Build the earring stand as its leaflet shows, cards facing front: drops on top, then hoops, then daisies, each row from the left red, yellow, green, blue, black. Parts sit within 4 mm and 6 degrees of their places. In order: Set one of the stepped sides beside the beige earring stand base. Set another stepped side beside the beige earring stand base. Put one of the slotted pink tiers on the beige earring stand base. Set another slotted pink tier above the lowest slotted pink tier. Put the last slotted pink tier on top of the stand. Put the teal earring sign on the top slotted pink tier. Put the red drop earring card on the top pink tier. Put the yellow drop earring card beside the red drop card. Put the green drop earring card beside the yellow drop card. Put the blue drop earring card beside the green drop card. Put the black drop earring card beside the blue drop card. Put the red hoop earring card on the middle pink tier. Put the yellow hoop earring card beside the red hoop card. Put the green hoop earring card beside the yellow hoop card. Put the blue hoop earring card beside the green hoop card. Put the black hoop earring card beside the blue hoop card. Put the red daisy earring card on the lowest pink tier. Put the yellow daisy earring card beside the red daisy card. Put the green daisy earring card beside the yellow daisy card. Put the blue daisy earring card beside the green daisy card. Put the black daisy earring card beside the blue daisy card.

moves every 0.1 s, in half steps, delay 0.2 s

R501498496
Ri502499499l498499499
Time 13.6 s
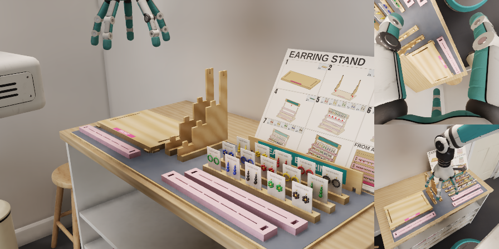C519 R465527487500600499429500570158t500410647i585472647m553573647r447573647l415472647e419410413

Ri510497495l490497495
R500498497i519494489l481494489
Ri518494489l482494489
Ri516495489l484495489
Ri512496491l488496491
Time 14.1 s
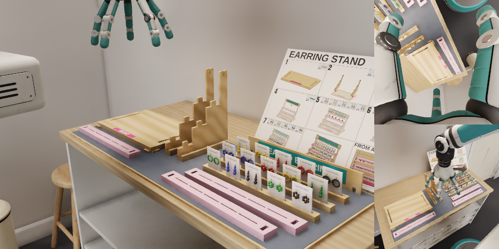C519 R465527487500600499429500570158t500410647i601467638m553573647r447573647l399467638e419410413

Ri507498494l493498494
Ri504499496l496499496
hold
R509504504504502498500t500504500m498497500r502497500
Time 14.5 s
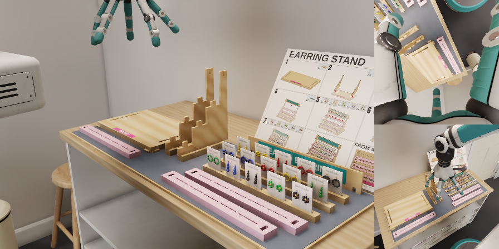C519 R465527487500600499429500570158t500410647i611464630m553573647r447573647l389464630e419410413

R522514513506502495500t500507500m496494500r504494500
R539528525510504490500t500510500m494492500r506492500
R554538538513506485500t500510500m494492500r506492500
R564544545515508482500t500509500m494492500r506492500
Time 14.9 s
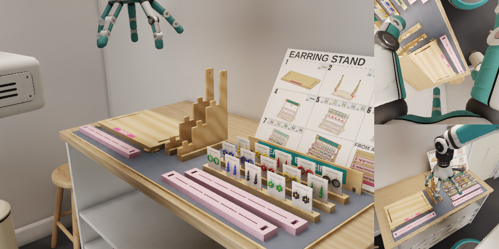C519 R470530490504600503430500572149t500417647i613464629m549567647r451567647l387464629e422411416

R567546547518508481500t500507500m494491500r506491500
R567546547518508481500t500505500m494491500r506491500
R564542545518508481500t500505500m494491500r506491500
R552536537516506484500t500506500m493491500r507491500
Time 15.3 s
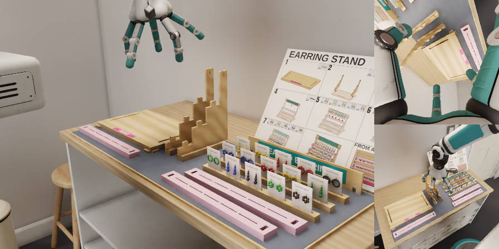C519 R483539500515598513434501575128t500427647i613464629m542558647r458558647l387464629e427414423

R538524527511504488500t500507500m493491500r507491500
R521512515507504493500t500508500m493491500r507491500
R509502504505502496500t500508500m493491500r507491500
Rt500508500m493491500r507491500
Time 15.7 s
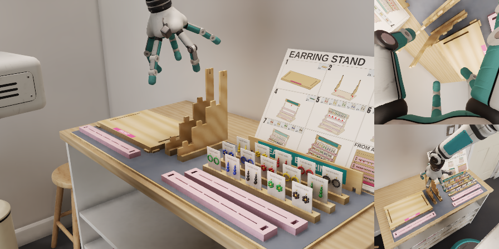C519 R493547508526594521438500578103t500435647i613464629m533546647r467546647l387464629e434419432

R500498497t500508500m493491500r507491500
Rt500509500m493490500r507490500
Rt500510500m493490500r507490500
Rt500510500m493490500r507490500
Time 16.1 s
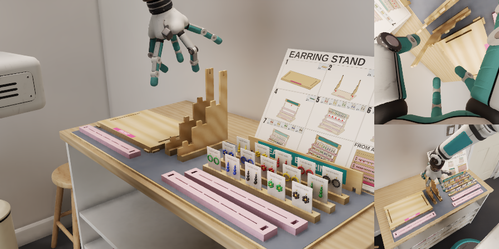C519 R494547508526594522438499578078t500446647i613464629m526535647r474535647l387464629e434419432

Rt500511500m493490500r507490500
Rt500511499m493490499r507490499
Rt500511499m493490499r507490499
Rt500511500m496495500r504495500
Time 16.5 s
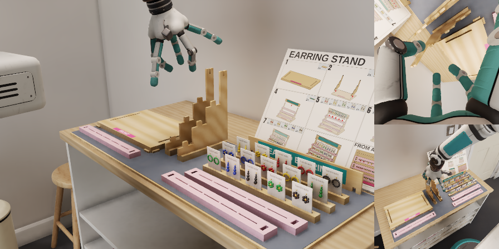C519 R494547508526594522438500578051t500459647i613464629m517524647r483524647l387464629e434419432

Rt500511500m497496500r503496500
Rt500511500m497496500r503496500
Rt500511500
R499496494t500503499i500500501m498497499r502497499l500500501
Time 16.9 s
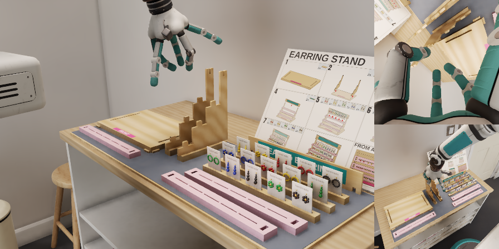C519 R494547508526594522438500578031t500472647i613464629m513518647r487518647l387464629e434419432

R500496493t500509495i498500502m494491495r506491495l502500502
Rt500502500i500500501m500499500r500499500l500500501
Rt500502500m499499500r501499500
Rt500507497i496501503m497496497r503496497l504501503
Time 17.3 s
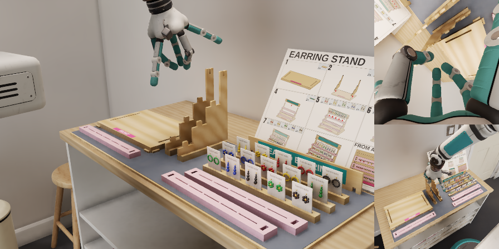C519 R494547508527594522438500578015t500481644i612463630m508511644r492511644l388463630e433419431

Rt500499501i500500499m502503501r498503501l500500499
R503508500t500499501i501500499m501501501r499501501l499500499
R509526504t500502499i499501501m498498499r502498499l501501501
R517550510t500511494i497501503m494492495r506492495l503501503
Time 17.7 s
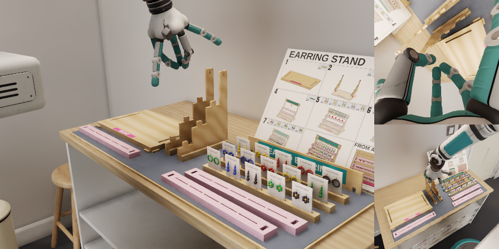C519 R494547508526594522438500578017t500482645i611464630m509513645r491513645l389464630e434420432

R524568515t500499501i501500499m502503501r498503501l499500499
R524576515t500495504
R522572513
R521564512
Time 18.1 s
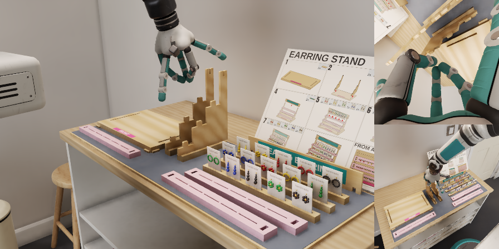C519 R498561511526594521438500578015t500484645i611464630m509512645r491512645l389464630e441428441

R516560512
R513550509
R513540506
R508524503
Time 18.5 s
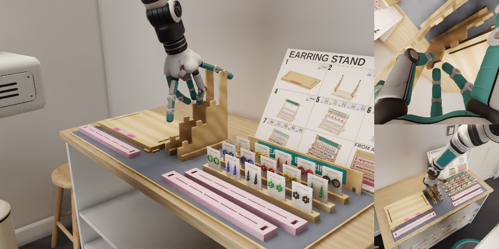C519 R502574514526594521438500578021t500481647i613464629m511515646r489515646l387464629e446435447

R503508500
hold
hold
R500498497t500501500
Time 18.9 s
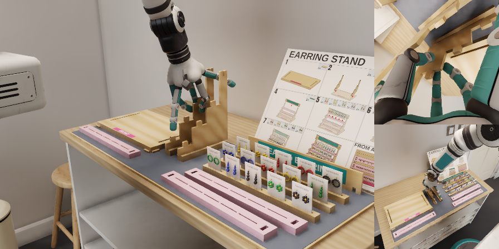C519 R503578515526594522438500578022t500481647i613464629m511515646r489515646l387464629e449439450

Rt500504500m498498501r502498501
Rt500505500m498497501r502497501
Rt500505500m497496500r503496500
Rt500505500m496495500r504495500
Rt500505500m496495500r504495500
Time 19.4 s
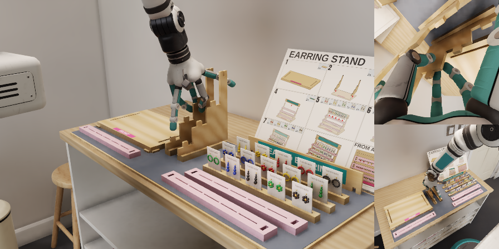C519 R503578515527594522438500578016t500485647i613464629m510514647r490514647l387464629e449439450

Rt500505500m497495500r503495500
Rt500505500m496494499r504494499
Rt500502499m497496500r503495500
Rt500511493i499500502m493491493r507491493l501500502
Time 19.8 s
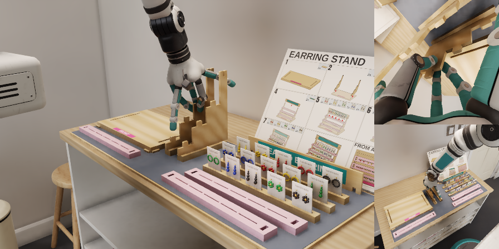C519 R503578515527594522438500578007t500490647i613464629m507510648r493510648l387464629e449439450

Rt500519486i497501503m489485487r511485487l503501503
Rt500524482i494502505m486482483r514482483l506502505
Ri494502505m487483485r513483485l506502505
R500486497t500523484i494502505m487482485r513482485l506502505
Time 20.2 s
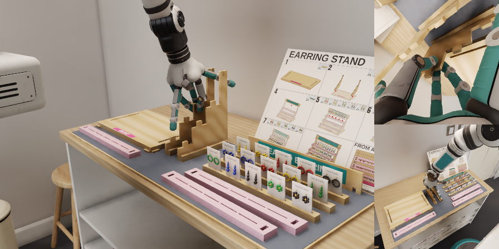C519 R503578515526594522438500578003t500491646i611464630m506508647r494508647l389464630e449439450

R500472497i494502505l506502505
R500458497i494502504l506502504
R498448499i494502504l506502504
R482456519i493502504l507502504
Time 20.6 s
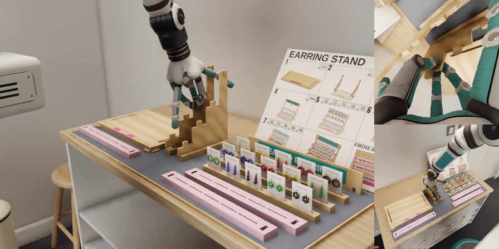C519 R503575515527594522438500578002t500492646i604467636m506508647r494508647l396467636e447437448

R458474549i493502504l507502504
R439492572i493502504l507502504
R432500582
R428504584t500522484i495501503l505501503
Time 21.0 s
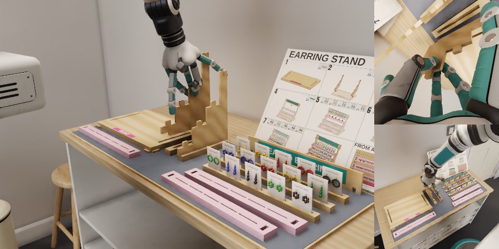C519 R497568522527594522438500578002t500492646i596469641m506508647r494508647l404469641e442435450

R427504583500500500500i495501503l505501503
R428504581
R430504583
R428504584
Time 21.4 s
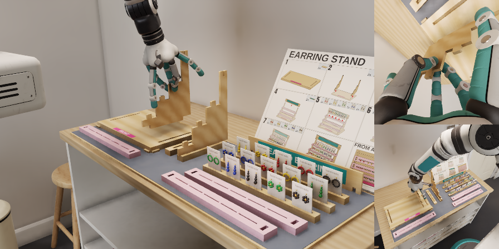C519 R484569539527594521438500578002t500492646i591470644m506508647r494508647l409470644e436440457

R428504584
R428504584
R430504582
R430504582
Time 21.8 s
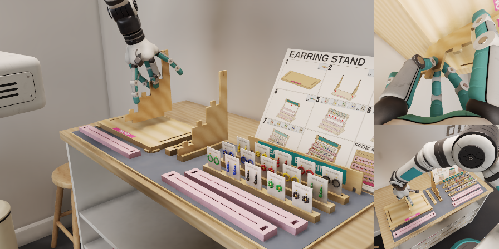C519 R467570560527594521438501578002t500492646i589471645m506508647r494508647l411471645e427451469

R434502580
R444502566
R462500544
R478498524
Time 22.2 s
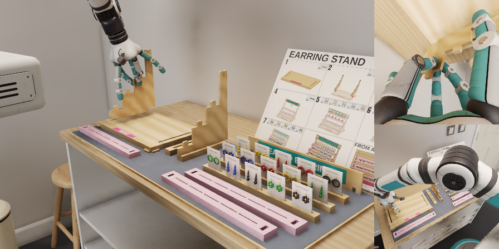C519 R453572577527594521438501578002t500492646i589471645m506508647r494508647l411471645e422462475

R490496510
R496498502
R498498499
hold
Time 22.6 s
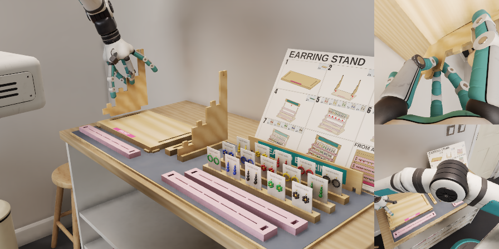C519 R448572584527594521438500578002t500492646i589471645m506508647r494508647l411471645e419469478

hold
hold
R501498496502500501500
R499504494503498502500
R501508496
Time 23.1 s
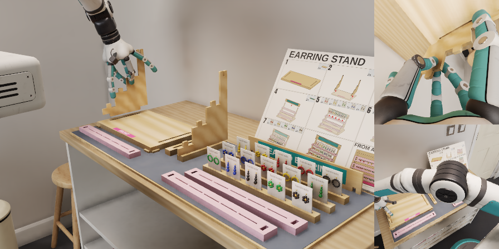C519 R447573584526594521438500578002t500492646i589471645m506508647r494508647l411471645e419469478

R501508496
R500506497
R500504497
R500504497
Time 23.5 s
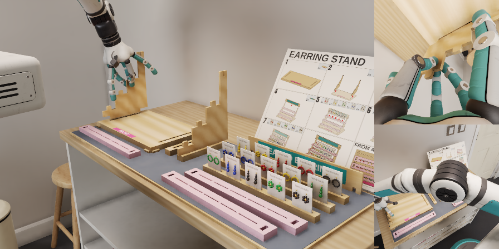C519 R447575584526594522437499578002t500492646i589471645m506508647r494508647l411471645e419469479

R500506497
R500506497
R500508497
R501508496
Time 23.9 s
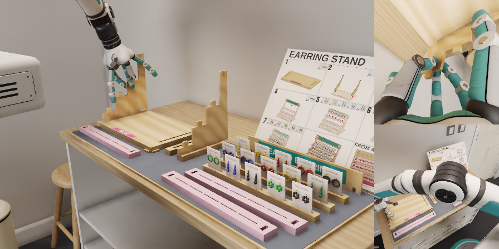C519 R447577584526594523437498578002t500492646i589471645m506508647r494508647l411471645e419471479

R499510494
R497512493500500500500
hold
Rr515482484
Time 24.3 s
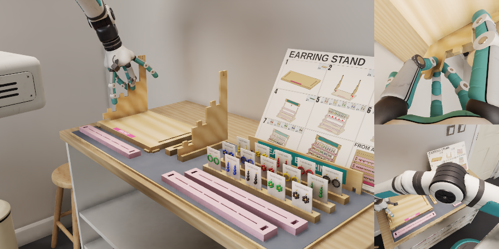C519 R448578584526594523437498578002t500492646i589471645m505508647r494508647l411471645e419472479

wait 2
R501498496t500513492m493490492r508489492
Rt500501499m499499499r501499499
R501496496t500499500m500501500r499500500
Rr499500500
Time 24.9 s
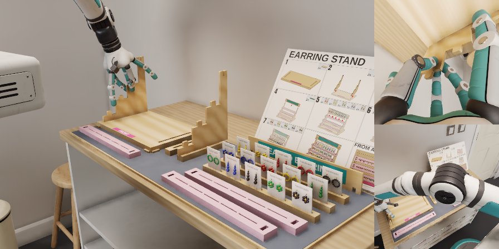C519 R447579584526594523437498578004t500491646i589471645m506508647r494508647l411471645e419472479

R500494497t500500499m500500499r500500499
Rt500500499m500500499r500501499
R498492496t500496499m502503499r498503499
R496490495t500491500i512496493m504506500r496506500l488496493
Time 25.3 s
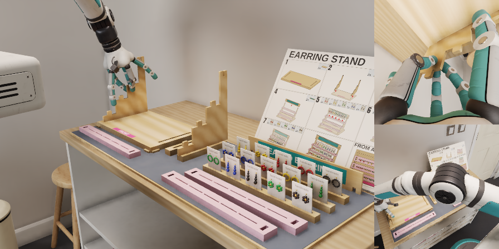C519 R447578584526594523437498578007t500489646i589471645m507510647r492510647l411471645e419472479

R494478491t500491500i518495489r496505500l484495490
R490462486t500495501i518494488m503504500r498504500l484495489
R482442470i512496491l487496491
R472430449i508497493l491497493
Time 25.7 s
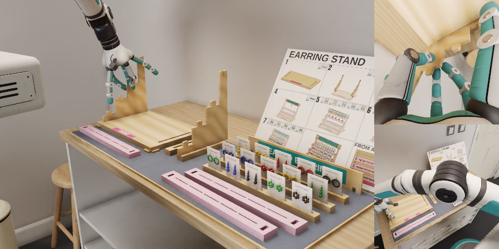C519 R446574583526594523437498578021t500480646i604466637m511515647r489515647l398467637e418467478

R470438425l494498495
R474454406i504499497l497499497
R492468397l496499496
R515476396l496499496
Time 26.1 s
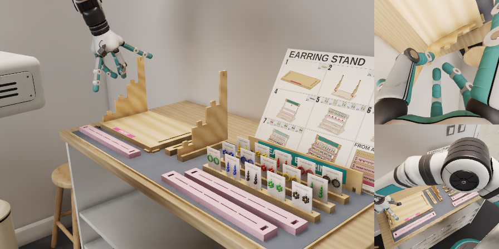C519 R440562568526594524437498578022t500481647i612463630m511515646r489515647l391464632e415446468

R537484399
R552490402498502499500
R560494408l496499496
R565494411
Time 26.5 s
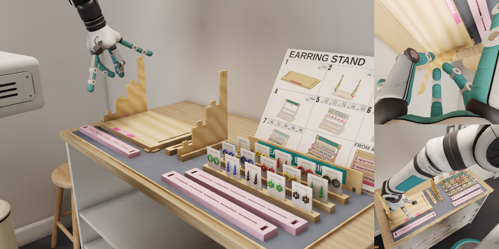C519 R447558547526594523437498578022t500481647i613463629m511516646r489515647l390464632e418432455

R568496411497500500500
R568496411
R568496414498502499500l497499497
R568496414
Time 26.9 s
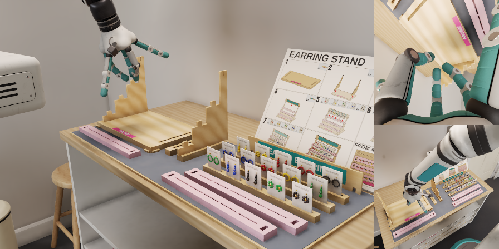C519 R461558528526594523437499578022t500481647i613463629m511516646r489515647l389464631e424425445

R572498416
R575500418498500499500l498499498
R582504426
R588506437498502499500
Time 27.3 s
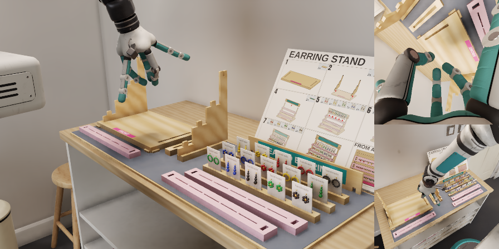C519 R476558510527594522438499578022t500481647i613463629m511516646r489515647l388464630e429421437

R596514458
R598522479
R593534497
R582542509
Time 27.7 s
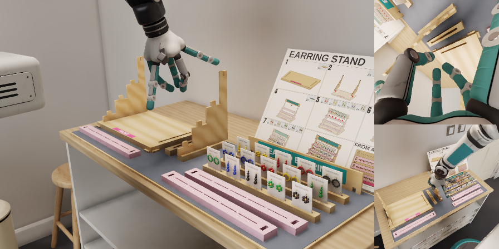C519 R496561500527594521438500579022t500481647i613463629m511516646r489515647l387463629e440424435

R560552513l501500500
R538556512
R520552509
R513540506l496499497
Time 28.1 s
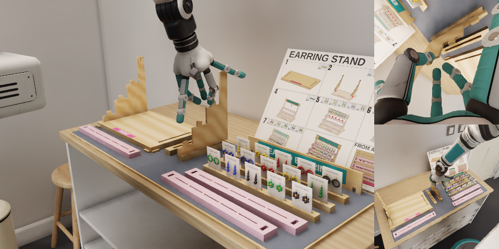C519 R509571503526594521438500579022t500481647i613463629m511516646r489515647l388463630e448431440

R506522502l496499496
hold
R500498497l499500499
hold
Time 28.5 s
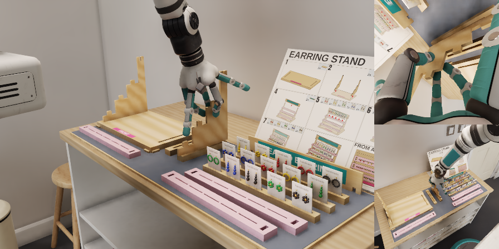C519 R512579504527594521438500579022t500481647i613463629m511516646r489515647l388463630e453438445

Rt500502500m499499500r501498500
Rt500505500m497496500r503496500
Rt500505500r503495500
Rt500505500m497496500r503495500
Rt500505500m497496500r503495500
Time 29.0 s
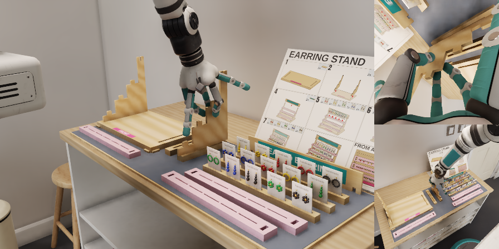C519 R512579504527594521438500579017t500484647i613463629m510514647r490513647l387463629e453438445

Rt500505500m497496500r504495500
Rt500506500m497495500r504495500
Rt500501500m496495500r503496501
Rt500500499m495494501r501499498
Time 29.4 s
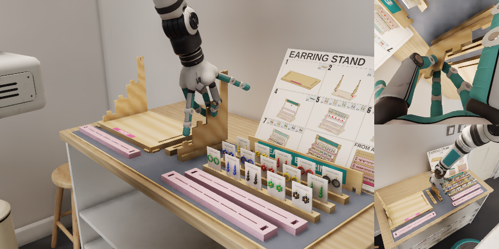C519 R512579504527594521438500579007t500489647i613463629m507510647r493509648l387463629e453438445

Rt500510494i499500501m494493494r507491493l502501502
Rt500520488i496501504m490487488r512485487l506502505
Rt500526482i494502506m486483481r515480483
R500494497t500524484i493502506m486482484l506502505
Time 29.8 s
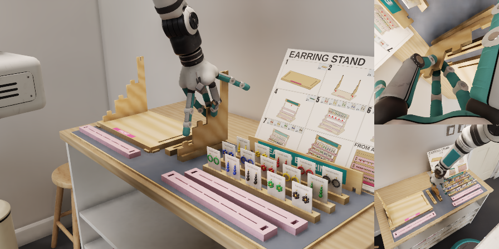C519 R512579504527594521438500579004t500490647i612463629m506507649r494507648l388464630e453438445

R500484497i493503506l506502505
R500472497i494502505m487483485l506502505
R500460497l506502504
R497456500i497501502r514480483l506502504
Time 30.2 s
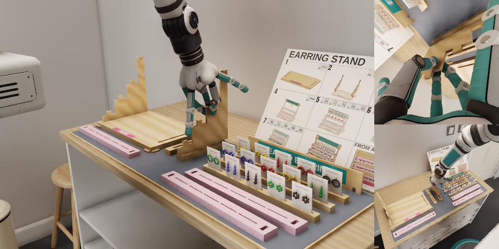C519 R512577504527594521438500579002t500491647i603466637m506507647r495507647l395466636e452437443

R484464516l507502504
R467476536m487483486l507502504
R452494554i498501501r515480483l507502504
R442508565i497501501l507502503
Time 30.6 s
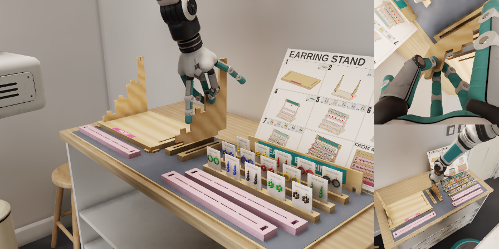C519 R510570506527594521438500579002t500492647i600468640m506507647r495507647l402468640e449433442

R439516565
R445512561i496501502m487484486r515479483
R457510543i494502503l501500501
R474504526
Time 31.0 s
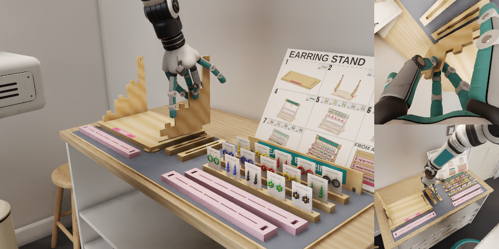C519 R497571521527594521439501579002t500492647i596469641m506508647r495507647l411471645e443437451

R486502512i495502502r515479482
R494498505
hold
hold
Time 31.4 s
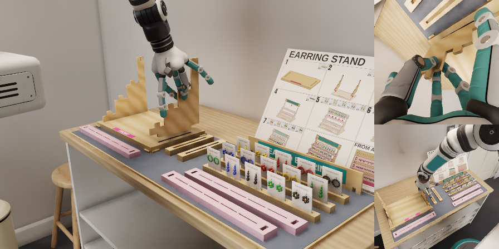C519 R493573527527594521439500579002t500492647i591471644m506508647r495507648l411471645e441438453

hold
R500500497501500498500m488485487
R500504497502500497500
R498508499502498497500
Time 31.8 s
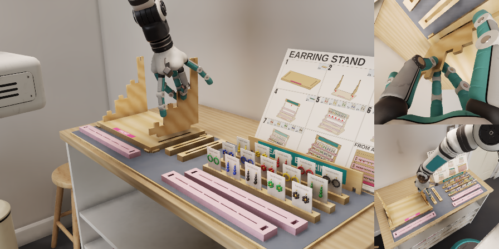C519 R492573527527594521438500579002t500492647i589471645m506508647r495507647l411471645e441438453

R498508499
R500506497t501523484r515478481
R500506497
R500506497
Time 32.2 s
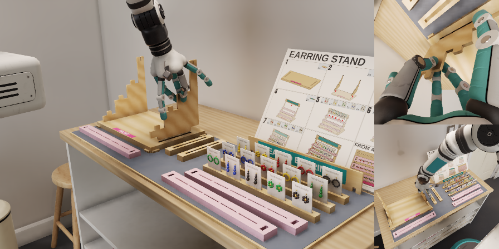C519 R492575527529593522438501578002t500492647i589471645m506508647r495507647l411471645e441439454

R500508497
R500508497t501523483m488486488
R500506497
R501508496
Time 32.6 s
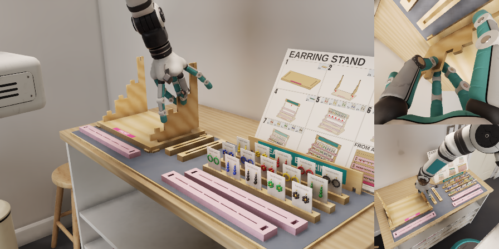C519 R492577527529593522438501578002t500492646i589471645m506508647r495507647l411471645e442440455

R499512494t501523484r516478480
R497512493
hold
Rt501523484m489486490
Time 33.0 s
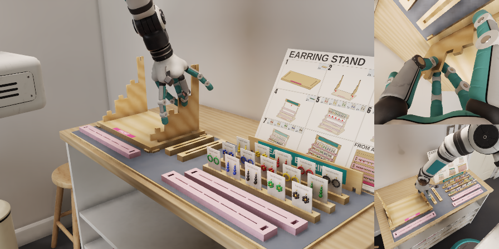C519 R493578528529593523438500578002t500492646i589471645m506508647r495507648l411471645e442441455

hold
Rt501523483m489487489r517477479
R494498491t501523484
R494482491
R496474492
R500480497t501523484
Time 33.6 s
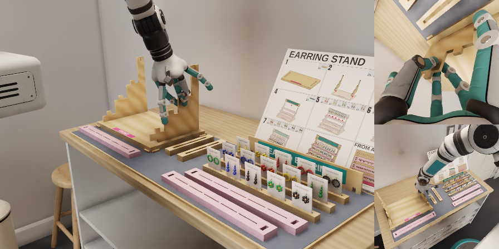C519 R492577527529593522438501578002t500492646i589471645m506508647r495508647l411471645e441440455

Rt501522484
Rt501522484
Rt501522484m488487490
R501498496503500500500t501523484
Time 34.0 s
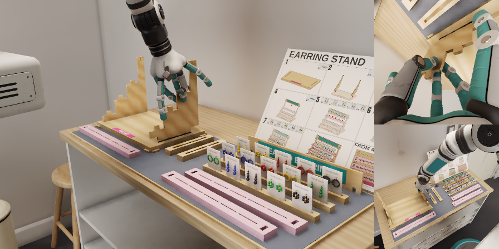C519 R492575527529593522438501578002t500492646i589471645m506508647r495508647l411471645e441439454

Rt501523484
R502500497503500500500t502522483r517476478
R502504497t502522483
R501508496t502522484
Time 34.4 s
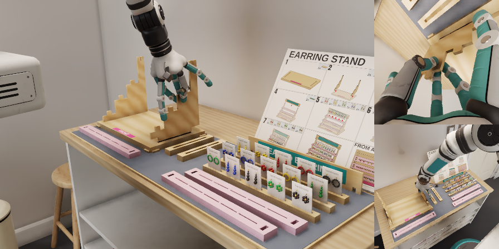C519 R492575527529593524438500578002t500492646i589471645m506508648r495508647l411471645e441439454

R500508497t502522484
R500506497t502522485
R500510497t502522485
R501514496t502522485m489488490
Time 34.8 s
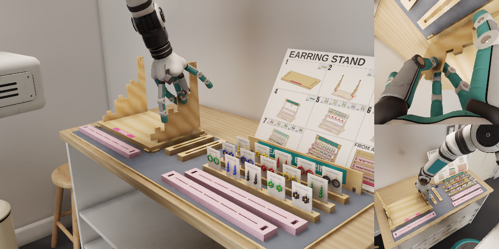C519 R492576527529593524438499578002t500492646i589471645m506508648r495508647l411471645e442440454

R501498498t502522485
R501498496t502522485
Rt502521485m486482484r515476479
Rt502521485r516476479
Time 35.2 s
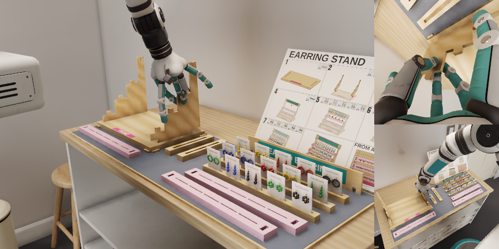C519 R493576527529593524438499578002t500492646i589471645m506508648r495508647l411471645e442440454

Rt502521485m486483485
R500498497t502522484
Rt502522485r516476478
R500492497t502521485
R501486496t502521485
Rt502522485r515475478
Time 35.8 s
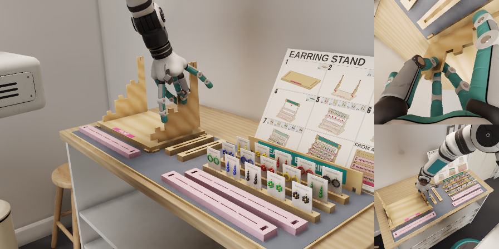C519 R492576527529593524438500578002t500492646i589471645m506508647r495508647l411471645e442439454

R498494496t502522485
Rt502521485
Rt502522485
Rt502522485
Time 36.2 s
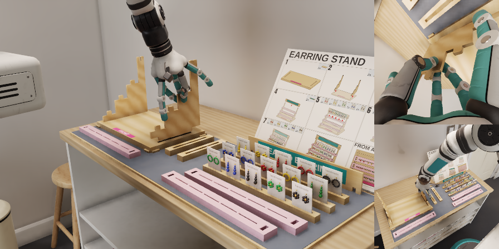C519 R492575527529593524438499578002t500492646i589471645m506508647r495507647l411471645e441439454

R502500497503498502500t502522485
R502502497505496503500t502522485
R501502496503496502500t502522485
R500504497t502522485m486484485r515475478
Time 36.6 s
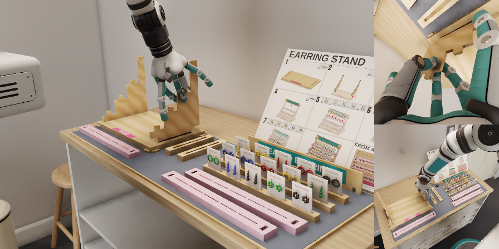C519 R493575527528593526437497577002t500492646i589471645m506508647r495507647l411471645e442439453

R500506497t502522485
R500508497t502521485
R500508497t502522485
R501508498t502522485
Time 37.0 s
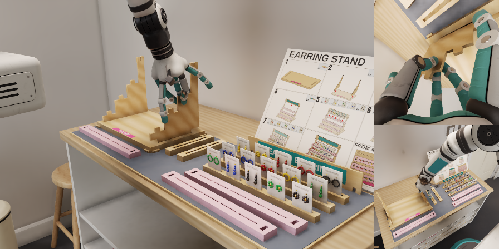C519 R492577527527593526436497577002t500492646i589471645m506508647r495507647l411471645e442440454

R501508498t502522485r515474478
R500508497t502521485
Rt502521485
Rt502521485
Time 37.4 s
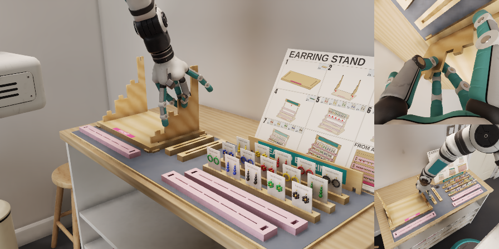C519 R492579527527593526436497577002t500492646i589471645m506508647r495507647l411471645e443441455

Rt502521485
Rt502521485
Rt502517489m488487489r512479483
Rt501507496m495495496r505491494
Rt500499500m500501500r500501500
R500498497
R500496497m500500499r499500500
Rt500500499m500500499r500500499
R499494494t500498499i502499499m501501499r499501499l498500499
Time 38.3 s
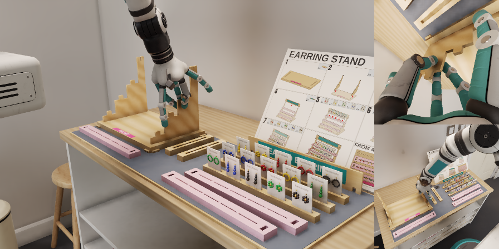C519 R492579527527593526436497577007t500489647i589471645m507510648r494509648l411471645e443441455

Rt500494500i508497496m503504500r496505499l492498496
R499492494t500489499i515495491m504507499r495507499l487496492
R496480492t500488500i514495492m506509500r494509500l485495490
R488466489t500489500i512496492m506510500r493509500l487496491
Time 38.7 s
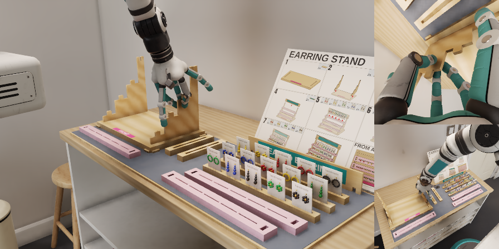C519 R492578527527593526436497577016t500484646i596469641m510513647r491513647l405469642e443440454

R476454485500508503500t500490501i509497493m507510500r493510500l490497493
R464450482501516506500t500491500i507498494m506508500r494509500l493498494
R459472488500524507500t500494500l495498496
R458502497499532509500i503499497
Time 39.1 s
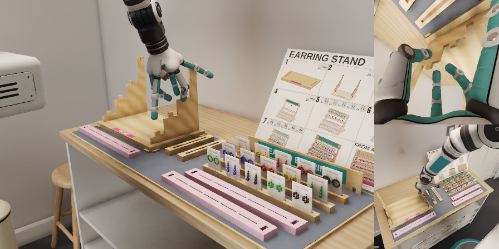C519 R487569524527593525441495580042t500470647i609464632m517523646r483523647l391465632e438433450

R459520503500536510500r499501500l498499498
R458520504500536510500
R459518503500534510500
R458516500500534510500
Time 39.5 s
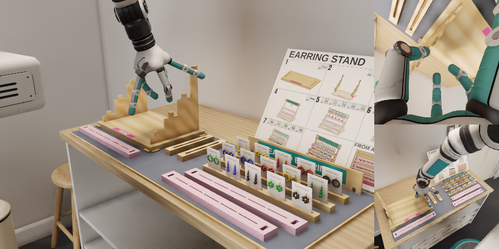C519 R478572525526595518463492593049t500467646i612464629m519526647r481526647l388463630e434434453

R458518500500534510500
R459518503500534510500
R459518503500536510500
R460518501500536510500
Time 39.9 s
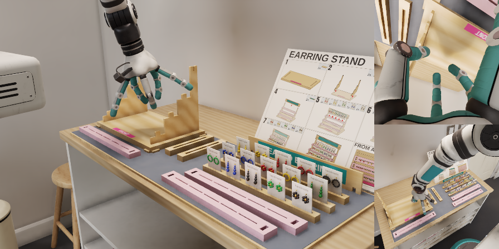C519 R469576525523597512489490599049t500467646i612464629m519526647r481526647l388463629e431437457

R458520500500534510500
R460518501502534511500
R459518503502534511500
R459518503500534510500
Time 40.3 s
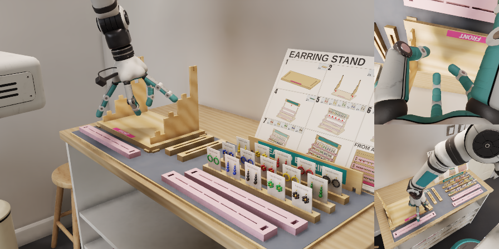C519 R460581526519598507517490598049t500467646i612464629m519526647r481526647l388463629e429440460

R460518501499536512500
R460518501500536510500
R460518501500534510500
R458518500500534510500
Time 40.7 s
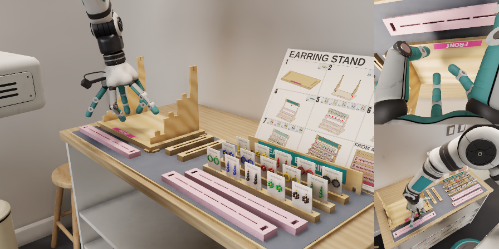C519 R452585527513599503540492591049t500467646i612464629m519526647r481526647l388463629e427442463

R458518500500534510500
R460518501502534511500
R462522502502534511500
R464526502500532510500
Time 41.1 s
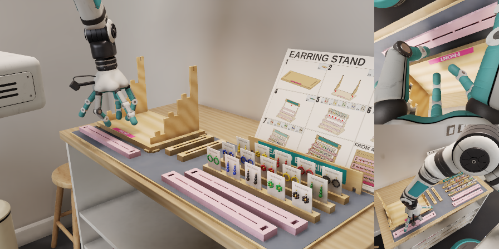C519 R442590528505600500565496576049t500467646i612464629m519526647r481526647l388463629e424446466

R473532500500522507500
R487536498500512503500
R497524498502504501500
hold
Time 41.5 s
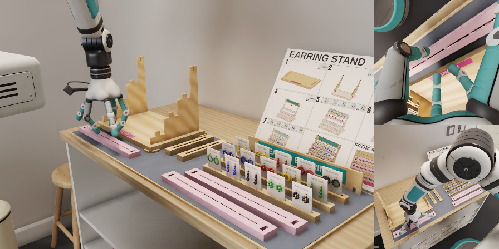C519 R436597529501600499578500563049t500467646i612464629m519526647r481526647l388463629e423451470

R500498497
hold
hold
hold
R502502497
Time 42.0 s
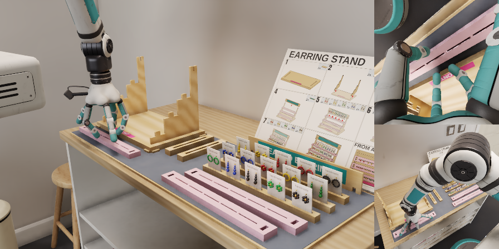C519 R436598529500600500578500563049t500467646i612464629m519526647r481526647l388463629e423452470

R502506497500502500500
R501514496
R500520497
R500518497
R501512498
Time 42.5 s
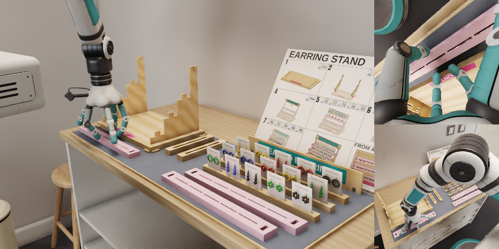C519 R436600528500600500578500562049t500467646i612464629m519526647r481526647l388463629e424453471

hold
R500500497
hold
hold
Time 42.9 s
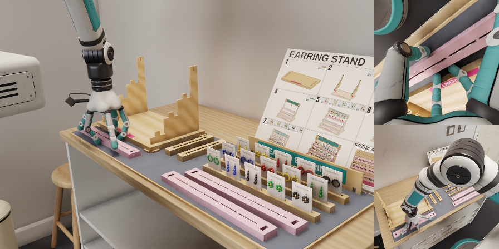C519 R436604528500600500578500562049t500467646i612464629m519526646r481526647l388463629e424456472

Rt500501500m499499500r501498500
Rt500505500m497496500r503496500
Rr503496500
Rt500505500m497496500r503496500
Rt500501500m499498500r501499500
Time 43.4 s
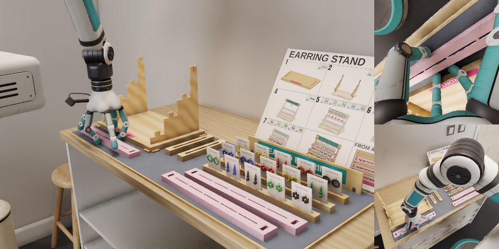C519 R436604528500600500578500562042t500471646i612464629m517523647r483523647l388463629e424456472

Rt500505498i499500502m498497498r503496498l501501502
Rt500511495i496501504m495493496r505492496l505502504
Rt500515493i494502505m493490494r507489494l506502505
R501494498i494502505l506502505
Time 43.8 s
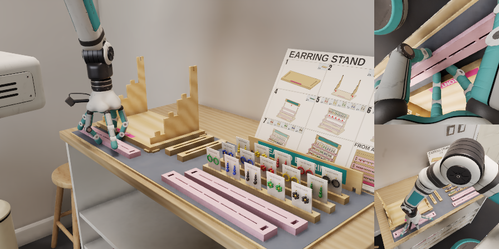C519 R436604528500600500578500562037t500473646i611464630m515521646r485521646l389464631e424456472

R501480498i494502505m494490496l506502505
R506462502t500514493i494502505m496490496r505490495l506502505
R521442515i494502504l506502504
R540430530i494502504l506502504
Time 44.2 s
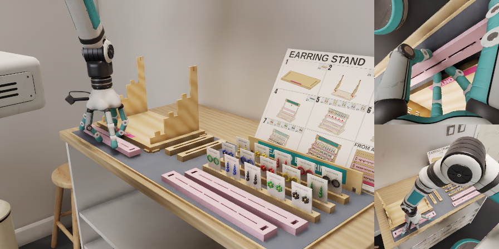C519 R436600529500600500578500562034t500474646i604466636m513521645r487521645l396467637e424453471

R557436545i494502504r504489495l507502504
R563452549i493502504l507502504
R553476540i493502504l507502504
R536492528500502500500m497489495l507502504
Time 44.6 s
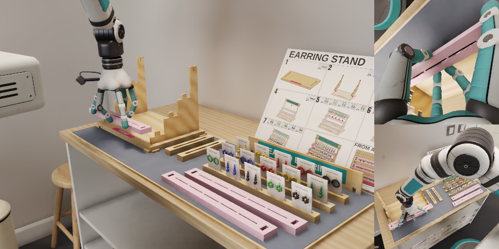C519 R447587538500600500578500562034t500474646i597468641m513521645r487520645l404469641e428451469

R520498514i495502502r503489495
R509498504
hold
Rm498489496
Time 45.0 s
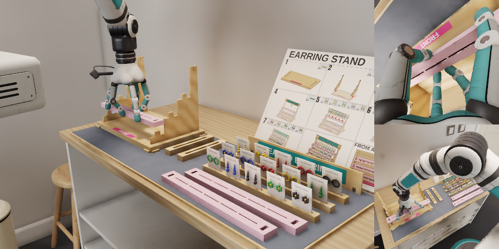C519 R453587542500600499579500562034t500474646i591470644m513520645r487520645l410471645e431454470

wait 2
R500500497
R500504497502498501500r502488495
R500508497
R500508497
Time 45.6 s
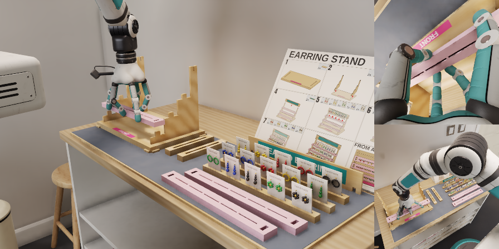C519 R453587542500600500579500562034t500474646i589471645m514520645r487520645l411471645e431455470

R500508497m499489495
R500508497
R500508497
R500506497
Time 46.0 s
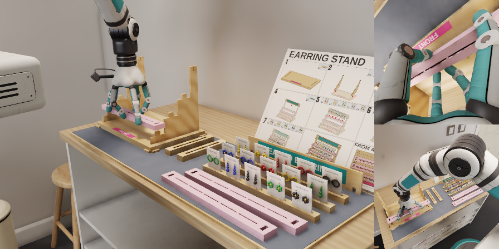C519 R453590542500600500578500562034t500473646i589471645m514520645r486520645l411471645e431457471

R500506497
R501506496m500488496r501488496
R502508497
R501508498
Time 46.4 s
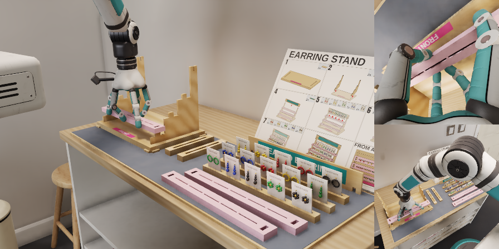C519 R453592542500600500578500562034t500473646i589471645m514520645r486520645l411471645e431458471

R500508497
R500508497
R500506497
hold
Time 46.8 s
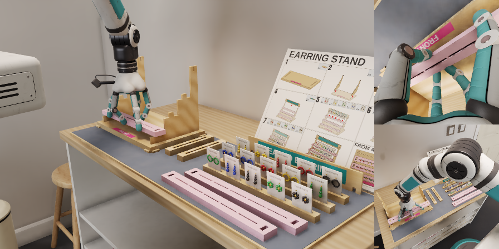C519 R453594542500600500578500562034t500473646i589471644m514520645r486520646l411471645e432460472

hold
Rt500510495m499493497r501493497
Rt500502499m500498499r500498499
R500498497t500499500m501500500r500501500
R500496497m501501500r499501500
hold
R500494497t500499500m501501500r499500500
Rt500496500i502499499m503503500r497503500l498500499
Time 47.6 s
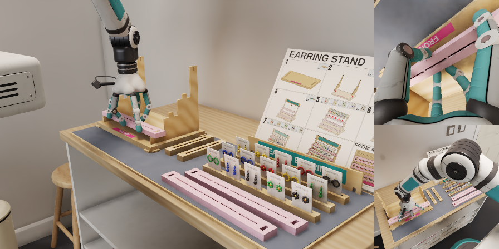C519 R453595542500600500578500562038t500471646i589471644m514521646r486522646l411471645e432460472

R500490497m503503500r497503500
R501478496t500498500m502502500
R504466491i510497495m502502500r498502500l490497495
R516464467i512496493m501502501l487496492
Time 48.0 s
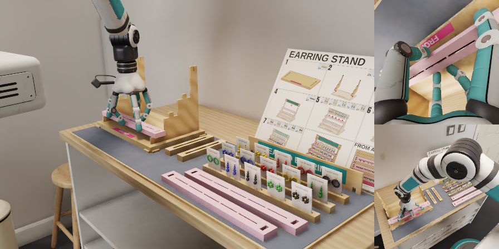C519 R453593542500600500578500562045t500468646i591470644m517524646r483524646l409471645e431458471

R529470438i513496492m502502501r498501501l484495489
R542484417i512497491m501501501r499501501l489496491
R546498407500502500500i510497492l491497492
R546504403i507498494l494498495
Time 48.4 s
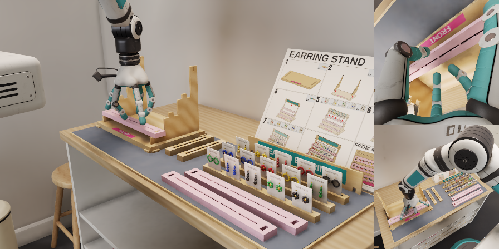C519 R458587531500600501578500562048t500468646i605466636m519526646r481526647l394466635e434449465

R546504403i505499496
R546504403l498499498
R546502403
R546502403498502499500
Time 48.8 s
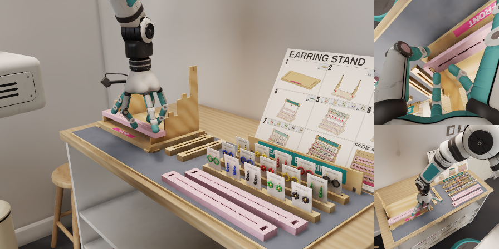C519 R468588510499600501579500562048t500468646i613464629m519526647r481526647l387463629e441442457

R546504403l497499497
R548504404
R548504404l496499496
R546504403
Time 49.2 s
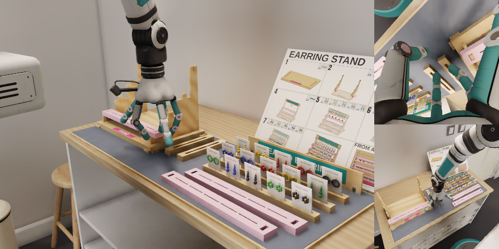C519 R479589490500600500579500561048t500468646i613464629m519526647r481526647l389464631e448438448

R546504403498502499500
R546504403l498499498
R545502405
R547502406
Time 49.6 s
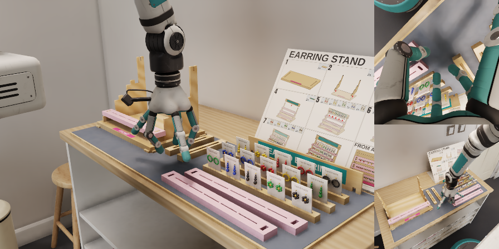C519 R489590469500600500580500560048t500468646i613464629m519526647r481526647l390464631e456436438

R546504403498502499500l497499497
R548504404
R545506405
R543510408l498500498
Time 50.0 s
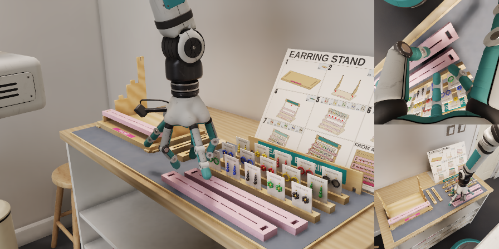C519 R499591449500600500580500560048t500468646i613464629m519526647r481526647l389463630e463435427

R539516417498502499500
R526524445
R514530473
R504520491l497499497
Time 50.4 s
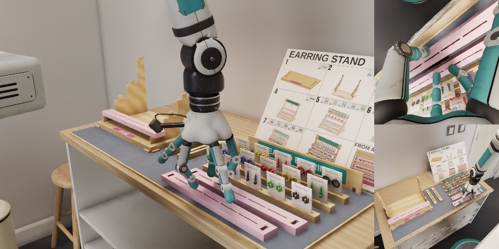C519 R507595432500600500581500559048t500468646i613464629m519526647r481526647l389464631e471438418

hold
R497498500500500500500
hold
hold
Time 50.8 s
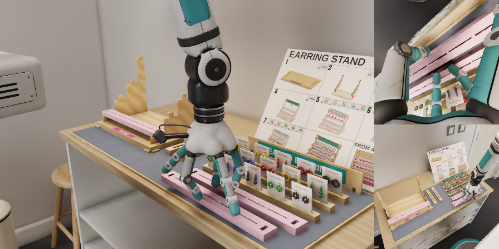C519 R508598431500600500581500559048t500468646i613464629m519526647r481526647l388464630e473440418

hold
hold
hold
R497498500
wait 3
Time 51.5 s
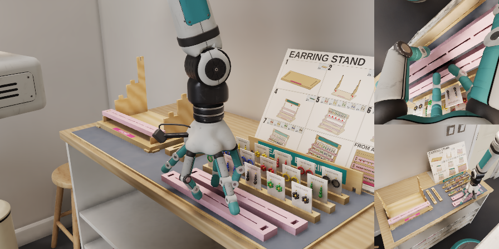C519 R507598431500600500581500559048t500468646i613464629m519526647r481526647l388464630e472440418

R501504498500498500500
R501510498
R501514498500498500500
R498514499
R498508499
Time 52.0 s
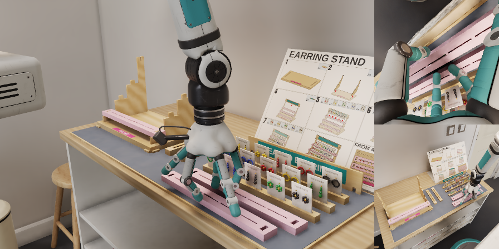C519 R508599431500600500580500560048t500468646i613464629m519526647r481526647l388464630e473441418

R498502499
R495500497
R492500494
R491498491
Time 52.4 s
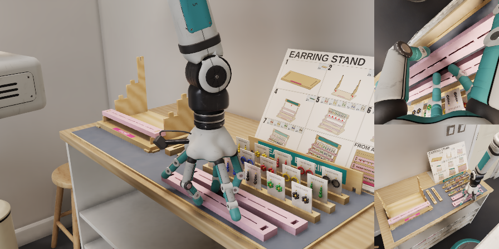C519 R507601431500600500580500560048t500468646i613464629m519526647r481526647l388464630e474443419

R491500491
R495504497r499500500
R502506501
R503508502
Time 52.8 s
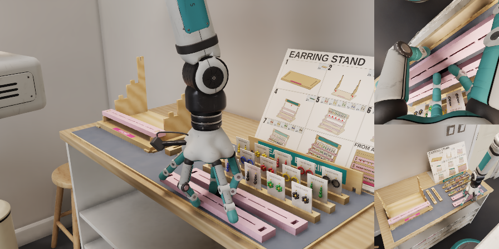C519 R506602430500600500580500560049t500468646i613464629m519526647r481527647l388464630e474442418

R502508501
hold
hold
Rt500501500m499500500r502499500l499499499
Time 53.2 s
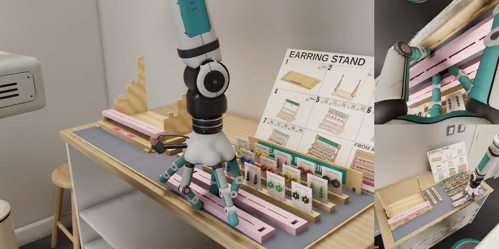C519 R507603430500600500580500560048t500468646i613464629m519525646r481526647l388464630e475444419

Rt500504500m497497500r504496500
hold
Rt500504501m497497501r503495500l499500499
Rt500504500m498497500
Rt500502499m499498499r502497499
Rt500507496i496501504m496494496r505493496l501501501
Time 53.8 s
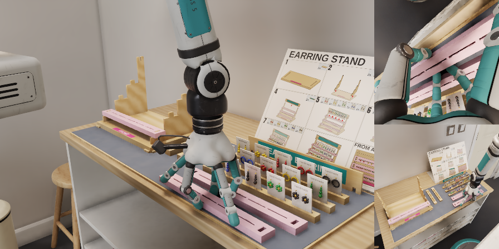C519 R507603430500600500580500560040t500472647i613464629m516523647r484523647l388463630e475444419

Rt500512493i494501505m493490494r508489493l504501504
R498496499t500514493l507502506
R499482502i494502505m494490495r505490495l507502506
R494466508t500514494i494502505m496490496l506502505
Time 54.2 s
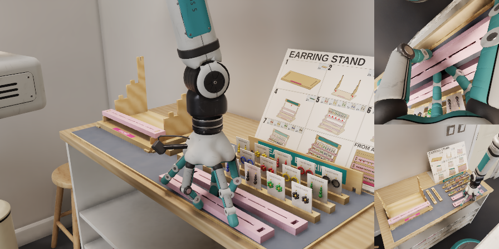C519 R507604430500600500580500560034t500473646i609465633m514521645r487521645l391465633e475444419

R484456533i494502505r503490496l505502504
R472454561i494502504m497490496
R464462582
R460472592i497501502r503489496
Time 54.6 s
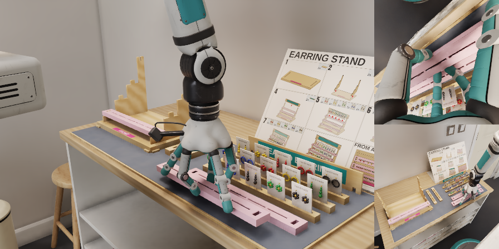C519 R504595438500600500580500560034t500474646i602467639m513521645r487521645l399467639e469438422

R459478596i495502503r502489496
R459478596
R458478595502498501500t500514493m498489496l501500500
R458478595i496501502
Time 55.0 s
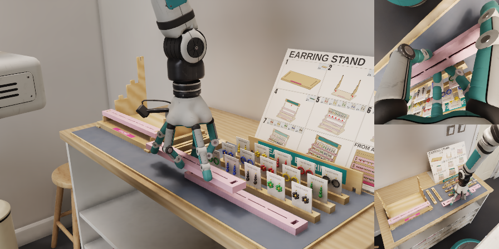C519 R495590458500600499580500560034t500474646i596469642m513520645r487520646l400468640e460435433

R460478594
R460478594i497501502m499489496r502489496l504501502
R459480593i497501501r501489496l506502503
R459480593
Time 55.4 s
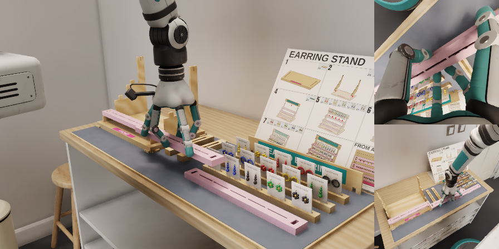C519 R488586477500600499579501561034t500473646i593470644m513520646r487520646l401468640e453435440

R460478594l505502503
R460476594i499500501l505502502
R460476594
R460478594
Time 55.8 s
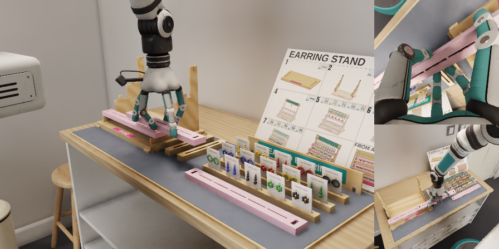C519 R479582498500600499579501561034t500473646i590471645m513520646r487520646l408470644e446436448

R460480594i499501500m500488496r500488496
R462480596502498501500i501500499
R465482595
R468484597i499501500m500488495
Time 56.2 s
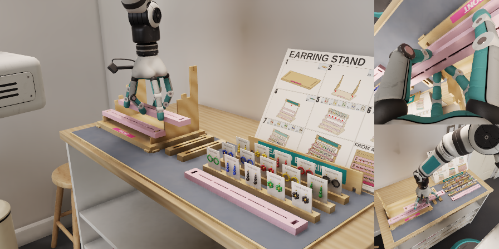C519 R469578522500600499579501561034t500473646i589471645m514520646r487520646l411471645e438442458

R472486595
R478490590
R486496568
R493500544
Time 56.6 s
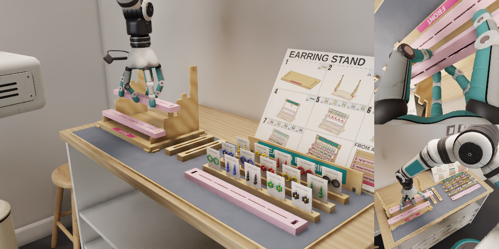C519 R463575543500600499579501562034t500473646i589471645m514520646r487520646l411471645e435451466

R498498520m501488496r499488496
R500496507
hold
R500498500
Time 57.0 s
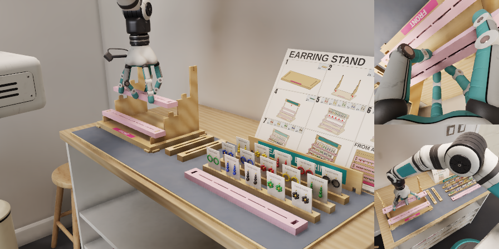C519 R462576550500600499579501562034t500473646i589471645m514520646r487520646l411471645e434456469

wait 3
Rr498488496
R501496496
R502496494
hold
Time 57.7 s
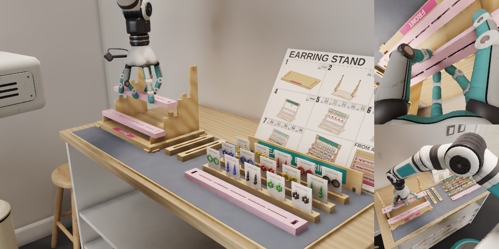C519 R462576550500600499579501562034t500473646i589471645m514520646r486520646l411471645e434456469

Rm502488496r497488496
R500496497
hold
R500498497
R500504497501498498500
R500508497
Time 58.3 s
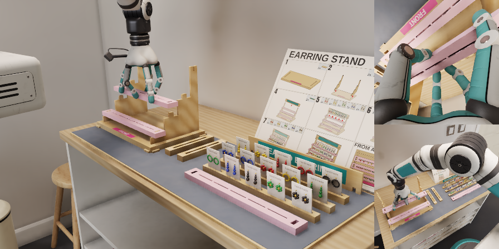C519 R463576550500600499579501562034t500473646i589471645m514519646r486519646l411471645e434456469

R500508497501498498500
R500508497
R500508497
R501508496t500515492m503488496r496488496
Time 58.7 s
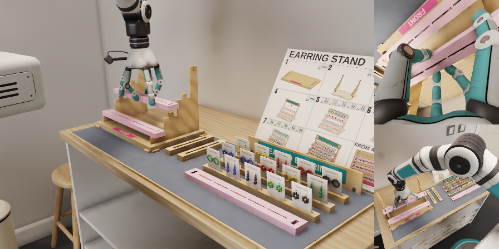C519 R463578550501600500578499563034t500473646i589471645m514519646r486519646l411471645e434457470

R501508496
R500506497
R500506497
R500506497
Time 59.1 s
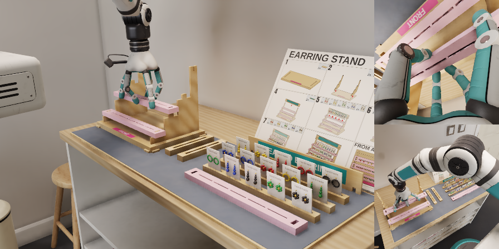C519 R463580550501600500578499563034t500473646i589471645m514519646r486519646l411470644e434458470

R500508497
R500508497
R500508497
R501508496
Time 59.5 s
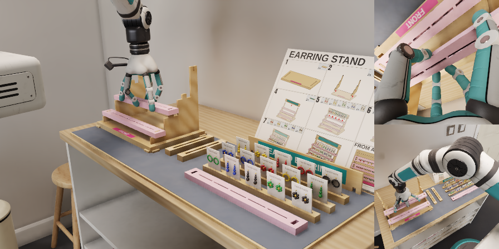C519 R463583550501600500578499563034t500473646i589471645m514519646r485519646l411470644e435460471

hold
hold
R500500497t500515493m501490496r499490497
Rt500507497m501495499r499495499l500501500
R500498497t500499500i499500500m500500501r499500500l500499500
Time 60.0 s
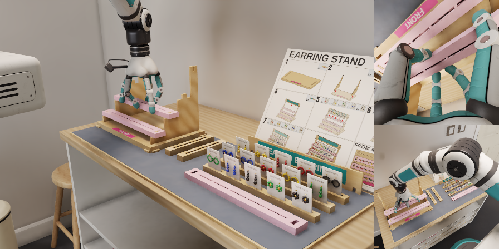C519 R463584550501600500578499563034t500473646i589471645m514519645r485519646l411470644e435460471

Ri500499500m501500500l500499500
R501496496i501500500m501500500r499500500l500501500
Rt500499500i500501500m501500500r499500500l500501500
R500494497t500499500i501500499m502501500r498502500l499500499
R500492497t500495500i504499498m505505500r495505500l496499498
R500490497t500491500i512497493m508511499r492510500l488497494
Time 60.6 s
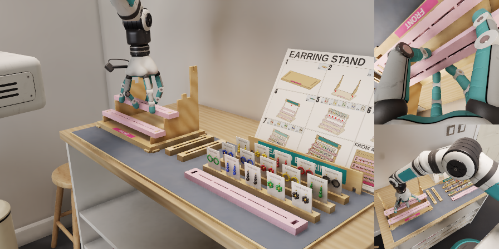C519 R463583550501600500578499563038t500470646i589470645m515521646r485521646l411470644e435460471

R501478496t500488500i518495490m508512500r492511500l483495490
R501464491t500488500i514496491m508511500r493511500
R510458465t500488500i510497493m507510500r493510500l489497492
R520462433t500488500i506498495m507509500r493510500l492498494
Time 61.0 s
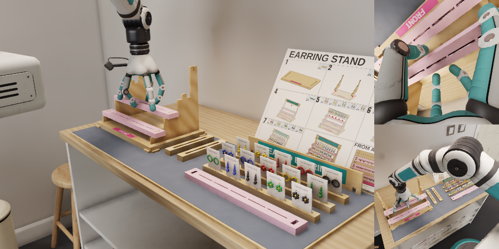C519 R463580550501600500578499563062t500460646i603466637m523531646r477530646l398466637e434457470

R526472411t500488500i508498493m507510500r493510500
R529482400t500489500m507510500r493510500l497499497
R529488396t500489500i504499496m507510500r493510500
R529488396t500493500
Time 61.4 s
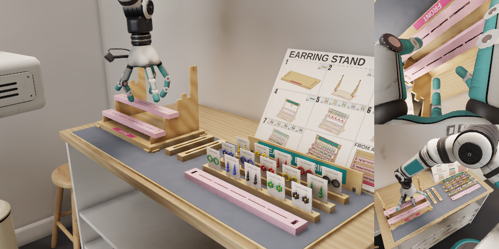C519 R466574538501600501578499563086t500447646i609465633m530541646r470540646l388464630e436447463

R531490397t500497500
R532492395l498499498
R534494397
R535498398
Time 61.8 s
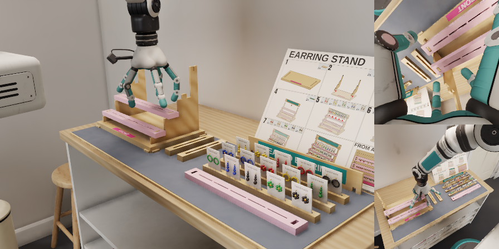C519 R474572513501600501578499563108t500437646i613464629m536550646r463550646l391464632e439433449

R537502399l496499496
R540506398497502500500
R543510401
R545514405l497499497
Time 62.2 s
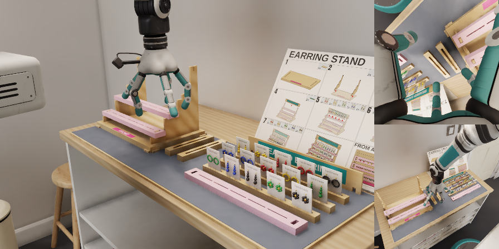C519 R481572491500600501578499563109t500437646i613464629m537550646r463550646l390464632e443428439

R547520406
R548524407
R550528408l496499496
R552530412
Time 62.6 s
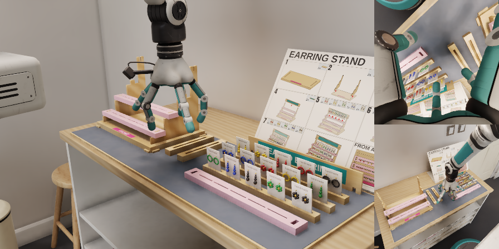C519 R491576471500600500578500562109t500437646i613464629m537550646r463550646l390464632e451428432

R554532413
R554534413
R556534414
R553536418
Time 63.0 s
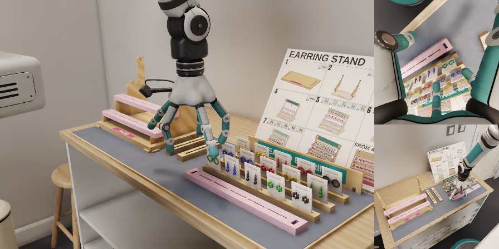C519 R503583452500600500578500562109t500437646i613464629m537550646r463550646l389464631e461432425

R551538421
R545542429
R529542452
R512538476
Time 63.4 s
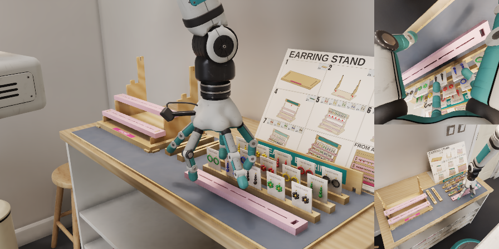C519 R514591434500600500578500562109t500437646i613464629m537550646r463550646l389464631e472439417

R502520494
R498506499
hold
hold
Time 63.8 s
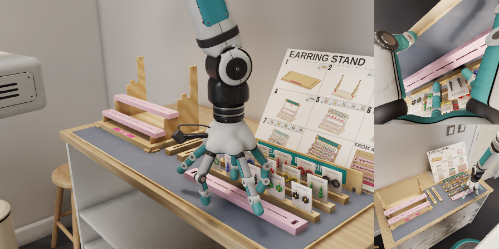C519 R517598430500600500578500562109t500437646i613464629m537550646r463550646l389464631e475443416

hold
hold
R497498500
R498498503
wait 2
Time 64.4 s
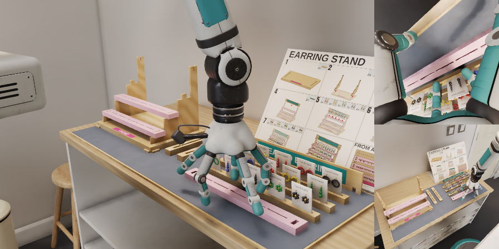C519 R517598430500600500578500562109t500437646i613464629m537550646r463550646l389464631e475443416

hold
R498504499
R498510499499502502500
R497512500
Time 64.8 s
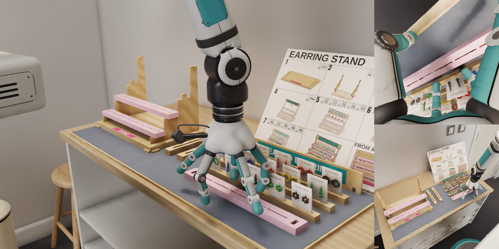C519 R517598430500600500578500562109t500437646i613464629m537550646r463550646l389464631e475443417

R498510499500500500500
R498506499
R497502498
R492500494
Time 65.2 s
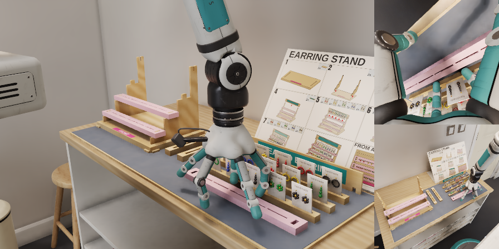C519 R517601430499600499579501562109t500437646i613464629m537550646r463550646l389464631e477445417

R488500489
R483500486
R478498482m500499501
R477498481
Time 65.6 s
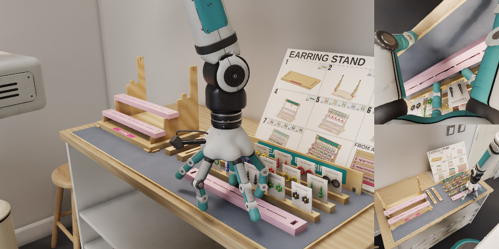C519 R515601429500600499579500562110t500437646i613464629m537551646r463551646l389464631e476444416

R477500484r500498501
R485502490
Rm499496500
Rm499495500r501497500
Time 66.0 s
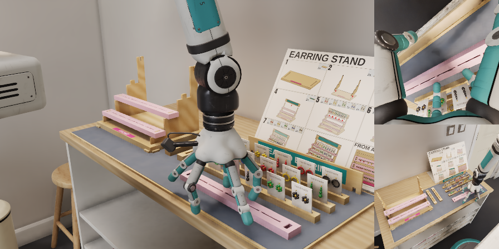C519 R511601426500600500579500562112t500437646i613464629m537554647r463552647l389464631e476443415

Rr501496500
Rm499494500
hold
hold
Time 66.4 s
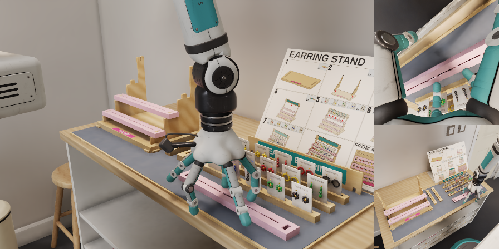C519 R511601426500600500579500562111t500437646i613464629m537552646r463551647l389464631e476443415

R507502507499502502500t500502500m500498500r500499500l498499498
R514502515499504502500t500506500m500499500r500500501
R515506513t500509500m500502500r500501500
R510508507t500511500
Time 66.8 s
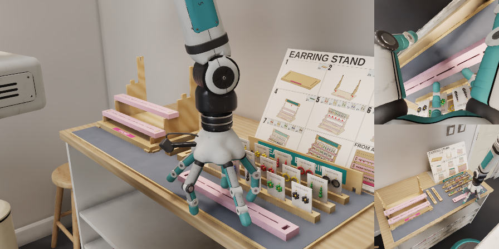C519 R512601427500600500579500561108t500438646i613464629m537550646r463550647l389464631e476444416

R505508503t500511500
R503508502t500511500
R502506501t500511500
R503500502t500511500
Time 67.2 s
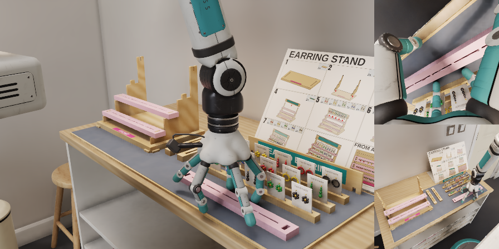C519 R514603429500600499580501560100t500451646i613464629m537551646r463551647l389464630e477446417

R503498502t500511500
R503500502t500502499i499500501m497495500r503496500l499500499
R503498502t500505498i495501504m492489500r507490500l501501501
R503498502t500502500i500499500m498498500r502498500l499500499
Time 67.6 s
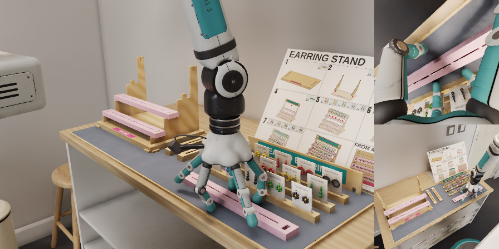C519 R515604429500600499580501560091t500465646i613464629m537551646r463550647l389464630e478446417

R503498502i501500499m498498500r502498500l498499498
R503498502m498498500r502498500
R503498502t500501501m496494500r504494500
R502500501m494492500r506492500
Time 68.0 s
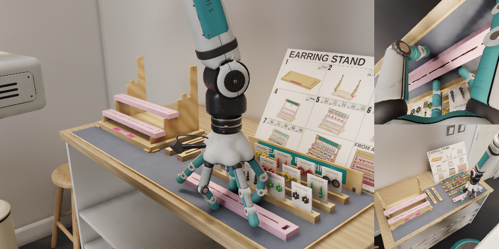C519 R516603430500600499580501560081t500467646i612463630m533546646r467545647l390464632e478447418

R502500501m493491500r507491500
R503498502m493491500r507490500
R503498502m493490500r507490500
R503500502m493491500r507491500
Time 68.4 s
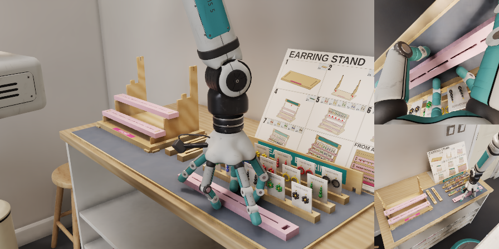C519 R517603431500600499580501560067t500468647i613464629m527538647r473537647l388463630e478447418

R503498502t500505498i499500501m498498499r502498499
R502498501t500510496i496501504m496495498r504494497l502501502
Rt500514494i494502505m494492496r506492496l505502505
R500500500t500515495i494502505l508503507
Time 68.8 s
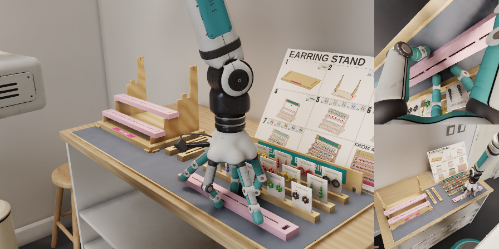C519 R518603431500600499580501560052t500470646i613464629m521529646r479529646l388463630e478447418

Rt500510497i494502505l507503506
Rt500488504i505498495m502501503r498501503l495498495
Rt500493503m504503503r497502502
Rt500502500i504499497m500498500r500498500l494498495
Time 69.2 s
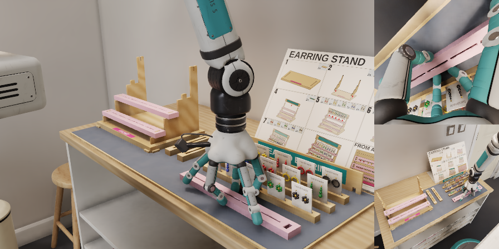C519 R518604432500600499580501560040t500478644i606466635m517526644r483526645l395466637e478448418

Rt500514495i497501503m495493497r505493497l503501503
Rt500516493i494502505m493490495r507490495l506502505
Ri494502505l506502505
Rt500512494i494502505m495491496r505490496l506502505
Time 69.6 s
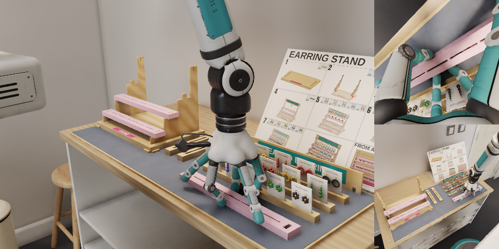C519 R518604432500600499580501560040t500477645i609465632m518525645r483525645l391464632e478448418

R498496499i494502504l506502505
R497484500i494502504m496491497l506502504
R497468505i494502504l503501502
R487454525i493502504m497491497r503491497l502501501
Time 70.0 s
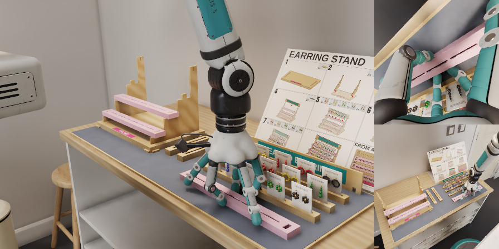C519 R518603432500600499580501560038t500477645i602467638m516525645r484524645l398467638e478447418

R474446550i493502504l504501502
R461450573i493502504r503490496
R454460585i494502503m497490496l505502503
R453468591l505502503
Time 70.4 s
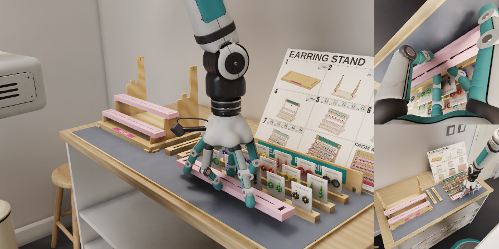C519 R515595437500600499580501560038t500477645i595469642m516524645r484524645l402468641e472441420

R455468591
R454466590
R454466590
R454468590502498501500
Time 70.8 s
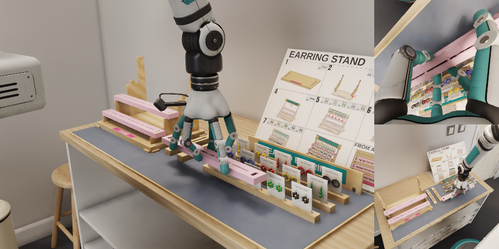C519 R505587459500600499580501560038t500477645i589471645m516524645r484524645l408470644e461435432

R454468590
R455466591
R455466588m498490496r502490496
R455468588
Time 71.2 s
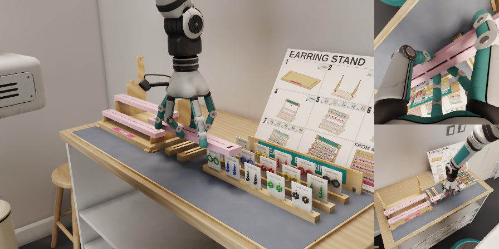C519 R495580479500600499579501561038t500477645i589471645m516524645r484524645l408470644e452433440

R455468588
R457466589
R457466589
R455468588
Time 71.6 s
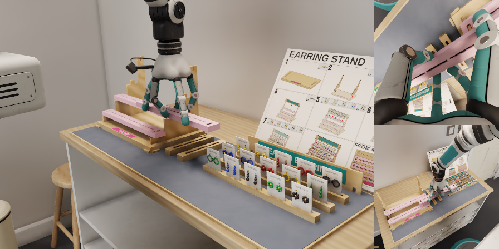C519 R485573499500600499579501561038t500477645i589471645m517524645r484524645l408470644e444434446

R455468591503498500500
R460470592m499490497r501490497
R463472594
R469476596
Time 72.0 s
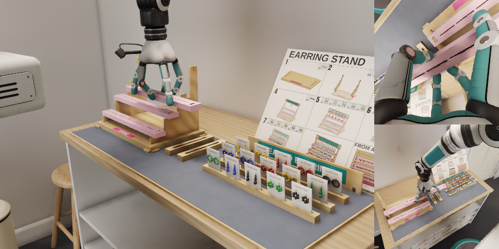C519 R476567520500600499579500562038t500477645i589471645m517524645r484524645l408470644e438437453

R477482599
R487492598
R498500596
R507506573
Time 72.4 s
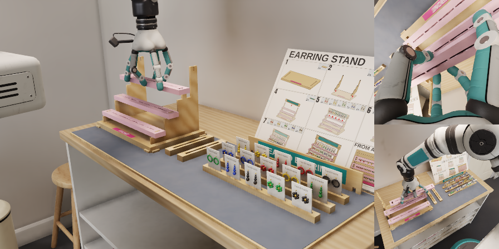C519 R470563542500600499579500562038t500477645i589471645m517524645r483524645l408470644e436447463

R509506546
R507502522
R503500510m499489496r500489496
hold
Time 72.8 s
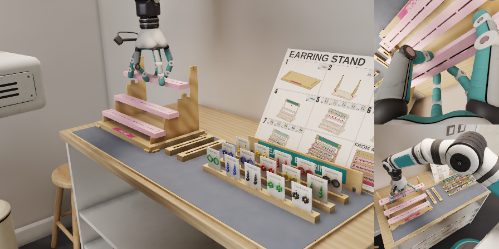C519 R471564556500600499579501562038t500477645i589471645m517524645r483524645l408470644e437458469

hold
hold
hold
Rm500490497
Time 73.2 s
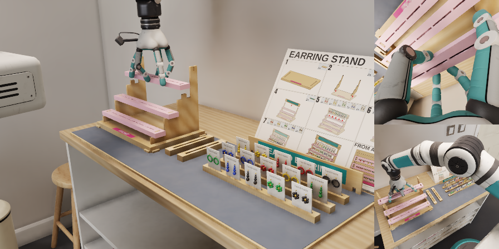C519 R471565557500600500579500562038t500477645i589471645m517523645r483523645l408470644e437459470

R501496496
R502496494
hold
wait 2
R501498498
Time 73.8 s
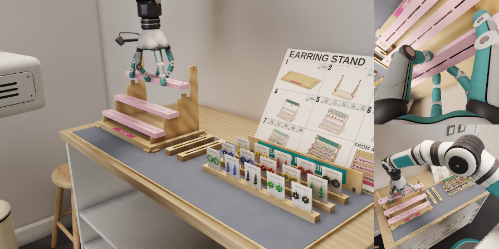C519 R471565557500600500579500562038t500477645i589471645m517523645r483523645l408470644e437459470

R501502498499498502500t500514493m501489497r500490497
R503506500
R501508498
R500508497
R500508497
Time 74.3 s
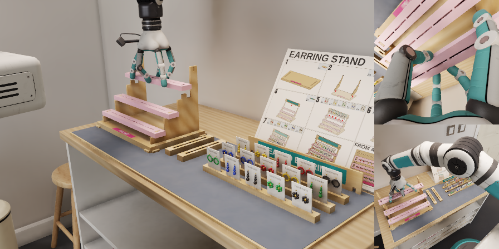C519 R472566557499600499578501562038t500477645i589471645m517523645r483523645l408470644e438461470

R500508497500498500500
R500506497
R500506497
R500506497
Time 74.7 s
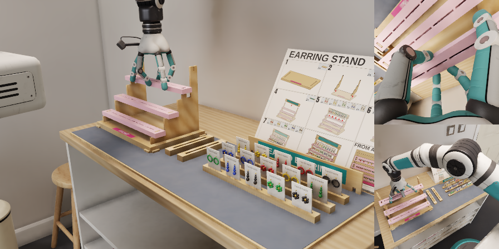C519 R472568557499600499578501563038t500477645i589471645m517523645r483523645l408470644e438463471

R501508496
R501508496
R500508497
R500508497
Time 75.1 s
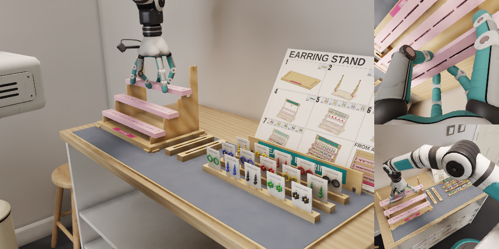C519 R472571557499600499578501563038t500477645i589471645m517523646r483523645l408470644e438464471

R500508497
hold
hold
Rt500508496m500494498r500495498
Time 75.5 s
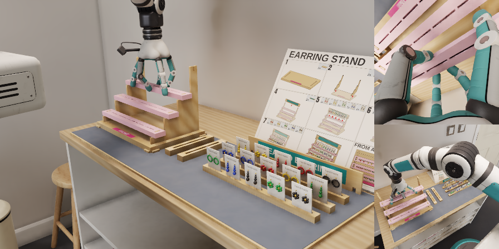C519 R472572557499600499578501563038t500477645i589471645m517523645r483523645l408470644e438465472

Rt500501500m500499500r500499500
R500498497t500499500m501500500r499500500
Rm501501500r499501500
R499496494t500500499
R499494494t500499500m501501500r499501500
R500492497t500496500m503503500r497504500
R500490497t500490500i511496494m505506500r495506500l490497494
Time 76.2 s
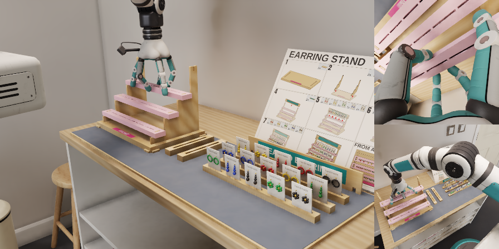C519 R472572557499600499578501563042t500474646i589471645m518525646r482525645l408470644e438465472

R501478496t500491501i516495491m504505501r496505501l487496492
R501466488i518494489m502503501r498502501l487496492
R506464460i512496491m500500501r500500501l490497492
R512472428m499499500r501499500l494498495
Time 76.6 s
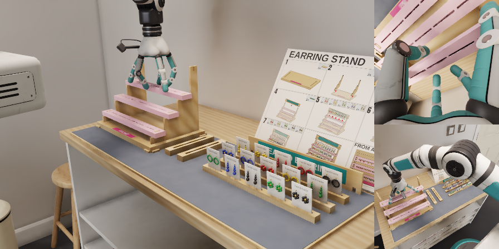C519 R472568557499600499578501563057t500465646i604466637m522530646r478530646l397467638e438461471

R516486404i504499497r501499500l496498496
R519498393500502500500
R523504394l496498496
R532506395i503499497l497499497
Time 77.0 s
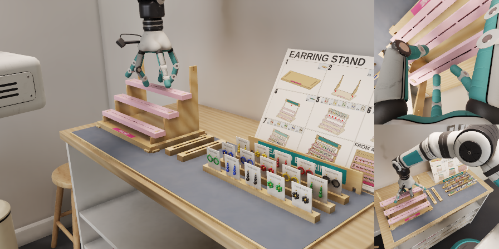C519 R475565538500600500578501563056t500464647i609465632m521530646r479529646l394465635e439446461

R538506397
R544506399i502499498
R548506401l496499496
R549506403
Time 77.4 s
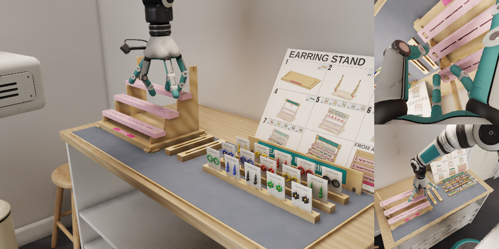C519 R483567516499600500578501562056t500464647i612464630m521530646r479529646l395466636e443437451

R552506405
R555506404
R555506404
R554506406
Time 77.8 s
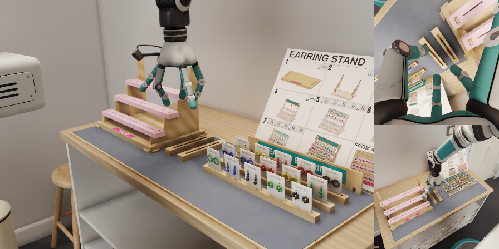C519 R494568496499600500578501563056t500464647i613463629m521530646r479529646l395466636e448432442

R556506407
R557506408
R557506405
R557506405500502497500
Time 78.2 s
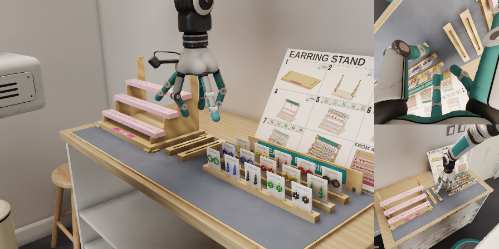C519 R506570476499600500578501563056t500464647i613463629m521530646r479529646l395466636e454431433

R556506407
R552506412
R544506428
R534504445
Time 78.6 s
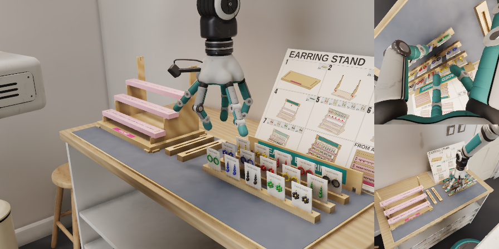C519 R517572458500600500578500562056t500464647i613463629m521530646r479529646l395466636e459431426

R516502470
hold
R498498499
hold
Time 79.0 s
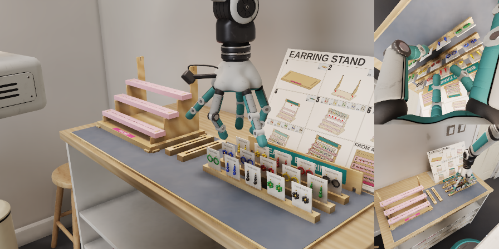C519 R523573449500600500579500562056t500464647i613463629m521529646r479529646l395466636e463432421

hold
hold
R498498499
R497498500
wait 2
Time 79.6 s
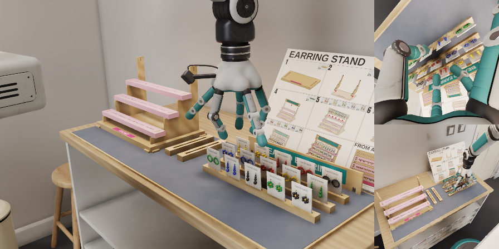C519 R523573449500600500579500562056t500464647i613463629m521529646r479529646l395466636e463432421

hold
R521506505t500504500m498497500r502498500l492498493
R545514512t500507500m496495500r504495500
R571522521t500510500m495492500r505492500
R588526528501500498500t500511500m494491500r506491500
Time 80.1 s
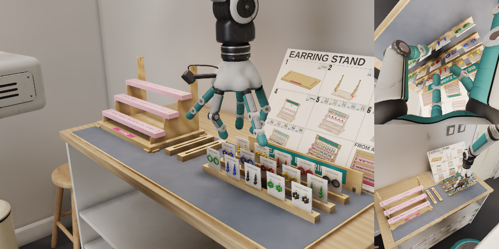C519 R526574450500600499579500562053t500466647i613463629m520528646r480528646l393465634e466435422

R597528536t500511500m493490500r507490500l497499497
R597524539t500505500m493491500r507491500
R594524544t500505500m497496500r503496500
R584526544t500502499
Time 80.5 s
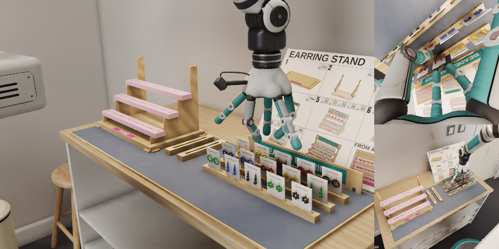C519 R545580457500600500579500562028t500479647i613463629m514518647r486519647l389464631e477450426

R559544534t500506498i498501501m498497498r502497498l499499499
R534558521502500497500t500501500i500501500m499498500r501499500l498499498
R513558509t500503499i500500501m498497499r502497499
R502544501t500506497i497501503m496495497r504495497l501500501
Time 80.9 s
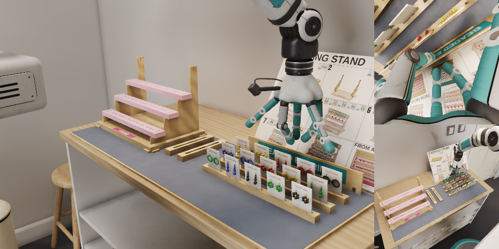C519 R561588465500600500579500562019t500484646i611464630m511515646r489515646l389464631e484469430

R498524499t500499500i500499500m500500501r500500501l499500498
Rm501501501r499501501
Ri504499496
Rt500498501i502500498l496499496
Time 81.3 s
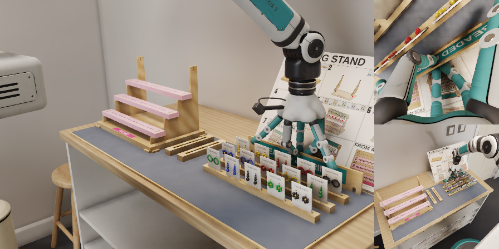C519 R562596466501600500579499562013t500486645i610464632m509512646r491512645l390464632e486474430

Rt500500501m499499500r501499500l496499496
Rt500504500m497496500r503496500
hold
Rt500505500i503499497m497496500r503496500
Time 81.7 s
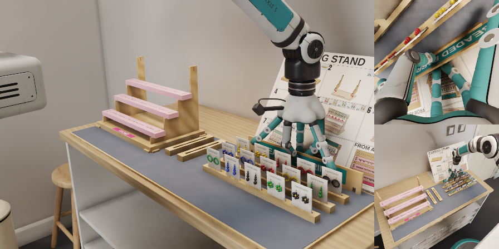C519 R562596466501600501579499562017t500483646i610464632m510513646r490513646l390465632e486474430

Rt500504500m497496500r503496500
Rt500504501m497496500r503496500
Rt500505500m496495501r504495500
Rt500502500m495494501r505494501
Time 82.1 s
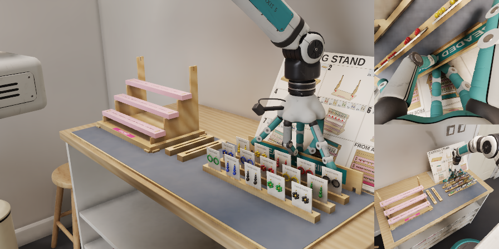C519 R562596466501600501579499562006t500489646i610465632m507509647r493509647l391465632e486474430

Rt500504497i502499498m495495497r504495497l497499497
Rt500509493i499500500m493492491r507492492l500499500
R497498498t500514491i496501503m491490489r509490489l503501503
R498480499t500513492i494502505l505501504
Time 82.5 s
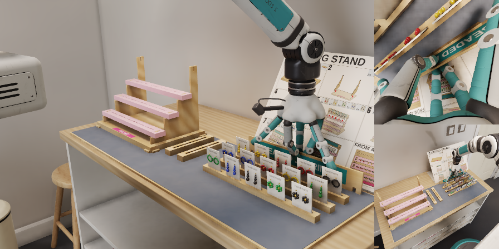C519 R562596466501600501579499562002t500490647i610464632m506506650r494506649l391465633e486474430

R497460500i495501504m491489491l506502505
R490432508i497501502r509489492l506502504
R478412517l505501503
R470402525499500502500
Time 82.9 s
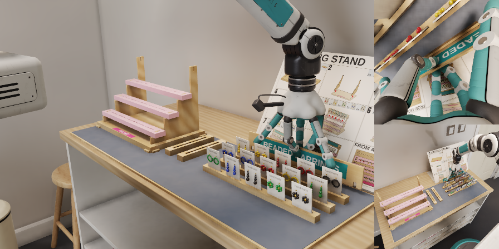C519 R562591466501600501579499562001t500492645i602467639m506507647r494507647l396466637e484468430

R464402531i497501502m491489492l506502504
R461402534i496501503l506502504
R459402534
R457404536
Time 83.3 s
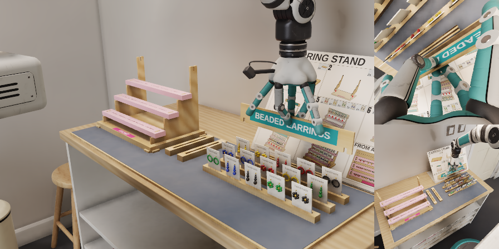C519 R555570472501600500579499562001t500492645i599468640m506507647r494507647l402468641e476452431

R455406539i502500499l502501501
R452414547499500502500
R448422554
R441434563l501501500
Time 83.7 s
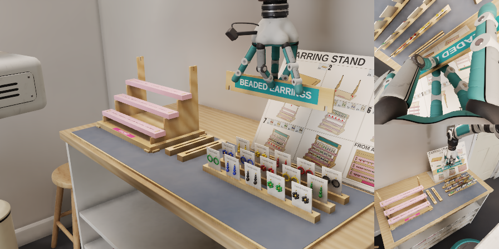C519 R546550481501600500579499562001t500492646i598468642m506506647r494507647l406469643e466441432

R436446570
R433462575t500512493m491490492l502501501
R432476579l503501501
R431488581
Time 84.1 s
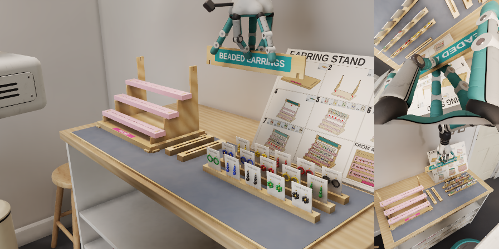C519 R535538493501600499579500562001t500492646i599468641m506506647r494507647l408470644e460437435

R432496582
R432500582
R431502581
R431504581
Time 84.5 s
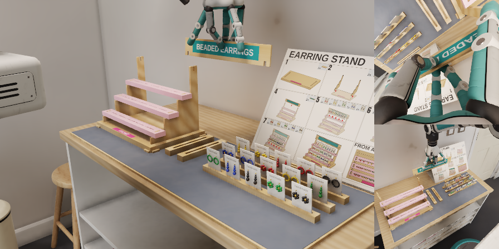C519 R519535514501600499579500562001t500492646i599468641m506507648r494507647l411471645e452438445

R432504582502500501500
R432504582
R432504582
R431504584
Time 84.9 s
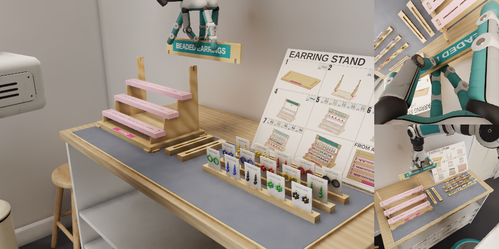C519 R504536533500600499579500562001t500492646i599468641m506507648r494507647l411471645e447443454

R431504581
R435502579
R438502574
R454502555
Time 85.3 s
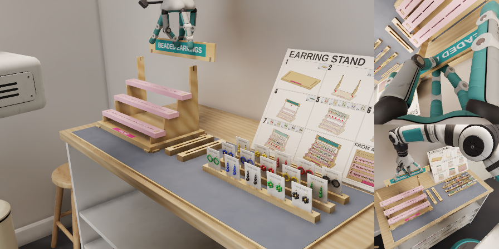C519 R489538551500600499579500562001t500492646i599468641m506507648r494507647l411471645e442453464

R469500534
R484498516
R492498504
R498498499
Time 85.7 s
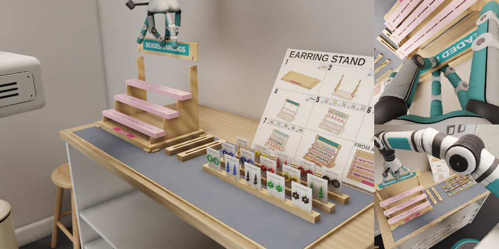C519 R480538563500600499579500562001t500492646i599468641m506507648r494507647l411471645e440461470

hold
hold
Rt500513493m492490493
hold
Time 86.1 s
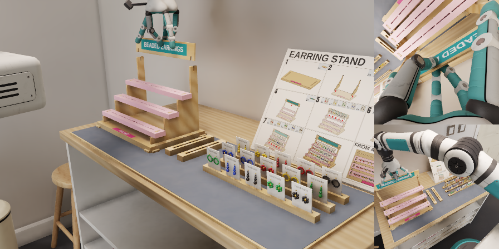C519 R479539563500600499579500562001t500492646i599468641m506507648r494507647l411471645e440462470

hold
R501496496
R500496493
hold
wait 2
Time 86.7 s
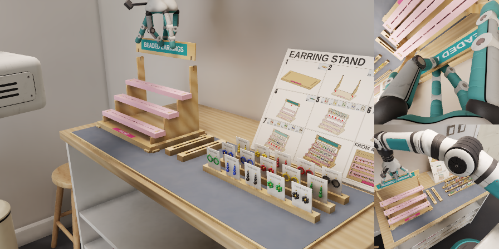C519 R479539563500600499579500562001t500492646i599468641m506507648r494507648l411471645e440461470

R498504496506500495500
R497510493511498488500
R496510492509498491500
R499512494
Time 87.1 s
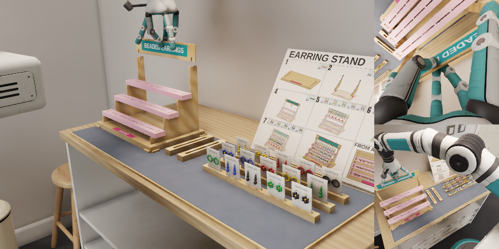C519 R479540563504600503578495562001t500492646i599468641m506507648r494507648l411471645e438456468

R500516497
R500514497
R500508497
hold
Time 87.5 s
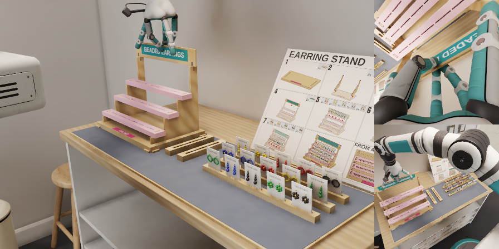C519 R479543563506600505578493562001t500492646i599468641m506507648r494507648l411471645e438456468

hold
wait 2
R498500496
R498502496501502498500
R500506497
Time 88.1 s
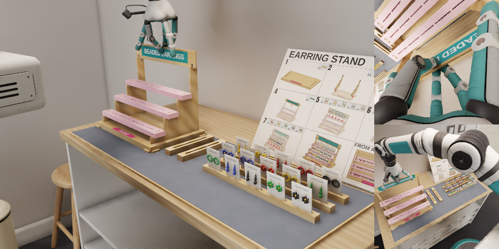C519 R479544563506600505578493562001t500492646i599468641m506507648r494507648l411471645e438456468

R501506496500500500500t501513492m492490493r509488491
R501508496
R500506497
R500508497
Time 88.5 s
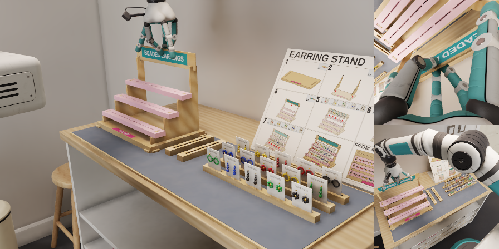C519 R479546563506600504578493562001t500492646i599468641m506507648r494507648l411471645e438456468

R500508497
R501510496
R501510496
Rt501513492r509489492
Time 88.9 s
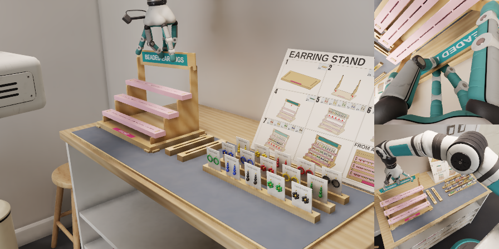C519 R479548563506600505578492562001t500493646i599468641m506507648r494507648l411471645e438457468

hold
hold
R499498494t501512492m492491494
R499486494
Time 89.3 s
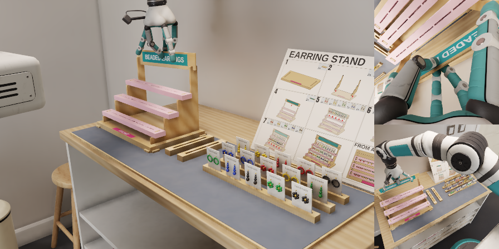C519 R479548563506600505578492562001t500493646i599468641m506507648r494507648l411471645e438457468

R501478496t501512492m491490493r509488491
R501474496
R499482494
hold
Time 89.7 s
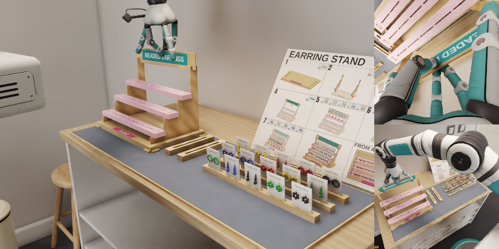C519 R479545563506600505578492562001t500493646i599468641m506508648r494508648l411471645e438456468

R500498497
hold
hold
R499498494504498498500
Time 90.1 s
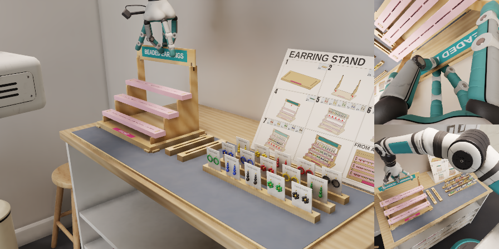C519 R479544563506600505578492562001t500493646i599468641m506508648r494508648l411471645e438456468

R499500494510498497500
R498502496510498497500
R501506496
R500508497
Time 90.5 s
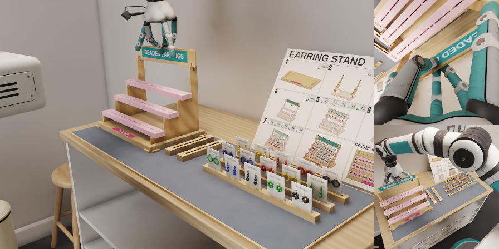C519 R479544563507599509578489562001t500493646i599468641m506508648r494508648l411471645e437452466

R501508498
R500508497
R501508496
R501508496
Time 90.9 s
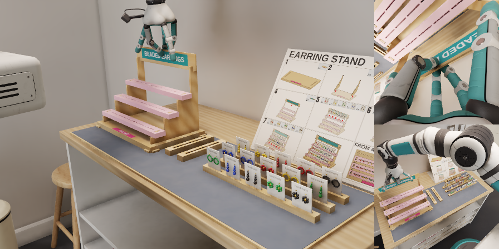C519 R479547563508599510577488562001t500493646i599468641m506508648r494508648l411471645e437453466

R500508497
R500506497
hold
hold
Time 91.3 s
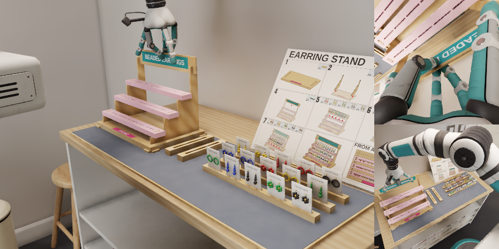C519 R479549563508599509577488562001t500493646i599468641m506508648r494508648l411471645e437453467

hold
Rt501507496m495494496r506493495
R500494497t500501499m499499499r501499499
Rt500499500m500501500r500501500
R499494494m500501500r500501500
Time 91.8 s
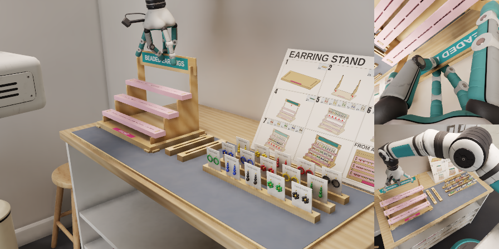C519 R479549563508599510577488562003t500492646i599468641m506508649r494508648l411471645e437454467

R499494494t500500499m500501499r500500499
R500492497t500499499m500501499r500500499
Rt500496499m502503499r498503499
R501492496t500492500i506498495m503505499r497505499l490496494
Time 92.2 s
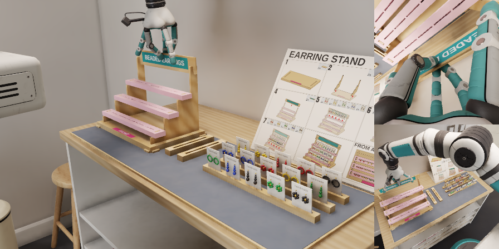C519 R479548563508599510577488562006t500491646i599468641m507510648r493509648l411471645e437453466

R502478494i505498496m503504499r498504499l484495491
R504462488t500497501i510496492m501502499
R512460455i510496492l489496492
R524468421i508497494l491497492
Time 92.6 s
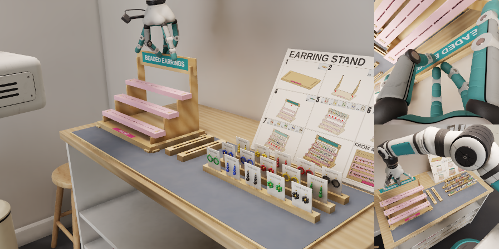C519 R479544562508599510577488562017t500483646i602467639m510513647r491513647l398467638e437451465

R531476400l492497493
R536486393498502499500i504499496r500499500
R542500395i504499496
R549512400
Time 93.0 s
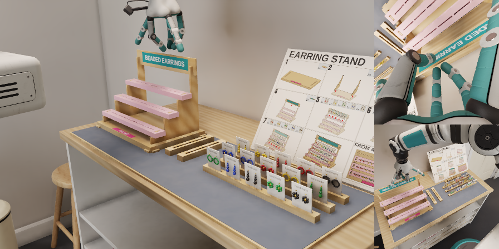C519 R486539543508599510577487562016t500484646i609464632m509513647r490514647l388464630e438436453

R554520403
R558526407497500500500
R561534411
R563538415
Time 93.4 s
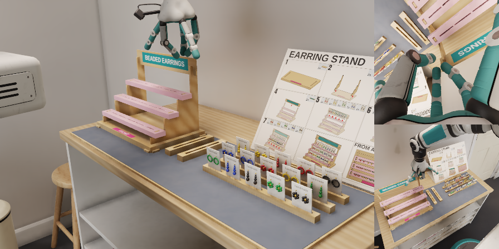C519 R495543525508599509578488562016t500484646i612463629m509513647r490513647l387463629e440430445

R563540417
R563542417
R565546418
R565546421498502499500
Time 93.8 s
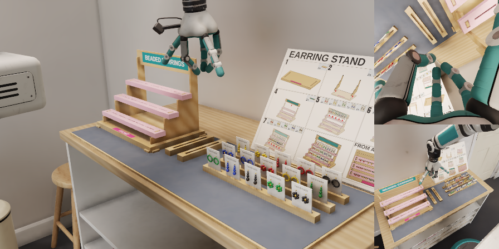C519 R509551507508599509578488562016t500484646i612463629m509513647r490513647l387463629e447430439

R565546421
R565546421
R564546420
R564544420
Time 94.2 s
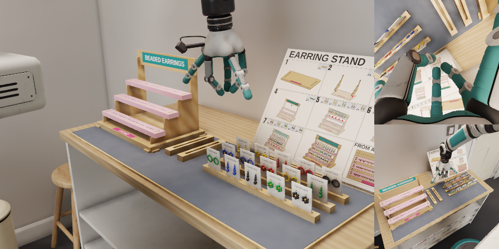C519 R523562490508599508578489562016t500484646i612463629m509513647r490513647l387463629e456433435

R565544421500500497500
R565546421
R564546423498500499500
R562548426
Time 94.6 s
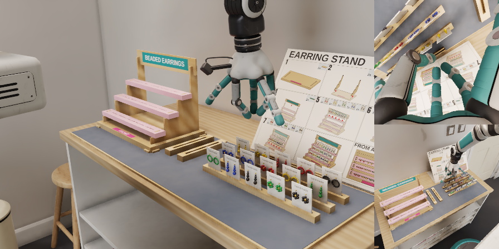C519 R539574470508599508578489562016t500484646i612463629m509513647r490513647l387463629e469441429

R550556440
R534564458
R516558477
R503546492
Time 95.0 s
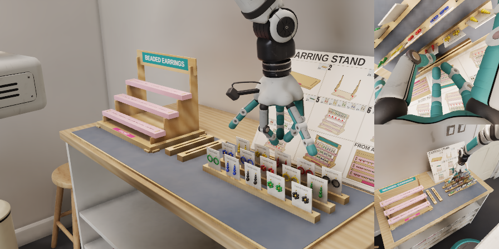C519 R550586458508599507578489562016t500484646i612463629m509513647r490513647l387463629e478451425

R498524499
hold
hold
hold
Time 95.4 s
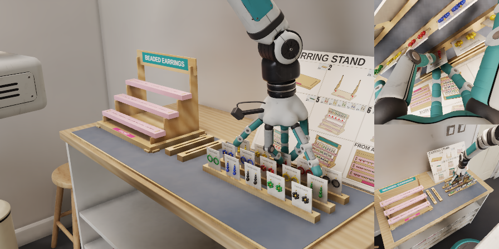C519 R551593457509599507578489562016t500484646i612463629m509513647r490513647l387463629e481456425

hold
R499498502
R498498503
hold
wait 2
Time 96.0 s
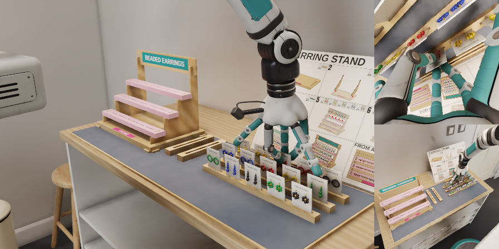C519 R551593457509599507578489562016t500484646i612463629m509513647r490513647l387463629e481456425

R498500499t500503500m498497500r502497500
R498502499t500504500m497496500r503496500
R498502499t500504500m497496500r503496500
R498502499t500504501m497495500r504496500
Rt500504501m497495500r504495500
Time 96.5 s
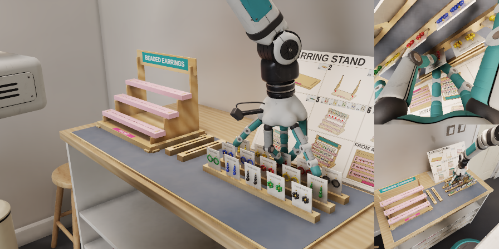C519 R551593457509599507578489562009t500488646i612463629m507510647r492510647l387463629e481456425

Rt500505500m496495500r505494501
Rt500506499m495494501
Rt500504497i500500501m496496497r504496496l501500501
R498496499t500507495i497501503m494494493r506494493l504501504
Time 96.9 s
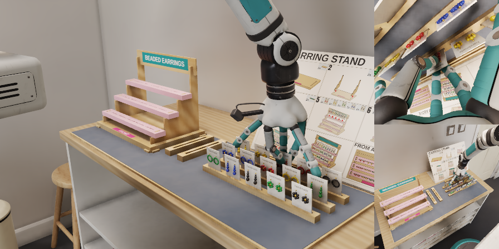C519 R551594457509599507578489562002t500492648i612463629m507507650r494507650l387463629e481456425

R498490499t500510493i494502505m492492491r508491491l506502505
R497470498i492503507l506502505
R497450498t500509495i493502505l506502505
R493424500i496501503l506502505
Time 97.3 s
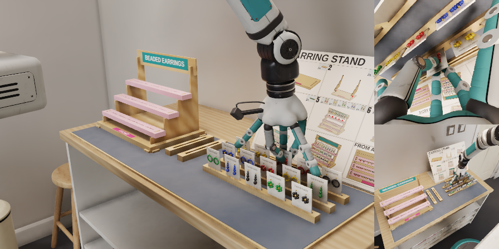C519 R551592457509599507578489562000t500493646i607465635m506506648r494506648l392465633e481456425

R485406504l506502505
R468410524i501500500l506502504
R449428545502500501500i501500499l506502504
R435452562
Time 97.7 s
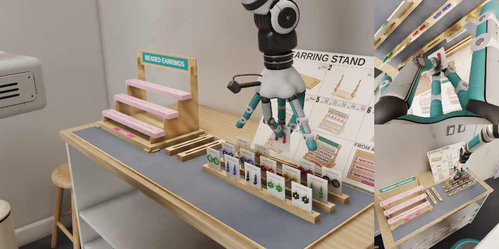C519 R547573459509599508578488562000t500493646i599468641m506506648r494506648l399467639e472442423

R428468571503500502500t500508496i499500500m492491493l505502503
R425476575504500501500i496501502
R425478575504500501500
R424478573504500501500i495502503l503501501
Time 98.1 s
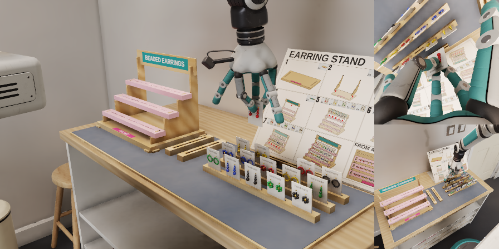C519 R535566472509599509578488561000t500493646i599468640m506506648r494506648l404469642e465436427

R425478575504500501500i495502503
R425478575503500502500l503501501
R425478575505500503500l503501501
R425478572506500502500
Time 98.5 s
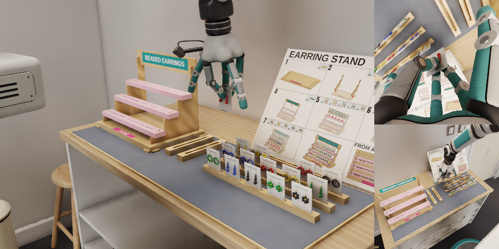C519 R516561492509599512578486561000t500493646i593470644m506506648r494506648l408470644e453431434

R427476573
R427478576504498501500
R429482577
R429484577503500502500
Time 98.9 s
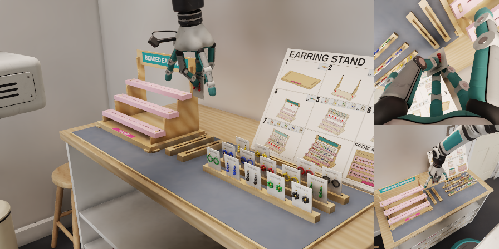C519 R500556508508599515578484561000t500493646i592470644m506506648r494506648l411471645e445429439

R432484579506500502500
R434486580
R435490582504500501500
R436492584503500502500
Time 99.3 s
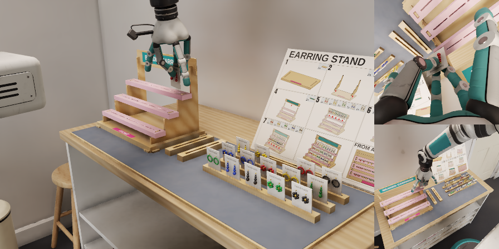C519 R487554524508598517578483560000t500493646i592470644m506506648r494506648l411471645e440429444

R437494585503500502500
R439496587504500501500
R442500586504500501500
R443500587504498501500
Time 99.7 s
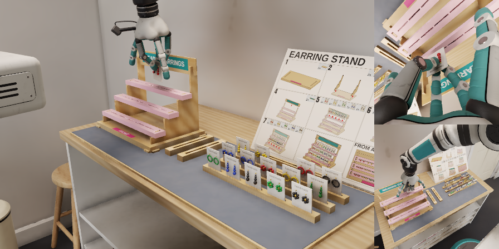C519 R472553546507598519578483560000t500493646i592470644m506506648r494506648l411471645e433436455

R445500588504498501500
R446504587504500501500
R452510581504500501500
R469514559
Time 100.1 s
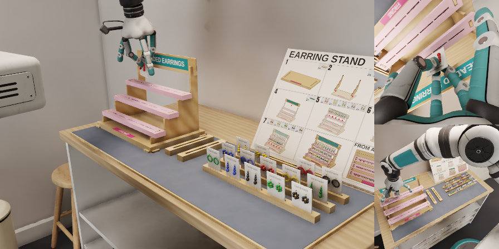C519 R460554566507598521578482560000t500493646i592470644m506506648r494506648l411471645e429446465

R486516534
R497510515t500507496i499500500m491491493r508491493
R498504506
hold
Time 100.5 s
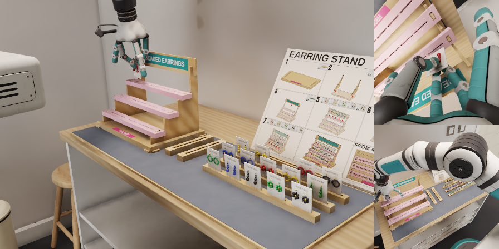C519 R455557575507597521578481560000t500493646i592470644m506506648r494506648l411471645e428454470

Ri498501501
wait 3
R501498496
R502498494
hold
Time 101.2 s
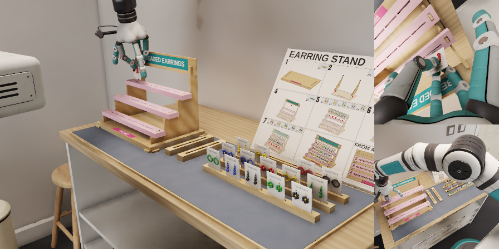C519 R455558576507597522578481560000t500493646i589471645m506506648r494506648l411471645e428455471

hold
hold
R498500496
R496502495500498500500
R498506496
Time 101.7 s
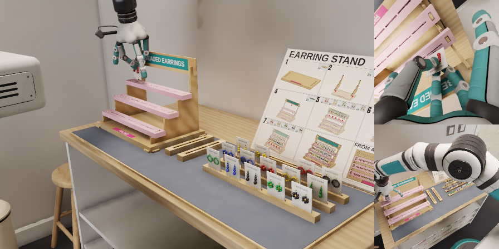C519 R455558576507597522578481560000t500493646i589471645m506506648r494506648l411471645e428455471

R501508498
R504508498
R505504496
R502502494
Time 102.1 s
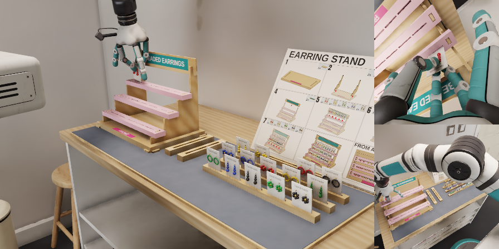C519 R455560576507597522577481561000t500493646i589471645m506506648r494506648l411471645e428456471

R499502494497500498500
R496502499492500494500
R492504504490502490500t500506496m490491492
R494506505488502489500
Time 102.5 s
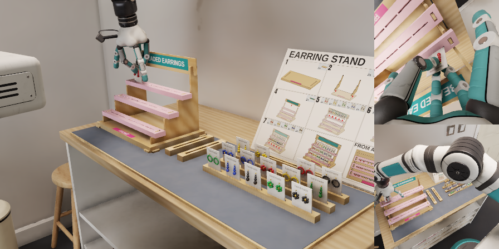C519 R456561575508598519577481561000t500493646i589471645m506506648r494506648l411471645e427458472

R495506504488502489500m492492493
R496504502490500493500
R498500499495500497500t500507496
hold
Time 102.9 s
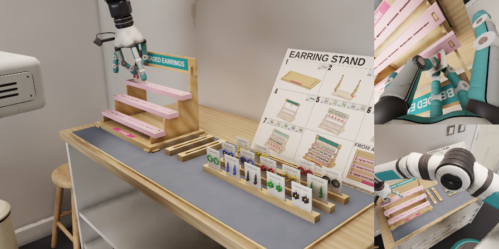C519 R454563577515598511577481562000t500493646i589471645m506506647r494506648l411471645e425463475

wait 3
R498500496
R497500498
hold
R500500497
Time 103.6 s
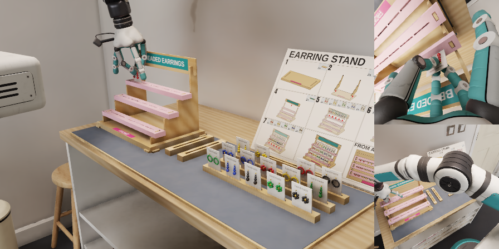C519 R454563577516598510576481562000t500493646i589471645m506506647r494506648l411471645e425465476

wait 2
Rt500503498m496496497r505495496
R499498494t500501500m500499500r500499500
R499496494t500499500m500501500r500501500
hold
R498496496t500499499m500500499r500500499
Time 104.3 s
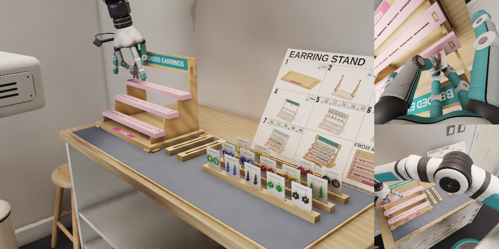C519 R454563577516598510576481562002t500492646i589471645m507507648r494507648l411471645e425465476

R498494496t500499500m500500499r499500499
R498490496t500495500m502503499r498503499
R498484496t500493500i512496493m503505499r496506499l489496494
R496472495i517494489r497506499l487496492
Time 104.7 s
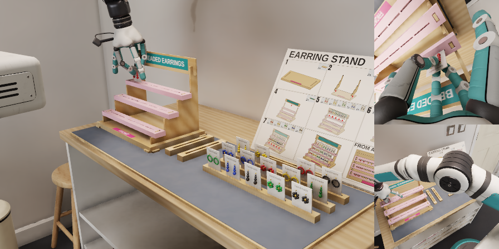C519 R454562577516598510576481562005t500491646i589471645m508508647r493508648l411471645e425465476

R495462489t500497501i518494488m501503500r498504500l484495490
R487458466i513495490r500501500l486495490
R482464438i508497494l489496492
R504484417i505498496
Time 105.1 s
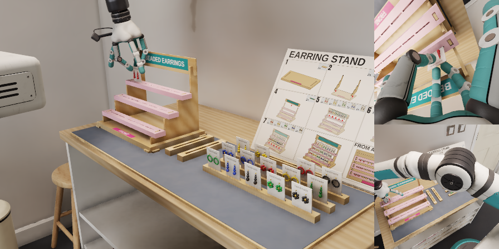C519 R453557575516598510576481562016t500484646i605466635m510512647r490513647l397466636e424458473

R536508408499500502500l497499497
R557524408498500503500i501500499
R561526411
R559524409499500502500
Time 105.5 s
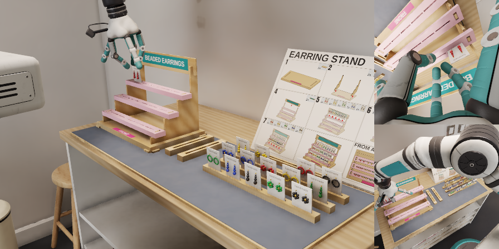C519 R456555558515598510576482562016t500484647i612463630m510513647r490513647l388463630e426443463

R559522409499502502500i502499498
R562524412498502503500i503499497l497499498
R564526413
R567526415i501500499l496499497
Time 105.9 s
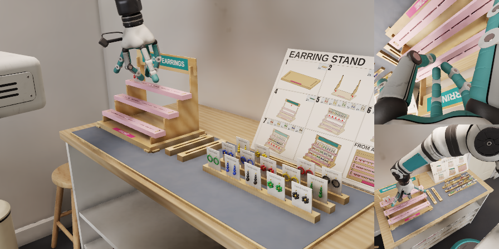C519 R469561539514599509577483562016t500484647i611464631m510513647r490513647l391464632e433437456

R569524419499500502500i501500499
R571524420i502500498l499500499
R573524421497500500500
R577524425497500500500l499500499
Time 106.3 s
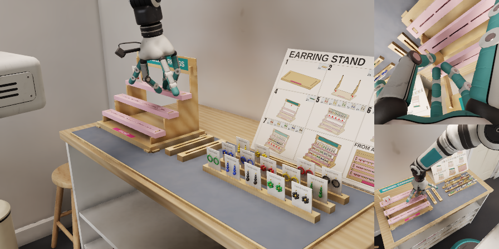C519 R482566524512599509577485562016t500484647i611464631m510513647r490513647l387463629e438435451

R578526428i503499497l497499497
R581524430499502502500
R583522431l497499497
R583524434499500502500
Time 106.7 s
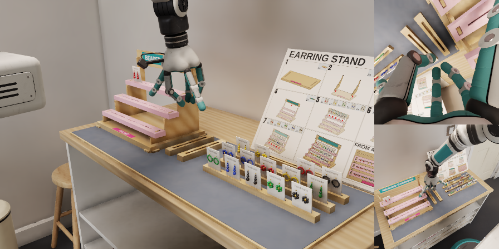C519 R498572507511599508577487562016t500484647i611464631m510513647r490513647l389464631e448436446

R583524434499500502500i502499498
R583524434
R581528437499500502500
R566540448i500500499
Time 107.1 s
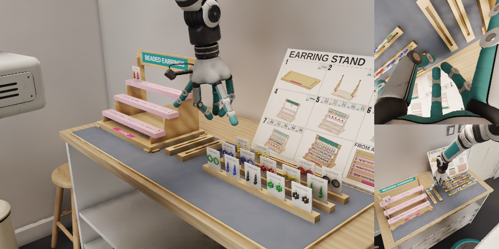C519 R519579491509599507578489562016t500484647i612464630m510513647r490513647l388464630e462442440

R545552463
R522554479
R507544493i503499497
R498524499i504499496
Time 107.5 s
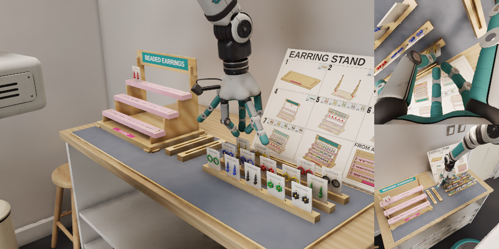C519 R531587482508600506578490562016t500484647i611464631m510513647r490513647l388464630e469449438

Ri504499496
Ri504499496
hold
hold
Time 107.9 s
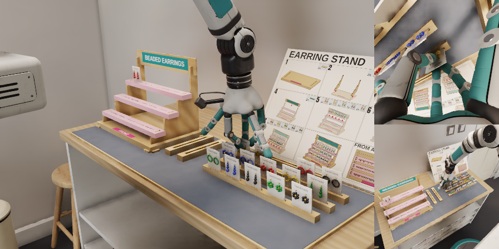C519 R531593482508599506578490562016t500484647i610464632m510513647r490513647l388464630e471453439

hold
R500500497t500504500i502499498m498497500r502497500l499500499
R500502497t500506500m497496500r503496500
Rm497496500r503496500
R498502499t500506500m496496500r504496500
Rt500506500m496496500r504496500
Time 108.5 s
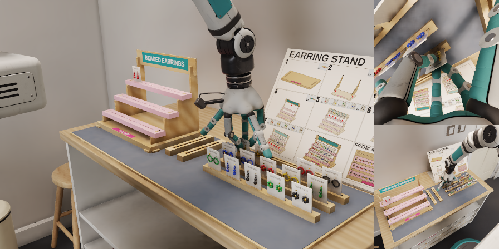C519 R531594481508599506578490562009t500489647i611464631m508510647r492510647l389464631e472453439

Rm496495501r504495501l498499498
Rt500502499m495494501r505494501
Rt500505497i500500499m496495496r504495496l499499499
R500496497t500509494i497501502m494493492r506493492l503501502
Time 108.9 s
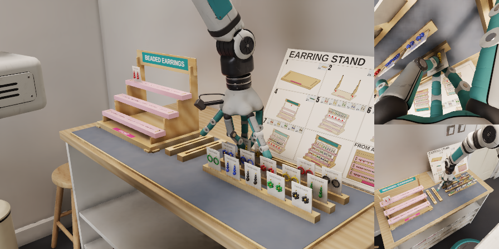C519 R531594482508599506578490562003t500493648i612464630m507508649r493508649l389464631e472454439

R500490497t500511492i494502505m493492490r507492490l506502506
R498472499t500510493i494502505r507492492l506502505
R494452501t500508495i496501503l506502505
R478434514i498501502l506502505
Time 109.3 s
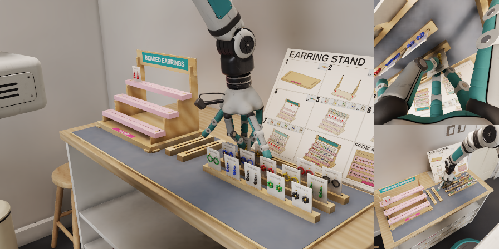C519 R531593481508599506578490562000t500495646i605466636m506508648r494508648l392465634e471452439

R459426530502500501500i499500501l506502504
R442432547504500501500m494491494l506502504
R432446558504500501500
R428452564504500501500i499500500l505502503
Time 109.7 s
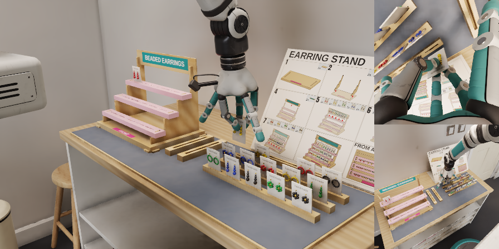C519 R527581485508599507578489562000t500495646i601467640m506508647r494508647l398467638e465444438

R428452564504500501500
R429452563504500501500m493492494l505502503
R429454563506500502500
R429454565506500502500
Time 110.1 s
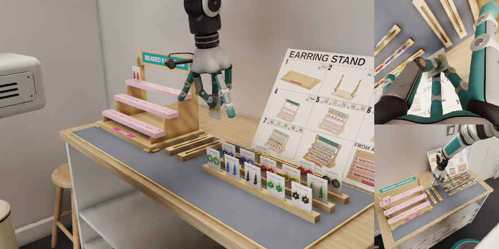C519 R510568501509599510578487561000t500495646i596469642m506508647r494508647l405469642e452434441

R428456567506500502500
R429460570
R432464572504500501500
R434470576506500502500
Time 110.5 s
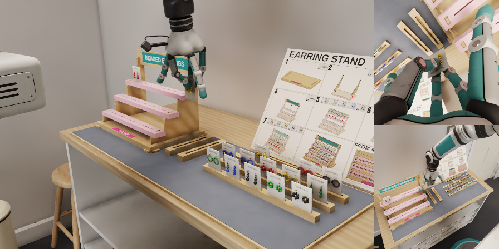C519 R495559516508599514578485560000t500495646i595469643m506508647r494508647l407470644e442431444

R436476577506500502500
R440484582
R442490586504500501500
R445496588506500502500
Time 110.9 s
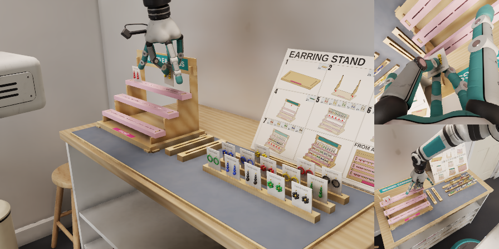C519 R480553533508598517578483560000t500495646i595469643m506508647r494508647l407470644e436433450

R446500587
R451506587504498501500
R457510582
R471516558504500501500
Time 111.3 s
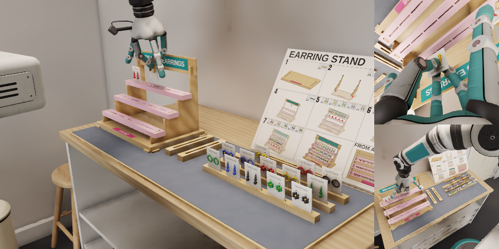C519 R470553551507598519579483559000t500495646i595469643m506508647r494508647l407470644e433438457

R486518534
R497512515
R498504506
hold
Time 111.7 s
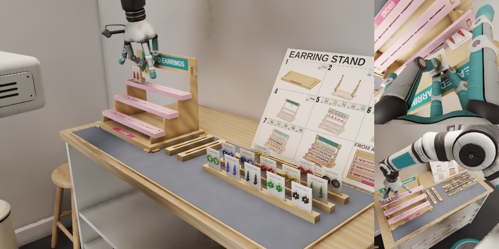C519 R463557565507598521578482559000t500495646i595469643m506508647r494508647l407470644e431448466

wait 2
Rt500509495m494493495r507492494l501500500
hold
R502496497
Rl503501501
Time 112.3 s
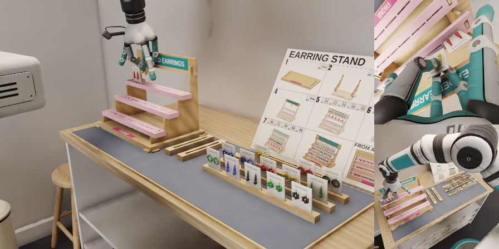C519 R463558566507597521578481559001t500495646i595469643m506508648r494508647l408470644e431448466

hold
hold
R498500496
R496504495
R495506494500498500500
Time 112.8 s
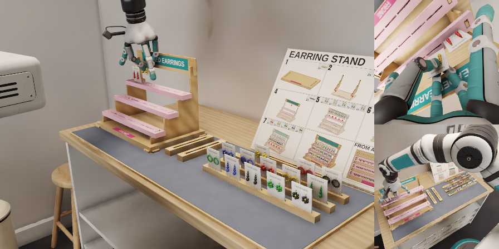C519 R463558566507597521578481559001t500496646i595469643m506508648r494508647l411471645e431448466

R497506493
R502506497
R504508498
R503506495
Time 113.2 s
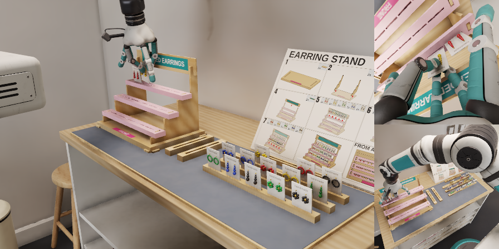C519 R463560565507597521578481560001t500496646i595469643m506508648r494508647l411471645e431449466

R502502494
R498502496497500498500
R494504501491500491500
R492506504488500489500
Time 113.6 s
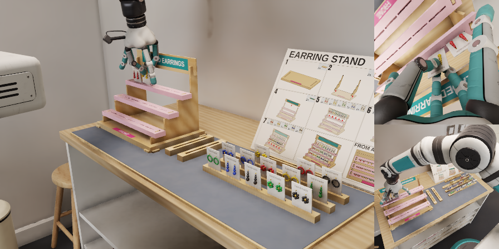C519 R463561565507598520578482560001t500496646i595469643m506508648r494508648l411471645e431450467

R495508504488502489500
R496504502491502491500
R497502500495500497500
hold
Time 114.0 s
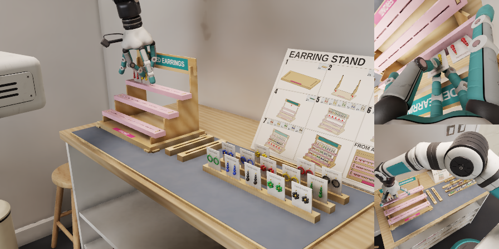C519 R462563566514598513577481561001t500496646i595469643m506508648r494508648l411471645e429454470

hold
hold
R500496497t500507496i504499497m495494496r505494496
R500494497t500502499i501500499m498498499r502498499
R499494494t500499500i501500500m500501500r500501500
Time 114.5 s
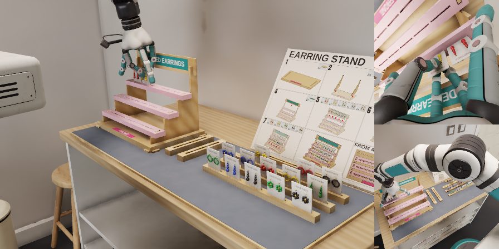C519 R462563567515598511577481561001t500496646i595469643m506508648r494508648l411471645e429455471

R499494494
Rt500499499m501500499r500500499
R500494497m501500499r500500499
R498490496t500496500i504499498m501502499r499502499l496499498
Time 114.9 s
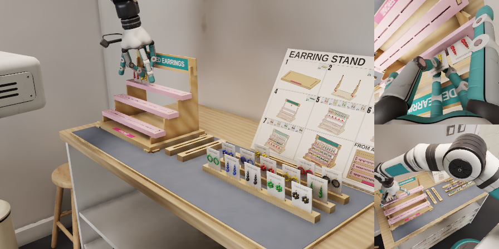C519 R462562566515598511577481561004t500494646i595469643m507510648r493510648l411471645e428455470

R498486496t500491500i508497495m503504499r497504499l489497494
R498474496t500491501i512496491m502503500l484495491
R495462489i508497494m501502500r498502500l485495490
R487456466i507498495l488496491
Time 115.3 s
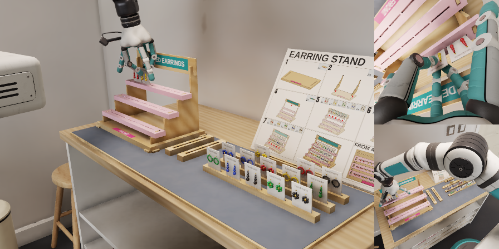C519 R462560566515598511577481561014t500486646i601467639m509512647r491512647l402468640e428453470

R484460440i506498494l492497493
R509480421i504499496l494498495
R539504413i506498494
R561516411i507498493l498499498
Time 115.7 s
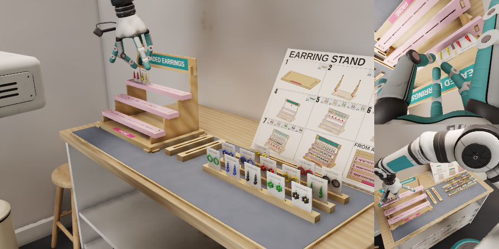C519 R460553555515598512577481561016t500484646i607465634m509513647r490513647l389464631e427441462

R565516411496500502500
R566516414
R566518414i504499496
R566518414
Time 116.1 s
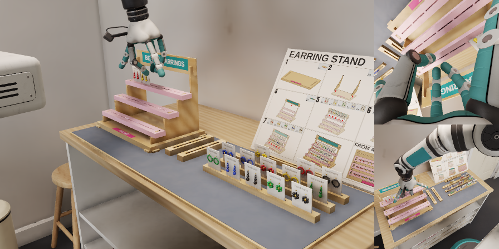C519 R472556539514598510577483562016t500484646i609465632m509513647r490513647l388463629e431436455

R566516414499502502500
R567518412
R567518412
R566516414499500502500
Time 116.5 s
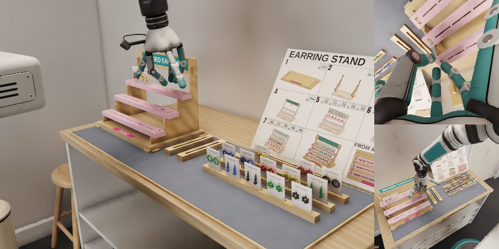C519 R486560521513599510577484561016t500484646i609465632m509513647r490513647l387463629e438432448

R564516413
R566518414
R566518414497500500500
R566516414
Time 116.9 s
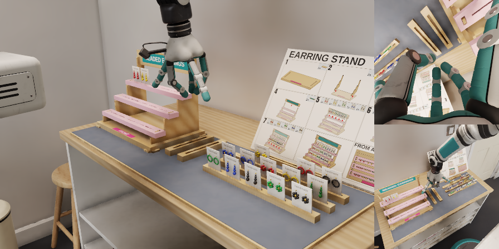C519 R502565500512599510577485561016t500484646i609465633m509513647r490513647l387463629e447430440

R566518414
R566518414
R567518412499500502500
R566516414
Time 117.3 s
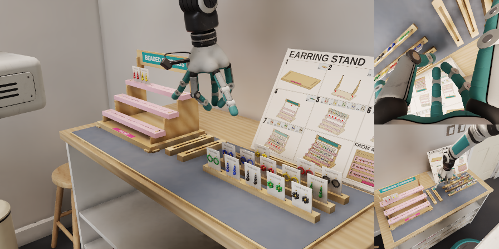C519 R517569482511599509577486562016t500484646i609465633m509513647r490513647l387463629e456432433

R566516414497502500500
R564518413
R566518414
R564518416
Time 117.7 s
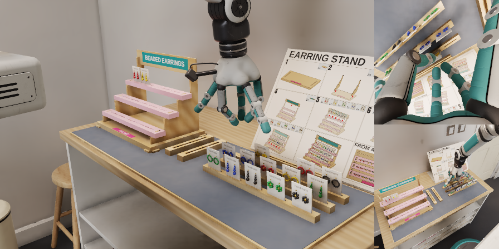C519 R531573463510599508578488561016t500484646i609465633m509513647r490513647l387463629e465435425

R564516416497500500500
R564516416
R566518414
R566518414500500500500
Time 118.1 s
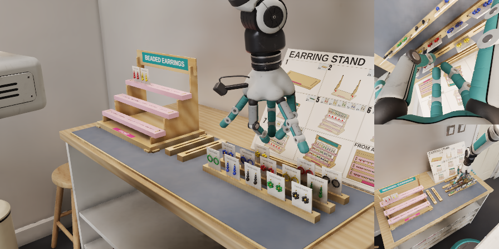C519 R545578445509599507578489561016t500484646i609465633m509513647r490513647l387463629e473441417

R560520418499500502500
R549534434
R535550454
R517552475
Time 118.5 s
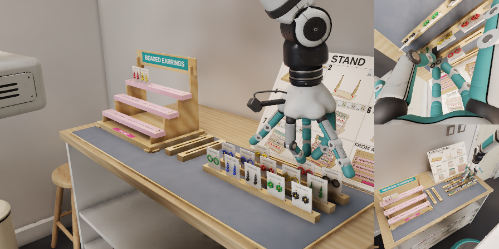C519 R558583428508599507578490562016t500484646i609465633m509513647r490513647l387463629e482449409

R503542492
R497522500
R497506500
hold
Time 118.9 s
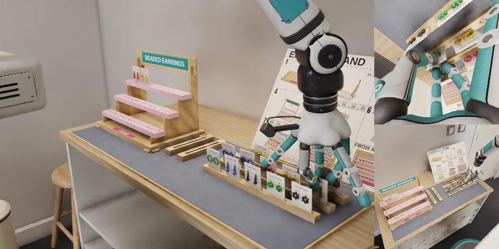C519 R561593425508599506578490562016t500484646i609465633m509513647r490513647l387463629e486456408

hold
hold
R497498500
R496498502
R496498502
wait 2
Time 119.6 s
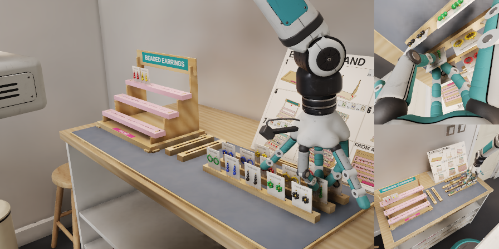C519 R560593425508599506578490562016t500484646i609465633m509513647r490513647l387463629e486456408

R497500500t500501501m498498500r502498500
Rt500505501m497495500r503496500
R498502499t500505500m497495500r504495500
R498502499t500506499m496495499r504495499
Rt500506499m495494500r504495499
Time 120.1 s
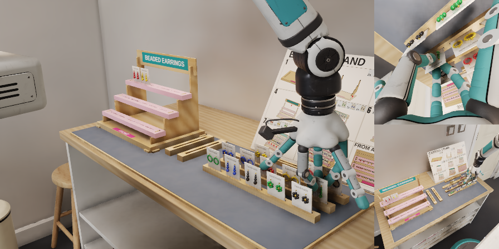C519 R560593425508599506578490562011t500486647i609465633m508511647r492511647l387463629e486456409

Rt500505500m495494502r505494502
Rt500505500
Rt500502498i503499497m496496496r504496497l501500501
R498496499t500505496i501499499m494493492r505494492l504501504
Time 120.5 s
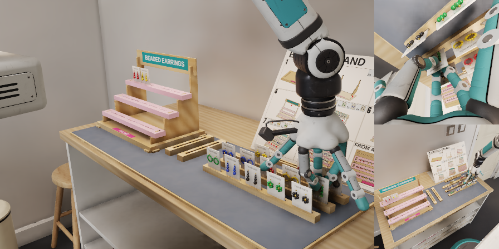C519 R560594425508599506578490562003t500492647i609465633m506507651r493508651l387463629e486457408

R498490499t500509493i498501502m492491490r507492490l506502505
R497470498i495501504l506502505
R494448498t500509495i494502505m491490494r508492493l506502505
R490420500t500508496i494502505l506502505
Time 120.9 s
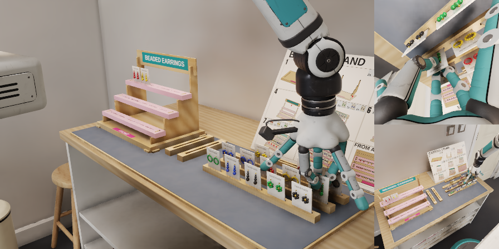C519 R560592425508599506578490562000t500494645i608465634m506506648r494506648l392465633e485455408

R484404508m491489494l506502505
R470410533i497501502l506502504
R454432558502500501500l505502504
R443456577
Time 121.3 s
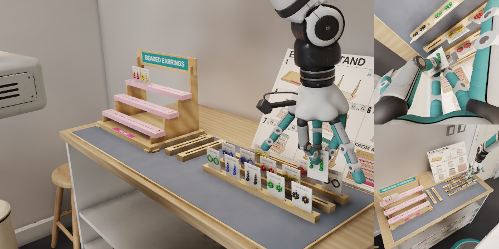C519 R558575426509599506578489561000t500493646i602467639m506506649r494507648l398467638e477442409

R437472585503500502500i497501502l504501502
R435478589504500501500l500500499
R435480589504500501500
R433480588
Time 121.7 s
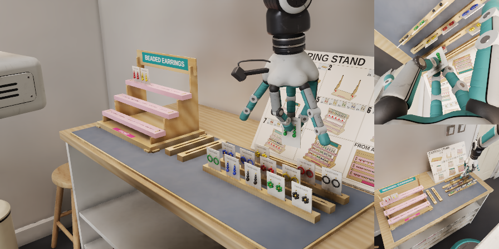C519 R546566444508599508578489561000t500493646i599468640m506506649r494507648l404469642e468434416

R436480587504500501500
R436480587506500502500
R436480587
R436480587504500501500
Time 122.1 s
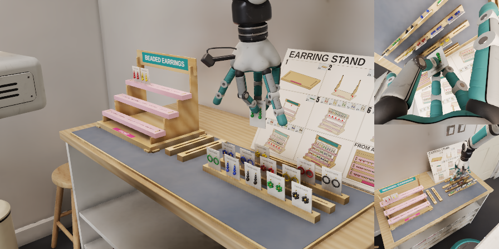C519 R532562463508599510578487561000t500493646i597468642m506506649r494507648l406469643e460430423

R435482589504498501500
R436480587504498501500
R438478588504500501500
R436480587504500501500
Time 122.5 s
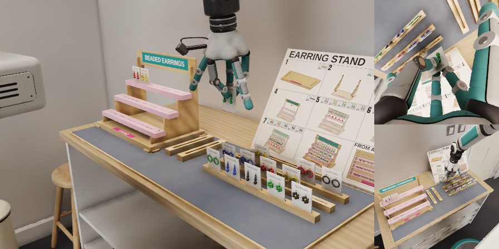C519 R519559483508599513578486561000t500493646i597468642m506506649r494507648l406469643e452428430

R436484587503500502500
R436484587505500503500
R438486588
R439488587504500501500
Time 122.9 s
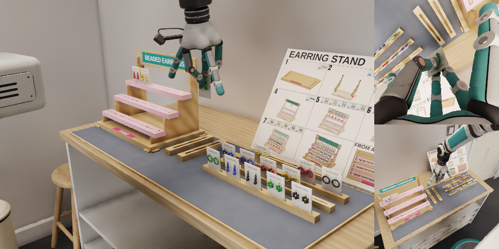C519 R505555503507599515578485560000t500493646i597468642m506506649r494507648l406469643e446428437

R438490588506498499500
R438494588506498502500
R438496588506500502500i499500500m491489492
R438498588
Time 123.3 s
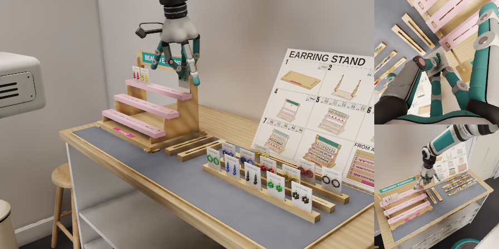C519 R491553523507598517578484560000t500493646i597468642m506506649r494507648l406469643e440430445

R437502585504500501500t500508496i499500501
R442506586i497501502
R448508581504500501500
R465514561i501500499m491488492
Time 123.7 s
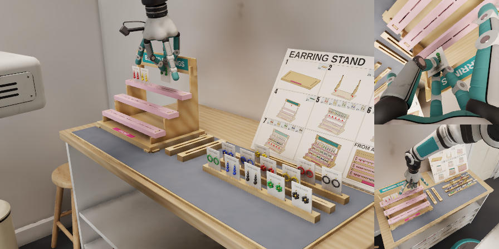C519 R478553543507598520578483560000t500493646i597468642m506505649r494507648l406469643e436437455

R483518537i501500499
R496512517
R499504504i498501501
R498500499503498500500
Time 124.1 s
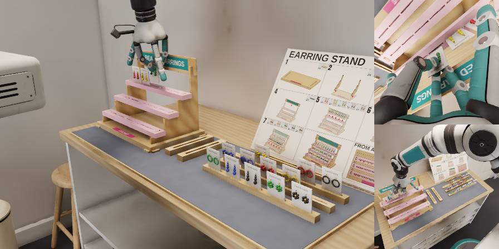C519 R472557555507598521579482559000t500493647i595469643m506505649r494507647l406469643e435443461

Rt500508495i497501501
hold
Ri497501501
Ri497501501
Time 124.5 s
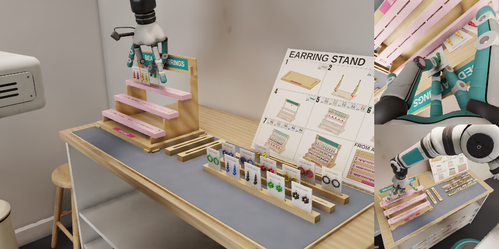C519 R471558556507597522578481560000t500493646i592470644m506505649r494506647l406469643e434443461

hold
R502496494
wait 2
R501498496
hold
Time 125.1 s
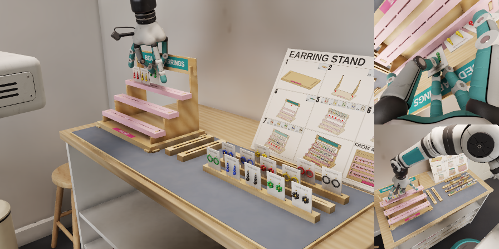C519 R472558555506597522578481560000t500493646i589471645m506505649r494506647l406469643e435443460

hold
R498498499502504501500
R496500499504508501500
R497502498504508501500
R498500499
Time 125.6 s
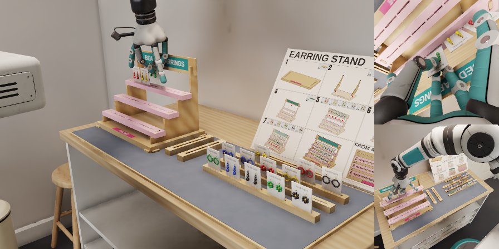C519 R471558555507597523580481557000t500493646i589471645m506505649r494506647l406469643e434442460

R501502498502502501500
R503506500
R506508499
R505506496
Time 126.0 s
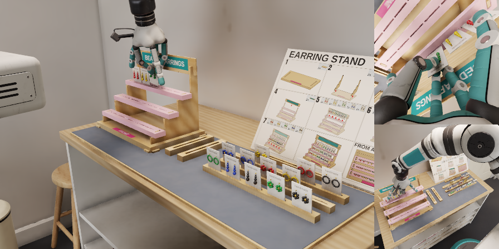C519 R471559556507597524581481555000t500493646i589471645m506505649r494506647l406469643e435443461

R503502492
R497502493497500498500
R496504499493500493500
R492508504491500491500
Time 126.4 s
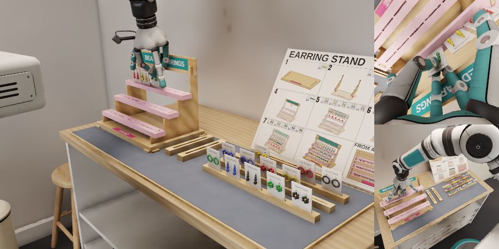C519 R472560555507597523581481555000t500493646i589471645m506505649r494506647l406469643e435444461

R494508505489500492500
R496504502490502493500
Rt500507496m490488491
R498498499500500497500
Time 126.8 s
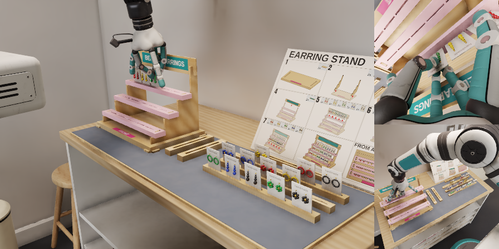C519 R471563557513598515580480557000t500493646i589471645m506505649r494506647l406469643e433447464

R500498497
hold
hold
Rt500505497m493492494r505494496l496499498
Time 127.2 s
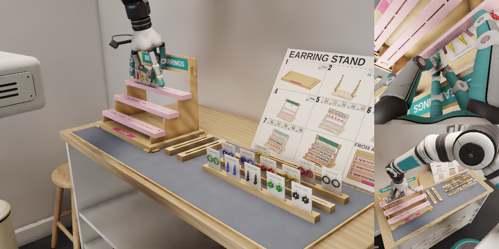C519 R471563557514598515580480557000t500493646i589471645m506505649r494506647l406469643e433447465

R501496496t500502499m498497498r502498499l499500499
R500494497t500499500m500501499r500501500l501500500
R500494497m501501499r500501500l501500501
R498494496r499501499
R499494494t500499500m500501499
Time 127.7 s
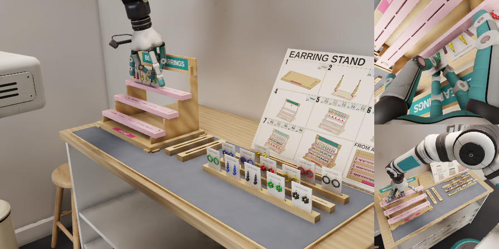C519 R471562557514598515580480557002t500492647i589471645m506506649r493507648l405469643e433447464

R498490496t500496500i504499498m502503499r499502500l498499499
R498486496t500492499i511496494m503506498r497505499l492497494
R498474496t500494500i516495491l488496491
R495462489i513495491r499504499l492498494
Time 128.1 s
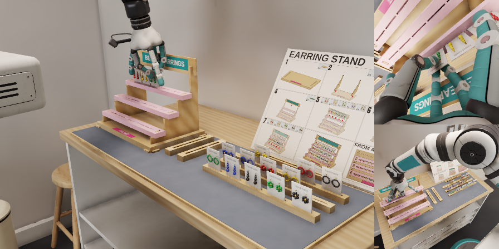C519 R471561556514598515580480557005t500490647i590471645m507507648r492508647l404469643e432446464

R487460464i511496492m501502500r500502500l487496490
R483466434i509497493m500501500
R506488416499500502500
R534512407i504499497l496499496
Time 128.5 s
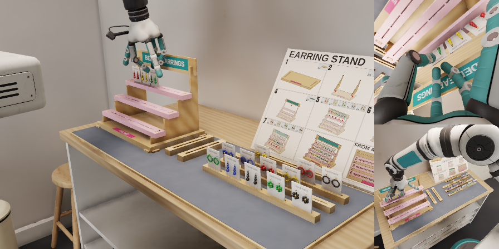C519 R468554552514598515580479557016t500484647i607465634m510513647r491513646l394465635e430437457

R550528405496498502500l497499497
R553528408496498502500l497499497
R553528408i501500499
R554526406497500500500
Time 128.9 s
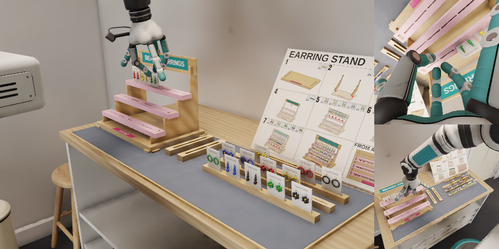C519 R475557532513598514580481558016t500484647i612464630m510513647r491513646l390464632e434431449

R554528406496498502500l497499497
R555528409496498502500i502499498
R555528409
R554526406497500500500
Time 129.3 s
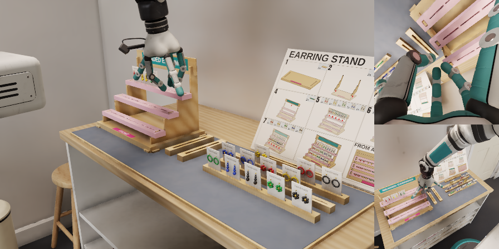C519 R487564512511599512579484559016t500484647i611464631m510513647r491513646l389464631e441429443

R554526406496500499500i501500499
R554528406496500499500
R553528408497498500500
R553528408496498502500
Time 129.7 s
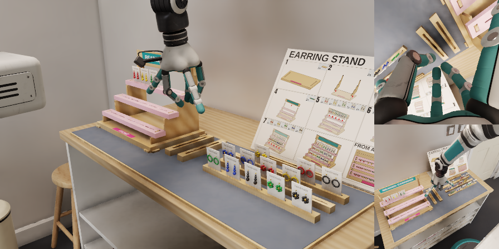C519 R499570493511599510579485559016t500484647i613463629m510513647r491513646l389464631e449429437

R555528409
R556528407497500500500i502499498
R554528406497500500500
R551530411497500500500
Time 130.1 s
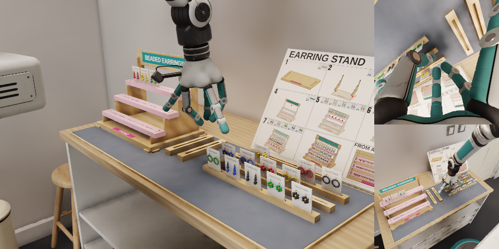C519 R511576473509599509579487561016t500484647i611464631m510513647r491513646l389464631e458432430

R541542428497498500500i500500499
R529554449
R514554473498500499500
R504544491i504499497
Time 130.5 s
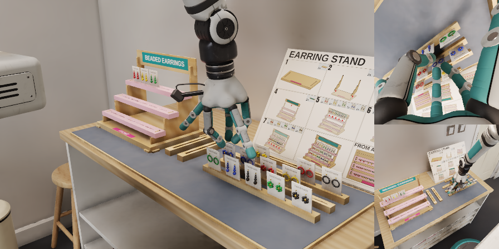C519 R520585456508599507578489561016t500484647i612464630m510513647r491513646l389464631e467438425

R498524499i504499496
hold
R498498499
hold
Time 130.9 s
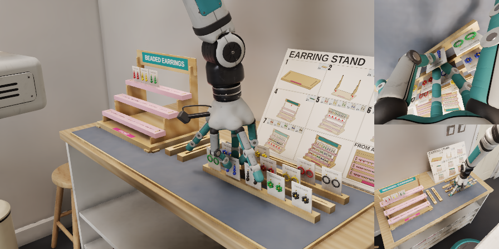C519 R522593454508599507578489561016t500484647i612464630m510513647r491513646l389464631e471442426

hold
hold
hold
R499498502
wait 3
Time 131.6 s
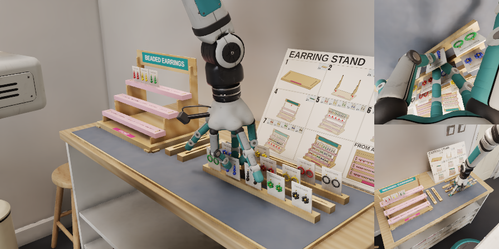C519 R522593454509599507578489561016t500484647i613463629m510513647r491513646l389464631e471442426

R498500499t500504500m498498500r502498500l498500498
R498502499t500506500m497496500r503496500
R500502497m497496500
R500502497t500506500m497496500r503496500l498499498
Rt500506500m497496500r503496500
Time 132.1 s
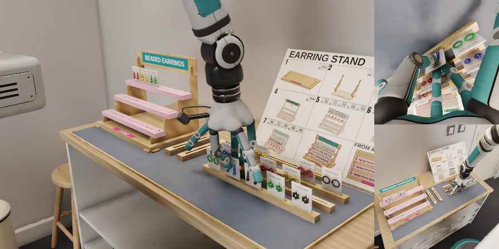C519 R522594454509599507578489561008t500489647i613463629m508510647r493510647l390465632e471442427

R498500499t500506500m496496500r503496500
Rt500503500m495494502r505494502
Rt500504498i499500501m496496499r503496499
R498496499t500507495i497501503m495494494r505494494l501500500
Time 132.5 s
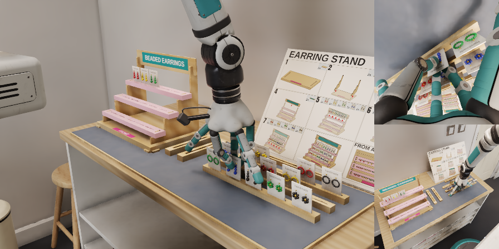C519 R522594454509599507578489561003t500493648i613463629m507508650r493508650l389464631e471443427

R498490499t500511493i494502505m493492490r507492490l504501503
R498472499t500511493i494502505l506502505
R494450501t500509495i494502505l506502504
R485432521t500508495i494502505l503501503
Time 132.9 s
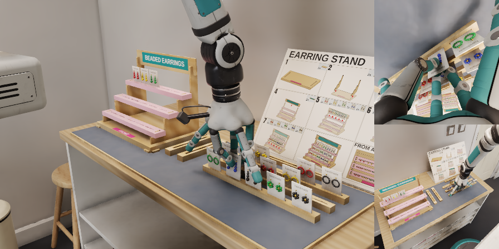C519 R521591454509599507578489561001t500496646i608465633m506508648r494509648l395466636e470441426

R475426546502500501500i494502505l502501501
R469436571504500501500i494502504
R464448585504500501500i494502504l501501501
R463454591504500501500i493502504l505502503
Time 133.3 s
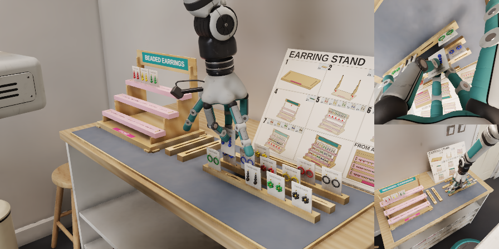C519 R517577464509599508578488561001t500496646i602467638m506509648r494509648l400468640e460432427

R463452591506500502500i493502504
R461452590506500502500i493502504l502500501
R461454590506500502500i493502503l502500501
R461456590506498502500l503501501
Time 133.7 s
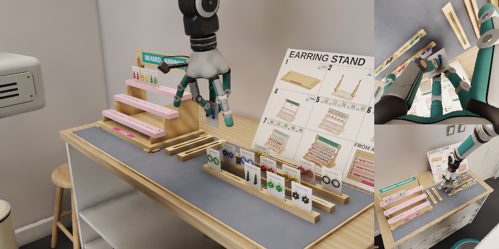C519 R509567484508599511578487561001t500496646i594469643m506509648r494509648l405469643e452429432

R461456590506498502500l502501501
R460458592506500502500l502501501
R457464592506500502500l503501501
R454470593506500502500
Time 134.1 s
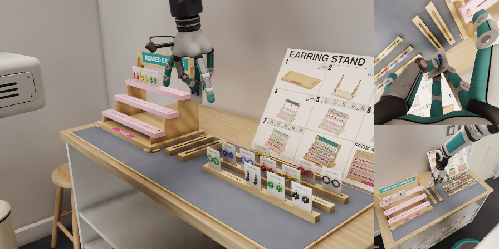C519 R501558504507599515578485560001t500496646i589471645m506509648r494509648l407470643e445428437

R453476591504500501500
R448484591506500499500
R444494590507498500500
R446502587506498502500
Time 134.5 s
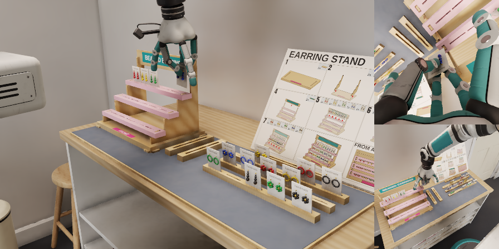C519 R492553523507598517578484560001t500496646i589471645m506509648r494509648l410471645e442430443

R452510581506500502500
R469518559
R485520536
R496512517
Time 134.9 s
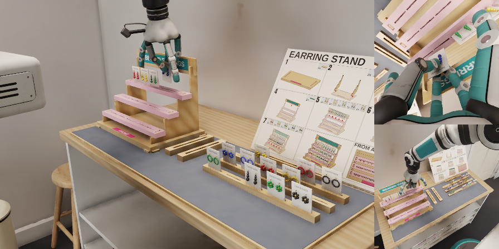C519 R480556543507598521578482560001t500496646i589471645m506509648r494509648l410471645e438437454

R499504504
hold
R500498497
R500498497
Rt500509494m494492494r506491494l501500501
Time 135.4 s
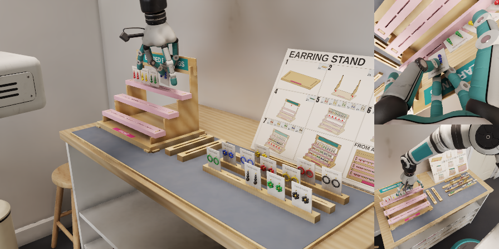C519 R480558546507597521578482560001t500496646i589471645m506509648r494509648l410471645e438439456

hold
hold
hold
R502496494
hold
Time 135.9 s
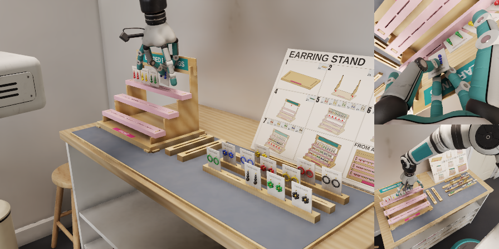C519 R480558546507597521578482560001t500497645i589471645m506509648r494509648l411471645e438439456

hold
R500498497
hold
R500500497
R498504496
R496508495
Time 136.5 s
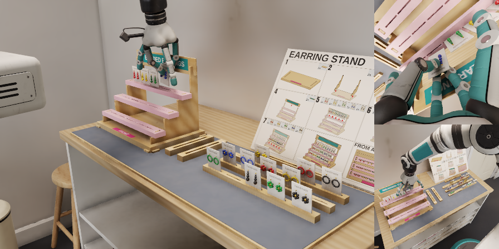C519 R480558545507597521578482560001t500497645i589471645m506509648r494509648l411471645e438439456

R498510496
R501508498
R504506498
R504506498
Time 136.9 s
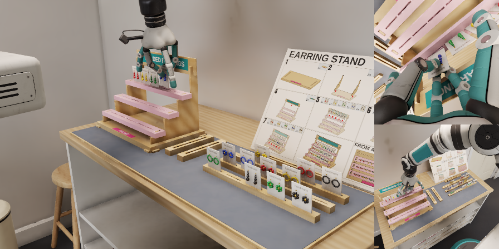C519 R479560545507597521578482560001t500497645i589471645m506509648r494509648l411471645e438440456

R503504495
R502502494
R497502498495500494500
R494504501490500490500
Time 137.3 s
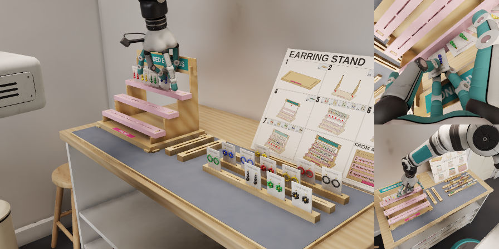C519 R480562545507597521578482560001t500497645i589471645m506509648r494509648l411471645e439441457

R494506505488500489500
R494508505487500491500
R495506504489502492500
hold
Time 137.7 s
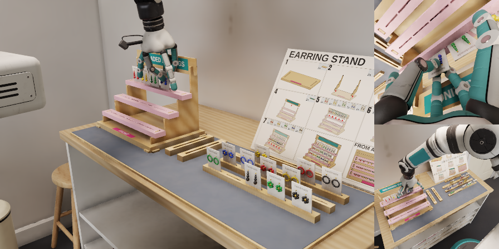C519 R479563546513598514577481561001t500497645i589471645m506509648r494509648l411471646e437444460

R498500496500500497500m494492495r506492495
R501498496502500501500
hold
Rm493492495r507491494
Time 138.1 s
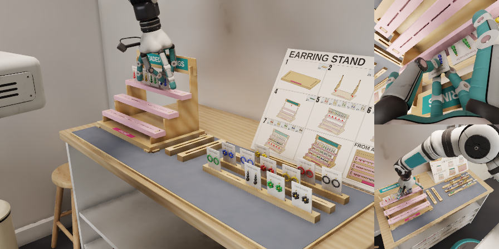C519 R479564546516598510577481561001t500497645i589471645m506509648r494509648l411471646e436444461

hold
hold
hold
Rt500505497m496495497r504494497
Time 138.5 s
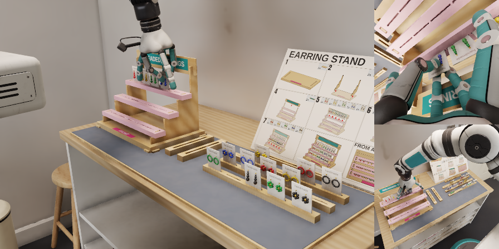C519 R479564546515598511577482561001t500497645i589471645m506509648r494509648l411471646e436444461

R501496496t500501499m499499499r501499499
R499496494t500499500m500501500r500501500
R498496496m500501500r500501500
R500494497t500499500m500501500r500501500
R500494497m501501499r499501499
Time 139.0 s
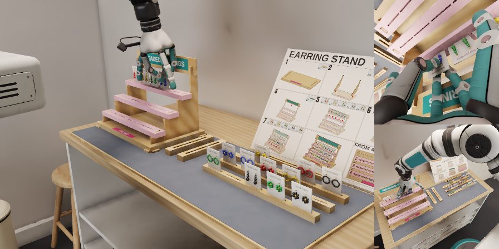C519 R479563546515598511577482561005t500495645i589471645m507511649r493511649l411471646e436444461

R498492496t500495500i503499499m502502499r498502499l497499499
R496486495t500491501i512496493m503503499r497504499l488496493
R499472494t500491501i516495491m502502499r498502499l483495489
R497462490i513496492l485495489
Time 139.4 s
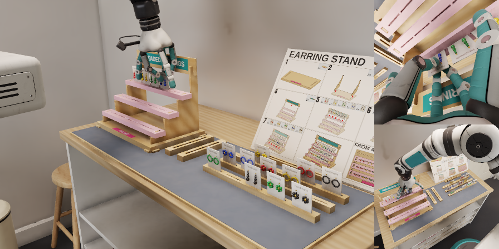C519 R478562546515598511577482561008t500492645i590471644m508512648r492512648l409470645e436444461

R487456466t500497500i512496491l488496491
R482460438i509497493r500499500l492497493
R504484417l494498495
R532512405499500502500i504499497
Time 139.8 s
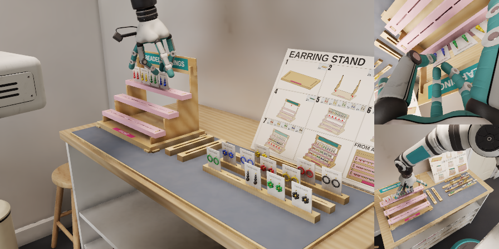C519 R476555541515598511577481561016t500485646i607465634m510514647r490514647l392465633e434438457

R551526404498500503500
R557528405
R555528404499500502500
R554526406499500502500
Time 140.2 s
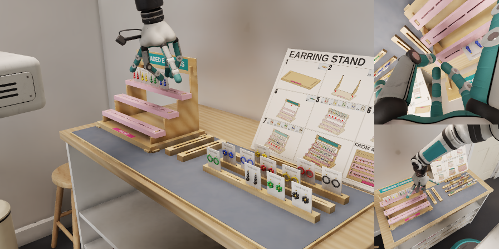C519 R485558519514598510577483561016t500484646i613464629m510514647r490513647l387463629e437429445

R555526404497500500500m500499500
R557528405497500500500
R557528405
R556526407499502502500
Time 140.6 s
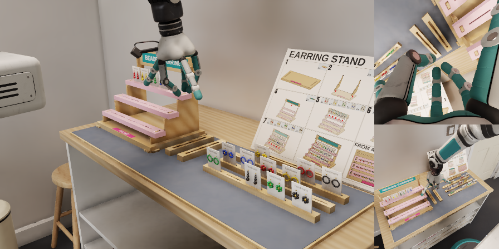C519 R497565499513599509577484562016t500484646i613464630m510513647r490513647l387463629e444428439

R554526406498502503500
R555528404496500502500
R557528405
R556528407497500500500
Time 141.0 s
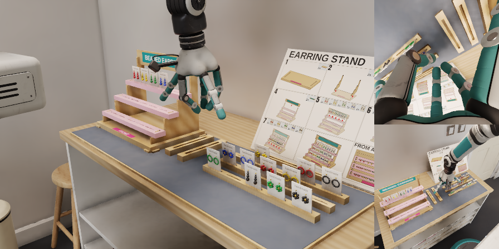C519 R507570481511599508578486561016t500484646i613464630m510513647r490513647l387463629e451429434

R554526406
R554526406497502500500
R555528404
R555530409497500500500
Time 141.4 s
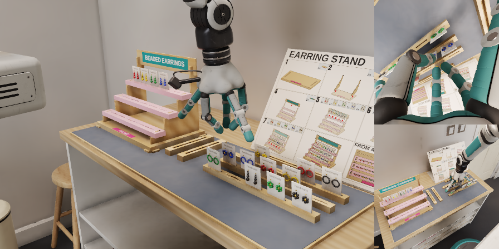C519 R521577459510599507578488562016t500484646i613464630m510513647r490513647l387463629e462432425

R543542425
R530554448
R515554472
R504544491500502500500
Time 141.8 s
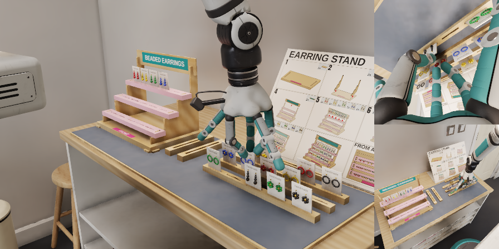C519 R531587443509599506578489562016t500484646i613464630m510513647r490513647l387463629e472439419

R498524499
hold
R498498499
hold
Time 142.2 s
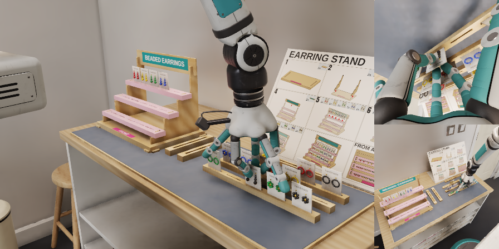C519 R531593441509599506578490561016t500484646i613464630m510513647r490513647l387463629e475444419

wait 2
R497500500
hold
R497498500
hold
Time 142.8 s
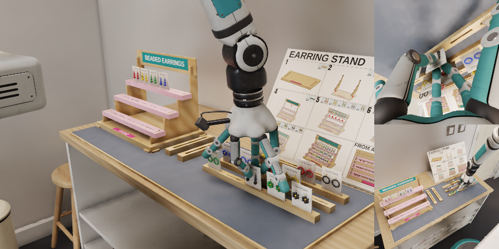C519 R531593442509599506578490561016t500484646i613464630m510513647r490513647l387463629e475444419

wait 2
R500500500t500502501m497497500r502497500
R500502500t500504501m496496500r503496500
R498504499t500504500m496495499r504495499
Rt500506499m496495499r504495499
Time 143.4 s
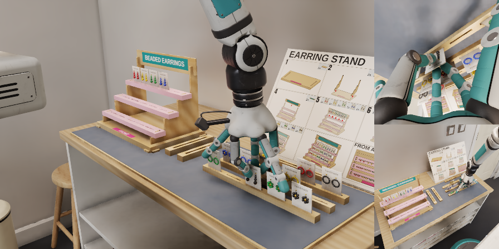C519 R531593442509599506578490561014t500485647i613464630m509512647r491512647l387463629e475444419

R498500499t500506500m496495501r504495500
Rm496495502r504496501
Rt500505500m495495501r505495501
Rt500503497m496496495r504496496l501500501
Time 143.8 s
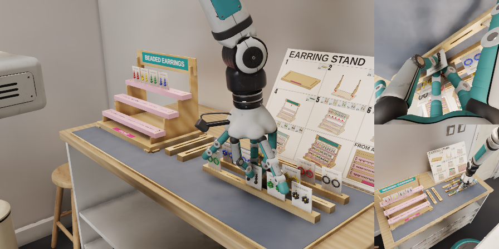C519 R531594442509599506578490561003t500492647i613464630m506507649r493508648l387463629e475444419

R498496499t500506495i497501502m493493492r506494493l505502504
R498490499t500509493i494502505m492491490r508492491l506502505
R497470498i494502505l506502505
R494450501i494502505l506502505
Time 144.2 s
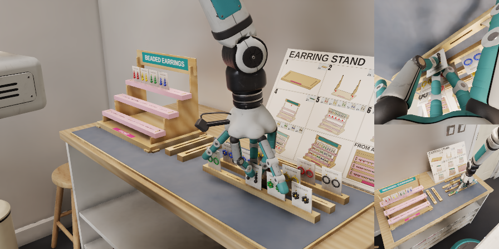C519 R531594442509599506578490561000t500493646i610464631m506506648r494506648l390464632e475444420

R484434523t500508496i494502505m492491493r507492494l506502505
R471430551502500501500i494502505l506502504
R461440576504498501500i494502504l506502504
R455454588i494502504l506502504
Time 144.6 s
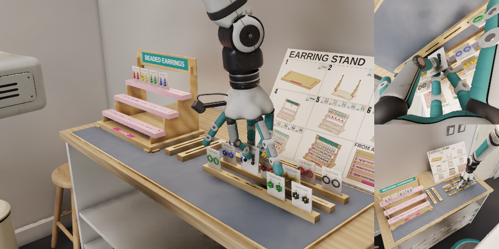C519 R528580447509599506578489561000t500494646i603467638m506506648r494506647l398467638e467435420

R454460593504500501500l507502504
R454460593506500502500i496501503l507502504
R455460591
R455460591504500501500i498500501r508491493l505502502
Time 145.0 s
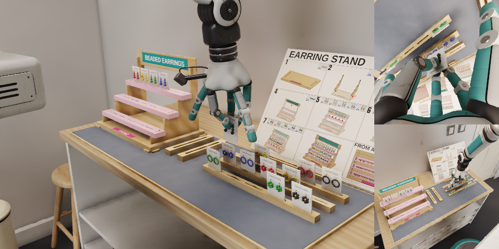C519 R520572465509599509578488561000t500494646i597469641m506506648r494506647l404469642e460431425

R456460594506500502500i503499498
R454460593506500502500
R455462591506498502500i501500499l501500501
R457462592506498502500i501500499
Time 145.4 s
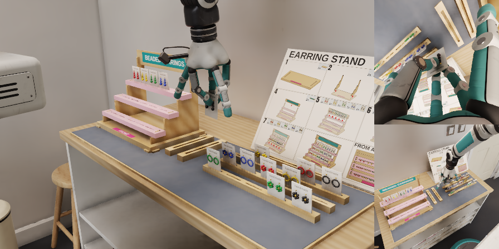C519 R509563488508599512578486560000t500494646i598468641m506506648r494506647l411471645e450428432

R454464593
R454466593506500502500i498501501
R453472594507500500500
R453480594507498500500t500507496i496501502
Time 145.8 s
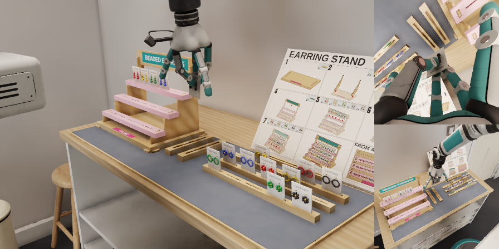C519 R499556509507599515578485560000t500494646i598468641m506506648r494506647l411471645e444428439

R453494591508498503500i496501502
R457508585508500503500
R472516561i497501502
R486520537504500501500
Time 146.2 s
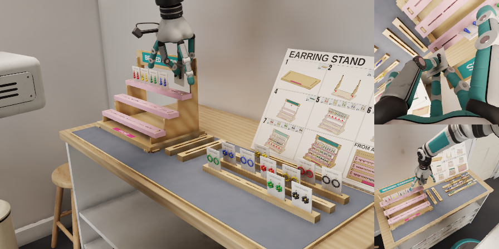C519 R491554527506598519578483560000t500494646i594470643m506506648r494506647l411471645e442431445

R496514517
R498504506
Ri500500499r509491493
R500498497
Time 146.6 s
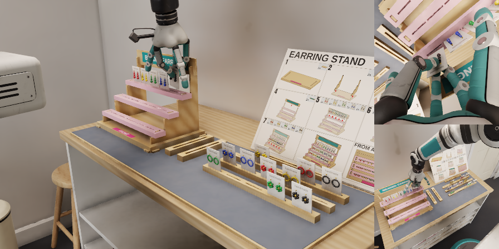C519 R488558536506598521578482560000t500494646i591470645m506506648r494506647l411471645e441436451

hold
Ri498501501
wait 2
R501498496
R502498494
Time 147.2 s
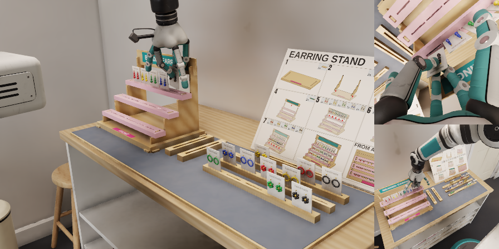C519 R488558536506597521578482560000t500494646i589471645m506506648r494507647l411471645e441436451

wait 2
R500496497
hold
R500500497
R498506496
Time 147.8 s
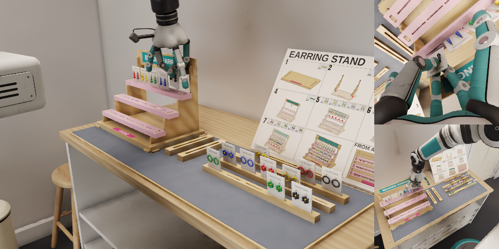C519 R488558535506597521578482560000t500494646i589471645m506506648r494507647l411471645e441436451

R499508494500502500500
R501508496
R504508498
R506508499
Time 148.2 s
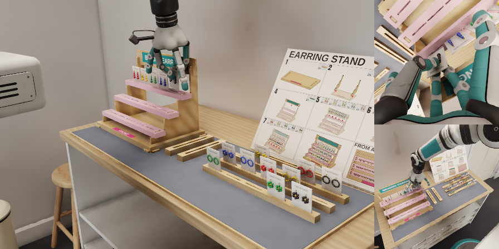C519 R488559535506598521579482559000t500494646i589471645m506506648r494507647l411471645e442436451

R503506495
hold
R497502498496500495500
R494506501490500490500
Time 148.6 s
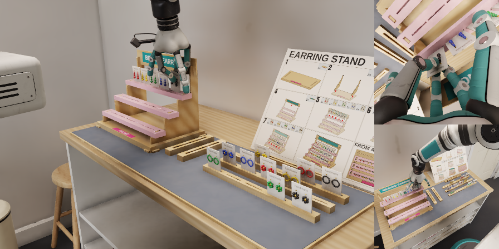C519 R488561535506598521579482559000t500494646i589471645m506506648r494506647l411471645e442437452

R492506504486500488500
R495504507488502489500
R494506505487502491500
R496504502490502493500m492492493r509490492
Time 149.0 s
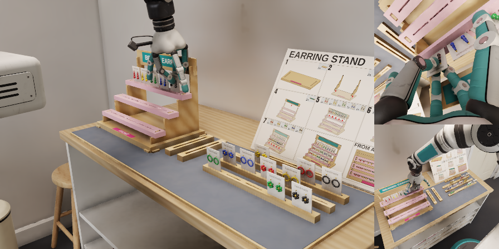C519 R487563536514598513578481560000t500494646i589471645m506506648r494507647l411471645e440440455

R498500499
hold
hold
Rt501506497m492492495r509491493
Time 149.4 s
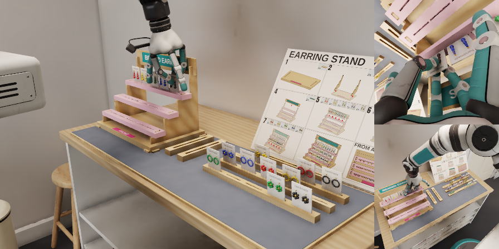C519 R487563536517598508578482560000t500494646i589471645m506506648r494506647l411471645e439441457

R500498497t500503499m496497498r504496497
R500496497t500499500m500500499r499500500
R498496496m500500499
R500494497m500500499r500500499
R500494497t500499499m500501499r500501499
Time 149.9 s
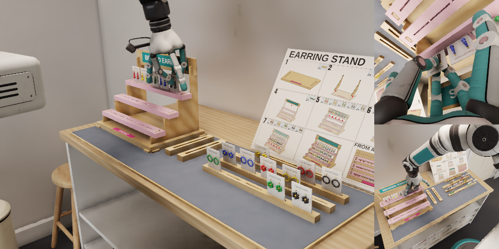C519 R487563536517598508578482560003t500492646i589471645m507508648r493508648l411471645e439441457

R499490494t500498500m501502500r499501500
R499486494t500494500i504499498m503505500r497504500l496499498
R498472496t500492500i513496493m503505499r497505499l487496492
R494462491t500495500i513495492m502504499r498504499l485495491
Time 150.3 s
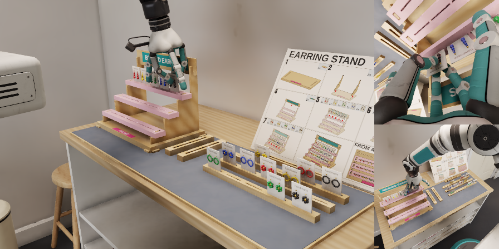C519 R487562536517598508577482560007t500490646i589471645m508509648r492509648l410471645e439440456

R487456464i513495492l485495490
R486462436t500499501i512496491m500501500r500501500l487496491
R518486419i510497492l491497493
R553514415499500502500
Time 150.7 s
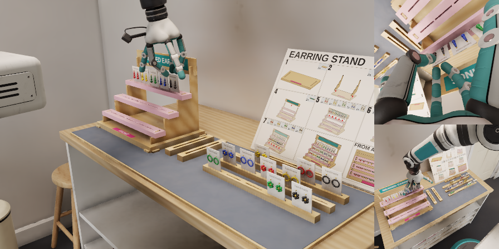C519 R485554531517598509577481560016t500485646i604466637m510513647r490513646l395466636e437435452

R572528416498500503500l498499498
R575526418i504499496
R575526418499500502500l499500499
R575526418499500502500
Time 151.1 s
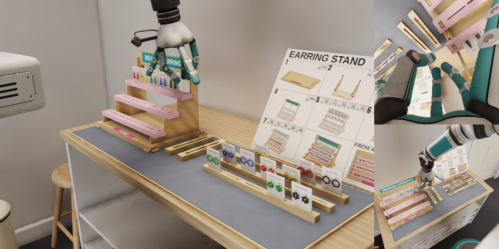C519 R496557514515598508578483561017t500484647i609465633m510513647r490513646l388463630e440430444

R575526418499500502500
R575526418499500502500
R575526418499500502500
R575526418499500502500
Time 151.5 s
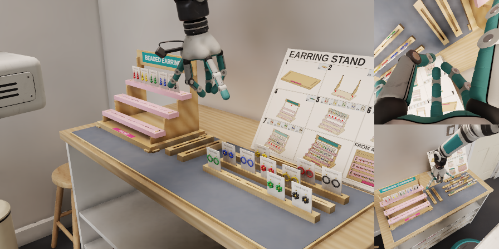C519 R514564494513599508578485561017t500484647i610465632m510513647r490513646l387464629e452432437

R575528418
R576526419499500502500
R575526418
R575526418499500502500
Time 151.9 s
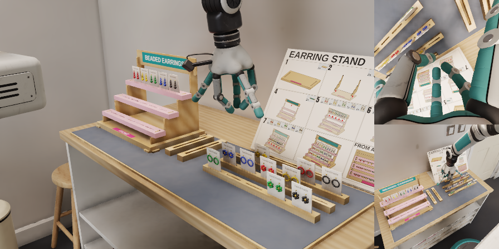C519 R530570477511599507578487561017t500484647i610465632m510513647r490513646l387464629e462437431

R574526420
R574526420499500502500
R574526420
R573530421
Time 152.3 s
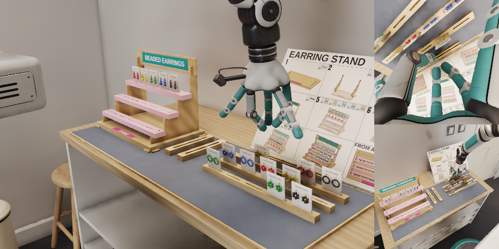C519 R547577459510599507578488561017t500484647i610465632m510513647r490513646l387464629e473444424

R559542437500500500500
R542554454
R522554476
R506544492498500499500
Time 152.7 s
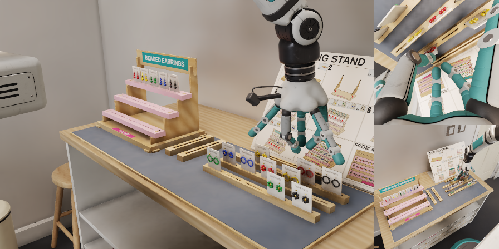C519 R560586446508599507578489562017t500484647i610465632m510513647r490513646l387464629e482454418

R498524499
R497508500
hold
hold
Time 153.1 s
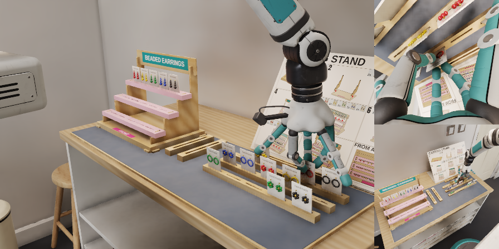C519 R561593445509599506578489562017t500484647i610465632m510513647r490513646l387464629e485459418

hold
hold
R497496500
R496496502
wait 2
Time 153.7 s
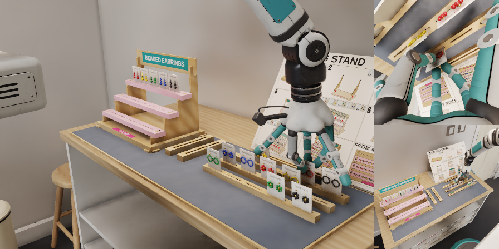C519 R561592445509599506578489562017t500484647i610465632m510513647r490513646l387464629e485459419

hold
R498500499t500504500m498497500r502498500
R498502499t500505500m497496500r503496500
R498502499t500506500m497496500
R498502499t500506500m496496500r503496500
Rt500505500m496496500r503496500
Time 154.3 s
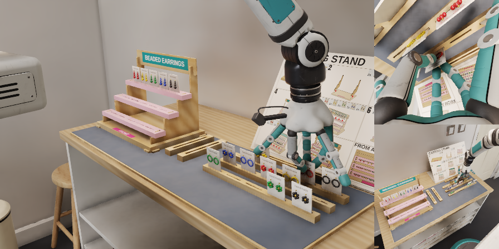C519 R560593445509599506578489562010t500487647i610465632m508511647r492511647l387464629e485459419

Rt500506500m496495501r504496500
Rt500501499m495494501r504496501
Rt500505497i502499498m496496496r503496497l501500501
R498496499t500508494i499500500m494493492r505494493l505501504
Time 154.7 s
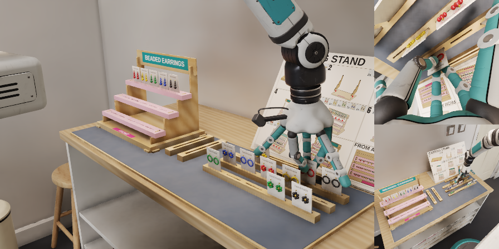C519 R561593445509599506578489562003t500492648i610465632m506508649r493508648l387464629e485459419

R498490499t500511494i496501503m493492491r507493492l506502505
R497470500t500510494i494502504l506502505
R490450503i496501503r507492494l506502505
R471438521i498501501l506502505
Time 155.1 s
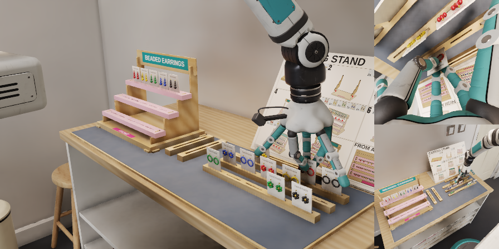C519 R560592445509599506578490562001t500494646i604466637m506507648r493508647l392465633e484458419

R445438540502500501500l506502504
R428452557503500502500i501500499l506502504
R418468564503500502500l506502504
R414478569503500502500i503499498l507502504
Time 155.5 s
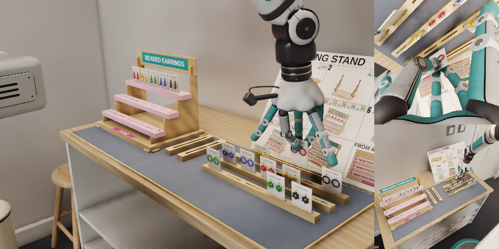C519 R553580451509599507578489562001t500494646i597469642m506507648r494508647l399467639e476446421

R414478569504500501500l507502504
R416478570504500501500
R414476569503498502500r508491494l504502502
R414476569503498502500
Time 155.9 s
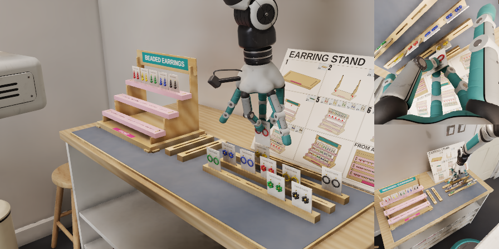C519 R537575465508599509578488561001t500494646i596469642m506507648r494508647l406469643e468439426

R416478568505500503500
R417478569l502501501
R416476570503500502500
R416478570503500502500
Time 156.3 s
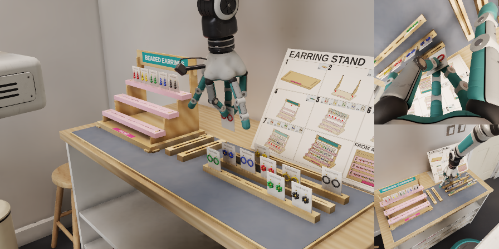C519 R516570482507599512578487561000t500494646i597469642m506507647r494507647l409471645e456432433

R418480572506500502500
R419484573
R423484575503498502500
R423486578503498502500
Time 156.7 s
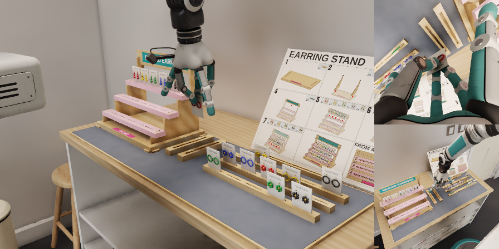C519 R498566499507599514578486560000t500494646i597469642m506507647r494507647l411471645e446429439

R425490579503500502500
R428494581503500502500
R431494584
R433496585503500502500
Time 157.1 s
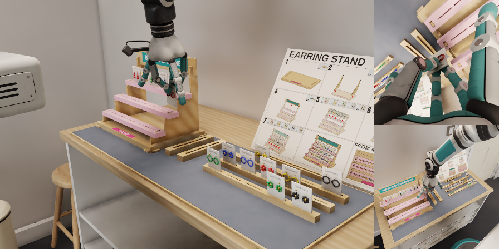C519 R484564514506599515578486561000t500494646i597469642m506507647r494507647l411471645e440429444

R432498586504500501500
R433498588504500501500
R433500588
R434502586503500502500
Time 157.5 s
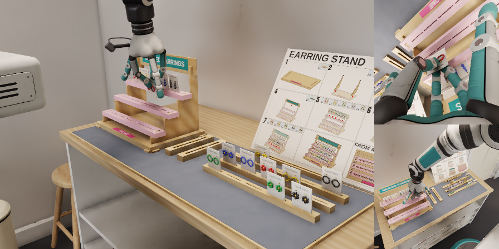C519 R467564536505598517578485560000t500494646i597469642m506507647r494507647l411471645e432435455

R436502587
R439502587504498501500t500508496m493492494r509491493
R444506580
R463514560
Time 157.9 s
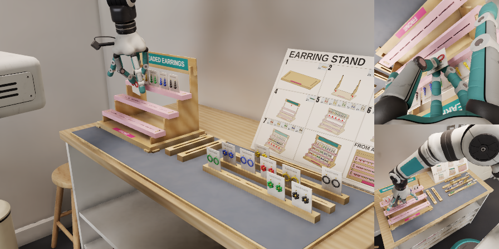C519 R453564556505598518578485560000t500494646i598469642m506507647r494507647l411471645e427445465

R483518537502500501500
R496512517
R498504506
hold
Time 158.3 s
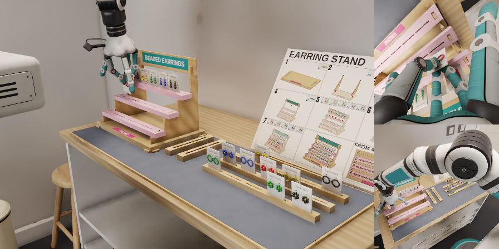C519 R446568568504598519578485560000t500494647i598469642m506507648r494507647l411471645e425453470

hold
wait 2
R501498496
R502498494t501508495m493493495
hold
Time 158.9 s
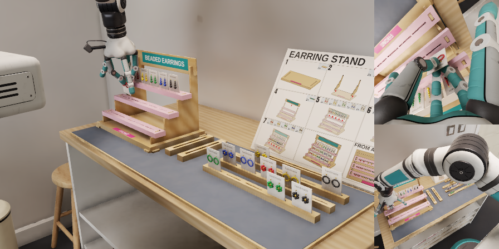C519 R446568569504598520578485560000t500494647i598469642m506507648r494507647l411471645e425453471

Rt501509495m493491494
hold
hold
R501498496498500503500
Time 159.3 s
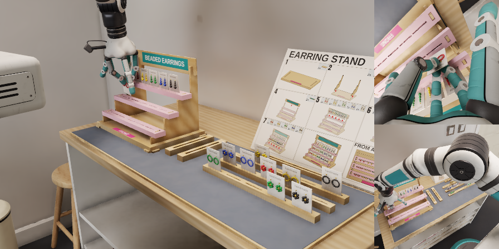C519 R446568568504598520578485560000t500494646i598469642m506507648r494507647l411471645e425453470

R499502494494500508500
R499504494493498510500
R498504496
R500504497499500502500
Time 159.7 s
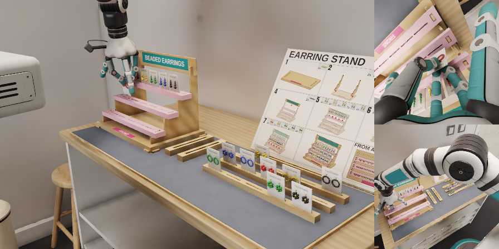C519 R446569568500599517579489561000t500494647i598469642m506507648r494507647l411471645e426455471

R501506498
R506506499
R505504496t501508495m492491493r508490492
R502502494
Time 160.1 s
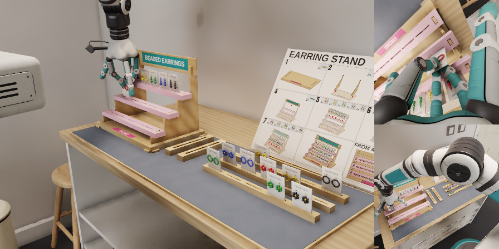C519 R446571568499599515579491561000t500494647i598469642m506507648r494507647l411471645e426456472

R498502496497500498500
R496504499492500494500
R495506504490502490500
R495506504488502489500
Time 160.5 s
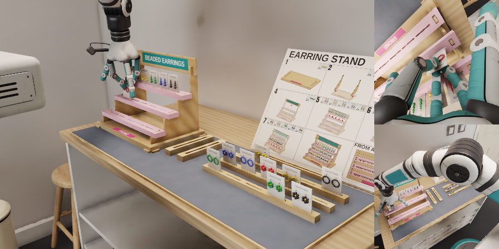C519 R446572568500599514578492561000t500494646i598469642m506507648r494507647l411471645e426459473

R495506504490502490500
R497504500493500493500
hold
R502498494503500502500
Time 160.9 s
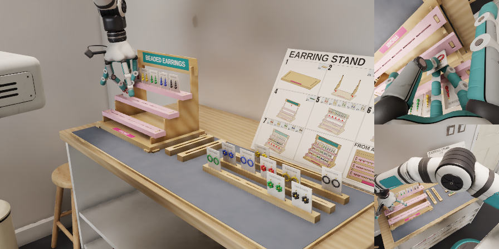C519 R445573569507600506579491561000t500494646i598469642m506507647r494507647l411471645e424464476

hold
hold
hold
hold
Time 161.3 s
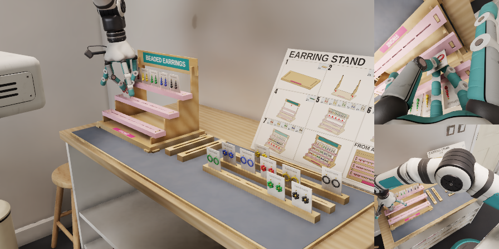C519 R446573569506600507579491561000t500494646i598469642m506507647r494507647l411471645e424463475

hold
R501498496502500501500t501507496m492492494r507492494
R501496496t500503498i501500499m496497497r503496497
Rt500499500i501500500m501500500r500501500
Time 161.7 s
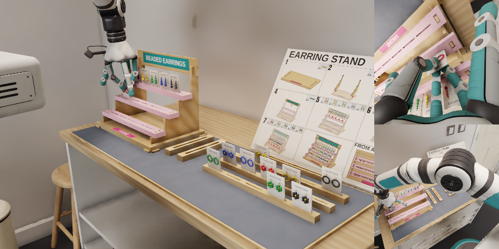C519 R446573569506600507579491561000t500494646i598469642m506507647r494507647l411471645e424463475

R500494497
R498494496m500501500r500501500
R498494496t500499500m500501500
R498492496t500498499m501502499r499501499l498499499
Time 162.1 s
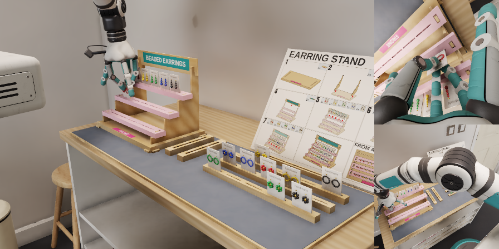C519 R446573568506600507579491561004t500492647i597469642m507508648r493508647l411471645e424462475

R498486496t500493499i503499498m503504499r497504499l494498497
R496472495t500493500i509497494m503505499r497505500l487495492
R495462489i510496493m502504499r498504500l485495491
R489462460r500502500l486495490
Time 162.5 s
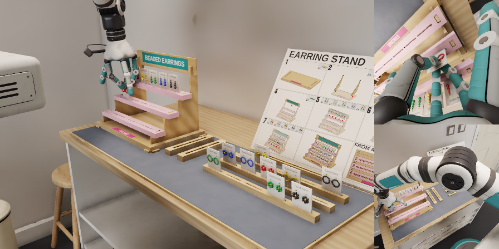C519 R445572568506600507579491561007t500490646i598468641m508510647r492510646l409471644e424461475

R489470429i505498496l489496491
R519486413i506498494l495498496
R555502412l493498493
R573510414m499500500l494498494
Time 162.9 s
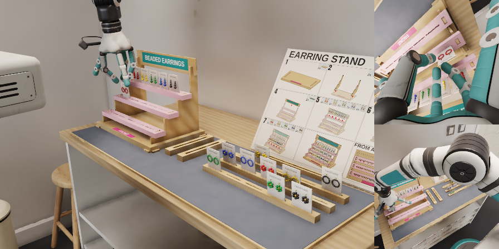C519 R444564558506600508578491561016t500484647i608465633m510513646r491513646l393465635e423446467

R574510415i502499498l497499497
R574510415498500499500
R573510414
R573510414
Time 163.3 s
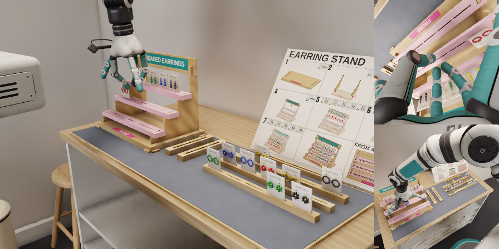C519 R459567540506600507579491561016t500484647i612463629m509513646r491513646l387463629e431439459

R573510417498500499500
R573512417
R574510415500500497500
R574510415
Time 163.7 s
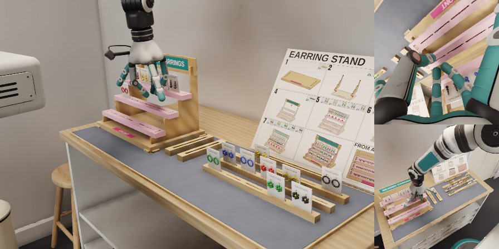C519 R473569524506600507578491561016t500484647i613463629m509513646r491513646l388463629e436436453

R574510415
R573510417498500499500
R573510417
R573512414
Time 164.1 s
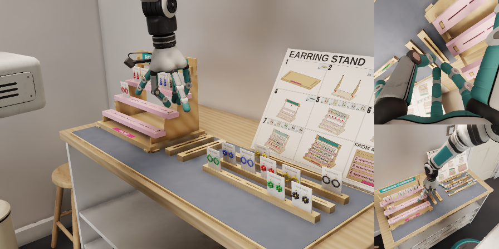C519 R491572504507600507578490561016t500484647i613463629m509513646r491513646l388463629e447433444

R574510415500500497500
R574510415
R573510417
R573510417
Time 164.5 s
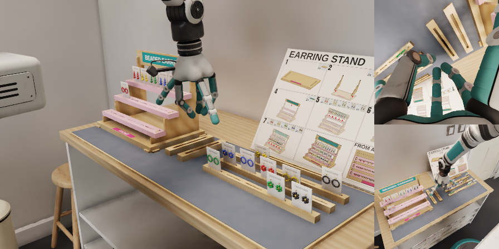C519 R507575486508599507578490562016t500484647i613463629m509513646r491513646l388463629e455434436

R574510415
R574512415
R573512417498500496500
R573510417
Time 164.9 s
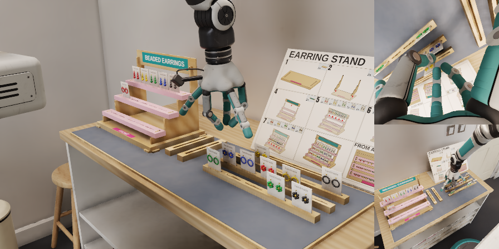C519 R523578468508599507578490562016t500484647i613463629m509513646r491513646l388463629e464436428

R573510417
R573510417
R569514419
R557528433
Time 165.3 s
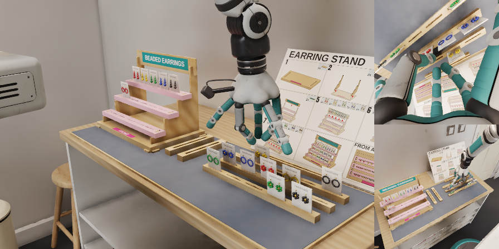C519 R537580453509599506578489562016t500484647i613463629m509513646r491513646l388463629e471440422

R542546451498502499500
R521550473
R507544490
R498524499
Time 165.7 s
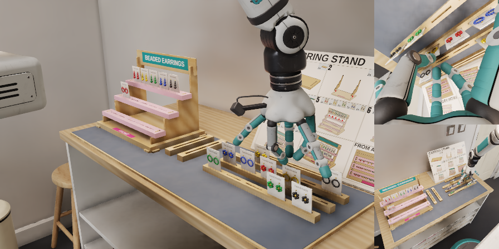C519 R550587438509599506578489562016t500484647i613463629m509513646r491513646l388463629e479448415

R497506500
hold
hold
hold
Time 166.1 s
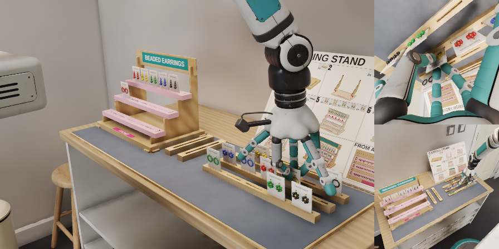C519 R551593437509599506578489561016t500484647i613463629m509513646r491513646l388463629e482452415

hold
R497498500
R496498502
hold
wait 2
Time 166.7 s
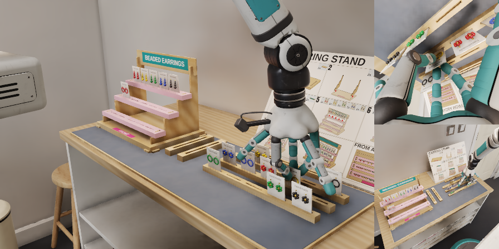C519 R551593437509599505578489561016t500484647i613463629m509513646r491513646l388463629e482452416

R498500499t500503500m499498500r502497500
R498502499t500505500m498496500r502496500
R498502499t500505500r503496500
R498502499t500505500m497496500r503496500
Rt500505500m497496500r503496500
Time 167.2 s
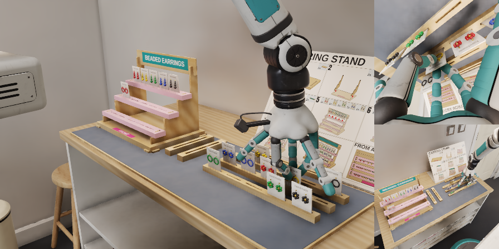C519 R551593437509599505578489561009t500489647i613463629m508511646r492510647l388463629e482452416

Rt500505500m497496500r503496500
Rt500500499m496495500r501499499
Rt500504497i499501501m497497497r503496497
R498498499t500508495i497501503m495495495r505494495l505502504
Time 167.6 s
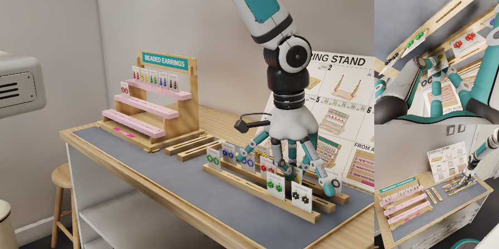C519 R551594437509599505578489561004t500491648i613463629m507509648r493509648l388463629e482452416

R498490499t500511494i494502505m494493493r507492494l506502505
R498470499i494502505l506502505
R496448499i494502505l506502505
R491424499i494502505l506502505
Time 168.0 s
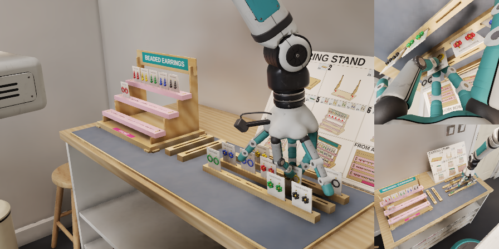C519 R551591437509599505578489561001t500494646i608465633m506507646r494507647l393465634e481451415

R485408504i494502504l506502504
R466414527502500501500i494502504l506502504
R447434551i494502504l506502504
R434462569502500501500i493502504l507502504
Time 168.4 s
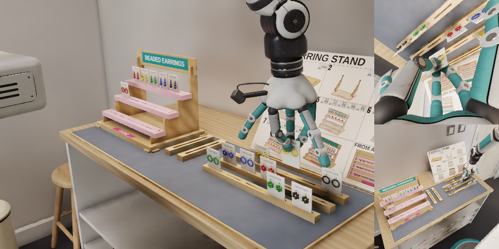C519 R547574440510599506578489561001t500494646i601467638m506507646r494507647l400467639e472438415

R430482578503500502500i493502504l507502504
R426490580505498503500i493502504l506502503
R427490579i495502503l505502503
R427490579504500501500
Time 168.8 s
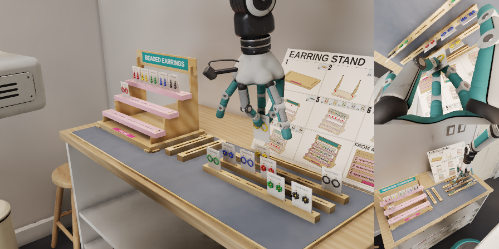C519 R532568456508599508578489561001t500494646i593469643m506507646r494507647l407470643e463432421

R427490579506500502500
R426490577
R427490579503500502500
R427490579505500503500
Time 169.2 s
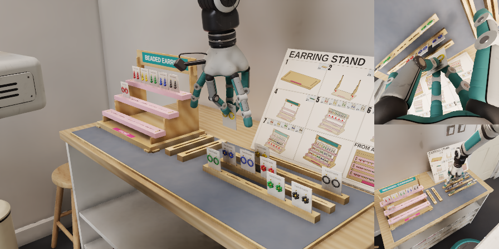C519 R517566474508599510578487561001t500494646i590471645m506507646r494507647l410471645e455429428

R427490579506500502500
R429490580
R429492580503500502500
R431494581505498503500
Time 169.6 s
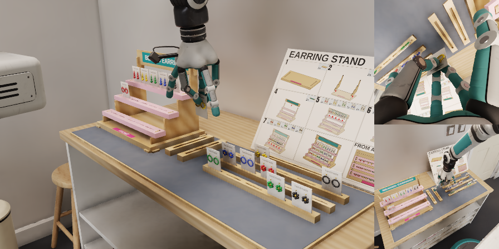C519 R501565492507599513578486561001t500494646i590471645m506507646r494507647l410471645e448427435

R431494581
R432494582504500501500
R434496583504500501500
R435498582505500503500
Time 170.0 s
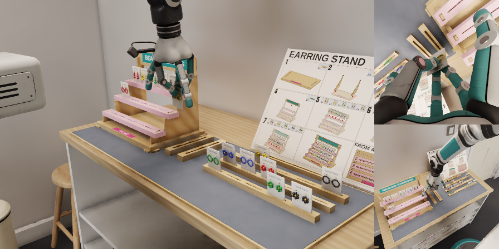C519 R486564510506599515578486561001t500494646i590471645m506507646r494507647l410471645e441429442

R435498582
R436498584504500501500
R437500585504500501500
R437500585
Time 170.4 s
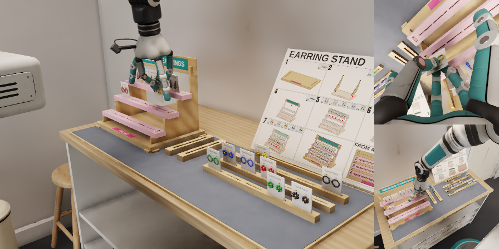C519 R472564529505598517579485560001t500494646i590471645m506507646r494507647l410471645e435433451

R438500584503498502500
R441504583
R447508578504500501500
R467514557
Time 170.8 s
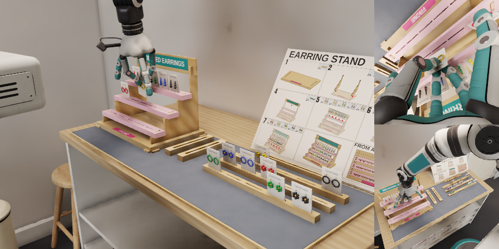C519 R461565546504598518578485560001t500494646i590471645m506507646r494507647l410471645e431438458

R486518534
R496512517
R498504506
R498498499502500501500
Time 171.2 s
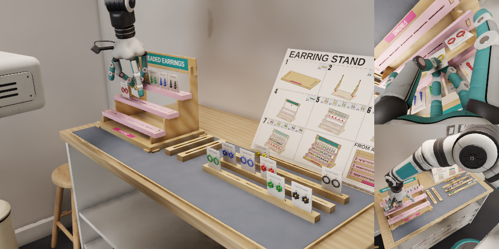C519 R454569558504598519578485560001t500494646i590471645m506507646r494507647l410471645e428447466

R500498497
hold
hold
hold
hold
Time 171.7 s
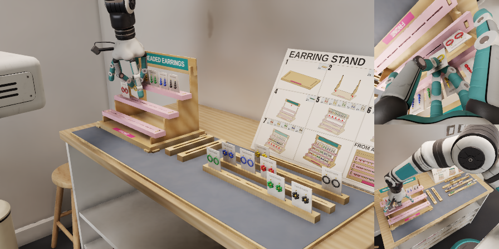C519 R454569558504598520579485560001t500494646i590471645m506507646r494507647l410471645e428447466

R501496496
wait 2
R501498496
Rt500507496i499500500r507492494
hold
R499500494498498503500
R497502490495498507500t500506497m494495496r506493495l501500500
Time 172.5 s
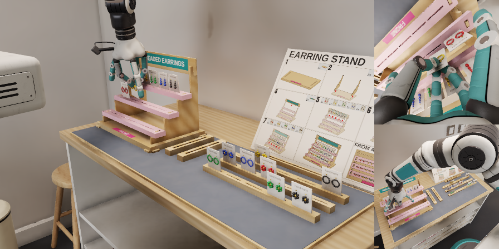C519 R454569558504598520579485560001t500494646i590471645m506507646r494507647l410471645e429447466

R499502492t500504498m495496497r505494496
R499502494499500502500m496496497
R502506497t500505497
R506508499r505495496
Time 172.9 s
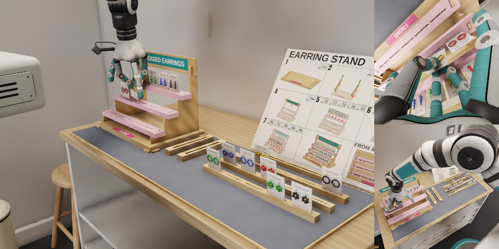C519 R454570557501598518578488561001t500493646i589471645m506507647r494507647l412471645e429448466

R506506499
R503504495
R500502493500500500500
R497502498493500495500
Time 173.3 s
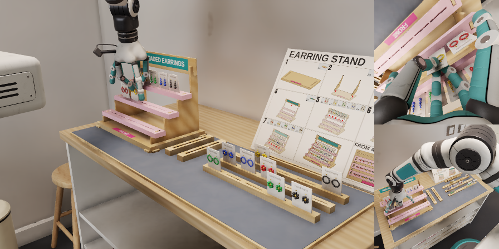C519 R455572557501598517578489561001t500493646i589471645m507507647r494507647l412471645e430449467

R495504504490502490500
R494506505488502489500
R492506504488502489500
R495506504488500489500
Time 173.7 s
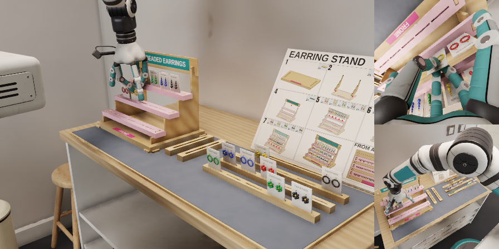C519 R454573558506599511578489561001t500494646i589471645m507507647r494507647l412471645e428452469

R496504502492500494500
Rt500505497m495495496r505494496
Rt500506496m495494495r505493495
R501502496t500507496m494494495r506492495
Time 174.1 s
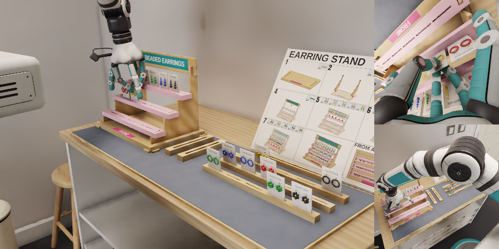C519 R453574559511599505578489561001t500494646i589471645m506507646r494507647l412471645e426456472

hold
Rt500504498m497497498r503496498
R501500496t500499500m500500501r500501500
Rm500501500
R501498496t500499500m500501500r499501500
R498496496t500499500m500501499
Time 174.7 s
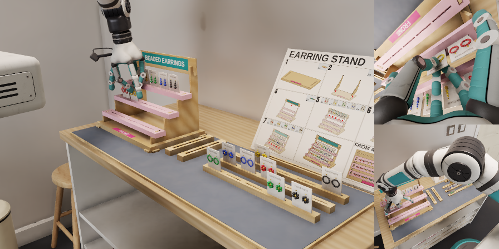C519 R453574559511599505578489561003t500493646i589471645m507508647r494508647l412471645e426456471

Rt500498500i502500499m501501499r499501499l498499499
R498494496t500493500i503499499m503503499r498503499l497499499
R499490494t500491501i513496493m502504500r498504500l488496493
R499480494t500494501i516495490l485495491
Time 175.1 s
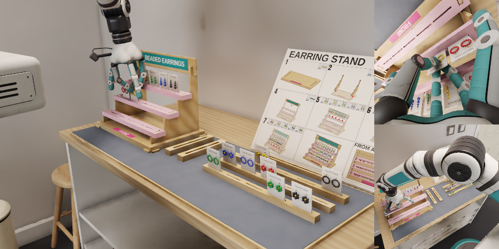C519 R453573559510599505578489561007t500490646i591471644m508510646r492510646l410471645e426455471

R498466496i515495490l485495490
R492458477i511496491l487496490
R483462444i508497494l491497493
R498478420l494498495
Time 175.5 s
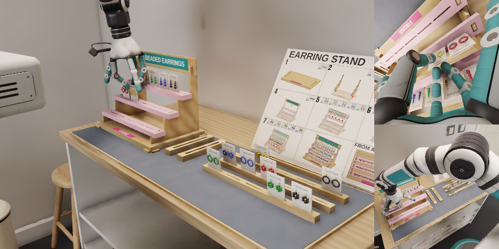C519 R452567557510599505578489561016t500484647i607465634m510513646r491513647l394465635e425450469

R532502410i503499497l497499497
R562520409i501500499
R569526412l498499498
R569524412
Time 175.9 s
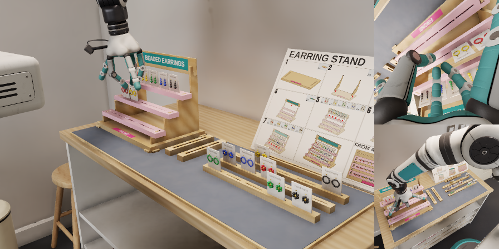C519 R457567539510599505578488561016t500484647i612463630m510513646r491513647l390464632e428439460

R568522411l496499496
R568522411500500500500l498500498
R568522411l499500499
R568520411l497499497
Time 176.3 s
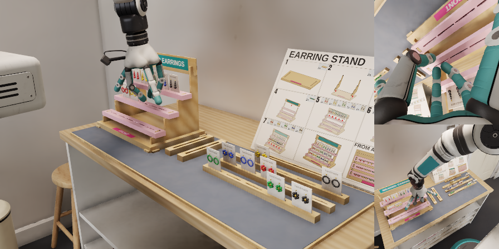C519 R472573520510599506578489561016t500484647i613463629m510513646r491513647l389464631e436435453

R567518408500500500500l497499497
R567516408
R567514408500500500500
R566512407
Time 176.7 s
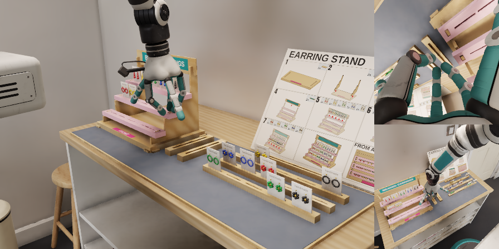C519 R487577501509599506578489562016t500484647i613463629m510513646r491513647l388464630e445434446

R566510407
R566510407500500500500
R566512407
R559522417
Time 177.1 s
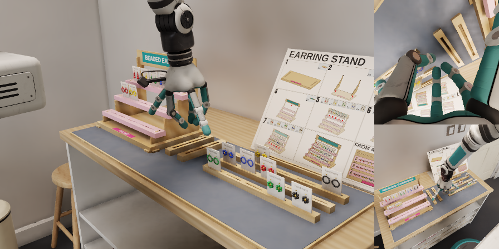C519 R501580481509599506578489562016t500484647i613463629m510513646r491513647l388464630e454433437

R547538433
R531548456
R514548480
R502536494
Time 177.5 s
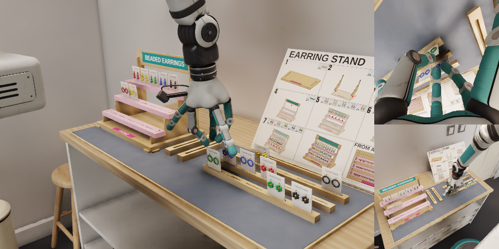C519 R512588467509599507578489562016t500484647i613463629m510513646r491513647l388464630e463438432

hold
hold
hold
hold
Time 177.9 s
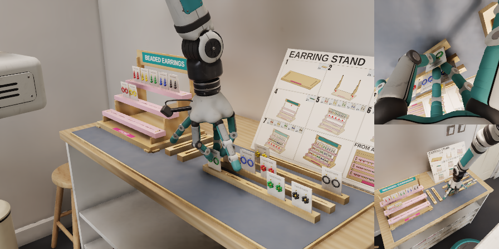C519 R512592466509599506578489562016t500484647i613463629m510513646r491513647l388464630e465441434

hold
hold
R500500500
hold
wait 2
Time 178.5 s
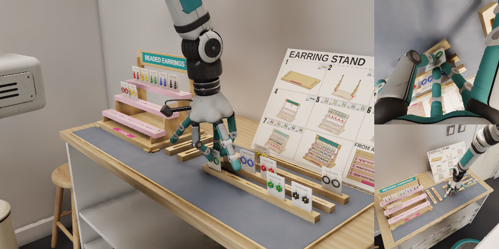C519 R512593466509599506578489562016t500484647i613463629m510513646r491513647l388464630e465441434

R498500499t500504500m498498500r503497500l499500499
R498502499t500505500m497496500r503495500
R500502497t500505500r504495499
R500502497t500505500m497496500r504495499l498499498
Rt500505500m497496500r504495501
Rt500505500m496496500r504495502
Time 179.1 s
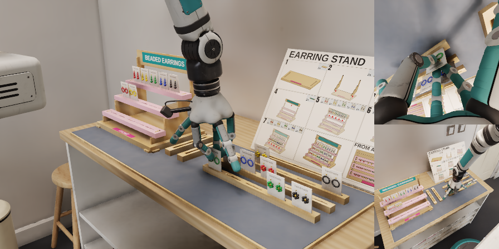C519 R512593466509599506578489562007t500489647i613463629m508510647r493509647l390464632e466441434

Rt500499500m495494502r502498500
Rt500503498m495495499r504495496
R500498497t500507496i497501503m495495494r506492494l501500501
R500490497t500511493i494502505m493493490r508490492l504502504
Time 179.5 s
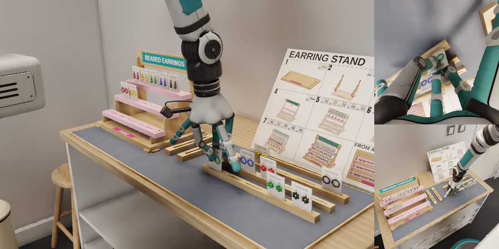C519 R512593466509599506578489562003t500491648i613463629m507508651r494507650l388464630e466441434

R497470498t500511493i494502505m493493491l507503506
R493450503t500511494i494502505r509489494l508503506
R478436524502500501500t500510495i494502505l507502505
R459434547503500502500i494502505r509489494l506502504
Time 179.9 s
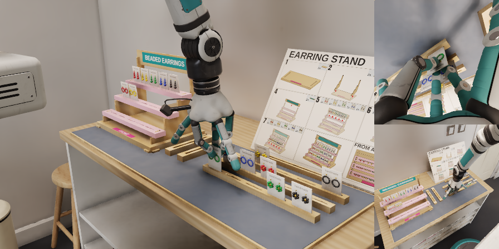C519 R512591466509599506578489562000t500493646i608465633m506506647r494506648l391465633e464439433

R446444570503500502500i494502504l507502504
R440460582503500502500i494502504r509489493l507502504
R437466585506500502500i493502504l507502504
R437468585506500502500i493502504l507502504
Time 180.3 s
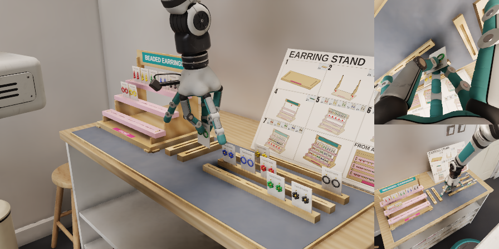C519 R503577478508599508578489561000t500493647i600467639m506506647r495506650l401468640e452430435

R437466585506500502500
R437468585507500505500i495502503l505502502
R439470587507500505500
R441474588506498502500
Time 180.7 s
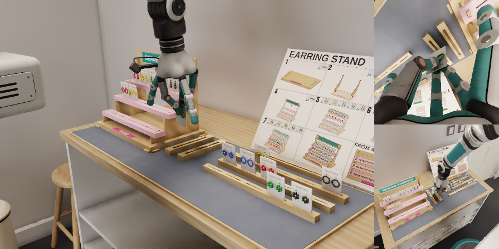C519 R489570498507599512578487561000t500493647i593470643m506506647r495505650l409470644e443428440

R439478589506498502500
R443480592506500502500
R446488594505500503500t500510494i499500500r510488492
R448494595506500502500
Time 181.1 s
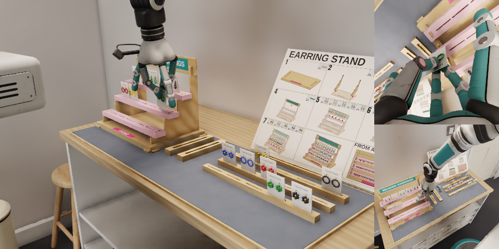C519 R476565518506599515578486561000t500493647i591471645m506506647r495505650l411471645e436430447

R452504593506500502500
R458508588506500502500
R474516565
R487518540
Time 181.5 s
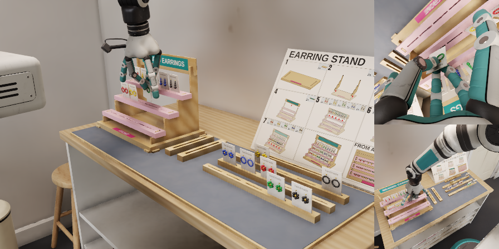C519 R466565537505598518579485560000t500493647i590471645m506506647r495505650l411471645e433435454

R497512518
R498504506
hold
R500498497502500501500
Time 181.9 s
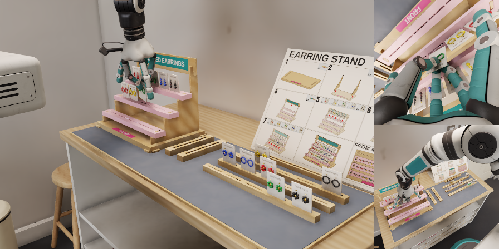C519 R463568548504598519579485560000t500493647i590471645m506506647r495505650l411471645e432442461

hold
hold
Rt500509495i499500500r510488491
hold
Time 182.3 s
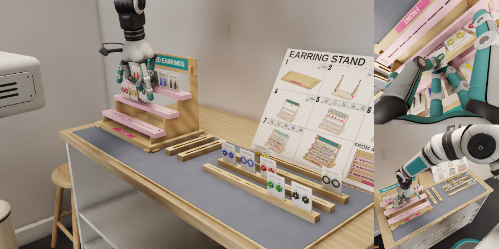C519 R462569548504598520579485560000t500493647i590471645m506506647r495505650l411471645e432442461

hold
hold
hold
R499498494498498499500
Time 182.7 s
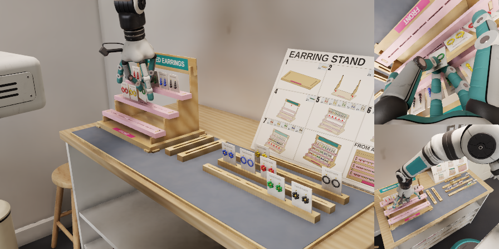C519 R462569548504598520579485560000t500492647i589471645m506506646r495505650l411471645e432442461

R497500493493494495500
R497500493492494494500
R498500496
R501500498
R504504498
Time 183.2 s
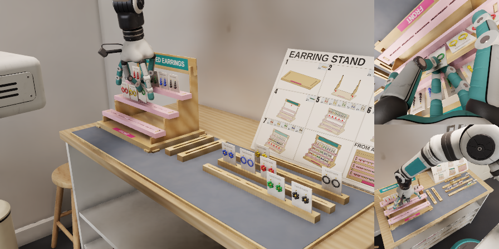C519 R462569547506599516576485563000t500492647i589471645m506506646r495505650l411471645e432443462

R506506499
R504506498
R502504494
R499504494497500498500m493493495r510487491
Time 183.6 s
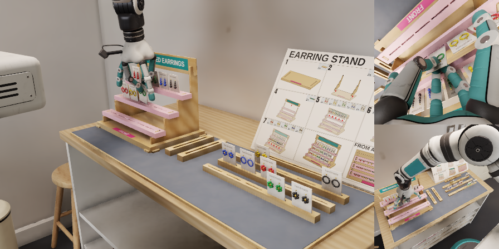C519 R463570547506599516576485563000t500492647i589471645m506506646r495505650l411471645e432444462

R494504501492502494500
R492506504487502491500
R494504505488502489500
R494506505488500489500
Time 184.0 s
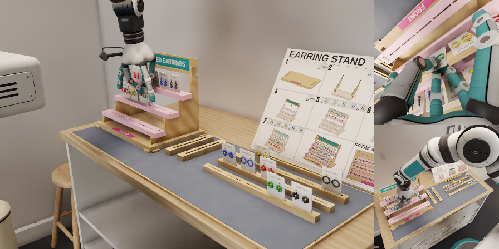C519 R462572547509599512577486563000t500492647i589471645m506506647r495505650l411471645e431446465

R495504504490500490500
R497502500
hold
hold
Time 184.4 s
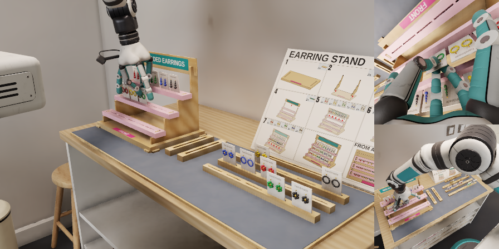C519 R461573549516599503576486564000t500492647i589471645m506506647r495505650l411471645e429450467

Rt500508495
Rt500504498m497497498r505494496
R500498497t500499500m500501500r500500499
R498496496r499502499
Rm500501500r498503500
R500496497t500499499m501500499r499501498
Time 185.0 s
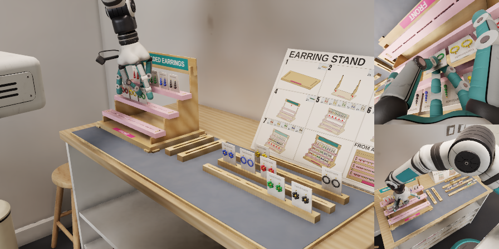C519 R461573549516599503576486564002t500491647i589471645m507507647r494506650l411471645e429450467

R500494497t500498500i503499499m501501500r499501498l497499499
R498490496t500494500i506498497m503504500r497506500l494498497
R497486493t500493500i514496492m504508500r496507500l488496493
R499474494i515495490m503506500r498505499l487496492
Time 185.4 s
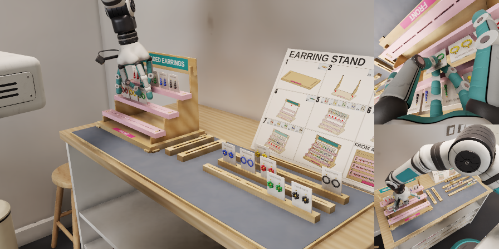C519 R461573549516599503576486564006t500490647i590470644m508508647r492508648l410471644e428449467

R497464490t500498500i515495490m501503500l484495489
R488462465i511496492m499500500l488496492
R485468438l491497493
R514486422i504499497
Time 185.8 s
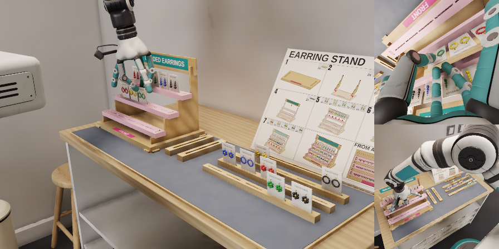C519 R460567547516599503576486564017t500484647i607465634m511514647r490513647l394466635e427443463

R549506417499502502500
R569516419499502504500l497499497
R574516423i502500498l498499497
R573516421502500501500l496498496
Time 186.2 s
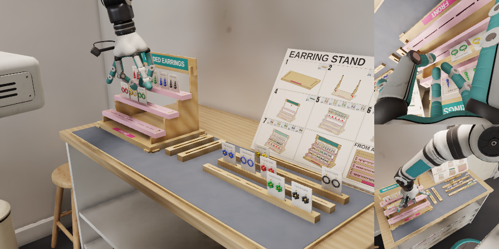C519 R463565533516599503576486563017t500484647i611464631m510513647r490513647l390465632e429436457

R570516422502500501500
R571514423i503499497
R574514423500502503500
R573516421l499500499
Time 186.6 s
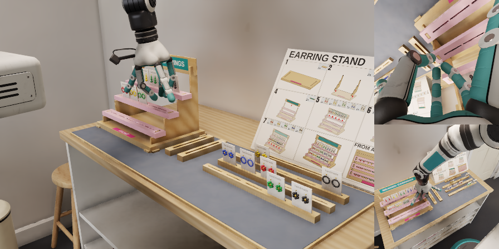C519 R481570514513599504577487563017t500484647i611464631m510513647r490513647l388464630e439433449

R573516421
R573516421500500500500i502499498
R573516421502500501500
R571516423
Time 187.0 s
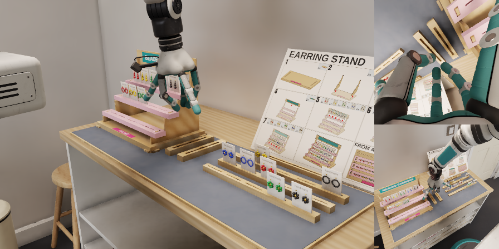C519 R497573498512599505577488562017t500484647i612464630m510513647r490513647l388464630e449433442

R573516421500502503500i500500499
R573516421
R573516421
R573516424502500501500i503499497
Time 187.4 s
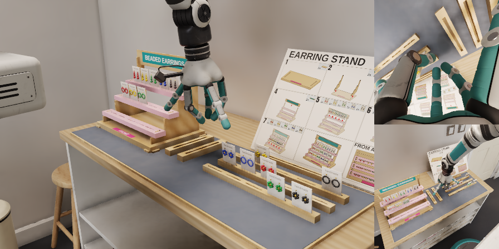C519 R513577481510599506578489562017t500484647i612464630m510513647r490513647l389464631e459436435

R569520426i504499496
R554536440i504499496
R539548459500502500500i504499496
R519550479
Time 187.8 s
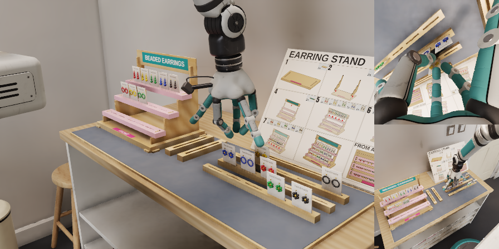C519 R526581467508599507578489562017t500484647i610464632m510513647r490513647l389464631e466439430

R506542492
R498522499
R497506498
hold
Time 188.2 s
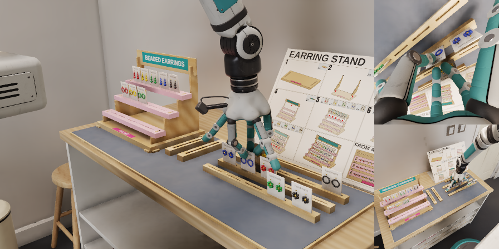C519 R532592461508599506578490561017t500484647i611464631m509513647r490513647l389464631e473447429

hold
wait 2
R497498500
hold
hold
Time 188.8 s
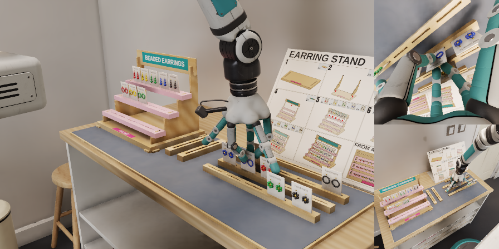C519 R531593461508599506578489561017t500484647i611464631m509513647r490513647l389464631e473447429

hold
R500500500t500504500i502499498m498497500r503496500
R500502500t500506500m497496500r504495500
R498504499m497496500
Rt500506500m497495500r504494499
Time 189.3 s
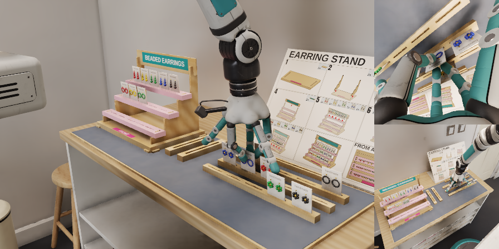C519 R531593462508599506578490561011t500487647i611464631m508511647r492511648l389464631e473447429

Rt500506500m497495500r505494501
R500500497t500506500m496495501r505494502
Rt500503498m495494501r503497497
R498500499t500505496i500500499m495495495r505493493l499500499
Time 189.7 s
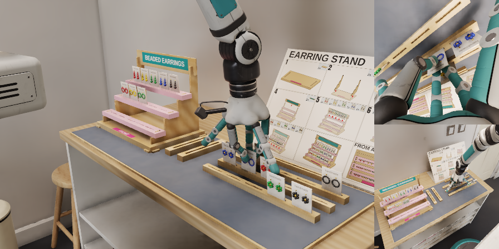C519 R531593462508599506578489561003t500492648i612464630m507508649r494508651l389464631e473448429

R498498499t500509493i497501503m493492491r507490490l503501502
R498490499t500511493i494502505m493492490l506502505
R498470499i493502505l507502505
R497448498i494502505l505501504
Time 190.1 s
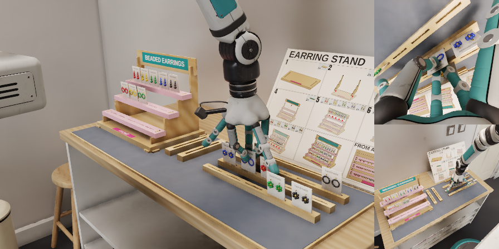C519 R531593462508599506578490561001t500493646i608465634m506507648r494507648l394466635e473447429

R493422500t500509495i494502504
R485406504i494502504
R464414526502500501500l500501500
R445434550503500502500i495502503
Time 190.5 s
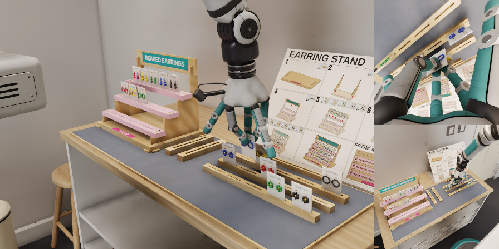C519 R530578462509599507578489561000t500493646i600468640m506507647r494507647l399467639e466437426

R433460568503500502500i494502503m493493494
R427478576505498503500l502500501
R425486579505498503500i495501502l503500502
R425484579506500502500i495501502
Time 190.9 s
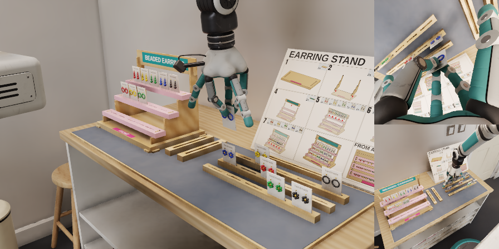C519 R516568476507599509578489561000t500494646i594470643m506507647r494507647l400468640e456430429

R424486576506500502500
R424488576506500502500i498501501l499500499
R426488580506500502500
R428488581505500503500
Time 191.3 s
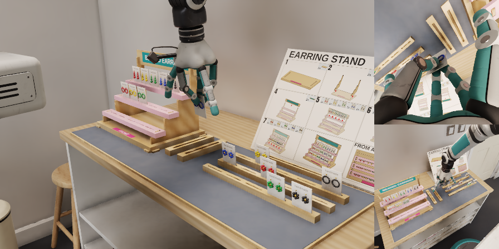C519 R500565494507599513578487561000t500494646i589471645m506507647r494507647l403468642e447428436

R431492581505500503500l502501501
R434494583506498502500
R436496587506498502500r507492494l504501502
R439500587506500502500l504501502
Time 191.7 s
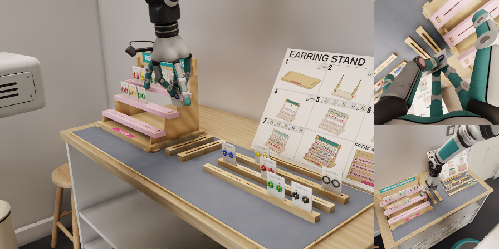C519 R485564512505599516578486561000t500494646i589471645m506507647r494507647l403469642e441429443

R442506586505500503500
R449510579505500503500l504501502
R467516560
R486518537
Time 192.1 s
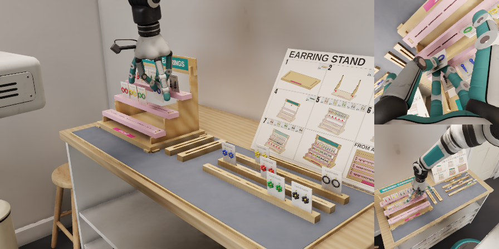C519 R472565532504598518579486560000t500494646i589471645m506507647r494507647l407470644e436435452

R496512517
R498504506l502501501
R500500500503500500500
hold
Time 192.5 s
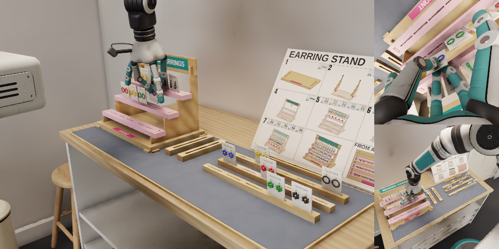C519 R470568538504598519579486560000t500494646i589471645m506507647r494507647l409470645e436438456

hold
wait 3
R501496496
hold
R501498496
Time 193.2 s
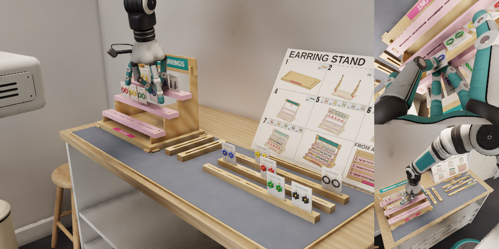C519 R471568538504598520579485560000t500494646i589471645m506507647r494507647l411471645e436438456

hold
R500498497
R500498497499498502500
R498498496493496510500
R498498496486496517500
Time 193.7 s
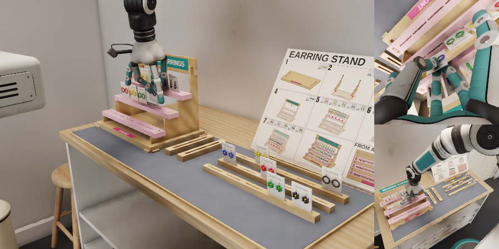C519 R471568537504598520579485560000t500494646i589471645m506507647r494507647l411471645e436438456

R500498497489496512500
R500498497497498505500
hold
hold
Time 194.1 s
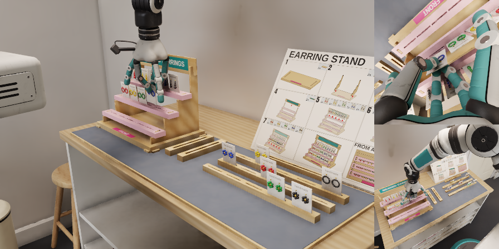C519 R470569537495599513578496563000t500494646i589471645m506507647r494507647l411471645e438441457

hold
R500502497
R500506497
R500508497
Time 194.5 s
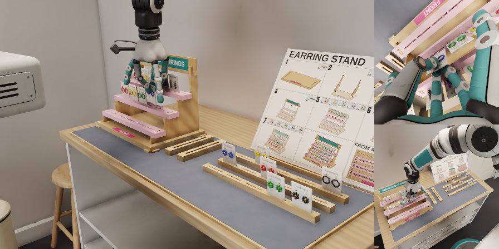C519 R470569537495599513578496563000t500494646i589471645m506507647r494507647l411471645e438441458

R504508498
R506508499
R503504495
R500502493
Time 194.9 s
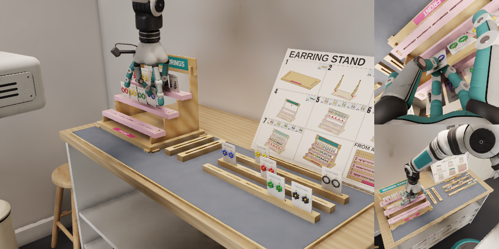C519 R470571537495599513578496563000t500494646i589471645m506507647r494507647l411471645e439443458

R498502496495500497500
R496506502489500492500
R494506505488502489500
R493506507488502489500
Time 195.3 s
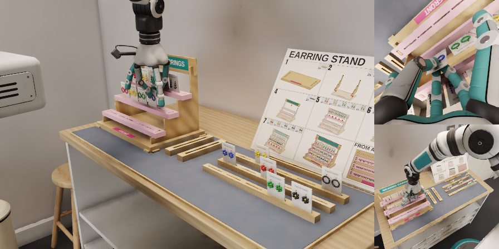C519 R470572537497600509578497563000t500494646i589471645m506507647r494507647l411471645e438444460

R494504505490502490500
hold
R500500497498500499500
hold
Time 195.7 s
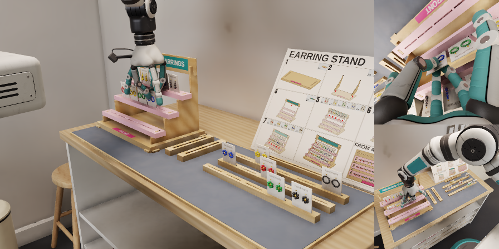C519 R469574538504600502578496562000t500494646i589471645m506507647r494507647l411471645e436447463

hold
Rt500507496m495494496r505494496
R498498496t500502499m498498499r502498499
Rt500499500m500501500r500501500
R500496497
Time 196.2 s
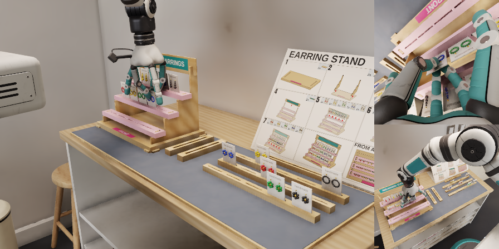C519 R469573538504600501578496562002t500493646i589471645m507508647r494507648l411471645e436447463

Rm500500499r500500499
R498494496t500499500m500500499r499500499
R499490494t500497499m501502499r498502499
R498486496t500492499i508497496m503505499r497505499l492497496
R496474495t500493500i513496492r497505499l487496492
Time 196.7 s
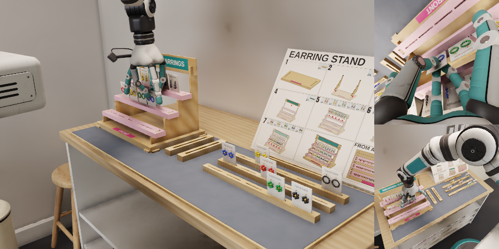C519 R469573538504600501578496562006t500491646i589471645m508509647r493509647l411471645e436446463

R495462489i513496492m501503500l483494489
R492460460t500498501i513496491r499501500l485495489
R491468430l489497491
R523486416i507497495l494498494
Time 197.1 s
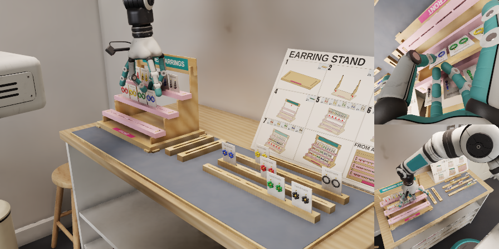C519 R468566535504600501578496562016t500485646i603467637m510513646r490513646l394465635e434440459

R560502418501500498500i506498496l496499497
R583512421i505498496
R584514422
R583512421501500498500
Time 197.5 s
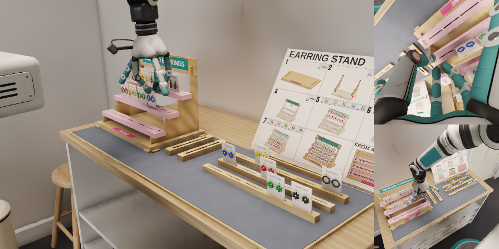C519 R475565519504600502578495562016t500484647i611464631m510513646r490513646l388464630e436434452

R581512423
R583512421
R583514421
R583512421501502498500
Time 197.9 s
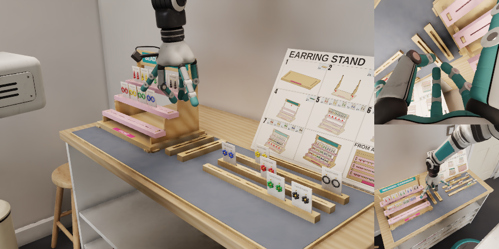C519 R496569501504600503578494563016t500484647i613463629m510513646r490513646l387464629e448433443

R583512424
R583512424501500496500
R583512421
R583512421
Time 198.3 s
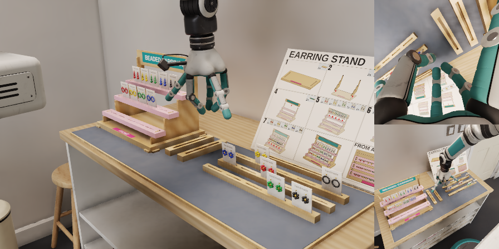C519 R512572487505600504578494562016t500484647i613463629m510513646r490513646l387464629e455434438

R583514421501500498500
R581514423
R581512423
R583512424500500497500
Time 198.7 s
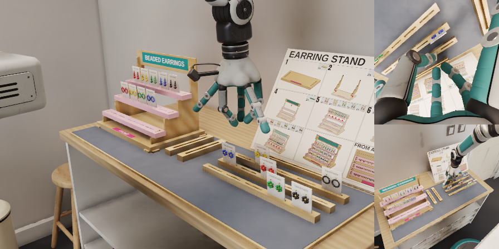C519 R532576468506600505578492562016t500484647i613463629m510513646r490513646l387464629e467439429

R581512423502502497500
R581512423
R581512423
R581514423500500497500
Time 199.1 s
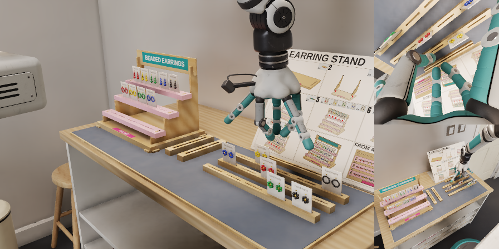C519 R548578453507600506578491562016t500484647i613463629m510513646r490513646l387464629e474444423

R579516426
R565530438
R549546454501500498500
R526550474
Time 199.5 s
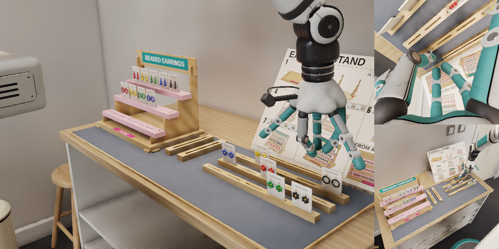C519 R567583436507600506578490562016t500484647i613463629m510513646r490513646l387464629e485456413

R507544490500500497500
R497524500
R496506502
hold
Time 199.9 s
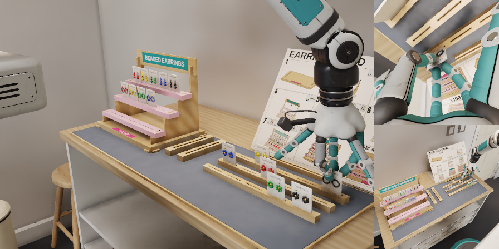C519 R570593432508599507578490562016t500484647i613463629m510513646r490513646l387464629e489464412

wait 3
R497498500
R496498502
hold
hold
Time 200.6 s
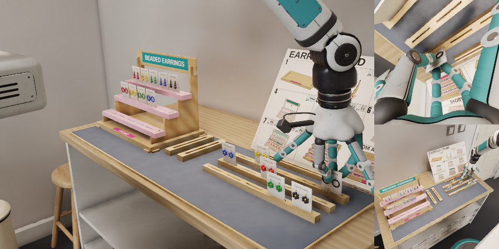C519 R570593433508599506578489562016t500484647i613463629m510513646r490513646l387464629e488464412

hold
Rt500504500m498497500r502498500
R498500499t500505500m497496500r503497500
R498502499t500505500r503496500
R498502499t500505500m497496500r503496500
Rt500505500m497496500r503496500
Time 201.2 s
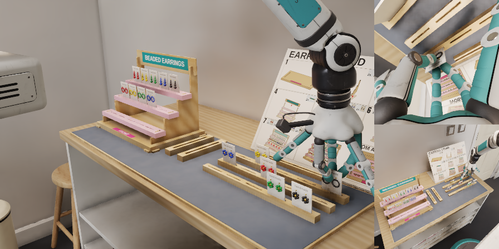C519 R570593433508599506578489562010t500488647i613463629m508511647r492511647l387464629e489464412

R497500500t500505500m497496500r504496500
Rt500500499m495494501r505495501
R497498500t500503498m497497498r503497498
R498496499t500507496i498501502m495494495r505495495l503501503
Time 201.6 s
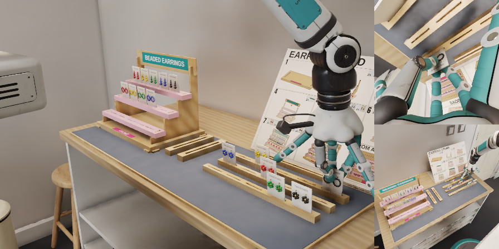C519 R570593433509599506578489562004t500492648i613463629m507508648r493509648l387464629e489464412

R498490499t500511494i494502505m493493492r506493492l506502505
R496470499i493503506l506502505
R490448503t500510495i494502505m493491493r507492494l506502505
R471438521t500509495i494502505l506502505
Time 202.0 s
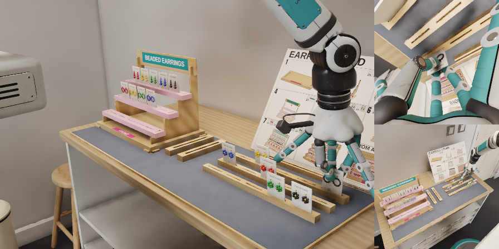C519 R570592433508599506578489562001t500494646i609465633m506507648r494507647l391465633e488462412

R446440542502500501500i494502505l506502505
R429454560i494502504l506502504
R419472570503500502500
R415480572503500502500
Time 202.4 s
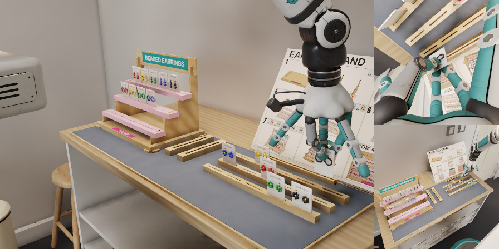C519 R562580439509599507578489561000t500494646i602467638m506507647r494507647l398467638e480449415

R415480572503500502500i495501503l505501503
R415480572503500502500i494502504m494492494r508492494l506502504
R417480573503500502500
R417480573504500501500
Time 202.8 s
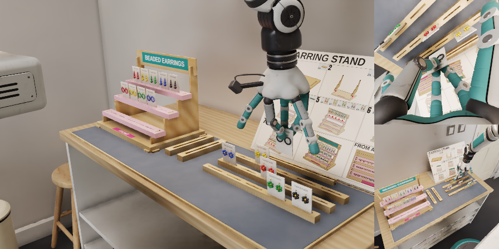C519 R544576455508599509578488561000t500494646i597468641m506507647r494507647l403468641e471440422

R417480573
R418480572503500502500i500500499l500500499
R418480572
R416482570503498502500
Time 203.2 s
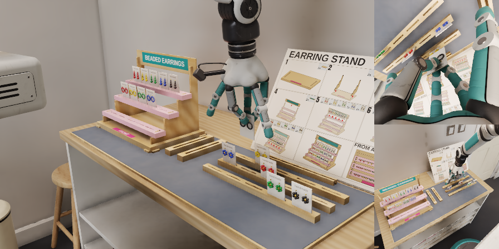C519 R529572470508599511578487561000t500494646i593470644m506507647r494507647l407470644e464435427

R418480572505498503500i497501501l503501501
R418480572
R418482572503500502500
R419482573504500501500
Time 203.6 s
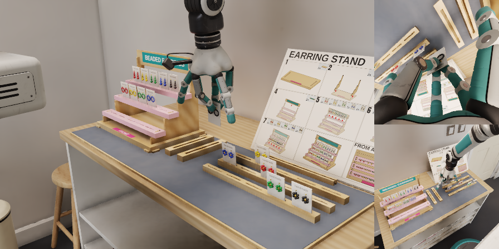C519 R511568486506599513578487561000t500494646i592470643m506507647r494507647l408470643e454431433

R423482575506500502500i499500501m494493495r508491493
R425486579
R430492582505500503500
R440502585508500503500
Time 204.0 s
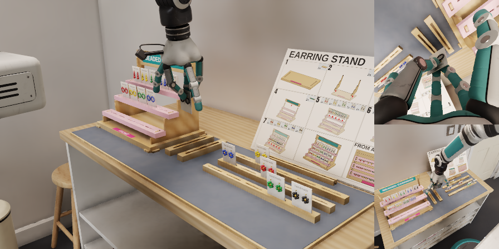C519 R492564505506599516578486560000t500494646i590471645m506507647r494507647l410471645e443429441

R451510583508500503500
R471516562
R486520537
R496514517
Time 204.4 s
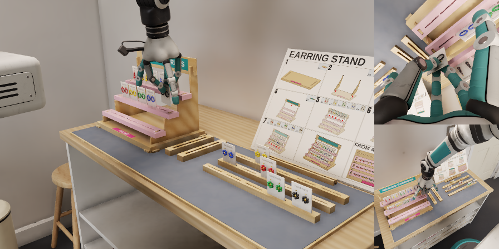C519 R479566524504598519579485560000t500494646i589471645m506507647r494507647l410471645e439433449

R498504506
R500500500
Rr509491492
hold
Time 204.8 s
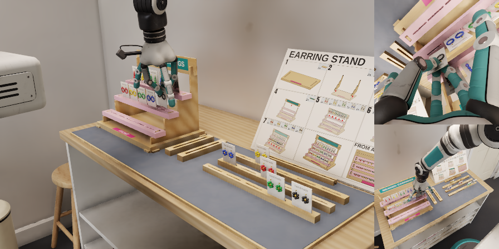C519 R478569528504598519579485560000t500494646i589471645m506507647r494507647l410471645e440435451

hold
hold
hold
R501498496
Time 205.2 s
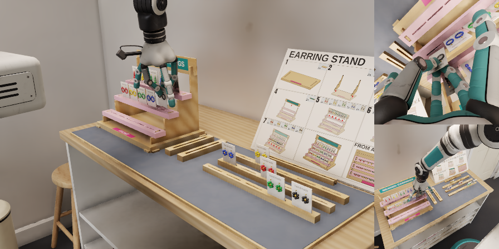C519 R478569528504598519579485560000t500494646i589471645m506507647r494507647l410471645e440436451

hold
R501496496
hold
R501498496
hold
R496500495498500503500
R495500494497498505500
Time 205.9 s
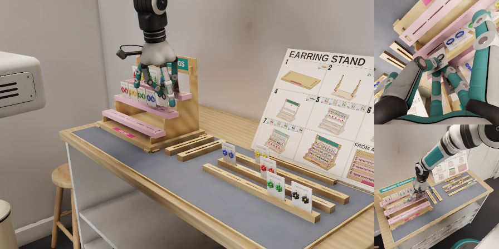C519 R479569527504598520579485560000t500494646i589471645m506507647r494507647l410471645e440435451

R498502496
R500502497499500502500t501509495m494494496r510491492
R501504498
R504506498t501508495m493492494r509490492
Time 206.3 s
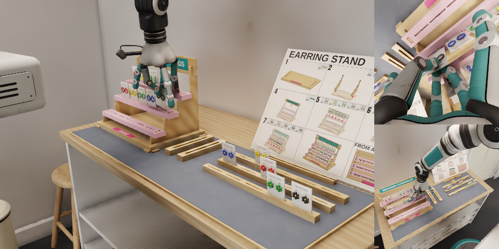C519 R478569527502598518578488561000t500494646i589471645m506507647r494507647l410471645e440436452

R506508499
R503506495
R500504493
R497504498495500497500
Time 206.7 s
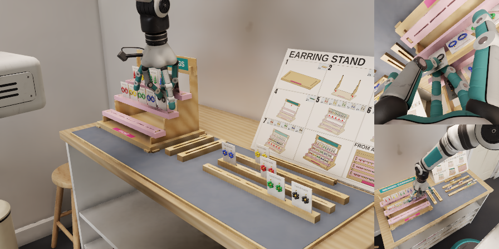C519 R479571527501598517579488561000t500494646i589471645m506507647r494507647l410471645e441438452

R493504503491502491500
R494506505488502489500
R494506505488500489500
R496506502490500493500
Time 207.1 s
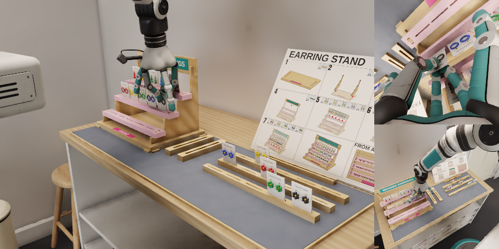C519 R478572527504599514579488561000t500494646i589471645m506507647r494507647l410471645e440438454

hold
R500500497
R501498496
hold
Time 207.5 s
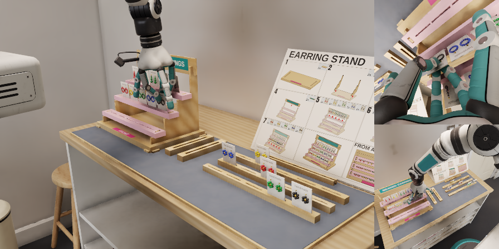C519 R477573528509599507578488561000t500494646i589471645m506507647r494507647l410471645e439440457

hold
hold
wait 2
R500498497502500501500t501505498m496496497r505494496
Rt500501500m500499500r501499500
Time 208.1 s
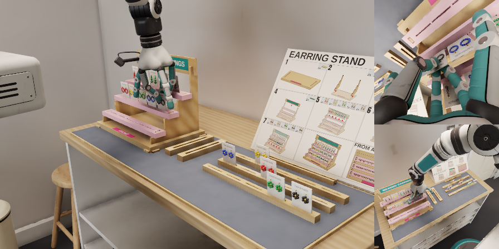C519 R477573528509599507578488561000t500494646i589471645m506507647r494507647l410471645e439440456

R501496496t500499500m500501500r500501500
Rr500501499
R500496497t500499499m500501499r500501499
R498494496t500499499m501501499r499501499
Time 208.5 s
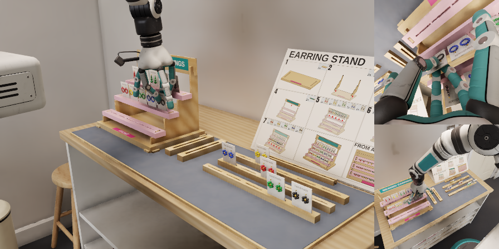C519 R477573528509599508578488561003t500492647i589471645m507508648r493508647l410471645e439440456

R498490496t500495500m502503500r498503500
R498486496t500492500i511496493m503504500r497504500l489496494
R498476496i516495490m502504500r498503500l487496492
R495466489i516495490r499502500l484495490
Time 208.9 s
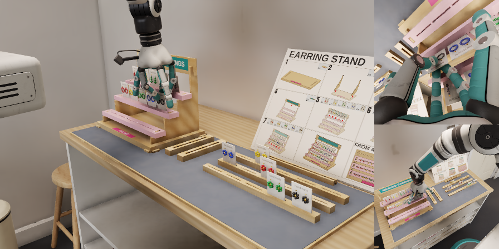C519 R477571528509599508578488561010t500488646i591470644m509510647r491511647l408470644e438439455

R488462465i512496492l486496490
R487470435i509497493l490497492
R516488421i506498495l494498495
R550508418
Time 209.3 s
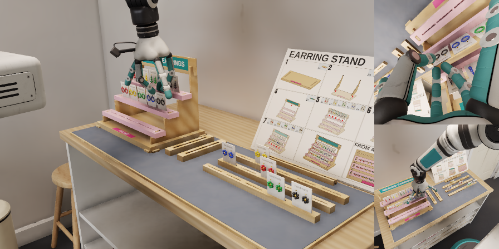C519 R475565521509599508578488561016t500484646i609464633m510513647r490512647l391465632e436432449

R570518422i502499498l498499498
R574520423
R574518423498500499500i501500499
R573518421
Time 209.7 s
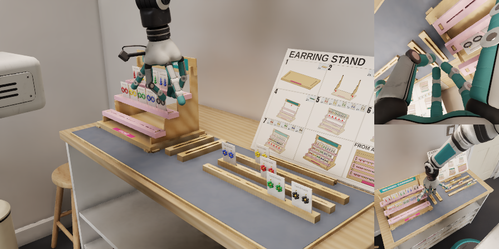C519 R488568504508599508578488561016t500484646i612463630m510513647r490513647l388464629e442430443

R571518423498500499500
R573518424
R574518423i502499498
R574518423498500499500
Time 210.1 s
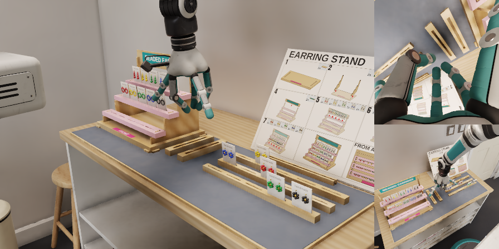C519 R504572488508599508578489561016t500484646i611464631m510513647r490513647l387463629e451431437

R573518424
R573518424i501500499
R574518423498500499500
R573518421
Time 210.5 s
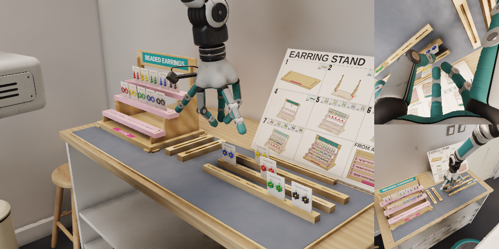C519 R520576471508599507578489562016t500484646i613463629m510513647r490513647l387463629e461435430

R573518424
R570522429498502499500
R556536442i502499498
R537550458498500499500
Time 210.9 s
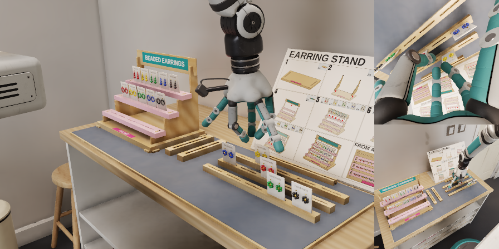C519 R536581455508599506578489561016t500484646i611464631m510513647r490513647l387463629e471440423

R518550478
R506542492i501500499
R498522499
R498506499
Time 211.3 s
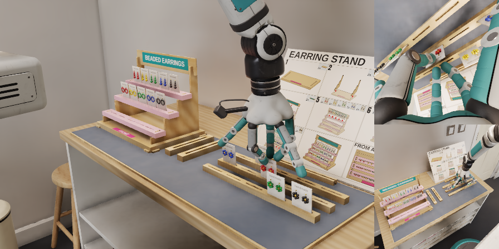C519 R541592449508599506578490561016t500484646i613463629m510513647r490513647l387463629e477448422

R498498499
hold
Ri502499498
hold
R497498500
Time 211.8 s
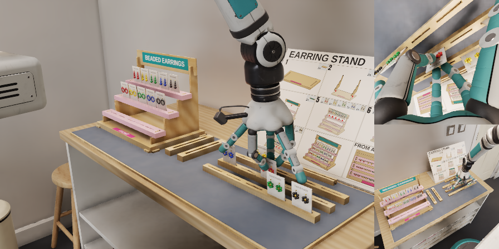C519 R541593449509599506578490561016t500484646i611464631m510513647r490513647l387463629e478449422

hold
R499498502
hold
R498498499
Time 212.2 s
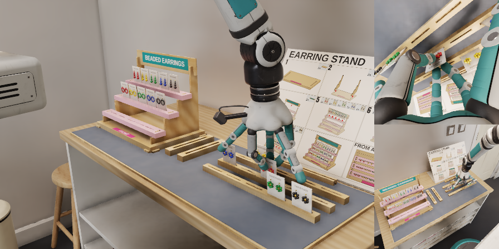C519 R541593450509599506578490561016t500484646i613463629m510513647r490513647l387463629e478449423

hold
Rt500503501m497497500r502497500
R498500499t500504501m496495500r503496500
R498502499t500505500r503496500
R498502499t500506499m496495499r504496499
R498502499t500506500m495494501r504496500
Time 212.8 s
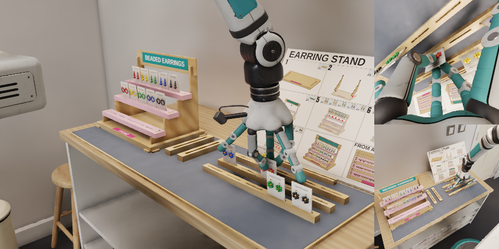C519 R541593450509599506578490561010t500487647i613463629m508510647r492510647l387463629e478449423

Rm495494501r504495500
Rt500505500r505494502
Rt500502498i499500501m495495496r503497497l500500501
R498500499t500506495i497501503m493492493r505494493l503501503
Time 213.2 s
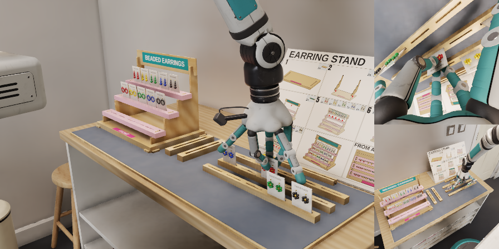C519 R541593450509599506578489561002t500492647i613463629m506507651r493508649l387463629e478449423

R498498499t500509493i494502506m491489491r507492490l506502505
R498482499i492503507l508503507
R497460498t500508496i493503506m492491495r507494495l507502505
R481444509t500506497i494502505m493492496r506495496l504501503
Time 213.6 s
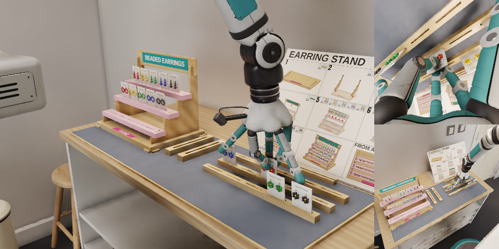C519 R541593450509599506578490561000t500493646i609464632m506506649r493506647l393465635e477449422

R457442526i494502505l502501501
R434452544502500501500i494502504
R421472560504500501500i497501502l499500499
R415486565506500502500i498500501m492492494
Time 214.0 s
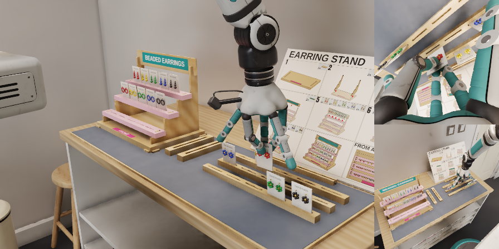C519 R535582454509599506578489561000t500493646i602467639m506505650r494506647l402468641e469439424

R412490565i497501502
R412488565503500502500
R412488565505498503500
R413488564506498502500m492491494
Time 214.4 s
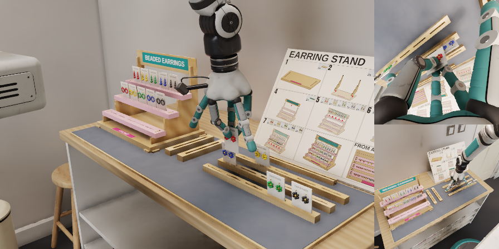C519 R517579468509599509578488561000t500492646i598468641m505505650r493506647l405469643e460433430

R415490565506500502500t500508496r507494495
R417490566t500506496r506494495
R417490566505500503500
R419490570t500506497r506495496
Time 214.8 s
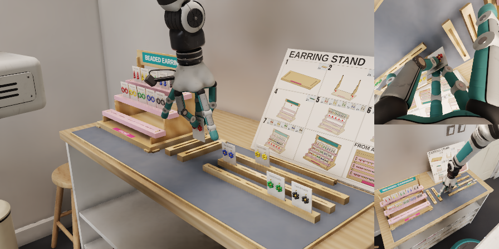C519 R501577481508599512578487561000t500493646i596469642m505505650r494506647l405469643e452430435

R420492571503498502500t500507497r506495496
R423494575503498502500t500506497
R424496576506500502500t500507496
R427496579t500506496
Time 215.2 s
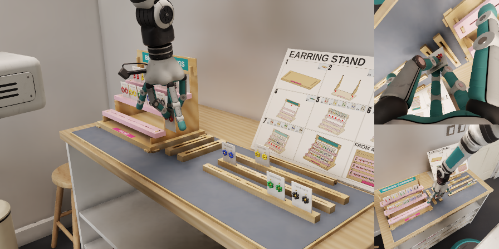C519 R483575497507599514578486561000t500492647i596469642m505505650r494506647l405469643e443429441

R431496581503500502500t500507496
R432498582503500502500t500506497
R434500583
R436500584504498501500
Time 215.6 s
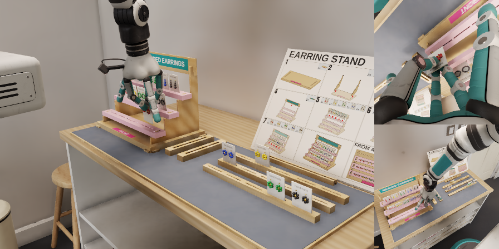C519 R465575517506599516578486560000t500492647i596469642m505505650r494506647l405469643e434433451

R436500584
R437500585503500502500
R437500585503500502500
R438502584
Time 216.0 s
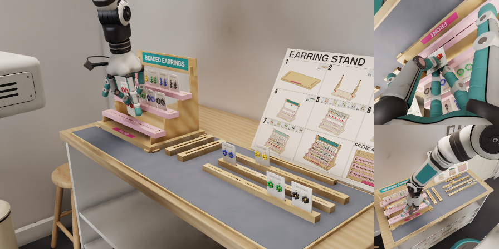C519 R451575536506598518578485561000t500492647i596469642m505505650r494506647l405469643e427439460

R442506582504500501500
R454510568
R475516546
R492514526
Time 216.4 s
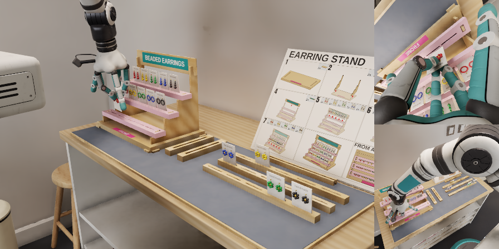C519 R440577553505598519578484560000t500492647i596469642m505505650r494506647l405469643e422446466

R498508510
R499502502
hold
R500498497
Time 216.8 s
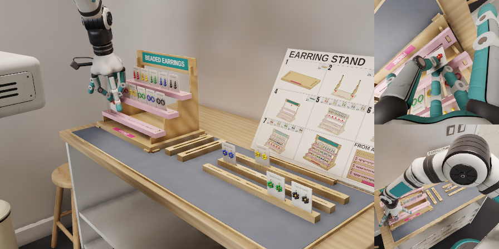C519 R436580560505598519578484560000t500492647i596469642m505505650r494506647l405469643e420452471

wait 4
R501496496
hold
hold
R501498496
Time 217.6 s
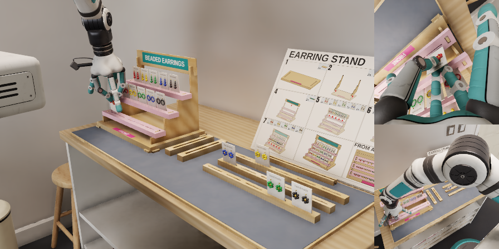C519 R436580560505598520578484560000t500492647i596469642m505505650r494506647l405469643e420452471

hold
hold
R497498498
R495502497500500503500
R500506497
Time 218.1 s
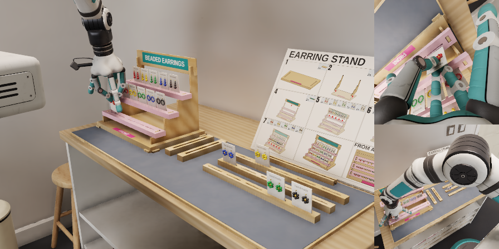C519 R436580560505598520578484560000t500492647i596469642m505505650r494506647l405469643e420452471

R506506499
R506506499
R502504494
R500504493t500505497m492490493
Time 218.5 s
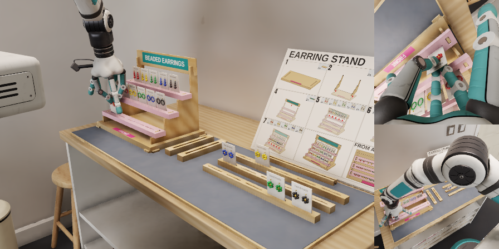C519 R436582560504598520579485560000t500492647i596469642m505505650r494506647l405469643e421453471

R497504498495500497500
R494506501491500491500
R494506505490500490500
R495506504490502490500
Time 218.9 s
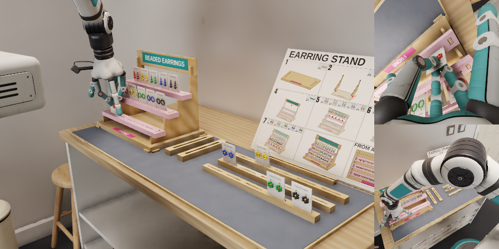C519 R436583560506598517578485561000t500491647i596469642m506504650r494505647l405469643e420455472

R497504500492502494500
R498500499
R500500497t500507496m490490492r506495495
Rt500508496m490489492r507494495
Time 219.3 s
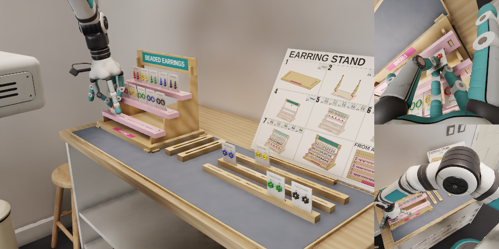C519 R435584561511599511578485561000t500492647i596469642m506504650r494505647l405469643e418459474

Rl496498497
Rt500504498m495495497r503497498l498499499
R500498497t500499500m500500499r500499500l499500500
R498496496m502502499r499500500
Rt500499500m503503500r500501500
R498496496t500499500m501501498r500501499
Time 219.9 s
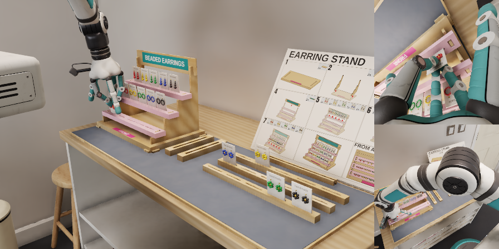C519 R435584561511599511578485561002t500491647i596469642m507506650r493506647l405469643e418458474

R500494497t500498500i502499499m500501498r499501499l497499498
R500492497t500494500i505498497m502504498r497504499l494498496
R498488496t500493499i508497494m503507498r496507499l488496491
R497478493t500495500i509497493r497506500l490497493
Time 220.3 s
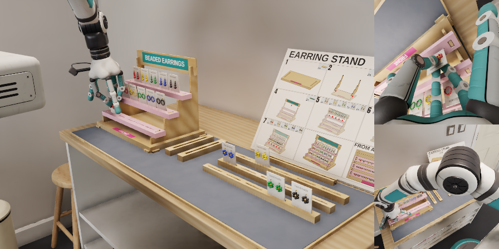C519 R435584561511599511578485561005t500490647i598468642m508508648r492508647l406470644e418458474

R497466493t500498500m501503500r499503501l487495490
R491460474i507498494
R484464442i505499496l494498495
R505476423l496499497
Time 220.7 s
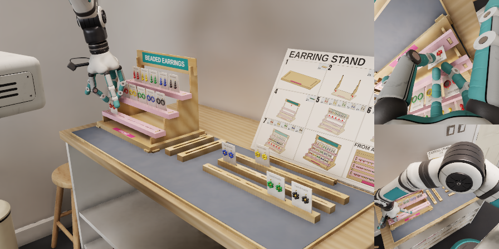C519 R434579560511599511578485561018t500484647i604466637m510513647r489514647l395466636e418455473

R543492418i504499497r501500500l496499497
R570502418i504499497
R579504419497500500500i504498497l496499496
R578504420i504498496l497499497
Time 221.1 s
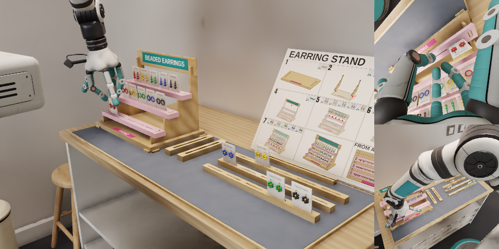C519 R441576542511599511578485561017t500484647i608465634m510513647r490513647l390464632e421441463

R577504422i504498496
R578504420497500500500l496499496
R580502422l497499497
R583504424i501500499
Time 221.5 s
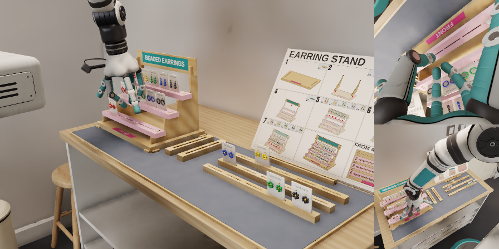C519 R458577525510599510578486561017t500484647i612463630m510513647r491513647l389464631e430436457

R583504427
R584504430497500500500
R586504431
R587504432
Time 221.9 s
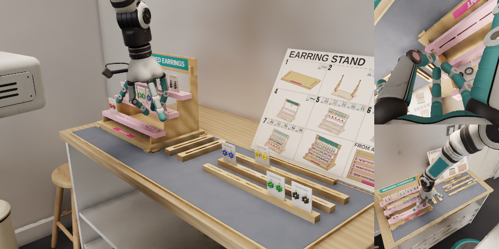C519 R476578510509599509578487561017t500484647i613463629m510513647r491513647l389464631e440434450

R591504434
R593504438498500499500
R593504441
R592504442497502500500
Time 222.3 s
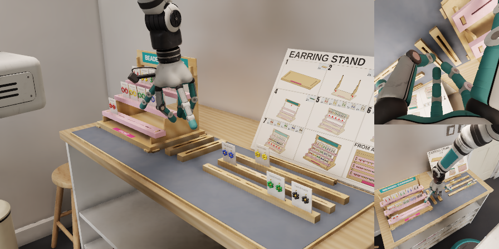C519 R493579497509599509578488562017t500484647i613463629m510513647r491513647l389464631e447435445

R595502442
R595504442498500499500
R595504445
R595504445498500499500
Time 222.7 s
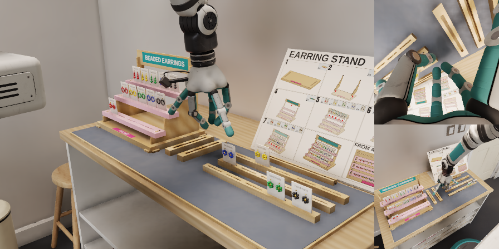C519 R516581483508599507578489561017t500484647i613463629m510513647r491513647l389464631e460439438

R595502445
R583516451
R565536463498500499500
R539548476
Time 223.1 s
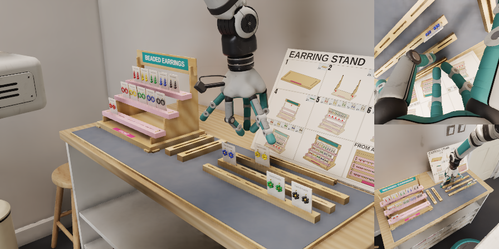C519 R534582473508599507578489562017t500484647i613463629m510513647r491513647l389464631e468443433

R515546489
R502532497
hold
R497500500500500500500
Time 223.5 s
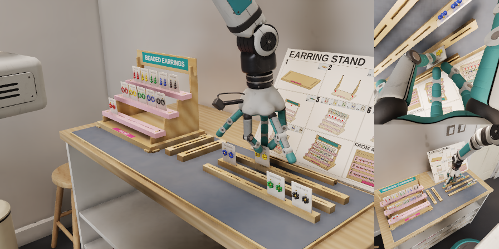C519 R542592469508599506578490562017t500484647i613463629m510513647r491513647l389464631e476454432

hold
Rm499499500r500499500l498499498
Rt500504500m497497500r502496500
R498500499t500505500m496496500r503495500
R498502499t500505500m496495500r504495500
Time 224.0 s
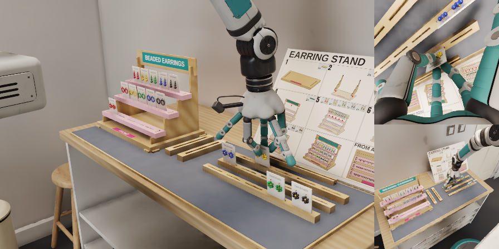C519 R541593469508599506578490562015t500484647i613463629m509512647r491513647l388464630e476454432

R500502497t500505500m496495500r504495500
R500502497t500505500m496494501r505494501
Rt500505500m495494501r505494501
hold
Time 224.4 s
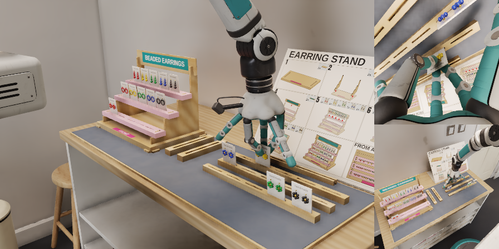C519 R541593469508599506578490562005t500490647i613463629m507508648r493508648l387463630e476454432

Rt500504497i499501501m494494494r505494494l501500500
R498498499t500507494i494502505m493492491r508492491l504501503
R498496499t500510493m492491490r509491490l507502506
R498478499t500507496i494502505m494494494r507494494l506502505
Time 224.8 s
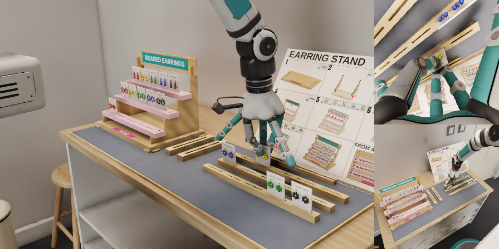C519 R541593469508599506578490562001t500492647i612464630m506506650r494506650l389464631e476454432

R497458498t500506497i494502505l504502504
R478444507t500505497i494502505l503501502
R449442520502500501500i494502504
R427454534i494502504l502501502
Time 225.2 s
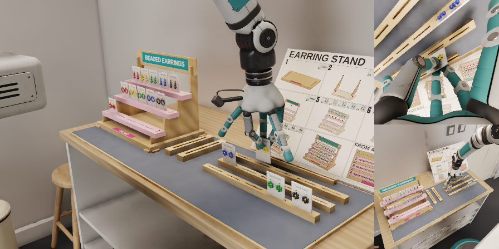C519 R540586470508599506578490562000t500493646i604466637m506506648r494506648l399467639e473449431

R410474544504500501500t500506497i493502504l504501503
R404488550i493502504
R404490550503500502500i493502504l501500501
R405490548505500503500i493502504l499500499
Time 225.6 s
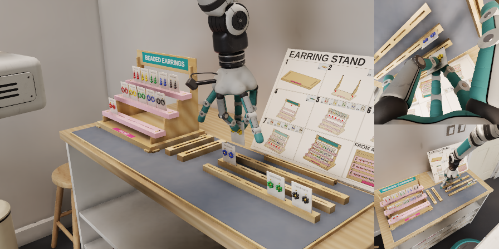C519 R522579479508599508578488561000t500493646i596469641m506506648r494506648l402468641e463439435

R403490547r507493494
R403490547503500502500
R402488548506500502500r506494495
R404488550r507493495
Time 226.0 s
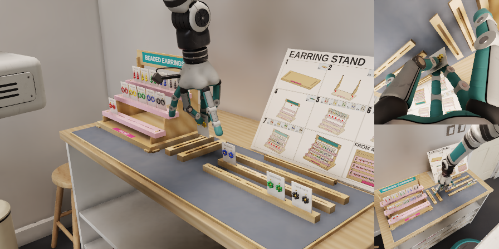C519 R501578490507599510578488561000t500493646i590471645m506506648r494506648l405469643e452434440

R405490551503500502500
R409492553505498503500
R411492557
R416492563505500503500t500507496m493493494r507492494
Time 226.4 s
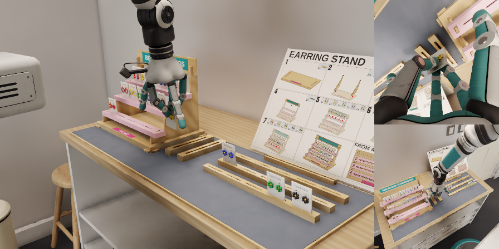C519 R480576502506599513578487561000t500493646i589471645m506506648r494506648l405469643e442431444

R419494570t500506496r507493494
R424496573504500501500
R430498578504500501500t500506497m494494495r506494495
R437500585506500502500r507493495
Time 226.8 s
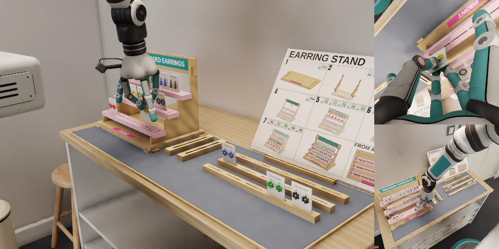C519 R464575516506599515578486560000t500493646i589471645m506506648r494506648l405469643e435431449

R444502590r506494495
R448504588503498502500t500507496m493493494r507493494
R452506586505500503500t500506497m494494495r506493495
R465512571t500506496m493493495r507493495
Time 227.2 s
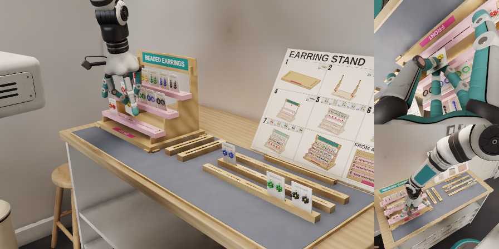C519 R450576537505598518578485560000t500493646i589471645m506506648r494506648l405469643e427439460

R482518546t500505497
R493516524t500506496
R499506509t500505497
R500500500m494494495
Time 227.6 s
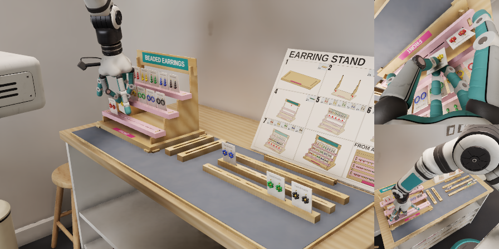C519 R445580549504598519579485560000t500493646i589471645m506506648r494506648l405469643e425446466

hold
R500498497
hold
hold
R500500497499498502500
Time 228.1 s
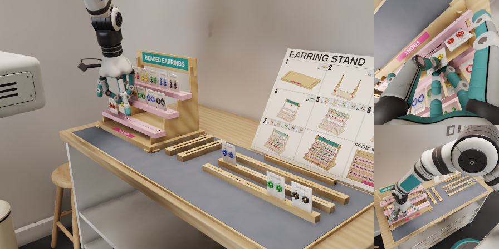C519 R445580550504598519579485560000t500492646i589471645m506506647r494506648l405469643e425446466

R498500496495498507500
R498502496494500508500
R500502497497500505500
R500504497
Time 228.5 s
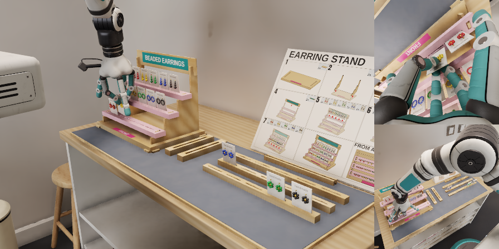C519 R444580550500599517579489561000t500492646i589471645m506506647r494506648l405469643e426448467

R503506500
R506506499
R505504496
R502502494
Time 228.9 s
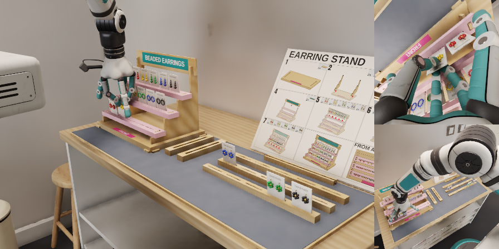C519 R445582550500599516579490561000t500492646i589471645m506506647r494506648l405469643e427449468

R498504496497500498500
R494504501491500491500
R492506504488500489500
R494506505488502489500
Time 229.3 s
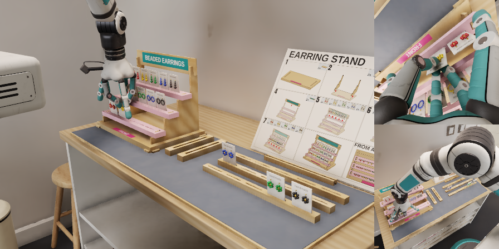C519 R444583550502599513578490561000t500492646i589471645m506506647r494506648l405469643e426451469

R495506504490502490500
R496504502493502493500
hold
Rt500506497m493493495
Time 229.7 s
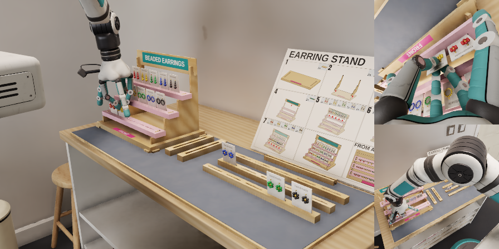C519 R444585551509599505579490561000t500493646i589471645m506506647r494506648l405469643e423455472

Rt500507496m493492494r507492494
Rt500508496m492492494r508492494
Rt500504498m496496497r504496497l498499499
R500498497t500499500m500501500r500501500l499500500
R498496496499500502500
Rt500499500m501501500r500501500
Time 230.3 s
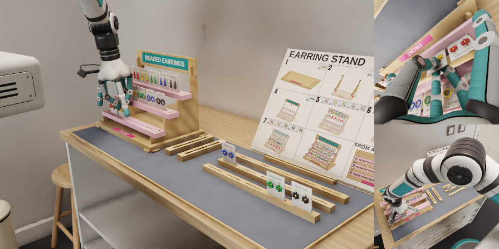C519 R444585551509599505579490561001t500492646i589471645m506506648r494507648l405469643e423455472

R500496497t500499499r500500499
R500494497t500498500i503499499m501501499r499501499l497499498
R498492496t500494500i507498496m502504499r497505499l494498496
R498490496t500493501i513496492m503505499r497506499l488496491
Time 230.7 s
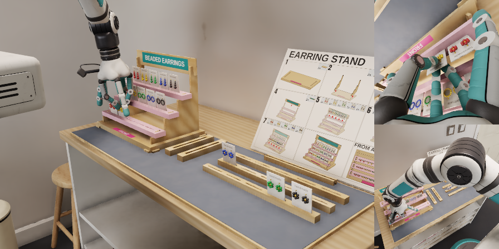C519 R443584551509600504579490561004t500491646i589471645m508508648r493508648l406470644e423455472

R498478496i516495489m502505499r498504499l490497493
R496464495m501503500l487495490
R491460474i511497492r500501500l489496491
R484464442i507498494l493497494
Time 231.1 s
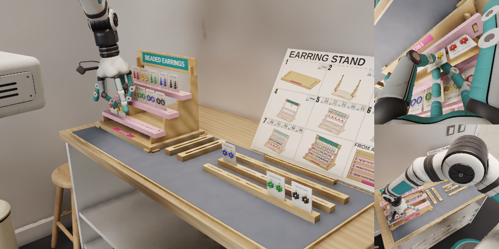C519 R443580551509600505579490561016t500484647i605466636m510512646r490512646l398467638e422452470

R504474422l496499497
R539490413i502499498l496499496
R567504412500500500500
R576508417l496499496
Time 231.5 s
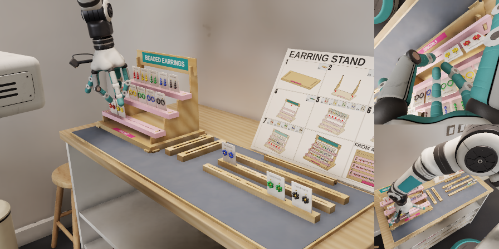C519 R443575538509599505579490561016t500484647i611464630m510513647r491513646l392465633e422442464

R575506418
R573504417
R574506415
R574506415500500500500
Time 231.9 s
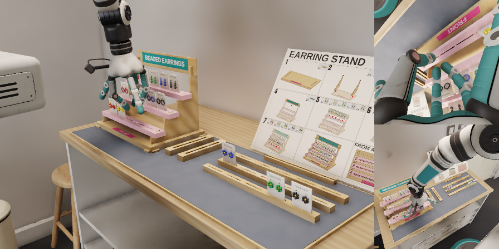C519 R461577518509599505579490561016t500484647i612464629m510513647r491513646l388464629e432435455

R574504415
R574502415
R574504415
R573504417
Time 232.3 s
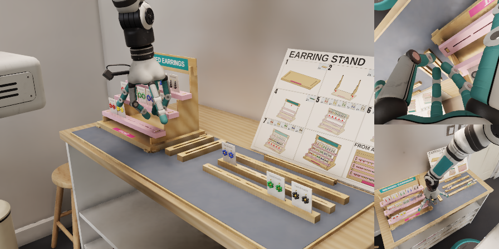C519 R477578500508600505579490561016t500484647i612464629m510513647r491513646l387464629e441432447

R575502418
R576502417
R574502415
R573502414
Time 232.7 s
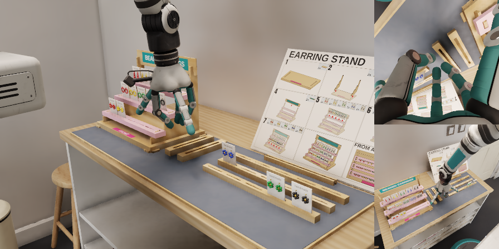C519 R493579483508600506579490561016t500484647i612464629m510513647r491513646l387464629e450431439

R573502417
R573502417
R574502415
R574502415
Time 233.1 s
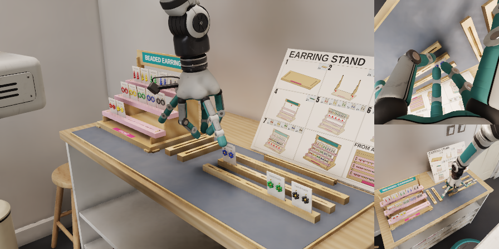C519 R509580465508600506579490561016t500484647i612464629m510513647r491513646l387464629e458432429

R573502417
R573504417
R573502417
R573502417
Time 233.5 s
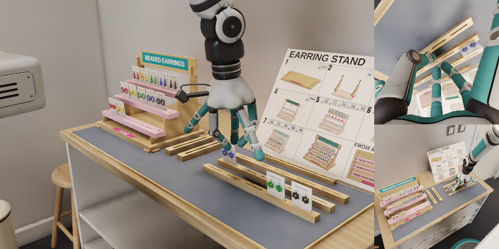C519 R525581447508600506579490561016t500484647i612464629m510513647r491513646l387464629e467435420

R563514427501500498500
R550536442
R531546463
R513546485498500499500
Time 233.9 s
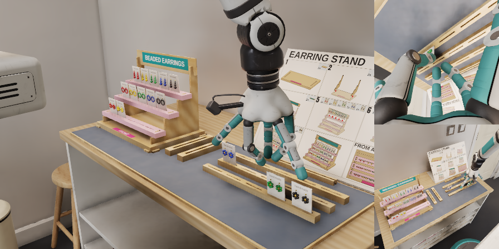C519 R539585431508599507578490561016t500484647i612464629m510513647r491513646l387464629e475441412

R500532497
hold
hold
R498498499
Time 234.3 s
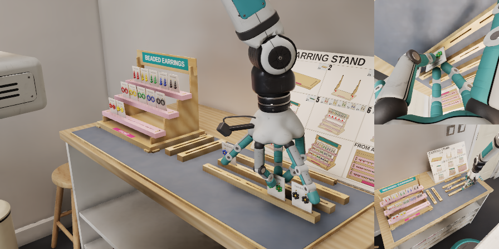C519 R541593429508599506578490561016t500484647i612464629m510513647r491513646l387464629e479446412

Rm499500500
Rt500504500m497497500r502497500
R498500499t500505500m497496500r503496500
R498502499t500505500m497495500r503496500
R498502499t500505500m497495500r503496500
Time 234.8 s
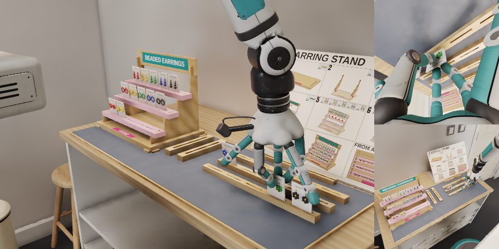C519 R541593429508599506578490561015t500484647i612464629m509513647r491513647l387464629e479446412

Rt500505500m496495500r503496500
R498500499t500505500m495494501r504495500
Rt500505500r505494502
Rt500503498m496496496r504496497l501500501
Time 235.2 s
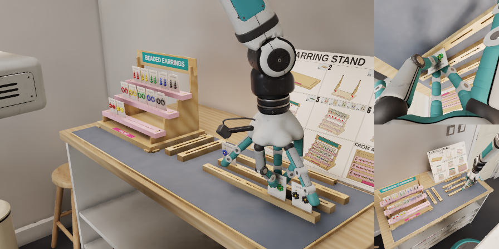C519 R541593429508599506578490561004t500491647i612464629m507508648r493508648l387464629e479446412

R498498499t500506495i496501504m494493492r506494493l504501504
R500496500t500509493i494502505m492491491r507492490l506502505
R497480500t500508495i494502505m493493494r506494493l506502505
R496458499t500505497i494502505m494494495r505495495l506502505
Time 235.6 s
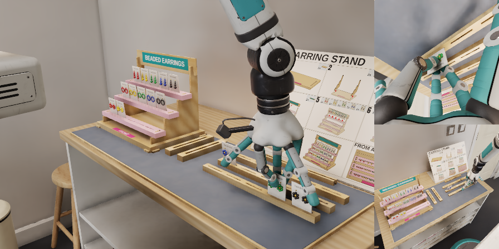C519 R541593429508599506578490561001t500492647i612464630m506506649r494506649l388464630e479446412

R481444513i494502505l506502505
R460442536502500501500i494502505l506502504
R441454559503500502500i494502504l506502504
R432474572l506502504
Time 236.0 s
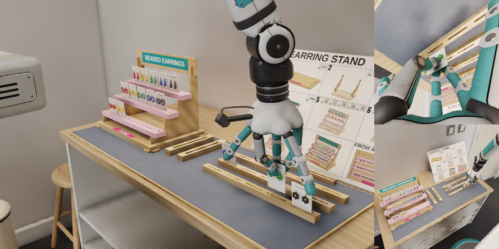C519 R538584431508599506578490561001t500493646i604466637m506506647r493507647l396466637e473438413

R427488579504500501500l507502504
R425492579i496501502l507502504
R426490577503498502500i495502503m494493495l506502503
R426490577503498502500i494502503m494494495l505502503
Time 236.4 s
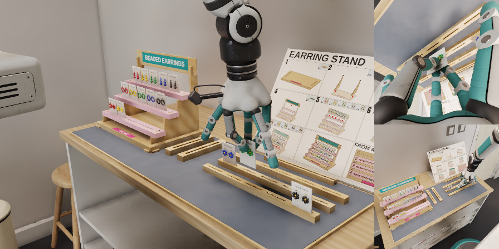C519 R524579448508599508579489561001t500493646i598468640m506506647r493507647l404469642e464432420

R426490580506500502500t500506497m494493495l504501502
R426490580t500507496i496501502m493492494r506493495
R426490577503500502500t500508495i496501502m493491493r507493494
R426490577503498502500
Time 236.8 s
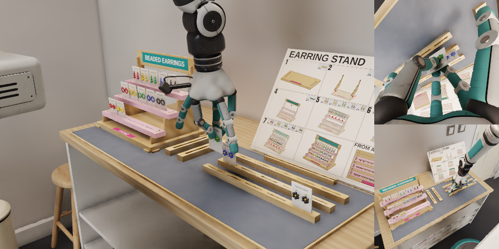C519 R508578465507599511579488561000t500493646i592470644m506506647r493507647l410471645e456429428

R427492579506500502500
R429490580506500502500t500507496
R429490580
R431492581503500502500
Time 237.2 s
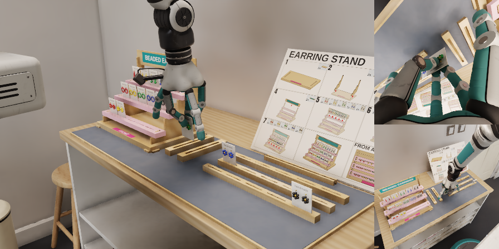C519 R494576481506599513578487561000t500493646i589471645m506506647r494507647l411471645e450428434

R431496581506500502500
R432496582t500506496m493492494r506494495
R434496583505498503500t500507496r507493495
R436498584t500506497m493493495r506494496
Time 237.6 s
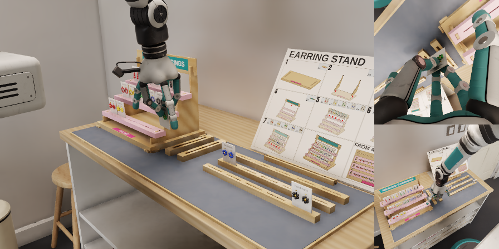C519 R477575501506599515579486560000t500493646i589471645m506506647r494507647l411471645e440429444

R437500585504500501500t500507496m493492494r506493495
R439502587504500501500t500506496m493493494r506494495
R442504586506500502500t500504497m494494495r505495496
R446508584t500505497m494493495r506494496
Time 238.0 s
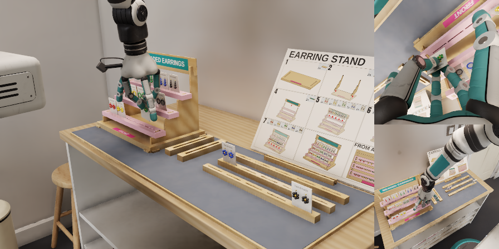C519 R463575521505598517578485560000t500493646i589471645m506506647r494507647l411471645e433434453

R458512566m494494496r505495496
R478518545t500505498
R491516523
R499508509
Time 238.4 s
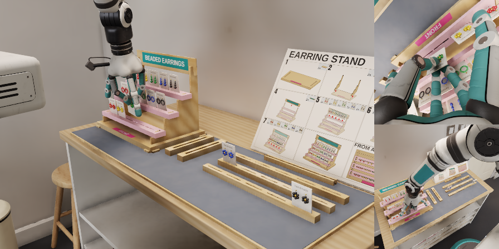C519 R453578538505598519579485560000t500493646i589471645m506506647r494506647l411471645e429441461

R500500500
R501498498502500501500
hold
hold
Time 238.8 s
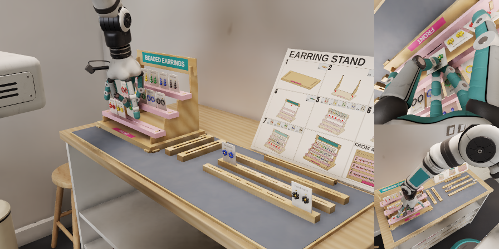C519 R453580540504598519579485560001t500493646i589471645m506506647r493506647l411471645e429442462

R500496497
R498498496499500502500
R497500493495500507500
R499502494494500508500
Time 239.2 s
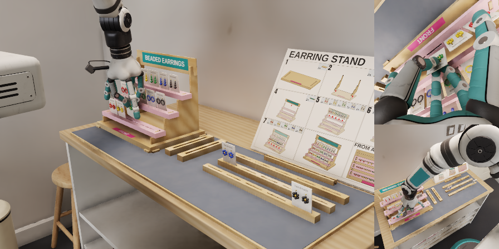C519 R452580540504598519579485560001t500493646i589471645m506506647r493506647l411471645e429442462

R500504497
R500506497
R501506498
R506506499
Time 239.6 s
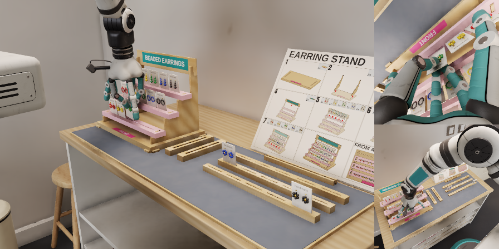C519 R452581540500599516579490560001t500493646i589471645m506506647r493506647l411471645e430444463

R504504498
R502502494
R498504496497500498500
R494506501490502493500
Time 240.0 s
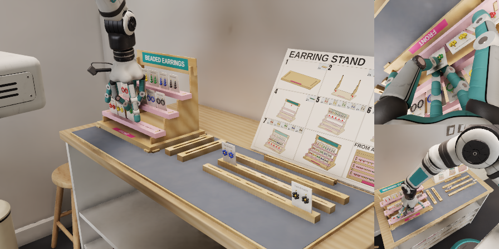C519 R453583539500599516579490560001t500493646i589471645m506506647r493506647l411471645e431445463

R492506504488502489500
R494506505488500489500
R497504505490500490500
R499502502495502494500
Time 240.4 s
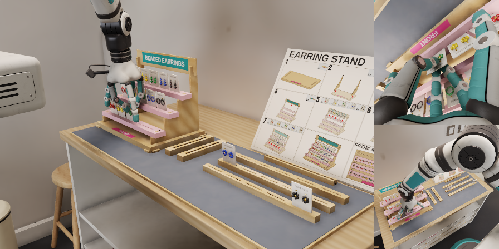C519 R452584540506599509579490561001t500493646i589471645m506506647r493506647l411471645e428448466

Rm494494495
R500500497500500500500t500506497m494493495r506494496
Rt500507496m493492494r507493495
Rt500506497m494493495r506494496
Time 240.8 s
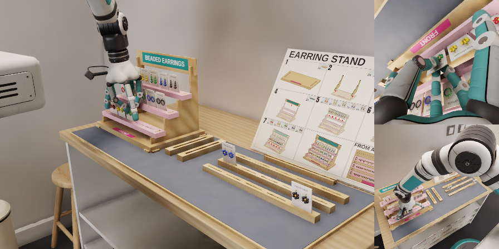C519 R452585541509599506579489560000t500493646i589471645m506506647r493506647l411471645e427449467

Rt500502499m497497498r502498498
R500498497500500500500t500499500m500501500r500501500
R498498496r499501500
R498496496t500499500m501501500
Rt500499500r500501499
R500494497t500497500m501501499r499501499
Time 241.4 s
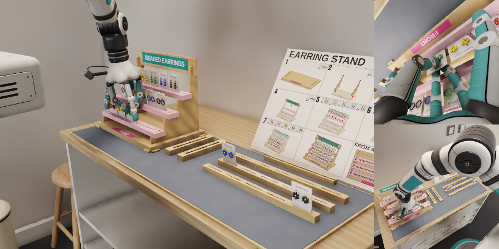C519 R451585541509599505579490560003t500492646i589471645m506507648r492508648l411471645e427449468

R498492496t500493500i506498497m504505499r497504499l494498497
R498488496i513496492m504506499r498504500l487496492
R498476496i518494488m502505499l487496492
R497462493i516495489r500502500l487496491
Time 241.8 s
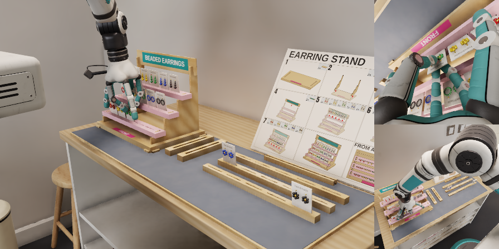C519 R451584541509599505579490560010t500487646i591470644m509510647r491510646l408470644e427449467

R491460467i512496491m499501500l489497492
R489466436l491497493
R519480421i504499497l493498495
R560496422
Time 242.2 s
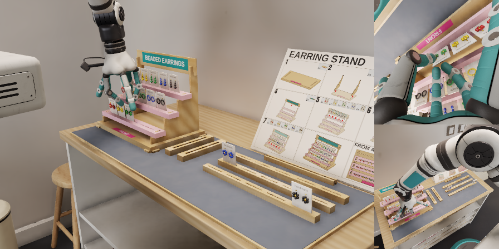C519 R450577536509599506579490561016t500484646i610464632m510514646r490512646l393465634e426443464

R586506426
R591508430
R590506429l498499498
R588506427500498500500
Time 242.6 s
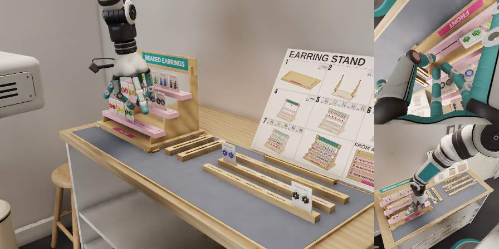C519 R465577518508599506579490560016t500484646i612464630m509514646r490513646l389464631e434435454

R587506429l498499498
R587508429i500500499
R590506429
R590506429
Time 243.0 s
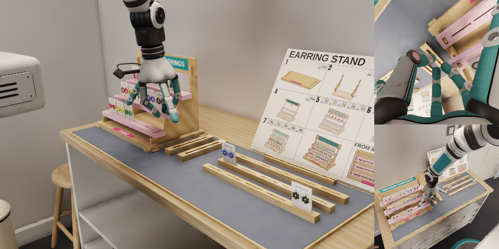C519 R484578503508600506578490561016t500484646i612464630m509514646r490513646l387463629e444435448

R588506430
R588508430i500500501
R590506429501500498500
R587508429i500500501
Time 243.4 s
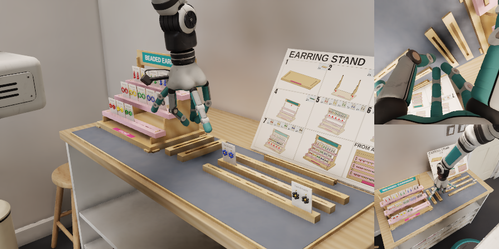C519 R504580488508600506578490561016t500484646i613463629m509514646r490513646l387463629e455436441

R575522438
R559540454
R534548473i501500499
R511546488
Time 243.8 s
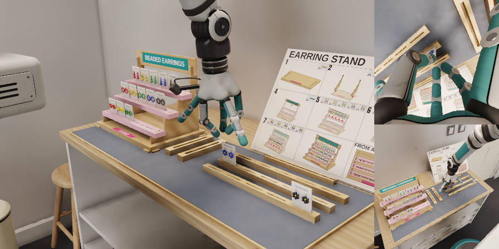C519 R520586475508599507578490561016t500484646i612464630m509514646r490513646l387463629e465441435

R501530496500500497500
Ri502499498
hold
hold
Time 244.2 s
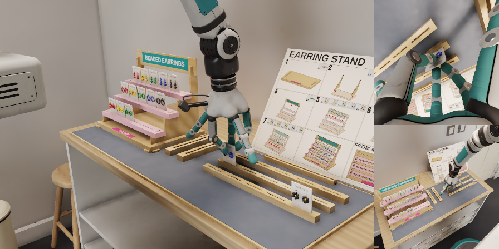C519 R522593474509599506578489561016t500484646i612464631m509514646r490513646l387463629e468446436

Ri500500499
hold
hold
R499500502
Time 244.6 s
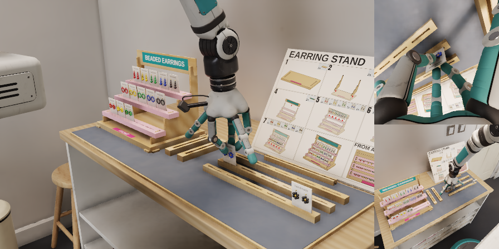C519 R522593474509599506578489561016t500484646i612464630m509514646r490513646l387463629e468446436

Ri500500501
R498498499
Ri500500501
hold
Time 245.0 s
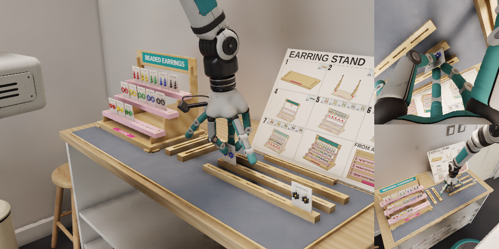C519 R522593474509599506578489561016t500484646i613463629m509514646r490513646l387463629e468446437

Rt500502500m499498500r502498500
R500500497t500504500m498496500r503497500
R500502497t500504500r503496500
R498504499t500505500m497496500r503496500
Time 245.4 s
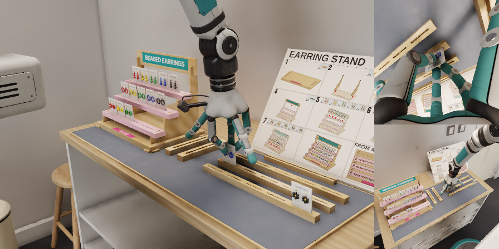C519 R522593474509599506578489561013t500486646i612464630m509512647r492511647l387463629e468446436

Rt500504500m497496500r503496500
Rt500504500m497496500r503496500
R501498498t500499500m496495501r502497500
Rt500501499m495494501
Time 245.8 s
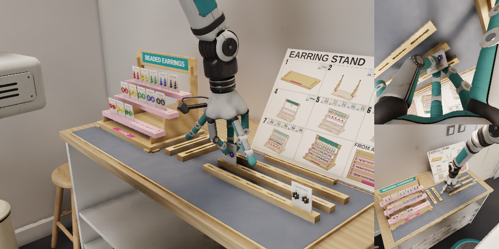C519 R521593474509599506578489561005t500490647i611464631m507509648r493508648l387463629e468447437

Rt500504497m496496496r504496496l501500501
R498496499t500509496i498501502m495494493r506494495l504501503
R498484499t500509495i494502505m494494492r507493494l507502506
R497464498t500506497i492503507m495496495r505495496l506502505
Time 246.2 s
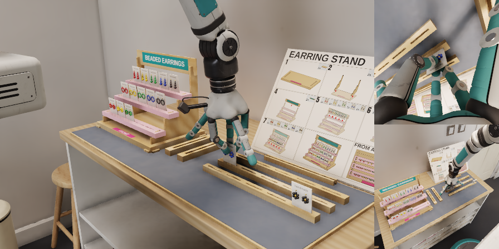C519 R522593474509599506578489561001t500492646i611464631m506506648r494506647l388463630e468447437

R484446501r505495496l506502505
R458440517503500502500i494502505l506502505
R431446535l506502505
R413464547506500502500r506494496l506502504
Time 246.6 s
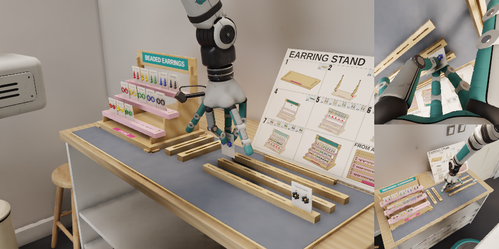C519 R519585475509599507578489561001t500493646i604466637m506506647r494506647l395466636e465442435

R406478554506498502500
R406484554506498502500t500506496i498500501m494494495r506494495
R406484556507500505500t500507496r507493494l504502502
R407486559507500505500t500508496m493493495l505502503
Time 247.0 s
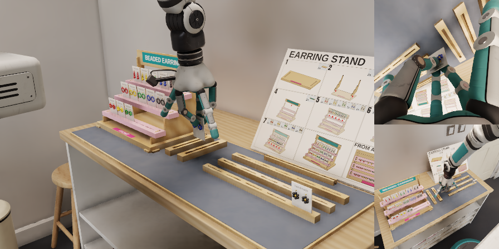C519 R501578486508599511578487561001t500493646i601467639m506506647r494506647l402468641e454433437

R412488563508500503500i498501501l506502503
R416490568508500503500i497501502l505502503
R423492575i496501502l504501502
R428496581505500503500
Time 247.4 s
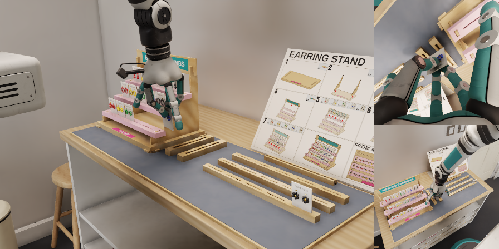C519 R481576500506599515578486561000t500493646i598468641m506506647r494506647l407470643e444430442

R434502586505500503500t500504497m495495496r506494496l502501501
R443508587506498502500t500505496i497501502m495495495r506494495
R455512578506498502500t500506496i497502502m494494495r507493495
R472516554503500502500t500508495m493493494
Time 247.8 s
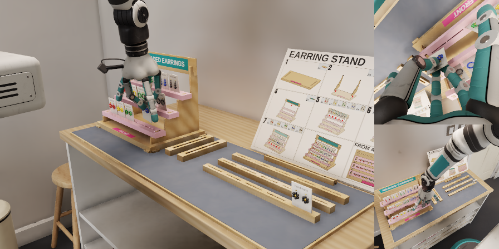C519 R464576521505598518578485560001t500493646i594469643m506506647r494506647l410471645e435434452

R488518531t500508496i499501500
R495512514t500506497m494495496r506494496l501500500
Rt500504498i499500500m495496497r505495496
R500498500i497500501
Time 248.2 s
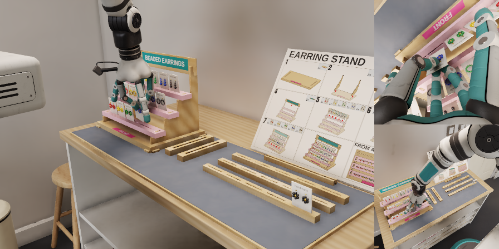C519 R461580530504598519578485560000t500493645i592471644m506506647r494506647l410471645e434438457

R501498498
hold
hold
hold
hold
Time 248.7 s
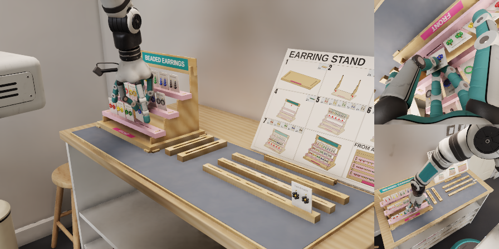C519 R460580530504598520578485560001t500493646i589471645m506506647r494506647l411471645e434439458

R501496496
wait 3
R500500497
R497500493498496503500
R496500492497494505500
R499502494
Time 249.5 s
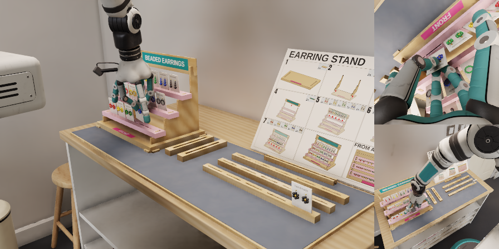C519 R460580530503598519578485560001t500493646i589471645m506506647r494506647l411471645e434439458

R501504498
R503506500
R504506501
R504506498
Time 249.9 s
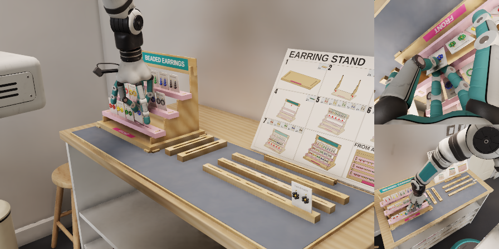C519 R460581530501598518577488562001t500493646i589471645m506506647r494506647l411471645e434440458

R503504492m495495496
R499504494498500499500
R496504499493500495500
R493506503489502492500
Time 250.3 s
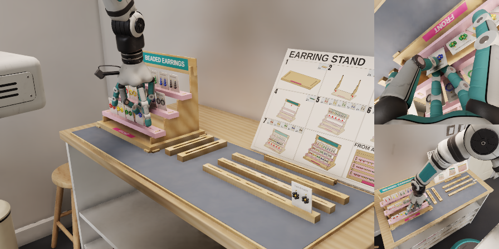C519 R461583529501598518577488562001t500493646i589471645m506506647r494506647l411471645e435441459

R494506505490502490500
R494506505490502490500
R496504502493500493500
hold
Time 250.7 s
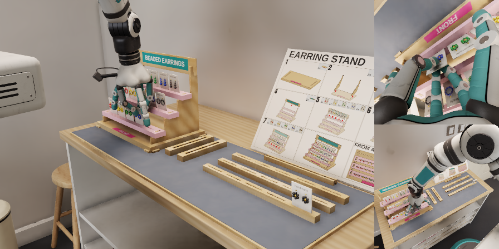C519 R460584530507599511577488563001t500493646i589471645m506506647r494506647l411471645e432444462

R502498497502500501500t500505497
Rt500506497m494494495r506494495
hold
R500498497500500500500
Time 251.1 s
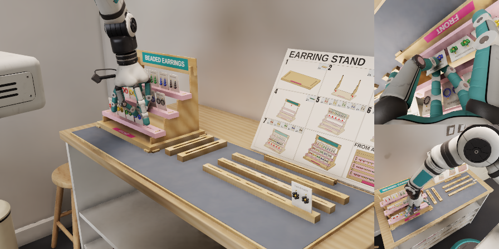C519 R460585531509599509577488563001t500493646i589471645m506506647r494506647l411471645e432444462

hold
hold
R500498497t500504498m496496497r504496497
R500496497t500501499m499499499r501499499
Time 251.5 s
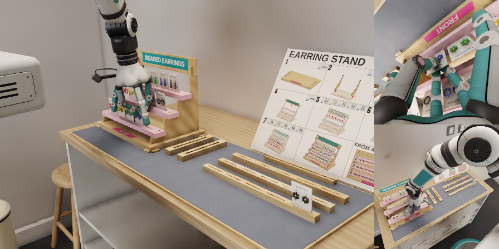C519 R460585531509599509577488563000t500493646i589471645m506506647r494506647l411471645e432444462

Rt500499500m500501500r500501500
R498494496
Rt500499500m500501500r500501500
R500494497t500499500m500501500r499501500
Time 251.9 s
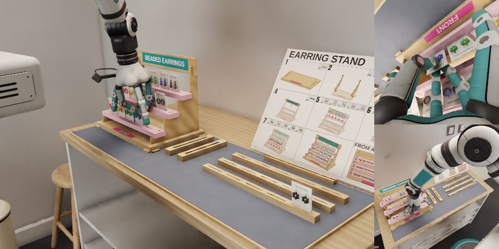C519 R459584531509599509577488563004t500491646i589471645m507508647r493508647l411471645e432444462

R499492494t500497499m502502499r498502499
R499486494t500494500i509497495m503504499r497505499l491497495
R496474495i513496492m502504500l487496492
R495464489t500496501i513496492r499504500l487496492
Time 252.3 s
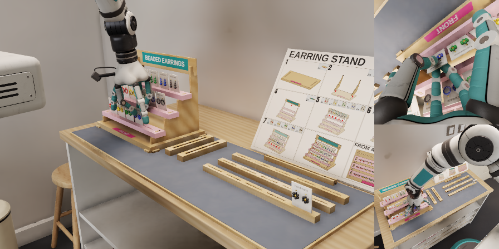C519 R459583530509599509577488563009t500488645i590470644m509509646r492509646l410471645e432443461

R490462461i512496492m500502500l488496492
R492470431i509497494l487496491
R522488417i508498494
R558504418497502500500i507498495l494498495
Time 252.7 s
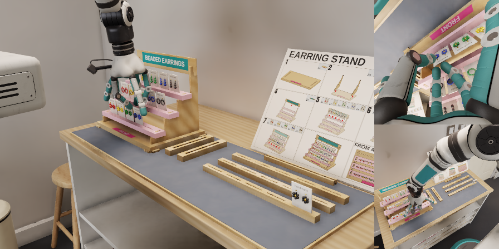C519 R458576523509599509577488563015t500485646i606465635m509512646r491513646l393466634e430435455

R578512420
R580510422
R578506418498500499500l498499498
R576504417i501500499
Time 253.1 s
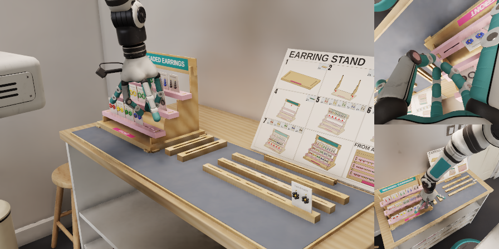C519 R472578506508599508578489562016t500484646i612464630m509513646r491513646l389464631e438432448

R574504415
R574504415l499500499
R574502415498502499500i502499498
R574502415
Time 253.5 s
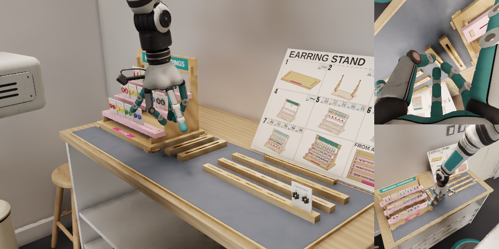C519 R486579490508599508577489562016t500484646i611464631m509513646r491513646l387463629e445431442

R574502415
R574502415l498499498
R574502415
R574502415
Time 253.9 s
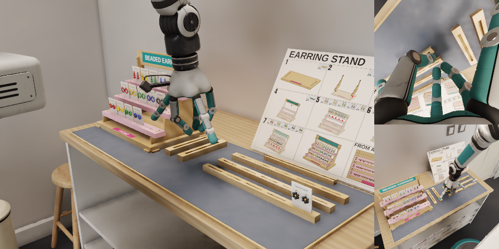C519 R504580470508599507578489562016t500484646i613463629m509513646r491513646l389464631e456431431

R573502414l499500499
R573502414497500500500
R573502417
R573502417
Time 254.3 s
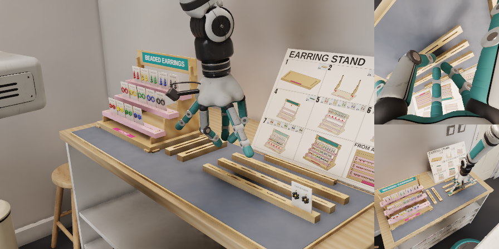C519 R521580451508599507578489562016t500484646i613463629m509513646r491513646l388464630e464433422

R572502416l498499498
R572502416
R572502416498502499500
R570506418l500500499
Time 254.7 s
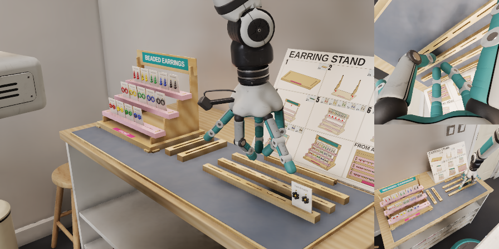C519 R534581435508599507578490562016t500484646i613463629m509513646r491513646l388464630e470436415

R560522432
R544540448
R522546472
R506542492l500500501
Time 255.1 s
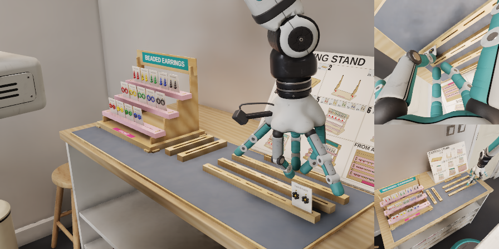C519 R550587418507600506578490562016t500484646i613463629m509513646r491513646l388464629e480445405

R498524499
R497506500l500500501
hold
hold
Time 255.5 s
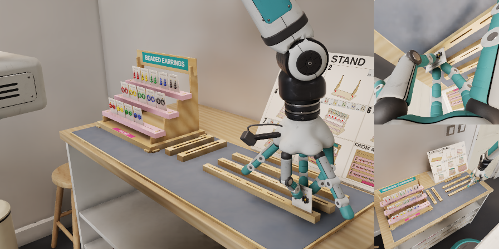C519 R551593417508600506578490562016t500484646i613463629m509513646r491513646l387463629e483450405

Rl499500499
hold
R497498500
R496498502l498499498
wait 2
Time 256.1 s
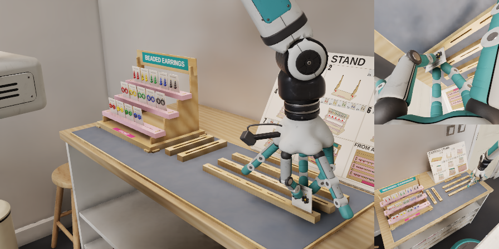C519 R551593417508599506578490562016t500484646i613463629m509513646r491513646l389464631e483450405

Rl500500499
hold
Rt500503500m498498500r502498500
R498500499t500505500m497496500r502496500
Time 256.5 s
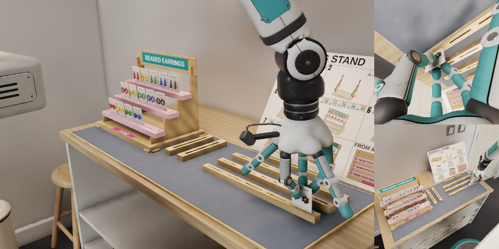C519 R550593418508599506578490562016t500484646i613463629m509513646r491513646l388464630e483450405

R498502499r503496500
R498502499t500505500m497496500r503496500
R497502500t500505500m497496500r503496500
Rt500505500m497496500r503496500
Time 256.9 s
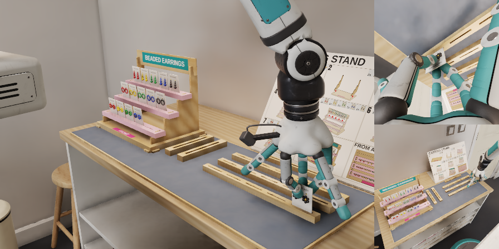C519 R551593417508599506578490562008t500489647i613463629m507510647r492510647l392465633e483450405

Rt500505500m495494502r504495501
Rt500502499m497497498r503497499
R498498499t500505496i498501501m495495494r504495495l497499497
R498496499t500508493i495502504m493492490r506492492l501500500
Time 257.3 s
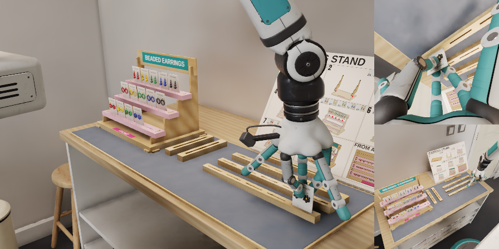C519 R550593418508599506578490562003t500493648i613463629m507508651r493508649l392465633e483450405

R497482500t500508495i492503507m494493493r506494494l504501503
R496460499t500506497i493502505m495495495r505495496l505502504
R484444513t500505497i496501503l503501503
R460442536502500501500i498501501l501501501
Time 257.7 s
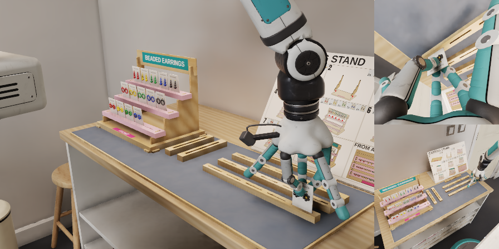C519 R550591418508600506578490562001t500494646i604466637m506507647r494507647l397466637e481447405

R441454559
R429474572502500501500
R426488580503500502500i502499498l501500501
R425492582504500501500
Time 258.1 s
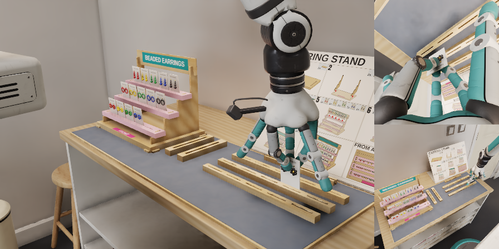C519 R543581425508599507578490561001t500494646i597469642m506507647r494507647l399467639e475439408

R425492579504500501500
R425492579t500506497m495494496
R425492582503500502500
R425492582505498503500t500505497
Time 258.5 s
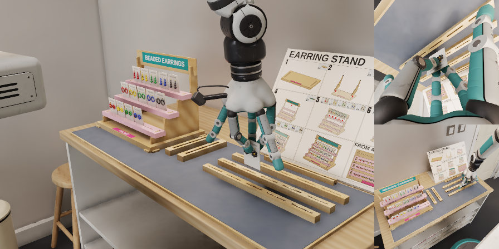C519 R526579445508599509578489561001t500494646i595469643m506507647r494507647l401468641e465432419

R426490580t500506497r505494496
R427490579504500501500t500507496m494493495r506493495
R426490580504500501500t500506497
R426492580504500501500t500507496
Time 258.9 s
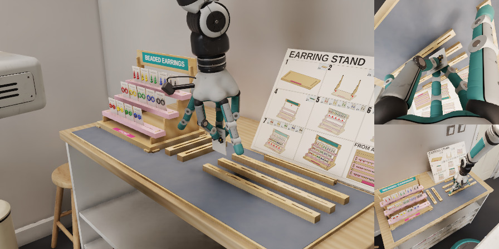C519 R510577463507599511578488561001t500494646i595469643m506507647r494507647l401468641e457429427

R426492580503500502500m493492494r507492494
R428492581505500503500
R428492581
R430492582504498501500
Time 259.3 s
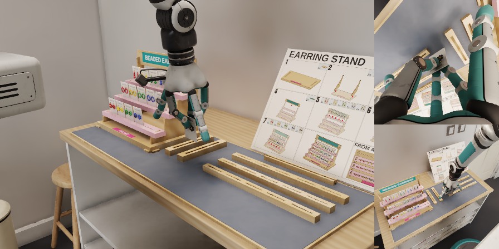C519 R496576479507599512578487561001t500494646i595469643m506507647r494507647l401468641e450428433

R431494584506498502500t500506497m494493495r506493495
R434496583506500502500t500507496r506493494
R440502585506500502500m493492494r507492494
R449508586508500503500
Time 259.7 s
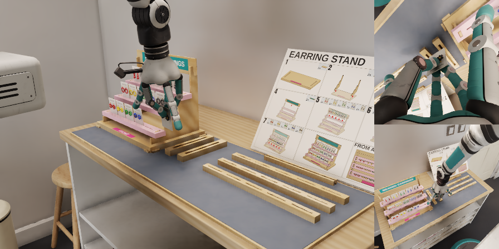C519 R479575500506599516578486561001t500494646i595469643m506507647r494507647l401468641e441429443

R463514574t500506497m494493495r506493495
R480520549503500502500t500507496m493492494r507492494
R493518527t500505497m494493495r506493495
R499508512m494494495r505494495
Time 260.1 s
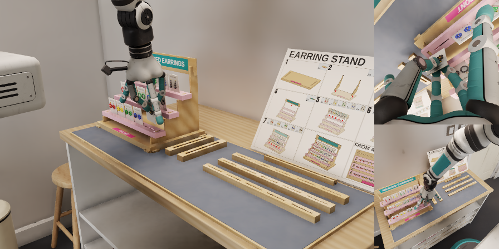C519 R469577516505598518579485560001t500494646i595469643m506507647r494507647l401468641e438433450

Rt500504498m495494496r505494496
R500498497m495495496
hold
Rr505495496
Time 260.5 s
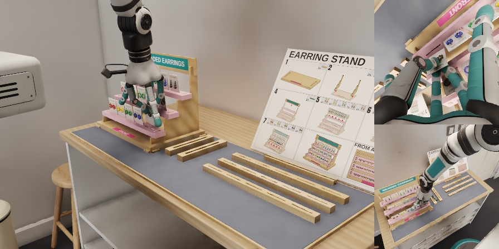C519 R468580520504598519579485560001t500493646i595469643m506507647r494507647l401468641e438436453

hold
hold
hold
R501498496
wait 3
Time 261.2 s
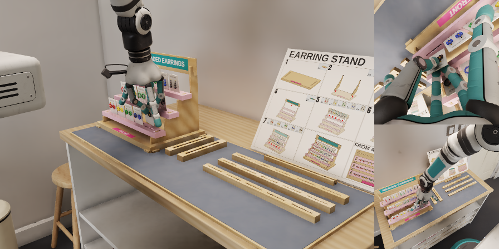C519 R468580520504598519579485560001t500493646i595469643m506507647r494507647l401468641e438436453

R498498496495496507500
R497496493492494511500
R499498494494496508500
R500498497498500503500
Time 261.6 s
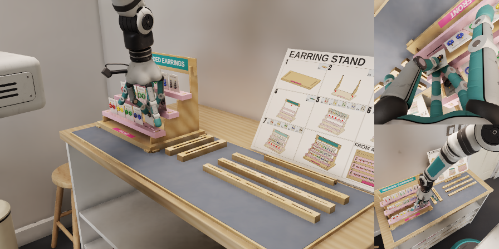C519 R468580519499599516578490562001t500493646i595469643m506507647r494507647l401468641e439437453

hold
hold
hold
R501502496
R501506496
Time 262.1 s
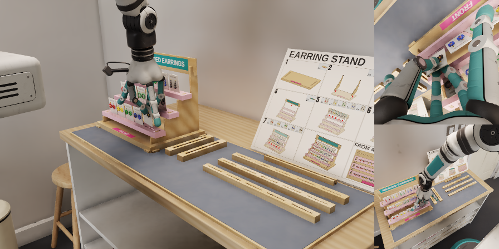C519 R468580519498599515578492562001t500493646i595469643m506507647r494507647l401468641e439437453

R501508498
R504508501
R506508499
R503504495
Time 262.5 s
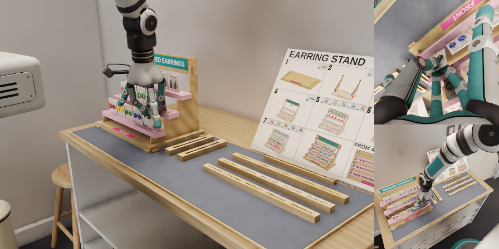C519 R468581519498599515578492562001t500493646i595469643m506507647r494507647l401468641e440438454

R500502493500500500500t500505497
R495504497495500497500
R493506503490500493500
R494506505487502491500
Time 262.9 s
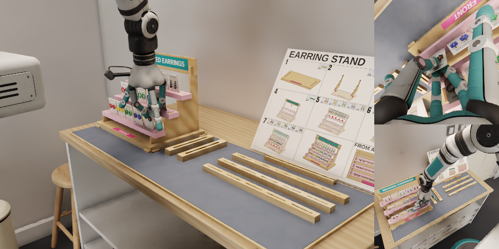C519 R469583519498599515578492562001t500493646i595469643m506507647r494507647l401468641e440440455

R494506505490502490500
R495504504491500491500
R497502500
Rm495494496
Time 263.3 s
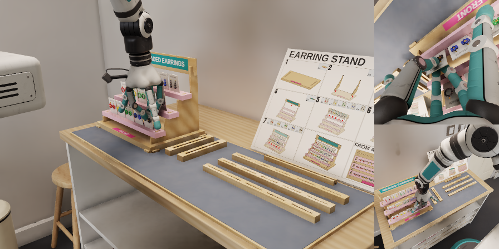C519 R468584520504600507578492562001t500493646i595469643m506507647r494507647l401468641e438441458

Rt500505497m494493495r506494495
Rt500506496r506493495
Rt500504498i503499498m496496497r504496497l499500500
R500498497t500501500i501500500m499499500r501499500
Rt500499500m500501500r500501500
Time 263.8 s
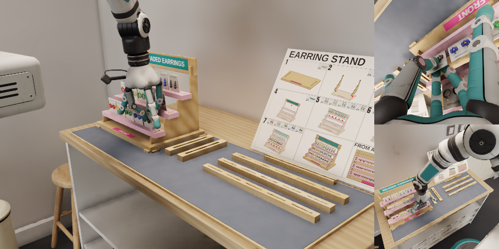C519 R467585520506600505577492563001t500493646i595469643m506507647r494507646l401468641e437442459

R500496497m501501500r499501500
R500496497t500499499l501500501
R500494497t500499500i499500500m501501499r499501499l500500501
R498492496t500494500i503499498m502503499r498503499l498499499
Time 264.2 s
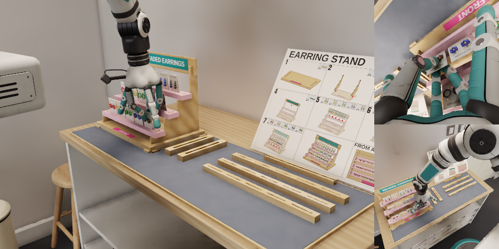C519 R467584520506600505577493563004t500492646i595469643m507509647r493509647l401468641e437442459

R498490496t500491500i510497493m504507499r496506499l493497494
R498486496t500489500i512496492m505509499r495508500l491497493
R499476494t500489501i513496490m506509501r494510501l490497492
R494466488t500490501i507498494m505507501r495508501l492498493
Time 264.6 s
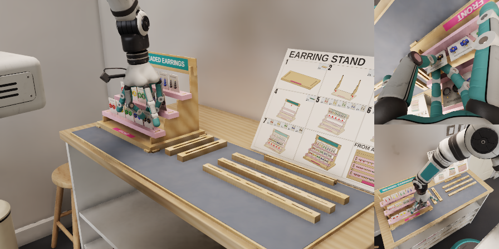C519 R467583520506600505577492563018t500484646i602467638m510514646r489513646l396466637e436441458

R485458472i504499496l495498495
R481456450t500497500i504498496l497499497
R489466426499502502500l497499498
R501476412497502505500i503499497
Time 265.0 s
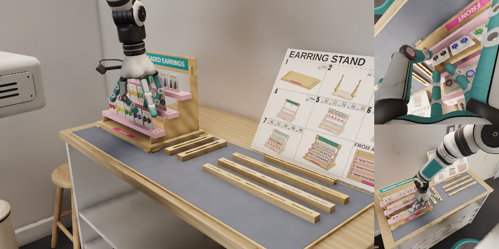C519 R464575515506600505577492563035t500474647i610465632m515520647r485521647l391465633e434433452

R511478408494500505500l497499497
R517476409494500505500
R518478412495502504500
R517480424495502504500
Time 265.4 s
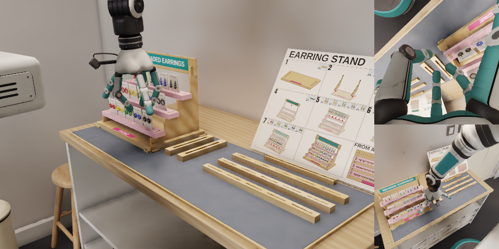C519 R466570496503600502578497562036t500474647i612464629m515521647r484521647l388464630e434425441

R513484443
R508490464498500503500
R503496482
hold
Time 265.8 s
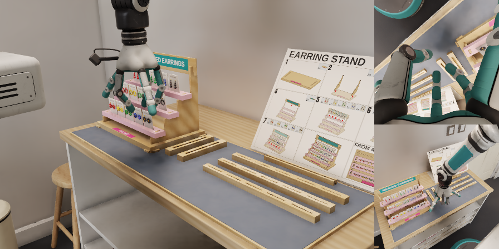C519 R468566483500600500579500562036t500474647i612464629m515521647r484521647l388464629e435421434

R500498497
hold
hold
hold
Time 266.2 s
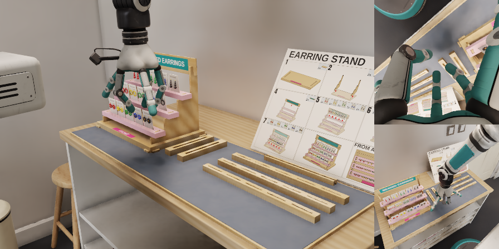C519 R468566483500600500579500562036t500474647i612464629m515521647r484521647l388464629e435421434

hold
hold
hold
hold
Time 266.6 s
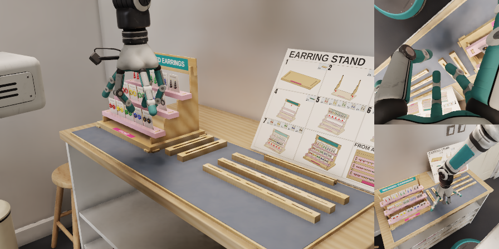C519 R468566483500600500579500562036t500474647i612464629m515521647r484521647l388464629e435421434

hold
hold
hold
hold
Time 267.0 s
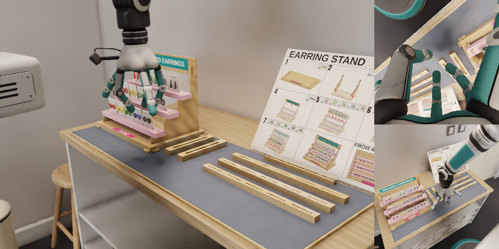C519 R468566483500600500579500562036t500474647i612464629m515521647r484521647l388463629e435421434

done
